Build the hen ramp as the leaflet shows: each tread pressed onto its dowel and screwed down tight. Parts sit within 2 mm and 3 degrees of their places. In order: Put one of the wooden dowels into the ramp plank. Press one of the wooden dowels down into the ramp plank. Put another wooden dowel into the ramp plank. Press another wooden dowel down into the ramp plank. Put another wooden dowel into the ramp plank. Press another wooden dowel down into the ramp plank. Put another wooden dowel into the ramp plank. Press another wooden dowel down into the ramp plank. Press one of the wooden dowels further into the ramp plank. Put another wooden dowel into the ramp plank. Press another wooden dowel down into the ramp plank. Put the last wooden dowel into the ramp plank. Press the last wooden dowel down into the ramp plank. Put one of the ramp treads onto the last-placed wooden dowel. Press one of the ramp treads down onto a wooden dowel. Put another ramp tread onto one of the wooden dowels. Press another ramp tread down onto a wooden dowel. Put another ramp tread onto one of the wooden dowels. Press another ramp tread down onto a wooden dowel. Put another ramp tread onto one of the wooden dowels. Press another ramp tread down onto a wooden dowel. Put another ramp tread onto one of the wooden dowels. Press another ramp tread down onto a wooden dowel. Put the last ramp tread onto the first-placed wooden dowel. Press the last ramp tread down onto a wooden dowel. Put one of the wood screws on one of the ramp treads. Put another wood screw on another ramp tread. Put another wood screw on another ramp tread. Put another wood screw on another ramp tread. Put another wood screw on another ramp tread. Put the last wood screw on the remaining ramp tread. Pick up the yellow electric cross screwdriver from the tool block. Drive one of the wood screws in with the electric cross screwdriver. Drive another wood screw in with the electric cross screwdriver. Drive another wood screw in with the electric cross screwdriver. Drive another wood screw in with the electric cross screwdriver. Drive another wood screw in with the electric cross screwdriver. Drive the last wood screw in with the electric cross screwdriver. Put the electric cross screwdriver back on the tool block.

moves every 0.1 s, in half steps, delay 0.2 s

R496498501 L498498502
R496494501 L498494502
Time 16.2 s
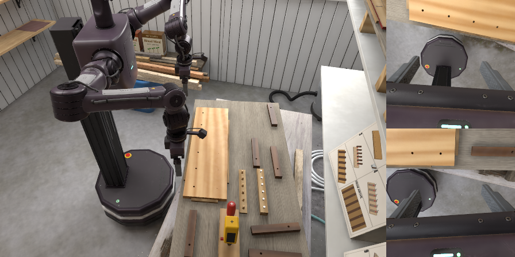C543 R485695412500600500501500400110e415611397 L489684516500600500501500400110e480602588

R497484503e504488499 L498486502e502486498
R497470503e504474499 L497472503e502472498
R496458501e504464499 L497460503e502462498
R496450501e502458500 L497450503e499456496
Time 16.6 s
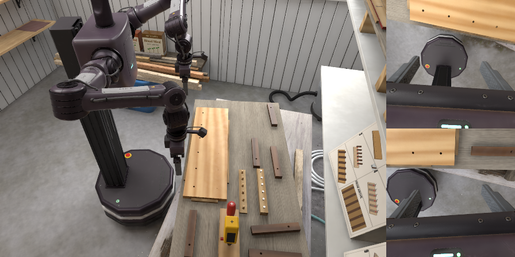C543 R485693412500600500501500400110e415610397 L489681516500600500501500400110e480600588

R497446503e502456502 L498446500e499454496
R497454503e504460499 L498454500e499458496
R498456500e504462499 L498456502e500460498
R498460500e504464499 L498460502e502462498
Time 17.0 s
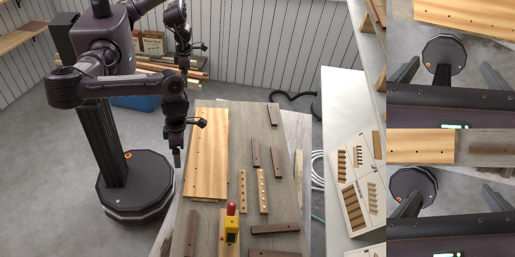C543 R485682412500600500501500400110e414600397 L489671516500600500501500400110e480591588

R497460503e504464499 L497462503e502462498
R497458503e504462499 L496460501e501460496
R497456503e504462499 L498456502e501460496
R496458501e504462499 L497458503e502460498
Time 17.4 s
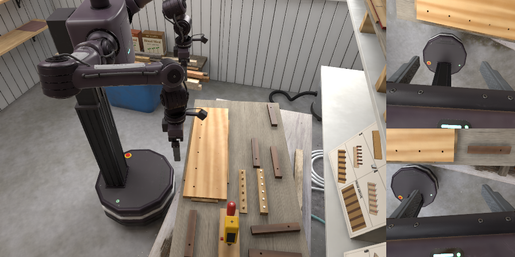C543 R485673412500600500501500400110e415591397 L489662516500600500501500400110e480582588

R496458501e504462499 L497460503e502460498
R497458503e504462499 L498460502e501460496
R497466503e506464499 L498468502e503464495
R497480503e506476499 L497480503e503476495
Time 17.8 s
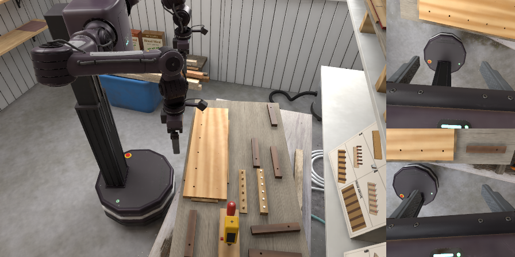C543 R485664412500600500501500400110e414582397 L489653516500600500501500400110e480572588

hold
R496498501 L498498502
hold
hold
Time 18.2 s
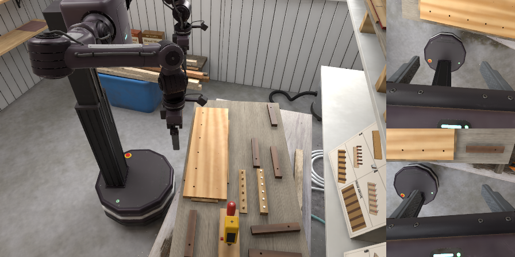C543 R485661412500600500501500400110e415576396 L489649516500600500501500400110e480567588

hold
B502500502
B510498507
B522495516
B532493523
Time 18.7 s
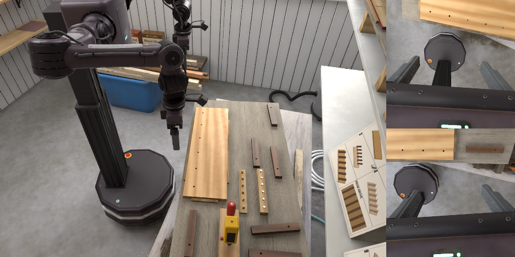C543 R486661412500600500501500400110e415576397 L489649516500600500501500400110e481567588

B536492526
B534492525
B526494519
B514497510
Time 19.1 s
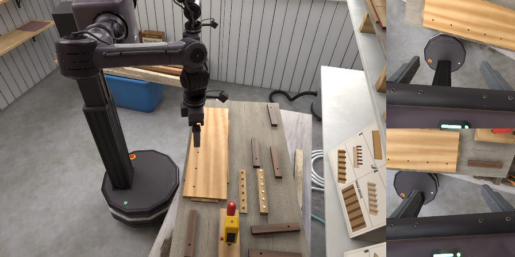C543 R505661415500600500507500400110e436577396 L502649519500600500507500400110e489567591

hold
hold
hold
hold
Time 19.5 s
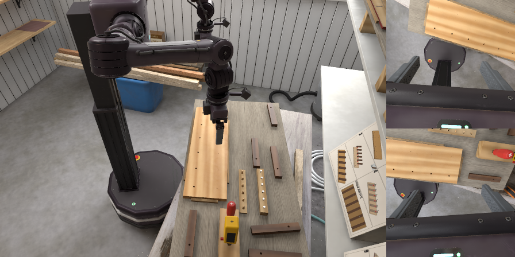C543 R518661418499600500511500401110e447576396 L510649522499600500511500401110e494567593

hold
hold
hold
hold
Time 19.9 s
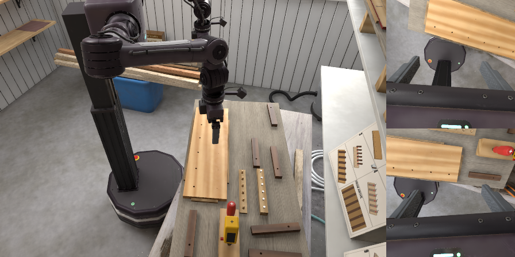C543 R515660418500600500511500401110e448577396 L508649522500600500511500401110e493567593

hold
hold
R498500502
R503504503502498500500
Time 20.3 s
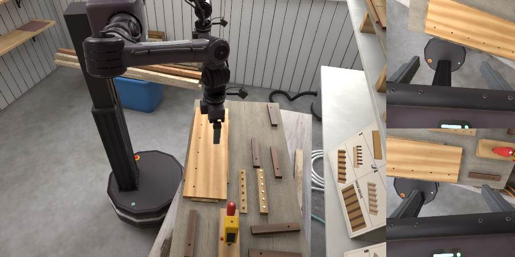C543 R516660418500600500511500401110e447576396 L509649522500600500511500401110e493567593

R510506506502494498500
R515510511503490493500e507524494
R520514516504488491500e508534492
R527518521506484488500e510540492
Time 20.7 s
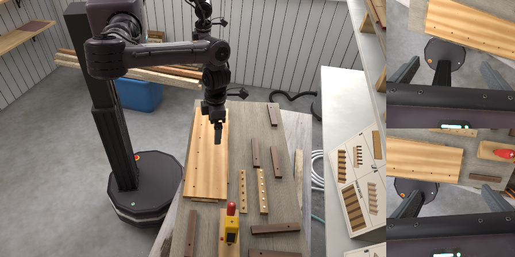C543 R518662418500600501513501401110e448577395 L509649522500600500511500401110e493567593

R534522525507482486500e510546492
R539526528507480484500e513556493
R544528531506478480500e511562495
R549530536507476478500e512570497
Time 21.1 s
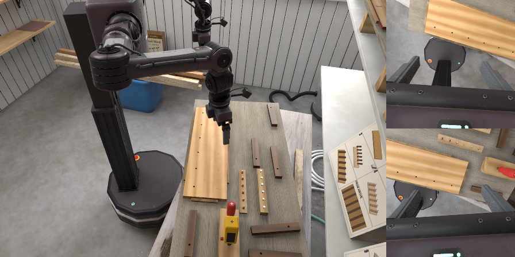C543 R524666423508599506525504403110e450585394 L509649522500600500511500401110e493567593

R552530540507476478500e512576499
R552532541505478476500e513582505
R555532545504480474500e513592511
R555534543504480474500e510596518
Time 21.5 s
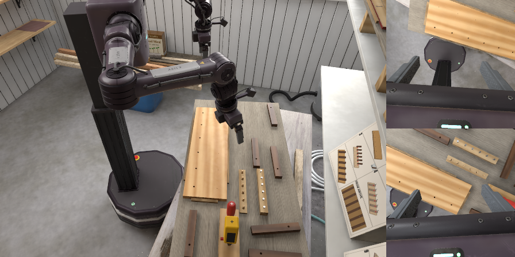C543 R536673430522597514542504409110e453599393 L509649522500600500511500401110e493567593

R555534543502482473500e508596525
R551536544501486475500e507596531
R545540545499488478500e507594539
R543540546497490478500e505594548
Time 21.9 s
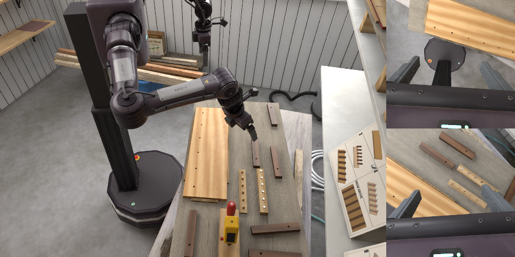C543 R549681439537590521556497417110e455619397 L509649522500600500511500401110e493567593

R536544543496492480500e500592555
R528546543495494485500e500588562
R520550545494496491500e499582568
R517552539495502495500e500574574
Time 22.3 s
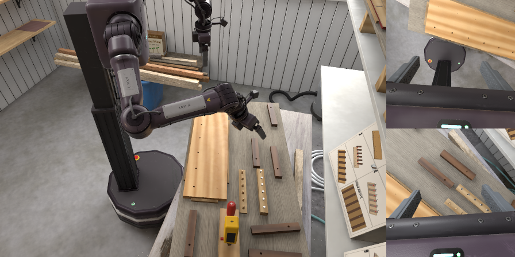C543 R559691449549584524561486422110e455640407 L509649522500600500511500401110e493567593

R517554529498512500500e501566578
R513558522502520508500e506558581
R505560521503524514500e513550583
R499560521504526520500e513542583
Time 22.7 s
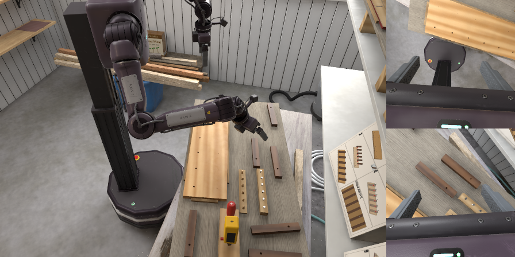C543 R564703456552583520559482421110e455656423 L509649522500600500511500401110e493567593

R494554499503534522500e514534579
R484542467499544525500e507526568
R470536447496548526500e503518559
R458532448496544528500e501512549
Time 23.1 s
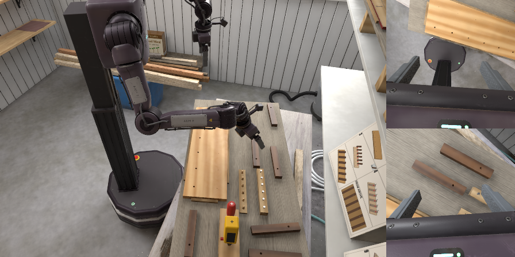C543 R564716459543589512543492410110e457666441 L509649522500600500511500401110e493567593

R448532459498538529500e501510543
R444530470500534529500e503508538
R444526480502528526500e503506532
R448522489501524524500e504502526
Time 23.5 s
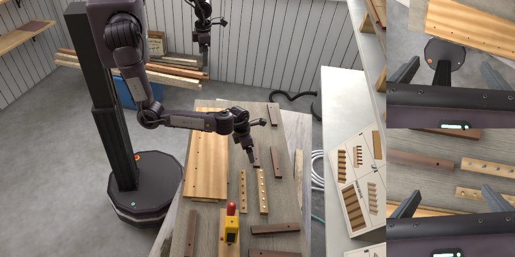C543 R556725448525597500513497401110e456670453 L509649522500600500511500401110e494567592

R454518496503518522500
R463512500502512516500
R473508500500508510500
R484504500501506506500
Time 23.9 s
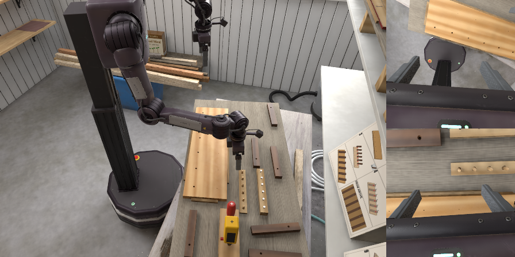C543 R545731446506600500495500400110e456671460 L509649522500600500511500401110e493567593

hold
hold
hold
hold
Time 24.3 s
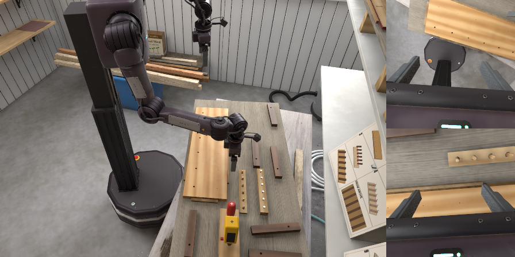C543 R541732445500600500490500400110e455671461 L509649522500600500511500401110e494567592

hold
R497494503
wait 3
R508502498500500500460
R519506492500500500460
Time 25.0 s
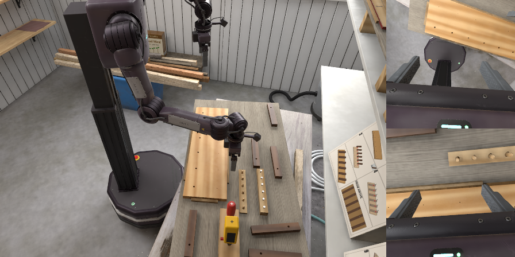C543 R541732445500600500490500400110e455671461 L509649522500600500511500401110e494567592

R535510482498500500460
R548518477
R541524481500500500460
R524530488500500500460
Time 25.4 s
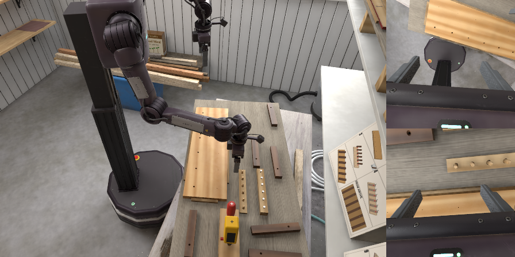C543 R546733443500600500490500400099e460670458 L509649522500600500511500401110e494567592

R509528496500500500460
R500520500500500498460
R497510503500500498460
R497502503500500500468
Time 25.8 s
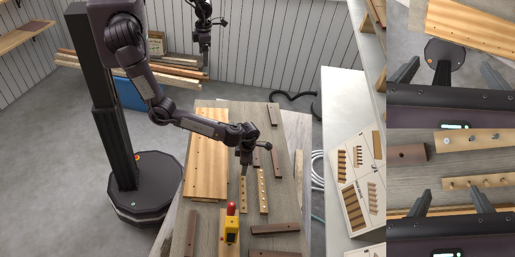C543 R552740440499600500490500400066e467666453 L509649522500600500511500401110e493567593

hold
hold
hold
hold
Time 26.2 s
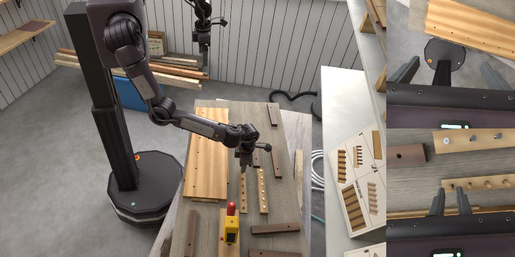C543 R552742440499600500490500400020e467666452 L509649522500600500511500401110e493567593

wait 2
R496508501
R496516499500498498500
R498518498
R496516499
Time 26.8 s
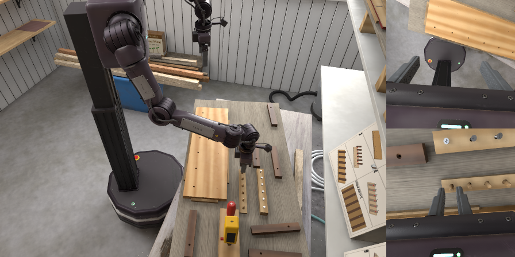C543 R552743440499600500490500400020e467666452 L509649522500600500511500401110e493567593

R498508500
hold
hold
R496498501500500500480
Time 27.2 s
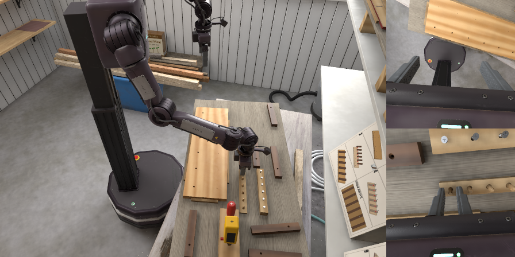C543 R552746440500600500491500400020e468666451 L509649522500600500511500401110e493567593

R496498501
hold
hold
hold
hold
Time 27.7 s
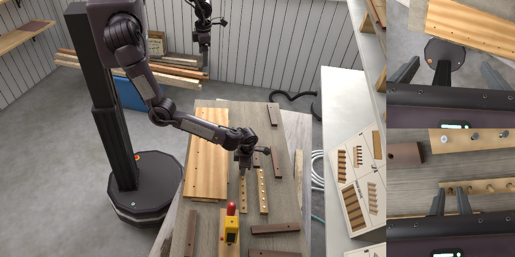C543 R552747440500600500491500400019e468666451 L509649522500600500511500401110e493567593

hold
hold
R498494502
R498480502
R497464505
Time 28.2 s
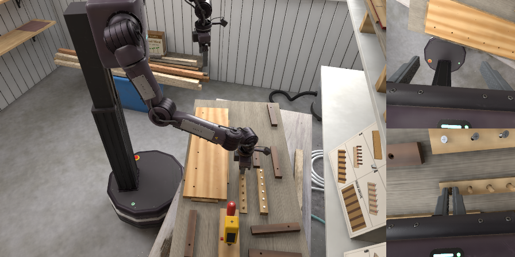C543 R552746440500600500491500400006e468666451 L509649522500600500511500401110e493567593

R490450521
R481446541
R468466569
R462488593
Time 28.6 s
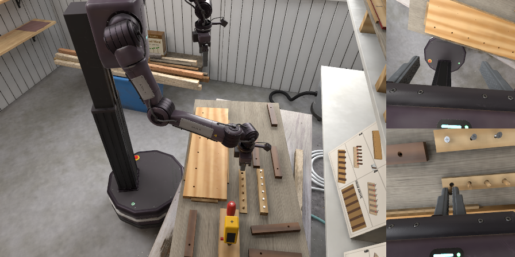C543 R551740441500600500491500400006e465667453 L509649522500600500511500401110e493567593

R458498604
R456500604
R457500602
R457498602
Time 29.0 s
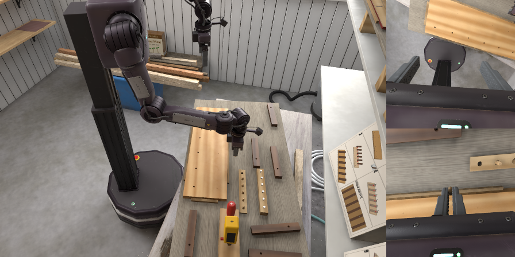C543 R544735460500600499491500400006e456671462 L509649522500600500511500401110e493567593

R457498602
R458500604
R457500602
R457498602
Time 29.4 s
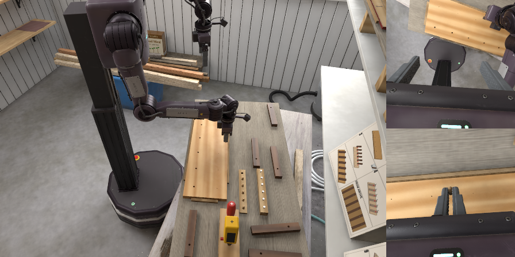C543 R535735482500600499491499400006e448673466 L509649522500600500511500401110e494567592

R457498602
R457498602
R457500602
R457498602
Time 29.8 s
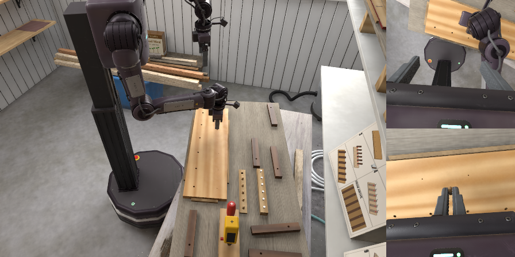C543 R526735505500600499491499400006e444673468 L509649522500600500511500401110e494567592

R457498602
R459498600
R462502593
R467506579
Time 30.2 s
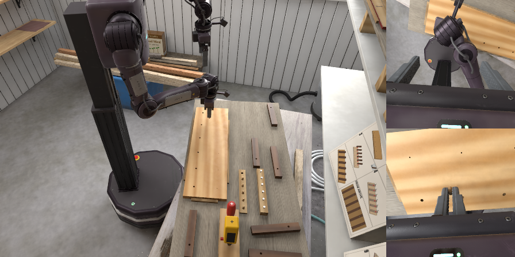C543 R516735528500600499491499400006e447673471 L509649522500600500511500401110e494567592

R478516548
R489524517
R497518503
hold
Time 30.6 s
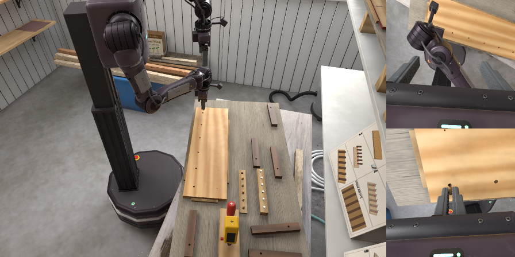C543 R510737544500600499491499400006e450672477 L509649522500600500511500401110e494567592

hold
hold
hold
hold
R500500498
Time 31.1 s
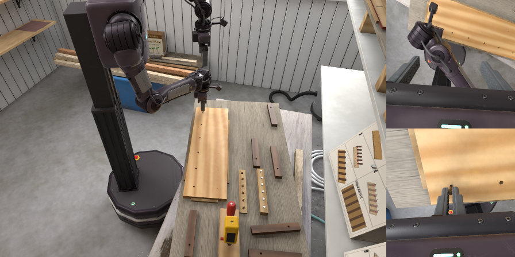C543 R509740545500600500491500400006e451671477 L509649522500600500511500401110e494567592

R499500496
hold
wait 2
R496504501
R496510499
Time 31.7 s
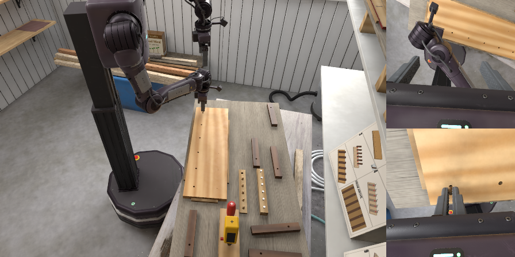C543 R509740544500600500491500400006e451672477 L509649522500600500511500401110e494567592

R496514499
R498516498
R498514500
R498514500500500500515
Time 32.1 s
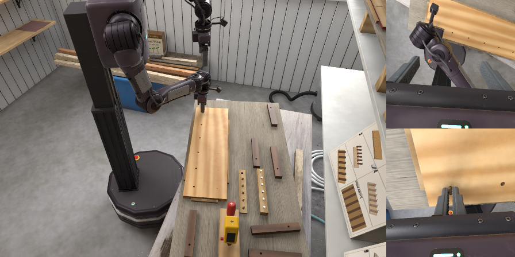C543 R509743544500600500491500400006e451672477 L509649522500600500511500401110e494567592

R498512500500500500511
hold
hold
hold
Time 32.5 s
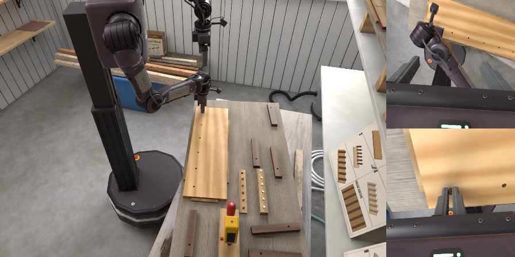C543 R509744544500600500491500400008e451671477 L509649522500600500511500401110e494567592

hold
R496496499
R495482497
R497470497
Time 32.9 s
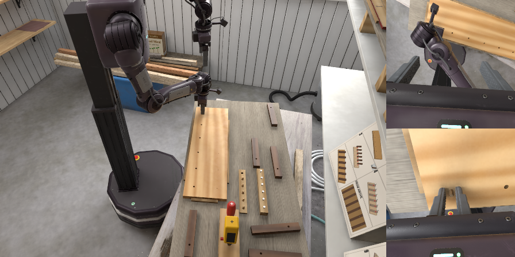C543 R509745544500600500491500400017e451671477 L509649522500600500511500401110e494567592

R499474488
R501486477
R500506482
R496520493
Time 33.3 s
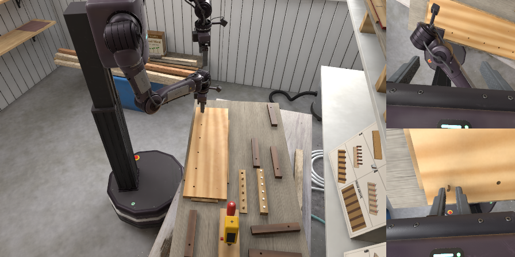C543 R509740542500600500491500400017e450672476 L509649522500600500511500401110e494567592

R498522498
R498526498
R498526498
hold
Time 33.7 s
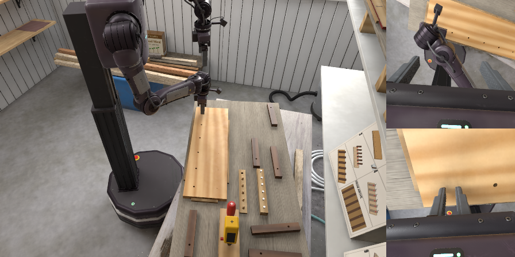C543 R509742541500600500491500400017e449672475 L509649522500600500511500401110e494567592

hold
hold
hold
R496504499
R499486494498500500504
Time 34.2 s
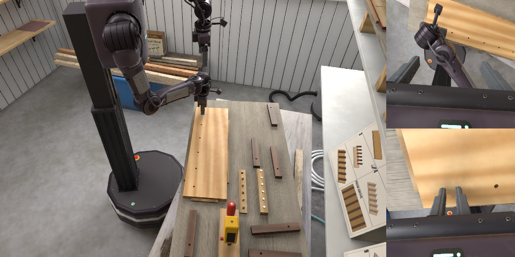C543 R509743541500600501491501400016e449672475 L509649522500600500511500401110e494567592

R507466476
R516452451
R522468425
R530490407
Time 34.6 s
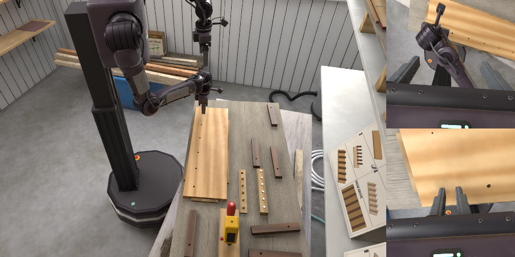C543 R511738537500600500491500400017e448672474 L510649522500600500511500401110e494567592

R537500401
R538500403
R536500404
R535498402
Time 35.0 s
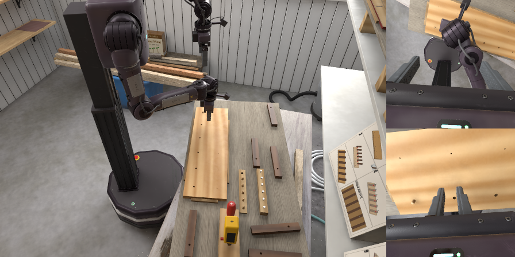C543 R518735517500600500491500400020e443673469 L509649522500600500511500401110e494567592

R535498402
R535500402
R536500404
R536498404e531498491
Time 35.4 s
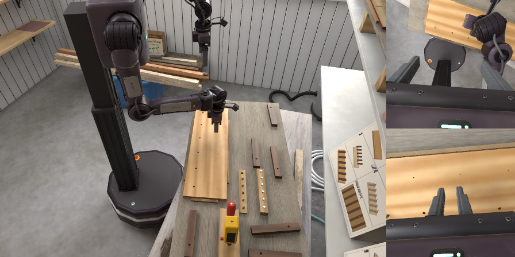C543 R526735495500600500491500400020e441673467 L509649522500600500511500401110e494567592

R536498404
R537498401
R536498404
R534498404
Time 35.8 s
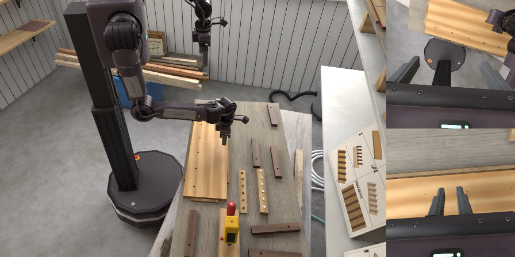C543 R535736473500600500491500400020e446673466 L509649522500600500511500401110e494567592

R534498404
R535498402
R536496404
R535498408
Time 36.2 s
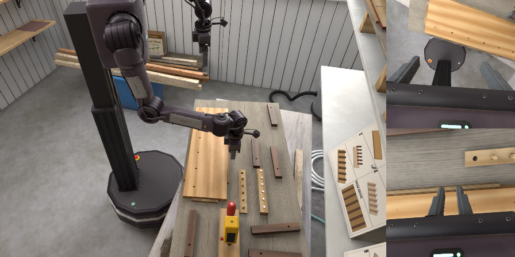C543 R543736451500600500491500400020e455671461 L509649522500600500511500401110e494567592

R527506422
R520516442
R509524469
R502526489
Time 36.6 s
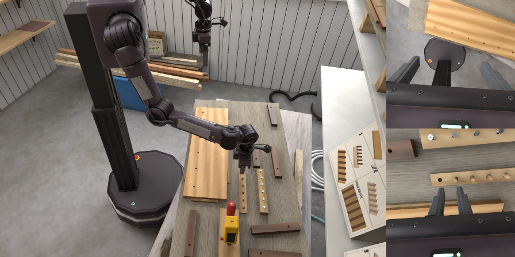C543 R550737432500600500491500400020e465667453 L509649522500600500511500401110e493567593

R498516500
hold
hold
R498496500
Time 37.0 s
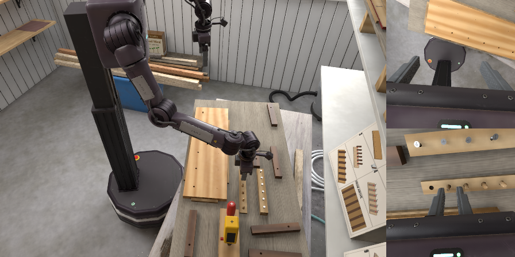C543 R551742430500600500491500400020e468665449 L509649522500600500511500401110e493567593

hold
hold
R498496502
R499496504
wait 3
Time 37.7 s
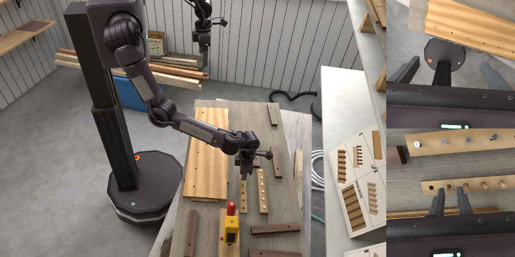C543 R551742430500600500491500400020e468665449 L509649522500600500511500401110e493567593

R497506507
R496514509
R497518507
R497518503
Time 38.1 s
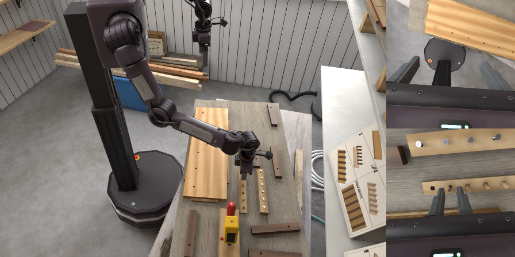C543 R551743431500600500491500400020e468665449 L509649522500600500511500401110e493567593

R498510502
hold
hold
R496496501500500500479
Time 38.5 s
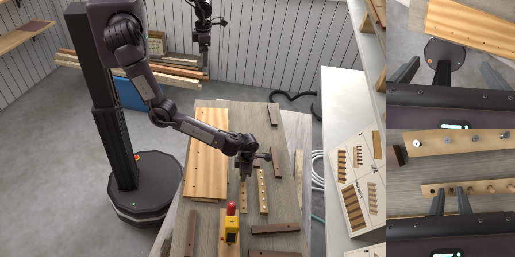C543 R551746431500600500491500400020e468664448 L509649522500600500511500401110e493567593

hold
R498498502
hold
hold
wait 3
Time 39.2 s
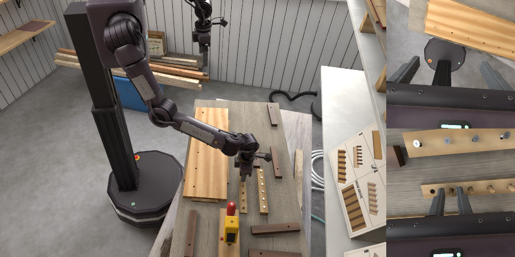C543 R551746431500600500491500400020e469664448 L509649522500600500511500401110e494567593

hold
hold
R496494501
R496480501
R497464505
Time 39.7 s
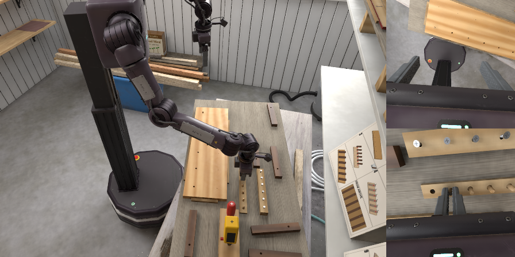C543 R551746431500600500491500400006e469664448 L509649522500600500511500401110e493567593

R490450519
R480446537
R466466565
R454488588
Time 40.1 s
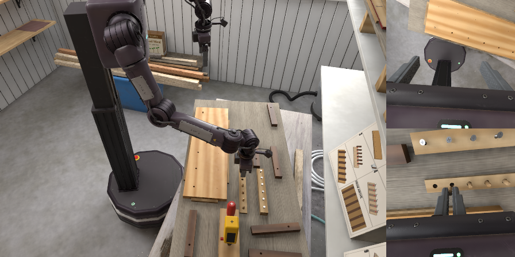C543 R551739432500600500491500400006e466666451 L509649522500600500511500401110e494567593

R451498599500500500500
R451498599
R450500597
R450500597
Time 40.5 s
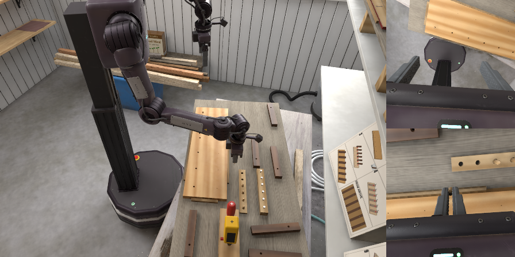C543 R542735449500600500491500400006e455671460 L509649522500600500511500401110e494567593

R450500597
R450498597
R450498597
R450500597
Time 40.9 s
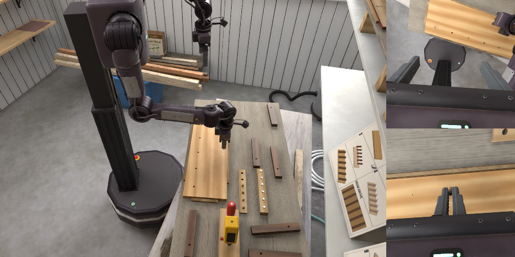C543 R531735471500600500491500400006e443673465 L509649522500600500511500401110e494567592

R450500597
R452498597
R452498597
R452500595
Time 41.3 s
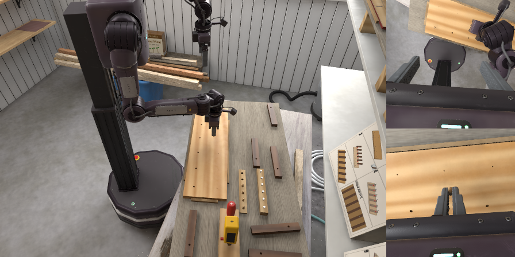C543 R521735493500600499491500400006e436673465 L509649522500600500511500401110e494567592

R454502588
R461506574
R477516544
R489526517
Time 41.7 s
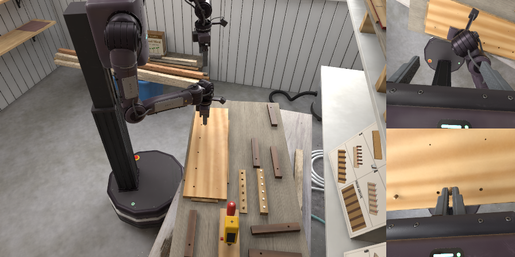C543 R510735513500600499491499400006e436673464 L509649522500600500511500401110e494567592

R497518503
hold
hold
hold
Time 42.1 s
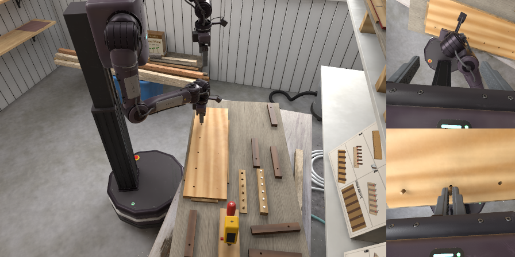C543 R507740519500600500491500400006e438673464 L509649522500600500511500401110e494567592

hold
hold
R498500500
R498502498
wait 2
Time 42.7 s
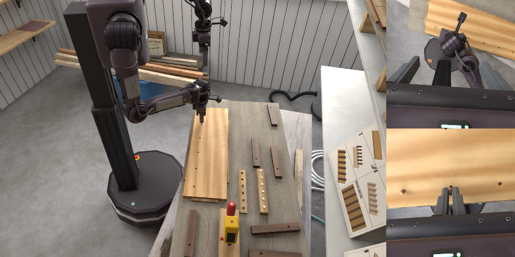C543 R507740519500600500491500400006e438673464 L509649522500600500511500401110e494567592

hold
R496504501
R496510501
R497514503
R498516500
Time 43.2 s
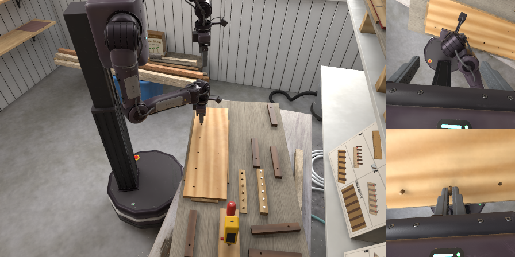C543 R507740519500600500491500400006e438673463 L509649522500600500511500401110e494567592

R498514500
R498514500500502500514
R498514500500500500511e514500497
hold
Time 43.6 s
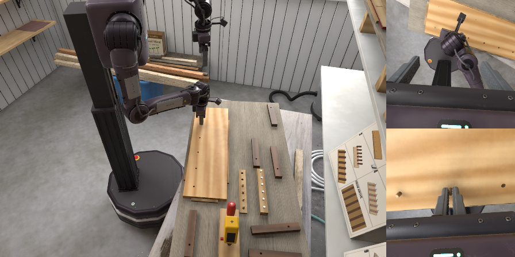C543 R507743519500600500491500400006e438673463 L509649522500600500511500401110e494567592

hold
hold
hold
R496494501
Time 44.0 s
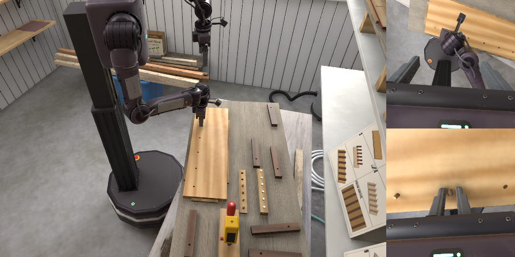C543 R507745519500600500491500400017e440673463 L509649522500600500511500401110e494567592

R498480500
R500468498
R497474488
R495488479
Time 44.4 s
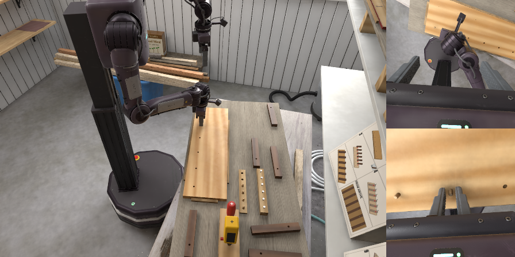C543 R507743519500600500491500400017e439673463 L509649522500600500511500401110e494567592

R496506482
R496520493
R500524498
R500526500
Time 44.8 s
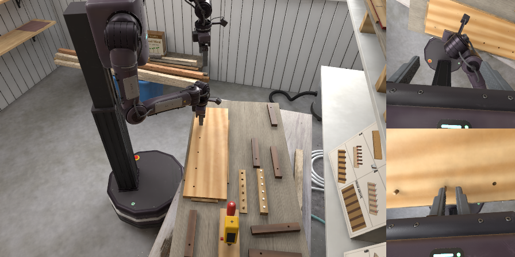C543 R507741516500600500491500400017e436673462 L509649522500600500511500401110e494567592

hold
R500520498
hold
hold
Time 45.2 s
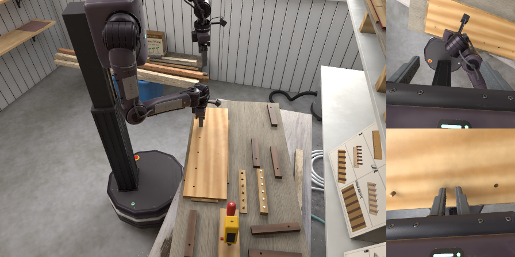C543 R506743516500600500491500400016e437673462 L509649522500600500511500401110e494567592

hold
R498502500
R502486498498502500503
R510466479
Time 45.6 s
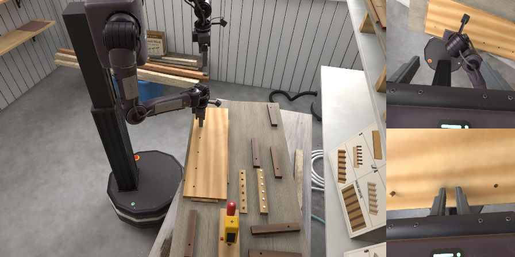C543 R506743516500600501491501400017e437673462 L509649522500600500511500401110e494567592

R517452457
R526466433
R534488416
R541498409
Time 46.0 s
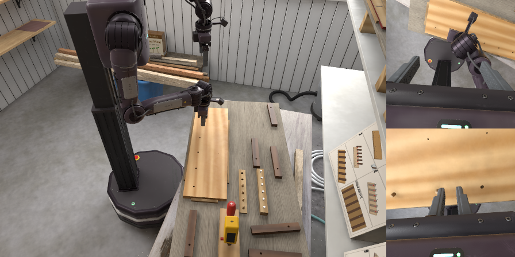C543 R510736509500600500491500400019e434673463 L509649522500600500511500401110e494567592

R543500408
R543500408
R543500408
R541498409
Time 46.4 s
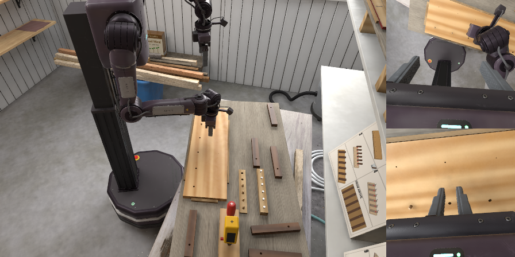C543 R519735489500600500491500400019e434673465 L509649522500600500511500401110e494567592

R541498409
R541498409
R543498408
R543498408
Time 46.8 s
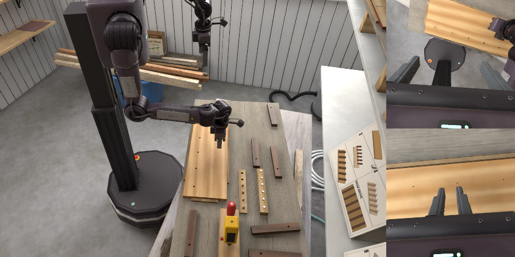C543 R529736468500600500490500400019e440673466 L509649522500600500511500401110e494567592

R541498409
R541496409
R541496409
R541496409
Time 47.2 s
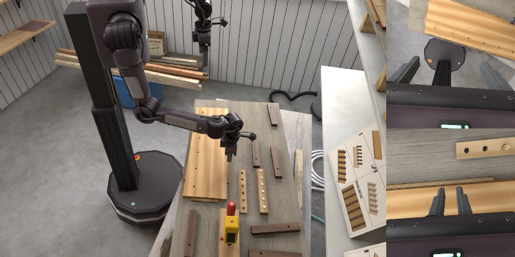C543 R539736448500600500490500400019e451672462 L509649522500600500511500401110e494567592

R540498413
R531508427e549472446
R521518448
R510524473
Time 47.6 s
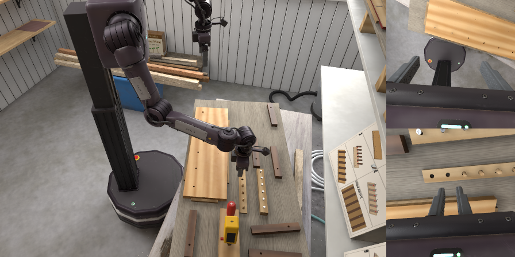C543 R548736428500600500490500400019e463668453 L509649522500600500511500401110e494567593

R502524491
R498514500
hold
hold
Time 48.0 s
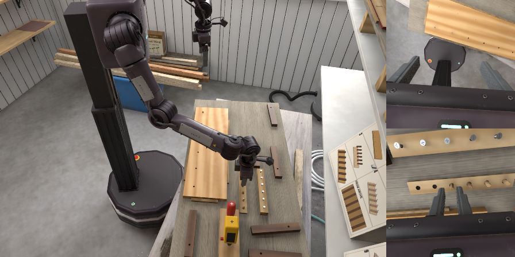C543 R550742422500600500490500400019e468664446 L509649522500600500511500401110e493567593

hold
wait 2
R497498505
R497496505
hold
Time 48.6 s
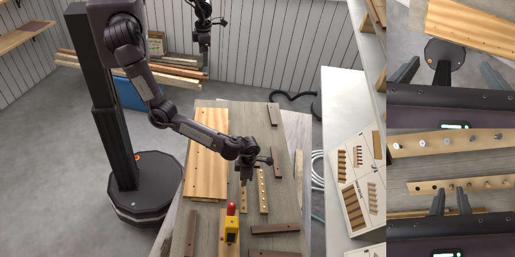C543 R550742422500600500490500400019e468664446 L509649522500600500511500401110e493567593

hold
hold
R498506498
R497514495
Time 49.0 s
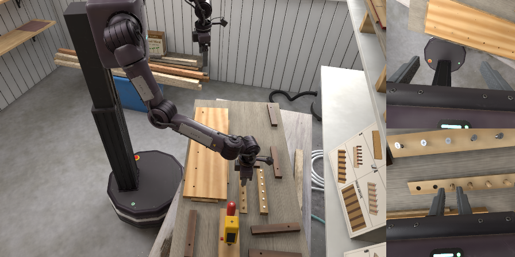C543 R550742423500600500490500400019e468664446 L509649522500600500511500401110e493567593

R497518497
R498518500
R498510502
hold
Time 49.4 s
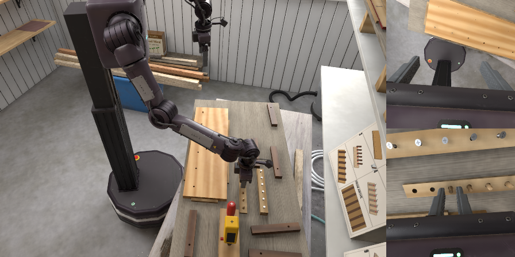C543 R550745422500600500490500400019e469663445 L509649522500600500511500401110e493567593

hold
R496496501500500498480
hold
R498498502500500500500
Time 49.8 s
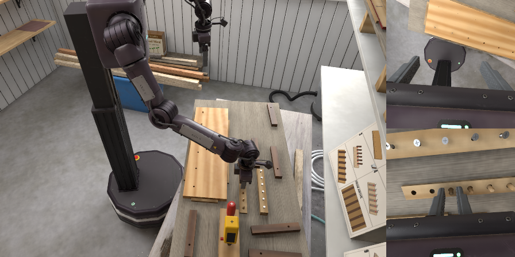C543 R550746422500600500490500400019e469663444 L509649522500600500511500401110e493567593

R498498502
hold
hold
R498496500
R498482500
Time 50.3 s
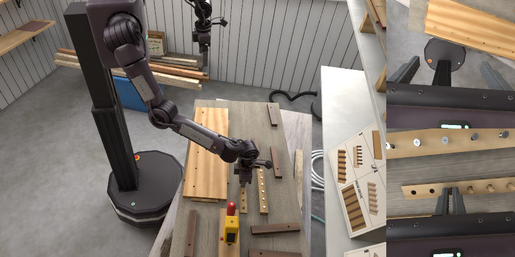C543 R550746422500600500490500400006e469663444 L509649522500600500511500401110e493567593

R497464505
R488450519
R477446536
R460464560
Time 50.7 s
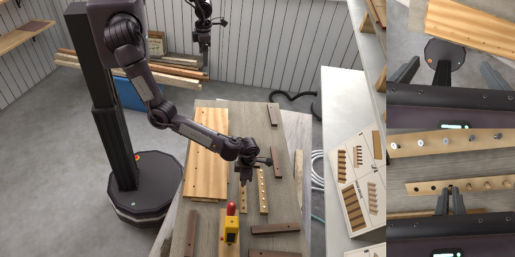C543 R550741422500600500490500400006e468664445 L509649522500600500511500401110e493567593

R447486582
R441498593
R441500593
R441500593
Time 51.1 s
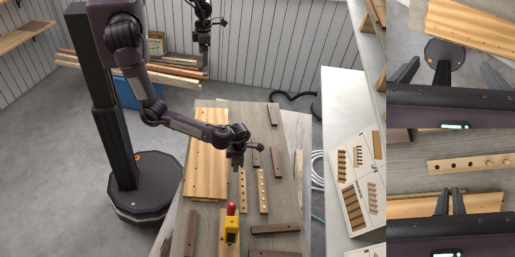C543 R541735436501600499490500400006e458670455 L509649522500600500511500401110e493567593

R441500591
R441500593
R443500593
R443498591
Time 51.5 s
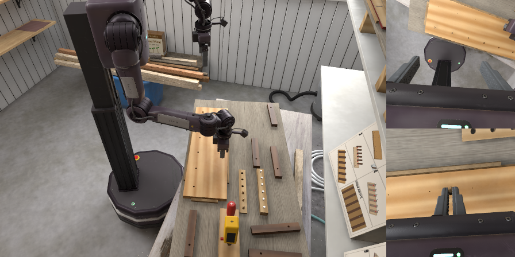C543 R528735457500600499490499400006e443673464 L509649522500600500511500401110e494567592

R441498591
R443500593
R445500590
R447502582
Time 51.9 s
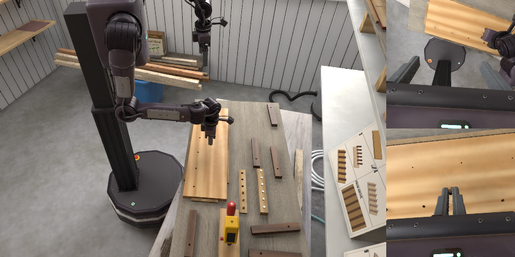C543 R516735477500600499490499400006e430673465 L509649522500600500511500401110e494567592

R454508570
R472518541
R489526515
R498518502
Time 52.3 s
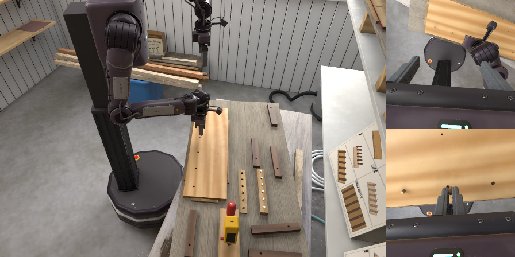C543 R506736493500600499490499400006e424671460 L509649522500600500511500401110e494567592

hold
R498498500
hold
hold
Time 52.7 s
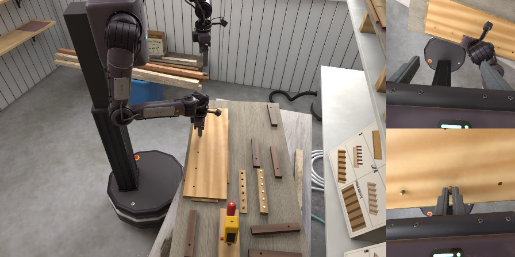C543 R505740494500600500490500400006e425671458 L509649522500600500511500401110e494567592

R496504501
R494510501
R494514501
R496516501
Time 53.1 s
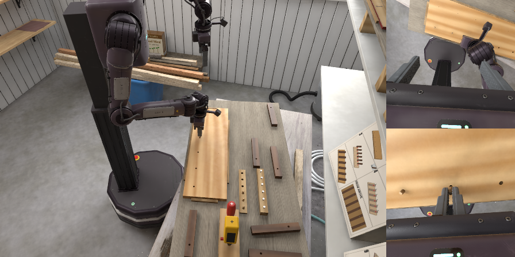C543 R504741495500600500490500400006e425671458 L509649522500600500511500401110e494567592

R498514500
R498514502500500500514
R497512503500500500511
hold
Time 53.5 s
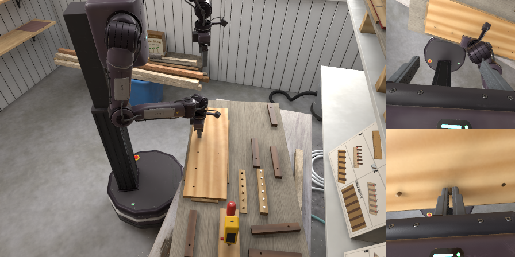C543 R504743495500600500490500400006e425671456 L509649522500600500511500401110e494567592

hold
R500502500
hold
R496494501
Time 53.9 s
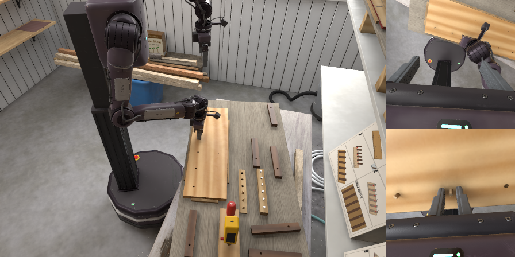C543 R504745495500600500490500400017e426671456 L509649522500600500511500401110e494567592

R496482501
R500470498
R499474488
R498488480
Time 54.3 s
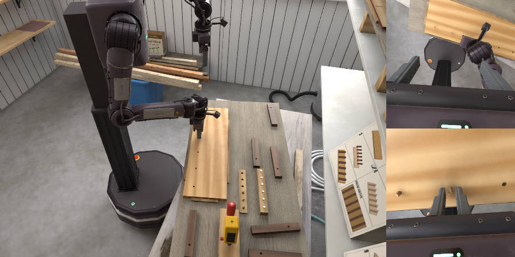C543 R504742495500600500490500400017e425671456 L509649522500600500511500401110e494567592

R496506484
R499518494
R500522498
R500524500e518502488
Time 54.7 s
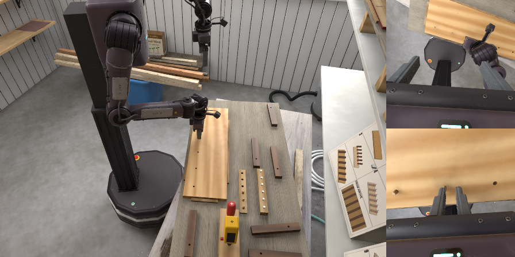C543 R504741491500600500490500400017e423671457 L509649522500600500511500401110e494567592

R500524500
R500502502500500502500
hold
hold
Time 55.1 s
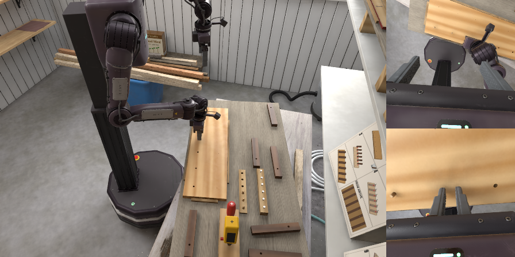C543 R504742491501600500490500400017e424671456 L509649522500600500511500401110e494567592

hold
hold
R498482500
R501466494500500498503
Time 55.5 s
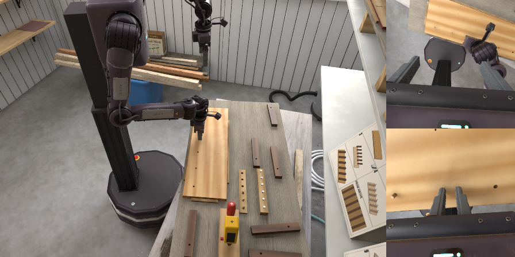C543 R505742491500600500490500400017e424671457 L509649522500600500511500401110e494567592

R517466467
R536474434
R547486418
R552496410
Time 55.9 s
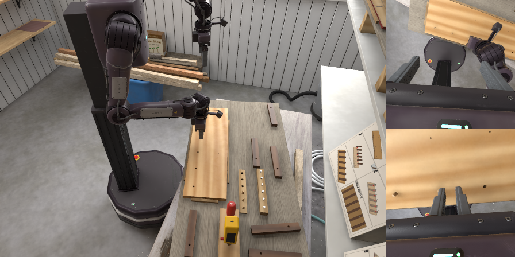C543 R508736486501600500490500400018e422671460 L509649522500600500511500401110e494567592

R553498406
R551498407
R551498407498500500500
R551496407
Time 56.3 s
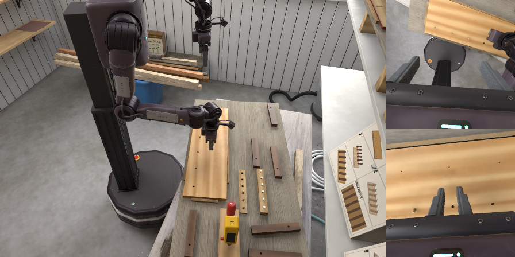C543 R519735465501600501490501400020e430673466 L509649522500600500511500401110e494567592

R551496407
R551498407
R553498406
R553496406
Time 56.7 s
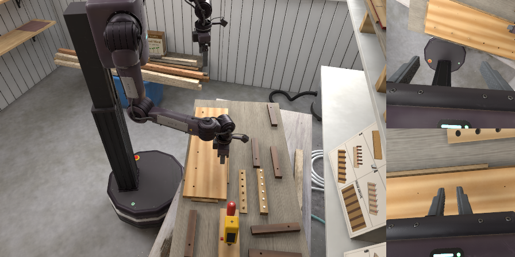C543 R531736445500600500490500400020e444673464 L509649522500600500511500401110e494567592

R551496408
R550498411
R542506425
R532514442
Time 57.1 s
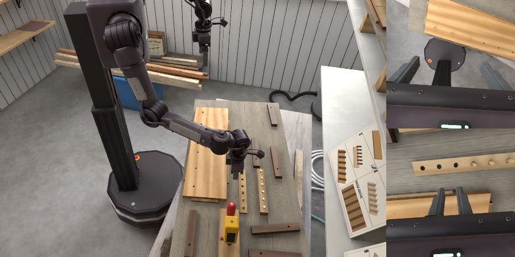C543 R543736424500600500490500400020e459669453 L509649522500600500511500401110e493567593

R515522468
R502526489
R496516501
hold
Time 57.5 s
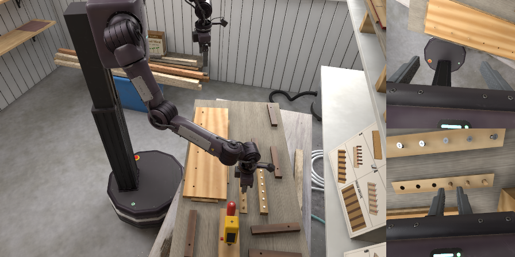C543 R549740412500600500490500400020e469663443 L509649522500600500511500401110e493567593

R498498502
hold
R498498502
R499506504500498500500
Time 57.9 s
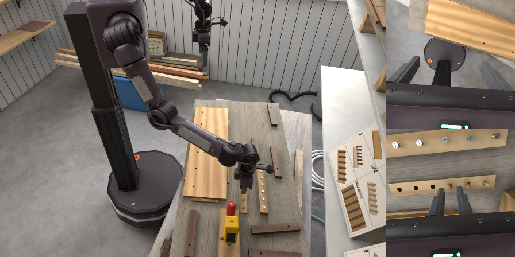C543 R549742412501600500490500400020e469662443 L509649522500600500511500401110e493567593

R499514504
R498518502
R498518502
hold
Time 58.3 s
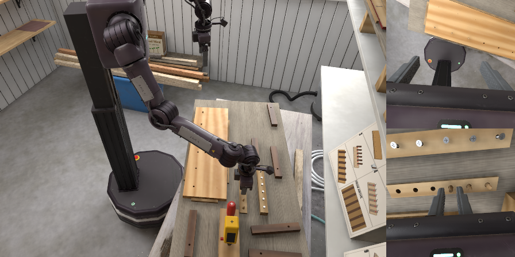C543 R550744413501600500491500400020e470662442 L509649522500600500511500401110e493567593

R498500500
hold
R497496503500500502480
hold
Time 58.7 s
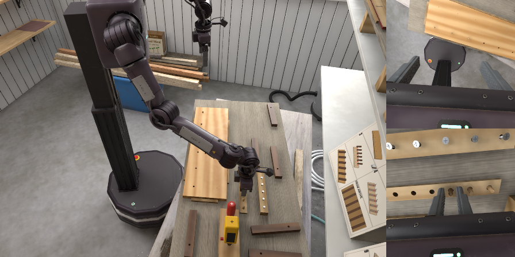C543 R550747413501600500491500400020e471661442 L509649522500600500511500401110e493567593

hold
hold
hold
hold
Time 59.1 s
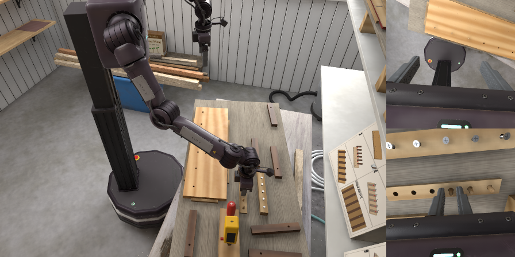C543 R550746413500600500491500400016e471661442 L509649522500600500511500401110e493567593

R498496500
R498482500
R497464505
R487450517
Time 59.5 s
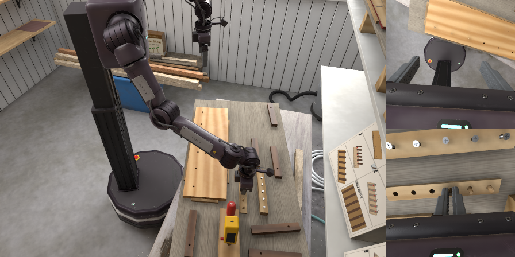C543 R550746413499600500491500400006e471661442 L509649522500600500511500401110e493567593

R473446533
R453464556
R435486574
R429498584500500500500
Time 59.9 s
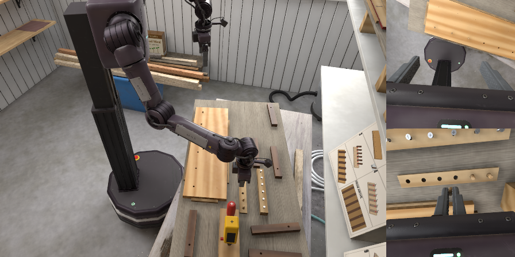C543 R546736417500600500491500400006e466665446 L509649522500600500511500401110e493567593

R429500586
R429500586
R431500585
R431500583
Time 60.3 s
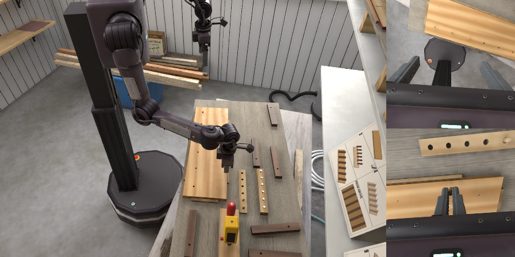C543 R531735435501600500491500400006e449672459 L509649522500600500511500401110e493567593

R431500583
R431500583
R431500583
R437502576
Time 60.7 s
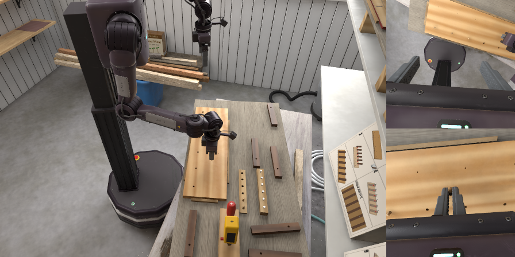C543 R516735454500600500491500400006e432673467 L509649522500600500511500401110e494567592

R447506563
R468518538
R487526515e504500472
R497520503e513502483
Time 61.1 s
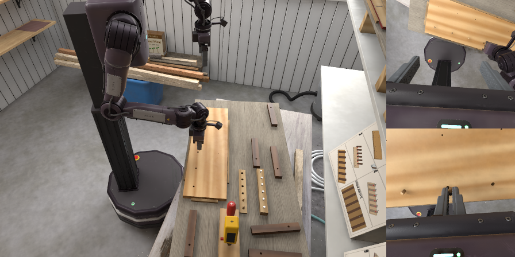C543 R503736469500600500491500400006e417670465 L509649522500600500511500401110e494567592

hold
hold
hold
R495502503
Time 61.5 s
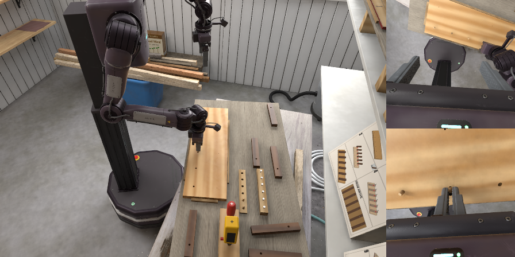C543 R503740470500600500491500400006e417670461 L509649522500600500511500401110e494567592

R493510504
R494514501
R498514498
R498514500
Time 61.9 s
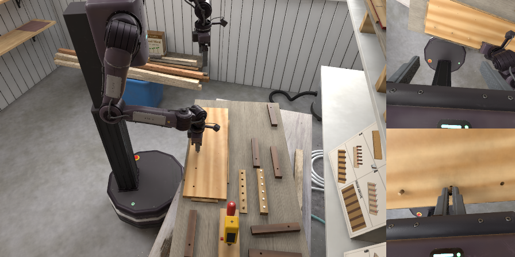C543 R502742470500600500491500400006e417669460 L509649522500600500511500401110e494567592

R497514503500500500515
R497512503500500500511
hold
hold
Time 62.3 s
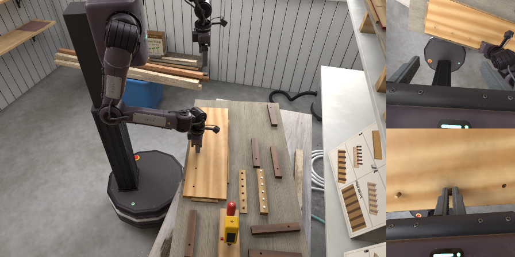C543 R502744470500600500491500400006e417669458 L509649522500600500511500401110e494567592

hold
hold
R498494500
R498482500
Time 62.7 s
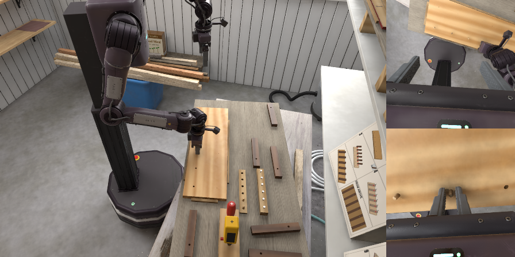C543 R502745470500600500491500400017e417669457 L509649522500600500511500401110e494567592

R498470498
R497474488
R498486480
R499504486
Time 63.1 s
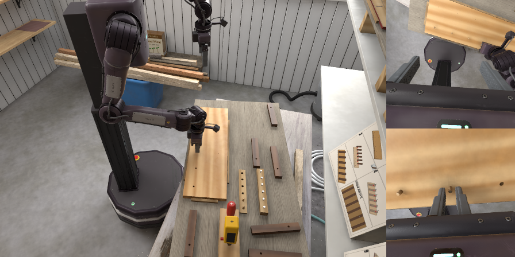C543 R502741469500600500491500400017e416669460 L509649522500600500511500401110e494567592

R499518496
R500522498
R498524500
R498524500
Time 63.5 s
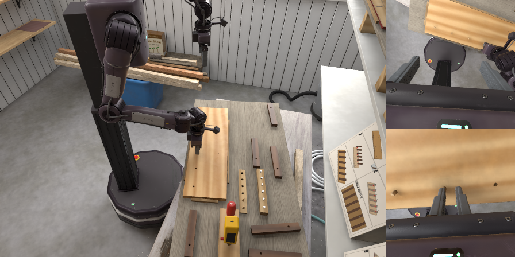C543 R502742467500600500491500400017e416669461 L509649522500600500511500401110e494567592

hold
hold
hold
R495504505
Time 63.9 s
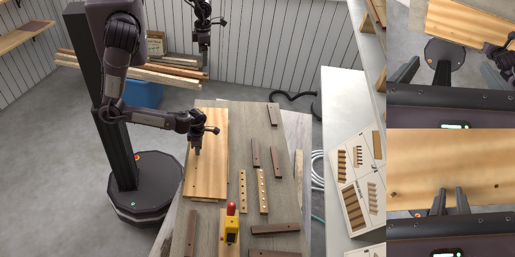C543 R502743467501600500491500400017e417669459 L509649522500600500511500401110e494567592

R497494513
R499492531
R500494545
R500496553
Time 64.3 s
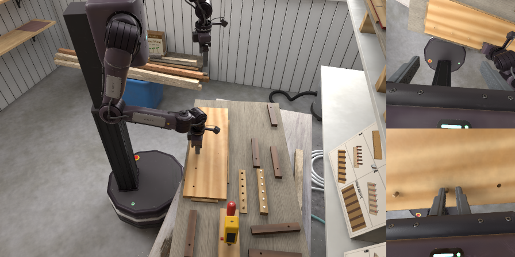C543 R502742469500600500491500400017e417669460 L510649522500600500511500401110e494567592

R502498553
R504498552
R504498554
R504500552
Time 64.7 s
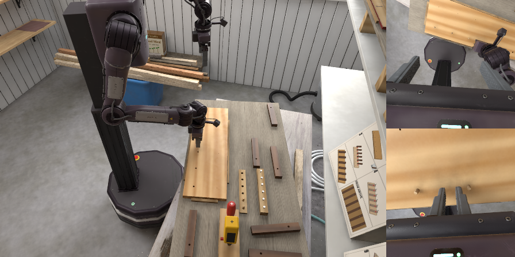C543 R503742480500600500491500400017e418670458 L509649522500600500511500401110e494567592

R502502547
R501510531
R499518515
R498528509
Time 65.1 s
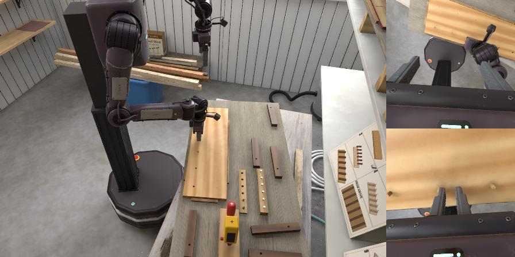C543 R504742490500600500491500400016e423671457 L509649522500600500511500401110e494567592

R497534505
R497534503
hold
R504500499
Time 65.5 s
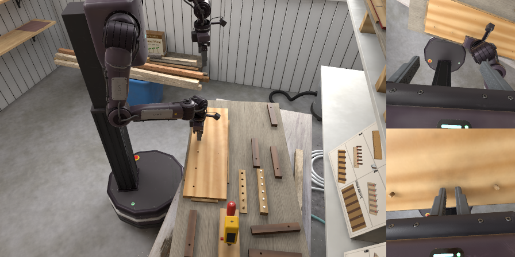C543 R504743491501600500491500400016e424671456 L508649522500600500511500401110e494567592

hold
R496502499
R493500495498500502497
hold
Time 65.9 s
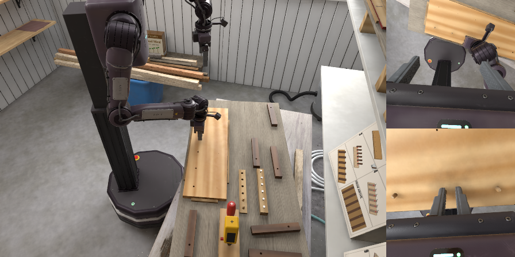C543 R505743492501600501491501400017e424671457 L509649522500600500511500401110e494567592

hold
hold
R498502500
hold
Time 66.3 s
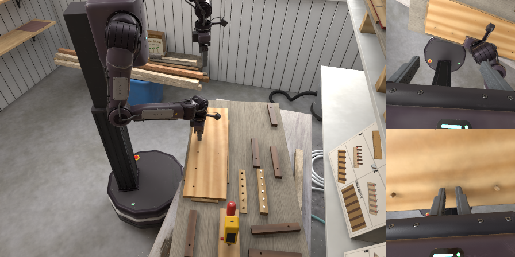C543 R504743491500600501491501400017e424671457 L509649522500600500511500401110e494567592

hold
R500502498498500498500
hold
hold
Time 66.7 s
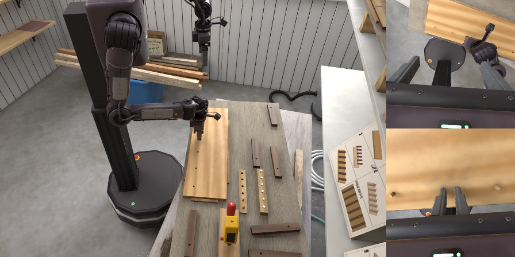C543 R504743491500600501491501400014e424671457 L509649522500600500511500401110e494567592

hold
hold
hold
R500486502
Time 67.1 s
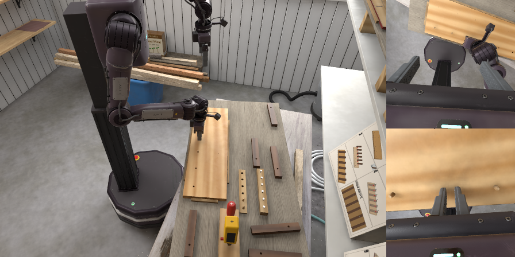C543 R504743491501600500491500400014e424671456 L509649522500600500511500401110e494567592

R503470497500500500506
R516464472
R530470442
R540482423
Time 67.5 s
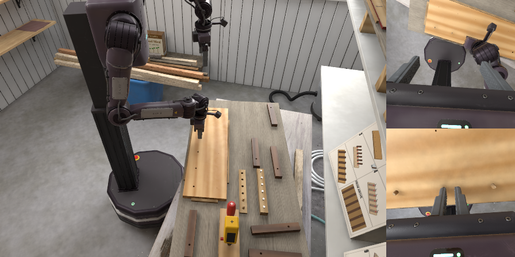C543 R505739490500600500491500400014e423671458 L509649522500600500511500401110e494567592

R544494412
R546498405
R546498405
R545498408
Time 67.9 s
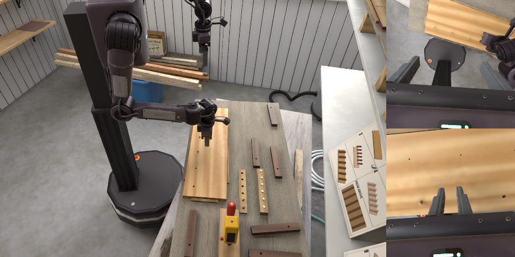C543 R515736472500600501491501400020e426672465 L509649522500600500511500401110e494567592

R545498408
R545498408
R545498408
R547498407
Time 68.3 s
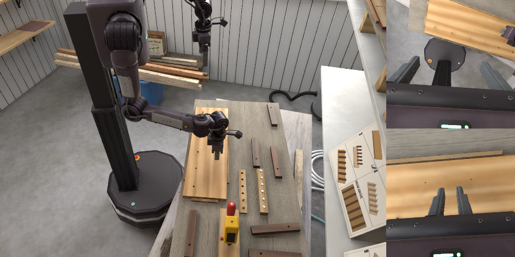C543 R525736451500600501491501400020e437673466 L509649522500600500511500401110e494567592

R546496405498502500500
R544496406
R545496408
R545496410e564464430
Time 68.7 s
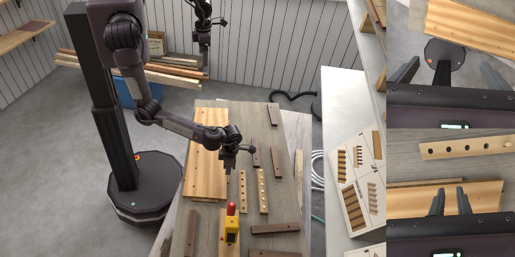C543 R536736430500600501491501400020e452672459 L509649522500600500511500401110e494567592

R543498410
R535506427
R526516445
R512524471
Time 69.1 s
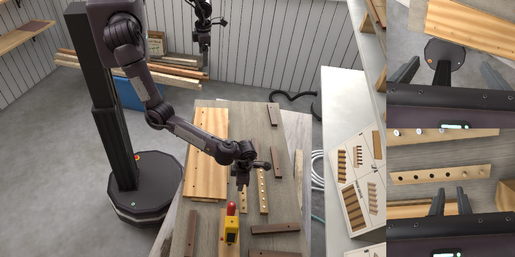C543 R546736410500600500490500400020e466664445 L509649522500600500511500401110e494567593

R502524491
R497514503
hold
R496498501
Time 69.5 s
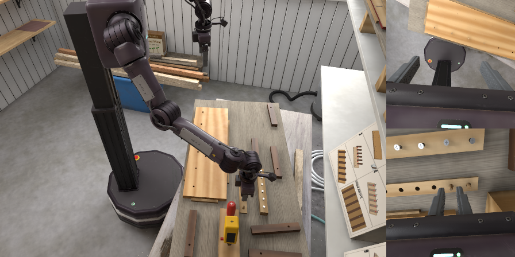C543 R549742404500600500490500400020e472658438 L509649522500600500511500401110e494567593

hold
R498500502
R498506502
R498514502
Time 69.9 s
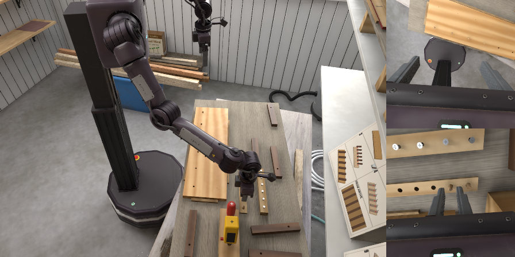C543 R549742404500600500490500400020e472658438 L509649522500600500511500401110e494567593

R498516502
R498514500
R496508501
hold
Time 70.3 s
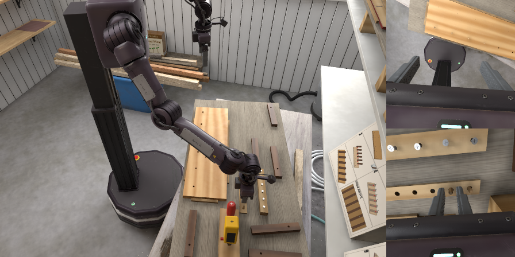C543 R549746404500600500490500400020e473657437 L509649522500600500511500401110e494567593

hold
R497496505500500500480
hold
hold
hold
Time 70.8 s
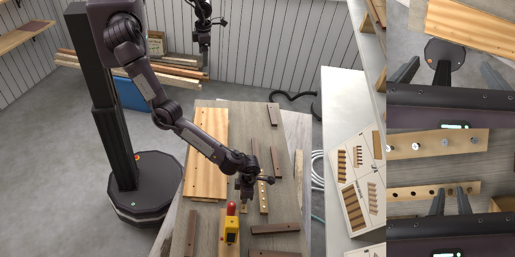C543 R549747404500600500490500400020e474657437 L509649522500600500511500401110e494567593

hold
hold
R498494500
R498480500
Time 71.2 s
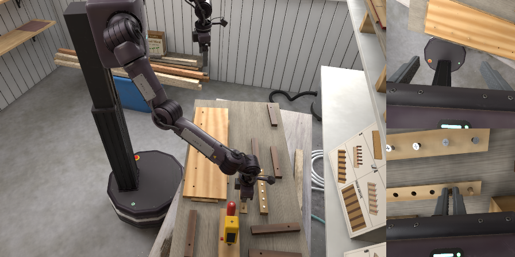C543 R549747404500600500490500400006e474657437 L509649522500600500511500401110e494567593

R495464505
R483450516
R466446530
R441464548
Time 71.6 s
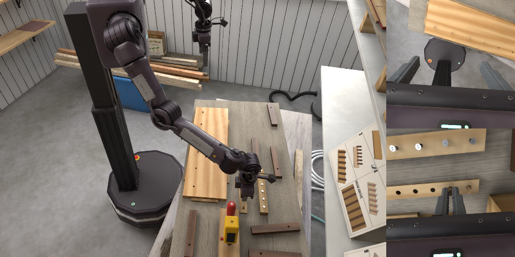C543 R549743404500600500490500400006e472658438 L509649522500600500511500401110e494567593

R422488565
R414498573
R414500573
R414500573
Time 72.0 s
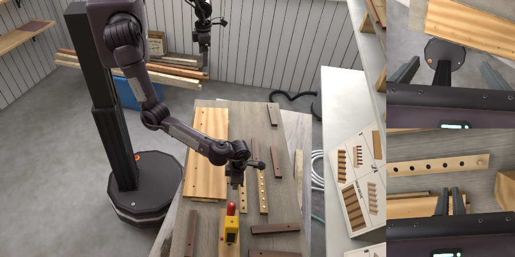C543 R537736414500600500490500400006e459668448 L509649522500600500511500401110e494567593

R414500573
R416500572
R415500570
R423502567
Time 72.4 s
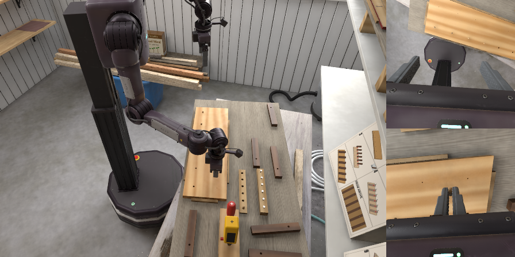C543 R519735429500600500490500400006e440673463 L509649522500600500511500401110e494567593

R433506558500500500500
R458518534
R484528512
R497520503
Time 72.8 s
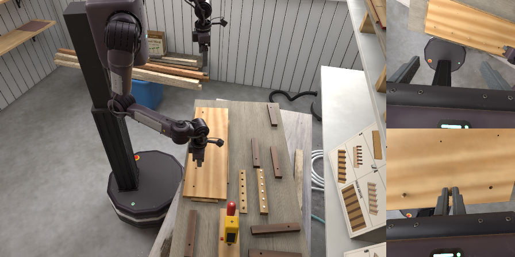C543 R502736443500600499490499400006e421671471 L509649522500600500511500401110e494567592

hold
hold
hold
hold
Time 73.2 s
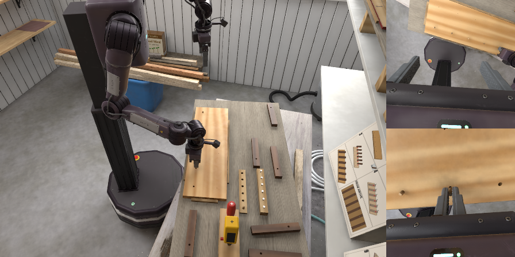C543 R500740445500600500490500400006e418670467 L509649522500600500511500401110e494567592

hold
hold
R500498498
hold
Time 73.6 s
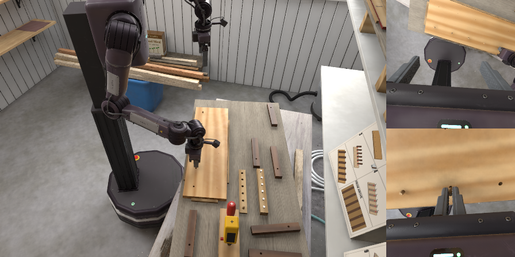C543 R500740445500600500490500400006e418670467 L509649522500600500511500401110e494567592

hold
hold
R495504503
R493510506
R495514503
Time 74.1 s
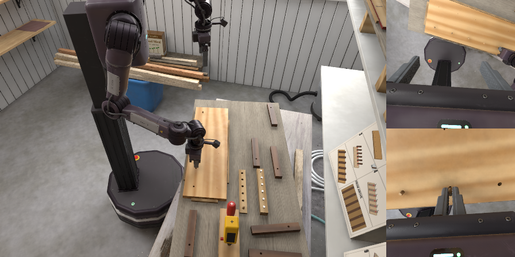C543 R500740445500600500490500400006e419670467 L509649522500600500511500401110e494567592

R496516501
R498514502
R497514503500500500514
R497512503500500500511
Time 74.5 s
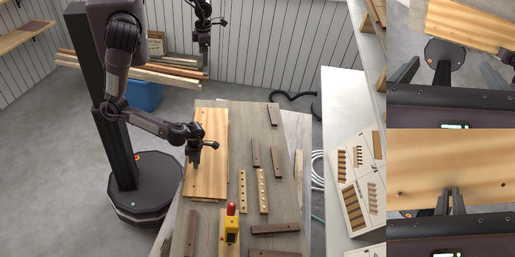C543 R500743445500600500490500400006e417670464 L509649522500600500511500401110e494567592

hold
hold
R498498500
R498480500
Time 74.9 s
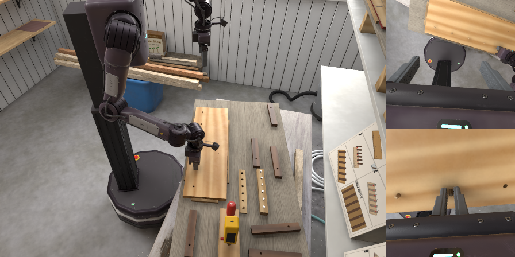C543 R499745445500600500490500400019e417669463 L509649522500600500511500401110e494567592

R498468500
R498472490
R497486478
R498504482
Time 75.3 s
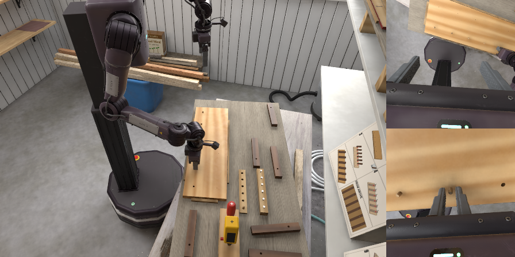C543 R499742445500600500490500400017e417670466 L509649522500600500511500401110e494567592

R499518494
R498522498
R496526501
hold
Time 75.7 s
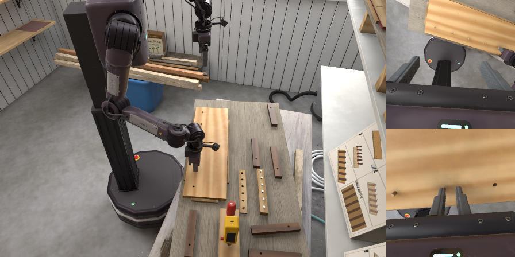C543 R500742441500600500491500400018e419670466 L509649522500600500511500401110e494567592

hold
hold
R492518500
hold
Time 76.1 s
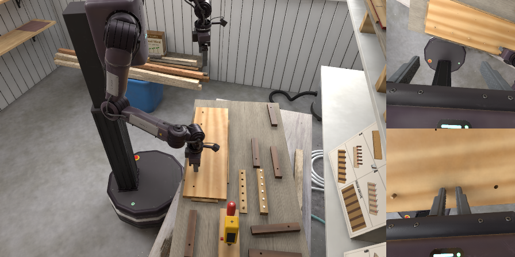C543 R500743442501600500490500400018e419670465 L509649522500600500511500401110e494567592

R492516500
R490504500
R493490495498500502503
R512476479
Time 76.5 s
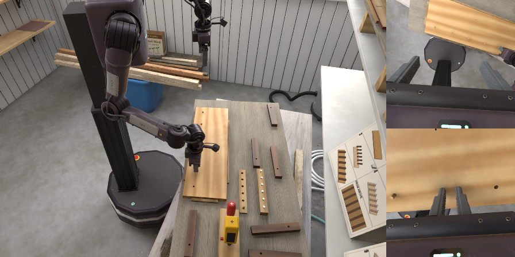C543 R500743442501600500490500400017e419670465 L509649522500600500511500401110e494567592

R536466461
R552478447
R564492436
R569496431
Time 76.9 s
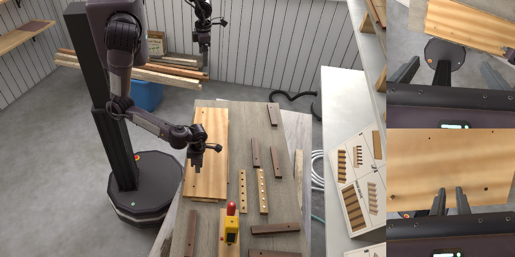C543 R503739437500600500490500400020e425672468 L509649522500600500511500401110e494567592

R569496431500500500500
R569496431
R567496434
R567496434
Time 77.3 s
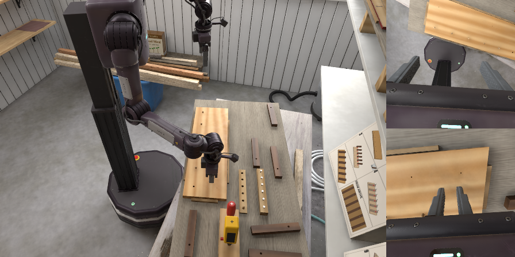C543 R518738422499600500491500400020e442672459 L509649522500600500511500401110e494567592

R569498435
R569498433498500500500
R565498436
R550506450
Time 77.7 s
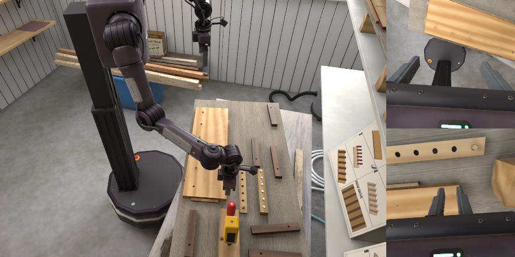C543 R534738407499600500491500400020e458667445 L509649522500600500511500401110e494567593

R533518466500500498500
R516524482
R503522495
R497512503
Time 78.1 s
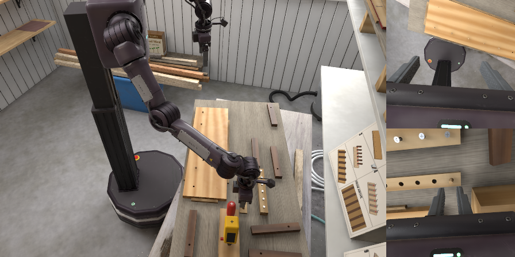C543 R546741395498600500491500400020e473656434 L509649522500600500511500401110e494567593

R497502503
hold
hold
hold
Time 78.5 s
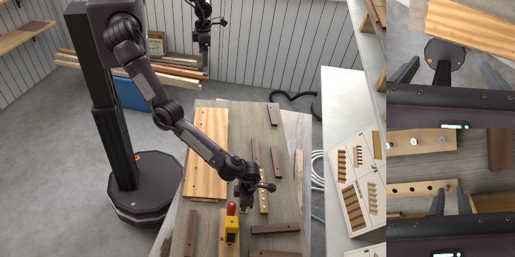C543 R547744394499600500491500400020e475654433 L509649522500600500511500401110e493567593

hold
R497496505
R495496507
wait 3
R501500504
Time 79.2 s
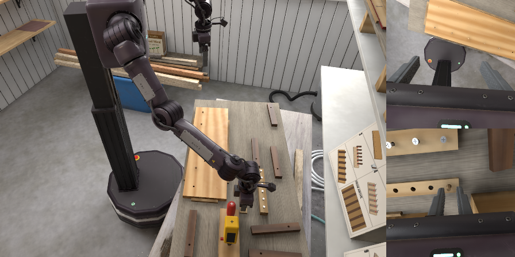C543 R547744394499600500491500400020e475654433 L509649522500600500511500401110e494567593

R503504505
R503506505500500498500
R501506504
hold
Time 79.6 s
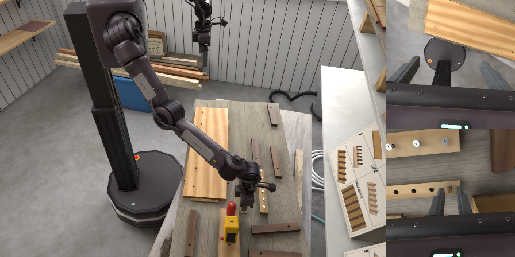C543 R548745395499600500491500400020e476653433 L509649522500600500511500401110e494567593

R495498503
hold
R497498503500500500479
hold
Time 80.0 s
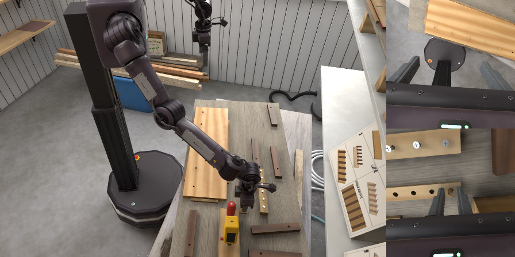C543 R548746395500600500491500400020e477653433 L509649522500600500511500401110e494567593

hold
hold
hold
hold
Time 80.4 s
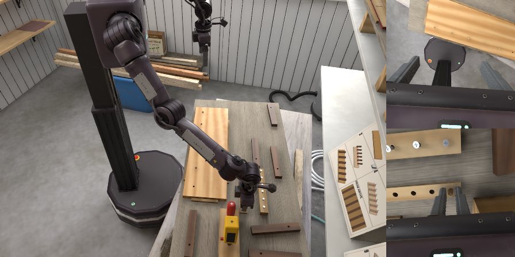C543 R548747395500600500491500400008e477653433 L509649522500600500511500401110e494567593

R497494503
R497482503
R495466505
R488450511
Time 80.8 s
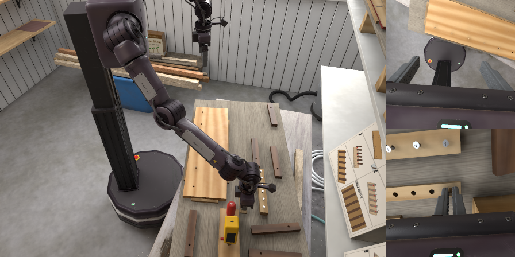C543 R548746395500600500491500400006e477653433 L509649522500600500511500401110e494567593

R473442516
R445460529
R419486541
R406498546
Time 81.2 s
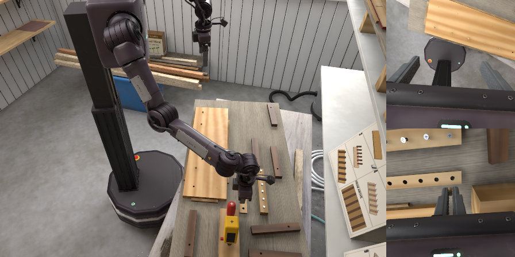C543 R544736397500600499491499400006e470659436 L509649522500600500511500401110e494567593

R406500548
R408500547
R406500548
R406500548
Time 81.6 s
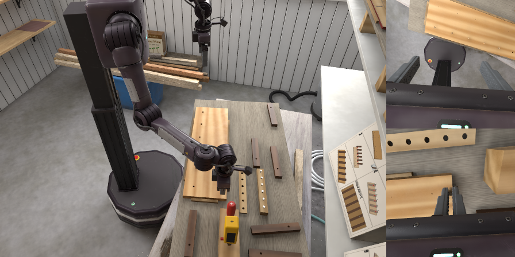C543 R524735407500600499491499400006e453669448 L509649522500600500511500401110e494567593

R410502547
R419504543
R434508533e453498529
R459518519
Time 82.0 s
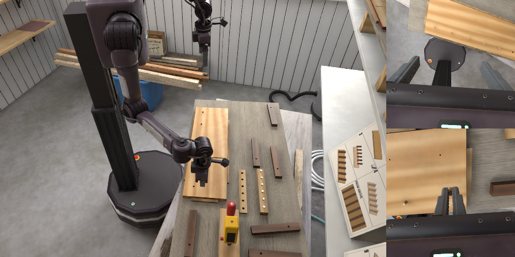C543 R505735417500600499491499400006e438673464 L509649522500600500511500401110e494567593

R483526508
R497518503
hold
hold
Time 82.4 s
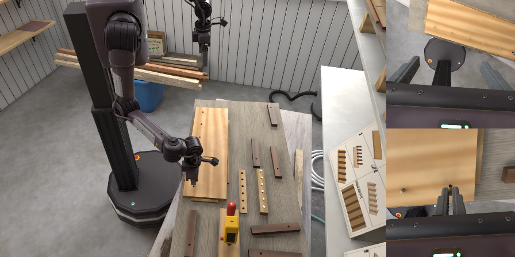C543 R497740420500600500491500400006e429672465 L509649522500600500511500401110e494567592

hold
R494504501
R494510501
R496514501
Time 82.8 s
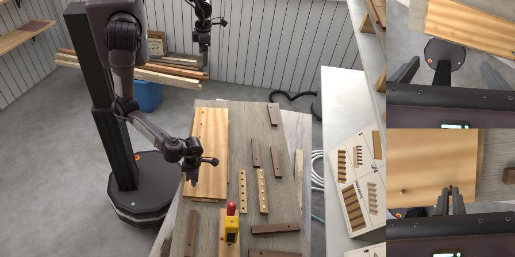C543 R497740420500600500491500400006e428672465 L509649522500600500511500401110e494567593

R498514500
R498514500
R497514503500500500514
R497510503500500500511
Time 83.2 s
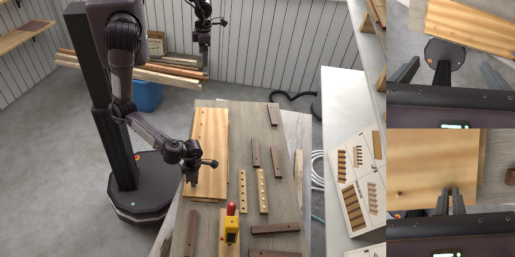C543 R497743420500600500491500400006e426672462 L509649522500600500511500401110e494567592

hold
hold
hold
hold
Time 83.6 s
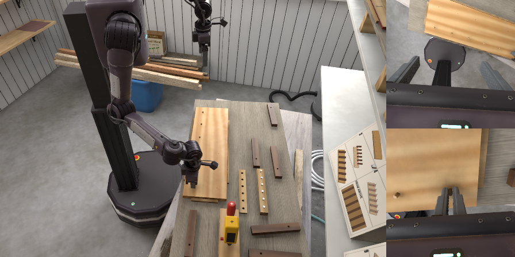C543 R497745420500600500491500400014e425671460 L509649522500600500511500401110e494567592

R497494503
R498482502
R500470498
R499474488
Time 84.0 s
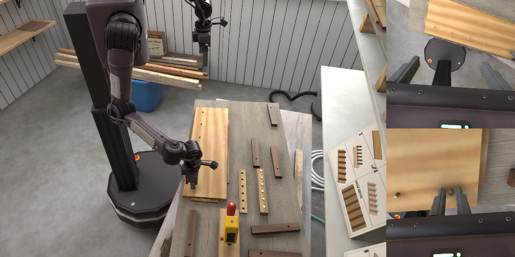C543 R497744420500600500491500400017e425671461 L509649522500600500511500401110e494567593

R498486480
R498502484
R497516495
R496522501
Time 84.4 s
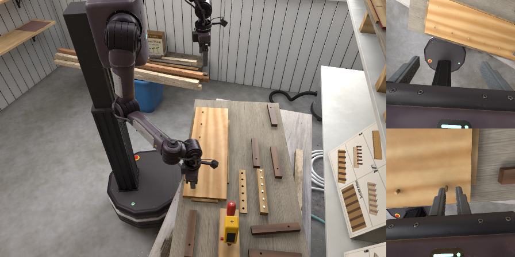C543 R497740417500600500491500400017e429672464 L509649522500600500511500401110e494567593

R496524501
hold
R494518501
hold
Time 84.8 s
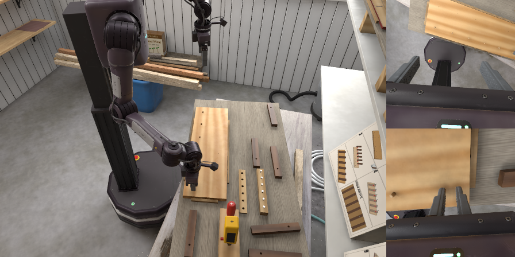C543 R497742417501600500491500400017e428672460 L509649522500600500511500401110e494567592

hold
R495518503
R495520505
hold
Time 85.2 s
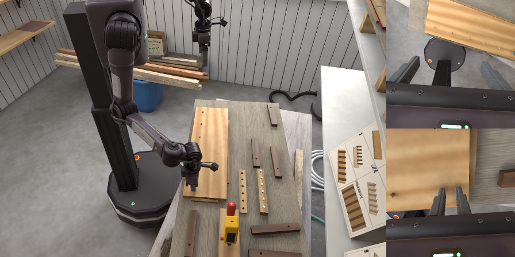C543 R497743416501600500491500400017e428672460 L509649522500600500511500401110e494567592

R493518504
hold
hold
hold
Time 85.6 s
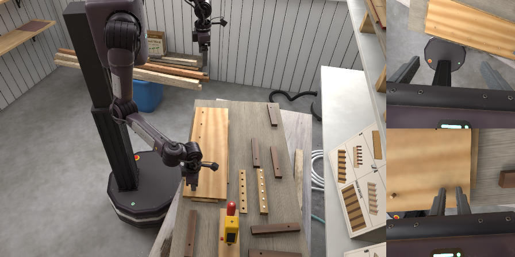C543 R498743417501600500491500400018e428672460 L509649522500600500511500401110e494567592

hold
hold
hold
hold
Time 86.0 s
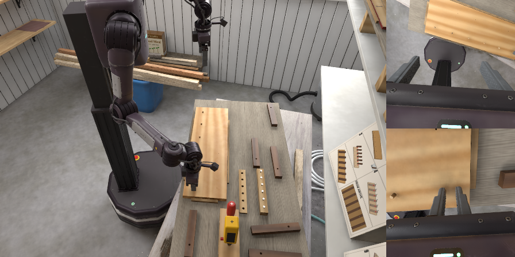C543 R497743417501600500491500400018e428672460 L509649522500600500511500401110e494567592

hold
R502500498500500500500
hold
R502502498
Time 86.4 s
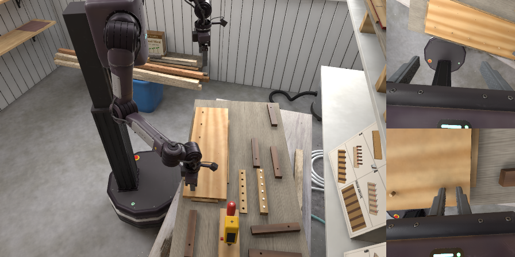C543 R497743417500600500491500400017e428672461 L509649522500600500511500401110e494567592

hold
hold
R498486502
R496468499500504500538
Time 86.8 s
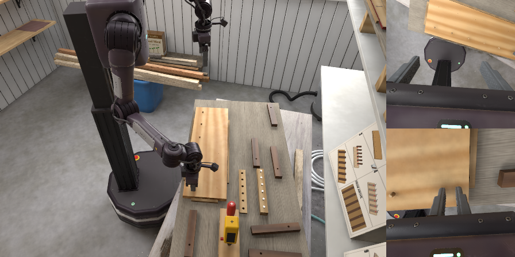C543 R497743416500600500491500400017e429672461 L509649522500600500511500401110e494567592

R495464487500520500500
R494470473498538500500
R495482460500552500500
R496494454500560500500
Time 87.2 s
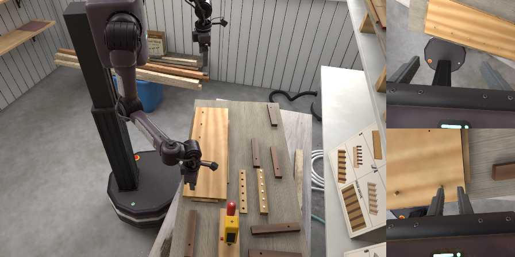C543 R497737414500600500480500402030e432673466 L509649522500600500511500401110e494567592

R496498454500562500500
R496498454500562500500
R498498453498562500500
R498498453498562500500
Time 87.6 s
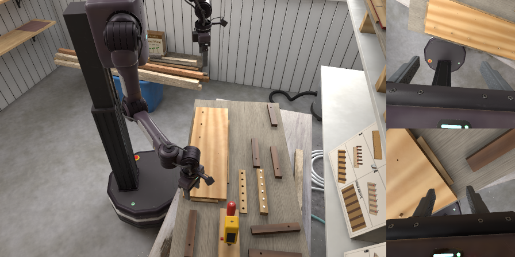C543 R496736404500600501439501421055e437673466 L509649522500600500511500401110e494567592

R496498454500562500500
R495496452500562500500
R498498453500560500500
R498500455498560500500
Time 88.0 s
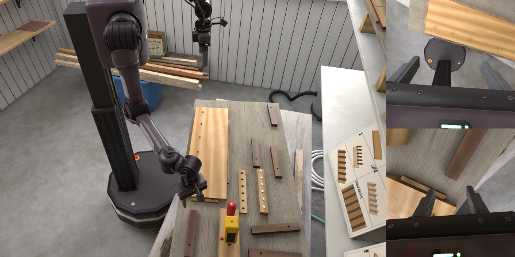C543 R496736393500600501409500458055e441673462 L509649522500600500511500401110e494567593

R497502462498556500500
R498508472500546500500
R498518482500526500500
R498524490
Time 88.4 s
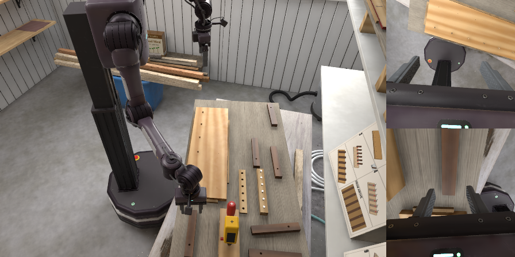C543 R496737384500600501400500502055e444672457 L509649522500600500511500401110e494567593

R497516497498500498500
hold
hold
hold
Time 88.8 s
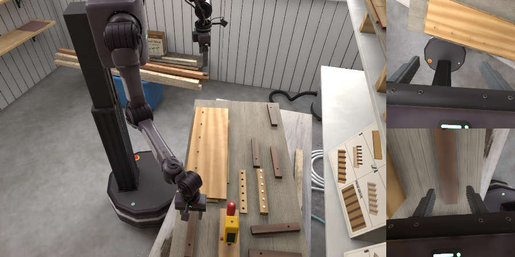C543 R495741381500600501400500509055e444671454 L509649522500600500511500401110e494567593

R498498500
hold
R498502500
R500510502
R500520502
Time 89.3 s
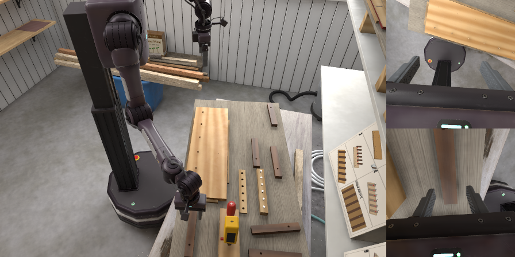C543 R495741381500600500400500509055e444671454 L509649522500600500511500401110e494567593

R500526500
R500526500
R500522500500502500500
R498514500500502500460
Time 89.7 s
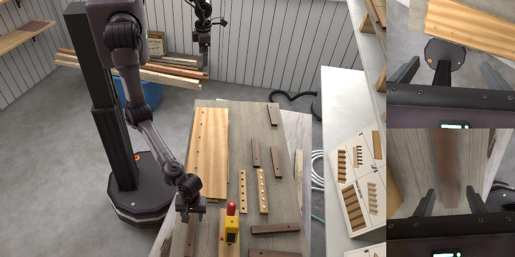C543 R496745381500600500400500509055e444671453 L509649522500600500511500401110e494567593

R498504502500500500460
R498498502498500500460
hold
hold
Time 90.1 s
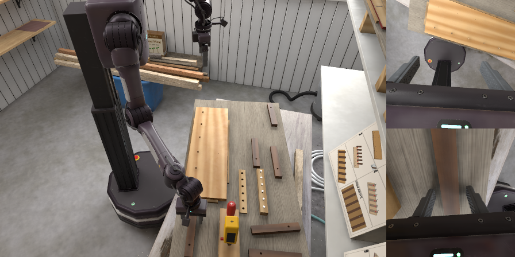C543 R496749381500600501400500510055e444671451 L509649522500600500511500401110e494567593

R498498500500500500460
R496500501502500500470
hold
R498490502500500500500
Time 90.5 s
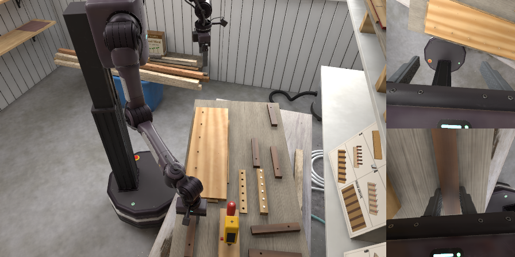C543 R496749381500600500400500510029e444671451 L509649522500600500511500401110e494567593

R498474502
R497450503500498500500
R491432506500494500500
R475440516500478500500
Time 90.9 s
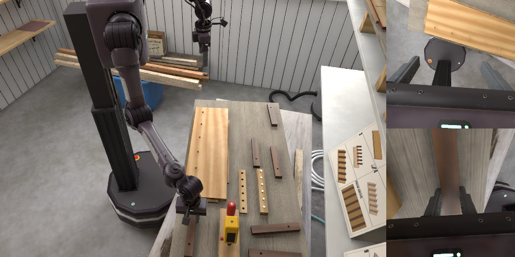C543 R496746381500600500400500510029e444671452 L509649522500600500511500401110e494567593

R450470532500456500500
R433492540500442500500
R429498541500438500500
R437498541500438500500e477500536
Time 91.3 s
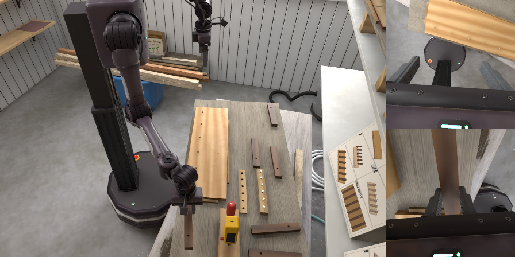C543 R490735385500600500400500491029e442672460 L509649522500600500511500401110e494567593

R450500542500438500500
R474500541500436502500
R503498540500436502500
R530498540502438500500
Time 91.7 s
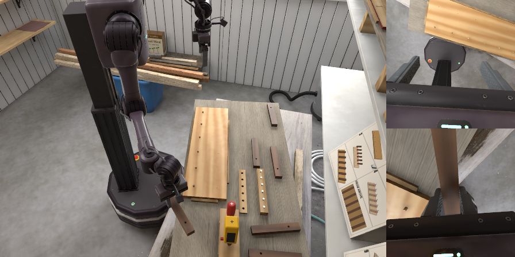C543 R477735394500600500416500446029e436673469 L509649522500600500511500401110e494567593

R550498542502438500500
R565498543500438500500
R567498540500440500500
R555498535500450498500
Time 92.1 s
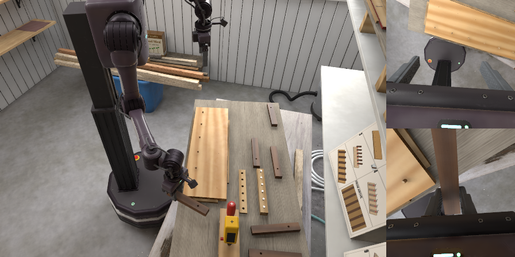C543 R483735403500600500452500413029e435673470 L509649522500600500511500401110e494567593

R538498524500466498500
R520498514502480500500
hold
hold
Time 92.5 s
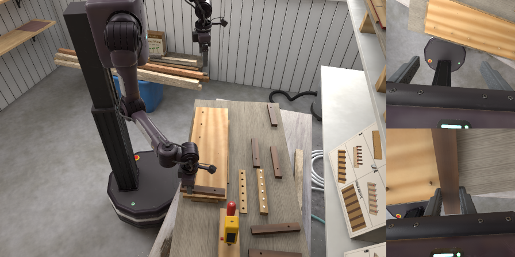C543 R495736410499600500487500401029e435673466 L509649522500600500511500401110e494567593

hold
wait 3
R500498500
hold
hold
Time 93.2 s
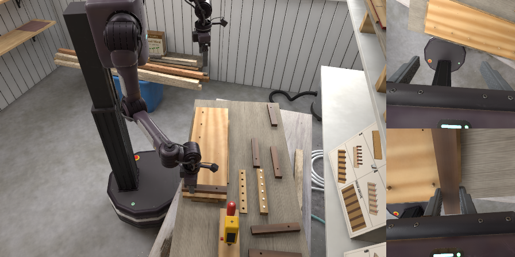C543 R496736410499600501491501400029e436673466 L509649522500600500511500401110e494567593

hold
R500502516
R501506533
R502508545
R502512547500500498500
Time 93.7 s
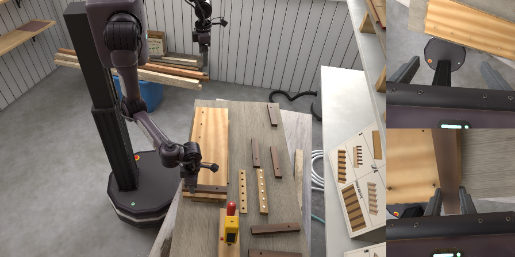C543 R496736411499600501491501400029e436673466 L509649522500600500511500401110e494567593

R501518533
R499522513
R498522502
R498518500
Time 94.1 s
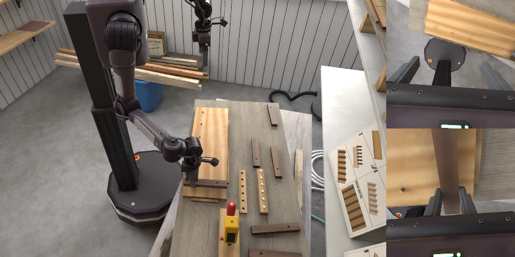C543 R497739420499600500491500400029e429672466 L509649522500600500511500401110e494567593

R498516502
R497518503500500500515
R497514503500500500511
R497512503
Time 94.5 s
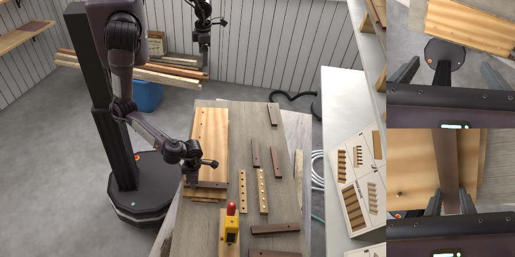C543 R497743420500600500491500400029e426671462 L509649522500600500511500401110e494567592

hold
hold
hold
R498494502
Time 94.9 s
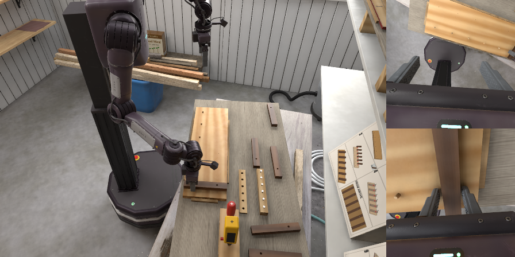C543 R497745420500600500491500400040e425671461 L509649522500600500511500401110e494567592

R498484502
R498472502
R500464510
R500466518
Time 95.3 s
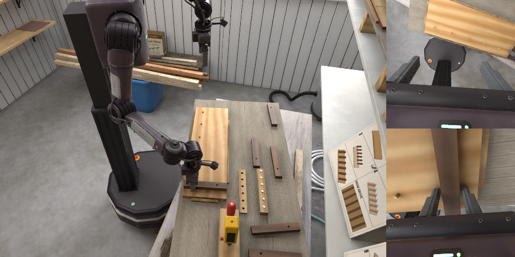C543 R497744420500600500491500400040e426671462 L509649522500600500511500401110e494567593

R500480527
R500498529
R500512518
R497520507
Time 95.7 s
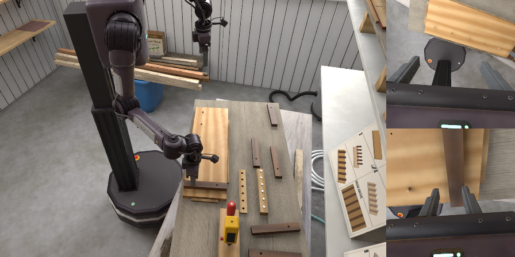C543 R498738424500600500491500400040e428672469 L509649522500600500511500401110e494567593

R498520502e491498469
R498518502
R498520502
hold
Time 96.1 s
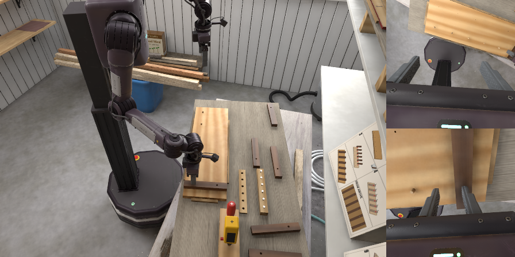C543 R498740426500600499491499400040e425671465 L509649522500600500511500401110e494567592

hold
hold
hold
hold
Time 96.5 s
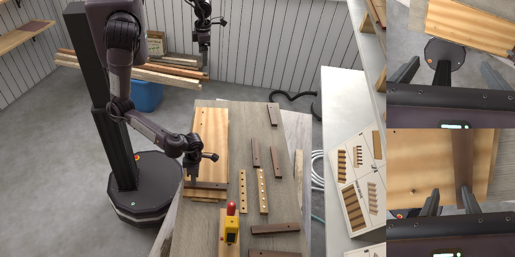C543 R498741426500600498490498400040e424671463 L509649522500600500511500401110e494567592

R496502501
R496488501
R498472500
R498466502
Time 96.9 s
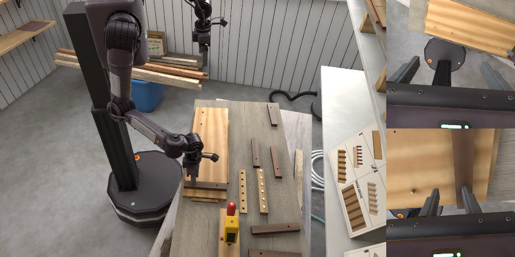C543 R498741426499600499490499400040e424671464 L509649522500600500511500401110e494567592

R497478505
R497490503
hold
hold
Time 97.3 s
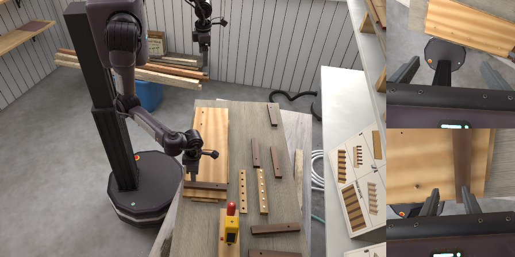C543 R498736426500600500491500400040e429672471 L509649522500600500511500401110e494567593

hold
hold
B500498502
R498498502 B501490510
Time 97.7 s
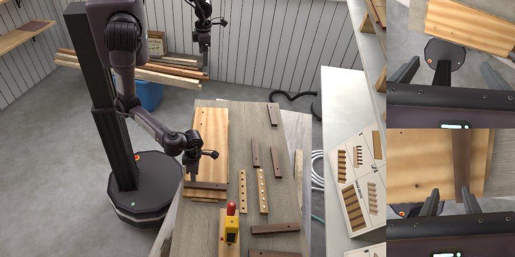C543 R498736426500600500491500400040e429672471 L509649522500600500511500401110e494567592

B503479521
B505469532
B507460540
B508453547
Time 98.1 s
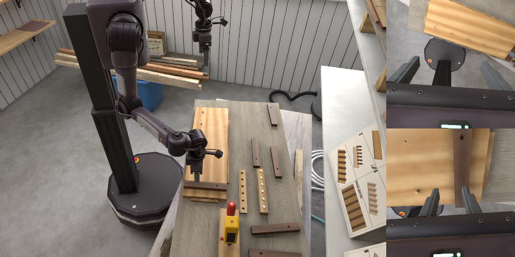C543 R503735425500600499495499400040e432672467 L510649521500600500515500401110e492567591

B509448552
B510446555
B510446555
B509449553
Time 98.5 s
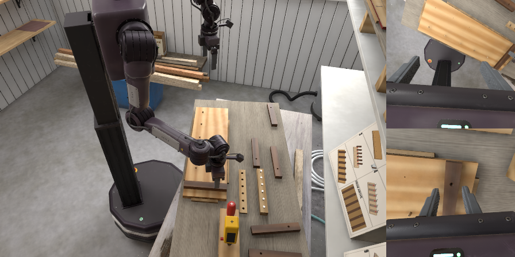C543 R524736417500600500510500401040e445672451 L516649513500600500530500405110e488567581

B509453549
B508458543
B506466534
B503476525
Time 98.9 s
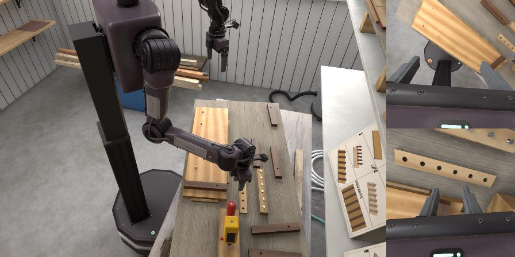C543 R546736414500600500526500403040e464672435 L524649508500600500545500411110e484567571

B502486514
hold
hold
hold
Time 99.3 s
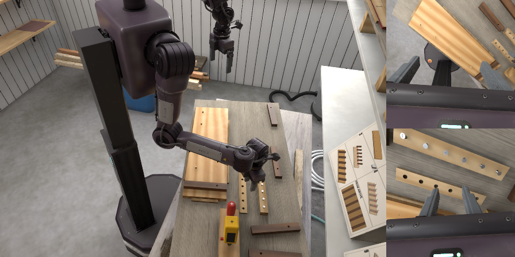C543 R555736414500600500532500405040e474672428 L527649506500600500551500414110e483567565

hold
hold
hold
hold
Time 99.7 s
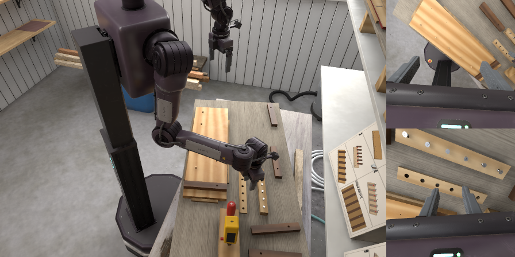C543 R555735414500600500532500405040e474672428 L526649507500600500550500414110e484567565

hold
hold
hold
R500498510500508500516
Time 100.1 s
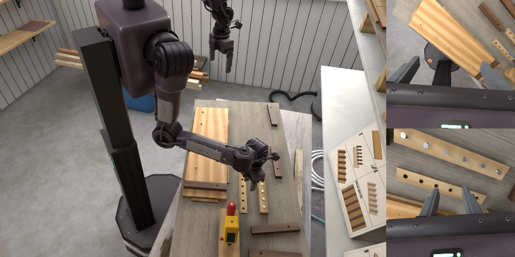C543 R555736414500600500532500405040e474672428 L527649506500600500550500414110e484567565

R505498521500518500500
R509498541500534500500
R511498559500548500500
R513498567500554500500
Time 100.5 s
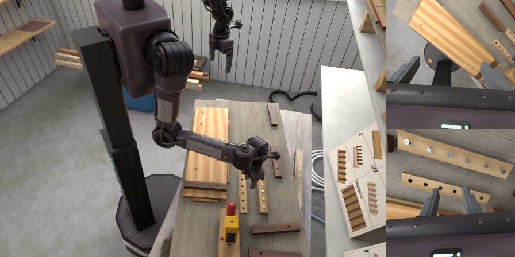C543 R556735417500600500522500402040e474672428 L527649506500600500550500414110e484567565

R515498568500556498500
R516498570500558498500
R515498568500558500500
R516498570500556500500
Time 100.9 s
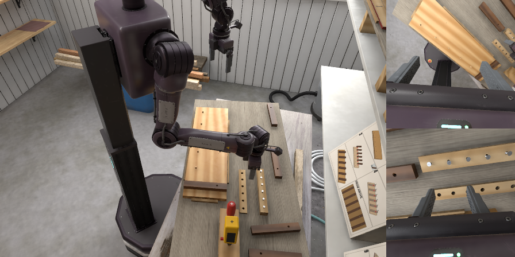C543 R560736432500600500480500402056e473672427 L527649506500600500550500414110e484567565

R516498570500556498500
R516498570500556498500
R516498570502556500500
R516496570502558500500
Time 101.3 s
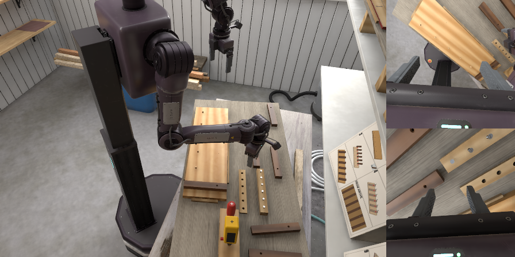C543 R564736448500600499440499420056e477672425 L527649506500600500550500414110e484567565

R516498570500558498500
R515498568500556498500
R515498568500556500500
R516496570500556500500
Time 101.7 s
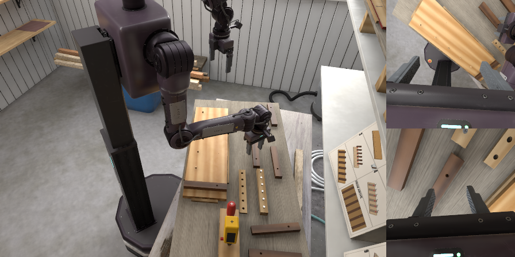C543 R568736463500600499411499454056e484673427 L527649506500600500550500414110e484567565

R515498568500556498500
R511504557502550498500
R508510543502538500500
R504518528500522500500
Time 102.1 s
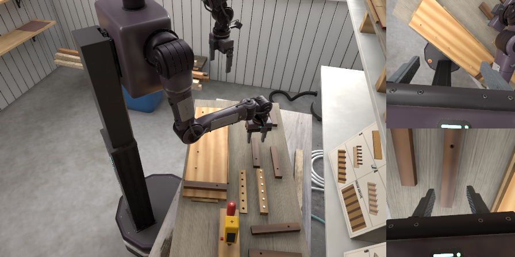C543 R572736478500600499400500495056e493672433 L527649506500600500550500414110e484567565

R501524512
R498516502
hold
hold
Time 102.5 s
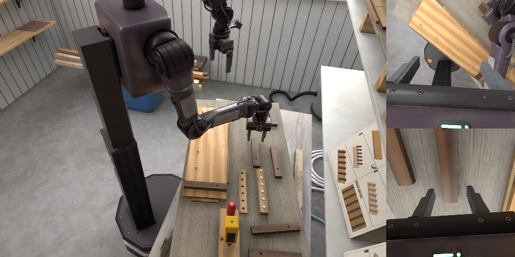C543 R573740483499600499400499510056e496671438 L527649506500600500550500414110e484567565

hold
R498506500
R498516500
R500524498
R500528498
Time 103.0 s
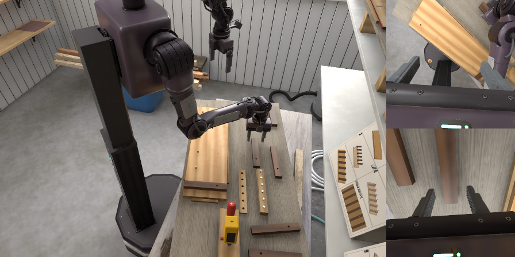C543 R573741483500600500400500510056e496671438 L527649506500600500550500414110e484567565

R498524498502500498500
R498518500502500498460e506500499
R498510498500500500460
R500502498500500500460
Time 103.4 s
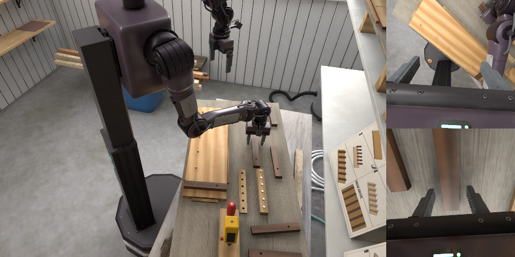C543 R573747483500600500400500510056e496671439 L527649506500600500550500414110e484567565

R500498500500500500460
R498498500500500500462
hold
R498494500
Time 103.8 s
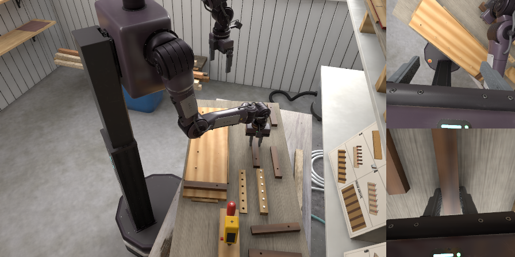C543 R573749483500600500400500510029e497671439 L527649506500600500550500414110e484567565

R498480500
R496462501
R490442502500496500500
R481432506500488500500
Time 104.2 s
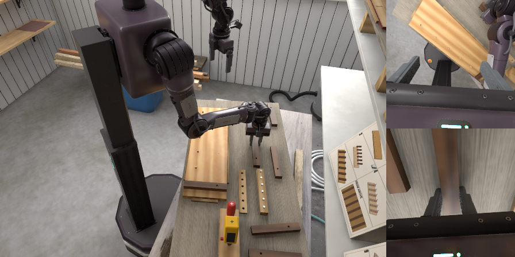C543 R573747483500600500400500510029e497671438 L527649506500600500550500414110e484567565

R451456517500468500500
R419484531498446500500
R404498536498438500500
R404500538500438500500
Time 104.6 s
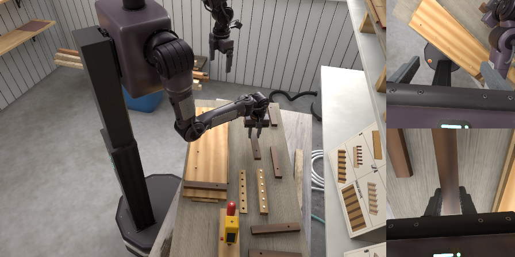C543 R568735485500600501400500497029e492672435 L527649506500600500550500414110e484567565

R406500538500438500500
R406498538500436500500
R406498536500436502500
R406498536500438502500
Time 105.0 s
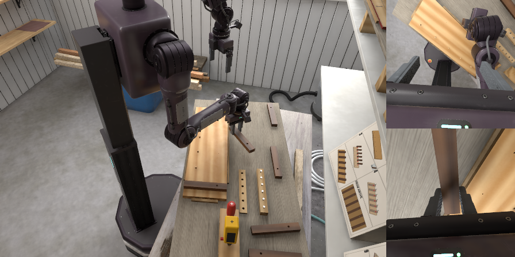C543 R547735494501600500413501451029e485673427 L527649506500600500550500414110e484567565

R406500538500438500500
R404500538500438500500
R406500536500440502500
R413498534500444502500
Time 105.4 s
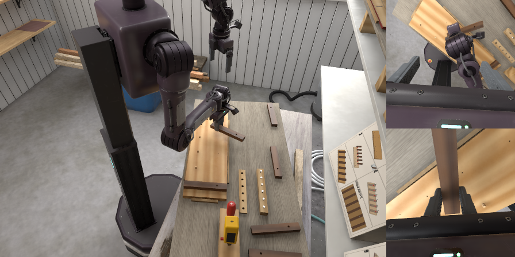C543 R526735502500600500446500416029e482673423 L527649506500600500550500414110e484567565

R434498525500456500500
R458498516500472500500
R479498509500488500500
R492498502500496500500
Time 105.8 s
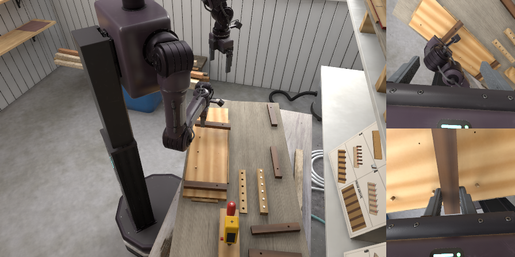C543 R508735509500600500485500401029e484673422 L527649507500600500550500414110e484567565

hold
hold
hold
hold
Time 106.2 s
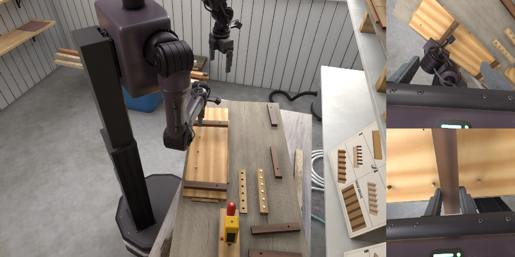C543 R505735510500600500492500400029e484673423 L527649507500600500550500414110e484567565

R500500500
R502500500
hold
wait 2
R499502513
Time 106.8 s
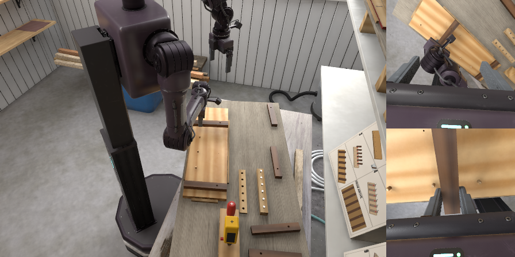C543 R506735510500600500491500400029e484673423 L527649507500600500550500414110e484567565

R500506529500502500500
R503510540
R503514542
R502520528
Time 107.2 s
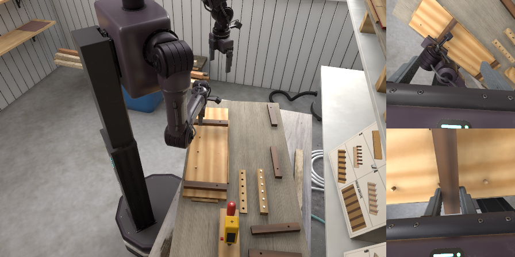C543 R506737514500600500490500400029e485673426 L527649506500600500550500414110e484567565

R500522510
R498520500
R498518498
R498516498
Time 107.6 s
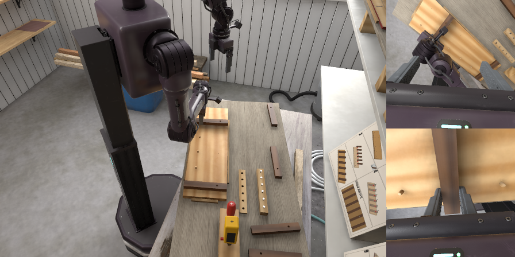C543 R507741519500600500491500400029e487673432 L527649507500600500550500414110e484567565

R498518498500502500515
R498516498502502500511
R498512498502500500500
hold
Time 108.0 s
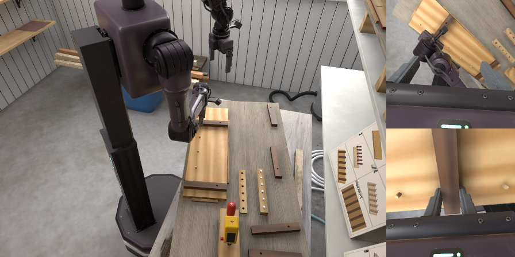C543 R507743520500600500490500401029e487673433 L526649506500600500550500414110e484567565

hold
hold
R500496498
R498484498
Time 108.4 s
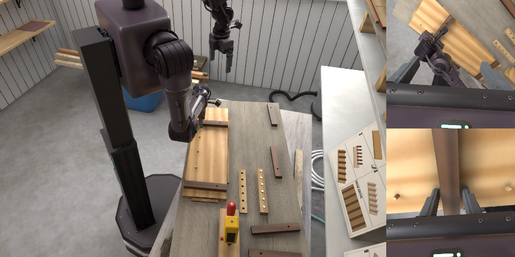C543 R507745520500600500490500401040e487673433 L527649507500600500550500414110e484567565

R497472497
R498466490
R498466480
R496482472
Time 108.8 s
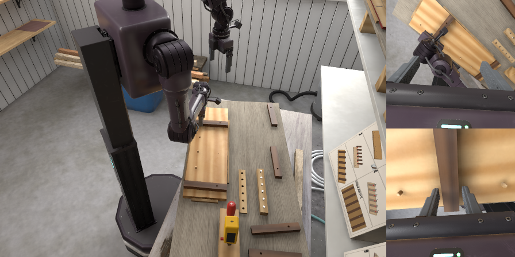C543 R507741519500600501490501401040e487673432 L526649507500600500550500414110e484567565

R497500470
R498514480
R499518494
R500520498
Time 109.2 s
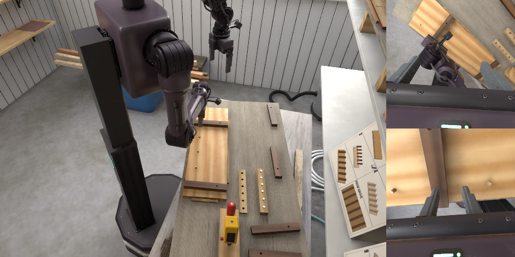C543 R506739514500600501490501401040e485673426 L527649507500600500550500414110e484567565

R500520500
R500520498
hold
hold
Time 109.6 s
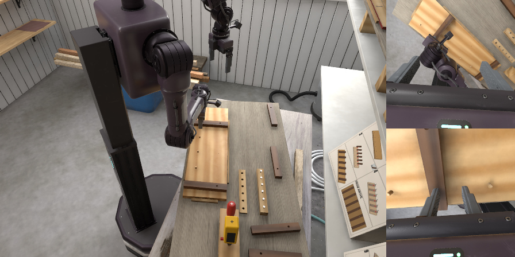C543 R506741513500600502490502401039e485673426 L526649506500600500550500414110e484567565

R498500498
R503486495496502501517
R527472484498514500500
R555466469500530500500
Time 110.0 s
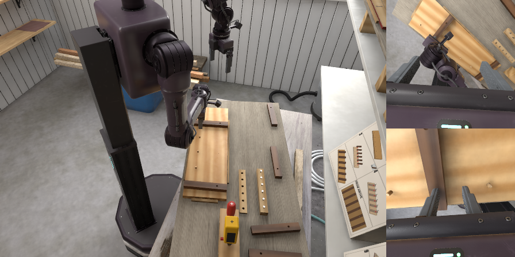C543 R506740513500600501490501401040e485673426 L527649507500600500550500414110e484567565

R575478459500540500500
R586492454500544500500
R592500453500546498500
R592500453498546498500
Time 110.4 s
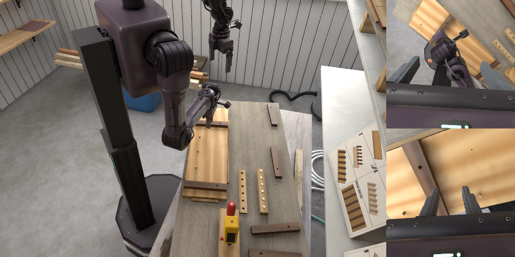C543 R520735506499600501467501406040e483673424 L526649506500600500550500414110e484567565

R590498453498546500500
R590498453500546500500
R592498453500548498500
R592498453500548498500
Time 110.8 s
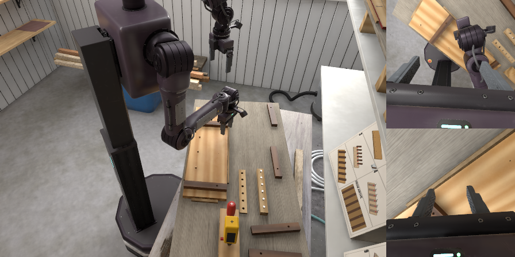C543 R541735496499600500435500424056e482673426 L527649507500600500550500414110e484567565

R592498453500546498500
R590500453500546498500
R590498453500546498500
R589498451500546498500
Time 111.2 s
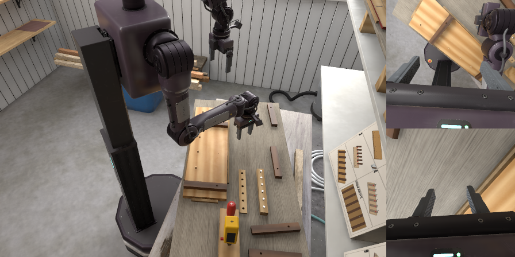C543 R561735485500600500412500452056e487673431 L527649506500600500550500414110e484567565

R589498451500546500500
R588498453500546500500e567484516
R581502459500542498500
R566510465500536498500
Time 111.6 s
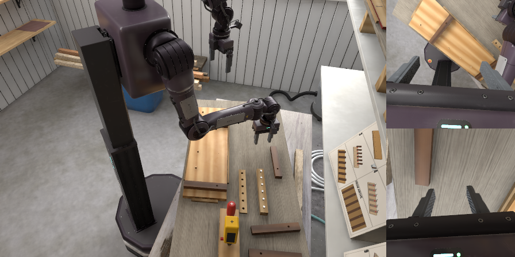C543 R582736475499600501401499486056e498671436 L527649506500600500550500414110e484567565

R538518479500522498500
R513522493
R500514498
hold
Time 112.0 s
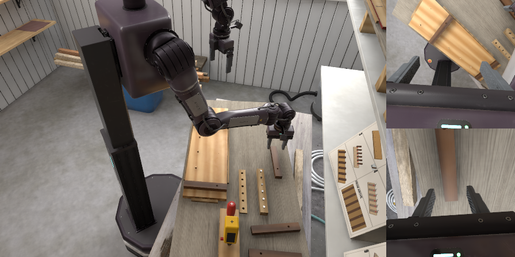C543 R594739468500600500400500508056e509668438 L527649506500600500550500414110e484567565

R498498500
hold
R498500500
R498506500
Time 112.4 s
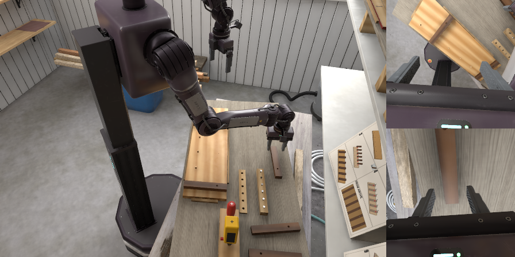C543 R594741468500600500400500508056e510668438 L527649506500600500550500414110e484567565

R498514500
R498524500
R496528501
R496524499
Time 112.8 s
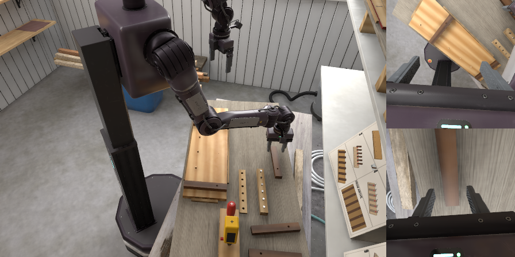C543 R595743468500600500400500507056e510667439 L527649506500600500550500414110e484567565

R498518500500500500460
R498510500500500500460
R498500500500500500460
hold
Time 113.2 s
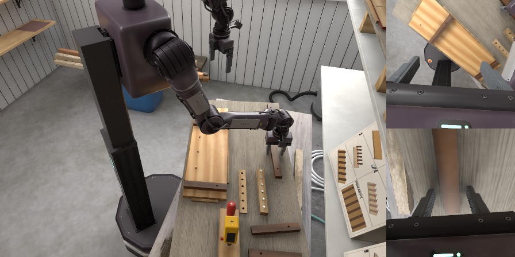C543 R594749468500600500400500508056e512667440 L527649506500600500550500414110e484567565

R498496500500500500460
R498498500
R498496500
R498484500
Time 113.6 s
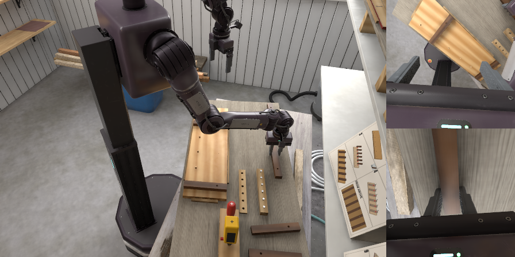C543 R594749468500600500400500508029e512666440 L527649506500600500550500414110e484567565

R496466501
R492444500
R484432502500496500500
R453452509498478500500
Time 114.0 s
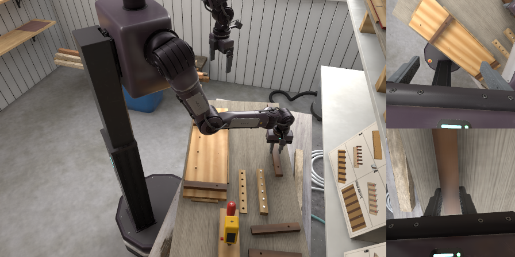C543 R594744468500600501400500508029e511667439 L527649506500600500550500414110e484567565

R422480516498460500500
R402494518500452500500
R400498519500452500500
R400500519500452500500
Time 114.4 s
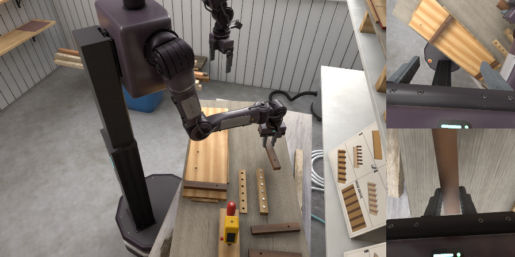C543 R582735470500600500401500487029e501670435 L527649506500600500550500414110e484567565

R400500519500452502500
R400500519498452502500
R400498519498452500500
R400498519500452500500
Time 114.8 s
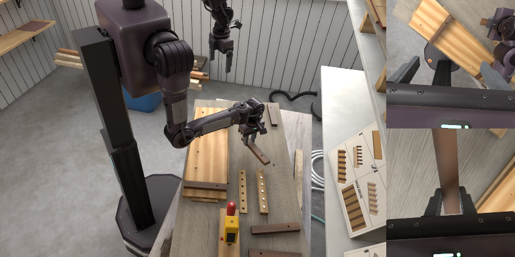C543 R560735474500600500413500451029e485673428 L527649506500600500550500414110e484567565

R400500519500452502500
R400500519500452502500
R402500518500452500500
R400500519500452500500
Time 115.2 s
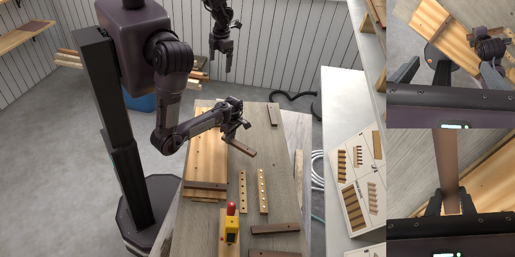C543 R538735479500600500437500423029e474671418 L527649506500600500550500414110e484567565

R400498519500452500500
R404498518500454500500
R411500516500458502500
R433500511500468502500
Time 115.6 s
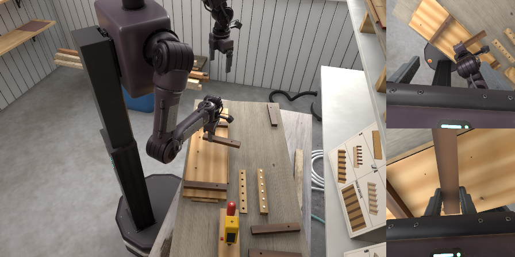C543 R516735483501600500469500405029e472668406 L527649506500600500550500414110e484567565

R459498507500480500500
R480498504
R494500501500498500500
hold
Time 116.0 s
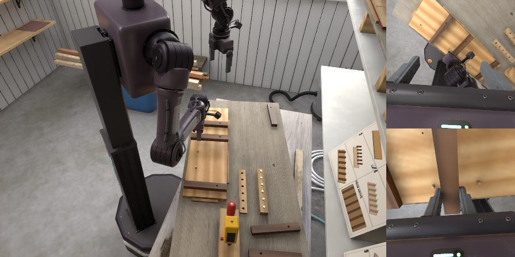C543 R504735485500600500490500400029e476667400 L527649506500600500550500414110e484567565

R498498500
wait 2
R501502514
R503506530
R501510541
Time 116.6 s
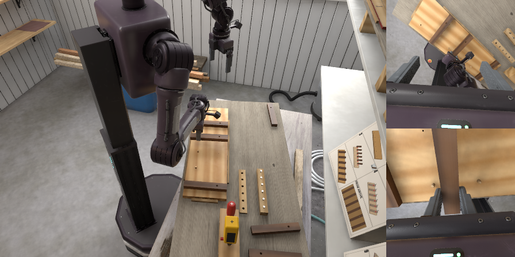C543 R503735485500600500491500400029e476667400 L527649506500600500550500414110e484567565

R502514545
R501520531
R501522512
R498522500
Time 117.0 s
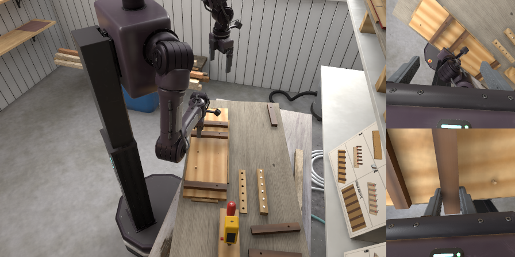C543 R504738493500600500491500400029e479670408 L527649507500600500550500414110e484567565

R498518498
R498516498
R498518500500500500515e511502504
R498516500500500500511
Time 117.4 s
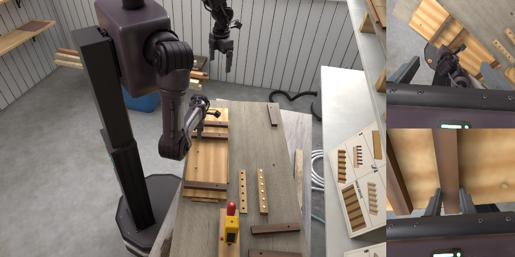C543 R504742495500600500490500400029e481670409 L527649506500600500550500414110e484567565

hold
hold
R500498500
R498484498
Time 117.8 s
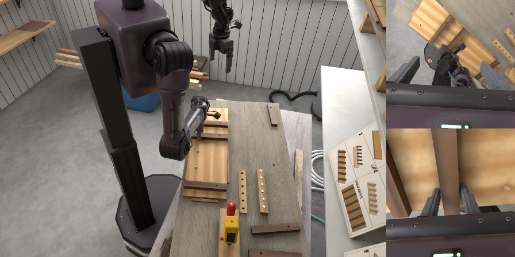C543 R504745495500600500490500400044e482670410 L527649506500600500550500414110e484567565

R497470497
R498464490
R498466480
R496482472
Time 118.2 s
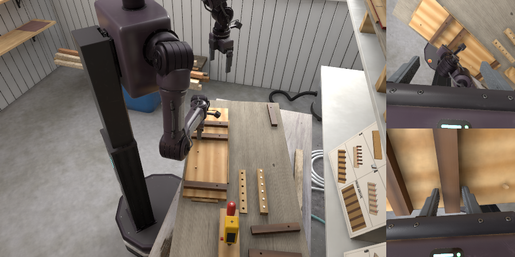C543 R504742495500600500490500400040e481670409 L527649506500600500550500414110e484567565

R495500470
R496514480
R498520492
R500520500
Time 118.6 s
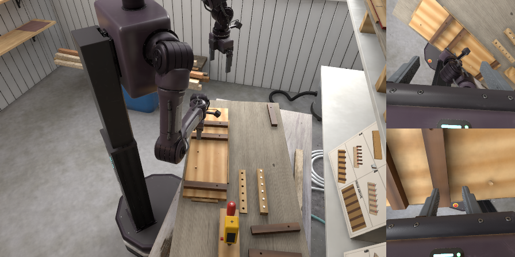C543 R504738489500600500490500400040e478669404 L527649506500600500550500414110e484567565

R498518500
R498520500
hold
hold
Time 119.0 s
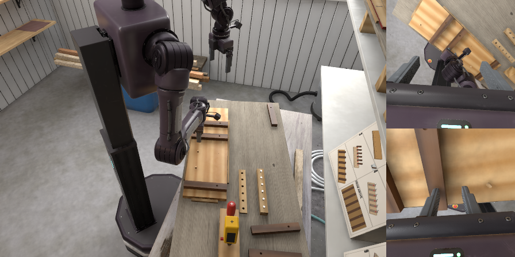C543 R504741488500600501490501400039e479668403 L526649506500600500550500414110e484567565

hold
R498498498
R503482493498500500529
R522470472
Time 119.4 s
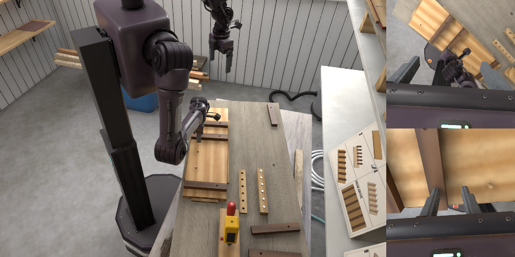C543 R504741488500600501490501400040e479668403 L527649506500600500550500414110e484567565

R545470445498498500500
R559482427
R568494419500498498500
R572498418500496498500
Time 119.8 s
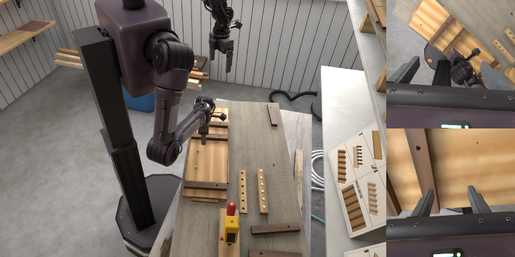C543 R511736480499600500491500400067e473667401 L527649507500600500550500414110e484567565

R572500418
R572500418
R572498418498498498500
R572498418498496498500
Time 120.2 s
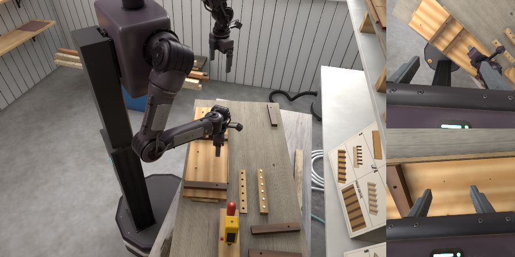C543 R527735462500600501493501400068e460665405 L527649506500600500550500414110e484567565

R571498416
R571498416500498500500
R570498419500496500500
R570498421e568520530
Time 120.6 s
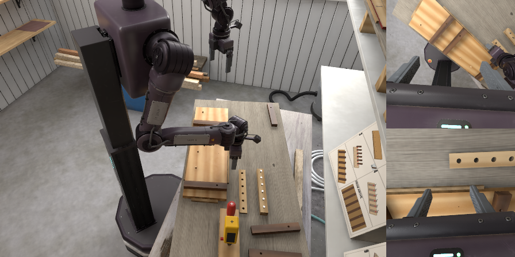C543 R543735443500600500495500400068e459668419 L527649506500600500550500414110e484567565

R571498416498498498500e579518513
R568498413498498498500
R557496409500498498500
R535496402500496498500
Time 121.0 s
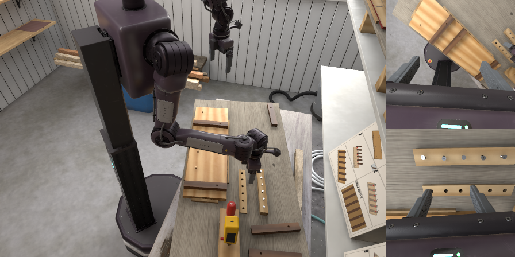C543 R559736425499600500498500400068e472672428 L527649506500600500550500414110e484567565

R513496396498494500500
R499496394498494500500
R490496392500496498500
R485498391500496498500
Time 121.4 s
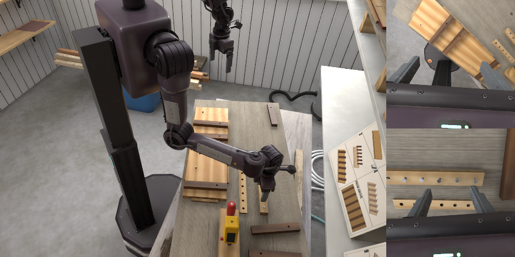C543 R566735402499600500501500400068e484673426 L527649506500600500550500414110e484567565

R486500392498494500500
R488502402498494500500
R489508416500496500500
R490518449
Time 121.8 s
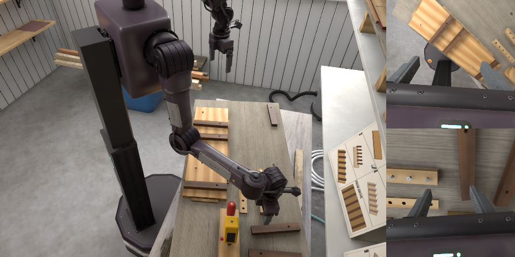C543 R564736378500600500506500400068e490672419 L527649506500600500550500414110e484567565

R495524479
R497516495498500498500e490494474
Re495496485
hold
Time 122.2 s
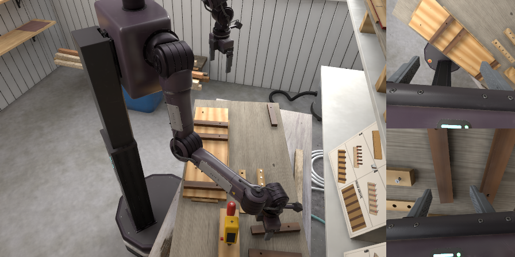C543 R563740368499600501507501400068e492670410 L527649506500600500550500414110e484567565

hold
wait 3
R497496503
hold
hold
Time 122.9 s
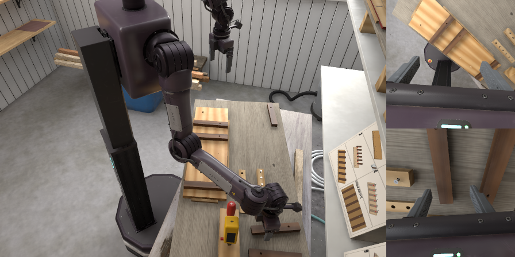C543 R563741368500600500507500400068e491670409 L527649506500600500550500414110e484567565

hold
R498498500500500500488
hold
hold
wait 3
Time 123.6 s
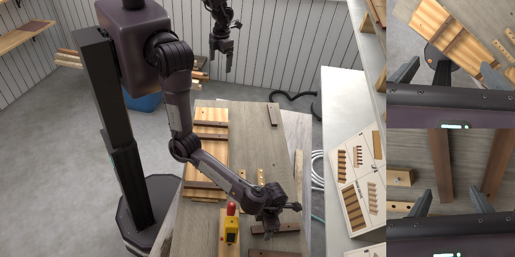C543 R562740369500600500507500400061e491670409 L527649506500600500550500414110e484567565

R499500506
R500504516
R500514518
R498526511
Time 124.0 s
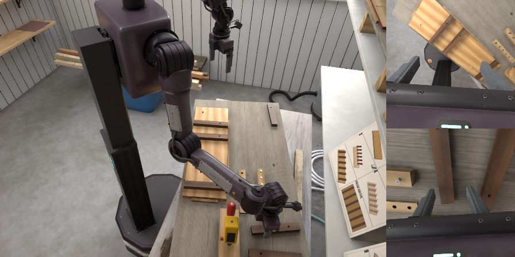C543 R563741370500600500507500400056e490670409 L527649506500600500550500414110e484567565

R497530503
R498528500
R498518500
hold
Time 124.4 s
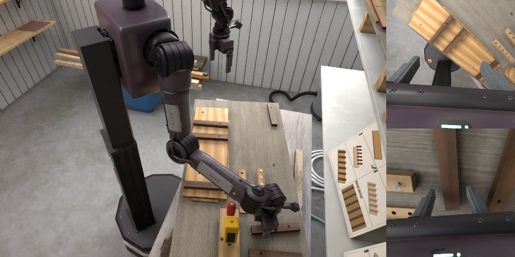C543 R563747372500600500507500400056e489670407 L527649506500600500550500414110e484567565

R498500500
R498498500500500500460
R498498500500500500460
R498498500500500500460
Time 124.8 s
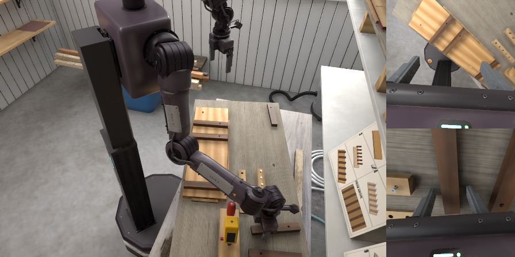C543 R563749372500600500507500400056e488669406 L527649506500600500550500414110e484567565

hold
hold
R498498500500500500460
R498498500500500500470
hold
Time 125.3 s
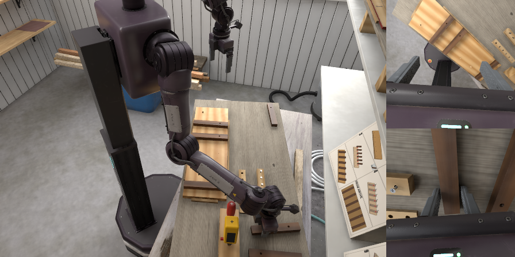C543 R563749372500600500507500400029e489669406 L527649506500600500550500414110e484567565

R498494502
R498482500
R498464500
R500442508
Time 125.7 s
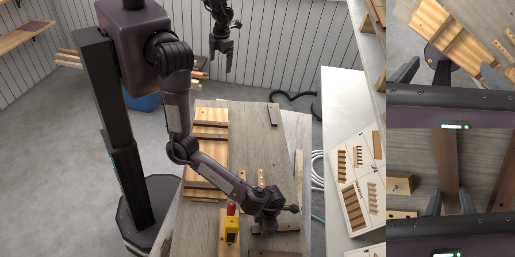C543 R563748372499600500507500400029e489669406 L527649506500600500550500414110e484567565

R502432518
R509452549500502500500
R519480582500504500500
R523494599500504500500
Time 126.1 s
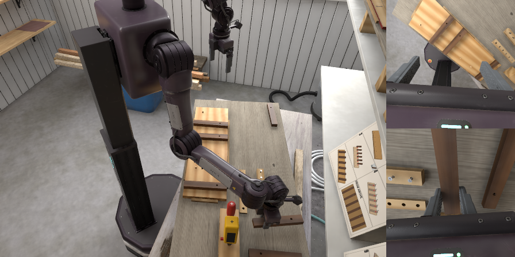C543 R564736374500600500507500400029e491671413 L527649506500600500550500414110e484567565

R523498601500506500500
R523498601
R523498601502504498500
R517498601502506498500
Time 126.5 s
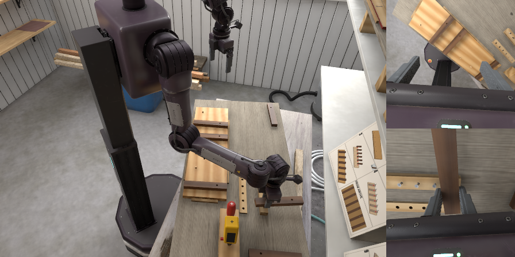C543 R569735396499600499503499400029e490672422 L527649506500600500550500414110e484567565

R504498600502506500500
R471498589500504500500
R439498575500504498500
R418498562
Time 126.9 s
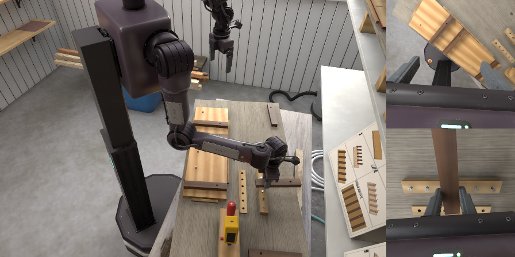C543 R571735418499600500499500400029e487673425 L527649506500600500550500414110e484567565

R410498553502502500500
R407498550502504502500
R409500549
R409500549500502500500
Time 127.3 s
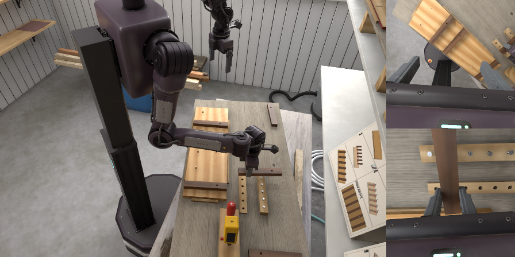C543 R553735432500600500496500400029e470671426 L526649506500600500550500414110e484567565

R409498549500502500500
R409498549500504500500
R409500549
R409500549502502500500
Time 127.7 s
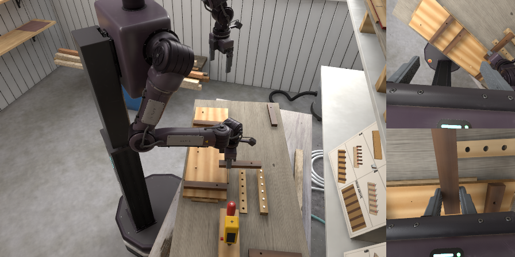C543 R533735443500600500494500400029e453665416 L527649506500600500550500414110e484567565

R409500551502502500500e527468400
R411500549500502500500e553476408
R416500544500502502500e564482428
R436498535e556492457
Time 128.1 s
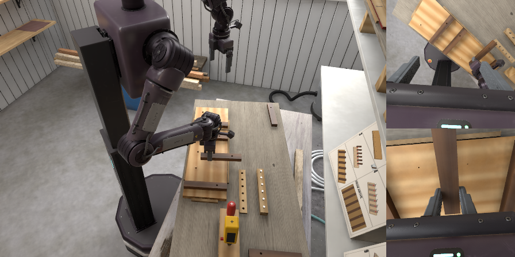C543 R513735454500600500492500400029e453657394 L527649506500600500550500414110e484567565

R460498521502502500500e538498479
R482500512e513502495
Re500502502
R498498500
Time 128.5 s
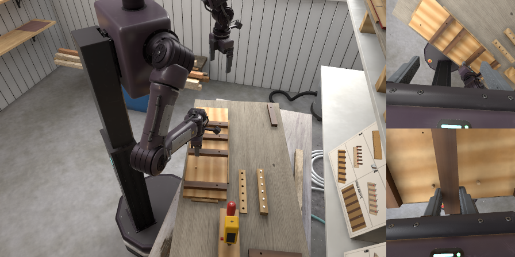C543 R501735460500600500490500400029e466654382 L527649506500600500550500414110e484567565

hold
R498500502
R501504514
R502506528
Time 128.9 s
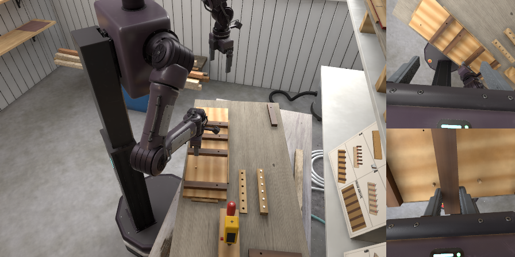C543 R501735460500600501490501400029e466654382 L527649506500600500550500414110e484567565

R503510540
R503514542
R502518528
R498522511
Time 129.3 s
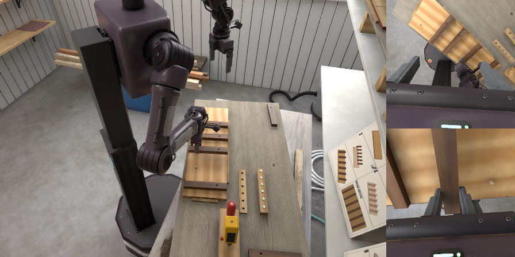C543 R502737467500600500490500400029e469658385 L527649506500600500550500414110e484567565

R497522503
R498518500
R498514500
R498516498498500500515
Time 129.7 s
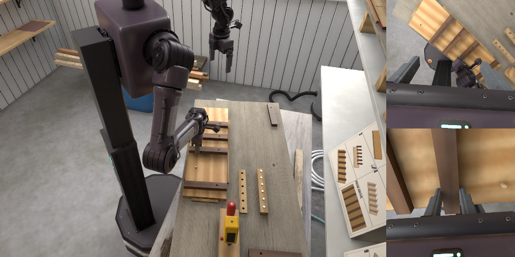C543 R502742470500600501490501400029e472660388 L527649506500600500550500414110e484567565

R498516498500500500511
hold
hold
hold
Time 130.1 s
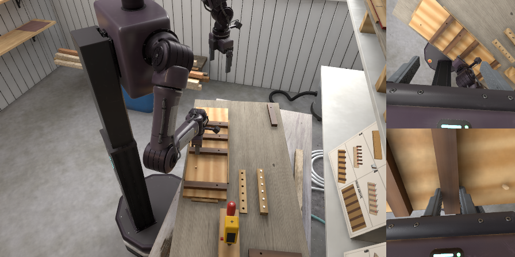C543 R502744470500600500490500400029e473661389 L526649506500600500550500414110e484567565

hold
R498494500
R498484500
R498474498
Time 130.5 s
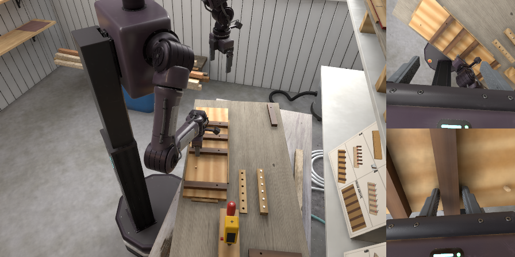C543 R502745470500600500490500400040e473661389 L527649506500600500550500414110e484567565

R496466493
R496466482
R494482473
R493500471
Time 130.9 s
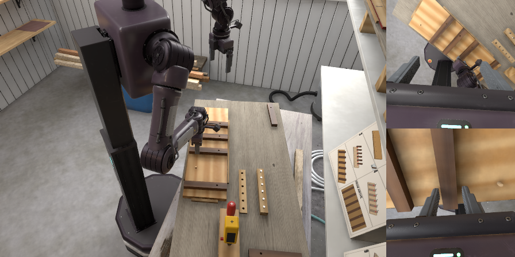C543 R502739468500600501490501400040e471660388 L527649506500600500550500414110e484567565

R496512480
R499520494
R500522500
R498518502
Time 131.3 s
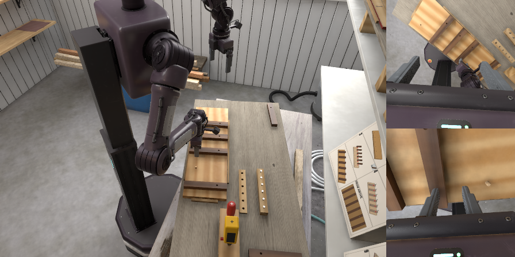C543 R501740463500600501490501400040e468656384 L527649506500600500550500414110e484567565

R498518500
hold
hold
R498498500
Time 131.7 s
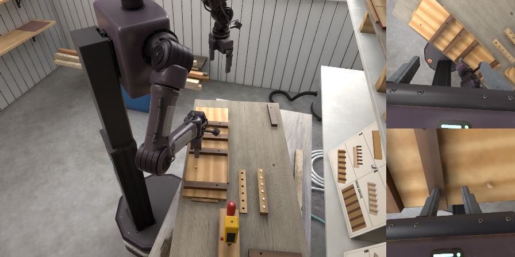C543 R501741463500600502490502401039e469657384 L526649506500600500550500414110e484567565

R503482497496504501516
R528470488498518500500
R553468472500536498500
R575480459500550498500
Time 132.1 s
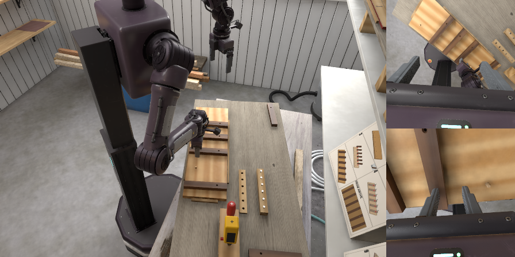C543 R503738463500600501487501401040e468657384 L527649507500600500550500414110e484567565

R589494451498556500500
R593500448498560500500
R593500450498560498500
R595498450500560498500
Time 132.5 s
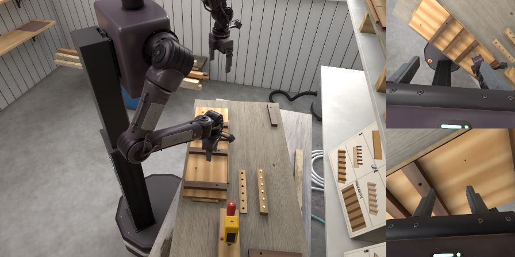C543 R520735453499600500451500413055e451658399 L526649506500600500550500414110e484567565

R595498450500560498500
R593498450500560500500
R595496450500560498500
R596496452498560498500
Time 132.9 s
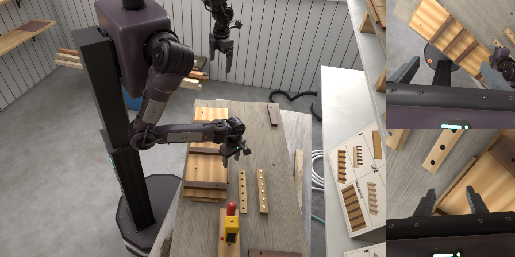C543 R541736442499600500417500444055e453665419 L527649506500600500550500414110e484567565

R595498450498560498500
R590498445500560498500
R578496437500560498500
R557496424498562498500
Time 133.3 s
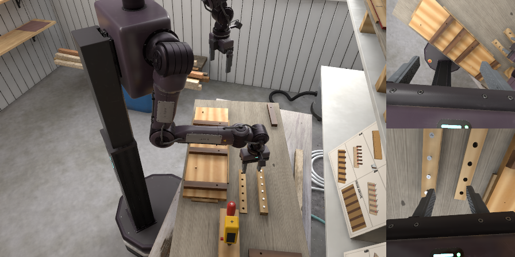C543 R562736431499600501401499488055e470671427 L527649506500600500550500414110e484567565

R535496410498562498500
R521496401500560498500
R513498396500558498500
R511498395498558500500
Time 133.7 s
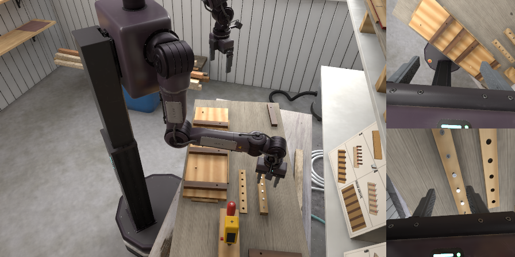C543 R574735413500600500406500535055e484673428 L527649506500600500550500414110e484567565

R511498395498560500500
R511496395498560498500
R509496393498558498500
R509496393500558500500
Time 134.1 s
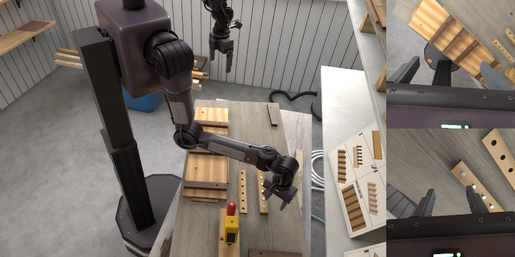C543 R577736389500600500432499573055e493672426 L527649506500600500550500414110e484567565

R509498395500560500500e555482455
R509498395498560500500
R510498397498558498500
R508500410500552498500
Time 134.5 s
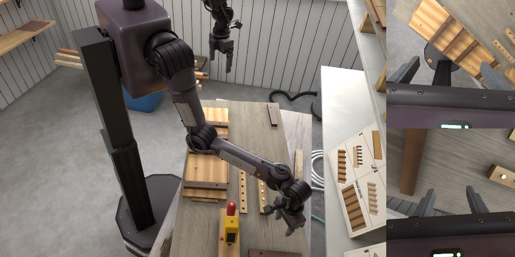C543 R579736366499600501472499596055e505669418 L527649506500600500550500414110e484567565

R506508427500544500500
R502518456498526500500
R500522482
R497514497
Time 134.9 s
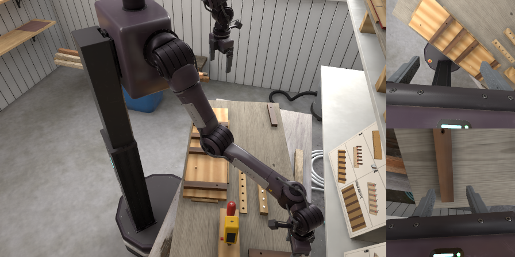C543 R581737347500600501508499600055e517662407 L527649506500600500550500414110e483567565

R498502500
hold
hold
R498506502
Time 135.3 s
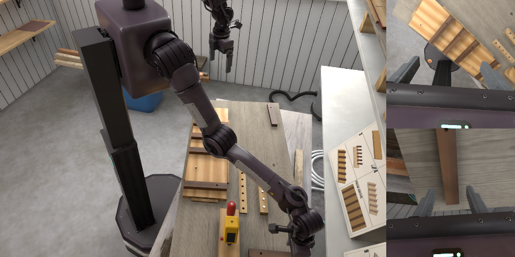C543 R582740346500600500509500600055e520660406 L527649506500600500550500414110e483567565

R498516502
R500524500
R500526500
R498524502
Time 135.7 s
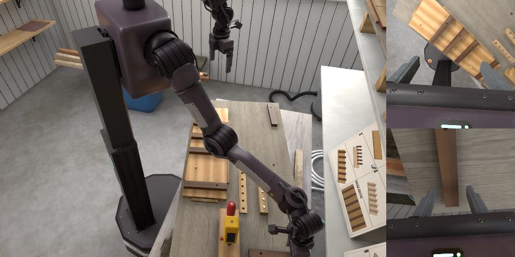C543 R582743346500600500509500600055e520660405 L527649506500600500550500414110e483567565

R498518502500500498460
R498508502500502498460
R497500503500500500460
R498496500500500500460
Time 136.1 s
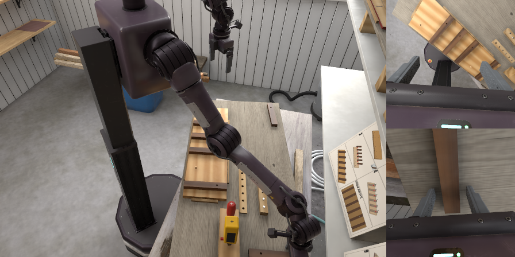C543 R582749346500600500509500600055e523658403 L527649506500600500550500414110e483567565

R496498501500500500463
hold
R496494501
R496482501
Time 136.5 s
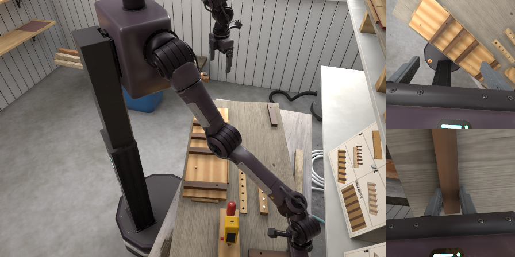C543 R582749346500600500509500600029e523657403 L527649506500600500550500414110e483567565

R498464502
R495442507500498500500
R493430516500490500500
R487452544500470500500
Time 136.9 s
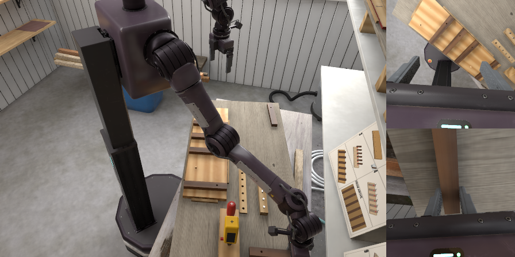C543 R582743346500600500509500600029e522659405 L527649506500600500550500414110e483567565

R482480574500448500500
R477496587500440502500
R477498589500438502500
R477500589502438500500
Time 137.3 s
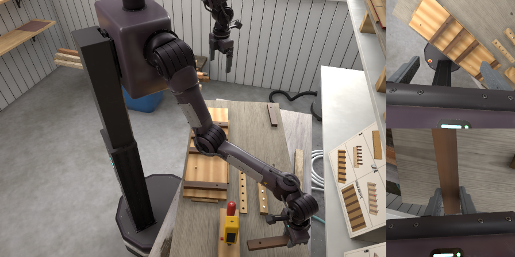C543 R580735358500600500481501598029e512666412 L527649506500600500550500414110e483567565

R477500587502440500500
R479498587500440500500
R479498587500438500500
R477500589500438500500
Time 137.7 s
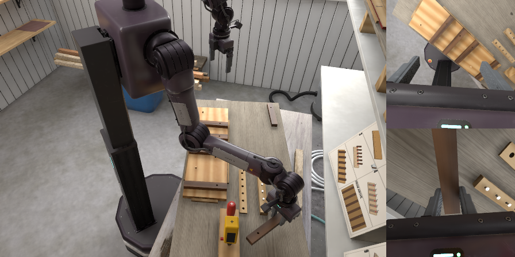C543 R575735377500600500438500579029e499671422 L527649506500600500550500414110e484567565

R477500589500440502500
R479498587502440502500
R478498585502440500500
R479498587500440500500
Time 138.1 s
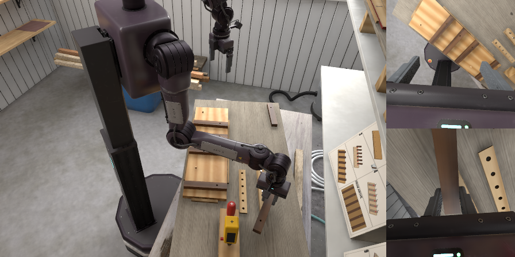C543 R571735397500600499409500542029e487673427 L527649506500600500550500414110e484567565

R479498587500438500500
R477498587502438500500
R477498589502440500500
R479498587500440500500
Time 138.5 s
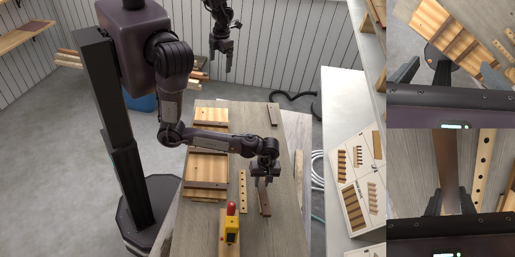C543 R566735416500600500400500495029e477673429 L527649506500600500550500414110e484567565

R476498583500440500500
R467498571500442500500
R453498556500444500500
R433498531500452500500
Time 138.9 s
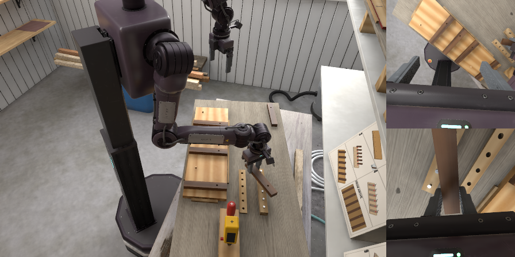C543 R561735435500600500413500450029e472672427 L527649506500600500550500414110e484567565

R414498511502460500500
R403498497502464500500
R400498492500466502500e429466467
R399500488498464500500e436458453
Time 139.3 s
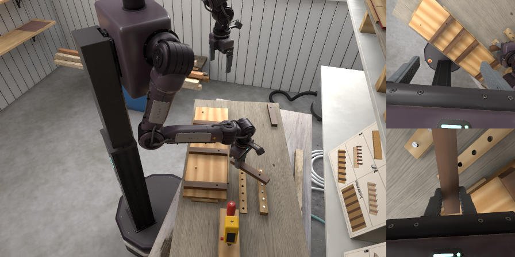C543 R545735441500600500436501423029e460668423 L527649506500600500550500414110e484567565

R400500486500464500500e436452443
R398500486500464500500e445442428
R398500486500464500500e464432404
R401500488500464500500e487426386
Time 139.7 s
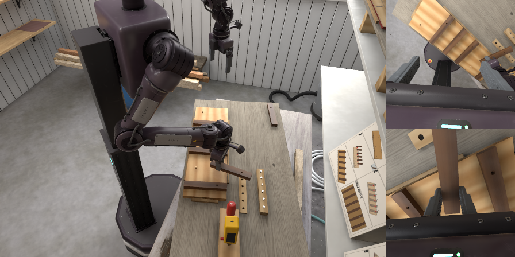C543 R523735438500600500460500408029e444659412 L527649506500600500550500414110e484567565

R408500490500466502500e510426383
R429500494500476502500e523444411
R452498495500484500500
R475498499
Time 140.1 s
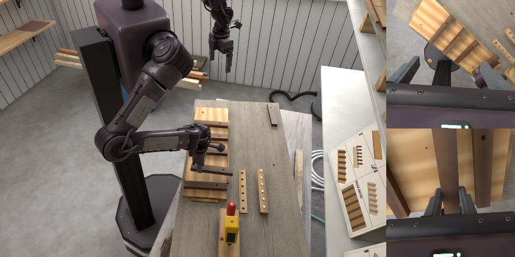C543 R503735436500600500485500401029e440642387 L526649506500600500550500414110e484567565

hold
R496498501500500500500
hold
R498500500
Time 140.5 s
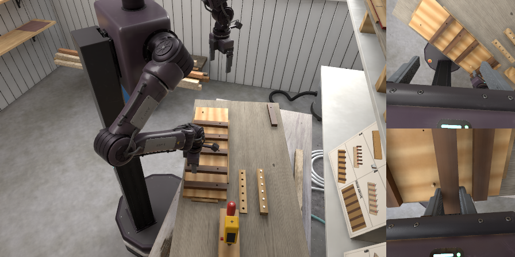C543 R498735436500600500490500400029e444637378 L527649506500600500550500414110e484567565

R501504514
R502506528
R505510540
R503516542
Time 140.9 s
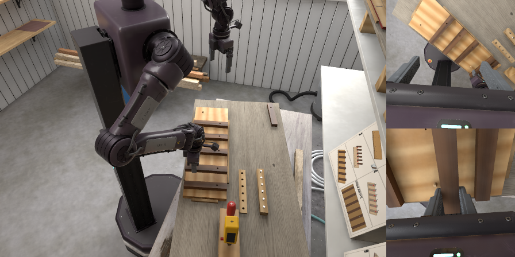C543 R499736437500600500490500400029e445638379 L527649506500600500550500414110e484567565

R500520529
R499522513
R498520502
R496518501
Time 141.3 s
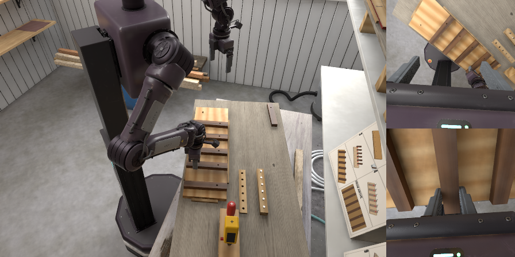C543 R500740445500600500490500400029e452644379 L527649506500600500550500414110e484567565

R496516501
R498518498500500500514
R498514498500500500511
hold
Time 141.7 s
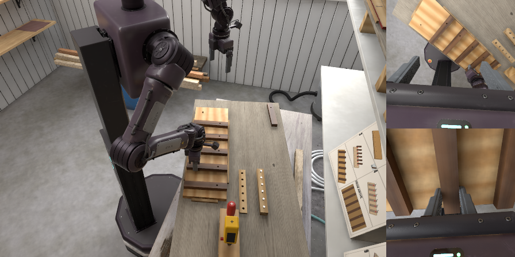C543 R500743445500600500490500400029e453646380 L526649506500600500550500414110e484567565

hold
hold
hold
R498498500
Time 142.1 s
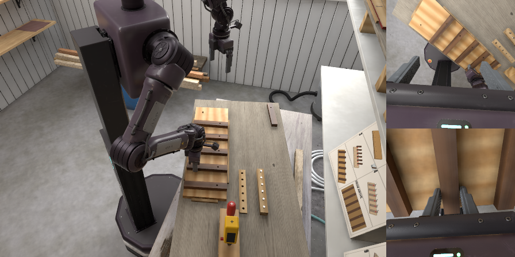C543 R499744445500600500490500400040e453646380 L527649506500600500550500414110e484567565

R496484501
R497472503
R500466508
R502466518
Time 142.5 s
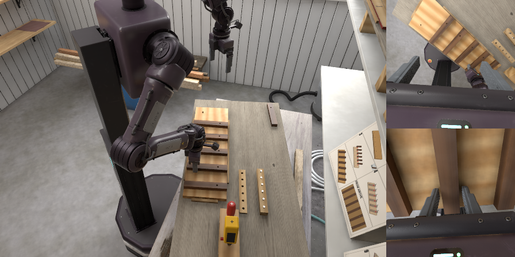C543 R499743445500600500490500400040e453646380 L527649506500600500550500414110e484567565

R500480529
R501498531
R501512520
R500520508
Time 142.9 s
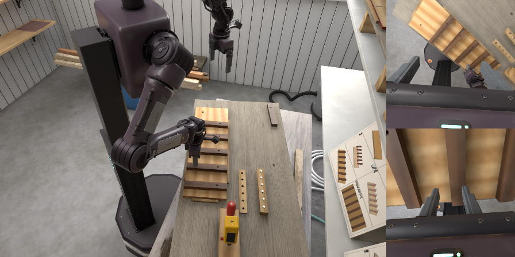C543 R500738449500600500490500400040e454646380 L527649506500600500550500414110e484567565

R498522500
R496518501
R496518501
hold
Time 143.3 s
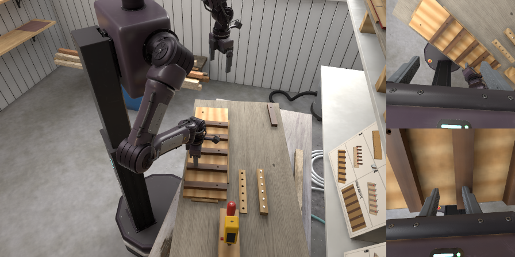C543 R500741451500600499490499400041e457649381 L526649506500600500550500414110e484567565

hold
hold
R496500501
R496486501
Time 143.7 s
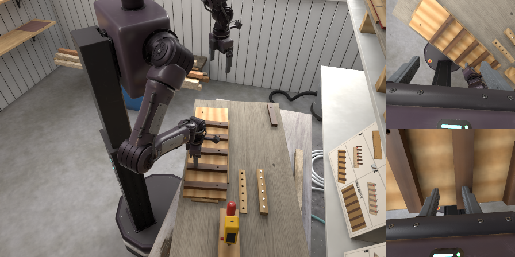C543 R500741451500600498490498400041e458650381 L527649506500600500550500414110e484567565

R498472500
R496466501
R496478501
hold
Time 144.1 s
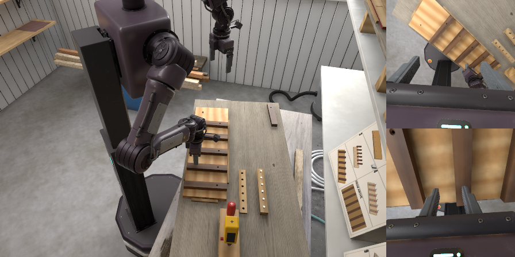C543 R500737451500600500490500400040e456648380 L527649506500600500550500414110e484567565

hold
hold
hold
hold
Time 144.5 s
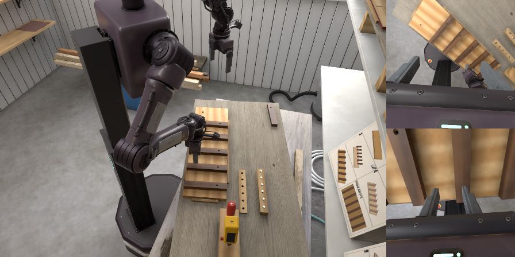C543 R500735451500600500490500400040e455647380 L527649506500600500550500414110e484567565

R498500500
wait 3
B503506503
B508517509
B514528516
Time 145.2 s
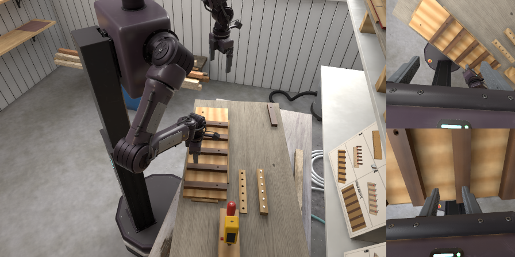C543 R500735451500600500490500400040e455647380 L527649506500600500550500414110e484567565

B519538521
B523546526
B525552529
B526555530
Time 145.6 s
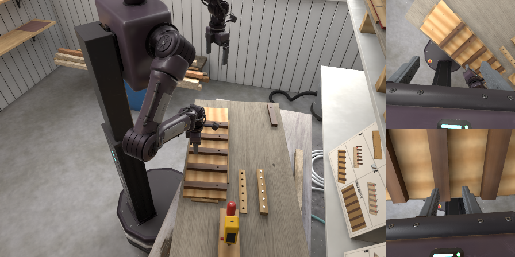C543 R500735469500600500496500400040e459648393 L523649526500600500555500416110e478567580

R495500497 B526555530
B525553530
B523549527
B520541523
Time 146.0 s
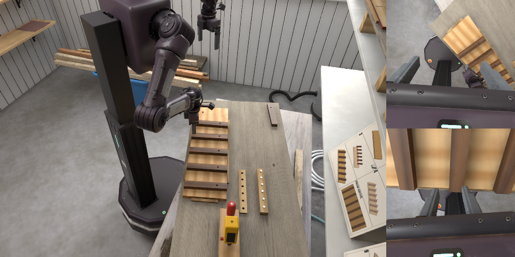C543 R497735502500600500505500400040e462647421 L515649561500600500563500422110e465567608

B515532518
B511522513
B505510506
hold
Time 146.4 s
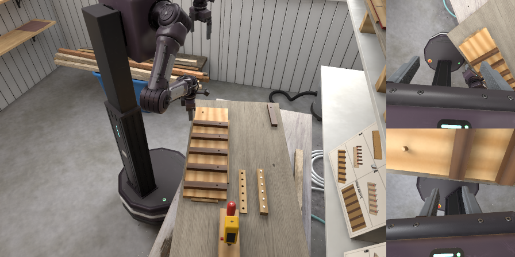C543 R492735525500600499512499401040e464647443 L506649585500600499568500426110e453567630

hold
hold
hold
hold
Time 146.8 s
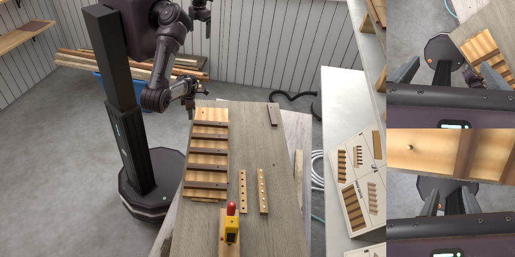C543 R492736525500600500512500401040e464647446 L506649585500600500568500427110e451567633

hold
hold
hold
hold
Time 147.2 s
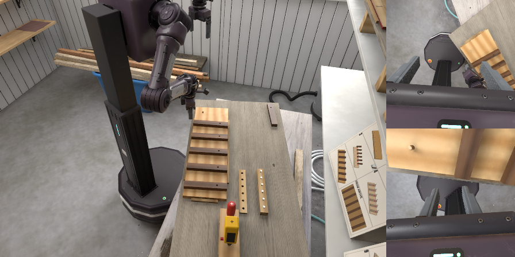C543 R492735526500600500512500401040e464648447 L506649586500600500568500427110e451567633

R515500501500494500516
R533500503500488500500
R558498503500480500500
R582498502500470500500
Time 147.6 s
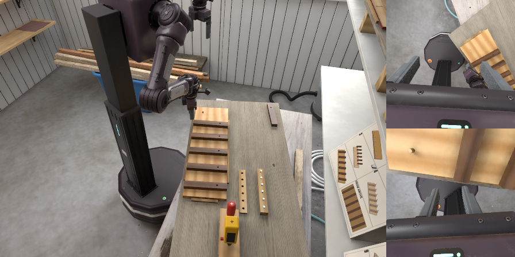C543 R495736526500600500515500401040e462648448 L506649585500600500568500427110e451567633

R595498501500466500500
R599500502500464498500
R599498502500464498500
R599498502500464500500
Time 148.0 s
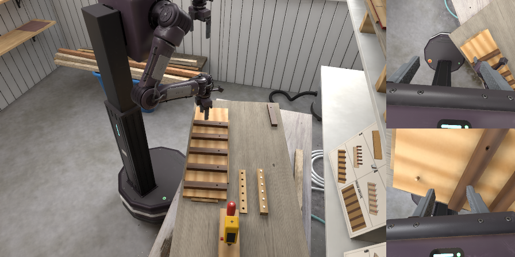C543 R513736527500600500537500407056e451656465 L506649586500600500568500427110e451567633

R599498502500464500500
R601498502500464498500
R601498502500464498500
R601496502498466498500
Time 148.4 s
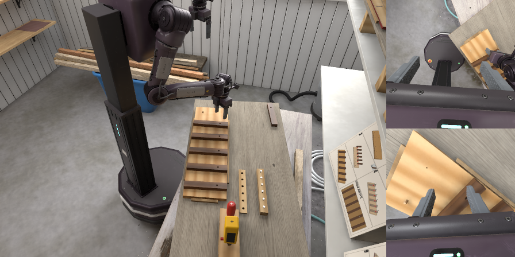C543 R536736527500600501562501421056e458667486 L506649586500600500568500427110e451567633

R599496502498466498500
R601496502500464500500
R599498502500464500500
R599496502500466498500
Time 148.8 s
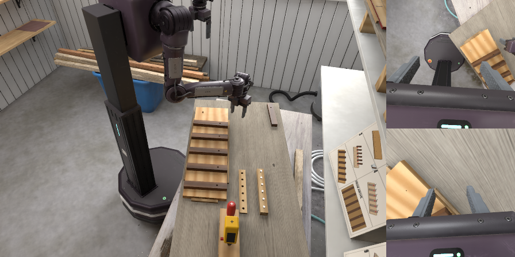C543 R559736528500600500581500441056e477673496 L506649586500600500568500427110e451567633

R599496502500466498500
R599496504502464498500
R599496504502464498500
R595498503500466500500
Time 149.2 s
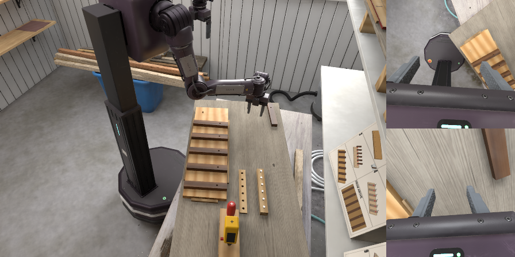C543 R581736529499600500594501465056e500671499 L506649586500600500568500427110e451567633

R582502502500468500500
R566508500500474498500
R539516499500486498500
R512522499
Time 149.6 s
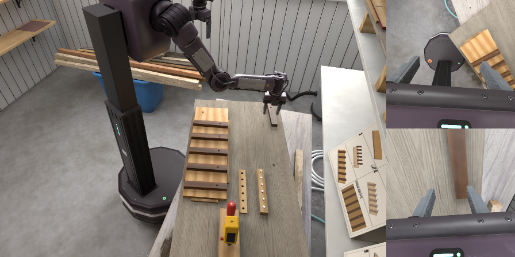C543 R602737529499600500600501491056e524660498 L506649586500600500568500427110e451567633

R498514500
R496502501
hold
hold
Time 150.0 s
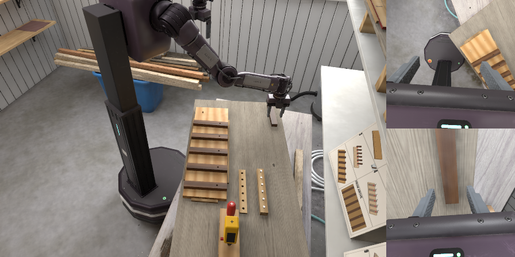C543 R606741529499600500600501494056e530655499 L506649586500600500568500427110e451567634

hold
hold
R494496501
hold
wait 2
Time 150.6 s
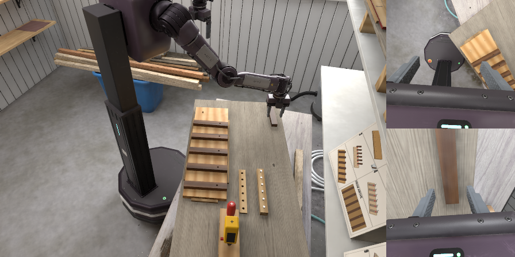C543 R605741529500600500600500494056e530655499 L506649586500600500568500427110e451567633

R496506501
R498514500
R498522498500498498500
R498526498
R496524501
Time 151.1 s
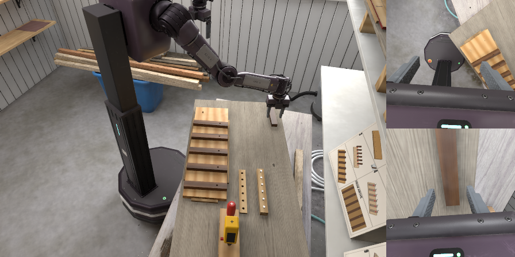C543 R606743529499600500600501494056e531655500 L506649586500600500568500427110e451567633

R498516500502500500460
R496508501500500500460
R496498499500500498460
hold
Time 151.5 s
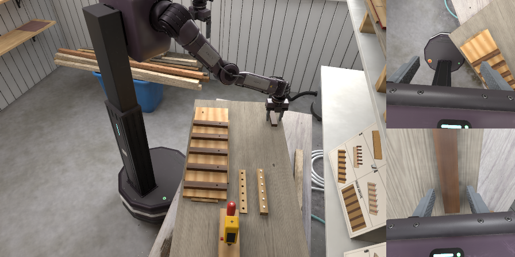C543 R606748529500600500600500495056e532653501 L506649586500600500568500427110e451567633

R496496499500500500460
R498496500500500500468
R498494500
R496480501
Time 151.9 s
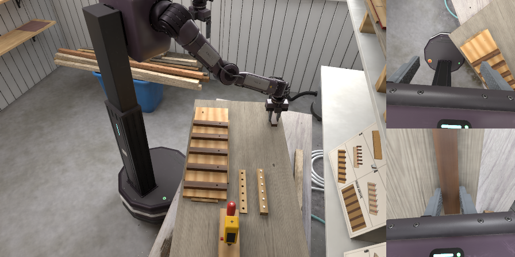C543 R606749529500600500600500495029e532654501 L506649586500600500568500427110e451567633

R494462501
R490442500500502500500
R479430505500508500500
R446452514500524500500
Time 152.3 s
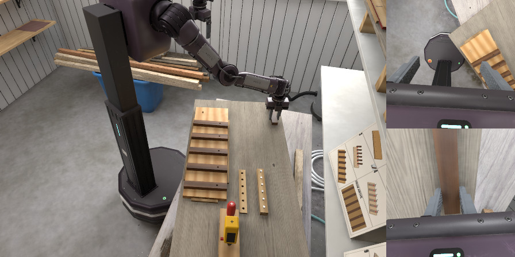C543 R606745529501600500600499495029e531655500 L506649586500600500568500427110e451567633

R411482522500542502500
R393496526500550502500
R393498526500550500500
R393500526500550502500
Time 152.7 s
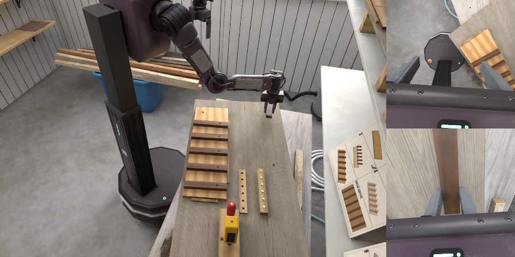C543 R595735532501600500597499477029e518664499 L506649586500600500568500427110e451567633

R393500526500550502500
R394500528500550500500
R396500528500550500500
R395498526500548502500
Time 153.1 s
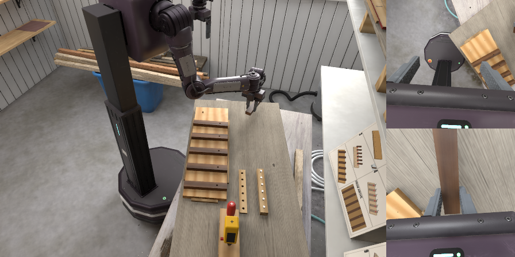C543 R572735538501600500581499442029e494672501 L506649586500600500568500427110e451567633

R396498528500548502500
R396500528500550500500
R397500525500550500500
R397500525502548500500
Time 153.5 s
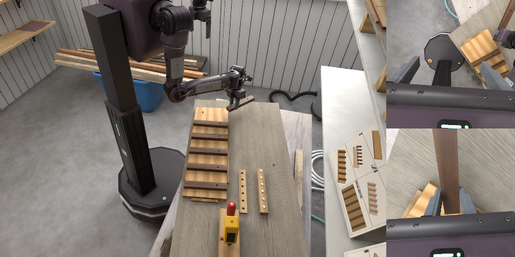C543 R549735544500600499554499416029e476672495 L506649586500600500568500427110e451567633

R397498527502548500500
R399498525500548500500
R405500524500544500500
R428500518500534500500
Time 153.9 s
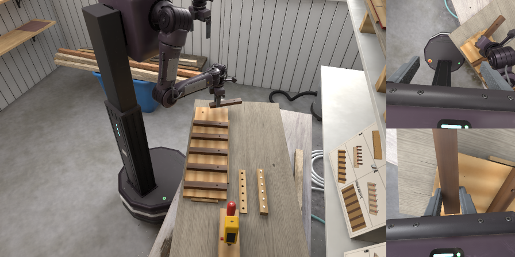C543 R526735550500600500518500402029e467669483 L506649586500600500568500427110e451567633

R455498510500522502500
R479498505500510502500
hold
R498500500
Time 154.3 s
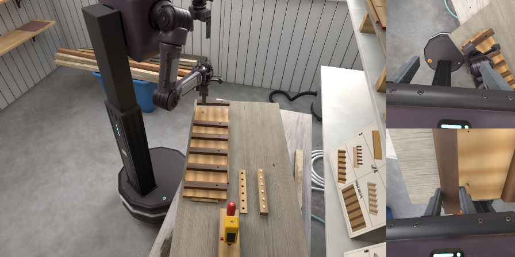C543 R511735553500600499492499400029e469667475 L506649586500600500568500427110e451567633

hold
hold
hold
R500498498
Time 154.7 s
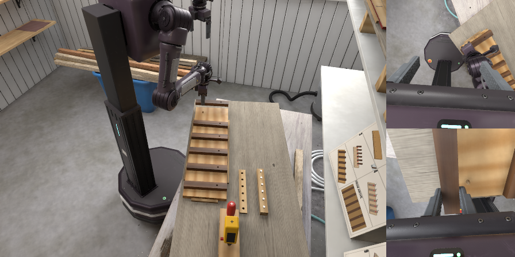C543 R510735554499600499491499400029e469667475 L506649586500600500568500427110e451567633

hold
R500500500
hold
hold
hold
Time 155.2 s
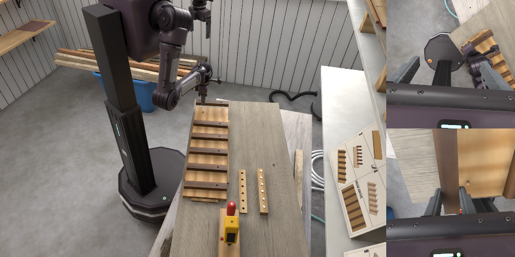C543 R510735554499600499491499400029e469667475 L506649586500600500568500427110e451567633

R496500484
R495506470
R493510459
R494514456
R495520470
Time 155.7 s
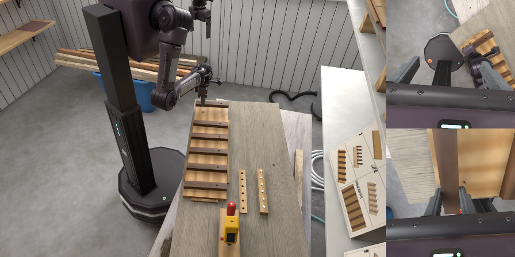C543 R510736551499600499491499400029e467666473 L506649586500600500568500427110e451567633

R497522488500500498500
R500522498
R498518500
R498516498
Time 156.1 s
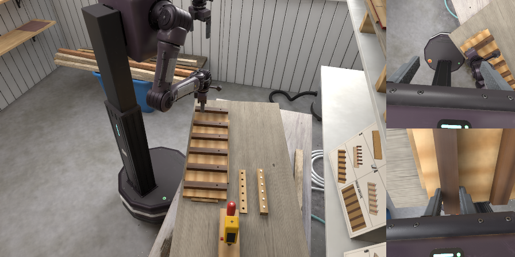C543 R509740544500600499491499400029e465664469 L506649586500600500568500427110e451567633

R498518498500500502514
R498516498500500502510
hold
hold
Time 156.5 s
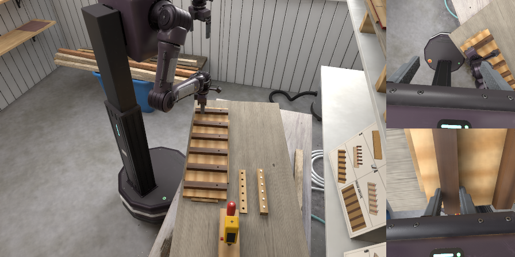C543 R509743544500600500491500400029e466664469 L506649586500600500568500427110e451567633

hold
hold
R498494500
R496484499
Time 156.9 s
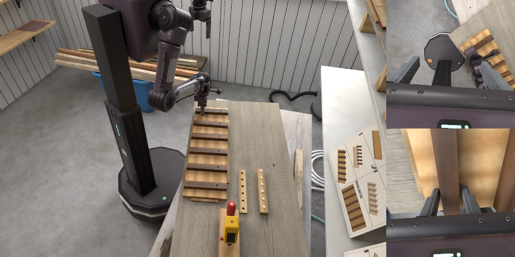C543 R509745544500600499491499400039e466664469 L506649586500600500568500427110e451567633

R498472498
R498466490
R496466482
R496480474
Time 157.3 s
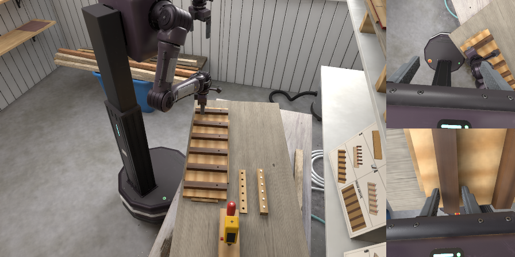C543 R509742544500600500491500400039e465664469 L506649586500600500568500427110e451567633

R495500470
R495514479
R498518492
R500520498
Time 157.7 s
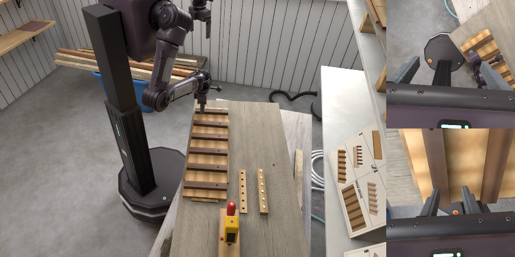C543 R509738539500600500491500400039e460661466 L506649586500600500568500427110e451567633

R498518500
R498520500
hold
hold
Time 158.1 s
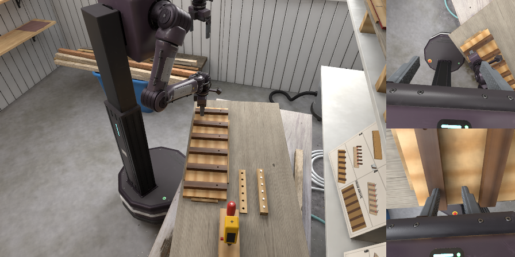C543 R509740538500600500491500400038e460661466 L505649586500600500568500427110e451567633

hold
R498498498
R505482497498500500482
R536468486
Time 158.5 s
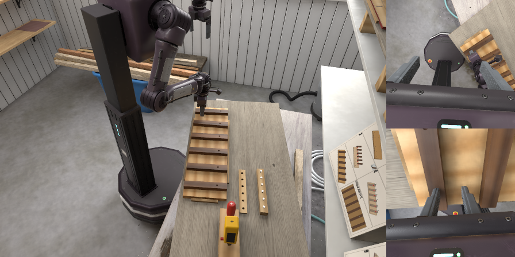C543 R509741538500600501491501400038e460661466 L506649586500600500568500427110e451567633

R565468471
R584480463
R593492458
R599496457
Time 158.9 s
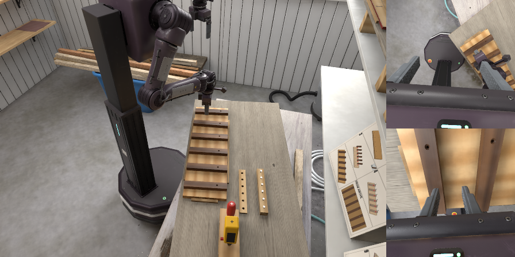C543 R517736535500600500491500400039e455662472 L506649586500600500568500427110e451567633

R601496457
R592496446
R581496430
R559496415
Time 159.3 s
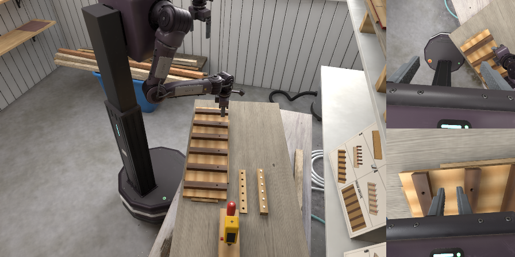C543 R538735526499600500491500400020e457668490 L506649586500600500568500427110e451567633

R541496402
R530496397
R528496395
R530494395
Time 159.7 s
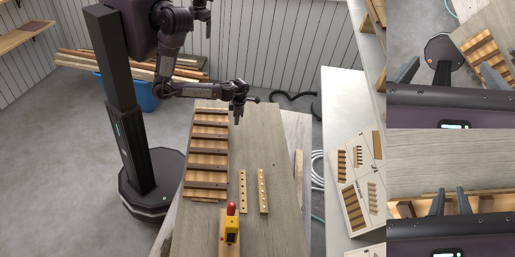C543 R553734507499600501491500400020e464671499 L506649586500600500568500427110e451567633

R529494393
R527496393
R527496393
R528494395
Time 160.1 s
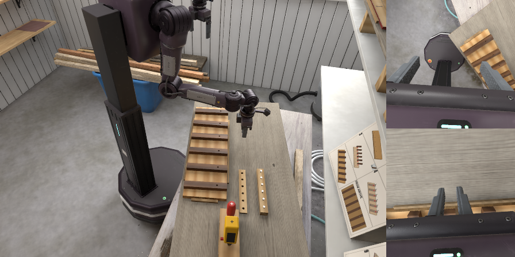C543 R559734484499600501491501400020e473672503 L506649586500600500568500427110e451567633

R528494395
R526494396e559494446
R526496396
R524502406
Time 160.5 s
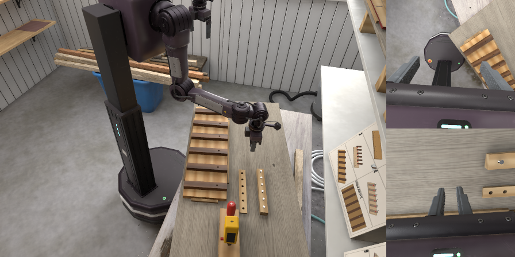C543 R566733461499600501491501400020e486673498 L506649586500600500568500427110e451567633

R520508424
R510518455
R500526482
R495518497
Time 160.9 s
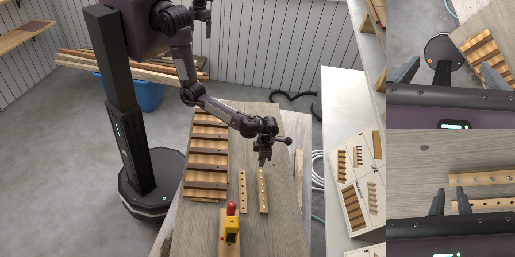C543 R572735440499600501491501400020e497670485 L506649586500600500568500427110e451567633

hold
hold
R498498500
R498500500
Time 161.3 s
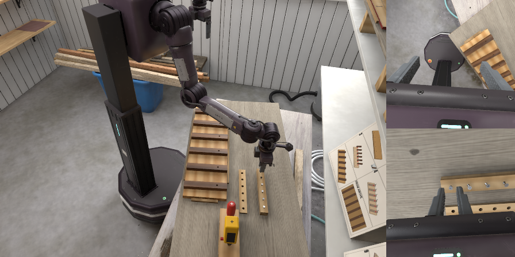C543 R572738438500600500491500400020e498669482 L506649586500600500568500427110e451567634

R498508500
R498514498500500498500
R500518498
R500518498
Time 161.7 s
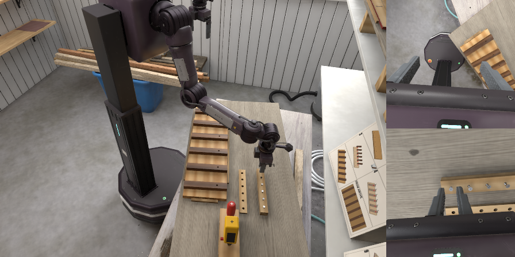C543 R572740438500600500491500400020e497669481 L506649586500600500568500427110e451567634

R498510500
hold
hold
R496498501500500500480
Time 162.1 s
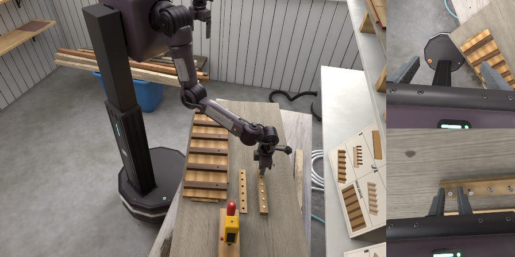C543 R572743437500600500491500400020e497668480 L506649586500600500568500427110e451567634

hold
hold
hold
hold
hold
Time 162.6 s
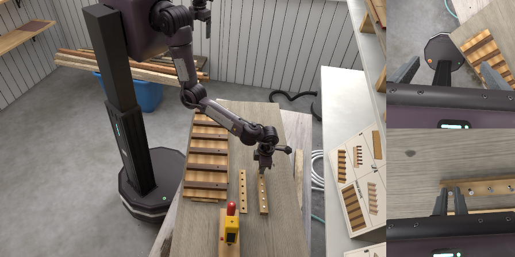C543 R572743438500600500491500400007e497668480 L506649586500600500568500427110e451567634

R498496500
R498482500
R498468500
R500454500
R498448502
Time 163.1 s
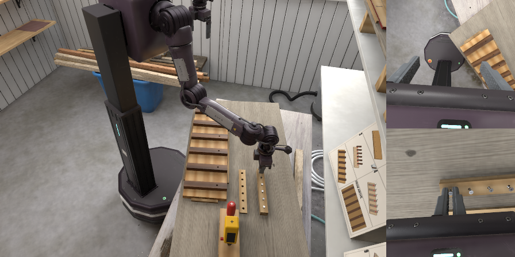C543 R572742438500600500491500400006e497669480 L506649586500600500568500427110e451567634

R495452513
R492460528
R489474560
R486490591
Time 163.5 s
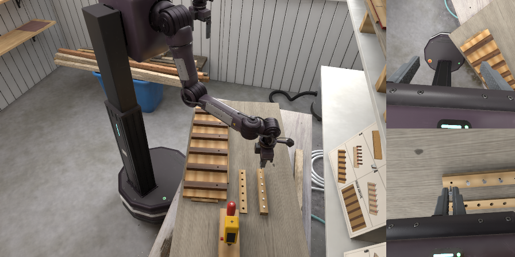C543 R572732439501600500491500400006e498670485 L506649586500600500568500427110e451567634

R481498607
R479500607
R481500607
R481500607
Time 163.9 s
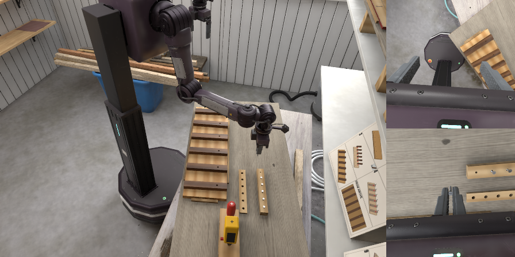C543 R570729457500600499491499400006e491672496 L506649586500600500568500427110e451567633

R481500607
R481500607
R482498609
R482498609
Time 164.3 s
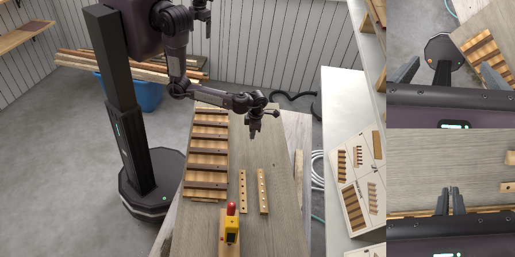C543 R566729478500600499491499400006e480673503 L506649586500600500568500427110e451567633

R479498607
R474498604
R461498599
R445500592
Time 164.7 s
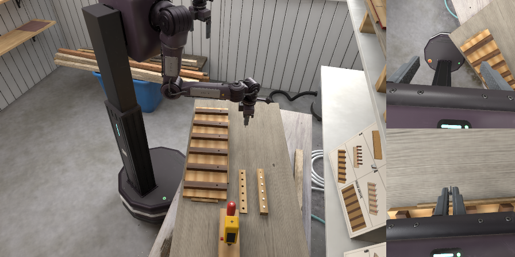C543 R562729505500600499491499400006e473672502 L506649586500600500568500427110e451567633

R431498585
R424498579
R425498576
R430500571
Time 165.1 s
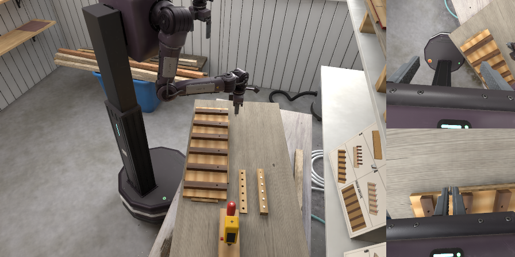C543 R551729526500600499491499400006e466671496 L506649586500600500568500427110e451567633

R450508550
R471516527
R486510511
hold
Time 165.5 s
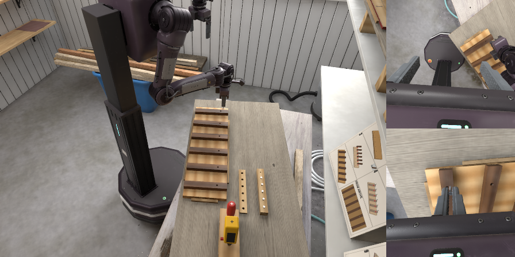C543 R536730540501600499491499400006e464669488 L506649586500600500568500427110e451567633

hold
hold
R498506500500500498500
R496512499
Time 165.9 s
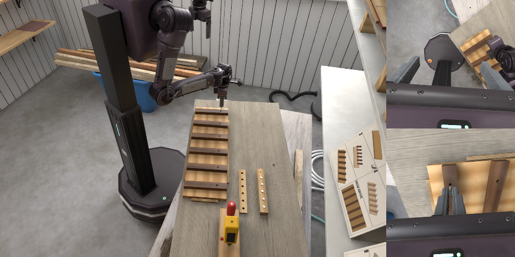C543 R535731542500600500491500400006e464669487 L506649586500600500568500427110e451567633

R496516499500500498500
R496518499
R498520498
R498518500
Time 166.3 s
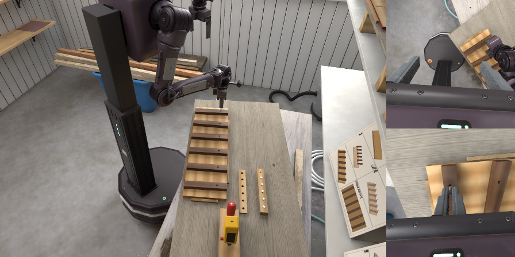C543 R535733542501600500491500400006e465669485 L506649586500600500568500427110e451567633

R498516500
R498514500
hold
hold
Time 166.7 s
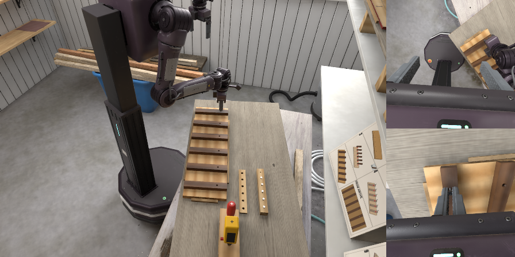C543 R534738542501600499491500400006e466669484 L506649586500600500568500427110e451567633

hold
R498498500500500500514
hold
hold
hold
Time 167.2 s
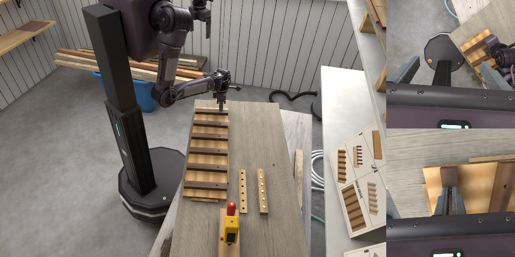C543 R534739542501600499491500400006e466669484 L506649586500600500568500427110e451567633

hold
hold
R498492498
R498482498
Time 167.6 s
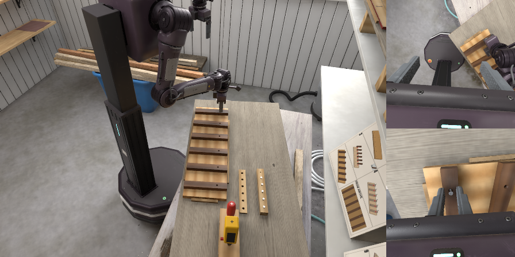C543 R534739542501600499491500400020e467669484 L506649586500600500568500427110e451567633

R498474498
R498472498
R498478500
R498488500
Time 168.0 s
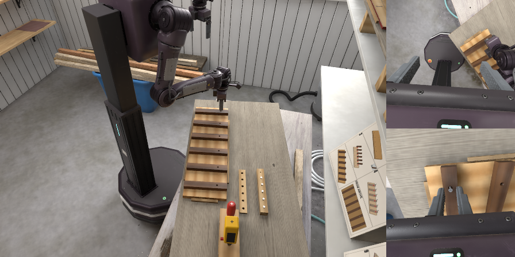C543 R534735542501600500491500400020e465669484 L506649586500600500568500427110e451567633

hold
hold
hold
R498488500e507492503 L496488501e500492500
R498472500e507476503 L496472501e500474500
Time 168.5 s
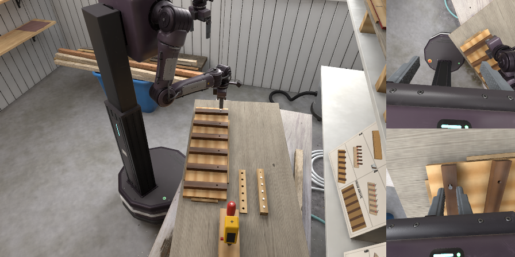C543 R534733542501600499491500400020e464669485 L506649586500600500568500427110e451567633

R498458498e505464503 L498458498e500460500
R498452498e501460504 L498452498e500458498
R498454498e501462504 L496454499e500458500
R498462500e504462501 L496462499e502462500
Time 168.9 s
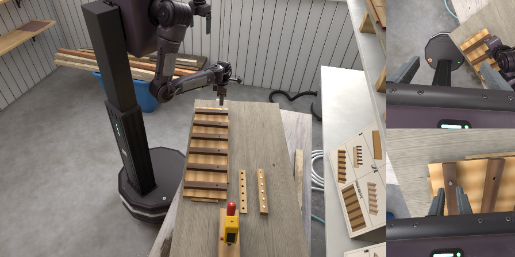C543 R534726542501600499491499400020e465664485 L506642586500600500568500427110e451561633

R498476500e508470498 L498478500e502474502
Re508488500 L498494500
hold
hold
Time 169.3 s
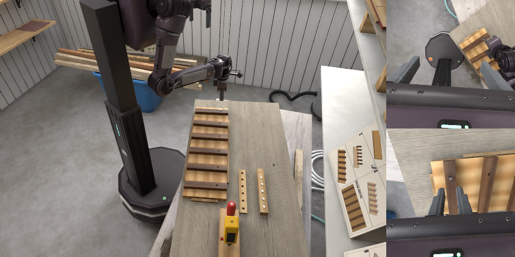C543 R534719542501600499491499400020e465656485 L506636586500600500568500427110e451553633

hold
hold
B498499500
B490496500
B479491500
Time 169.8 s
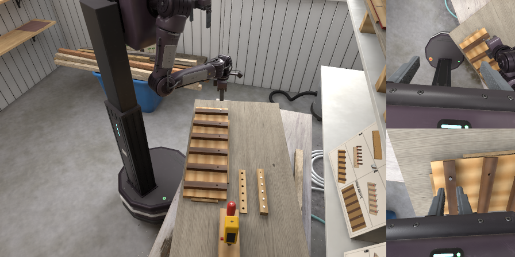C543 R534719542501600499491499400020e465656485 L506636586500600500568500427110e451553633

B469485500
B460481500
R498498492 B452478500
B446476500
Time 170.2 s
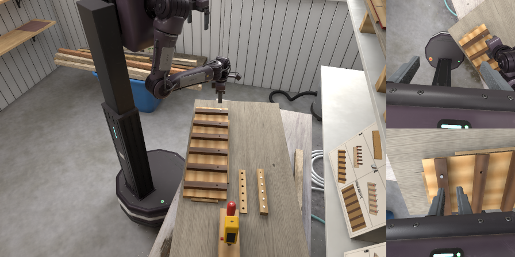C543 R531719534501600499491499400020e461656477 L503636579500600499568500427110e448553625

B443474500
B442474500
B443474500
B446475499
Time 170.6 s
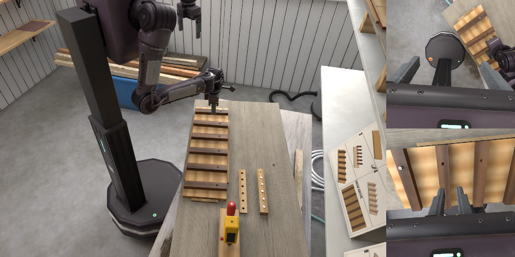C543 R521719510501600500491500400020e451656453 L492636554500600500568500427110e438553601

B450477499
B457481500
B465484500
B475489500
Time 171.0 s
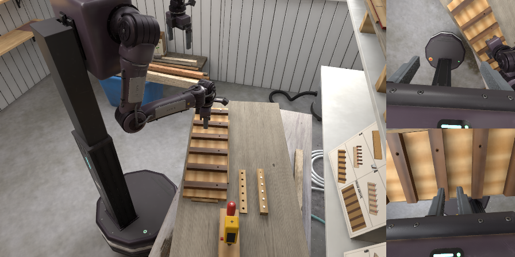C543 R511719485501600500491500400020e441656429 L482636529500600500568500427110e428553577

B485493500
hold
hold
hold
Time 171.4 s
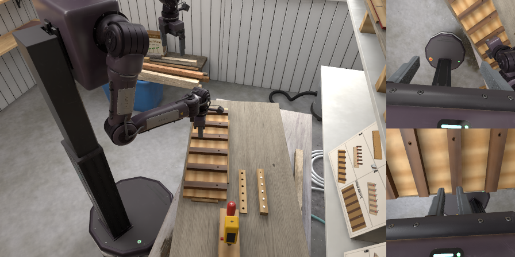C543 R506719473501600500491500400020e437656417 L477636517500600500568500427110e423553565

hold
hold
hold
hold
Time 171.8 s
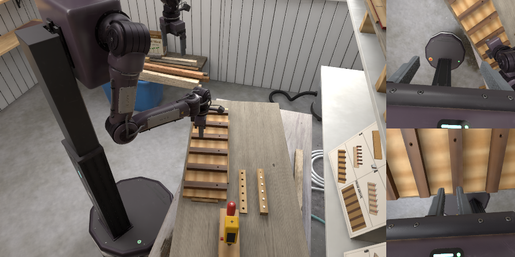C543 R506720474501600499491499400020e436656417 L478636518499600500568500427110e423553565

hold
hold
R510502492
R526504480
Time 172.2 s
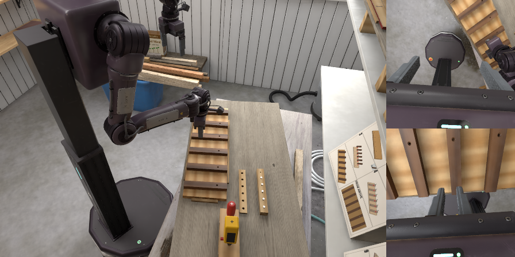C543 R506719473501600500491500400020e436656417 L477636517500600500568500427110e423553565

R547508465
R569512452
R580516445
R582516445
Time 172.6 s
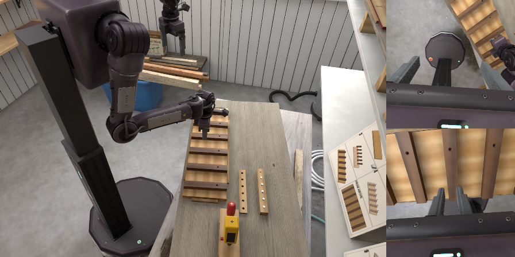C543 R512721469501600499491500400020e437657420 L477636517500600500568500427110e423553565

R583514442
R583514440500500500500 L496498499
R581514441
R581514443
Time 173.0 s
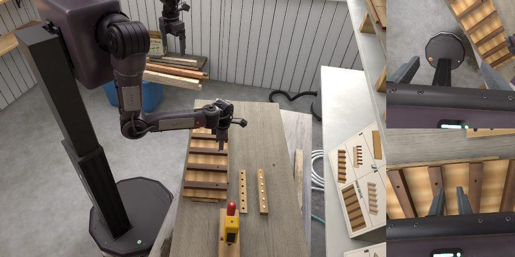C543 R531725456501600500491500400020e447659427 L478636517500600500568500427110e423553565

R583514442
R583514442
R581514443
R579514443500502500500
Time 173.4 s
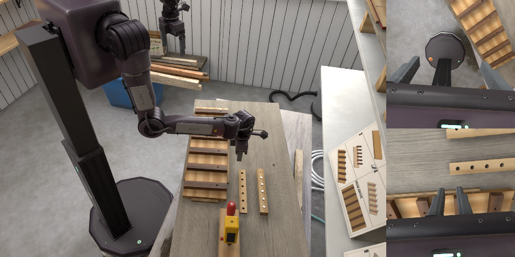C543 R550729443500600500491500400020e463658428 L477636517500600500568500427110e423553565

R567518452
R551522462
R528526477
R508526492
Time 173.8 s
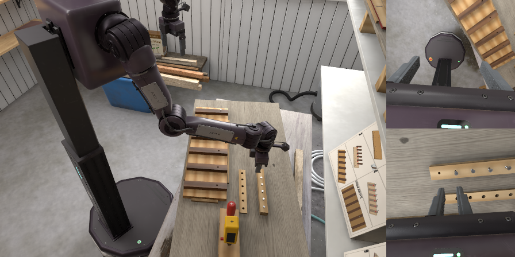C543 R566732432499600500490500400020e482653424 L477636517500600500568500427110e423553565

R498516498
hold
hold
hold
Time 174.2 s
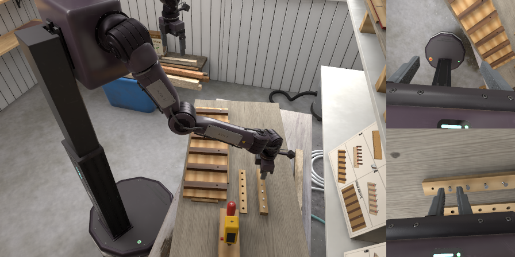C543 R572739428500600500490500401020e489650423 L477636517500600500568500427110e422553565

hold
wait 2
R497496503
hold
R496496501
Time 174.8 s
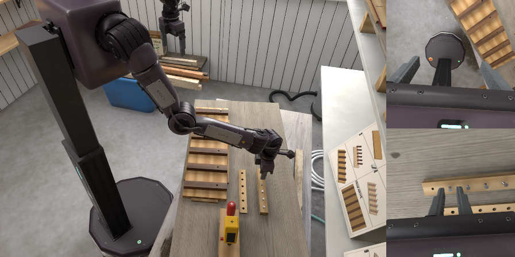C543 R572739428500600500490500401020e488650423 L477636517500600500568500427110e423553565

hold
hold
R496506499
R496516499
R496518499500498500500
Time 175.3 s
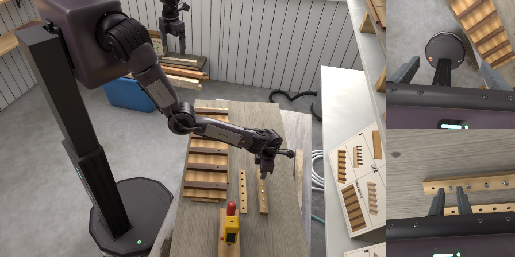C543 R571739428500600500490500401020e488650423 L477636517500600500568500427110e423553565

R496516501
R496508501
R496500499
hold
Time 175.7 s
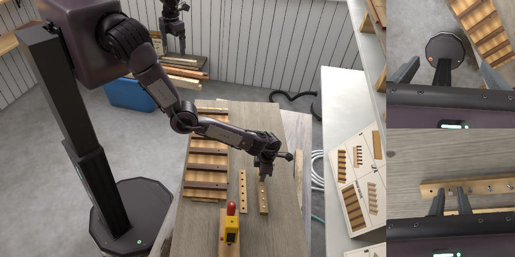C543 R571743429500600500491500400020e490649423 L477636517500600500568500427110e423553565

R496498501500500500480
hold
hold
hold
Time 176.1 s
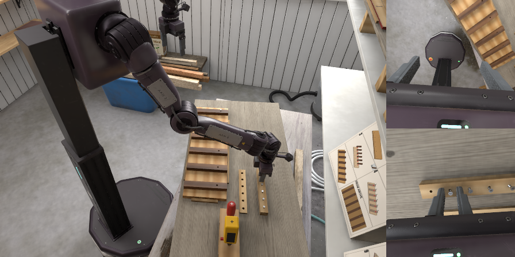C543 R571743429500600500491500400020e490649423 L477636517500600500568500427110e423553565

R496496499
hold
R496490499
R496476499
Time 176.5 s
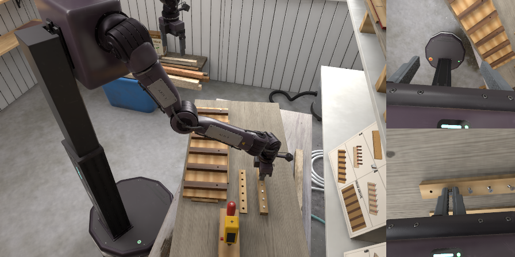C543 R571743428500600500491500400006e490649423 L477636517500600500568500427110e423553565

R496460501
R497450503
R495450505
R492452512e493504504
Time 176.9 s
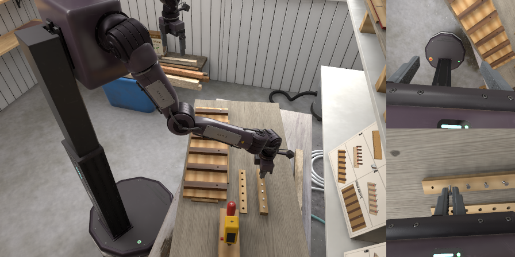C543 R571737428500600500491500400006e488650422 L477636517500600500568500427110e423553565

R483464535
R471482562
R460496585
R458498594
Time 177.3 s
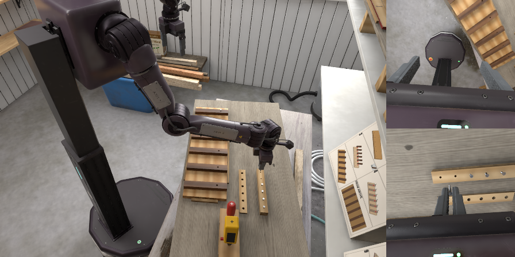C543 R569729432500600500491500400006e483653424 L477636517500600500568500427110e423553565

R456498596
R456498596
R456498596
R456498596
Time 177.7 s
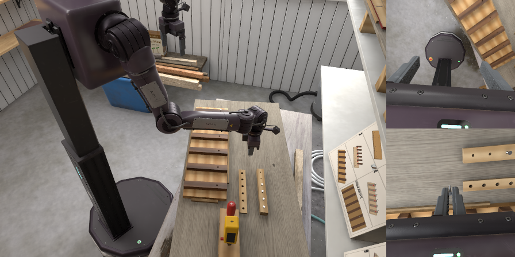C543 R559729455500600500491500400006e476656430 L477636517500600500568500427110e423553565

R456498596
R456498596
R456498596
R456498594
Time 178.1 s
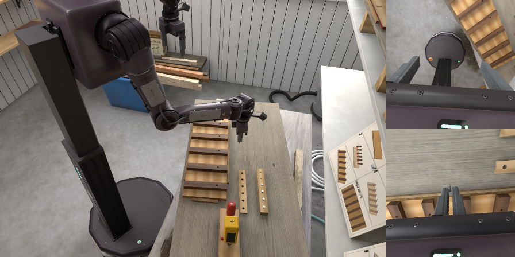C543 R550729476500600500491500400006e472657435 L477636517500600500568500427110e423553565

R456498596
R456498596
R456498594
R459496591
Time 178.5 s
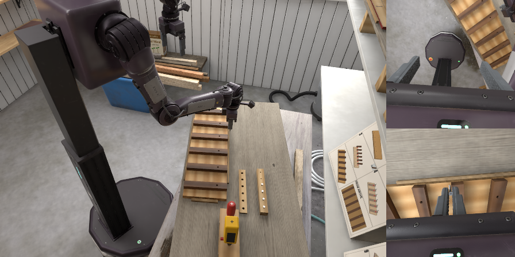C543 R541729498500600500491500400006e472656441 L477636517500600500568500427110e423553565

R465502573
R478510546
R488512519
R495504505
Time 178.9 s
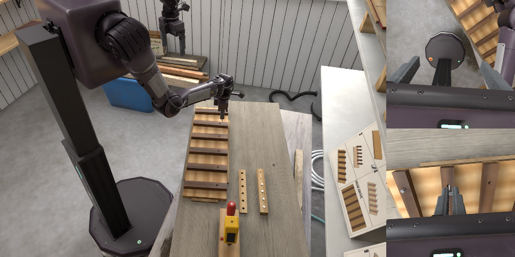C543 R533730515500600500491500400006e473654449 L477636517500600500568500427110e423553565

hold
R498498498
hold
hold
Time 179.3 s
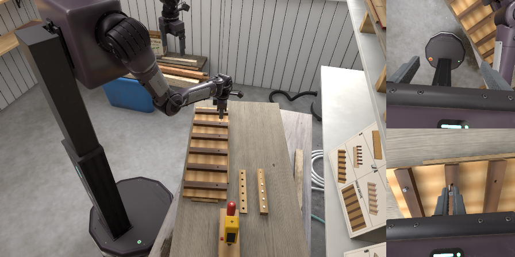C543 R533731517500600500491500400006e474654451 L477636517500600500568500427110e423553565

hold
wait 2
R494506493495500503500
R492514490492500508500
R493518495494500508500
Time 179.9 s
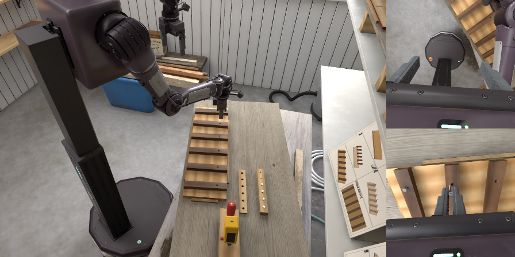C543 R532731517500600500491500400006e474654451 L477636517500600500568500427110e423553565

R496518499
R498514502
R498510502
R498508502
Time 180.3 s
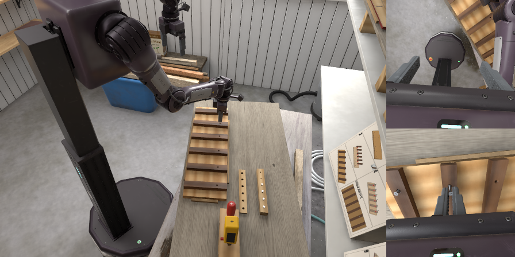C543 R531736516495600495491495401006e476652454 L477636517500600500568500427110e423553565

R498508502
R498504502
hold
hold
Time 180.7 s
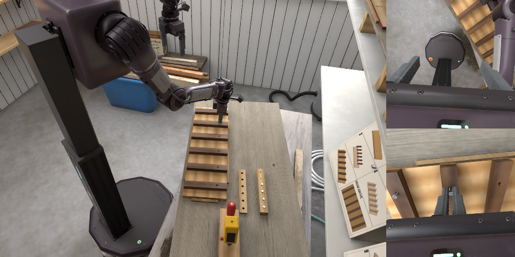C543 R532738517495600495491495401006e478651455 L477636517500600500568500427110e423553565

R498498500
R498498502
hold
hold
hold
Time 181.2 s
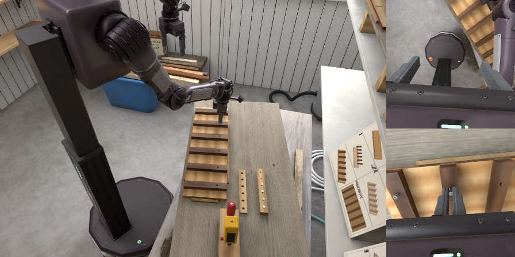C543 R532738517495600495491495401006e478651456 L477636517500600500568500427110e423553565

R498502498
R498504498
R498502498
hold
hold
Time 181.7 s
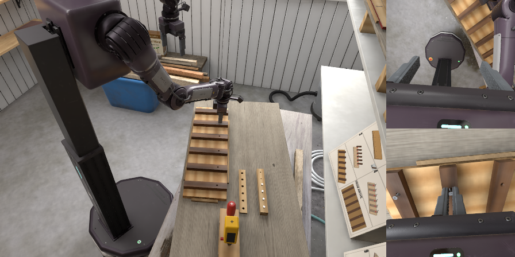C543 R532739517495600495491495401006e478650456 L477636517500600500568500427110e423553565

R498498498500500500514
hold
hold
hold
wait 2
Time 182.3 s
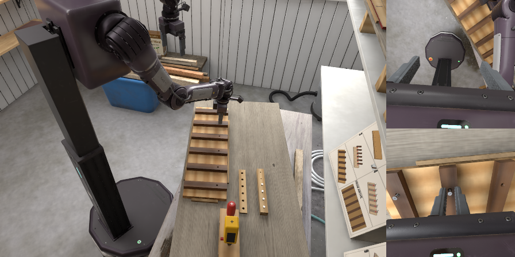C543 R532739517495600495491495401020e478650456 L477636517500600500568500427110e423553565

R498490498
R498474498
R507468478
R521474440502500498500
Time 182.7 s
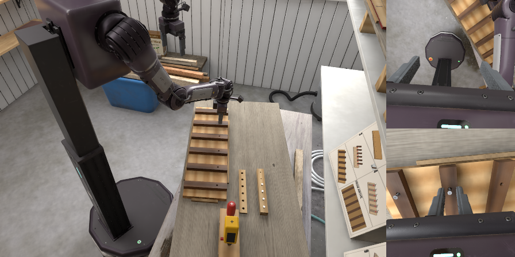C543 R532738517495600495491495401020e478651456 L477636517500600500568500427110e423553565

R531484411
R535492400
R537498399502500500500
R539500399
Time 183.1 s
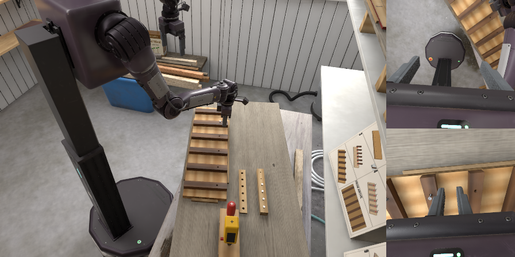C543 R537733503496600496491496400020e474654447 L477636517500600500568500427110e423553565

R537498401500500498500e505504460
R537498401
R536498397502502498500
R537498399
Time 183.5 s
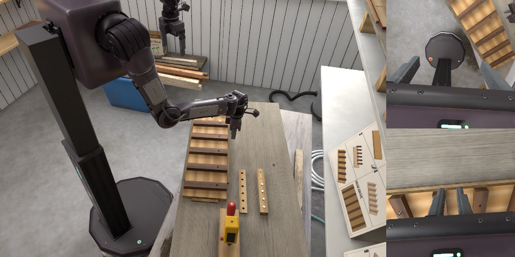C543 R546733480497600497491497400020e473656438 L477636517500600500568500427110e423553565

R535498400
R537498399500500498500
R537498399502500498500
R537498399
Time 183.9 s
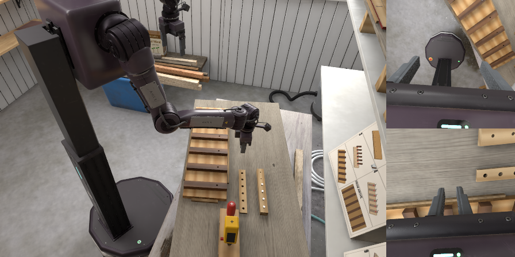C543 R555733458498600498490498400020e473657431 L477636517500600500568500427110e423553565

R537498401
R537496399500500498500
R534500406
R529506420502500498500
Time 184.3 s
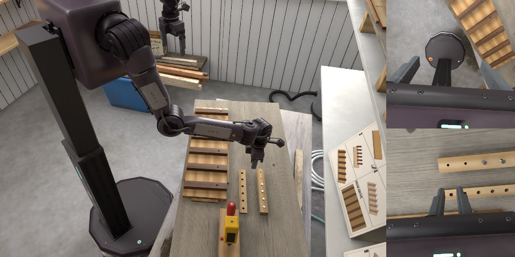C543 R564733435499600499490499400020e478655425 L477636517500600500568500427110e423553565

R520514442
R508524472
R500522492
R498508498
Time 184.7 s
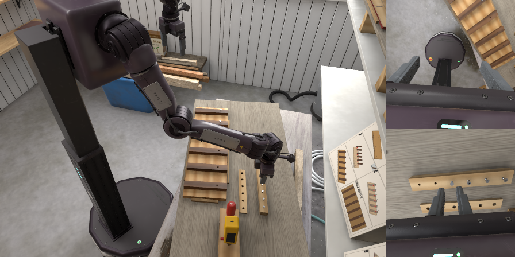C543 R570736420500600500490500400020e485651419 L477636517500600500568500427110e423553565

hold
hold
hold
hold
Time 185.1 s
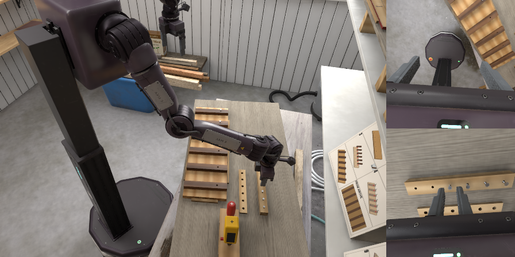C543 R570738419500600500490500400020e487650419 L477636517500600500568500427110e422553565

hold
R498498502
hold
hold
R496496501
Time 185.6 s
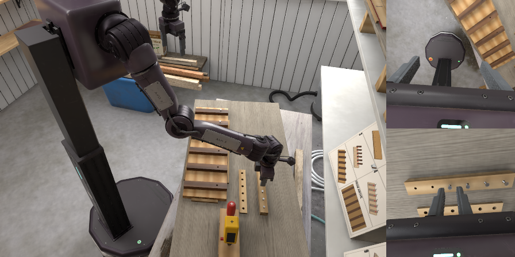C543 R570739420500600500490500400020e487650419 L477636517500600500568500427110e423553565

hold
R496498501
R498506500
R500516500
R500520500
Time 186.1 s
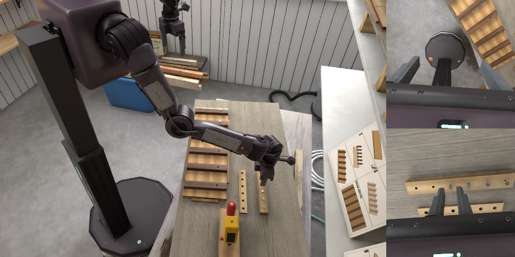C543 R570739420500600500490500400020e487650419 L477636517500600500568500427110e423553565

R500516498
R500508498
hold
hold
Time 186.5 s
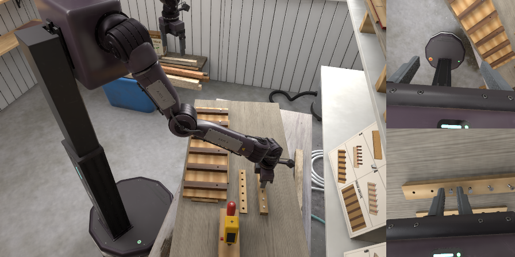C543 R570743420500600500491500400020e490649419 L477636517500600500568500427110e423553565

R496496501500500500480
hold
hold
hold
hold
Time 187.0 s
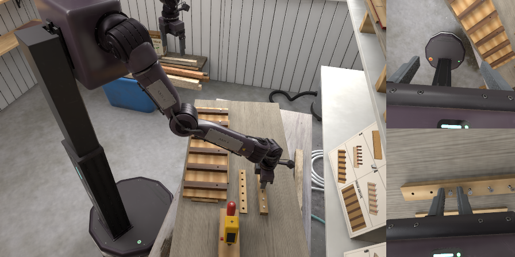C543 R570743420500600500490500400020e490648419 L477636517500600500568500427110e423553565

hold
R496494501
R496482501
R496470501
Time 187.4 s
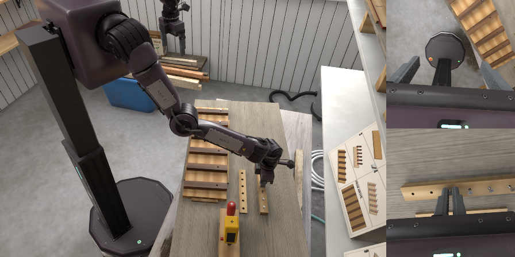C543 R570743420500600500490500400006e490648419 L477636517500600500568500427110e423553565

R496458501
R496450501
R493450506
R489456517
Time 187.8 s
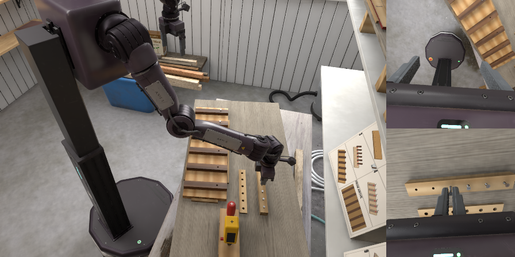C543 R570738420500600500490500400006e487650419 L477636517500600500568500427110e423553565

R473474543
R458488569
R450496585
R448498590
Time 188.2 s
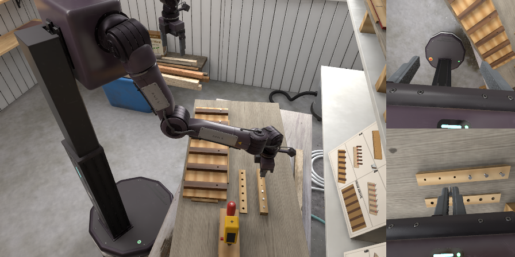C543 R568729424500600500490500400006e482653422 L477636517500600500568500427110e423553565

R447500590
R448500590
R447500590
R447498590
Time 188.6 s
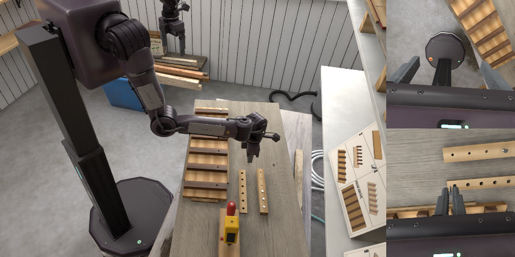C543 R557729444500600500490500400006e471657428 L477636517500600500568500427110e423553565

R447498590
R448498590
R448498590
R448498590
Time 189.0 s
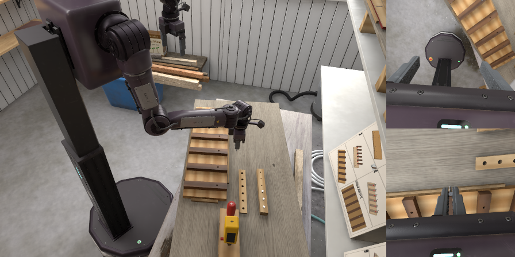C543 R546729464500600500490500400006e464659431 L477636517500600500568500427110e423553565

R450498587
R452500578
R465506555e512498509
R482512529
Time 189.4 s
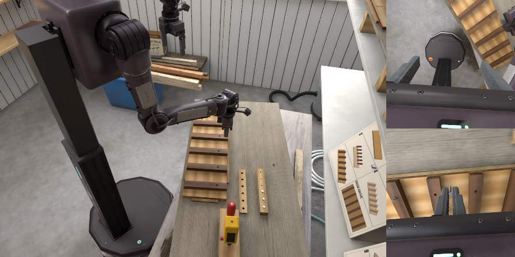C543 R535729484500600500490500400006e462659433 L477636517500600500568500427110e423553565

R492510512
R497502503
hold
hold
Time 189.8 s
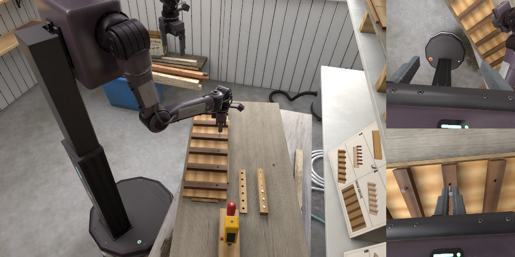C543 R530731492500600500490500400006e463659434 L477636517500600500568500427110e423553565

hold
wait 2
R500498498
hold
hold
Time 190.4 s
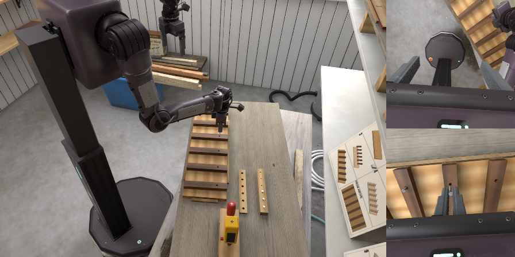C543 R530731492500600500490500400006e463659434 L477636517500600500568500427110e423553565

hold
R496506499
R494512499
R494516501
R494518501
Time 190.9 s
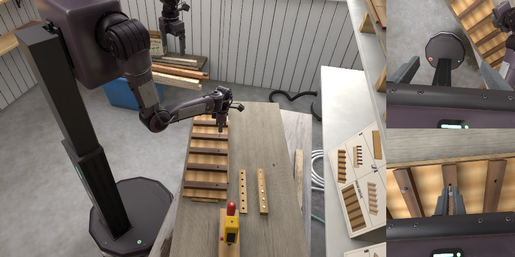C543 R530732492500600500490500400006e463659434 L477636517500600500568500427110e423553565

R496518501
R498518498
R498516498
R498514498
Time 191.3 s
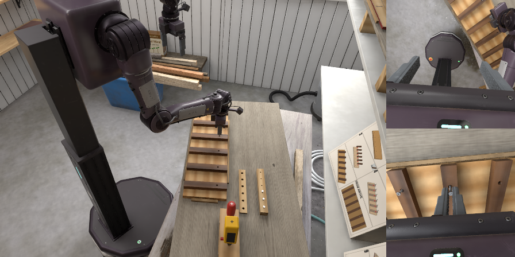C543 R529736492500600500490500400006e464658434 L477636517500600500568500427110e423553565

hold
hold
hold
hold
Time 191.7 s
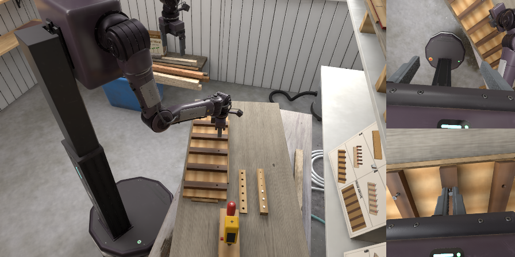C543 R529739492500600500490500400006e465658434 L477636517500600500568500427110e423553565

hold
hold
R498498500500500500514
hold
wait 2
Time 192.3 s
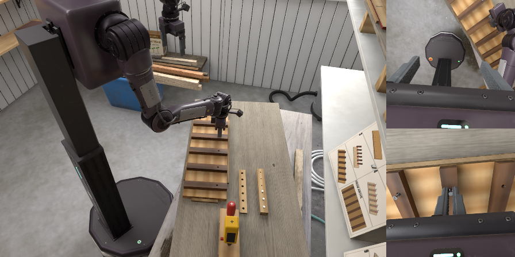C543 R529739492500600500490500400006e465658434 L477636517500600500568500427110e423553565

hold
hold
R498492498
R498476498
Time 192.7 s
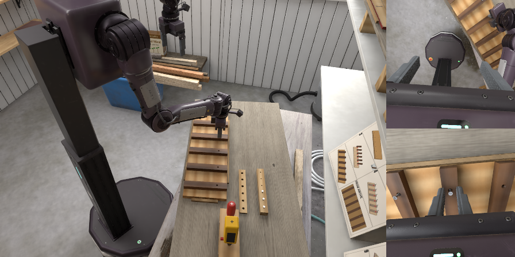C543 R529739492500600500490500400020e465658434 L477636517500600500568500427110e423553565

R506468482
R523472450
R536482422
R543492408
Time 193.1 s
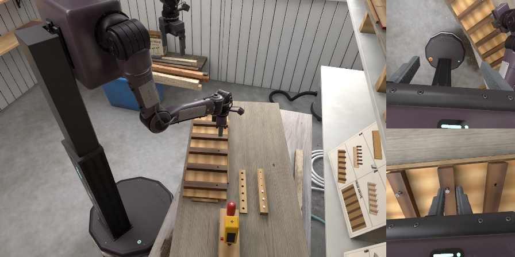C543 R530735490500600500490500400020e464659434 L477636517500600500568500427110e423553565

R544498404
R546498404
R546498404
R544498406
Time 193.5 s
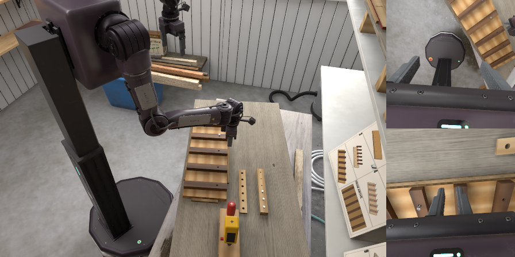C543 R541733469499600500491500400020e463659430 L477636517500600500568500427110e423553565

R544498406
R546498404
R546498404
R546496404e548484469
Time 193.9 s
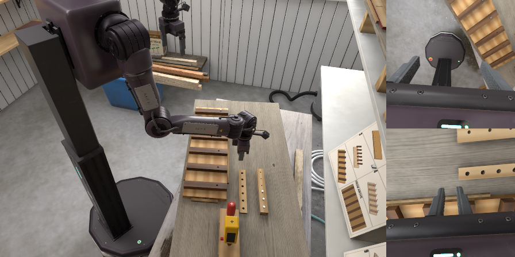C543 R551733447499600500490500400020e467658427 L477636517500600500568500427110e423553565

R544496406
R544496406
R541500411
R536506422
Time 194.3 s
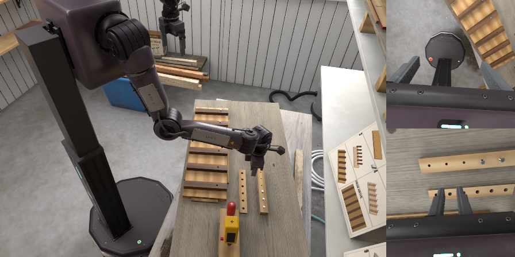C543 R562733426499600500491500400020e476655421 L477636517500600500568500427110e423553565

R526514443
R512522471
R500522492
hold
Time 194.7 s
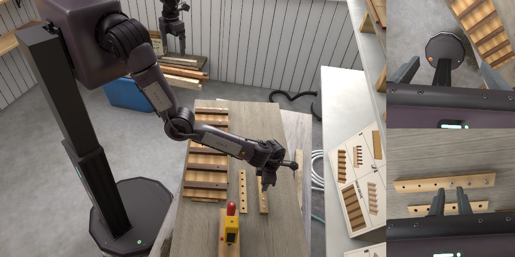C543 R570736411499600500490500400020e487649415 L477636517500600500568500427110e423553565

R496500499
R498498498500500498500
hold
hold
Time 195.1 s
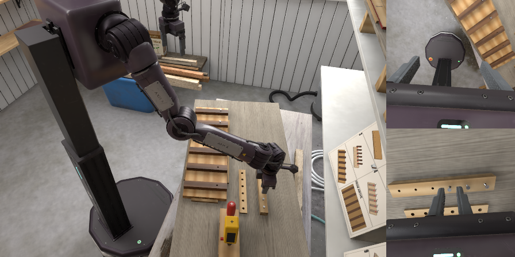C543 R570739410500600500490500400020e489648414 L477636517500600500568500427110e422553565

R495506503
R493514506
R493518506
R497518503
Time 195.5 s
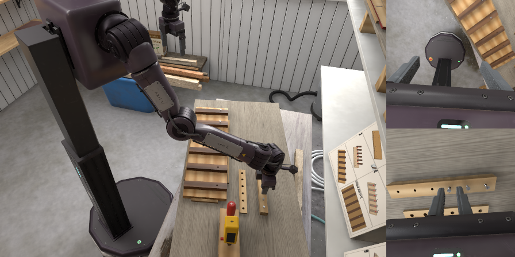C543 R569740410500600500491500400020e489648414 L477636517500600500568500427110e423553565

R498510500
hold
hold
R496496501500500500480
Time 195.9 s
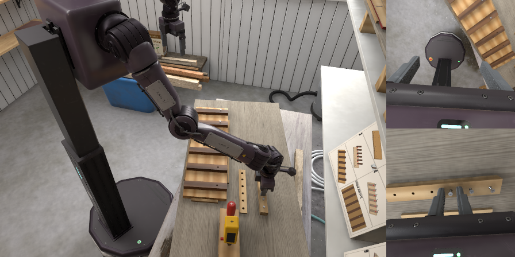C543 R569744411500600500491500400020e490647414 L477636517500600500568500427110e423553565

hold
hold
hold
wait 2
R498494498
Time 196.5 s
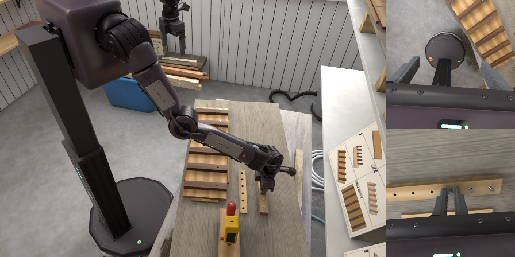C543 R569743411500600500491500400007e490647414 L477636517500600500568500427110e423553565

R498482498
R496470501
R497458503
R494452501
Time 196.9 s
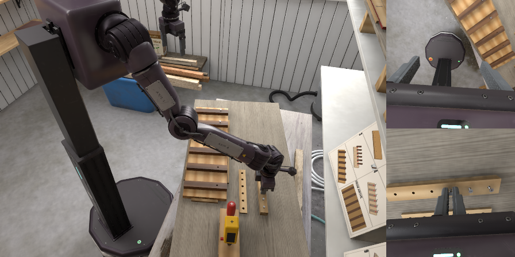C543 R569742411500600500490500400006e490648414 L477636517500600500568500427110e423553565

R493450504
R487456513
R470472538
R451490562
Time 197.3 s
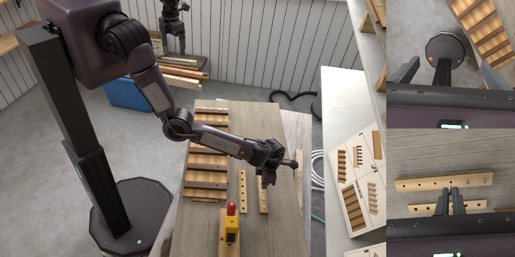C543 R569732411500600500491500400006e485650415 L477636517500600500568500427110e423553565

R442496577
R438498582
R437498582
R437500582
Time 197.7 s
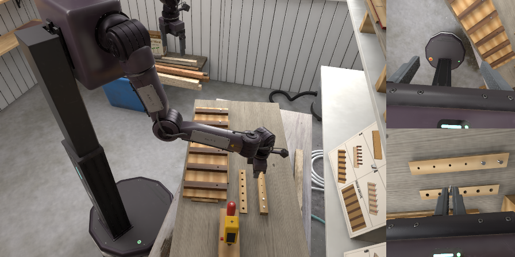C543 R560729423500600500490500400006e474655421 L477636517500600500568500427110e423553565

R438500582
R437500582
R437498582
R438498582
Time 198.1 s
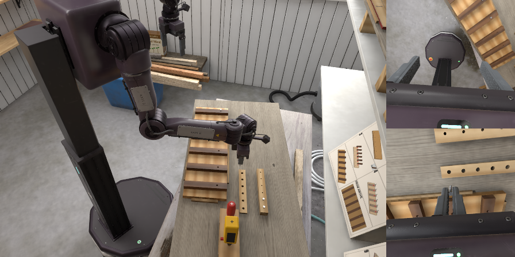C543 R547729442500600500491500400006e461659426 L477636517500600500568500427110e423553565

R440498577
R443500572
R460508550
R479514525
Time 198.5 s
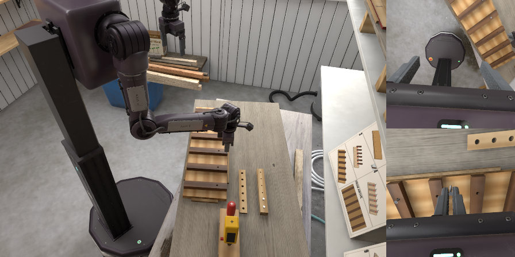C543 R533729460500600500490500400006e452659426 L477636517500600500568500427110e423553565

R490510510
hold
hold
hold
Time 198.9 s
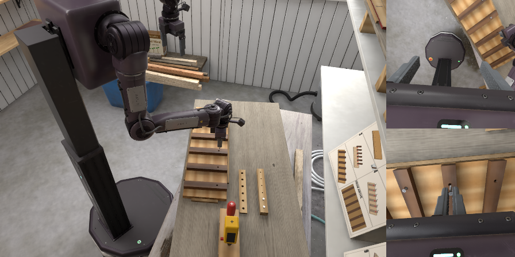C543 R528731467500600500490500400006e451659425 L477636517500600500568500427110e423553565

R496504501
R494512501502500502500
R494516501
R496518501
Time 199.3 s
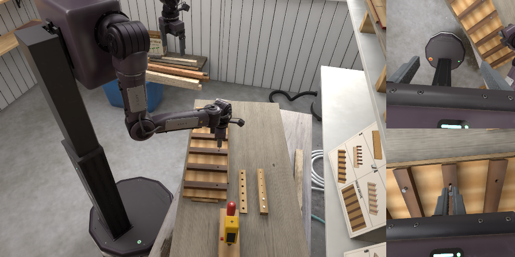C543 R527732467500600500491500400006e451659425 L477636517500600500568500427110e423553565

R498518500
R498518498e515500495
R498514498e515498495
R498512500e512500497
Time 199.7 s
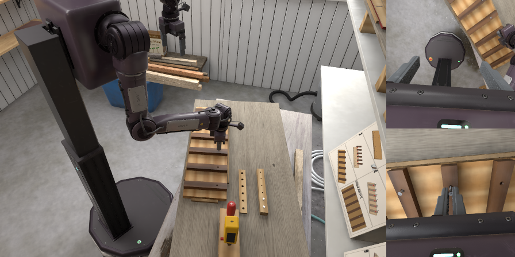C543 R527737467499600501490501400006e452659424 L477636517500600500568500427110e423553565

R498508500e508500500
Re507500503
hold
hold
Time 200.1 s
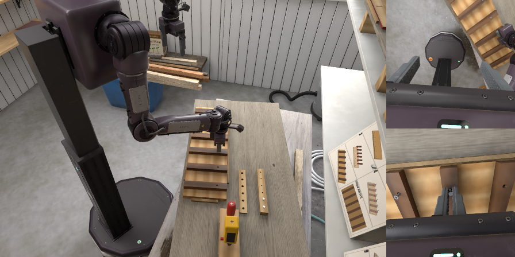C543 R527739467499600501490501400006e454659423 L477636517500600500568500427110e423553565

R496498501500500500514
hold
hold
hold
R498496500
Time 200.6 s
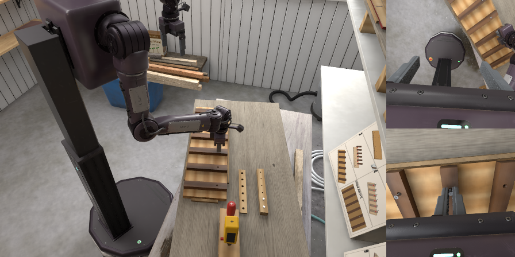C543 R527739467499600501490501400011e454659423 L477636517500600500568500427110e423553565

R498482498
R501470496
R518470469
R537476438
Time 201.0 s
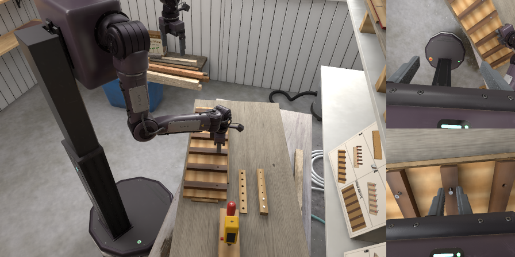C543 R527738467499600501490501400020e453659423 L477636517500600500568500427110e423553565

R548486422
R552496414
R553498410
R553498410
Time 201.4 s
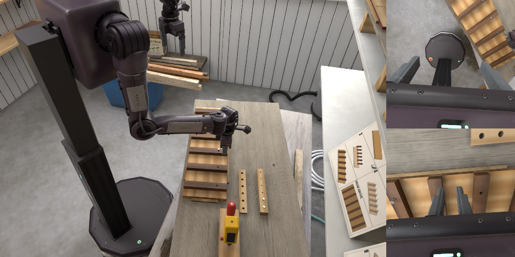C543 R534733456499600501490501400020e454659425 L477636517500600500568500427110e423553565

R554496412498500498500
R554496412
R554498412e560486468
R554498412500500498500e563480463
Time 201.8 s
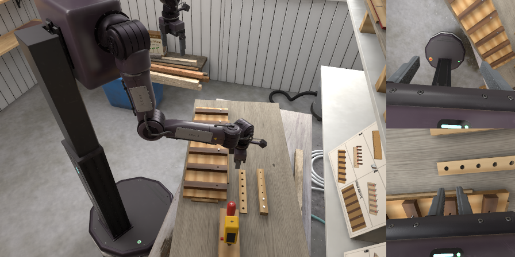C543 R547733436499600501490501400020e463658424 L477636517500600500568500427110e423553565

R553496410
R552496412
R546502422
R537510438
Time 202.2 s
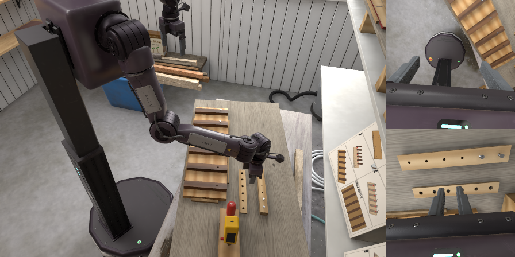C543 R559733416499600501491501400020e476654416 L477636517500600500568500427110e423553565

R520520463498500498500
R507524484
R499516496
hold
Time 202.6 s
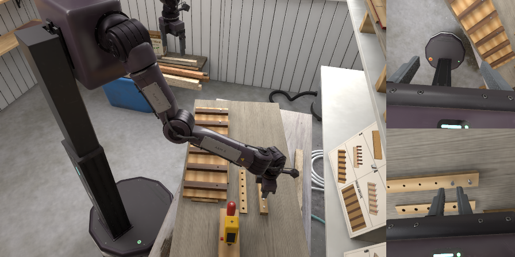C543 R568736403499600500491500400020e487648411 L477636517500600500568500427110e422553565

hold
hold
hold
hold
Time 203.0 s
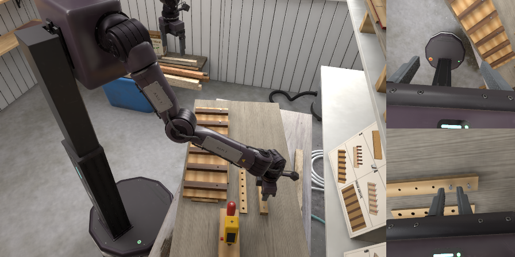C543 R568738402500600500491500400020e488647410 L477636517500600500568500427110e422553565

R497498503
hold
R497496503
hold
hold
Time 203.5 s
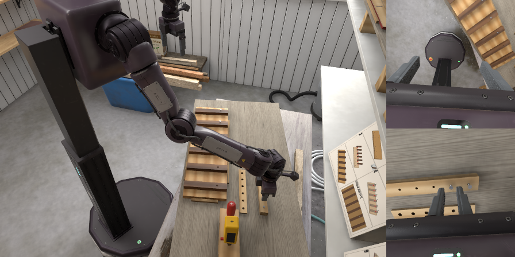C543 R568739402500600500491500400020e488647410 L477636517500600500568500427110e423553565

R498506498
R498516498
R500520500
R500518498
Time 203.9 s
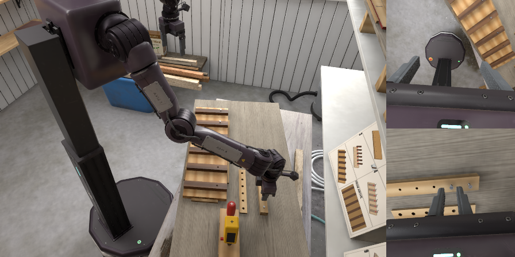C543 R568739402500600500491500400020e489647410 L477636517500600500568500427110e423553565

hold
hold
hold
R496498501500500500480
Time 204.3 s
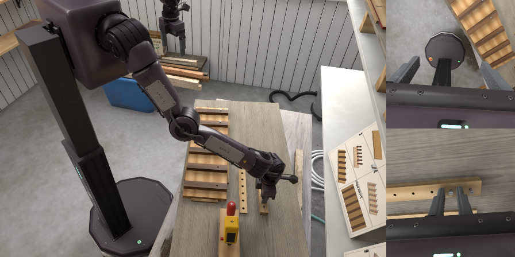C543 R569743402500600500491500400020e491645411 L477636517500600500568500427110e423553565

hold
hold
hold
hold
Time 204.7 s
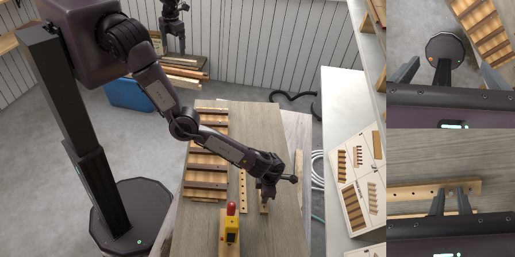C543 R568743402500600500491500400020e491645411 L477636517500600500568500427110e422553565

hold
R496494501
R496482499
R496470499
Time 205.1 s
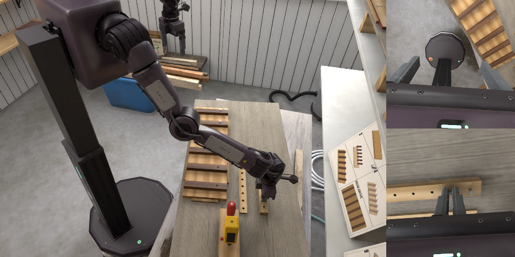C543 R569743402500600500491500400006e491645411 L477636517500600500568500427110e423553565

R496458501
R497450503
R493450506
R485456514
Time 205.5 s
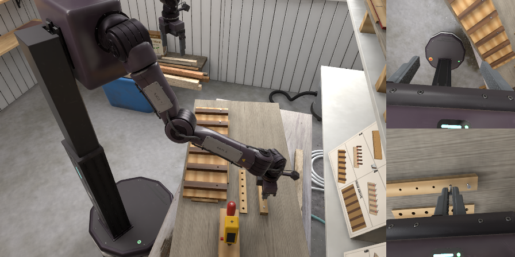C543 R568736402500600499491499400006e488647410 L477636517500600500568500427110e423553565

R462472533
R440488553
R427498566
R422500571
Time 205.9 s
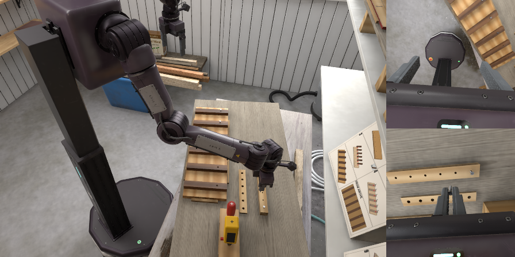C543 R563729407500600499491499400006e481651413 L478636517500600500568500427110e423553565

R420500571
R422500571
R424500571
R424500571
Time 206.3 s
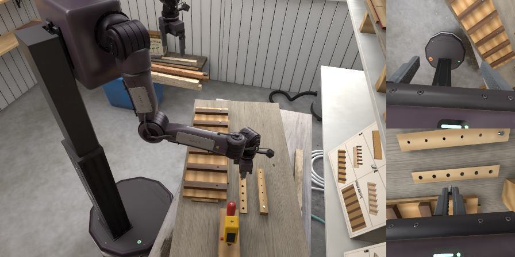C543 R546729422500600499491499400006e464658420 L477636517500600500568500427110e423553565

R425500568
R430500563
R450506544
R472514523
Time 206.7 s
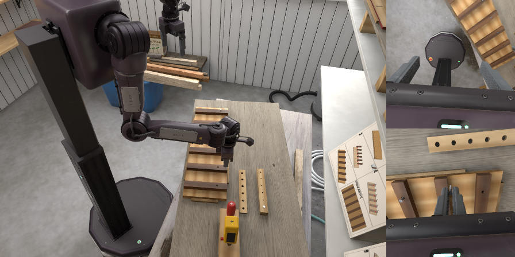C543 R530729438500600499490499400006e448659423 L477636517500600500568500427110e423553565

R490510508502500500500
hold
R498500500
hold
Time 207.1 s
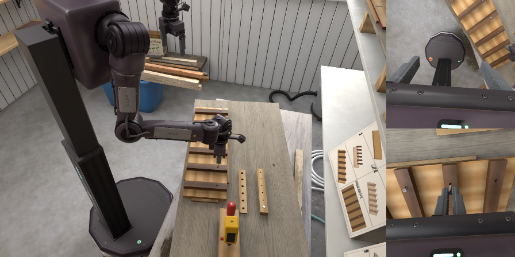C543 R525731442500600500490500400006e443658421 L477636517500600500568500427110e423553565

hold
R494504501
R494510499
R496516499
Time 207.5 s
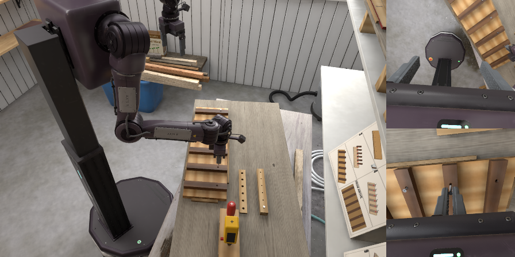C543 R525731443500600500490500400006e443658421 L477636517500600500568500427110e423553565

R496518499e514498480
R498518500e514498480
R498518500
R498516500
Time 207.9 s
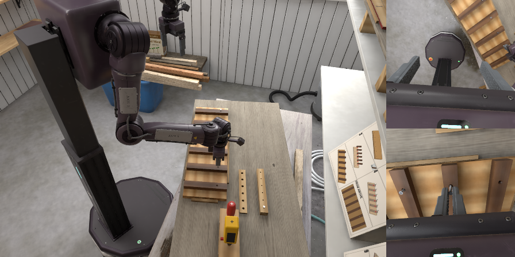C543 R524735442500600500490500400006e444657418 L477636517500600500568500427110e423553565

R496512501
R496506501
hold
hold
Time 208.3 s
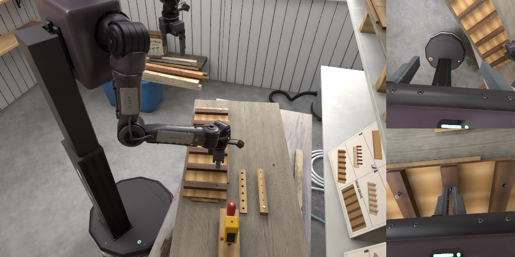C543 R524739443500600500490500400006e445657416 L477636517500600500568500427110e423553565

R498498498500500500515
R498498498500500500513
hold
hold
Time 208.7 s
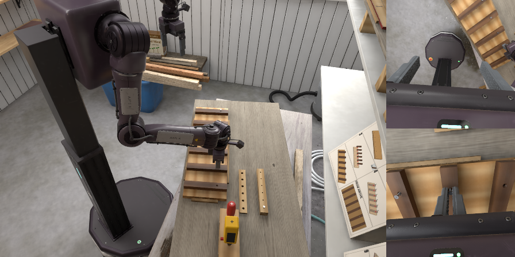C543 R524739442500600500490500400006e445657416 L477636517500600500568500427110e423553565

hold
hold
R498496500
R498482500
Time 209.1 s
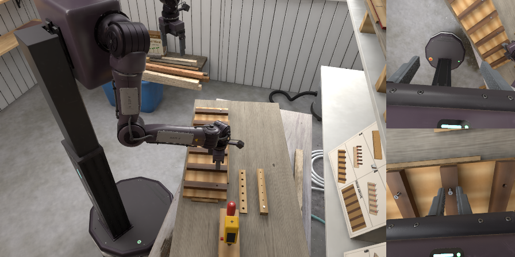C543 R524739442500600500490500400019e445657416 L477636517500600500568500427110e423553565

R503470495
R524470470
R547478444
R564488428
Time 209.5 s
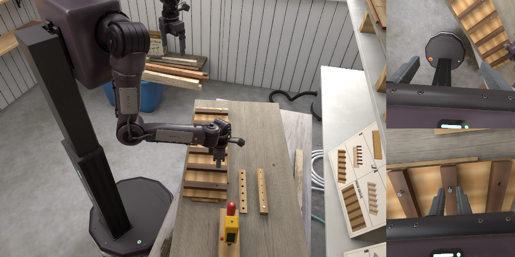C543 R525736442500600500490500400019e444657417 L477636517500600500568500427110e423553565

R568496421
R566498419
R566496419
R564496422
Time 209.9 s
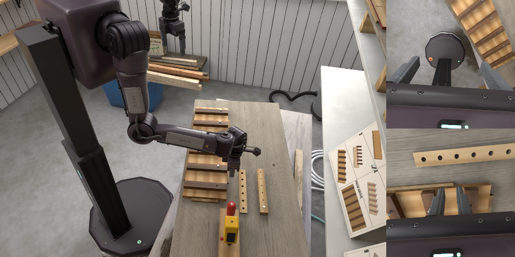C543 R540733425500600500491500400019e454658420 L478636517500600500568500427110e423553565

R564496422
R566496419
R566498421
R558504431
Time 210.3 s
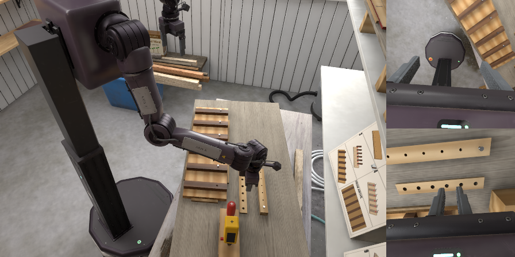C543 R555733407500600500491500400019e470655414 L477636517500600500568500427110e423553565

R545510445
R524518468
R506522488
R498516498
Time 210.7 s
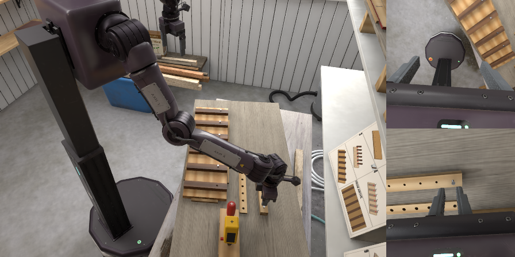C543 R567735393499600500490500400019e487647407 L478636517500600500568500427110e423553565

hold
hold
hold
R497506503
R497516503
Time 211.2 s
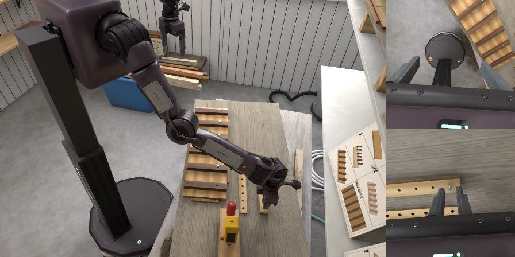C543 R568738393500600500490500400019e490645406 L477636517500600500568500427110e422553565

R496520501
R496516501
R496508499
hold
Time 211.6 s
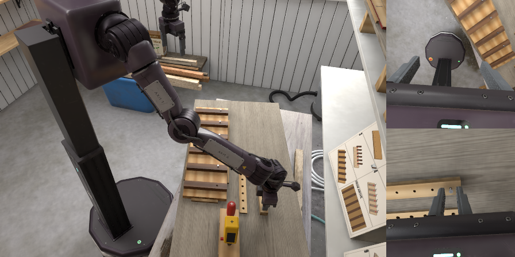C543 R568742393500600500490500400019e492644407 L477636517500600500568500427110e423553565

hold
R496496501500500500480
hold
hold
hold
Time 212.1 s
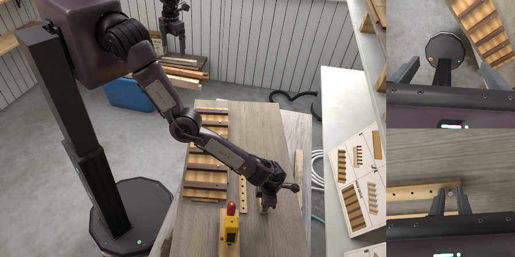C543 R567743393500600500490500400019e492643407 L477636517500600500568500427110e423553565

hold
hold
R496494501
R497482503
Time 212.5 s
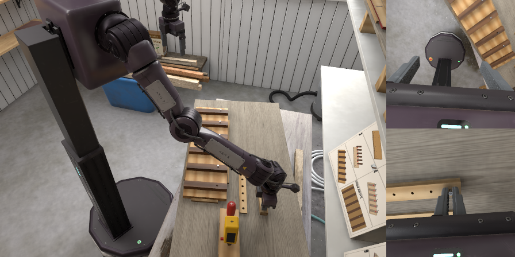C543 R567743393500600500490500400006e493643407 L477636517500600500568500427110e423553565

R497468503
R496456501
R494448501
R489450505500498500500
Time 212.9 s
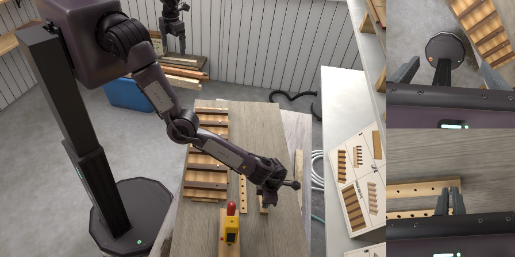C543 R568739393500600500490500400006e490645407 L477636517500600500568500427110e423553565

R478458511500492500500
R449474528500484500500e454524506
R421490542500476500500
R407498550500470502500
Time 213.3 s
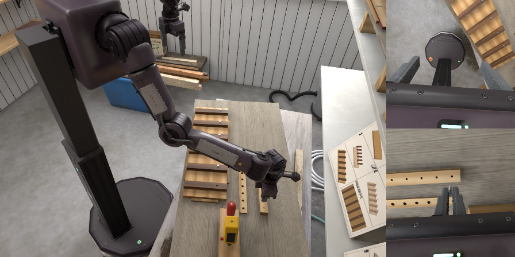C543 R564729395501600500495500400006e484648407 L477636517500600500568500427110e423553565

R403500553502468502500
R402502555502468502500
R404502555500468502500
R406500554500468500500
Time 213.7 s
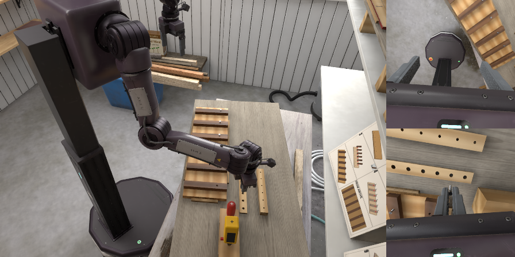C543 R544729406501600500517500401006e466655411 L477636517500600500568500427110e423553565

R411502549500470500500
R436510535502480502500
R466516520502490502500
R487512507
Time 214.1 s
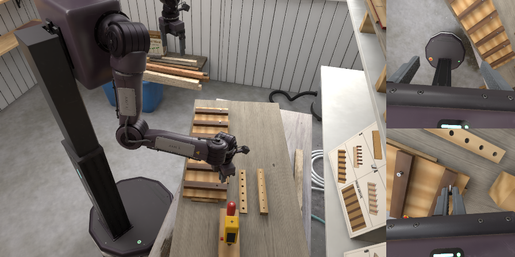C543 R525729416501600499539499408006e447656412 L477636517500600500568500427110e423553565

R496502501500498500500
R498498500
hold
R496500501
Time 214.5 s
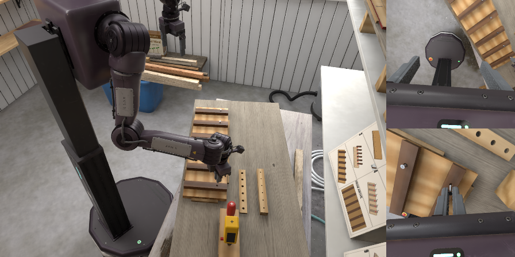C543 R523731418500600500542500409006e444655410 L478636517500600500568500427110e423553565

R493508497497500505500
R493516495495500507500
R498520498497500505500
R498524500
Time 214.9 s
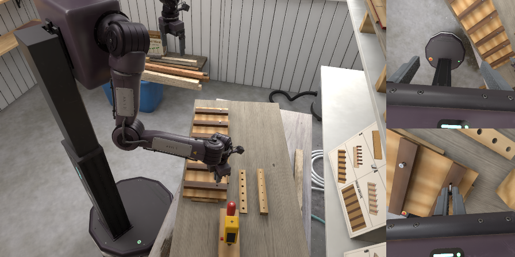C543 R522733418497600498542500409006e444656410 L477636517500600500568500427110e423553565

R498524500
R498520498
R496510499
hold
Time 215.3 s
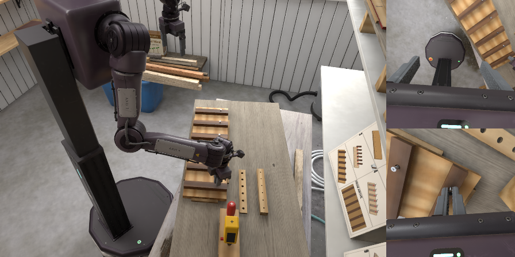C543 R522738418496600498542500409006e447655407 L477636517500600500568500427110e423553565

hold
hold
hold
R498498498
hold
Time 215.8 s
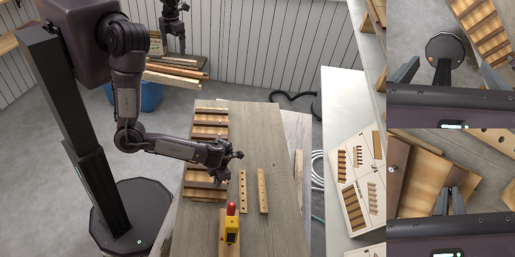C543 R522739417496600498542499409006e446654406 L477636517500600500568500427110e423553565

hold
hold
hold
hold
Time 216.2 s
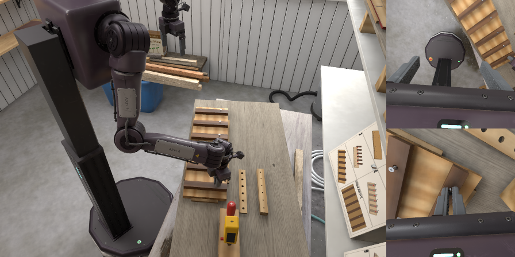C543 R522739417496600498542500409006e447654406 L477636517500600500568500427110e423553565

R498498498500500500514
hold
hold
hold
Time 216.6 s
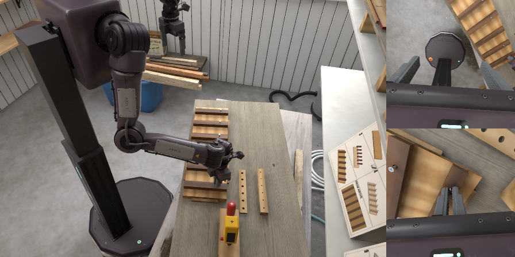C543 R522739417496600498542500409006e447654406 L477636517500600500568500427110e423553565

hold
hold
R498494502
R498482502
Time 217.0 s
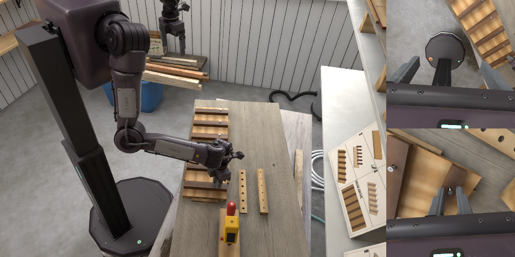C543 R522739417496600498542500409020e447654406 L477636517500600500568500427110e423553565

R498472500
R498470500
R498478500
R498488500
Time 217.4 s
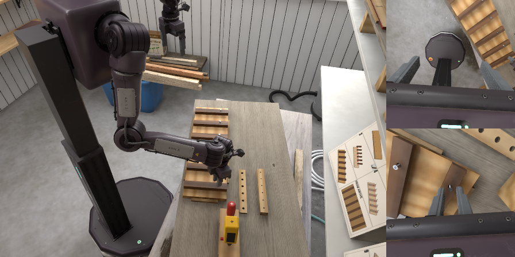C543 R522735417496600498542500409020e446655408 L477636517500600500568500427110e423553565

hold
hold
hold
R498498498 B504506494
B511518484
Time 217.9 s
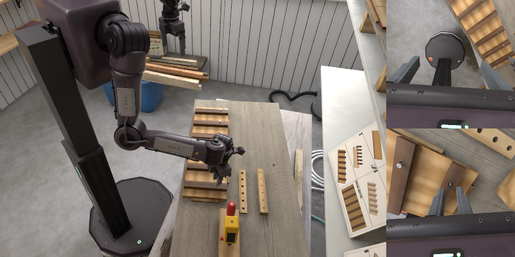C543 R522733417496600498542500409020e446656411 L477636517500600500568500427110e423553565

B519530473
B525540464
B530546459
B531547458
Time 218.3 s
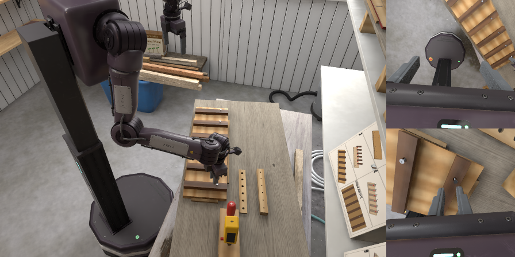C543 R517733420496600499536500407020e442656417 L479635522500600500563501423110e426553572

B528543461
B524536466
B517525475
B508513487
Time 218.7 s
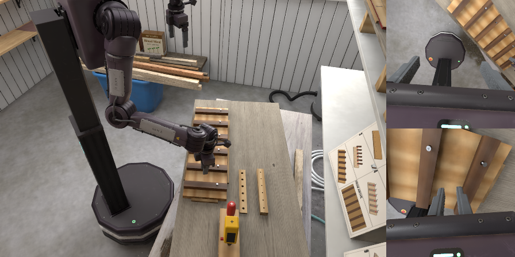C543 R508733432496600498524499403020e433656436 L482636538500600499553500415110e436553592

hold
hold
hold
hold
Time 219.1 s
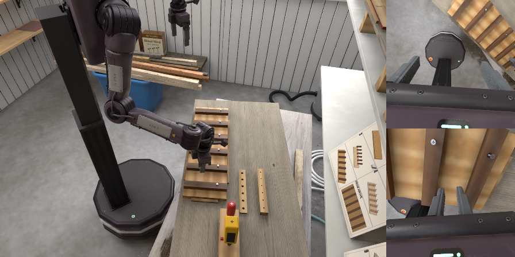C543 R506733433496600499521500402020e430656443 L484636540500600500550500414110e441553598

hold
hold
hold
hold
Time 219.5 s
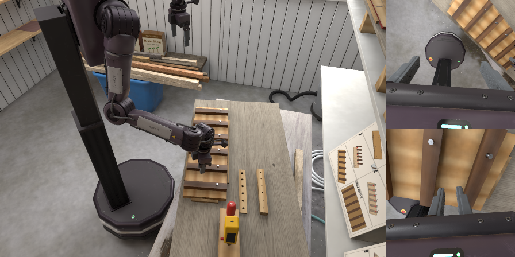C543 R506733433496600499521500402020e430656443 L484636540500600500550500414110e441553598

hold
R498498498500502500540 L496498501
R504496499500508500540 L492500518e488490509
R512492497500518500540 L482500537e469474519
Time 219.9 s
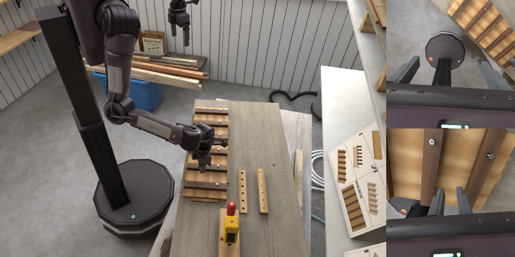C543 R506733432496600499521500402020e430656443 L484636540500600500550500414110e441553598

R520486489500534498540 L471498560e444450525
R527480482500548498540 L464498578e425428521
R531478481500556498539 L468498567e432434507
R532478476500558498500 L477498542e454454498
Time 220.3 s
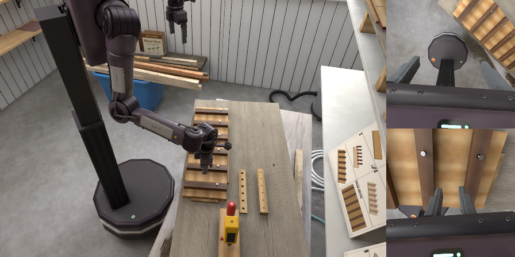C543 R510731430496600500501500400035e433657447 L480636550500600500550500414110e434547602

R529480473500558498500 L490498519500500500500e479478497
R528476469500558498500 Le495494497
R527464449498554498500 L498500500
R527450428498552498500
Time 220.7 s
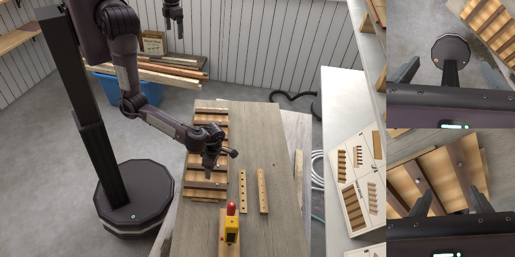C543 R516727425497600502458500409067e441659454 L476636558500600500550500414110e423536603

R520444417498550498500
R514444415498548500500
R511444413498548500500
R511444413498550498500
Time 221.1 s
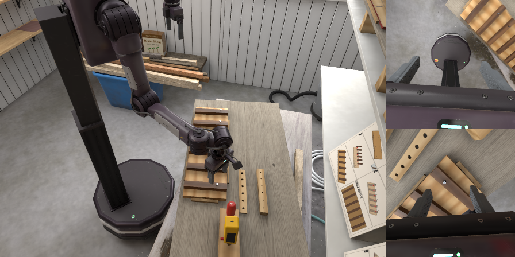C543 R522716409499600501426500433067e451658456 L476636558500600500550500414110e422536603

R512444415498550498500
R512444415498548498500
R512444415498548498500
R509446414498548500500
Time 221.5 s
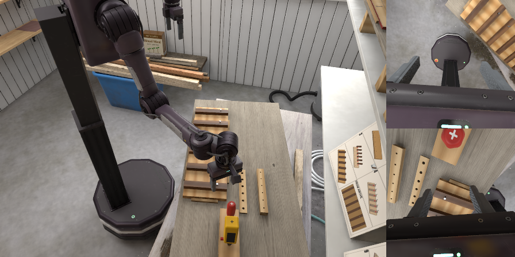C543 R525704390499600501406500466067e462656450 L476636558500600500550500414110e422536603

R509450412498548500500
R506458410498544498500
R502472407498526498500
R499484412
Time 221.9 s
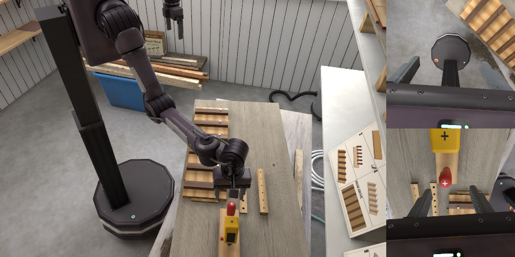C543 R528693370500600501400500503067e469650437 L476636558500600500550500414110e422536603

R497492433
R497496458
R496498482
hold
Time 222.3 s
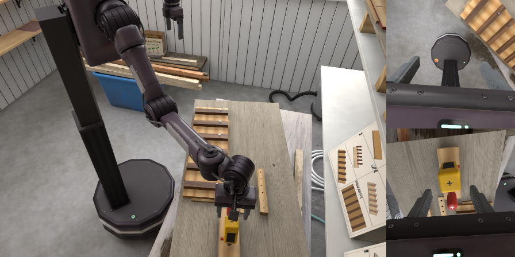C543 R528691353500600500401500510067e472641423 L476636558500600500550500414110e422536603

hold
hold
R498498500
hold
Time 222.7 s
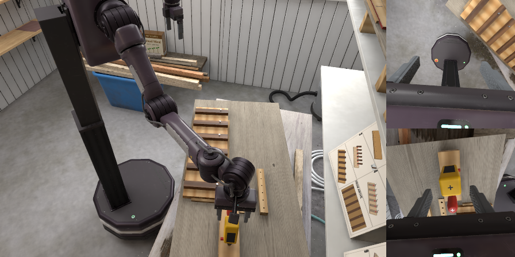C543 R528691352500600500400500510067e472640421 L476636558500600500550500414110e422536603

L496498501
L494498501
hold
hold
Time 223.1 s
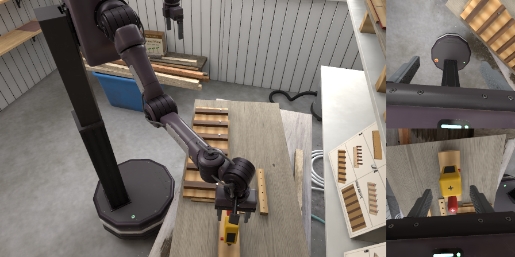C543 R528691352500600500400500510067e472640421 L476636558500600500550500414110e422536603

hold
R496512501
R496530501
R496550501500498500500e493492485
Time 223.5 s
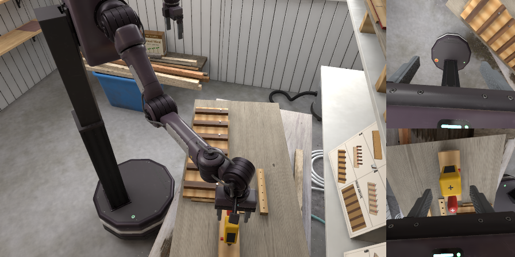C543 R528691352500600500400500510067e472640421 L476636558500600500550500414110e422536603

R498562502
R498566500500498500500
R496562501
R497546503500498498500
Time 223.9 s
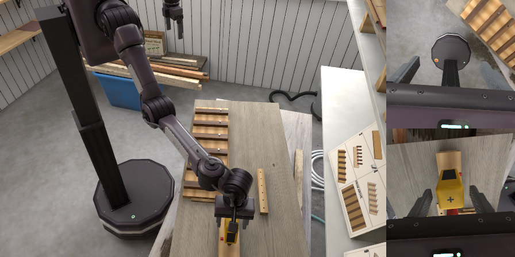C543 R528703352499600500400499509067e470639419 L476636558500600500550500414110e422536603

R497528503
R498516500
R496512501
R496506501
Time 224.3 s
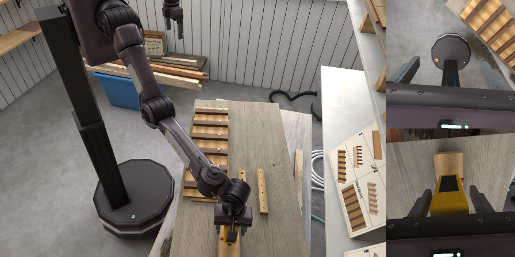C543 R528713352500600500400500508067e470638417 L476636558500600500550500414110e422536603

hold
hold
R498498502500500500460
R498498502500500500460
R498496500500500500460
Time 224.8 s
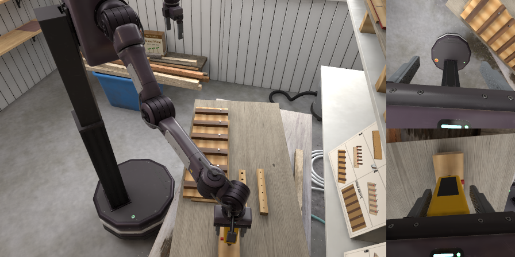C543 R528715352500600500400500508067e470637417 L476636558500600500550500414110e422536603

hold
hold
R497498503500500500460
R497498503500500500460
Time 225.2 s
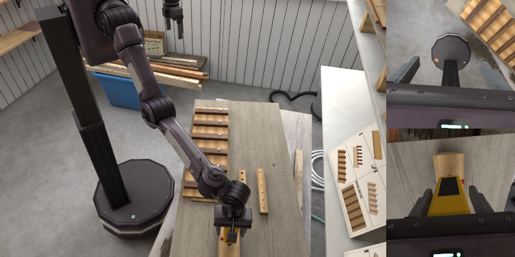C543 R528715352500600500400500508058e470637416 L476636558500600500550500414110e422536603

R495498503500500500490
R497494503500500500490
R497482503500500500490
R496464501
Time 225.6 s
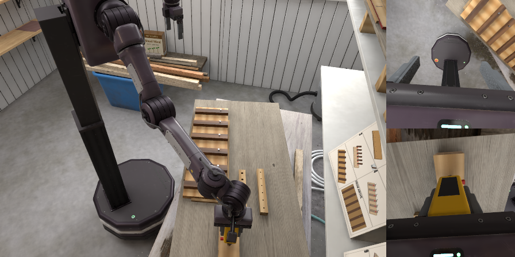C543 R528715352500600500400500508042e470637417 L476636558500600500550500414110e422536603

R496444501
R498430502
R505420505
R521420510
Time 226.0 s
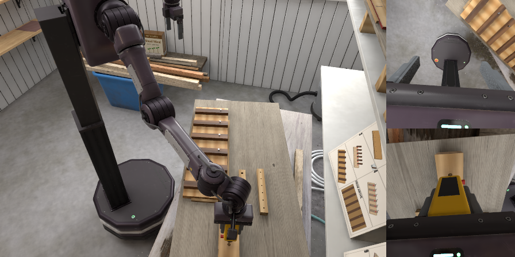C543 R528708352500600500400500508042e470639418 L476636558500600500550500414110e422536604

R555442518
R585466530
R590478543
R577482558
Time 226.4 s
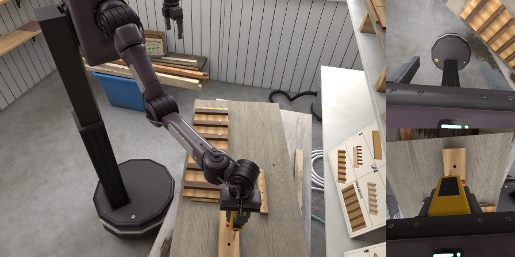C543 R535694354500600500400500508042e474638420 L476635558500600500550500414110e422536603

R543486581
R508492601
R487498607
R482500609
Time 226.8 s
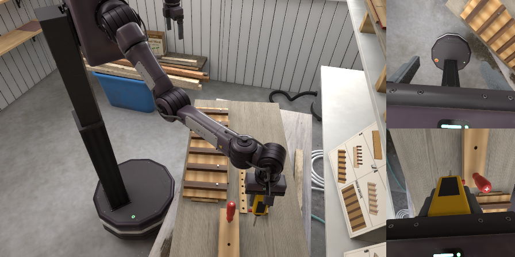C543 R551691367499600500400499508042e481636424 L477636558500600500550500414110e422536603

R483502606
R483502604
R483502604e476528565
R481502607502502500500
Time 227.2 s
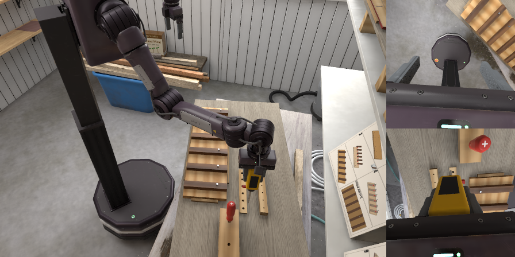C543 R549691391500600499400500508042e475648441 L476636558500600500550500414110e422536603

R481502607
R481502607
R481502607
R481502605
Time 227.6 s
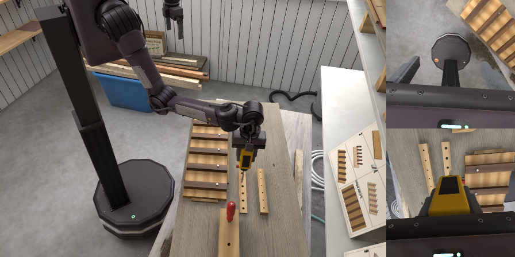C543 R546692414501600500400501509042e468654455 L476636558500600500550500414110e422536603

R483502606
R483500606
R483500606e473504527
R481500605e476502522
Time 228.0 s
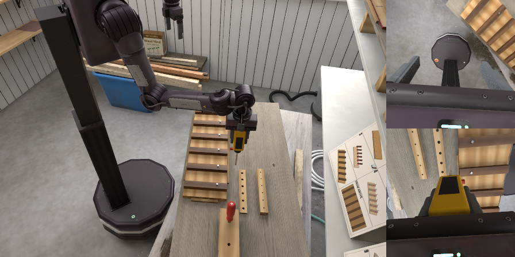C543 R542693438500600500400500509042e458657464 L476636558500600500550500414110e422536603

R483500606e479502515
R483502604500502500500e482500510
R483500604
R483500604
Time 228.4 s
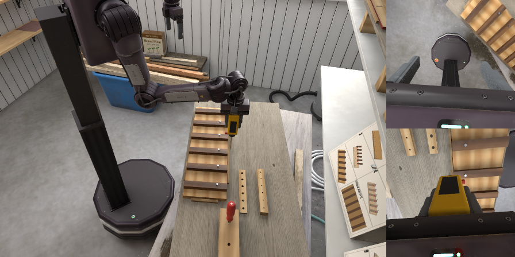C543 R539694461500600500400500509042e451658469 L476636558500600500550500414110e422536603

R483500606
R483500606
R483502606
R483500604
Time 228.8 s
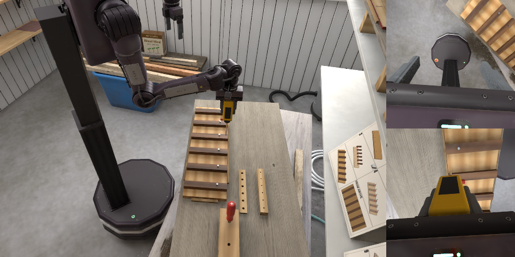C543 R536694485500600500400500510042e449658470 L476636558500600500550500414110e422536603

R483500604
R485500604
R487502605
R493504604502502500500
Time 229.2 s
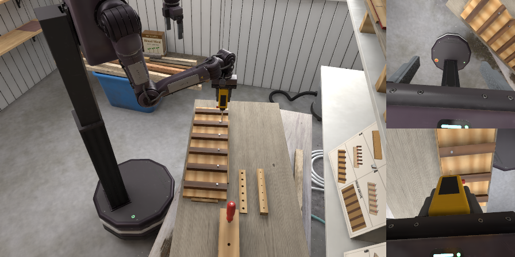C543 R532695509500600500400500510042e452658471 L476636558500600500550500414110e422536603

R502512600
R512516591
R515514568
R514508542
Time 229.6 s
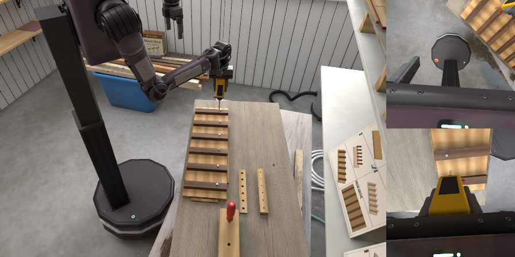C543 R531698532500600500401500511042e459655477 L476636558500600500550500414110e422536603

R506502519
hold
hold
hold
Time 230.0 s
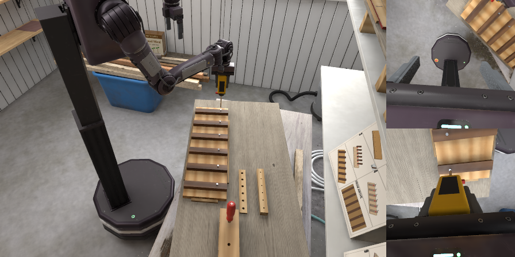C543 R534701543500600500401500510042e465652483 L476636558500600500550500414110e422536603

hold
hold
R500498498
hold
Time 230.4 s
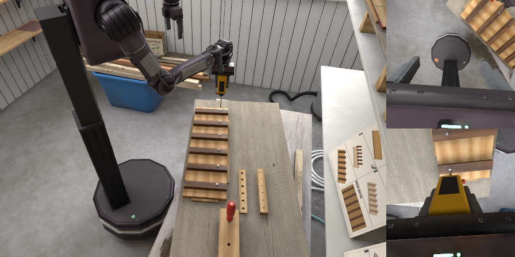C543 R534701542500600500401500510042e465652483 L476636558500600500550500414110e422536603

hold
hold
R500504500
R500512502
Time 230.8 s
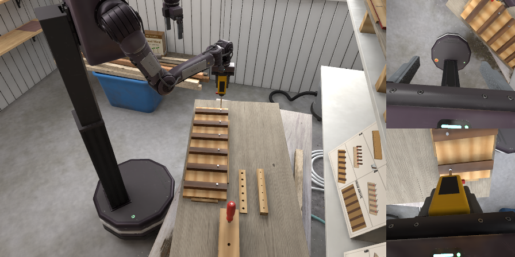C543 R534701542500600500401500510042e465652483 L476636558500600500550500414110e422536603

R500512502
R498510500
R498508498
R498514498
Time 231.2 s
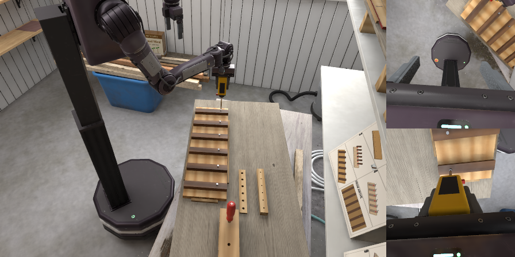C543 R535703543500600500401500510042e466652483 L476636558500600500550500414110e422536603

R497520497
R497524497
R497528497
R497532497
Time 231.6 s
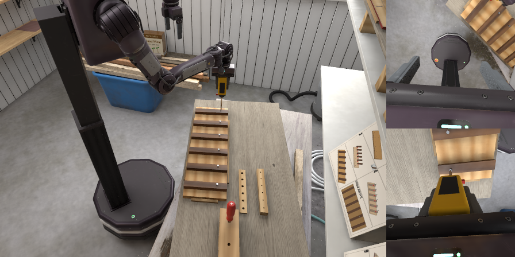C543 R534704543500600500401500510042e467651483 L475635558500600500550500414110e422536603

R497534495
hold
hold
R497534497
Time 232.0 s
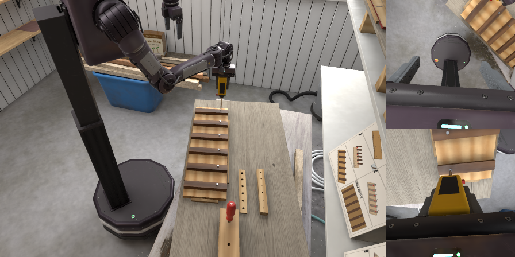C543 R534704543500600499400500510042e467651484 L475635558500600500550500414110e423536603

hold
hold
R497532495
R499532494
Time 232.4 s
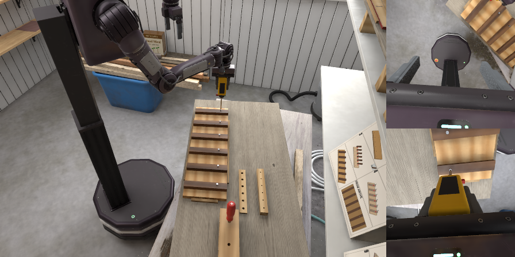C543 R534704543499600499400499510042e468651484 L475636558500600500550500414110e423536603

R499532494
R497532495
R497532495
hold
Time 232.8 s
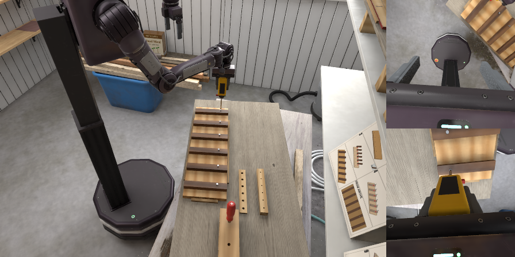C543 R535705543499600499400499510042e468651484 L475635558500600500550500414110e423536603

R499532494
R497532495
hold
hold
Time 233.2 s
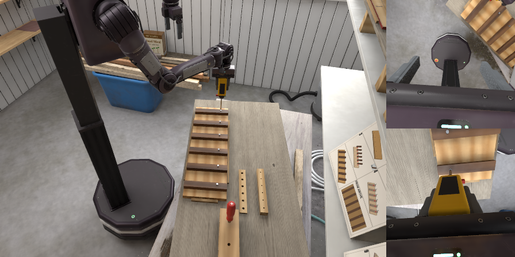C543 R535705543499600500400499509042e468651484 L475635558500600500550500414110e423536603

R499532494
hold
hold
R497530495
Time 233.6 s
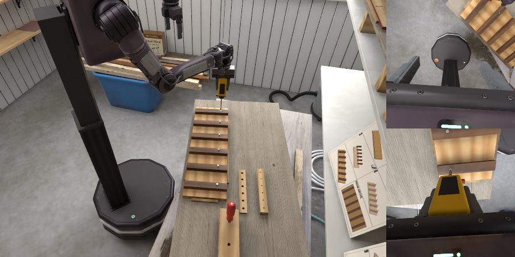C543 R535706543499600500400499509042e468651484 L475635558500600500550500414110e423536603

hold
R497530495
R498530492
hold
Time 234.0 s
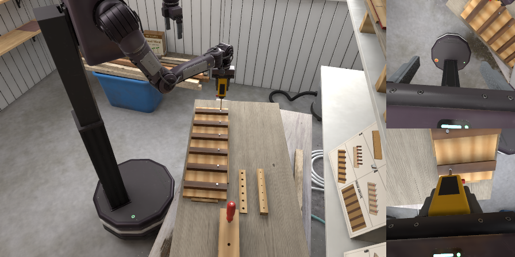C543 R534706543499600500400499509042e467651484 L475635558500600500550500414110e423536603

R499530494
R497530495
hold
hold
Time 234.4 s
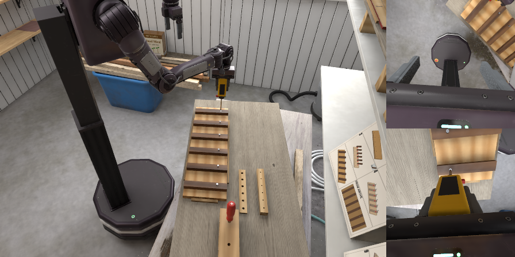C543 R535706543499600500400499509042e467651484 L475635558500600500550500414110e423536603

R498530492
hold
hold
R497530495
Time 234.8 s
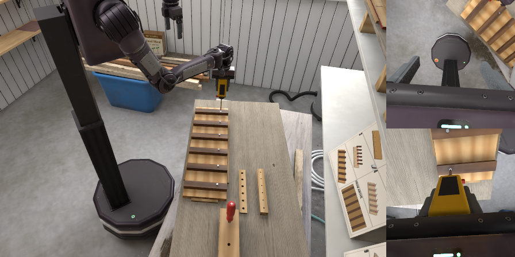C543 R535707543499600500400499509042e467651484 L475635558500600500550500414110e423536603

hold
hold
R498530492
hold
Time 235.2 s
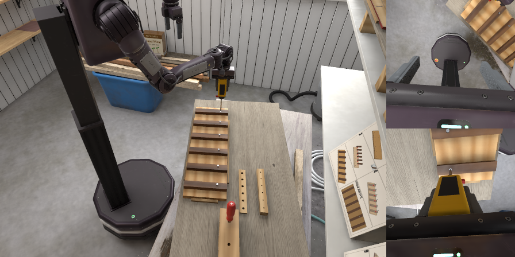C543 R534707544499600500400499508042e467651484 L475635558500600500550500414110e423536603

hold
hold
hold
hold
hold
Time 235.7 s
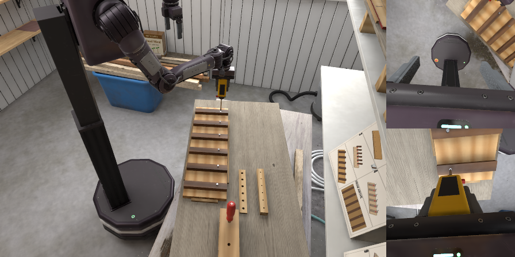C543 R535707544499600500400499508042e467651484 L475635558500600500550500414110e423536603

hold
hold
hold
hold
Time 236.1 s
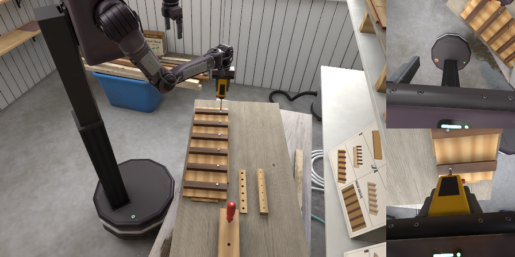C543 R535707544499600500400499508042e467651484 L475635558500600500550500414110e423536603

hold
hold
hold
hold
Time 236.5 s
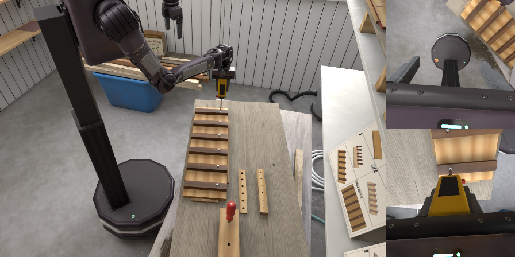C543 R535707544499600500400499509042e467651484 L475635558500600500550500414110e423536603

hold
hold
hold
R495510487
R495494479
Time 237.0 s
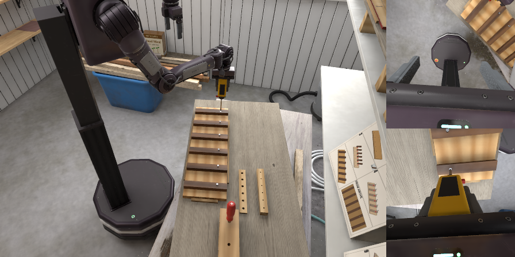C543 R535707544499600501400499509042e467651484 L475635558500600500550500414110e423536603

R493482450
R488474421494502499500
R486480401494502499500
R486492401498502498500
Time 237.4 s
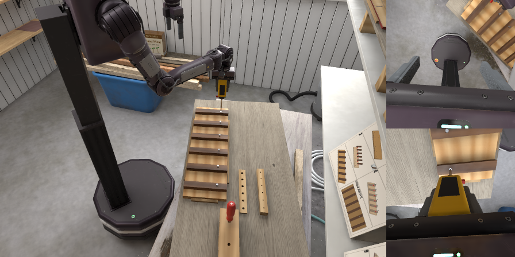C543 R534706540500600503401500510041e463654481 L477636559500600500550500414110e422536603

R488500421
R493500452e484504491
R497498478
hold
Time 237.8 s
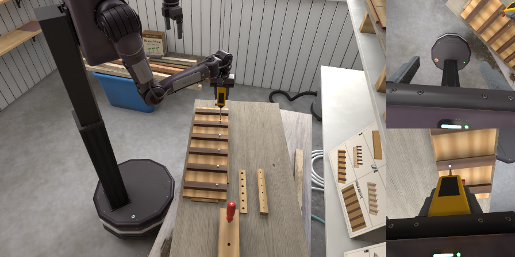C543 R532704519501600500401501512042e455657471 L476635558500600500550500414110e422536603

hold
hold
R498500498
hold
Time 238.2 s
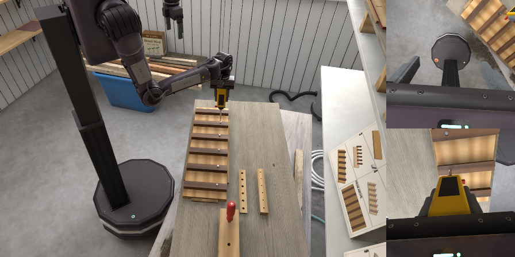C543 R532704517500600500401501512042e454657471 L476636558500600500550500414110e422536603

hold
R499498504
R501498512
R501502512
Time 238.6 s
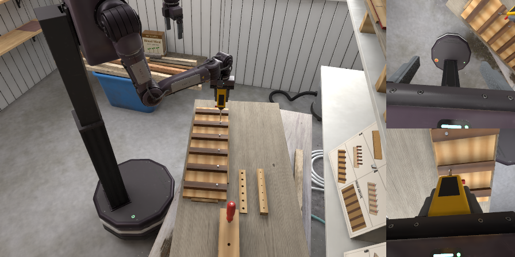C543 R532704517501600500401501512042e454657471 L476635558500600500550500414110e422536603

R499508506
R498512502
R496516501
R498518500
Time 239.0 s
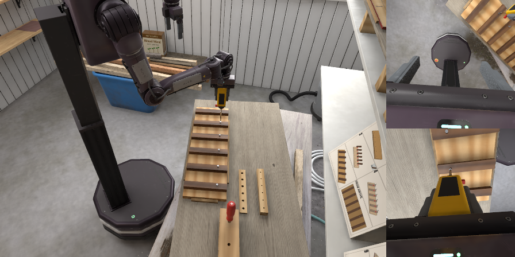C543 R532704519500600499401501512042e456657472 L476635558500600500550500414110e422536603

R498520500
R498526498
R498530498
hold
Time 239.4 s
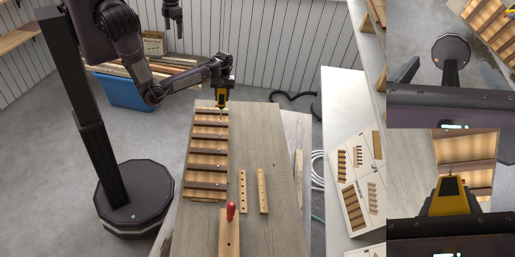C543 R532704519501600499401501511042e456657472 L475635558500600500550500414110e423536603

R498530498
R498530498
R497530497
R497530497
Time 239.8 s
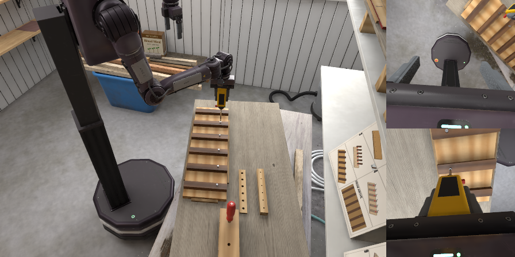C543 R532705519500600498401501511041e457657472 L475635558500600500550500414110e423536603

R497530497
hold
R497530497
hold
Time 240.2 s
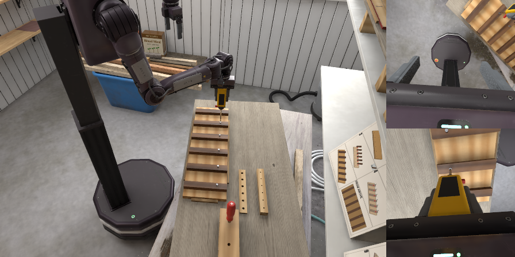C543 R532705519500600498401500511042e457657472 L475636558500600500550500414110e423536603

R497530497
hold
hold
R497530497
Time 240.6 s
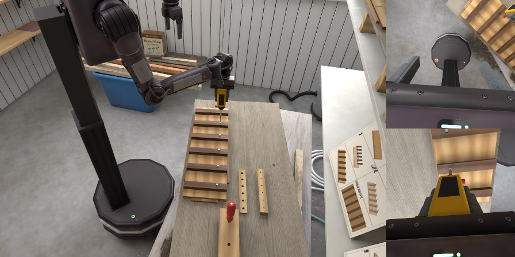C543 R532706519500600498401500511042e457657472 L475635558500600500550500414110e423536603

hold
hold
hold
R497528497
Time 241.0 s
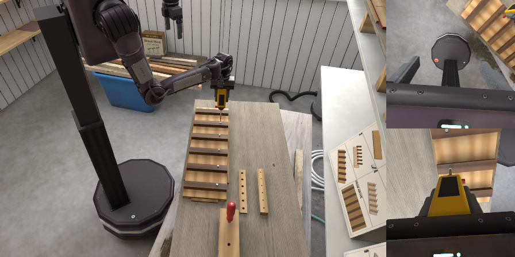C543 R532706519500600498401500511042e457657472 L475635558500600500550500414110e423536603

R497528497
R497528497
R497528497
R497528497
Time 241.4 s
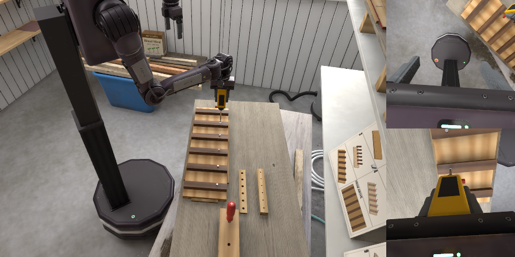C543 R532706519500600498401500511042e457657472 L475635558500600500550500414110e423536603

R497528497
R497528497
R497528497
R497528497
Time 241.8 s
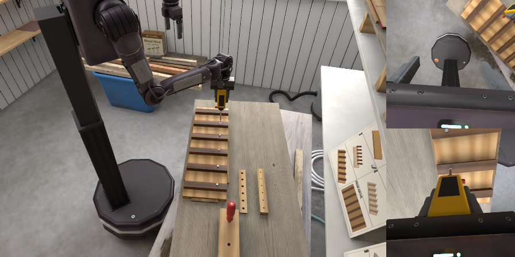C543 R532707519500600498401500511042e457657472 L475635558500600500550500414110e423536603

R497528497
R497528497
R498528498
R497528497
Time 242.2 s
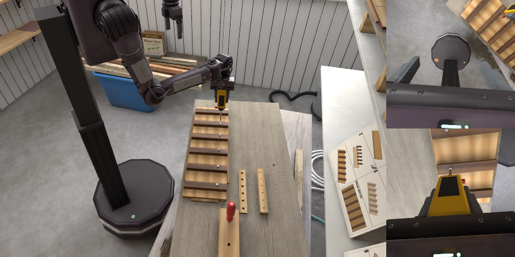C543 R532707519500600498401500510042e457657471 L475635558500600500550500414110e423536603

R497528497
R497528497
hold
R497528497
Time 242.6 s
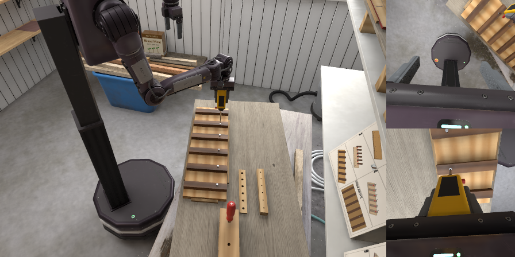C543 R532707519500600498401500510042e457657471 L475635558500600500550500414110e423536603

hold
R497530497
hold
hold
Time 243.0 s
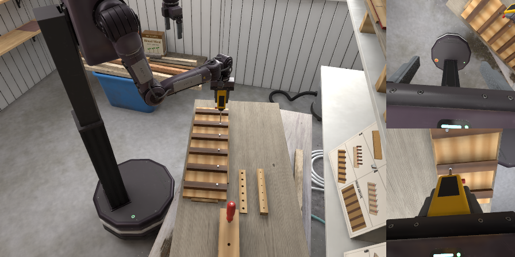C543 R532708519500600498400501510042e457657471 L475635558500600500550500414110e423536603

hold
hold
hold
hold
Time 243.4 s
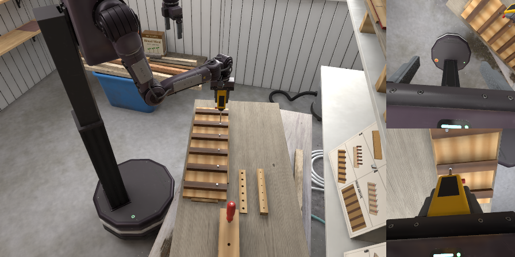C543 R532708519500600498401501510042e457657471 L475635558500600500550500414110e423536603

hold
R497516497
R497500497
R498474492
R496452482
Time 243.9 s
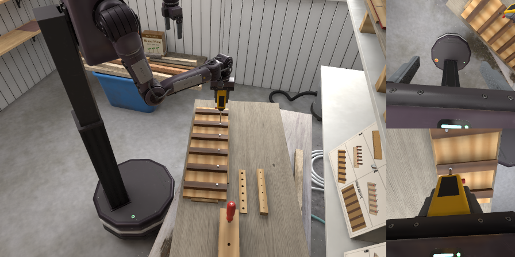C543 R532708519500600498401501510042e457657471 L476636558500600500550500414110e423536603

R490458449
R487482417
R487496405500498500500
R490500410
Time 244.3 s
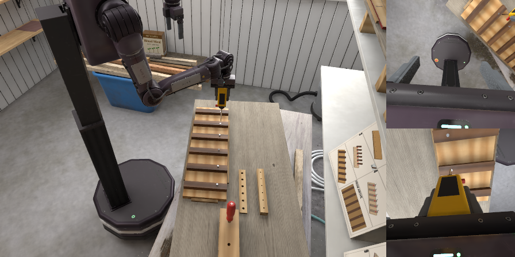C543 R532701514501600500401501512042e452658471 L476636558500600500550500414110e422536603

R495500433
R497500460
R496498482498500500500
hold
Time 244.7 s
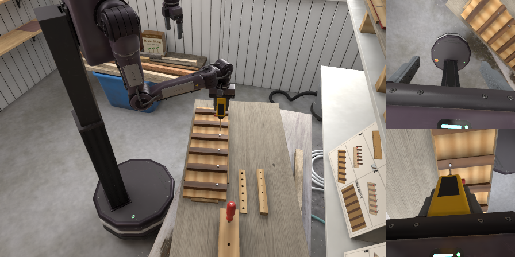C543 R530701495501600500401501511042e445659467 L476635558500600500550500414110e422536603

hold
hold
hold
hold
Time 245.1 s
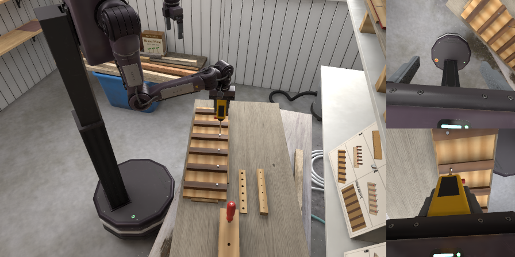C543 R530701493500600500401500511042e444659466 L476636558500600500550500414110e422536603

R498506502504500501500
R497514503506500501500
R497514503504500499500
R496510501
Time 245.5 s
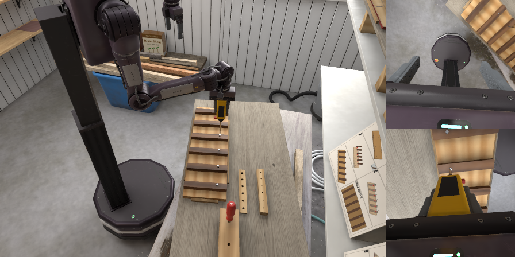C543 R530703493500600502401500511042e444659467 L476635558500600500550500414110e422536603

R498510500
R498512498
R498516500
R498520500
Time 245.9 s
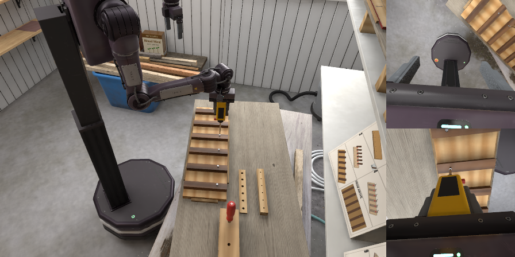C543 R530704493500600502401500510042e443659467 L476635558500600500550500414110e422536603

R498524498
R496528499
R496528499
hold
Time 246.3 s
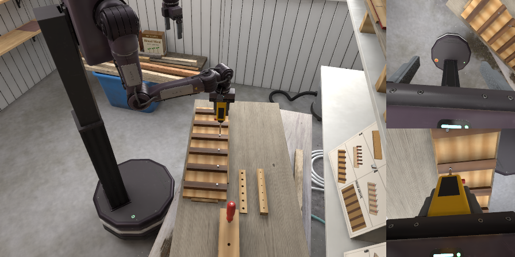C543 R530705493500600502401500510042e444659467 L475635558500600500550500414110e423536603

R498528498
R498528498
R496528499
R496528499
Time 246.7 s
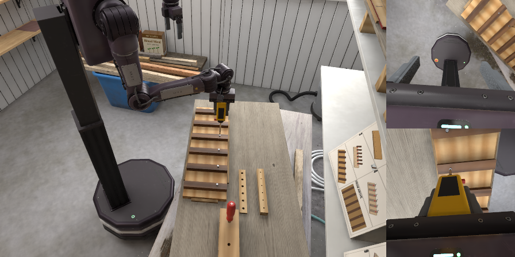C543 R530705493500600501401500510042e445659467 L475636558500600500550500414110e423536603

hold
R498528498
hold
R496528499
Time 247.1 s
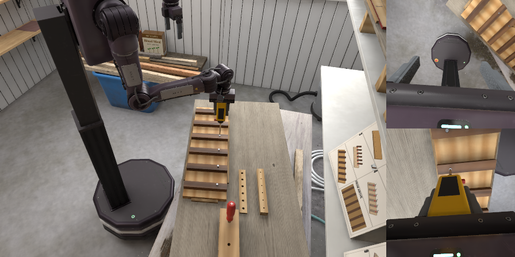C543 R530705493500600501401500510042e445659466 L475636558500600500550500414110e423536603

hold
R496528499
hold
hold
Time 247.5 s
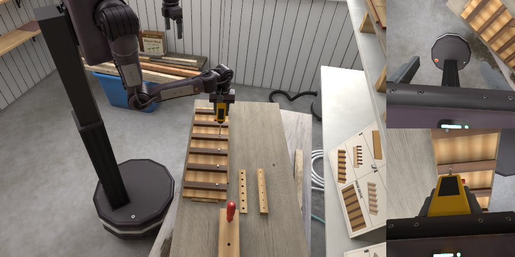C543 R530706493500600501400500510042e445659466 L475636558500600500550500414110e423536603

R498528500
hold
hold
R496528499
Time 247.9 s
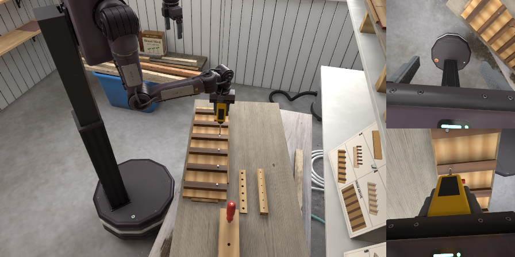C543 R530706493500600501400500510042e445659466 L475635558500600500550500414110e423536603

hold
hold
hold
hold
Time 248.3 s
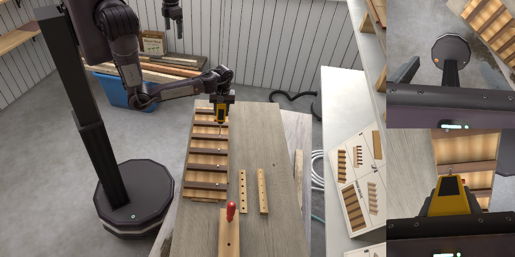C543 R530707493500600501400500510042e445659466 L475635558500600500550500414110e423536603

R498526500
R496526501
R496526499
R496526499
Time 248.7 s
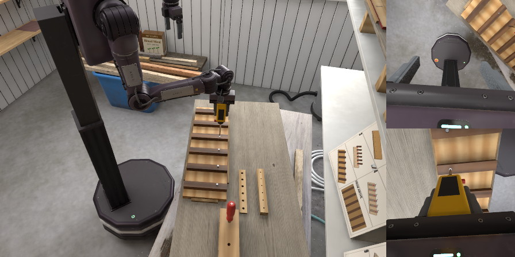C543 R530707493500600501400500510042e445659466 L475635558500600500550500414110e423536603

hold
R498526500
R498526500
hold
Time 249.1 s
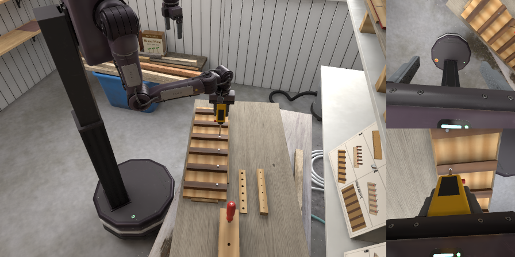C543 R530707493500600501400500509042e445659466 L475635558500600500550500414110e423536603

R496526499
R496526499
R496528501
hold
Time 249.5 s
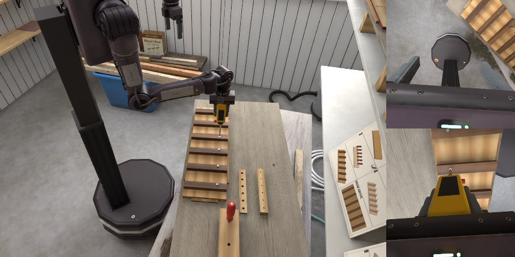C543 R530708493500600501400500508042e445659466 L476635558500600500550500414110e423536603

hold
R498528498
hold
hold
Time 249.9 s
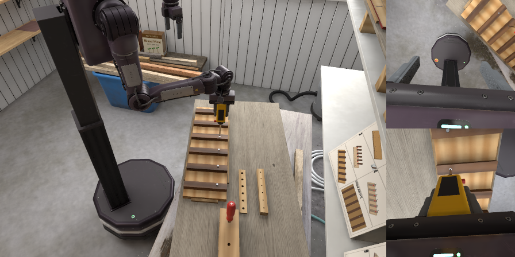C543 R530708493500600501400500508042e445659466 L475635558500600500550500414110e423536603

hold
hold
hold
hold
hold
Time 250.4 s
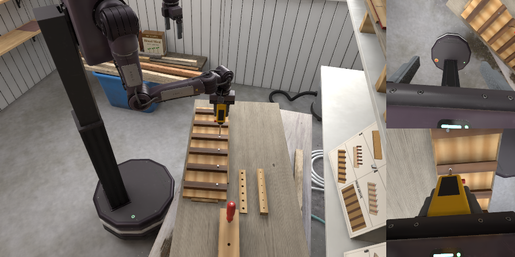C543 R530708493500600501400500508042e445659466 L475635558500600500550500414110e423536603

hold
hold
hold
hold
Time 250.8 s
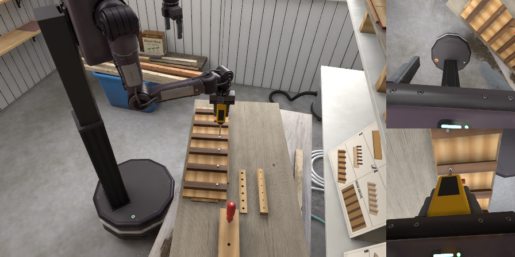C543 R530708493500600501400500509042e445659466 L475635558500600500550500414110e423536603

hold
R496514501
R496500499
R497474497e492500520
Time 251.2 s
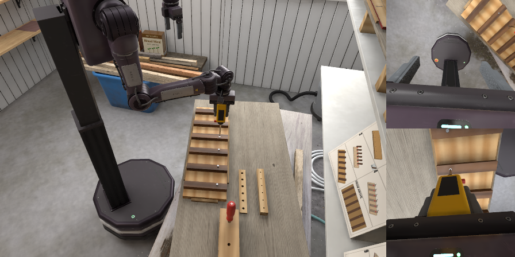C543 R530708493500600501400500509042e445659466 L475635558500600500550500414110e423536603

R496452491e496498526
R492458457500500498500e491498514
R486482421e487498499
R487494407496500501500e488498494
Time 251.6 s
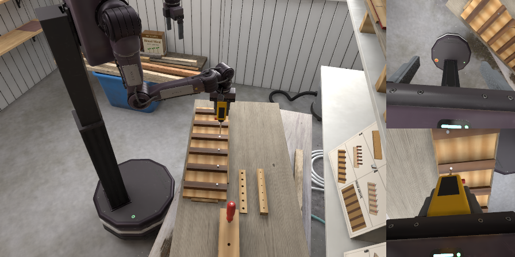C543 R530702491500600503401500510042e443659469 L477636558500600500550500414110e422536603

R490496412496500501500
R494500436
R496500462
R498496482
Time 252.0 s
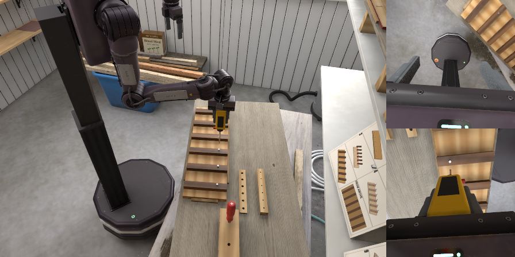C543 R527701472500600501401500510042e439659469 L476635558500600500550500414110e422536603

R497496497498500500500
hold
hold
hold
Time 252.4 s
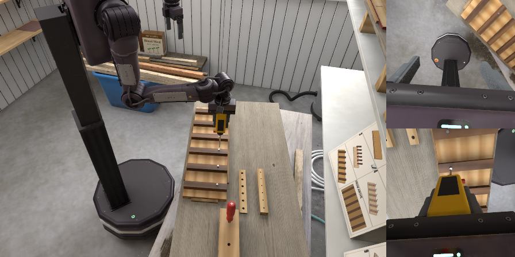C543 R527701469500600500401500510042e439659469 L476636558500600500550500414110e422536603

hold
R498504498502500500500
R496514499503500497500
R496516499
R496512501
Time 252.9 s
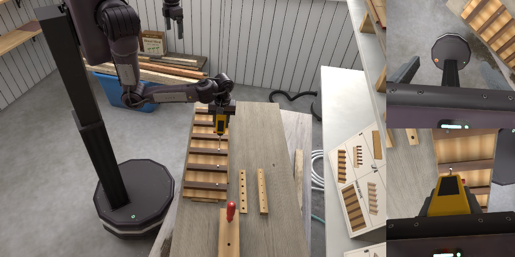C543 R528702468500600501401500510042e439659469 L476635558500600500550500414110e422536603

R496510501
R496514501
R498518498
R498522498
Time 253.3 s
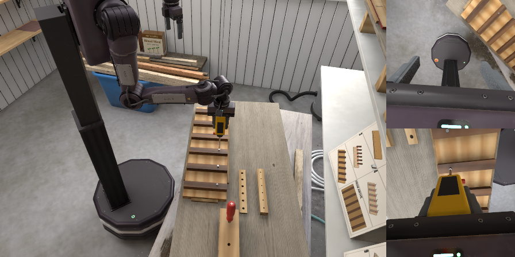C543 R527704468501600501401501510042e438659468 L476635558500600500550500414110e422536603

R498522498
R498526498
R496528499502500502500
hold
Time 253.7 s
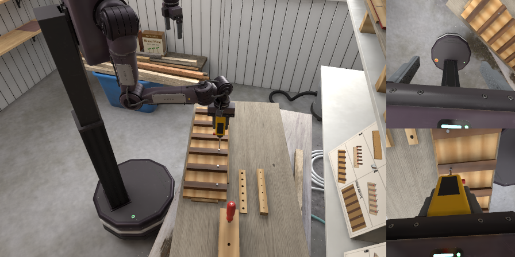C543 R527705468501600501401501510042e438659467 L475635558500600500550500414110e423536603

R498528500
R498528500
hold
R496528499
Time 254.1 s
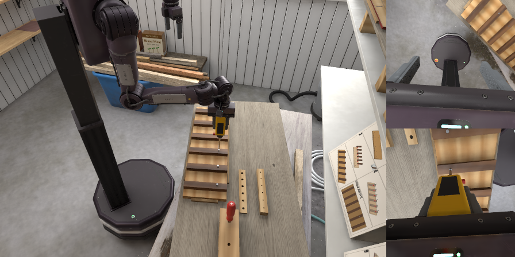C543 R527705468500600500400500510042e439659467 L475636558500600500550500414110e423536603

hold
hold
R498528500
hold
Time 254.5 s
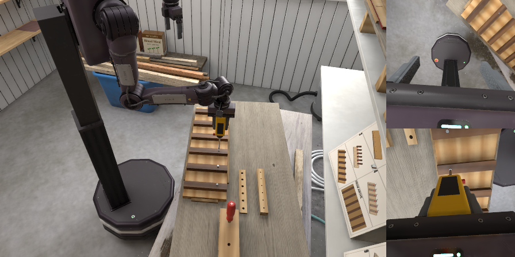C543 R527705468500600500400500510042e439659467 L475636558500600500550500414110e423536603

hold
R496528499
hold
hold
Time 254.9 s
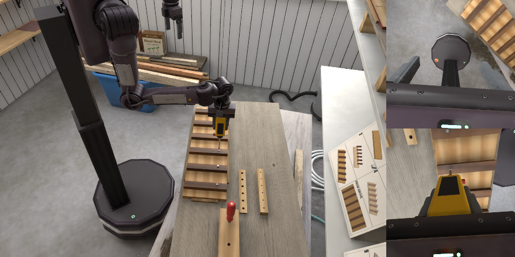C543 R527706468500600500400500510042e439659467 L475636558500600500550500414110e423536603

R498528500
hold
hold
hold
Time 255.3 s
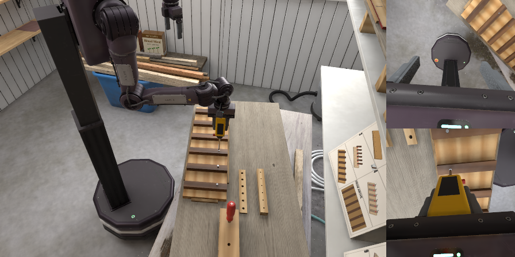C543 R527706468500600500400500509042e439659467 L475635558500600500550500414110e423536603

R496526499
R496526501
R498526500
R498526498
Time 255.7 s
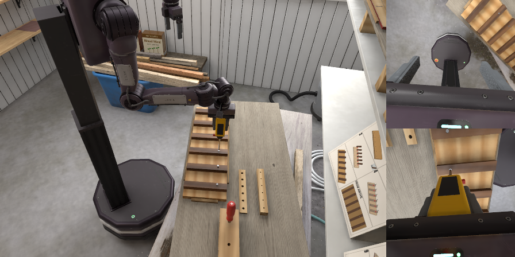C543 R527706468500600500400500509042e439659467 L475635558500600500550500414110e423536603

R498526498
hold
R498526500
R496526501
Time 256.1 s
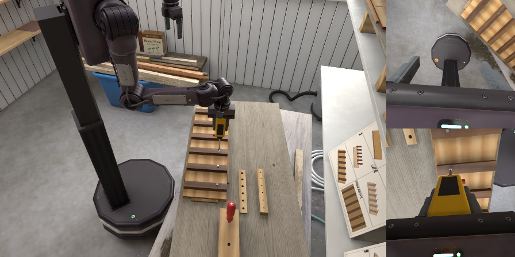C543 R527707468500600500400500509042e439659467 L475635558500600500550500414110e423536603

R496526499
R498526498
hold
R498526500
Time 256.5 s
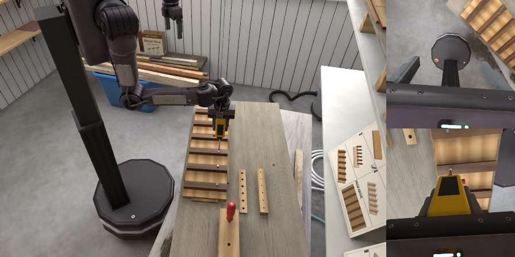C543 R527707468500600501400500509042e439659466 L475635558500600500550500414110e423536603

hold
R496526499
R496526499
hold
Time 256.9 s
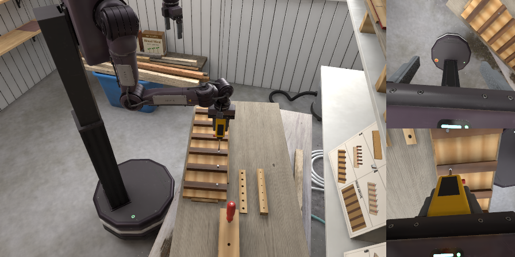C543 R527708468500600500400500509042e439659466 L475635558500600500550500414110e423536603

R498526498
hold
hold
hold
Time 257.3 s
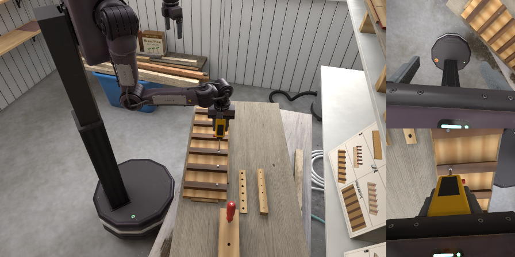C543 R527708468500600500400500508042e439659466 L475635558500600500550500414110e423536603

hold
hold
hold
hold
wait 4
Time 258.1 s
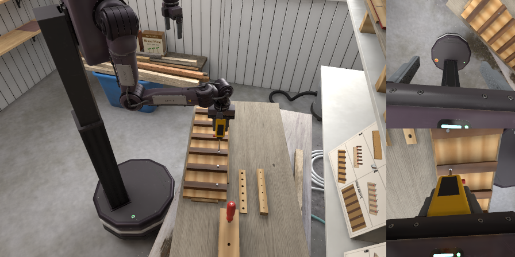C543 R527708468500600500400500508042e439659466 L475635558500600500550500414110e423536603

hold
R496514501
R498498498
R497472497
R495450489
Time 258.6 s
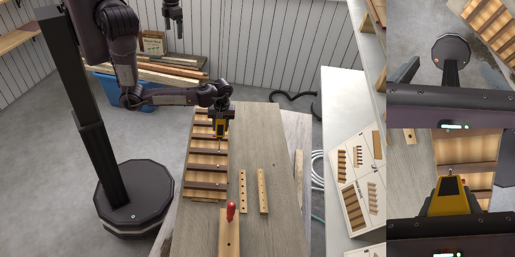C543 R527708468500600500400500509042e438659466 L476636558500600500550500414110e423536603

R492458457
R488482421498500498500
R488494409
R491498414498500500500e516502498
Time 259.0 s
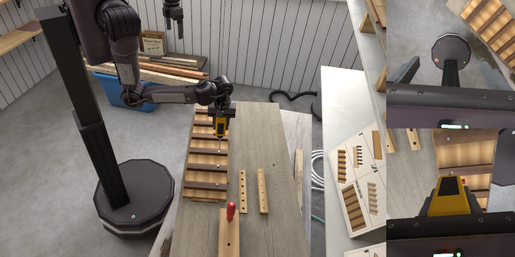C543 R527701461500600502401500510042e438659470 L476635558500600500550500414110e422536603

R494500436e518502496
R495498460496500501500e511500493
R496496482
hold
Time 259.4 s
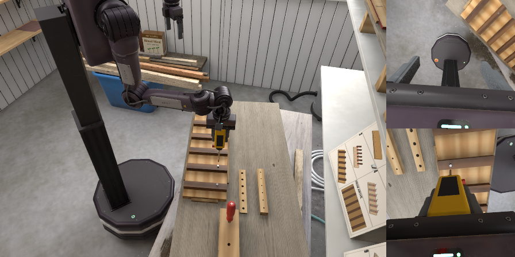C543 R525701445500600501401500510042e440659471 L476635558500600500550500414110e422536603

hold
hold
hold
hold
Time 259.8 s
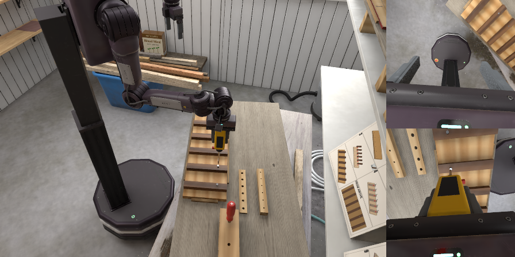C543 R525701443500600500401500510042e441659470 L476635558500600500550500414110e422536603

R496506501502500500500
R494514499504500499500
R494514499
R498512500
R498510500
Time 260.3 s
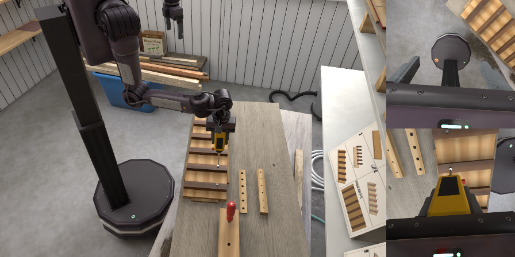C543 R525703443500600501401500510042e441658470 L476636558500600500550500414110e422536603

R498510500
R496514501
R496518501
R496522501
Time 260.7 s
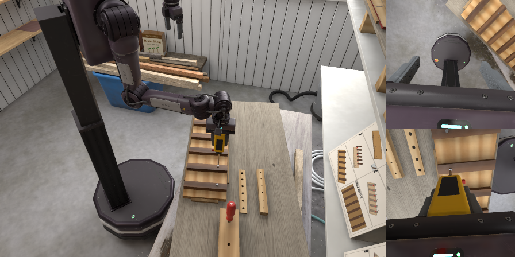C543 R525705443500600501401500510042e440658470 L476635558500600500550500414110e422536603

R498526500
hold
R496526501
hold
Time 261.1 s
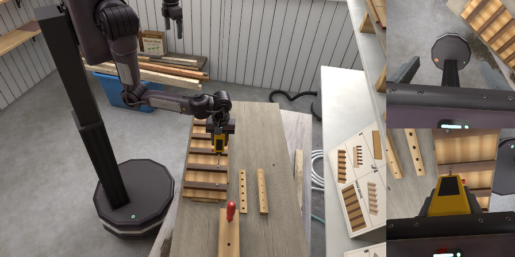C543 R525705443501600500400501510042e440659469 L475635558500600500550500414110e423536603

R498528500
hold
hold
hold
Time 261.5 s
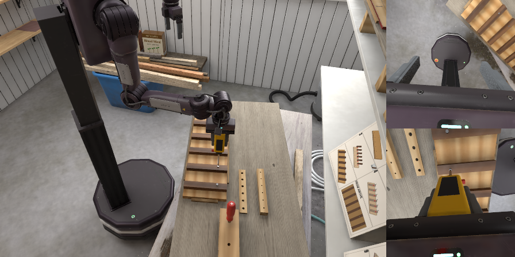C543 R525705443500600500400500510042e440659468 L475636558500600500550500414110e423536603

R498526498
hold
R496526501
R496526501
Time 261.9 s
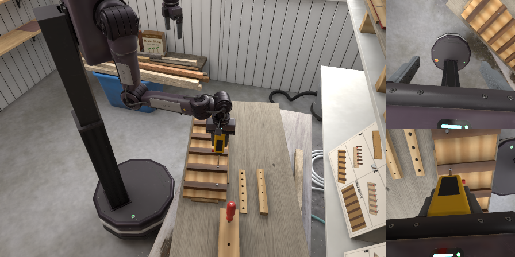C543 R525705443500600500400500509042e441659468 L475636558500600500550500414110e423536603

hold
R498526500
R498526500
hold
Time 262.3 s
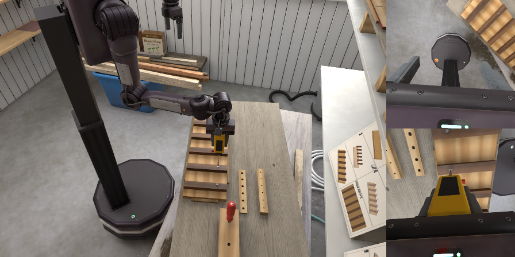C543 R525706443500600500400500509042e440659468 L475636558500600500550500414110e423536603

R498526500
R498526500504502499500
hold
R496526501
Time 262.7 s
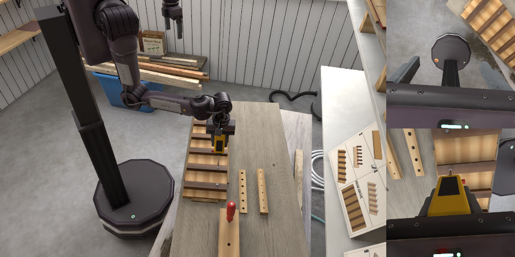C543 R525706443500600500400500509042e440659468 L475636558500600500550500414110e423536603

hold
R496526501
hold
R498526500
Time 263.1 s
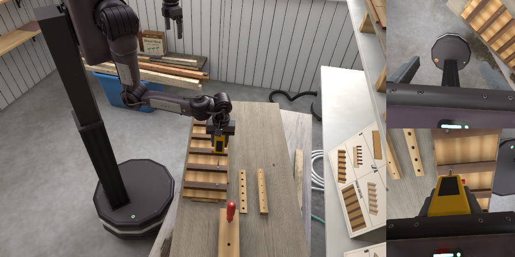C543 R525707443500600500400500509042e440659468 L475636558500600500550500414110e423536603

hold
hold
R496526501
hold
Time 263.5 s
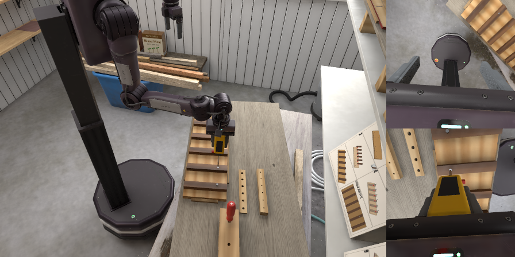C543 R525707443500600500400500509042e440659468 L475635558500600500550500414110e423536603

R496526501
hold
hold
R498526500
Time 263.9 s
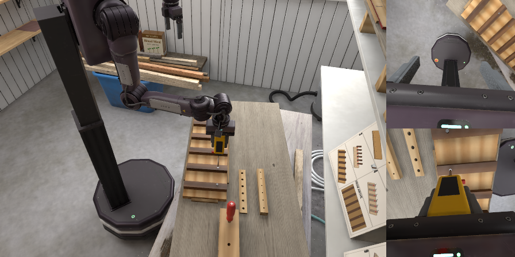C543 R525707443500600500400500509042e440659468 L475635558500600500550500414110e423536603

hold
R496526501
hold
hold
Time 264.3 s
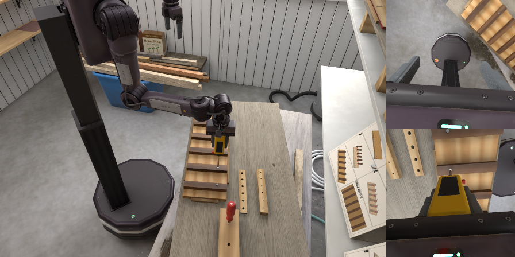C543 R525708443500600500400500508042e440659467 L475635558500600500550500414110e423536603

hold
hold
hold
hold
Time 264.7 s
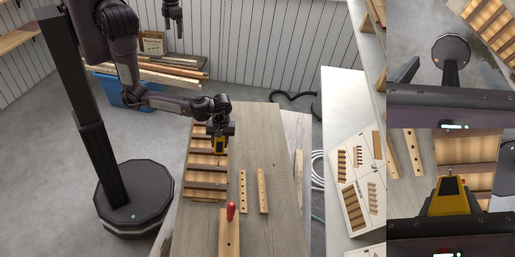C543 R525708443500600500400500508042e440659468 L475635558500600500550500414110e423536603

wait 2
R498512500
R498498500
R498474498
R495450489
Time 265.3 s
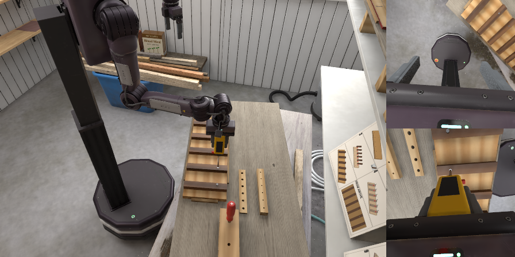C543 R525708443500600500400500508042e440659468 L476636558500600500550500414110e423536603

R492458457500500498500
R487482423
R488494409498500500500
R490498412
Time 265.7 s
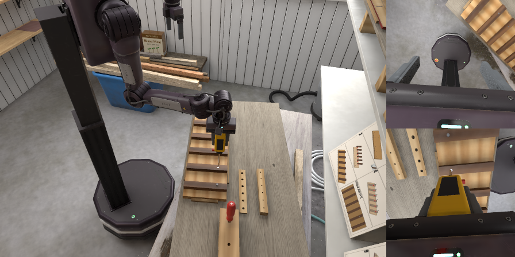C543 R524701439500600502401500510042e442659471 L476636558500600500550500414110e422536603

R493498434
R495498460498500498500
R496496484
hold
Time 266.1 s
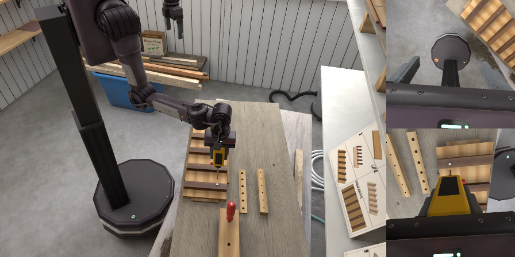C543 R522701421500600501401500510042e448659467 L476635558500600500550500414110e422536603

hold
hold
R498506498
R497514497
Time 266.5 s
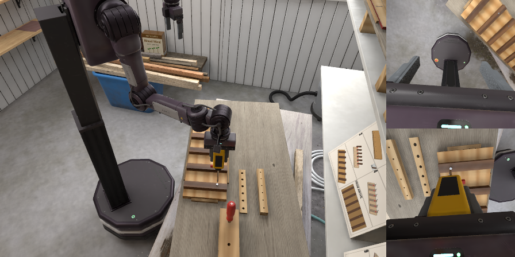C543 R522701419500600500401500510042e448659466 L476635558500600500550500414110e422536603

R496516499
R496512501500500500500
R496510501
R496514501
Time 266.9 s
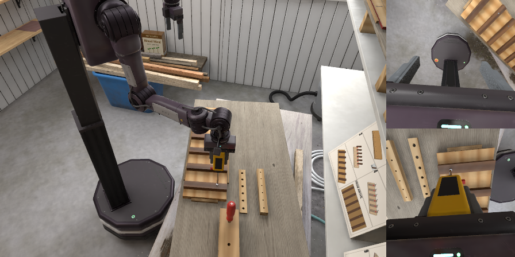C543 R522704418500600500401500510042e447659466 L476635558500600500550500414110e422536603

R496518501
R496518501
R496522501
R496526501
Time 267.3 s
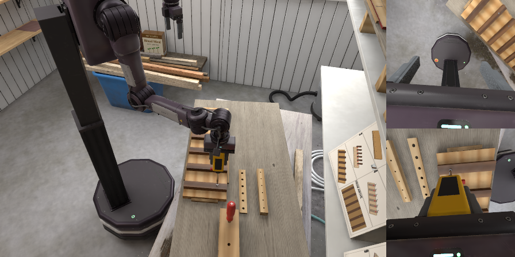C543 R522705418500600500400500510042e447659465 L476635558500600500550500414110e422536603

hold
R498528500
hold
hold
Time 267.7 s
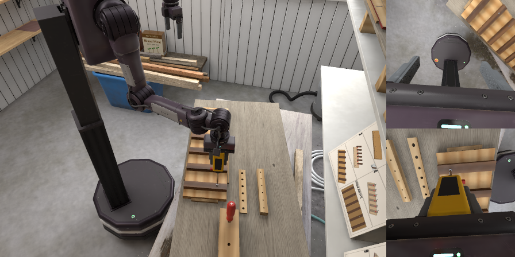C543 R522705418501600500400501510042e447659465 L475636559500600500550500414110e423536603

R498528498
hold
hold
R498528498
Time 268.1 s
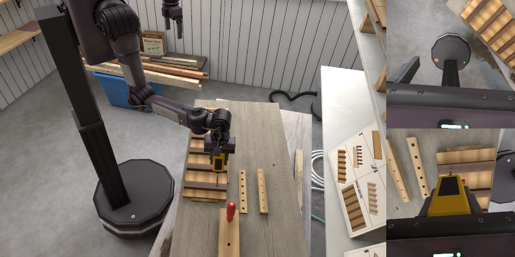C543 R522705418500600500400500509042e447659464 L475636559500600500550500414110e423536603

hold
hold
R498526498
R498526498
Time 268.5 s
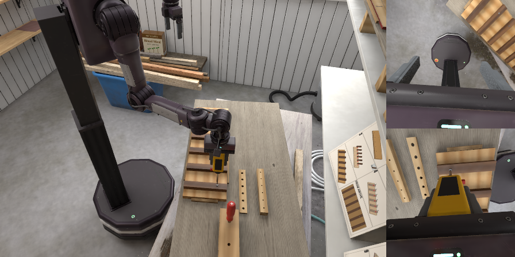C543 R522706418500600500400500509042e447659464 L475636559500600500550500414110e423536603

R498526498
R498526498
R498526498
R498526498
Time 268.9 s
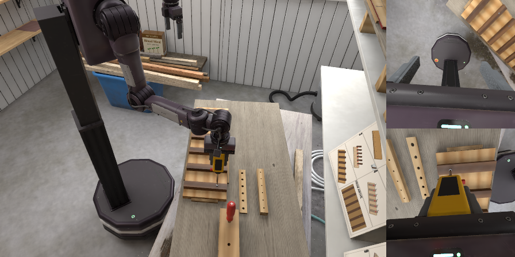C543 R522706418500600500400500509042e447659464 L475636559500600500550500414110e423536603

R498526498
R498526498
R498526498
R498526498
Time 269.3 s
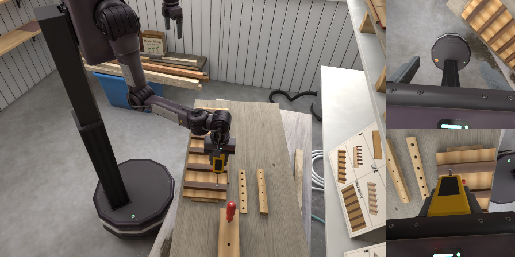C543 R522706418500600500400500509042e447659464 L475636559500600500550500414110e423536603

R498526498
R498526498
R498526498
R498526498
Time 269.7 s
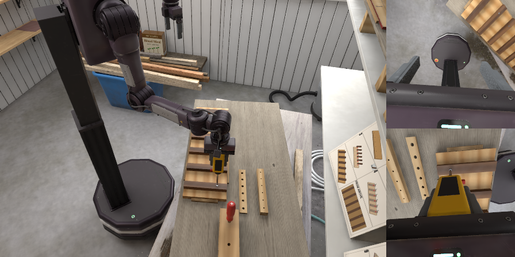C543 R522707418500600500400500509042e447659464 L475636559500600500550500414110e423536603

hold
R498526498
hold
R498526498
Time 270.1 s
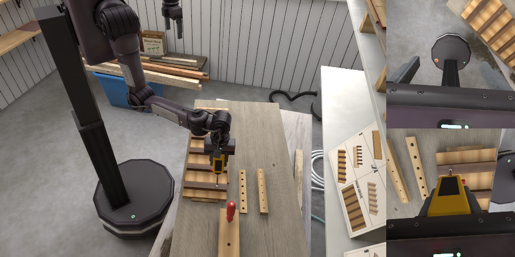C543 R522707418500600500400500509042e447659464 L475636559500600500550500414110e423536603

hold
R498526498
hold
R498526498
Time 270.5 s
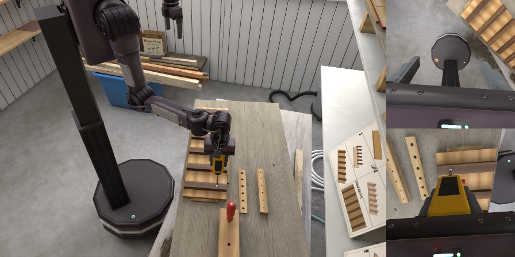C543 R522707418500600500400500509042e447659464 L475636559500600500550500414110e423536603

hold
R498526498
hold
hold
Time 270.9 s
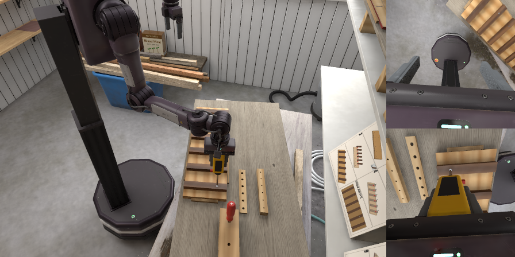C543 R522708418500600500400500508042e447659464 L475635559500600500550500414110e423536603

hold
hold
hold
hold
hold
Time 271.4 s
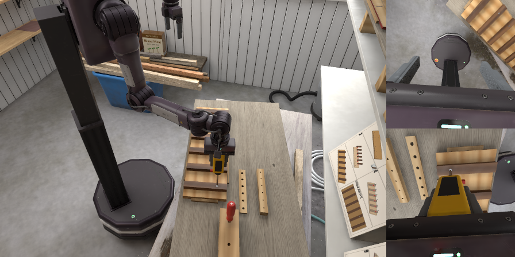C543 R522708418500600500400500507042e447659463 L475636559500600500550500414110e423536603

hold
hold
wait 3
R496510499
R495494497
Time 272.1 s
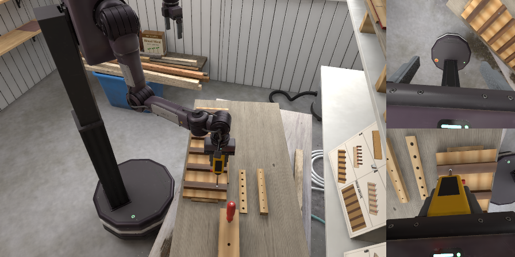C543 R522708418500600500400500507042e447659463 L475636559500600500550500414110e423536603

R492468490e516498515
R481442478
R460444452498498500500
R444462426498496500500
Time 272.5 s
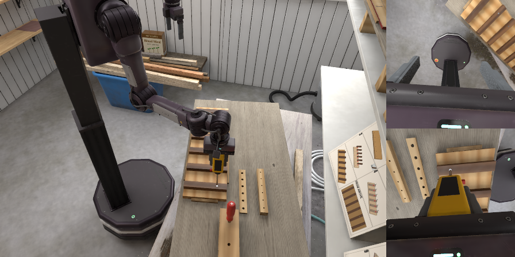C543 R522704417500600501401500510042e448659466 L477636558500600500550500414110e422536603

R453472408
R471478400500498500500
R489482396
R499484394
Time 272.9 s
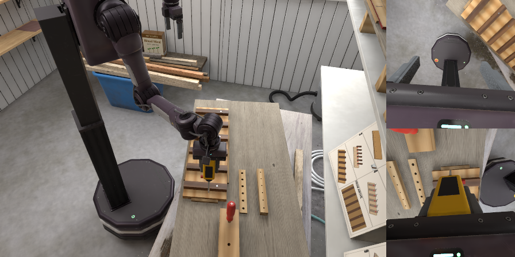C543 R512696400500600500400500508042e453658465 L476635558500600500550500414110e422536603

R500482393
R503482395
R512486397
R527492402
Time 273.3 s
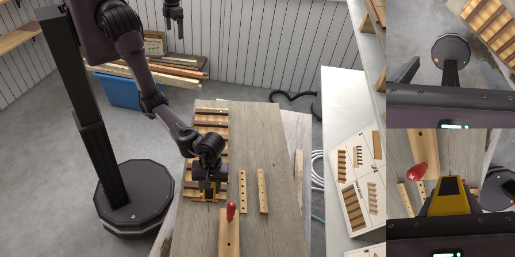C543 R512693376500600501400500508042e461656449 L476636558500600500550500414110e422536603

R551502419
R568512437
R557512461496498499500
R538504479
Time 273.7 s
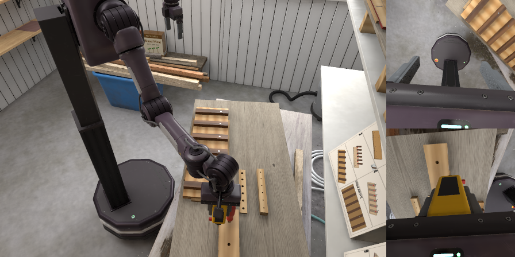C543 R521694356500600502400500508042e467647430 L476635558500600500550500414110e422536603

R517500492
R502496500
hold
hold
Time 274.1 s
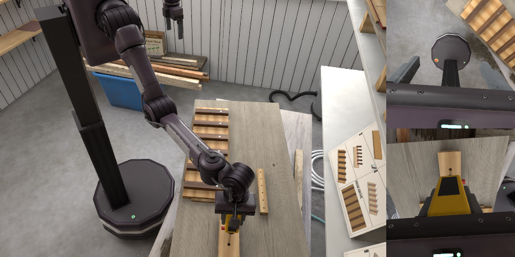C543 R528696352500600500400500507042e471640421 L476636558500600500550500414110e422536604

R498506502502500500500
R500514502
R498518502
R496520501500500500500
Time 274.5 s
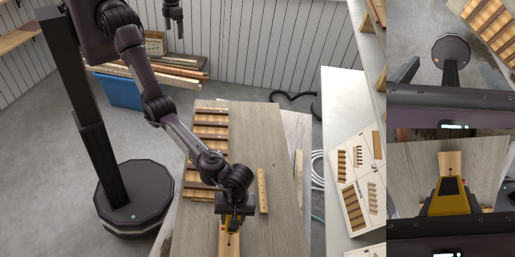C543 R528697352500600501400500507042e471640421 L476635558500600500550500414110e422536603

R497526503
R496530501
R496538501
R498542500
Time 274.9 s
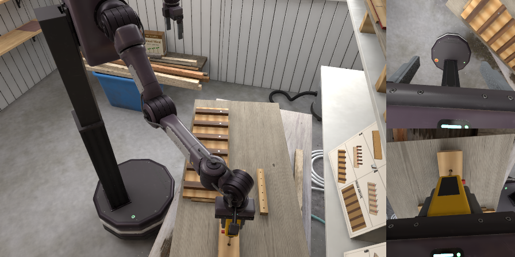C543 R529703352500600501400500507042e471640420 L476636558500600500550500414110e422536603

R497534503
R497522503
R497516503e505486485
R496510501e505486485
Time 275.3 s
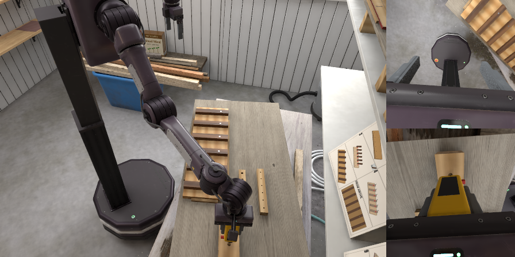C543 R528712352500600501400500507042e471638419 L476636558500600500550500414110e422536603

R496504501e506492492
hold
hold
hold
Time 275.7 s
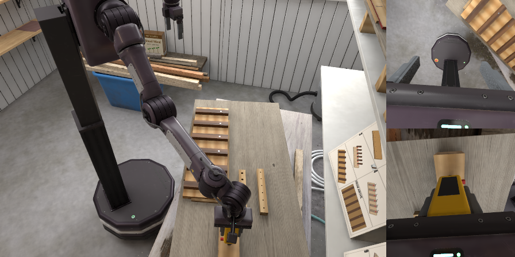C543 R528715352500600501400500507042e471637417 L476636558500600500550500414110e422536603

hold
R497498503500500500526
hold
hold
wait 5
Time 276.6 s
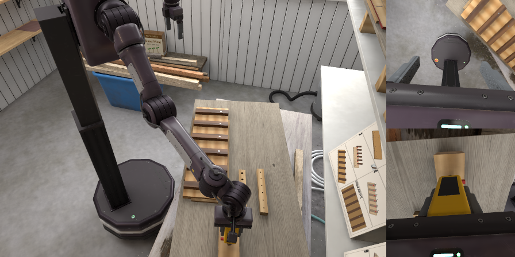C543 R528715352500600501400500507042e471637417 L476636558500600500550500414110e422536603

hold
hold
R498490500
R498476500
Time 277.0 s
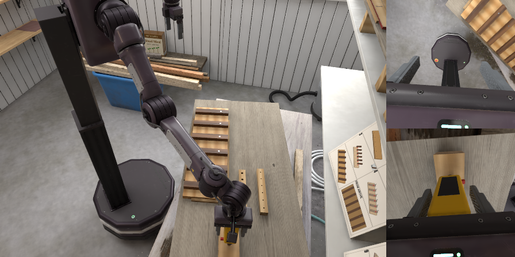C543 R528715352500600501400500507068e471637417 L476636558500600500550500414110e422536603

R498454500
R497432503
R497418503
R497414503
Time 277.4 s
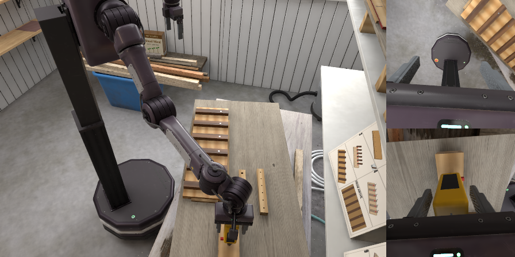C543 R529708352500600501400500507068e471638418 L476636558500600500550500414110e422536603

R484420502
R462434504
R438446506
R418456508
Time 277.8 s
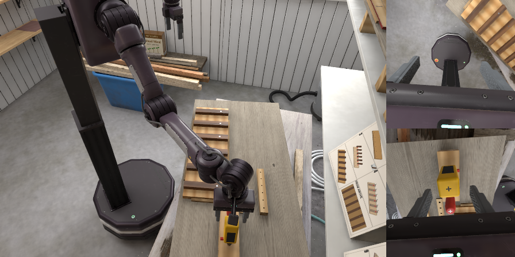C543 R526690352500600500400500507068e471640422 L476636558500600500550500414110e422536603

R422468507
R444480507
R468490503
R486496501
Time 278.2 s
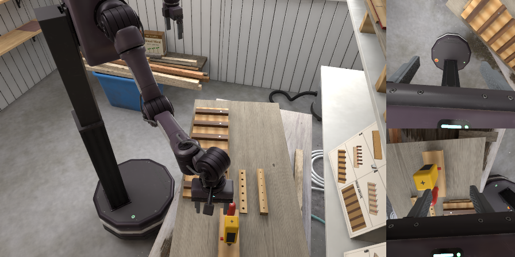C543 R511682354500600500400500507068e468646428 L476635558500600500550500414110e422536603

hold
hold
hold
hold
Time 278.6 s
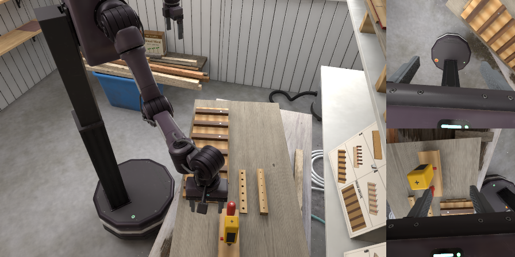C543 R509681354500600501400500507068e468647429 L476636558500600500550500414110e422536603

hold
R497498503
hold
R496498501
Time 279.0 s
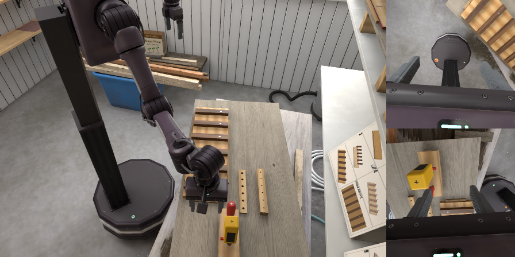C543 R508681354500600501400500507068e468647429 L476636558500600500550500414110e422536603

hold
hold
hold
hold
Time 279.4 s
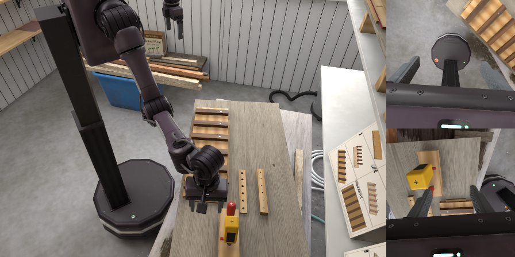C543 R508681354500600501400500507068e468647430 L476636558500600500550500414110e422536603

hold
hold
hold
hold
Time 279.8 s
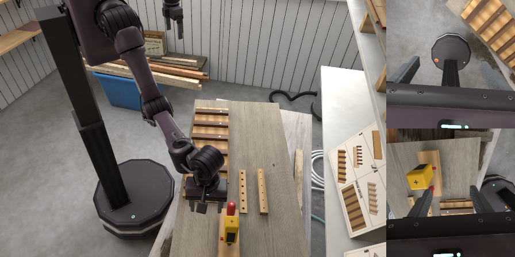C543 R508681354500600501400500507068e468647430 L476636558500600500550500414110e422536603

done
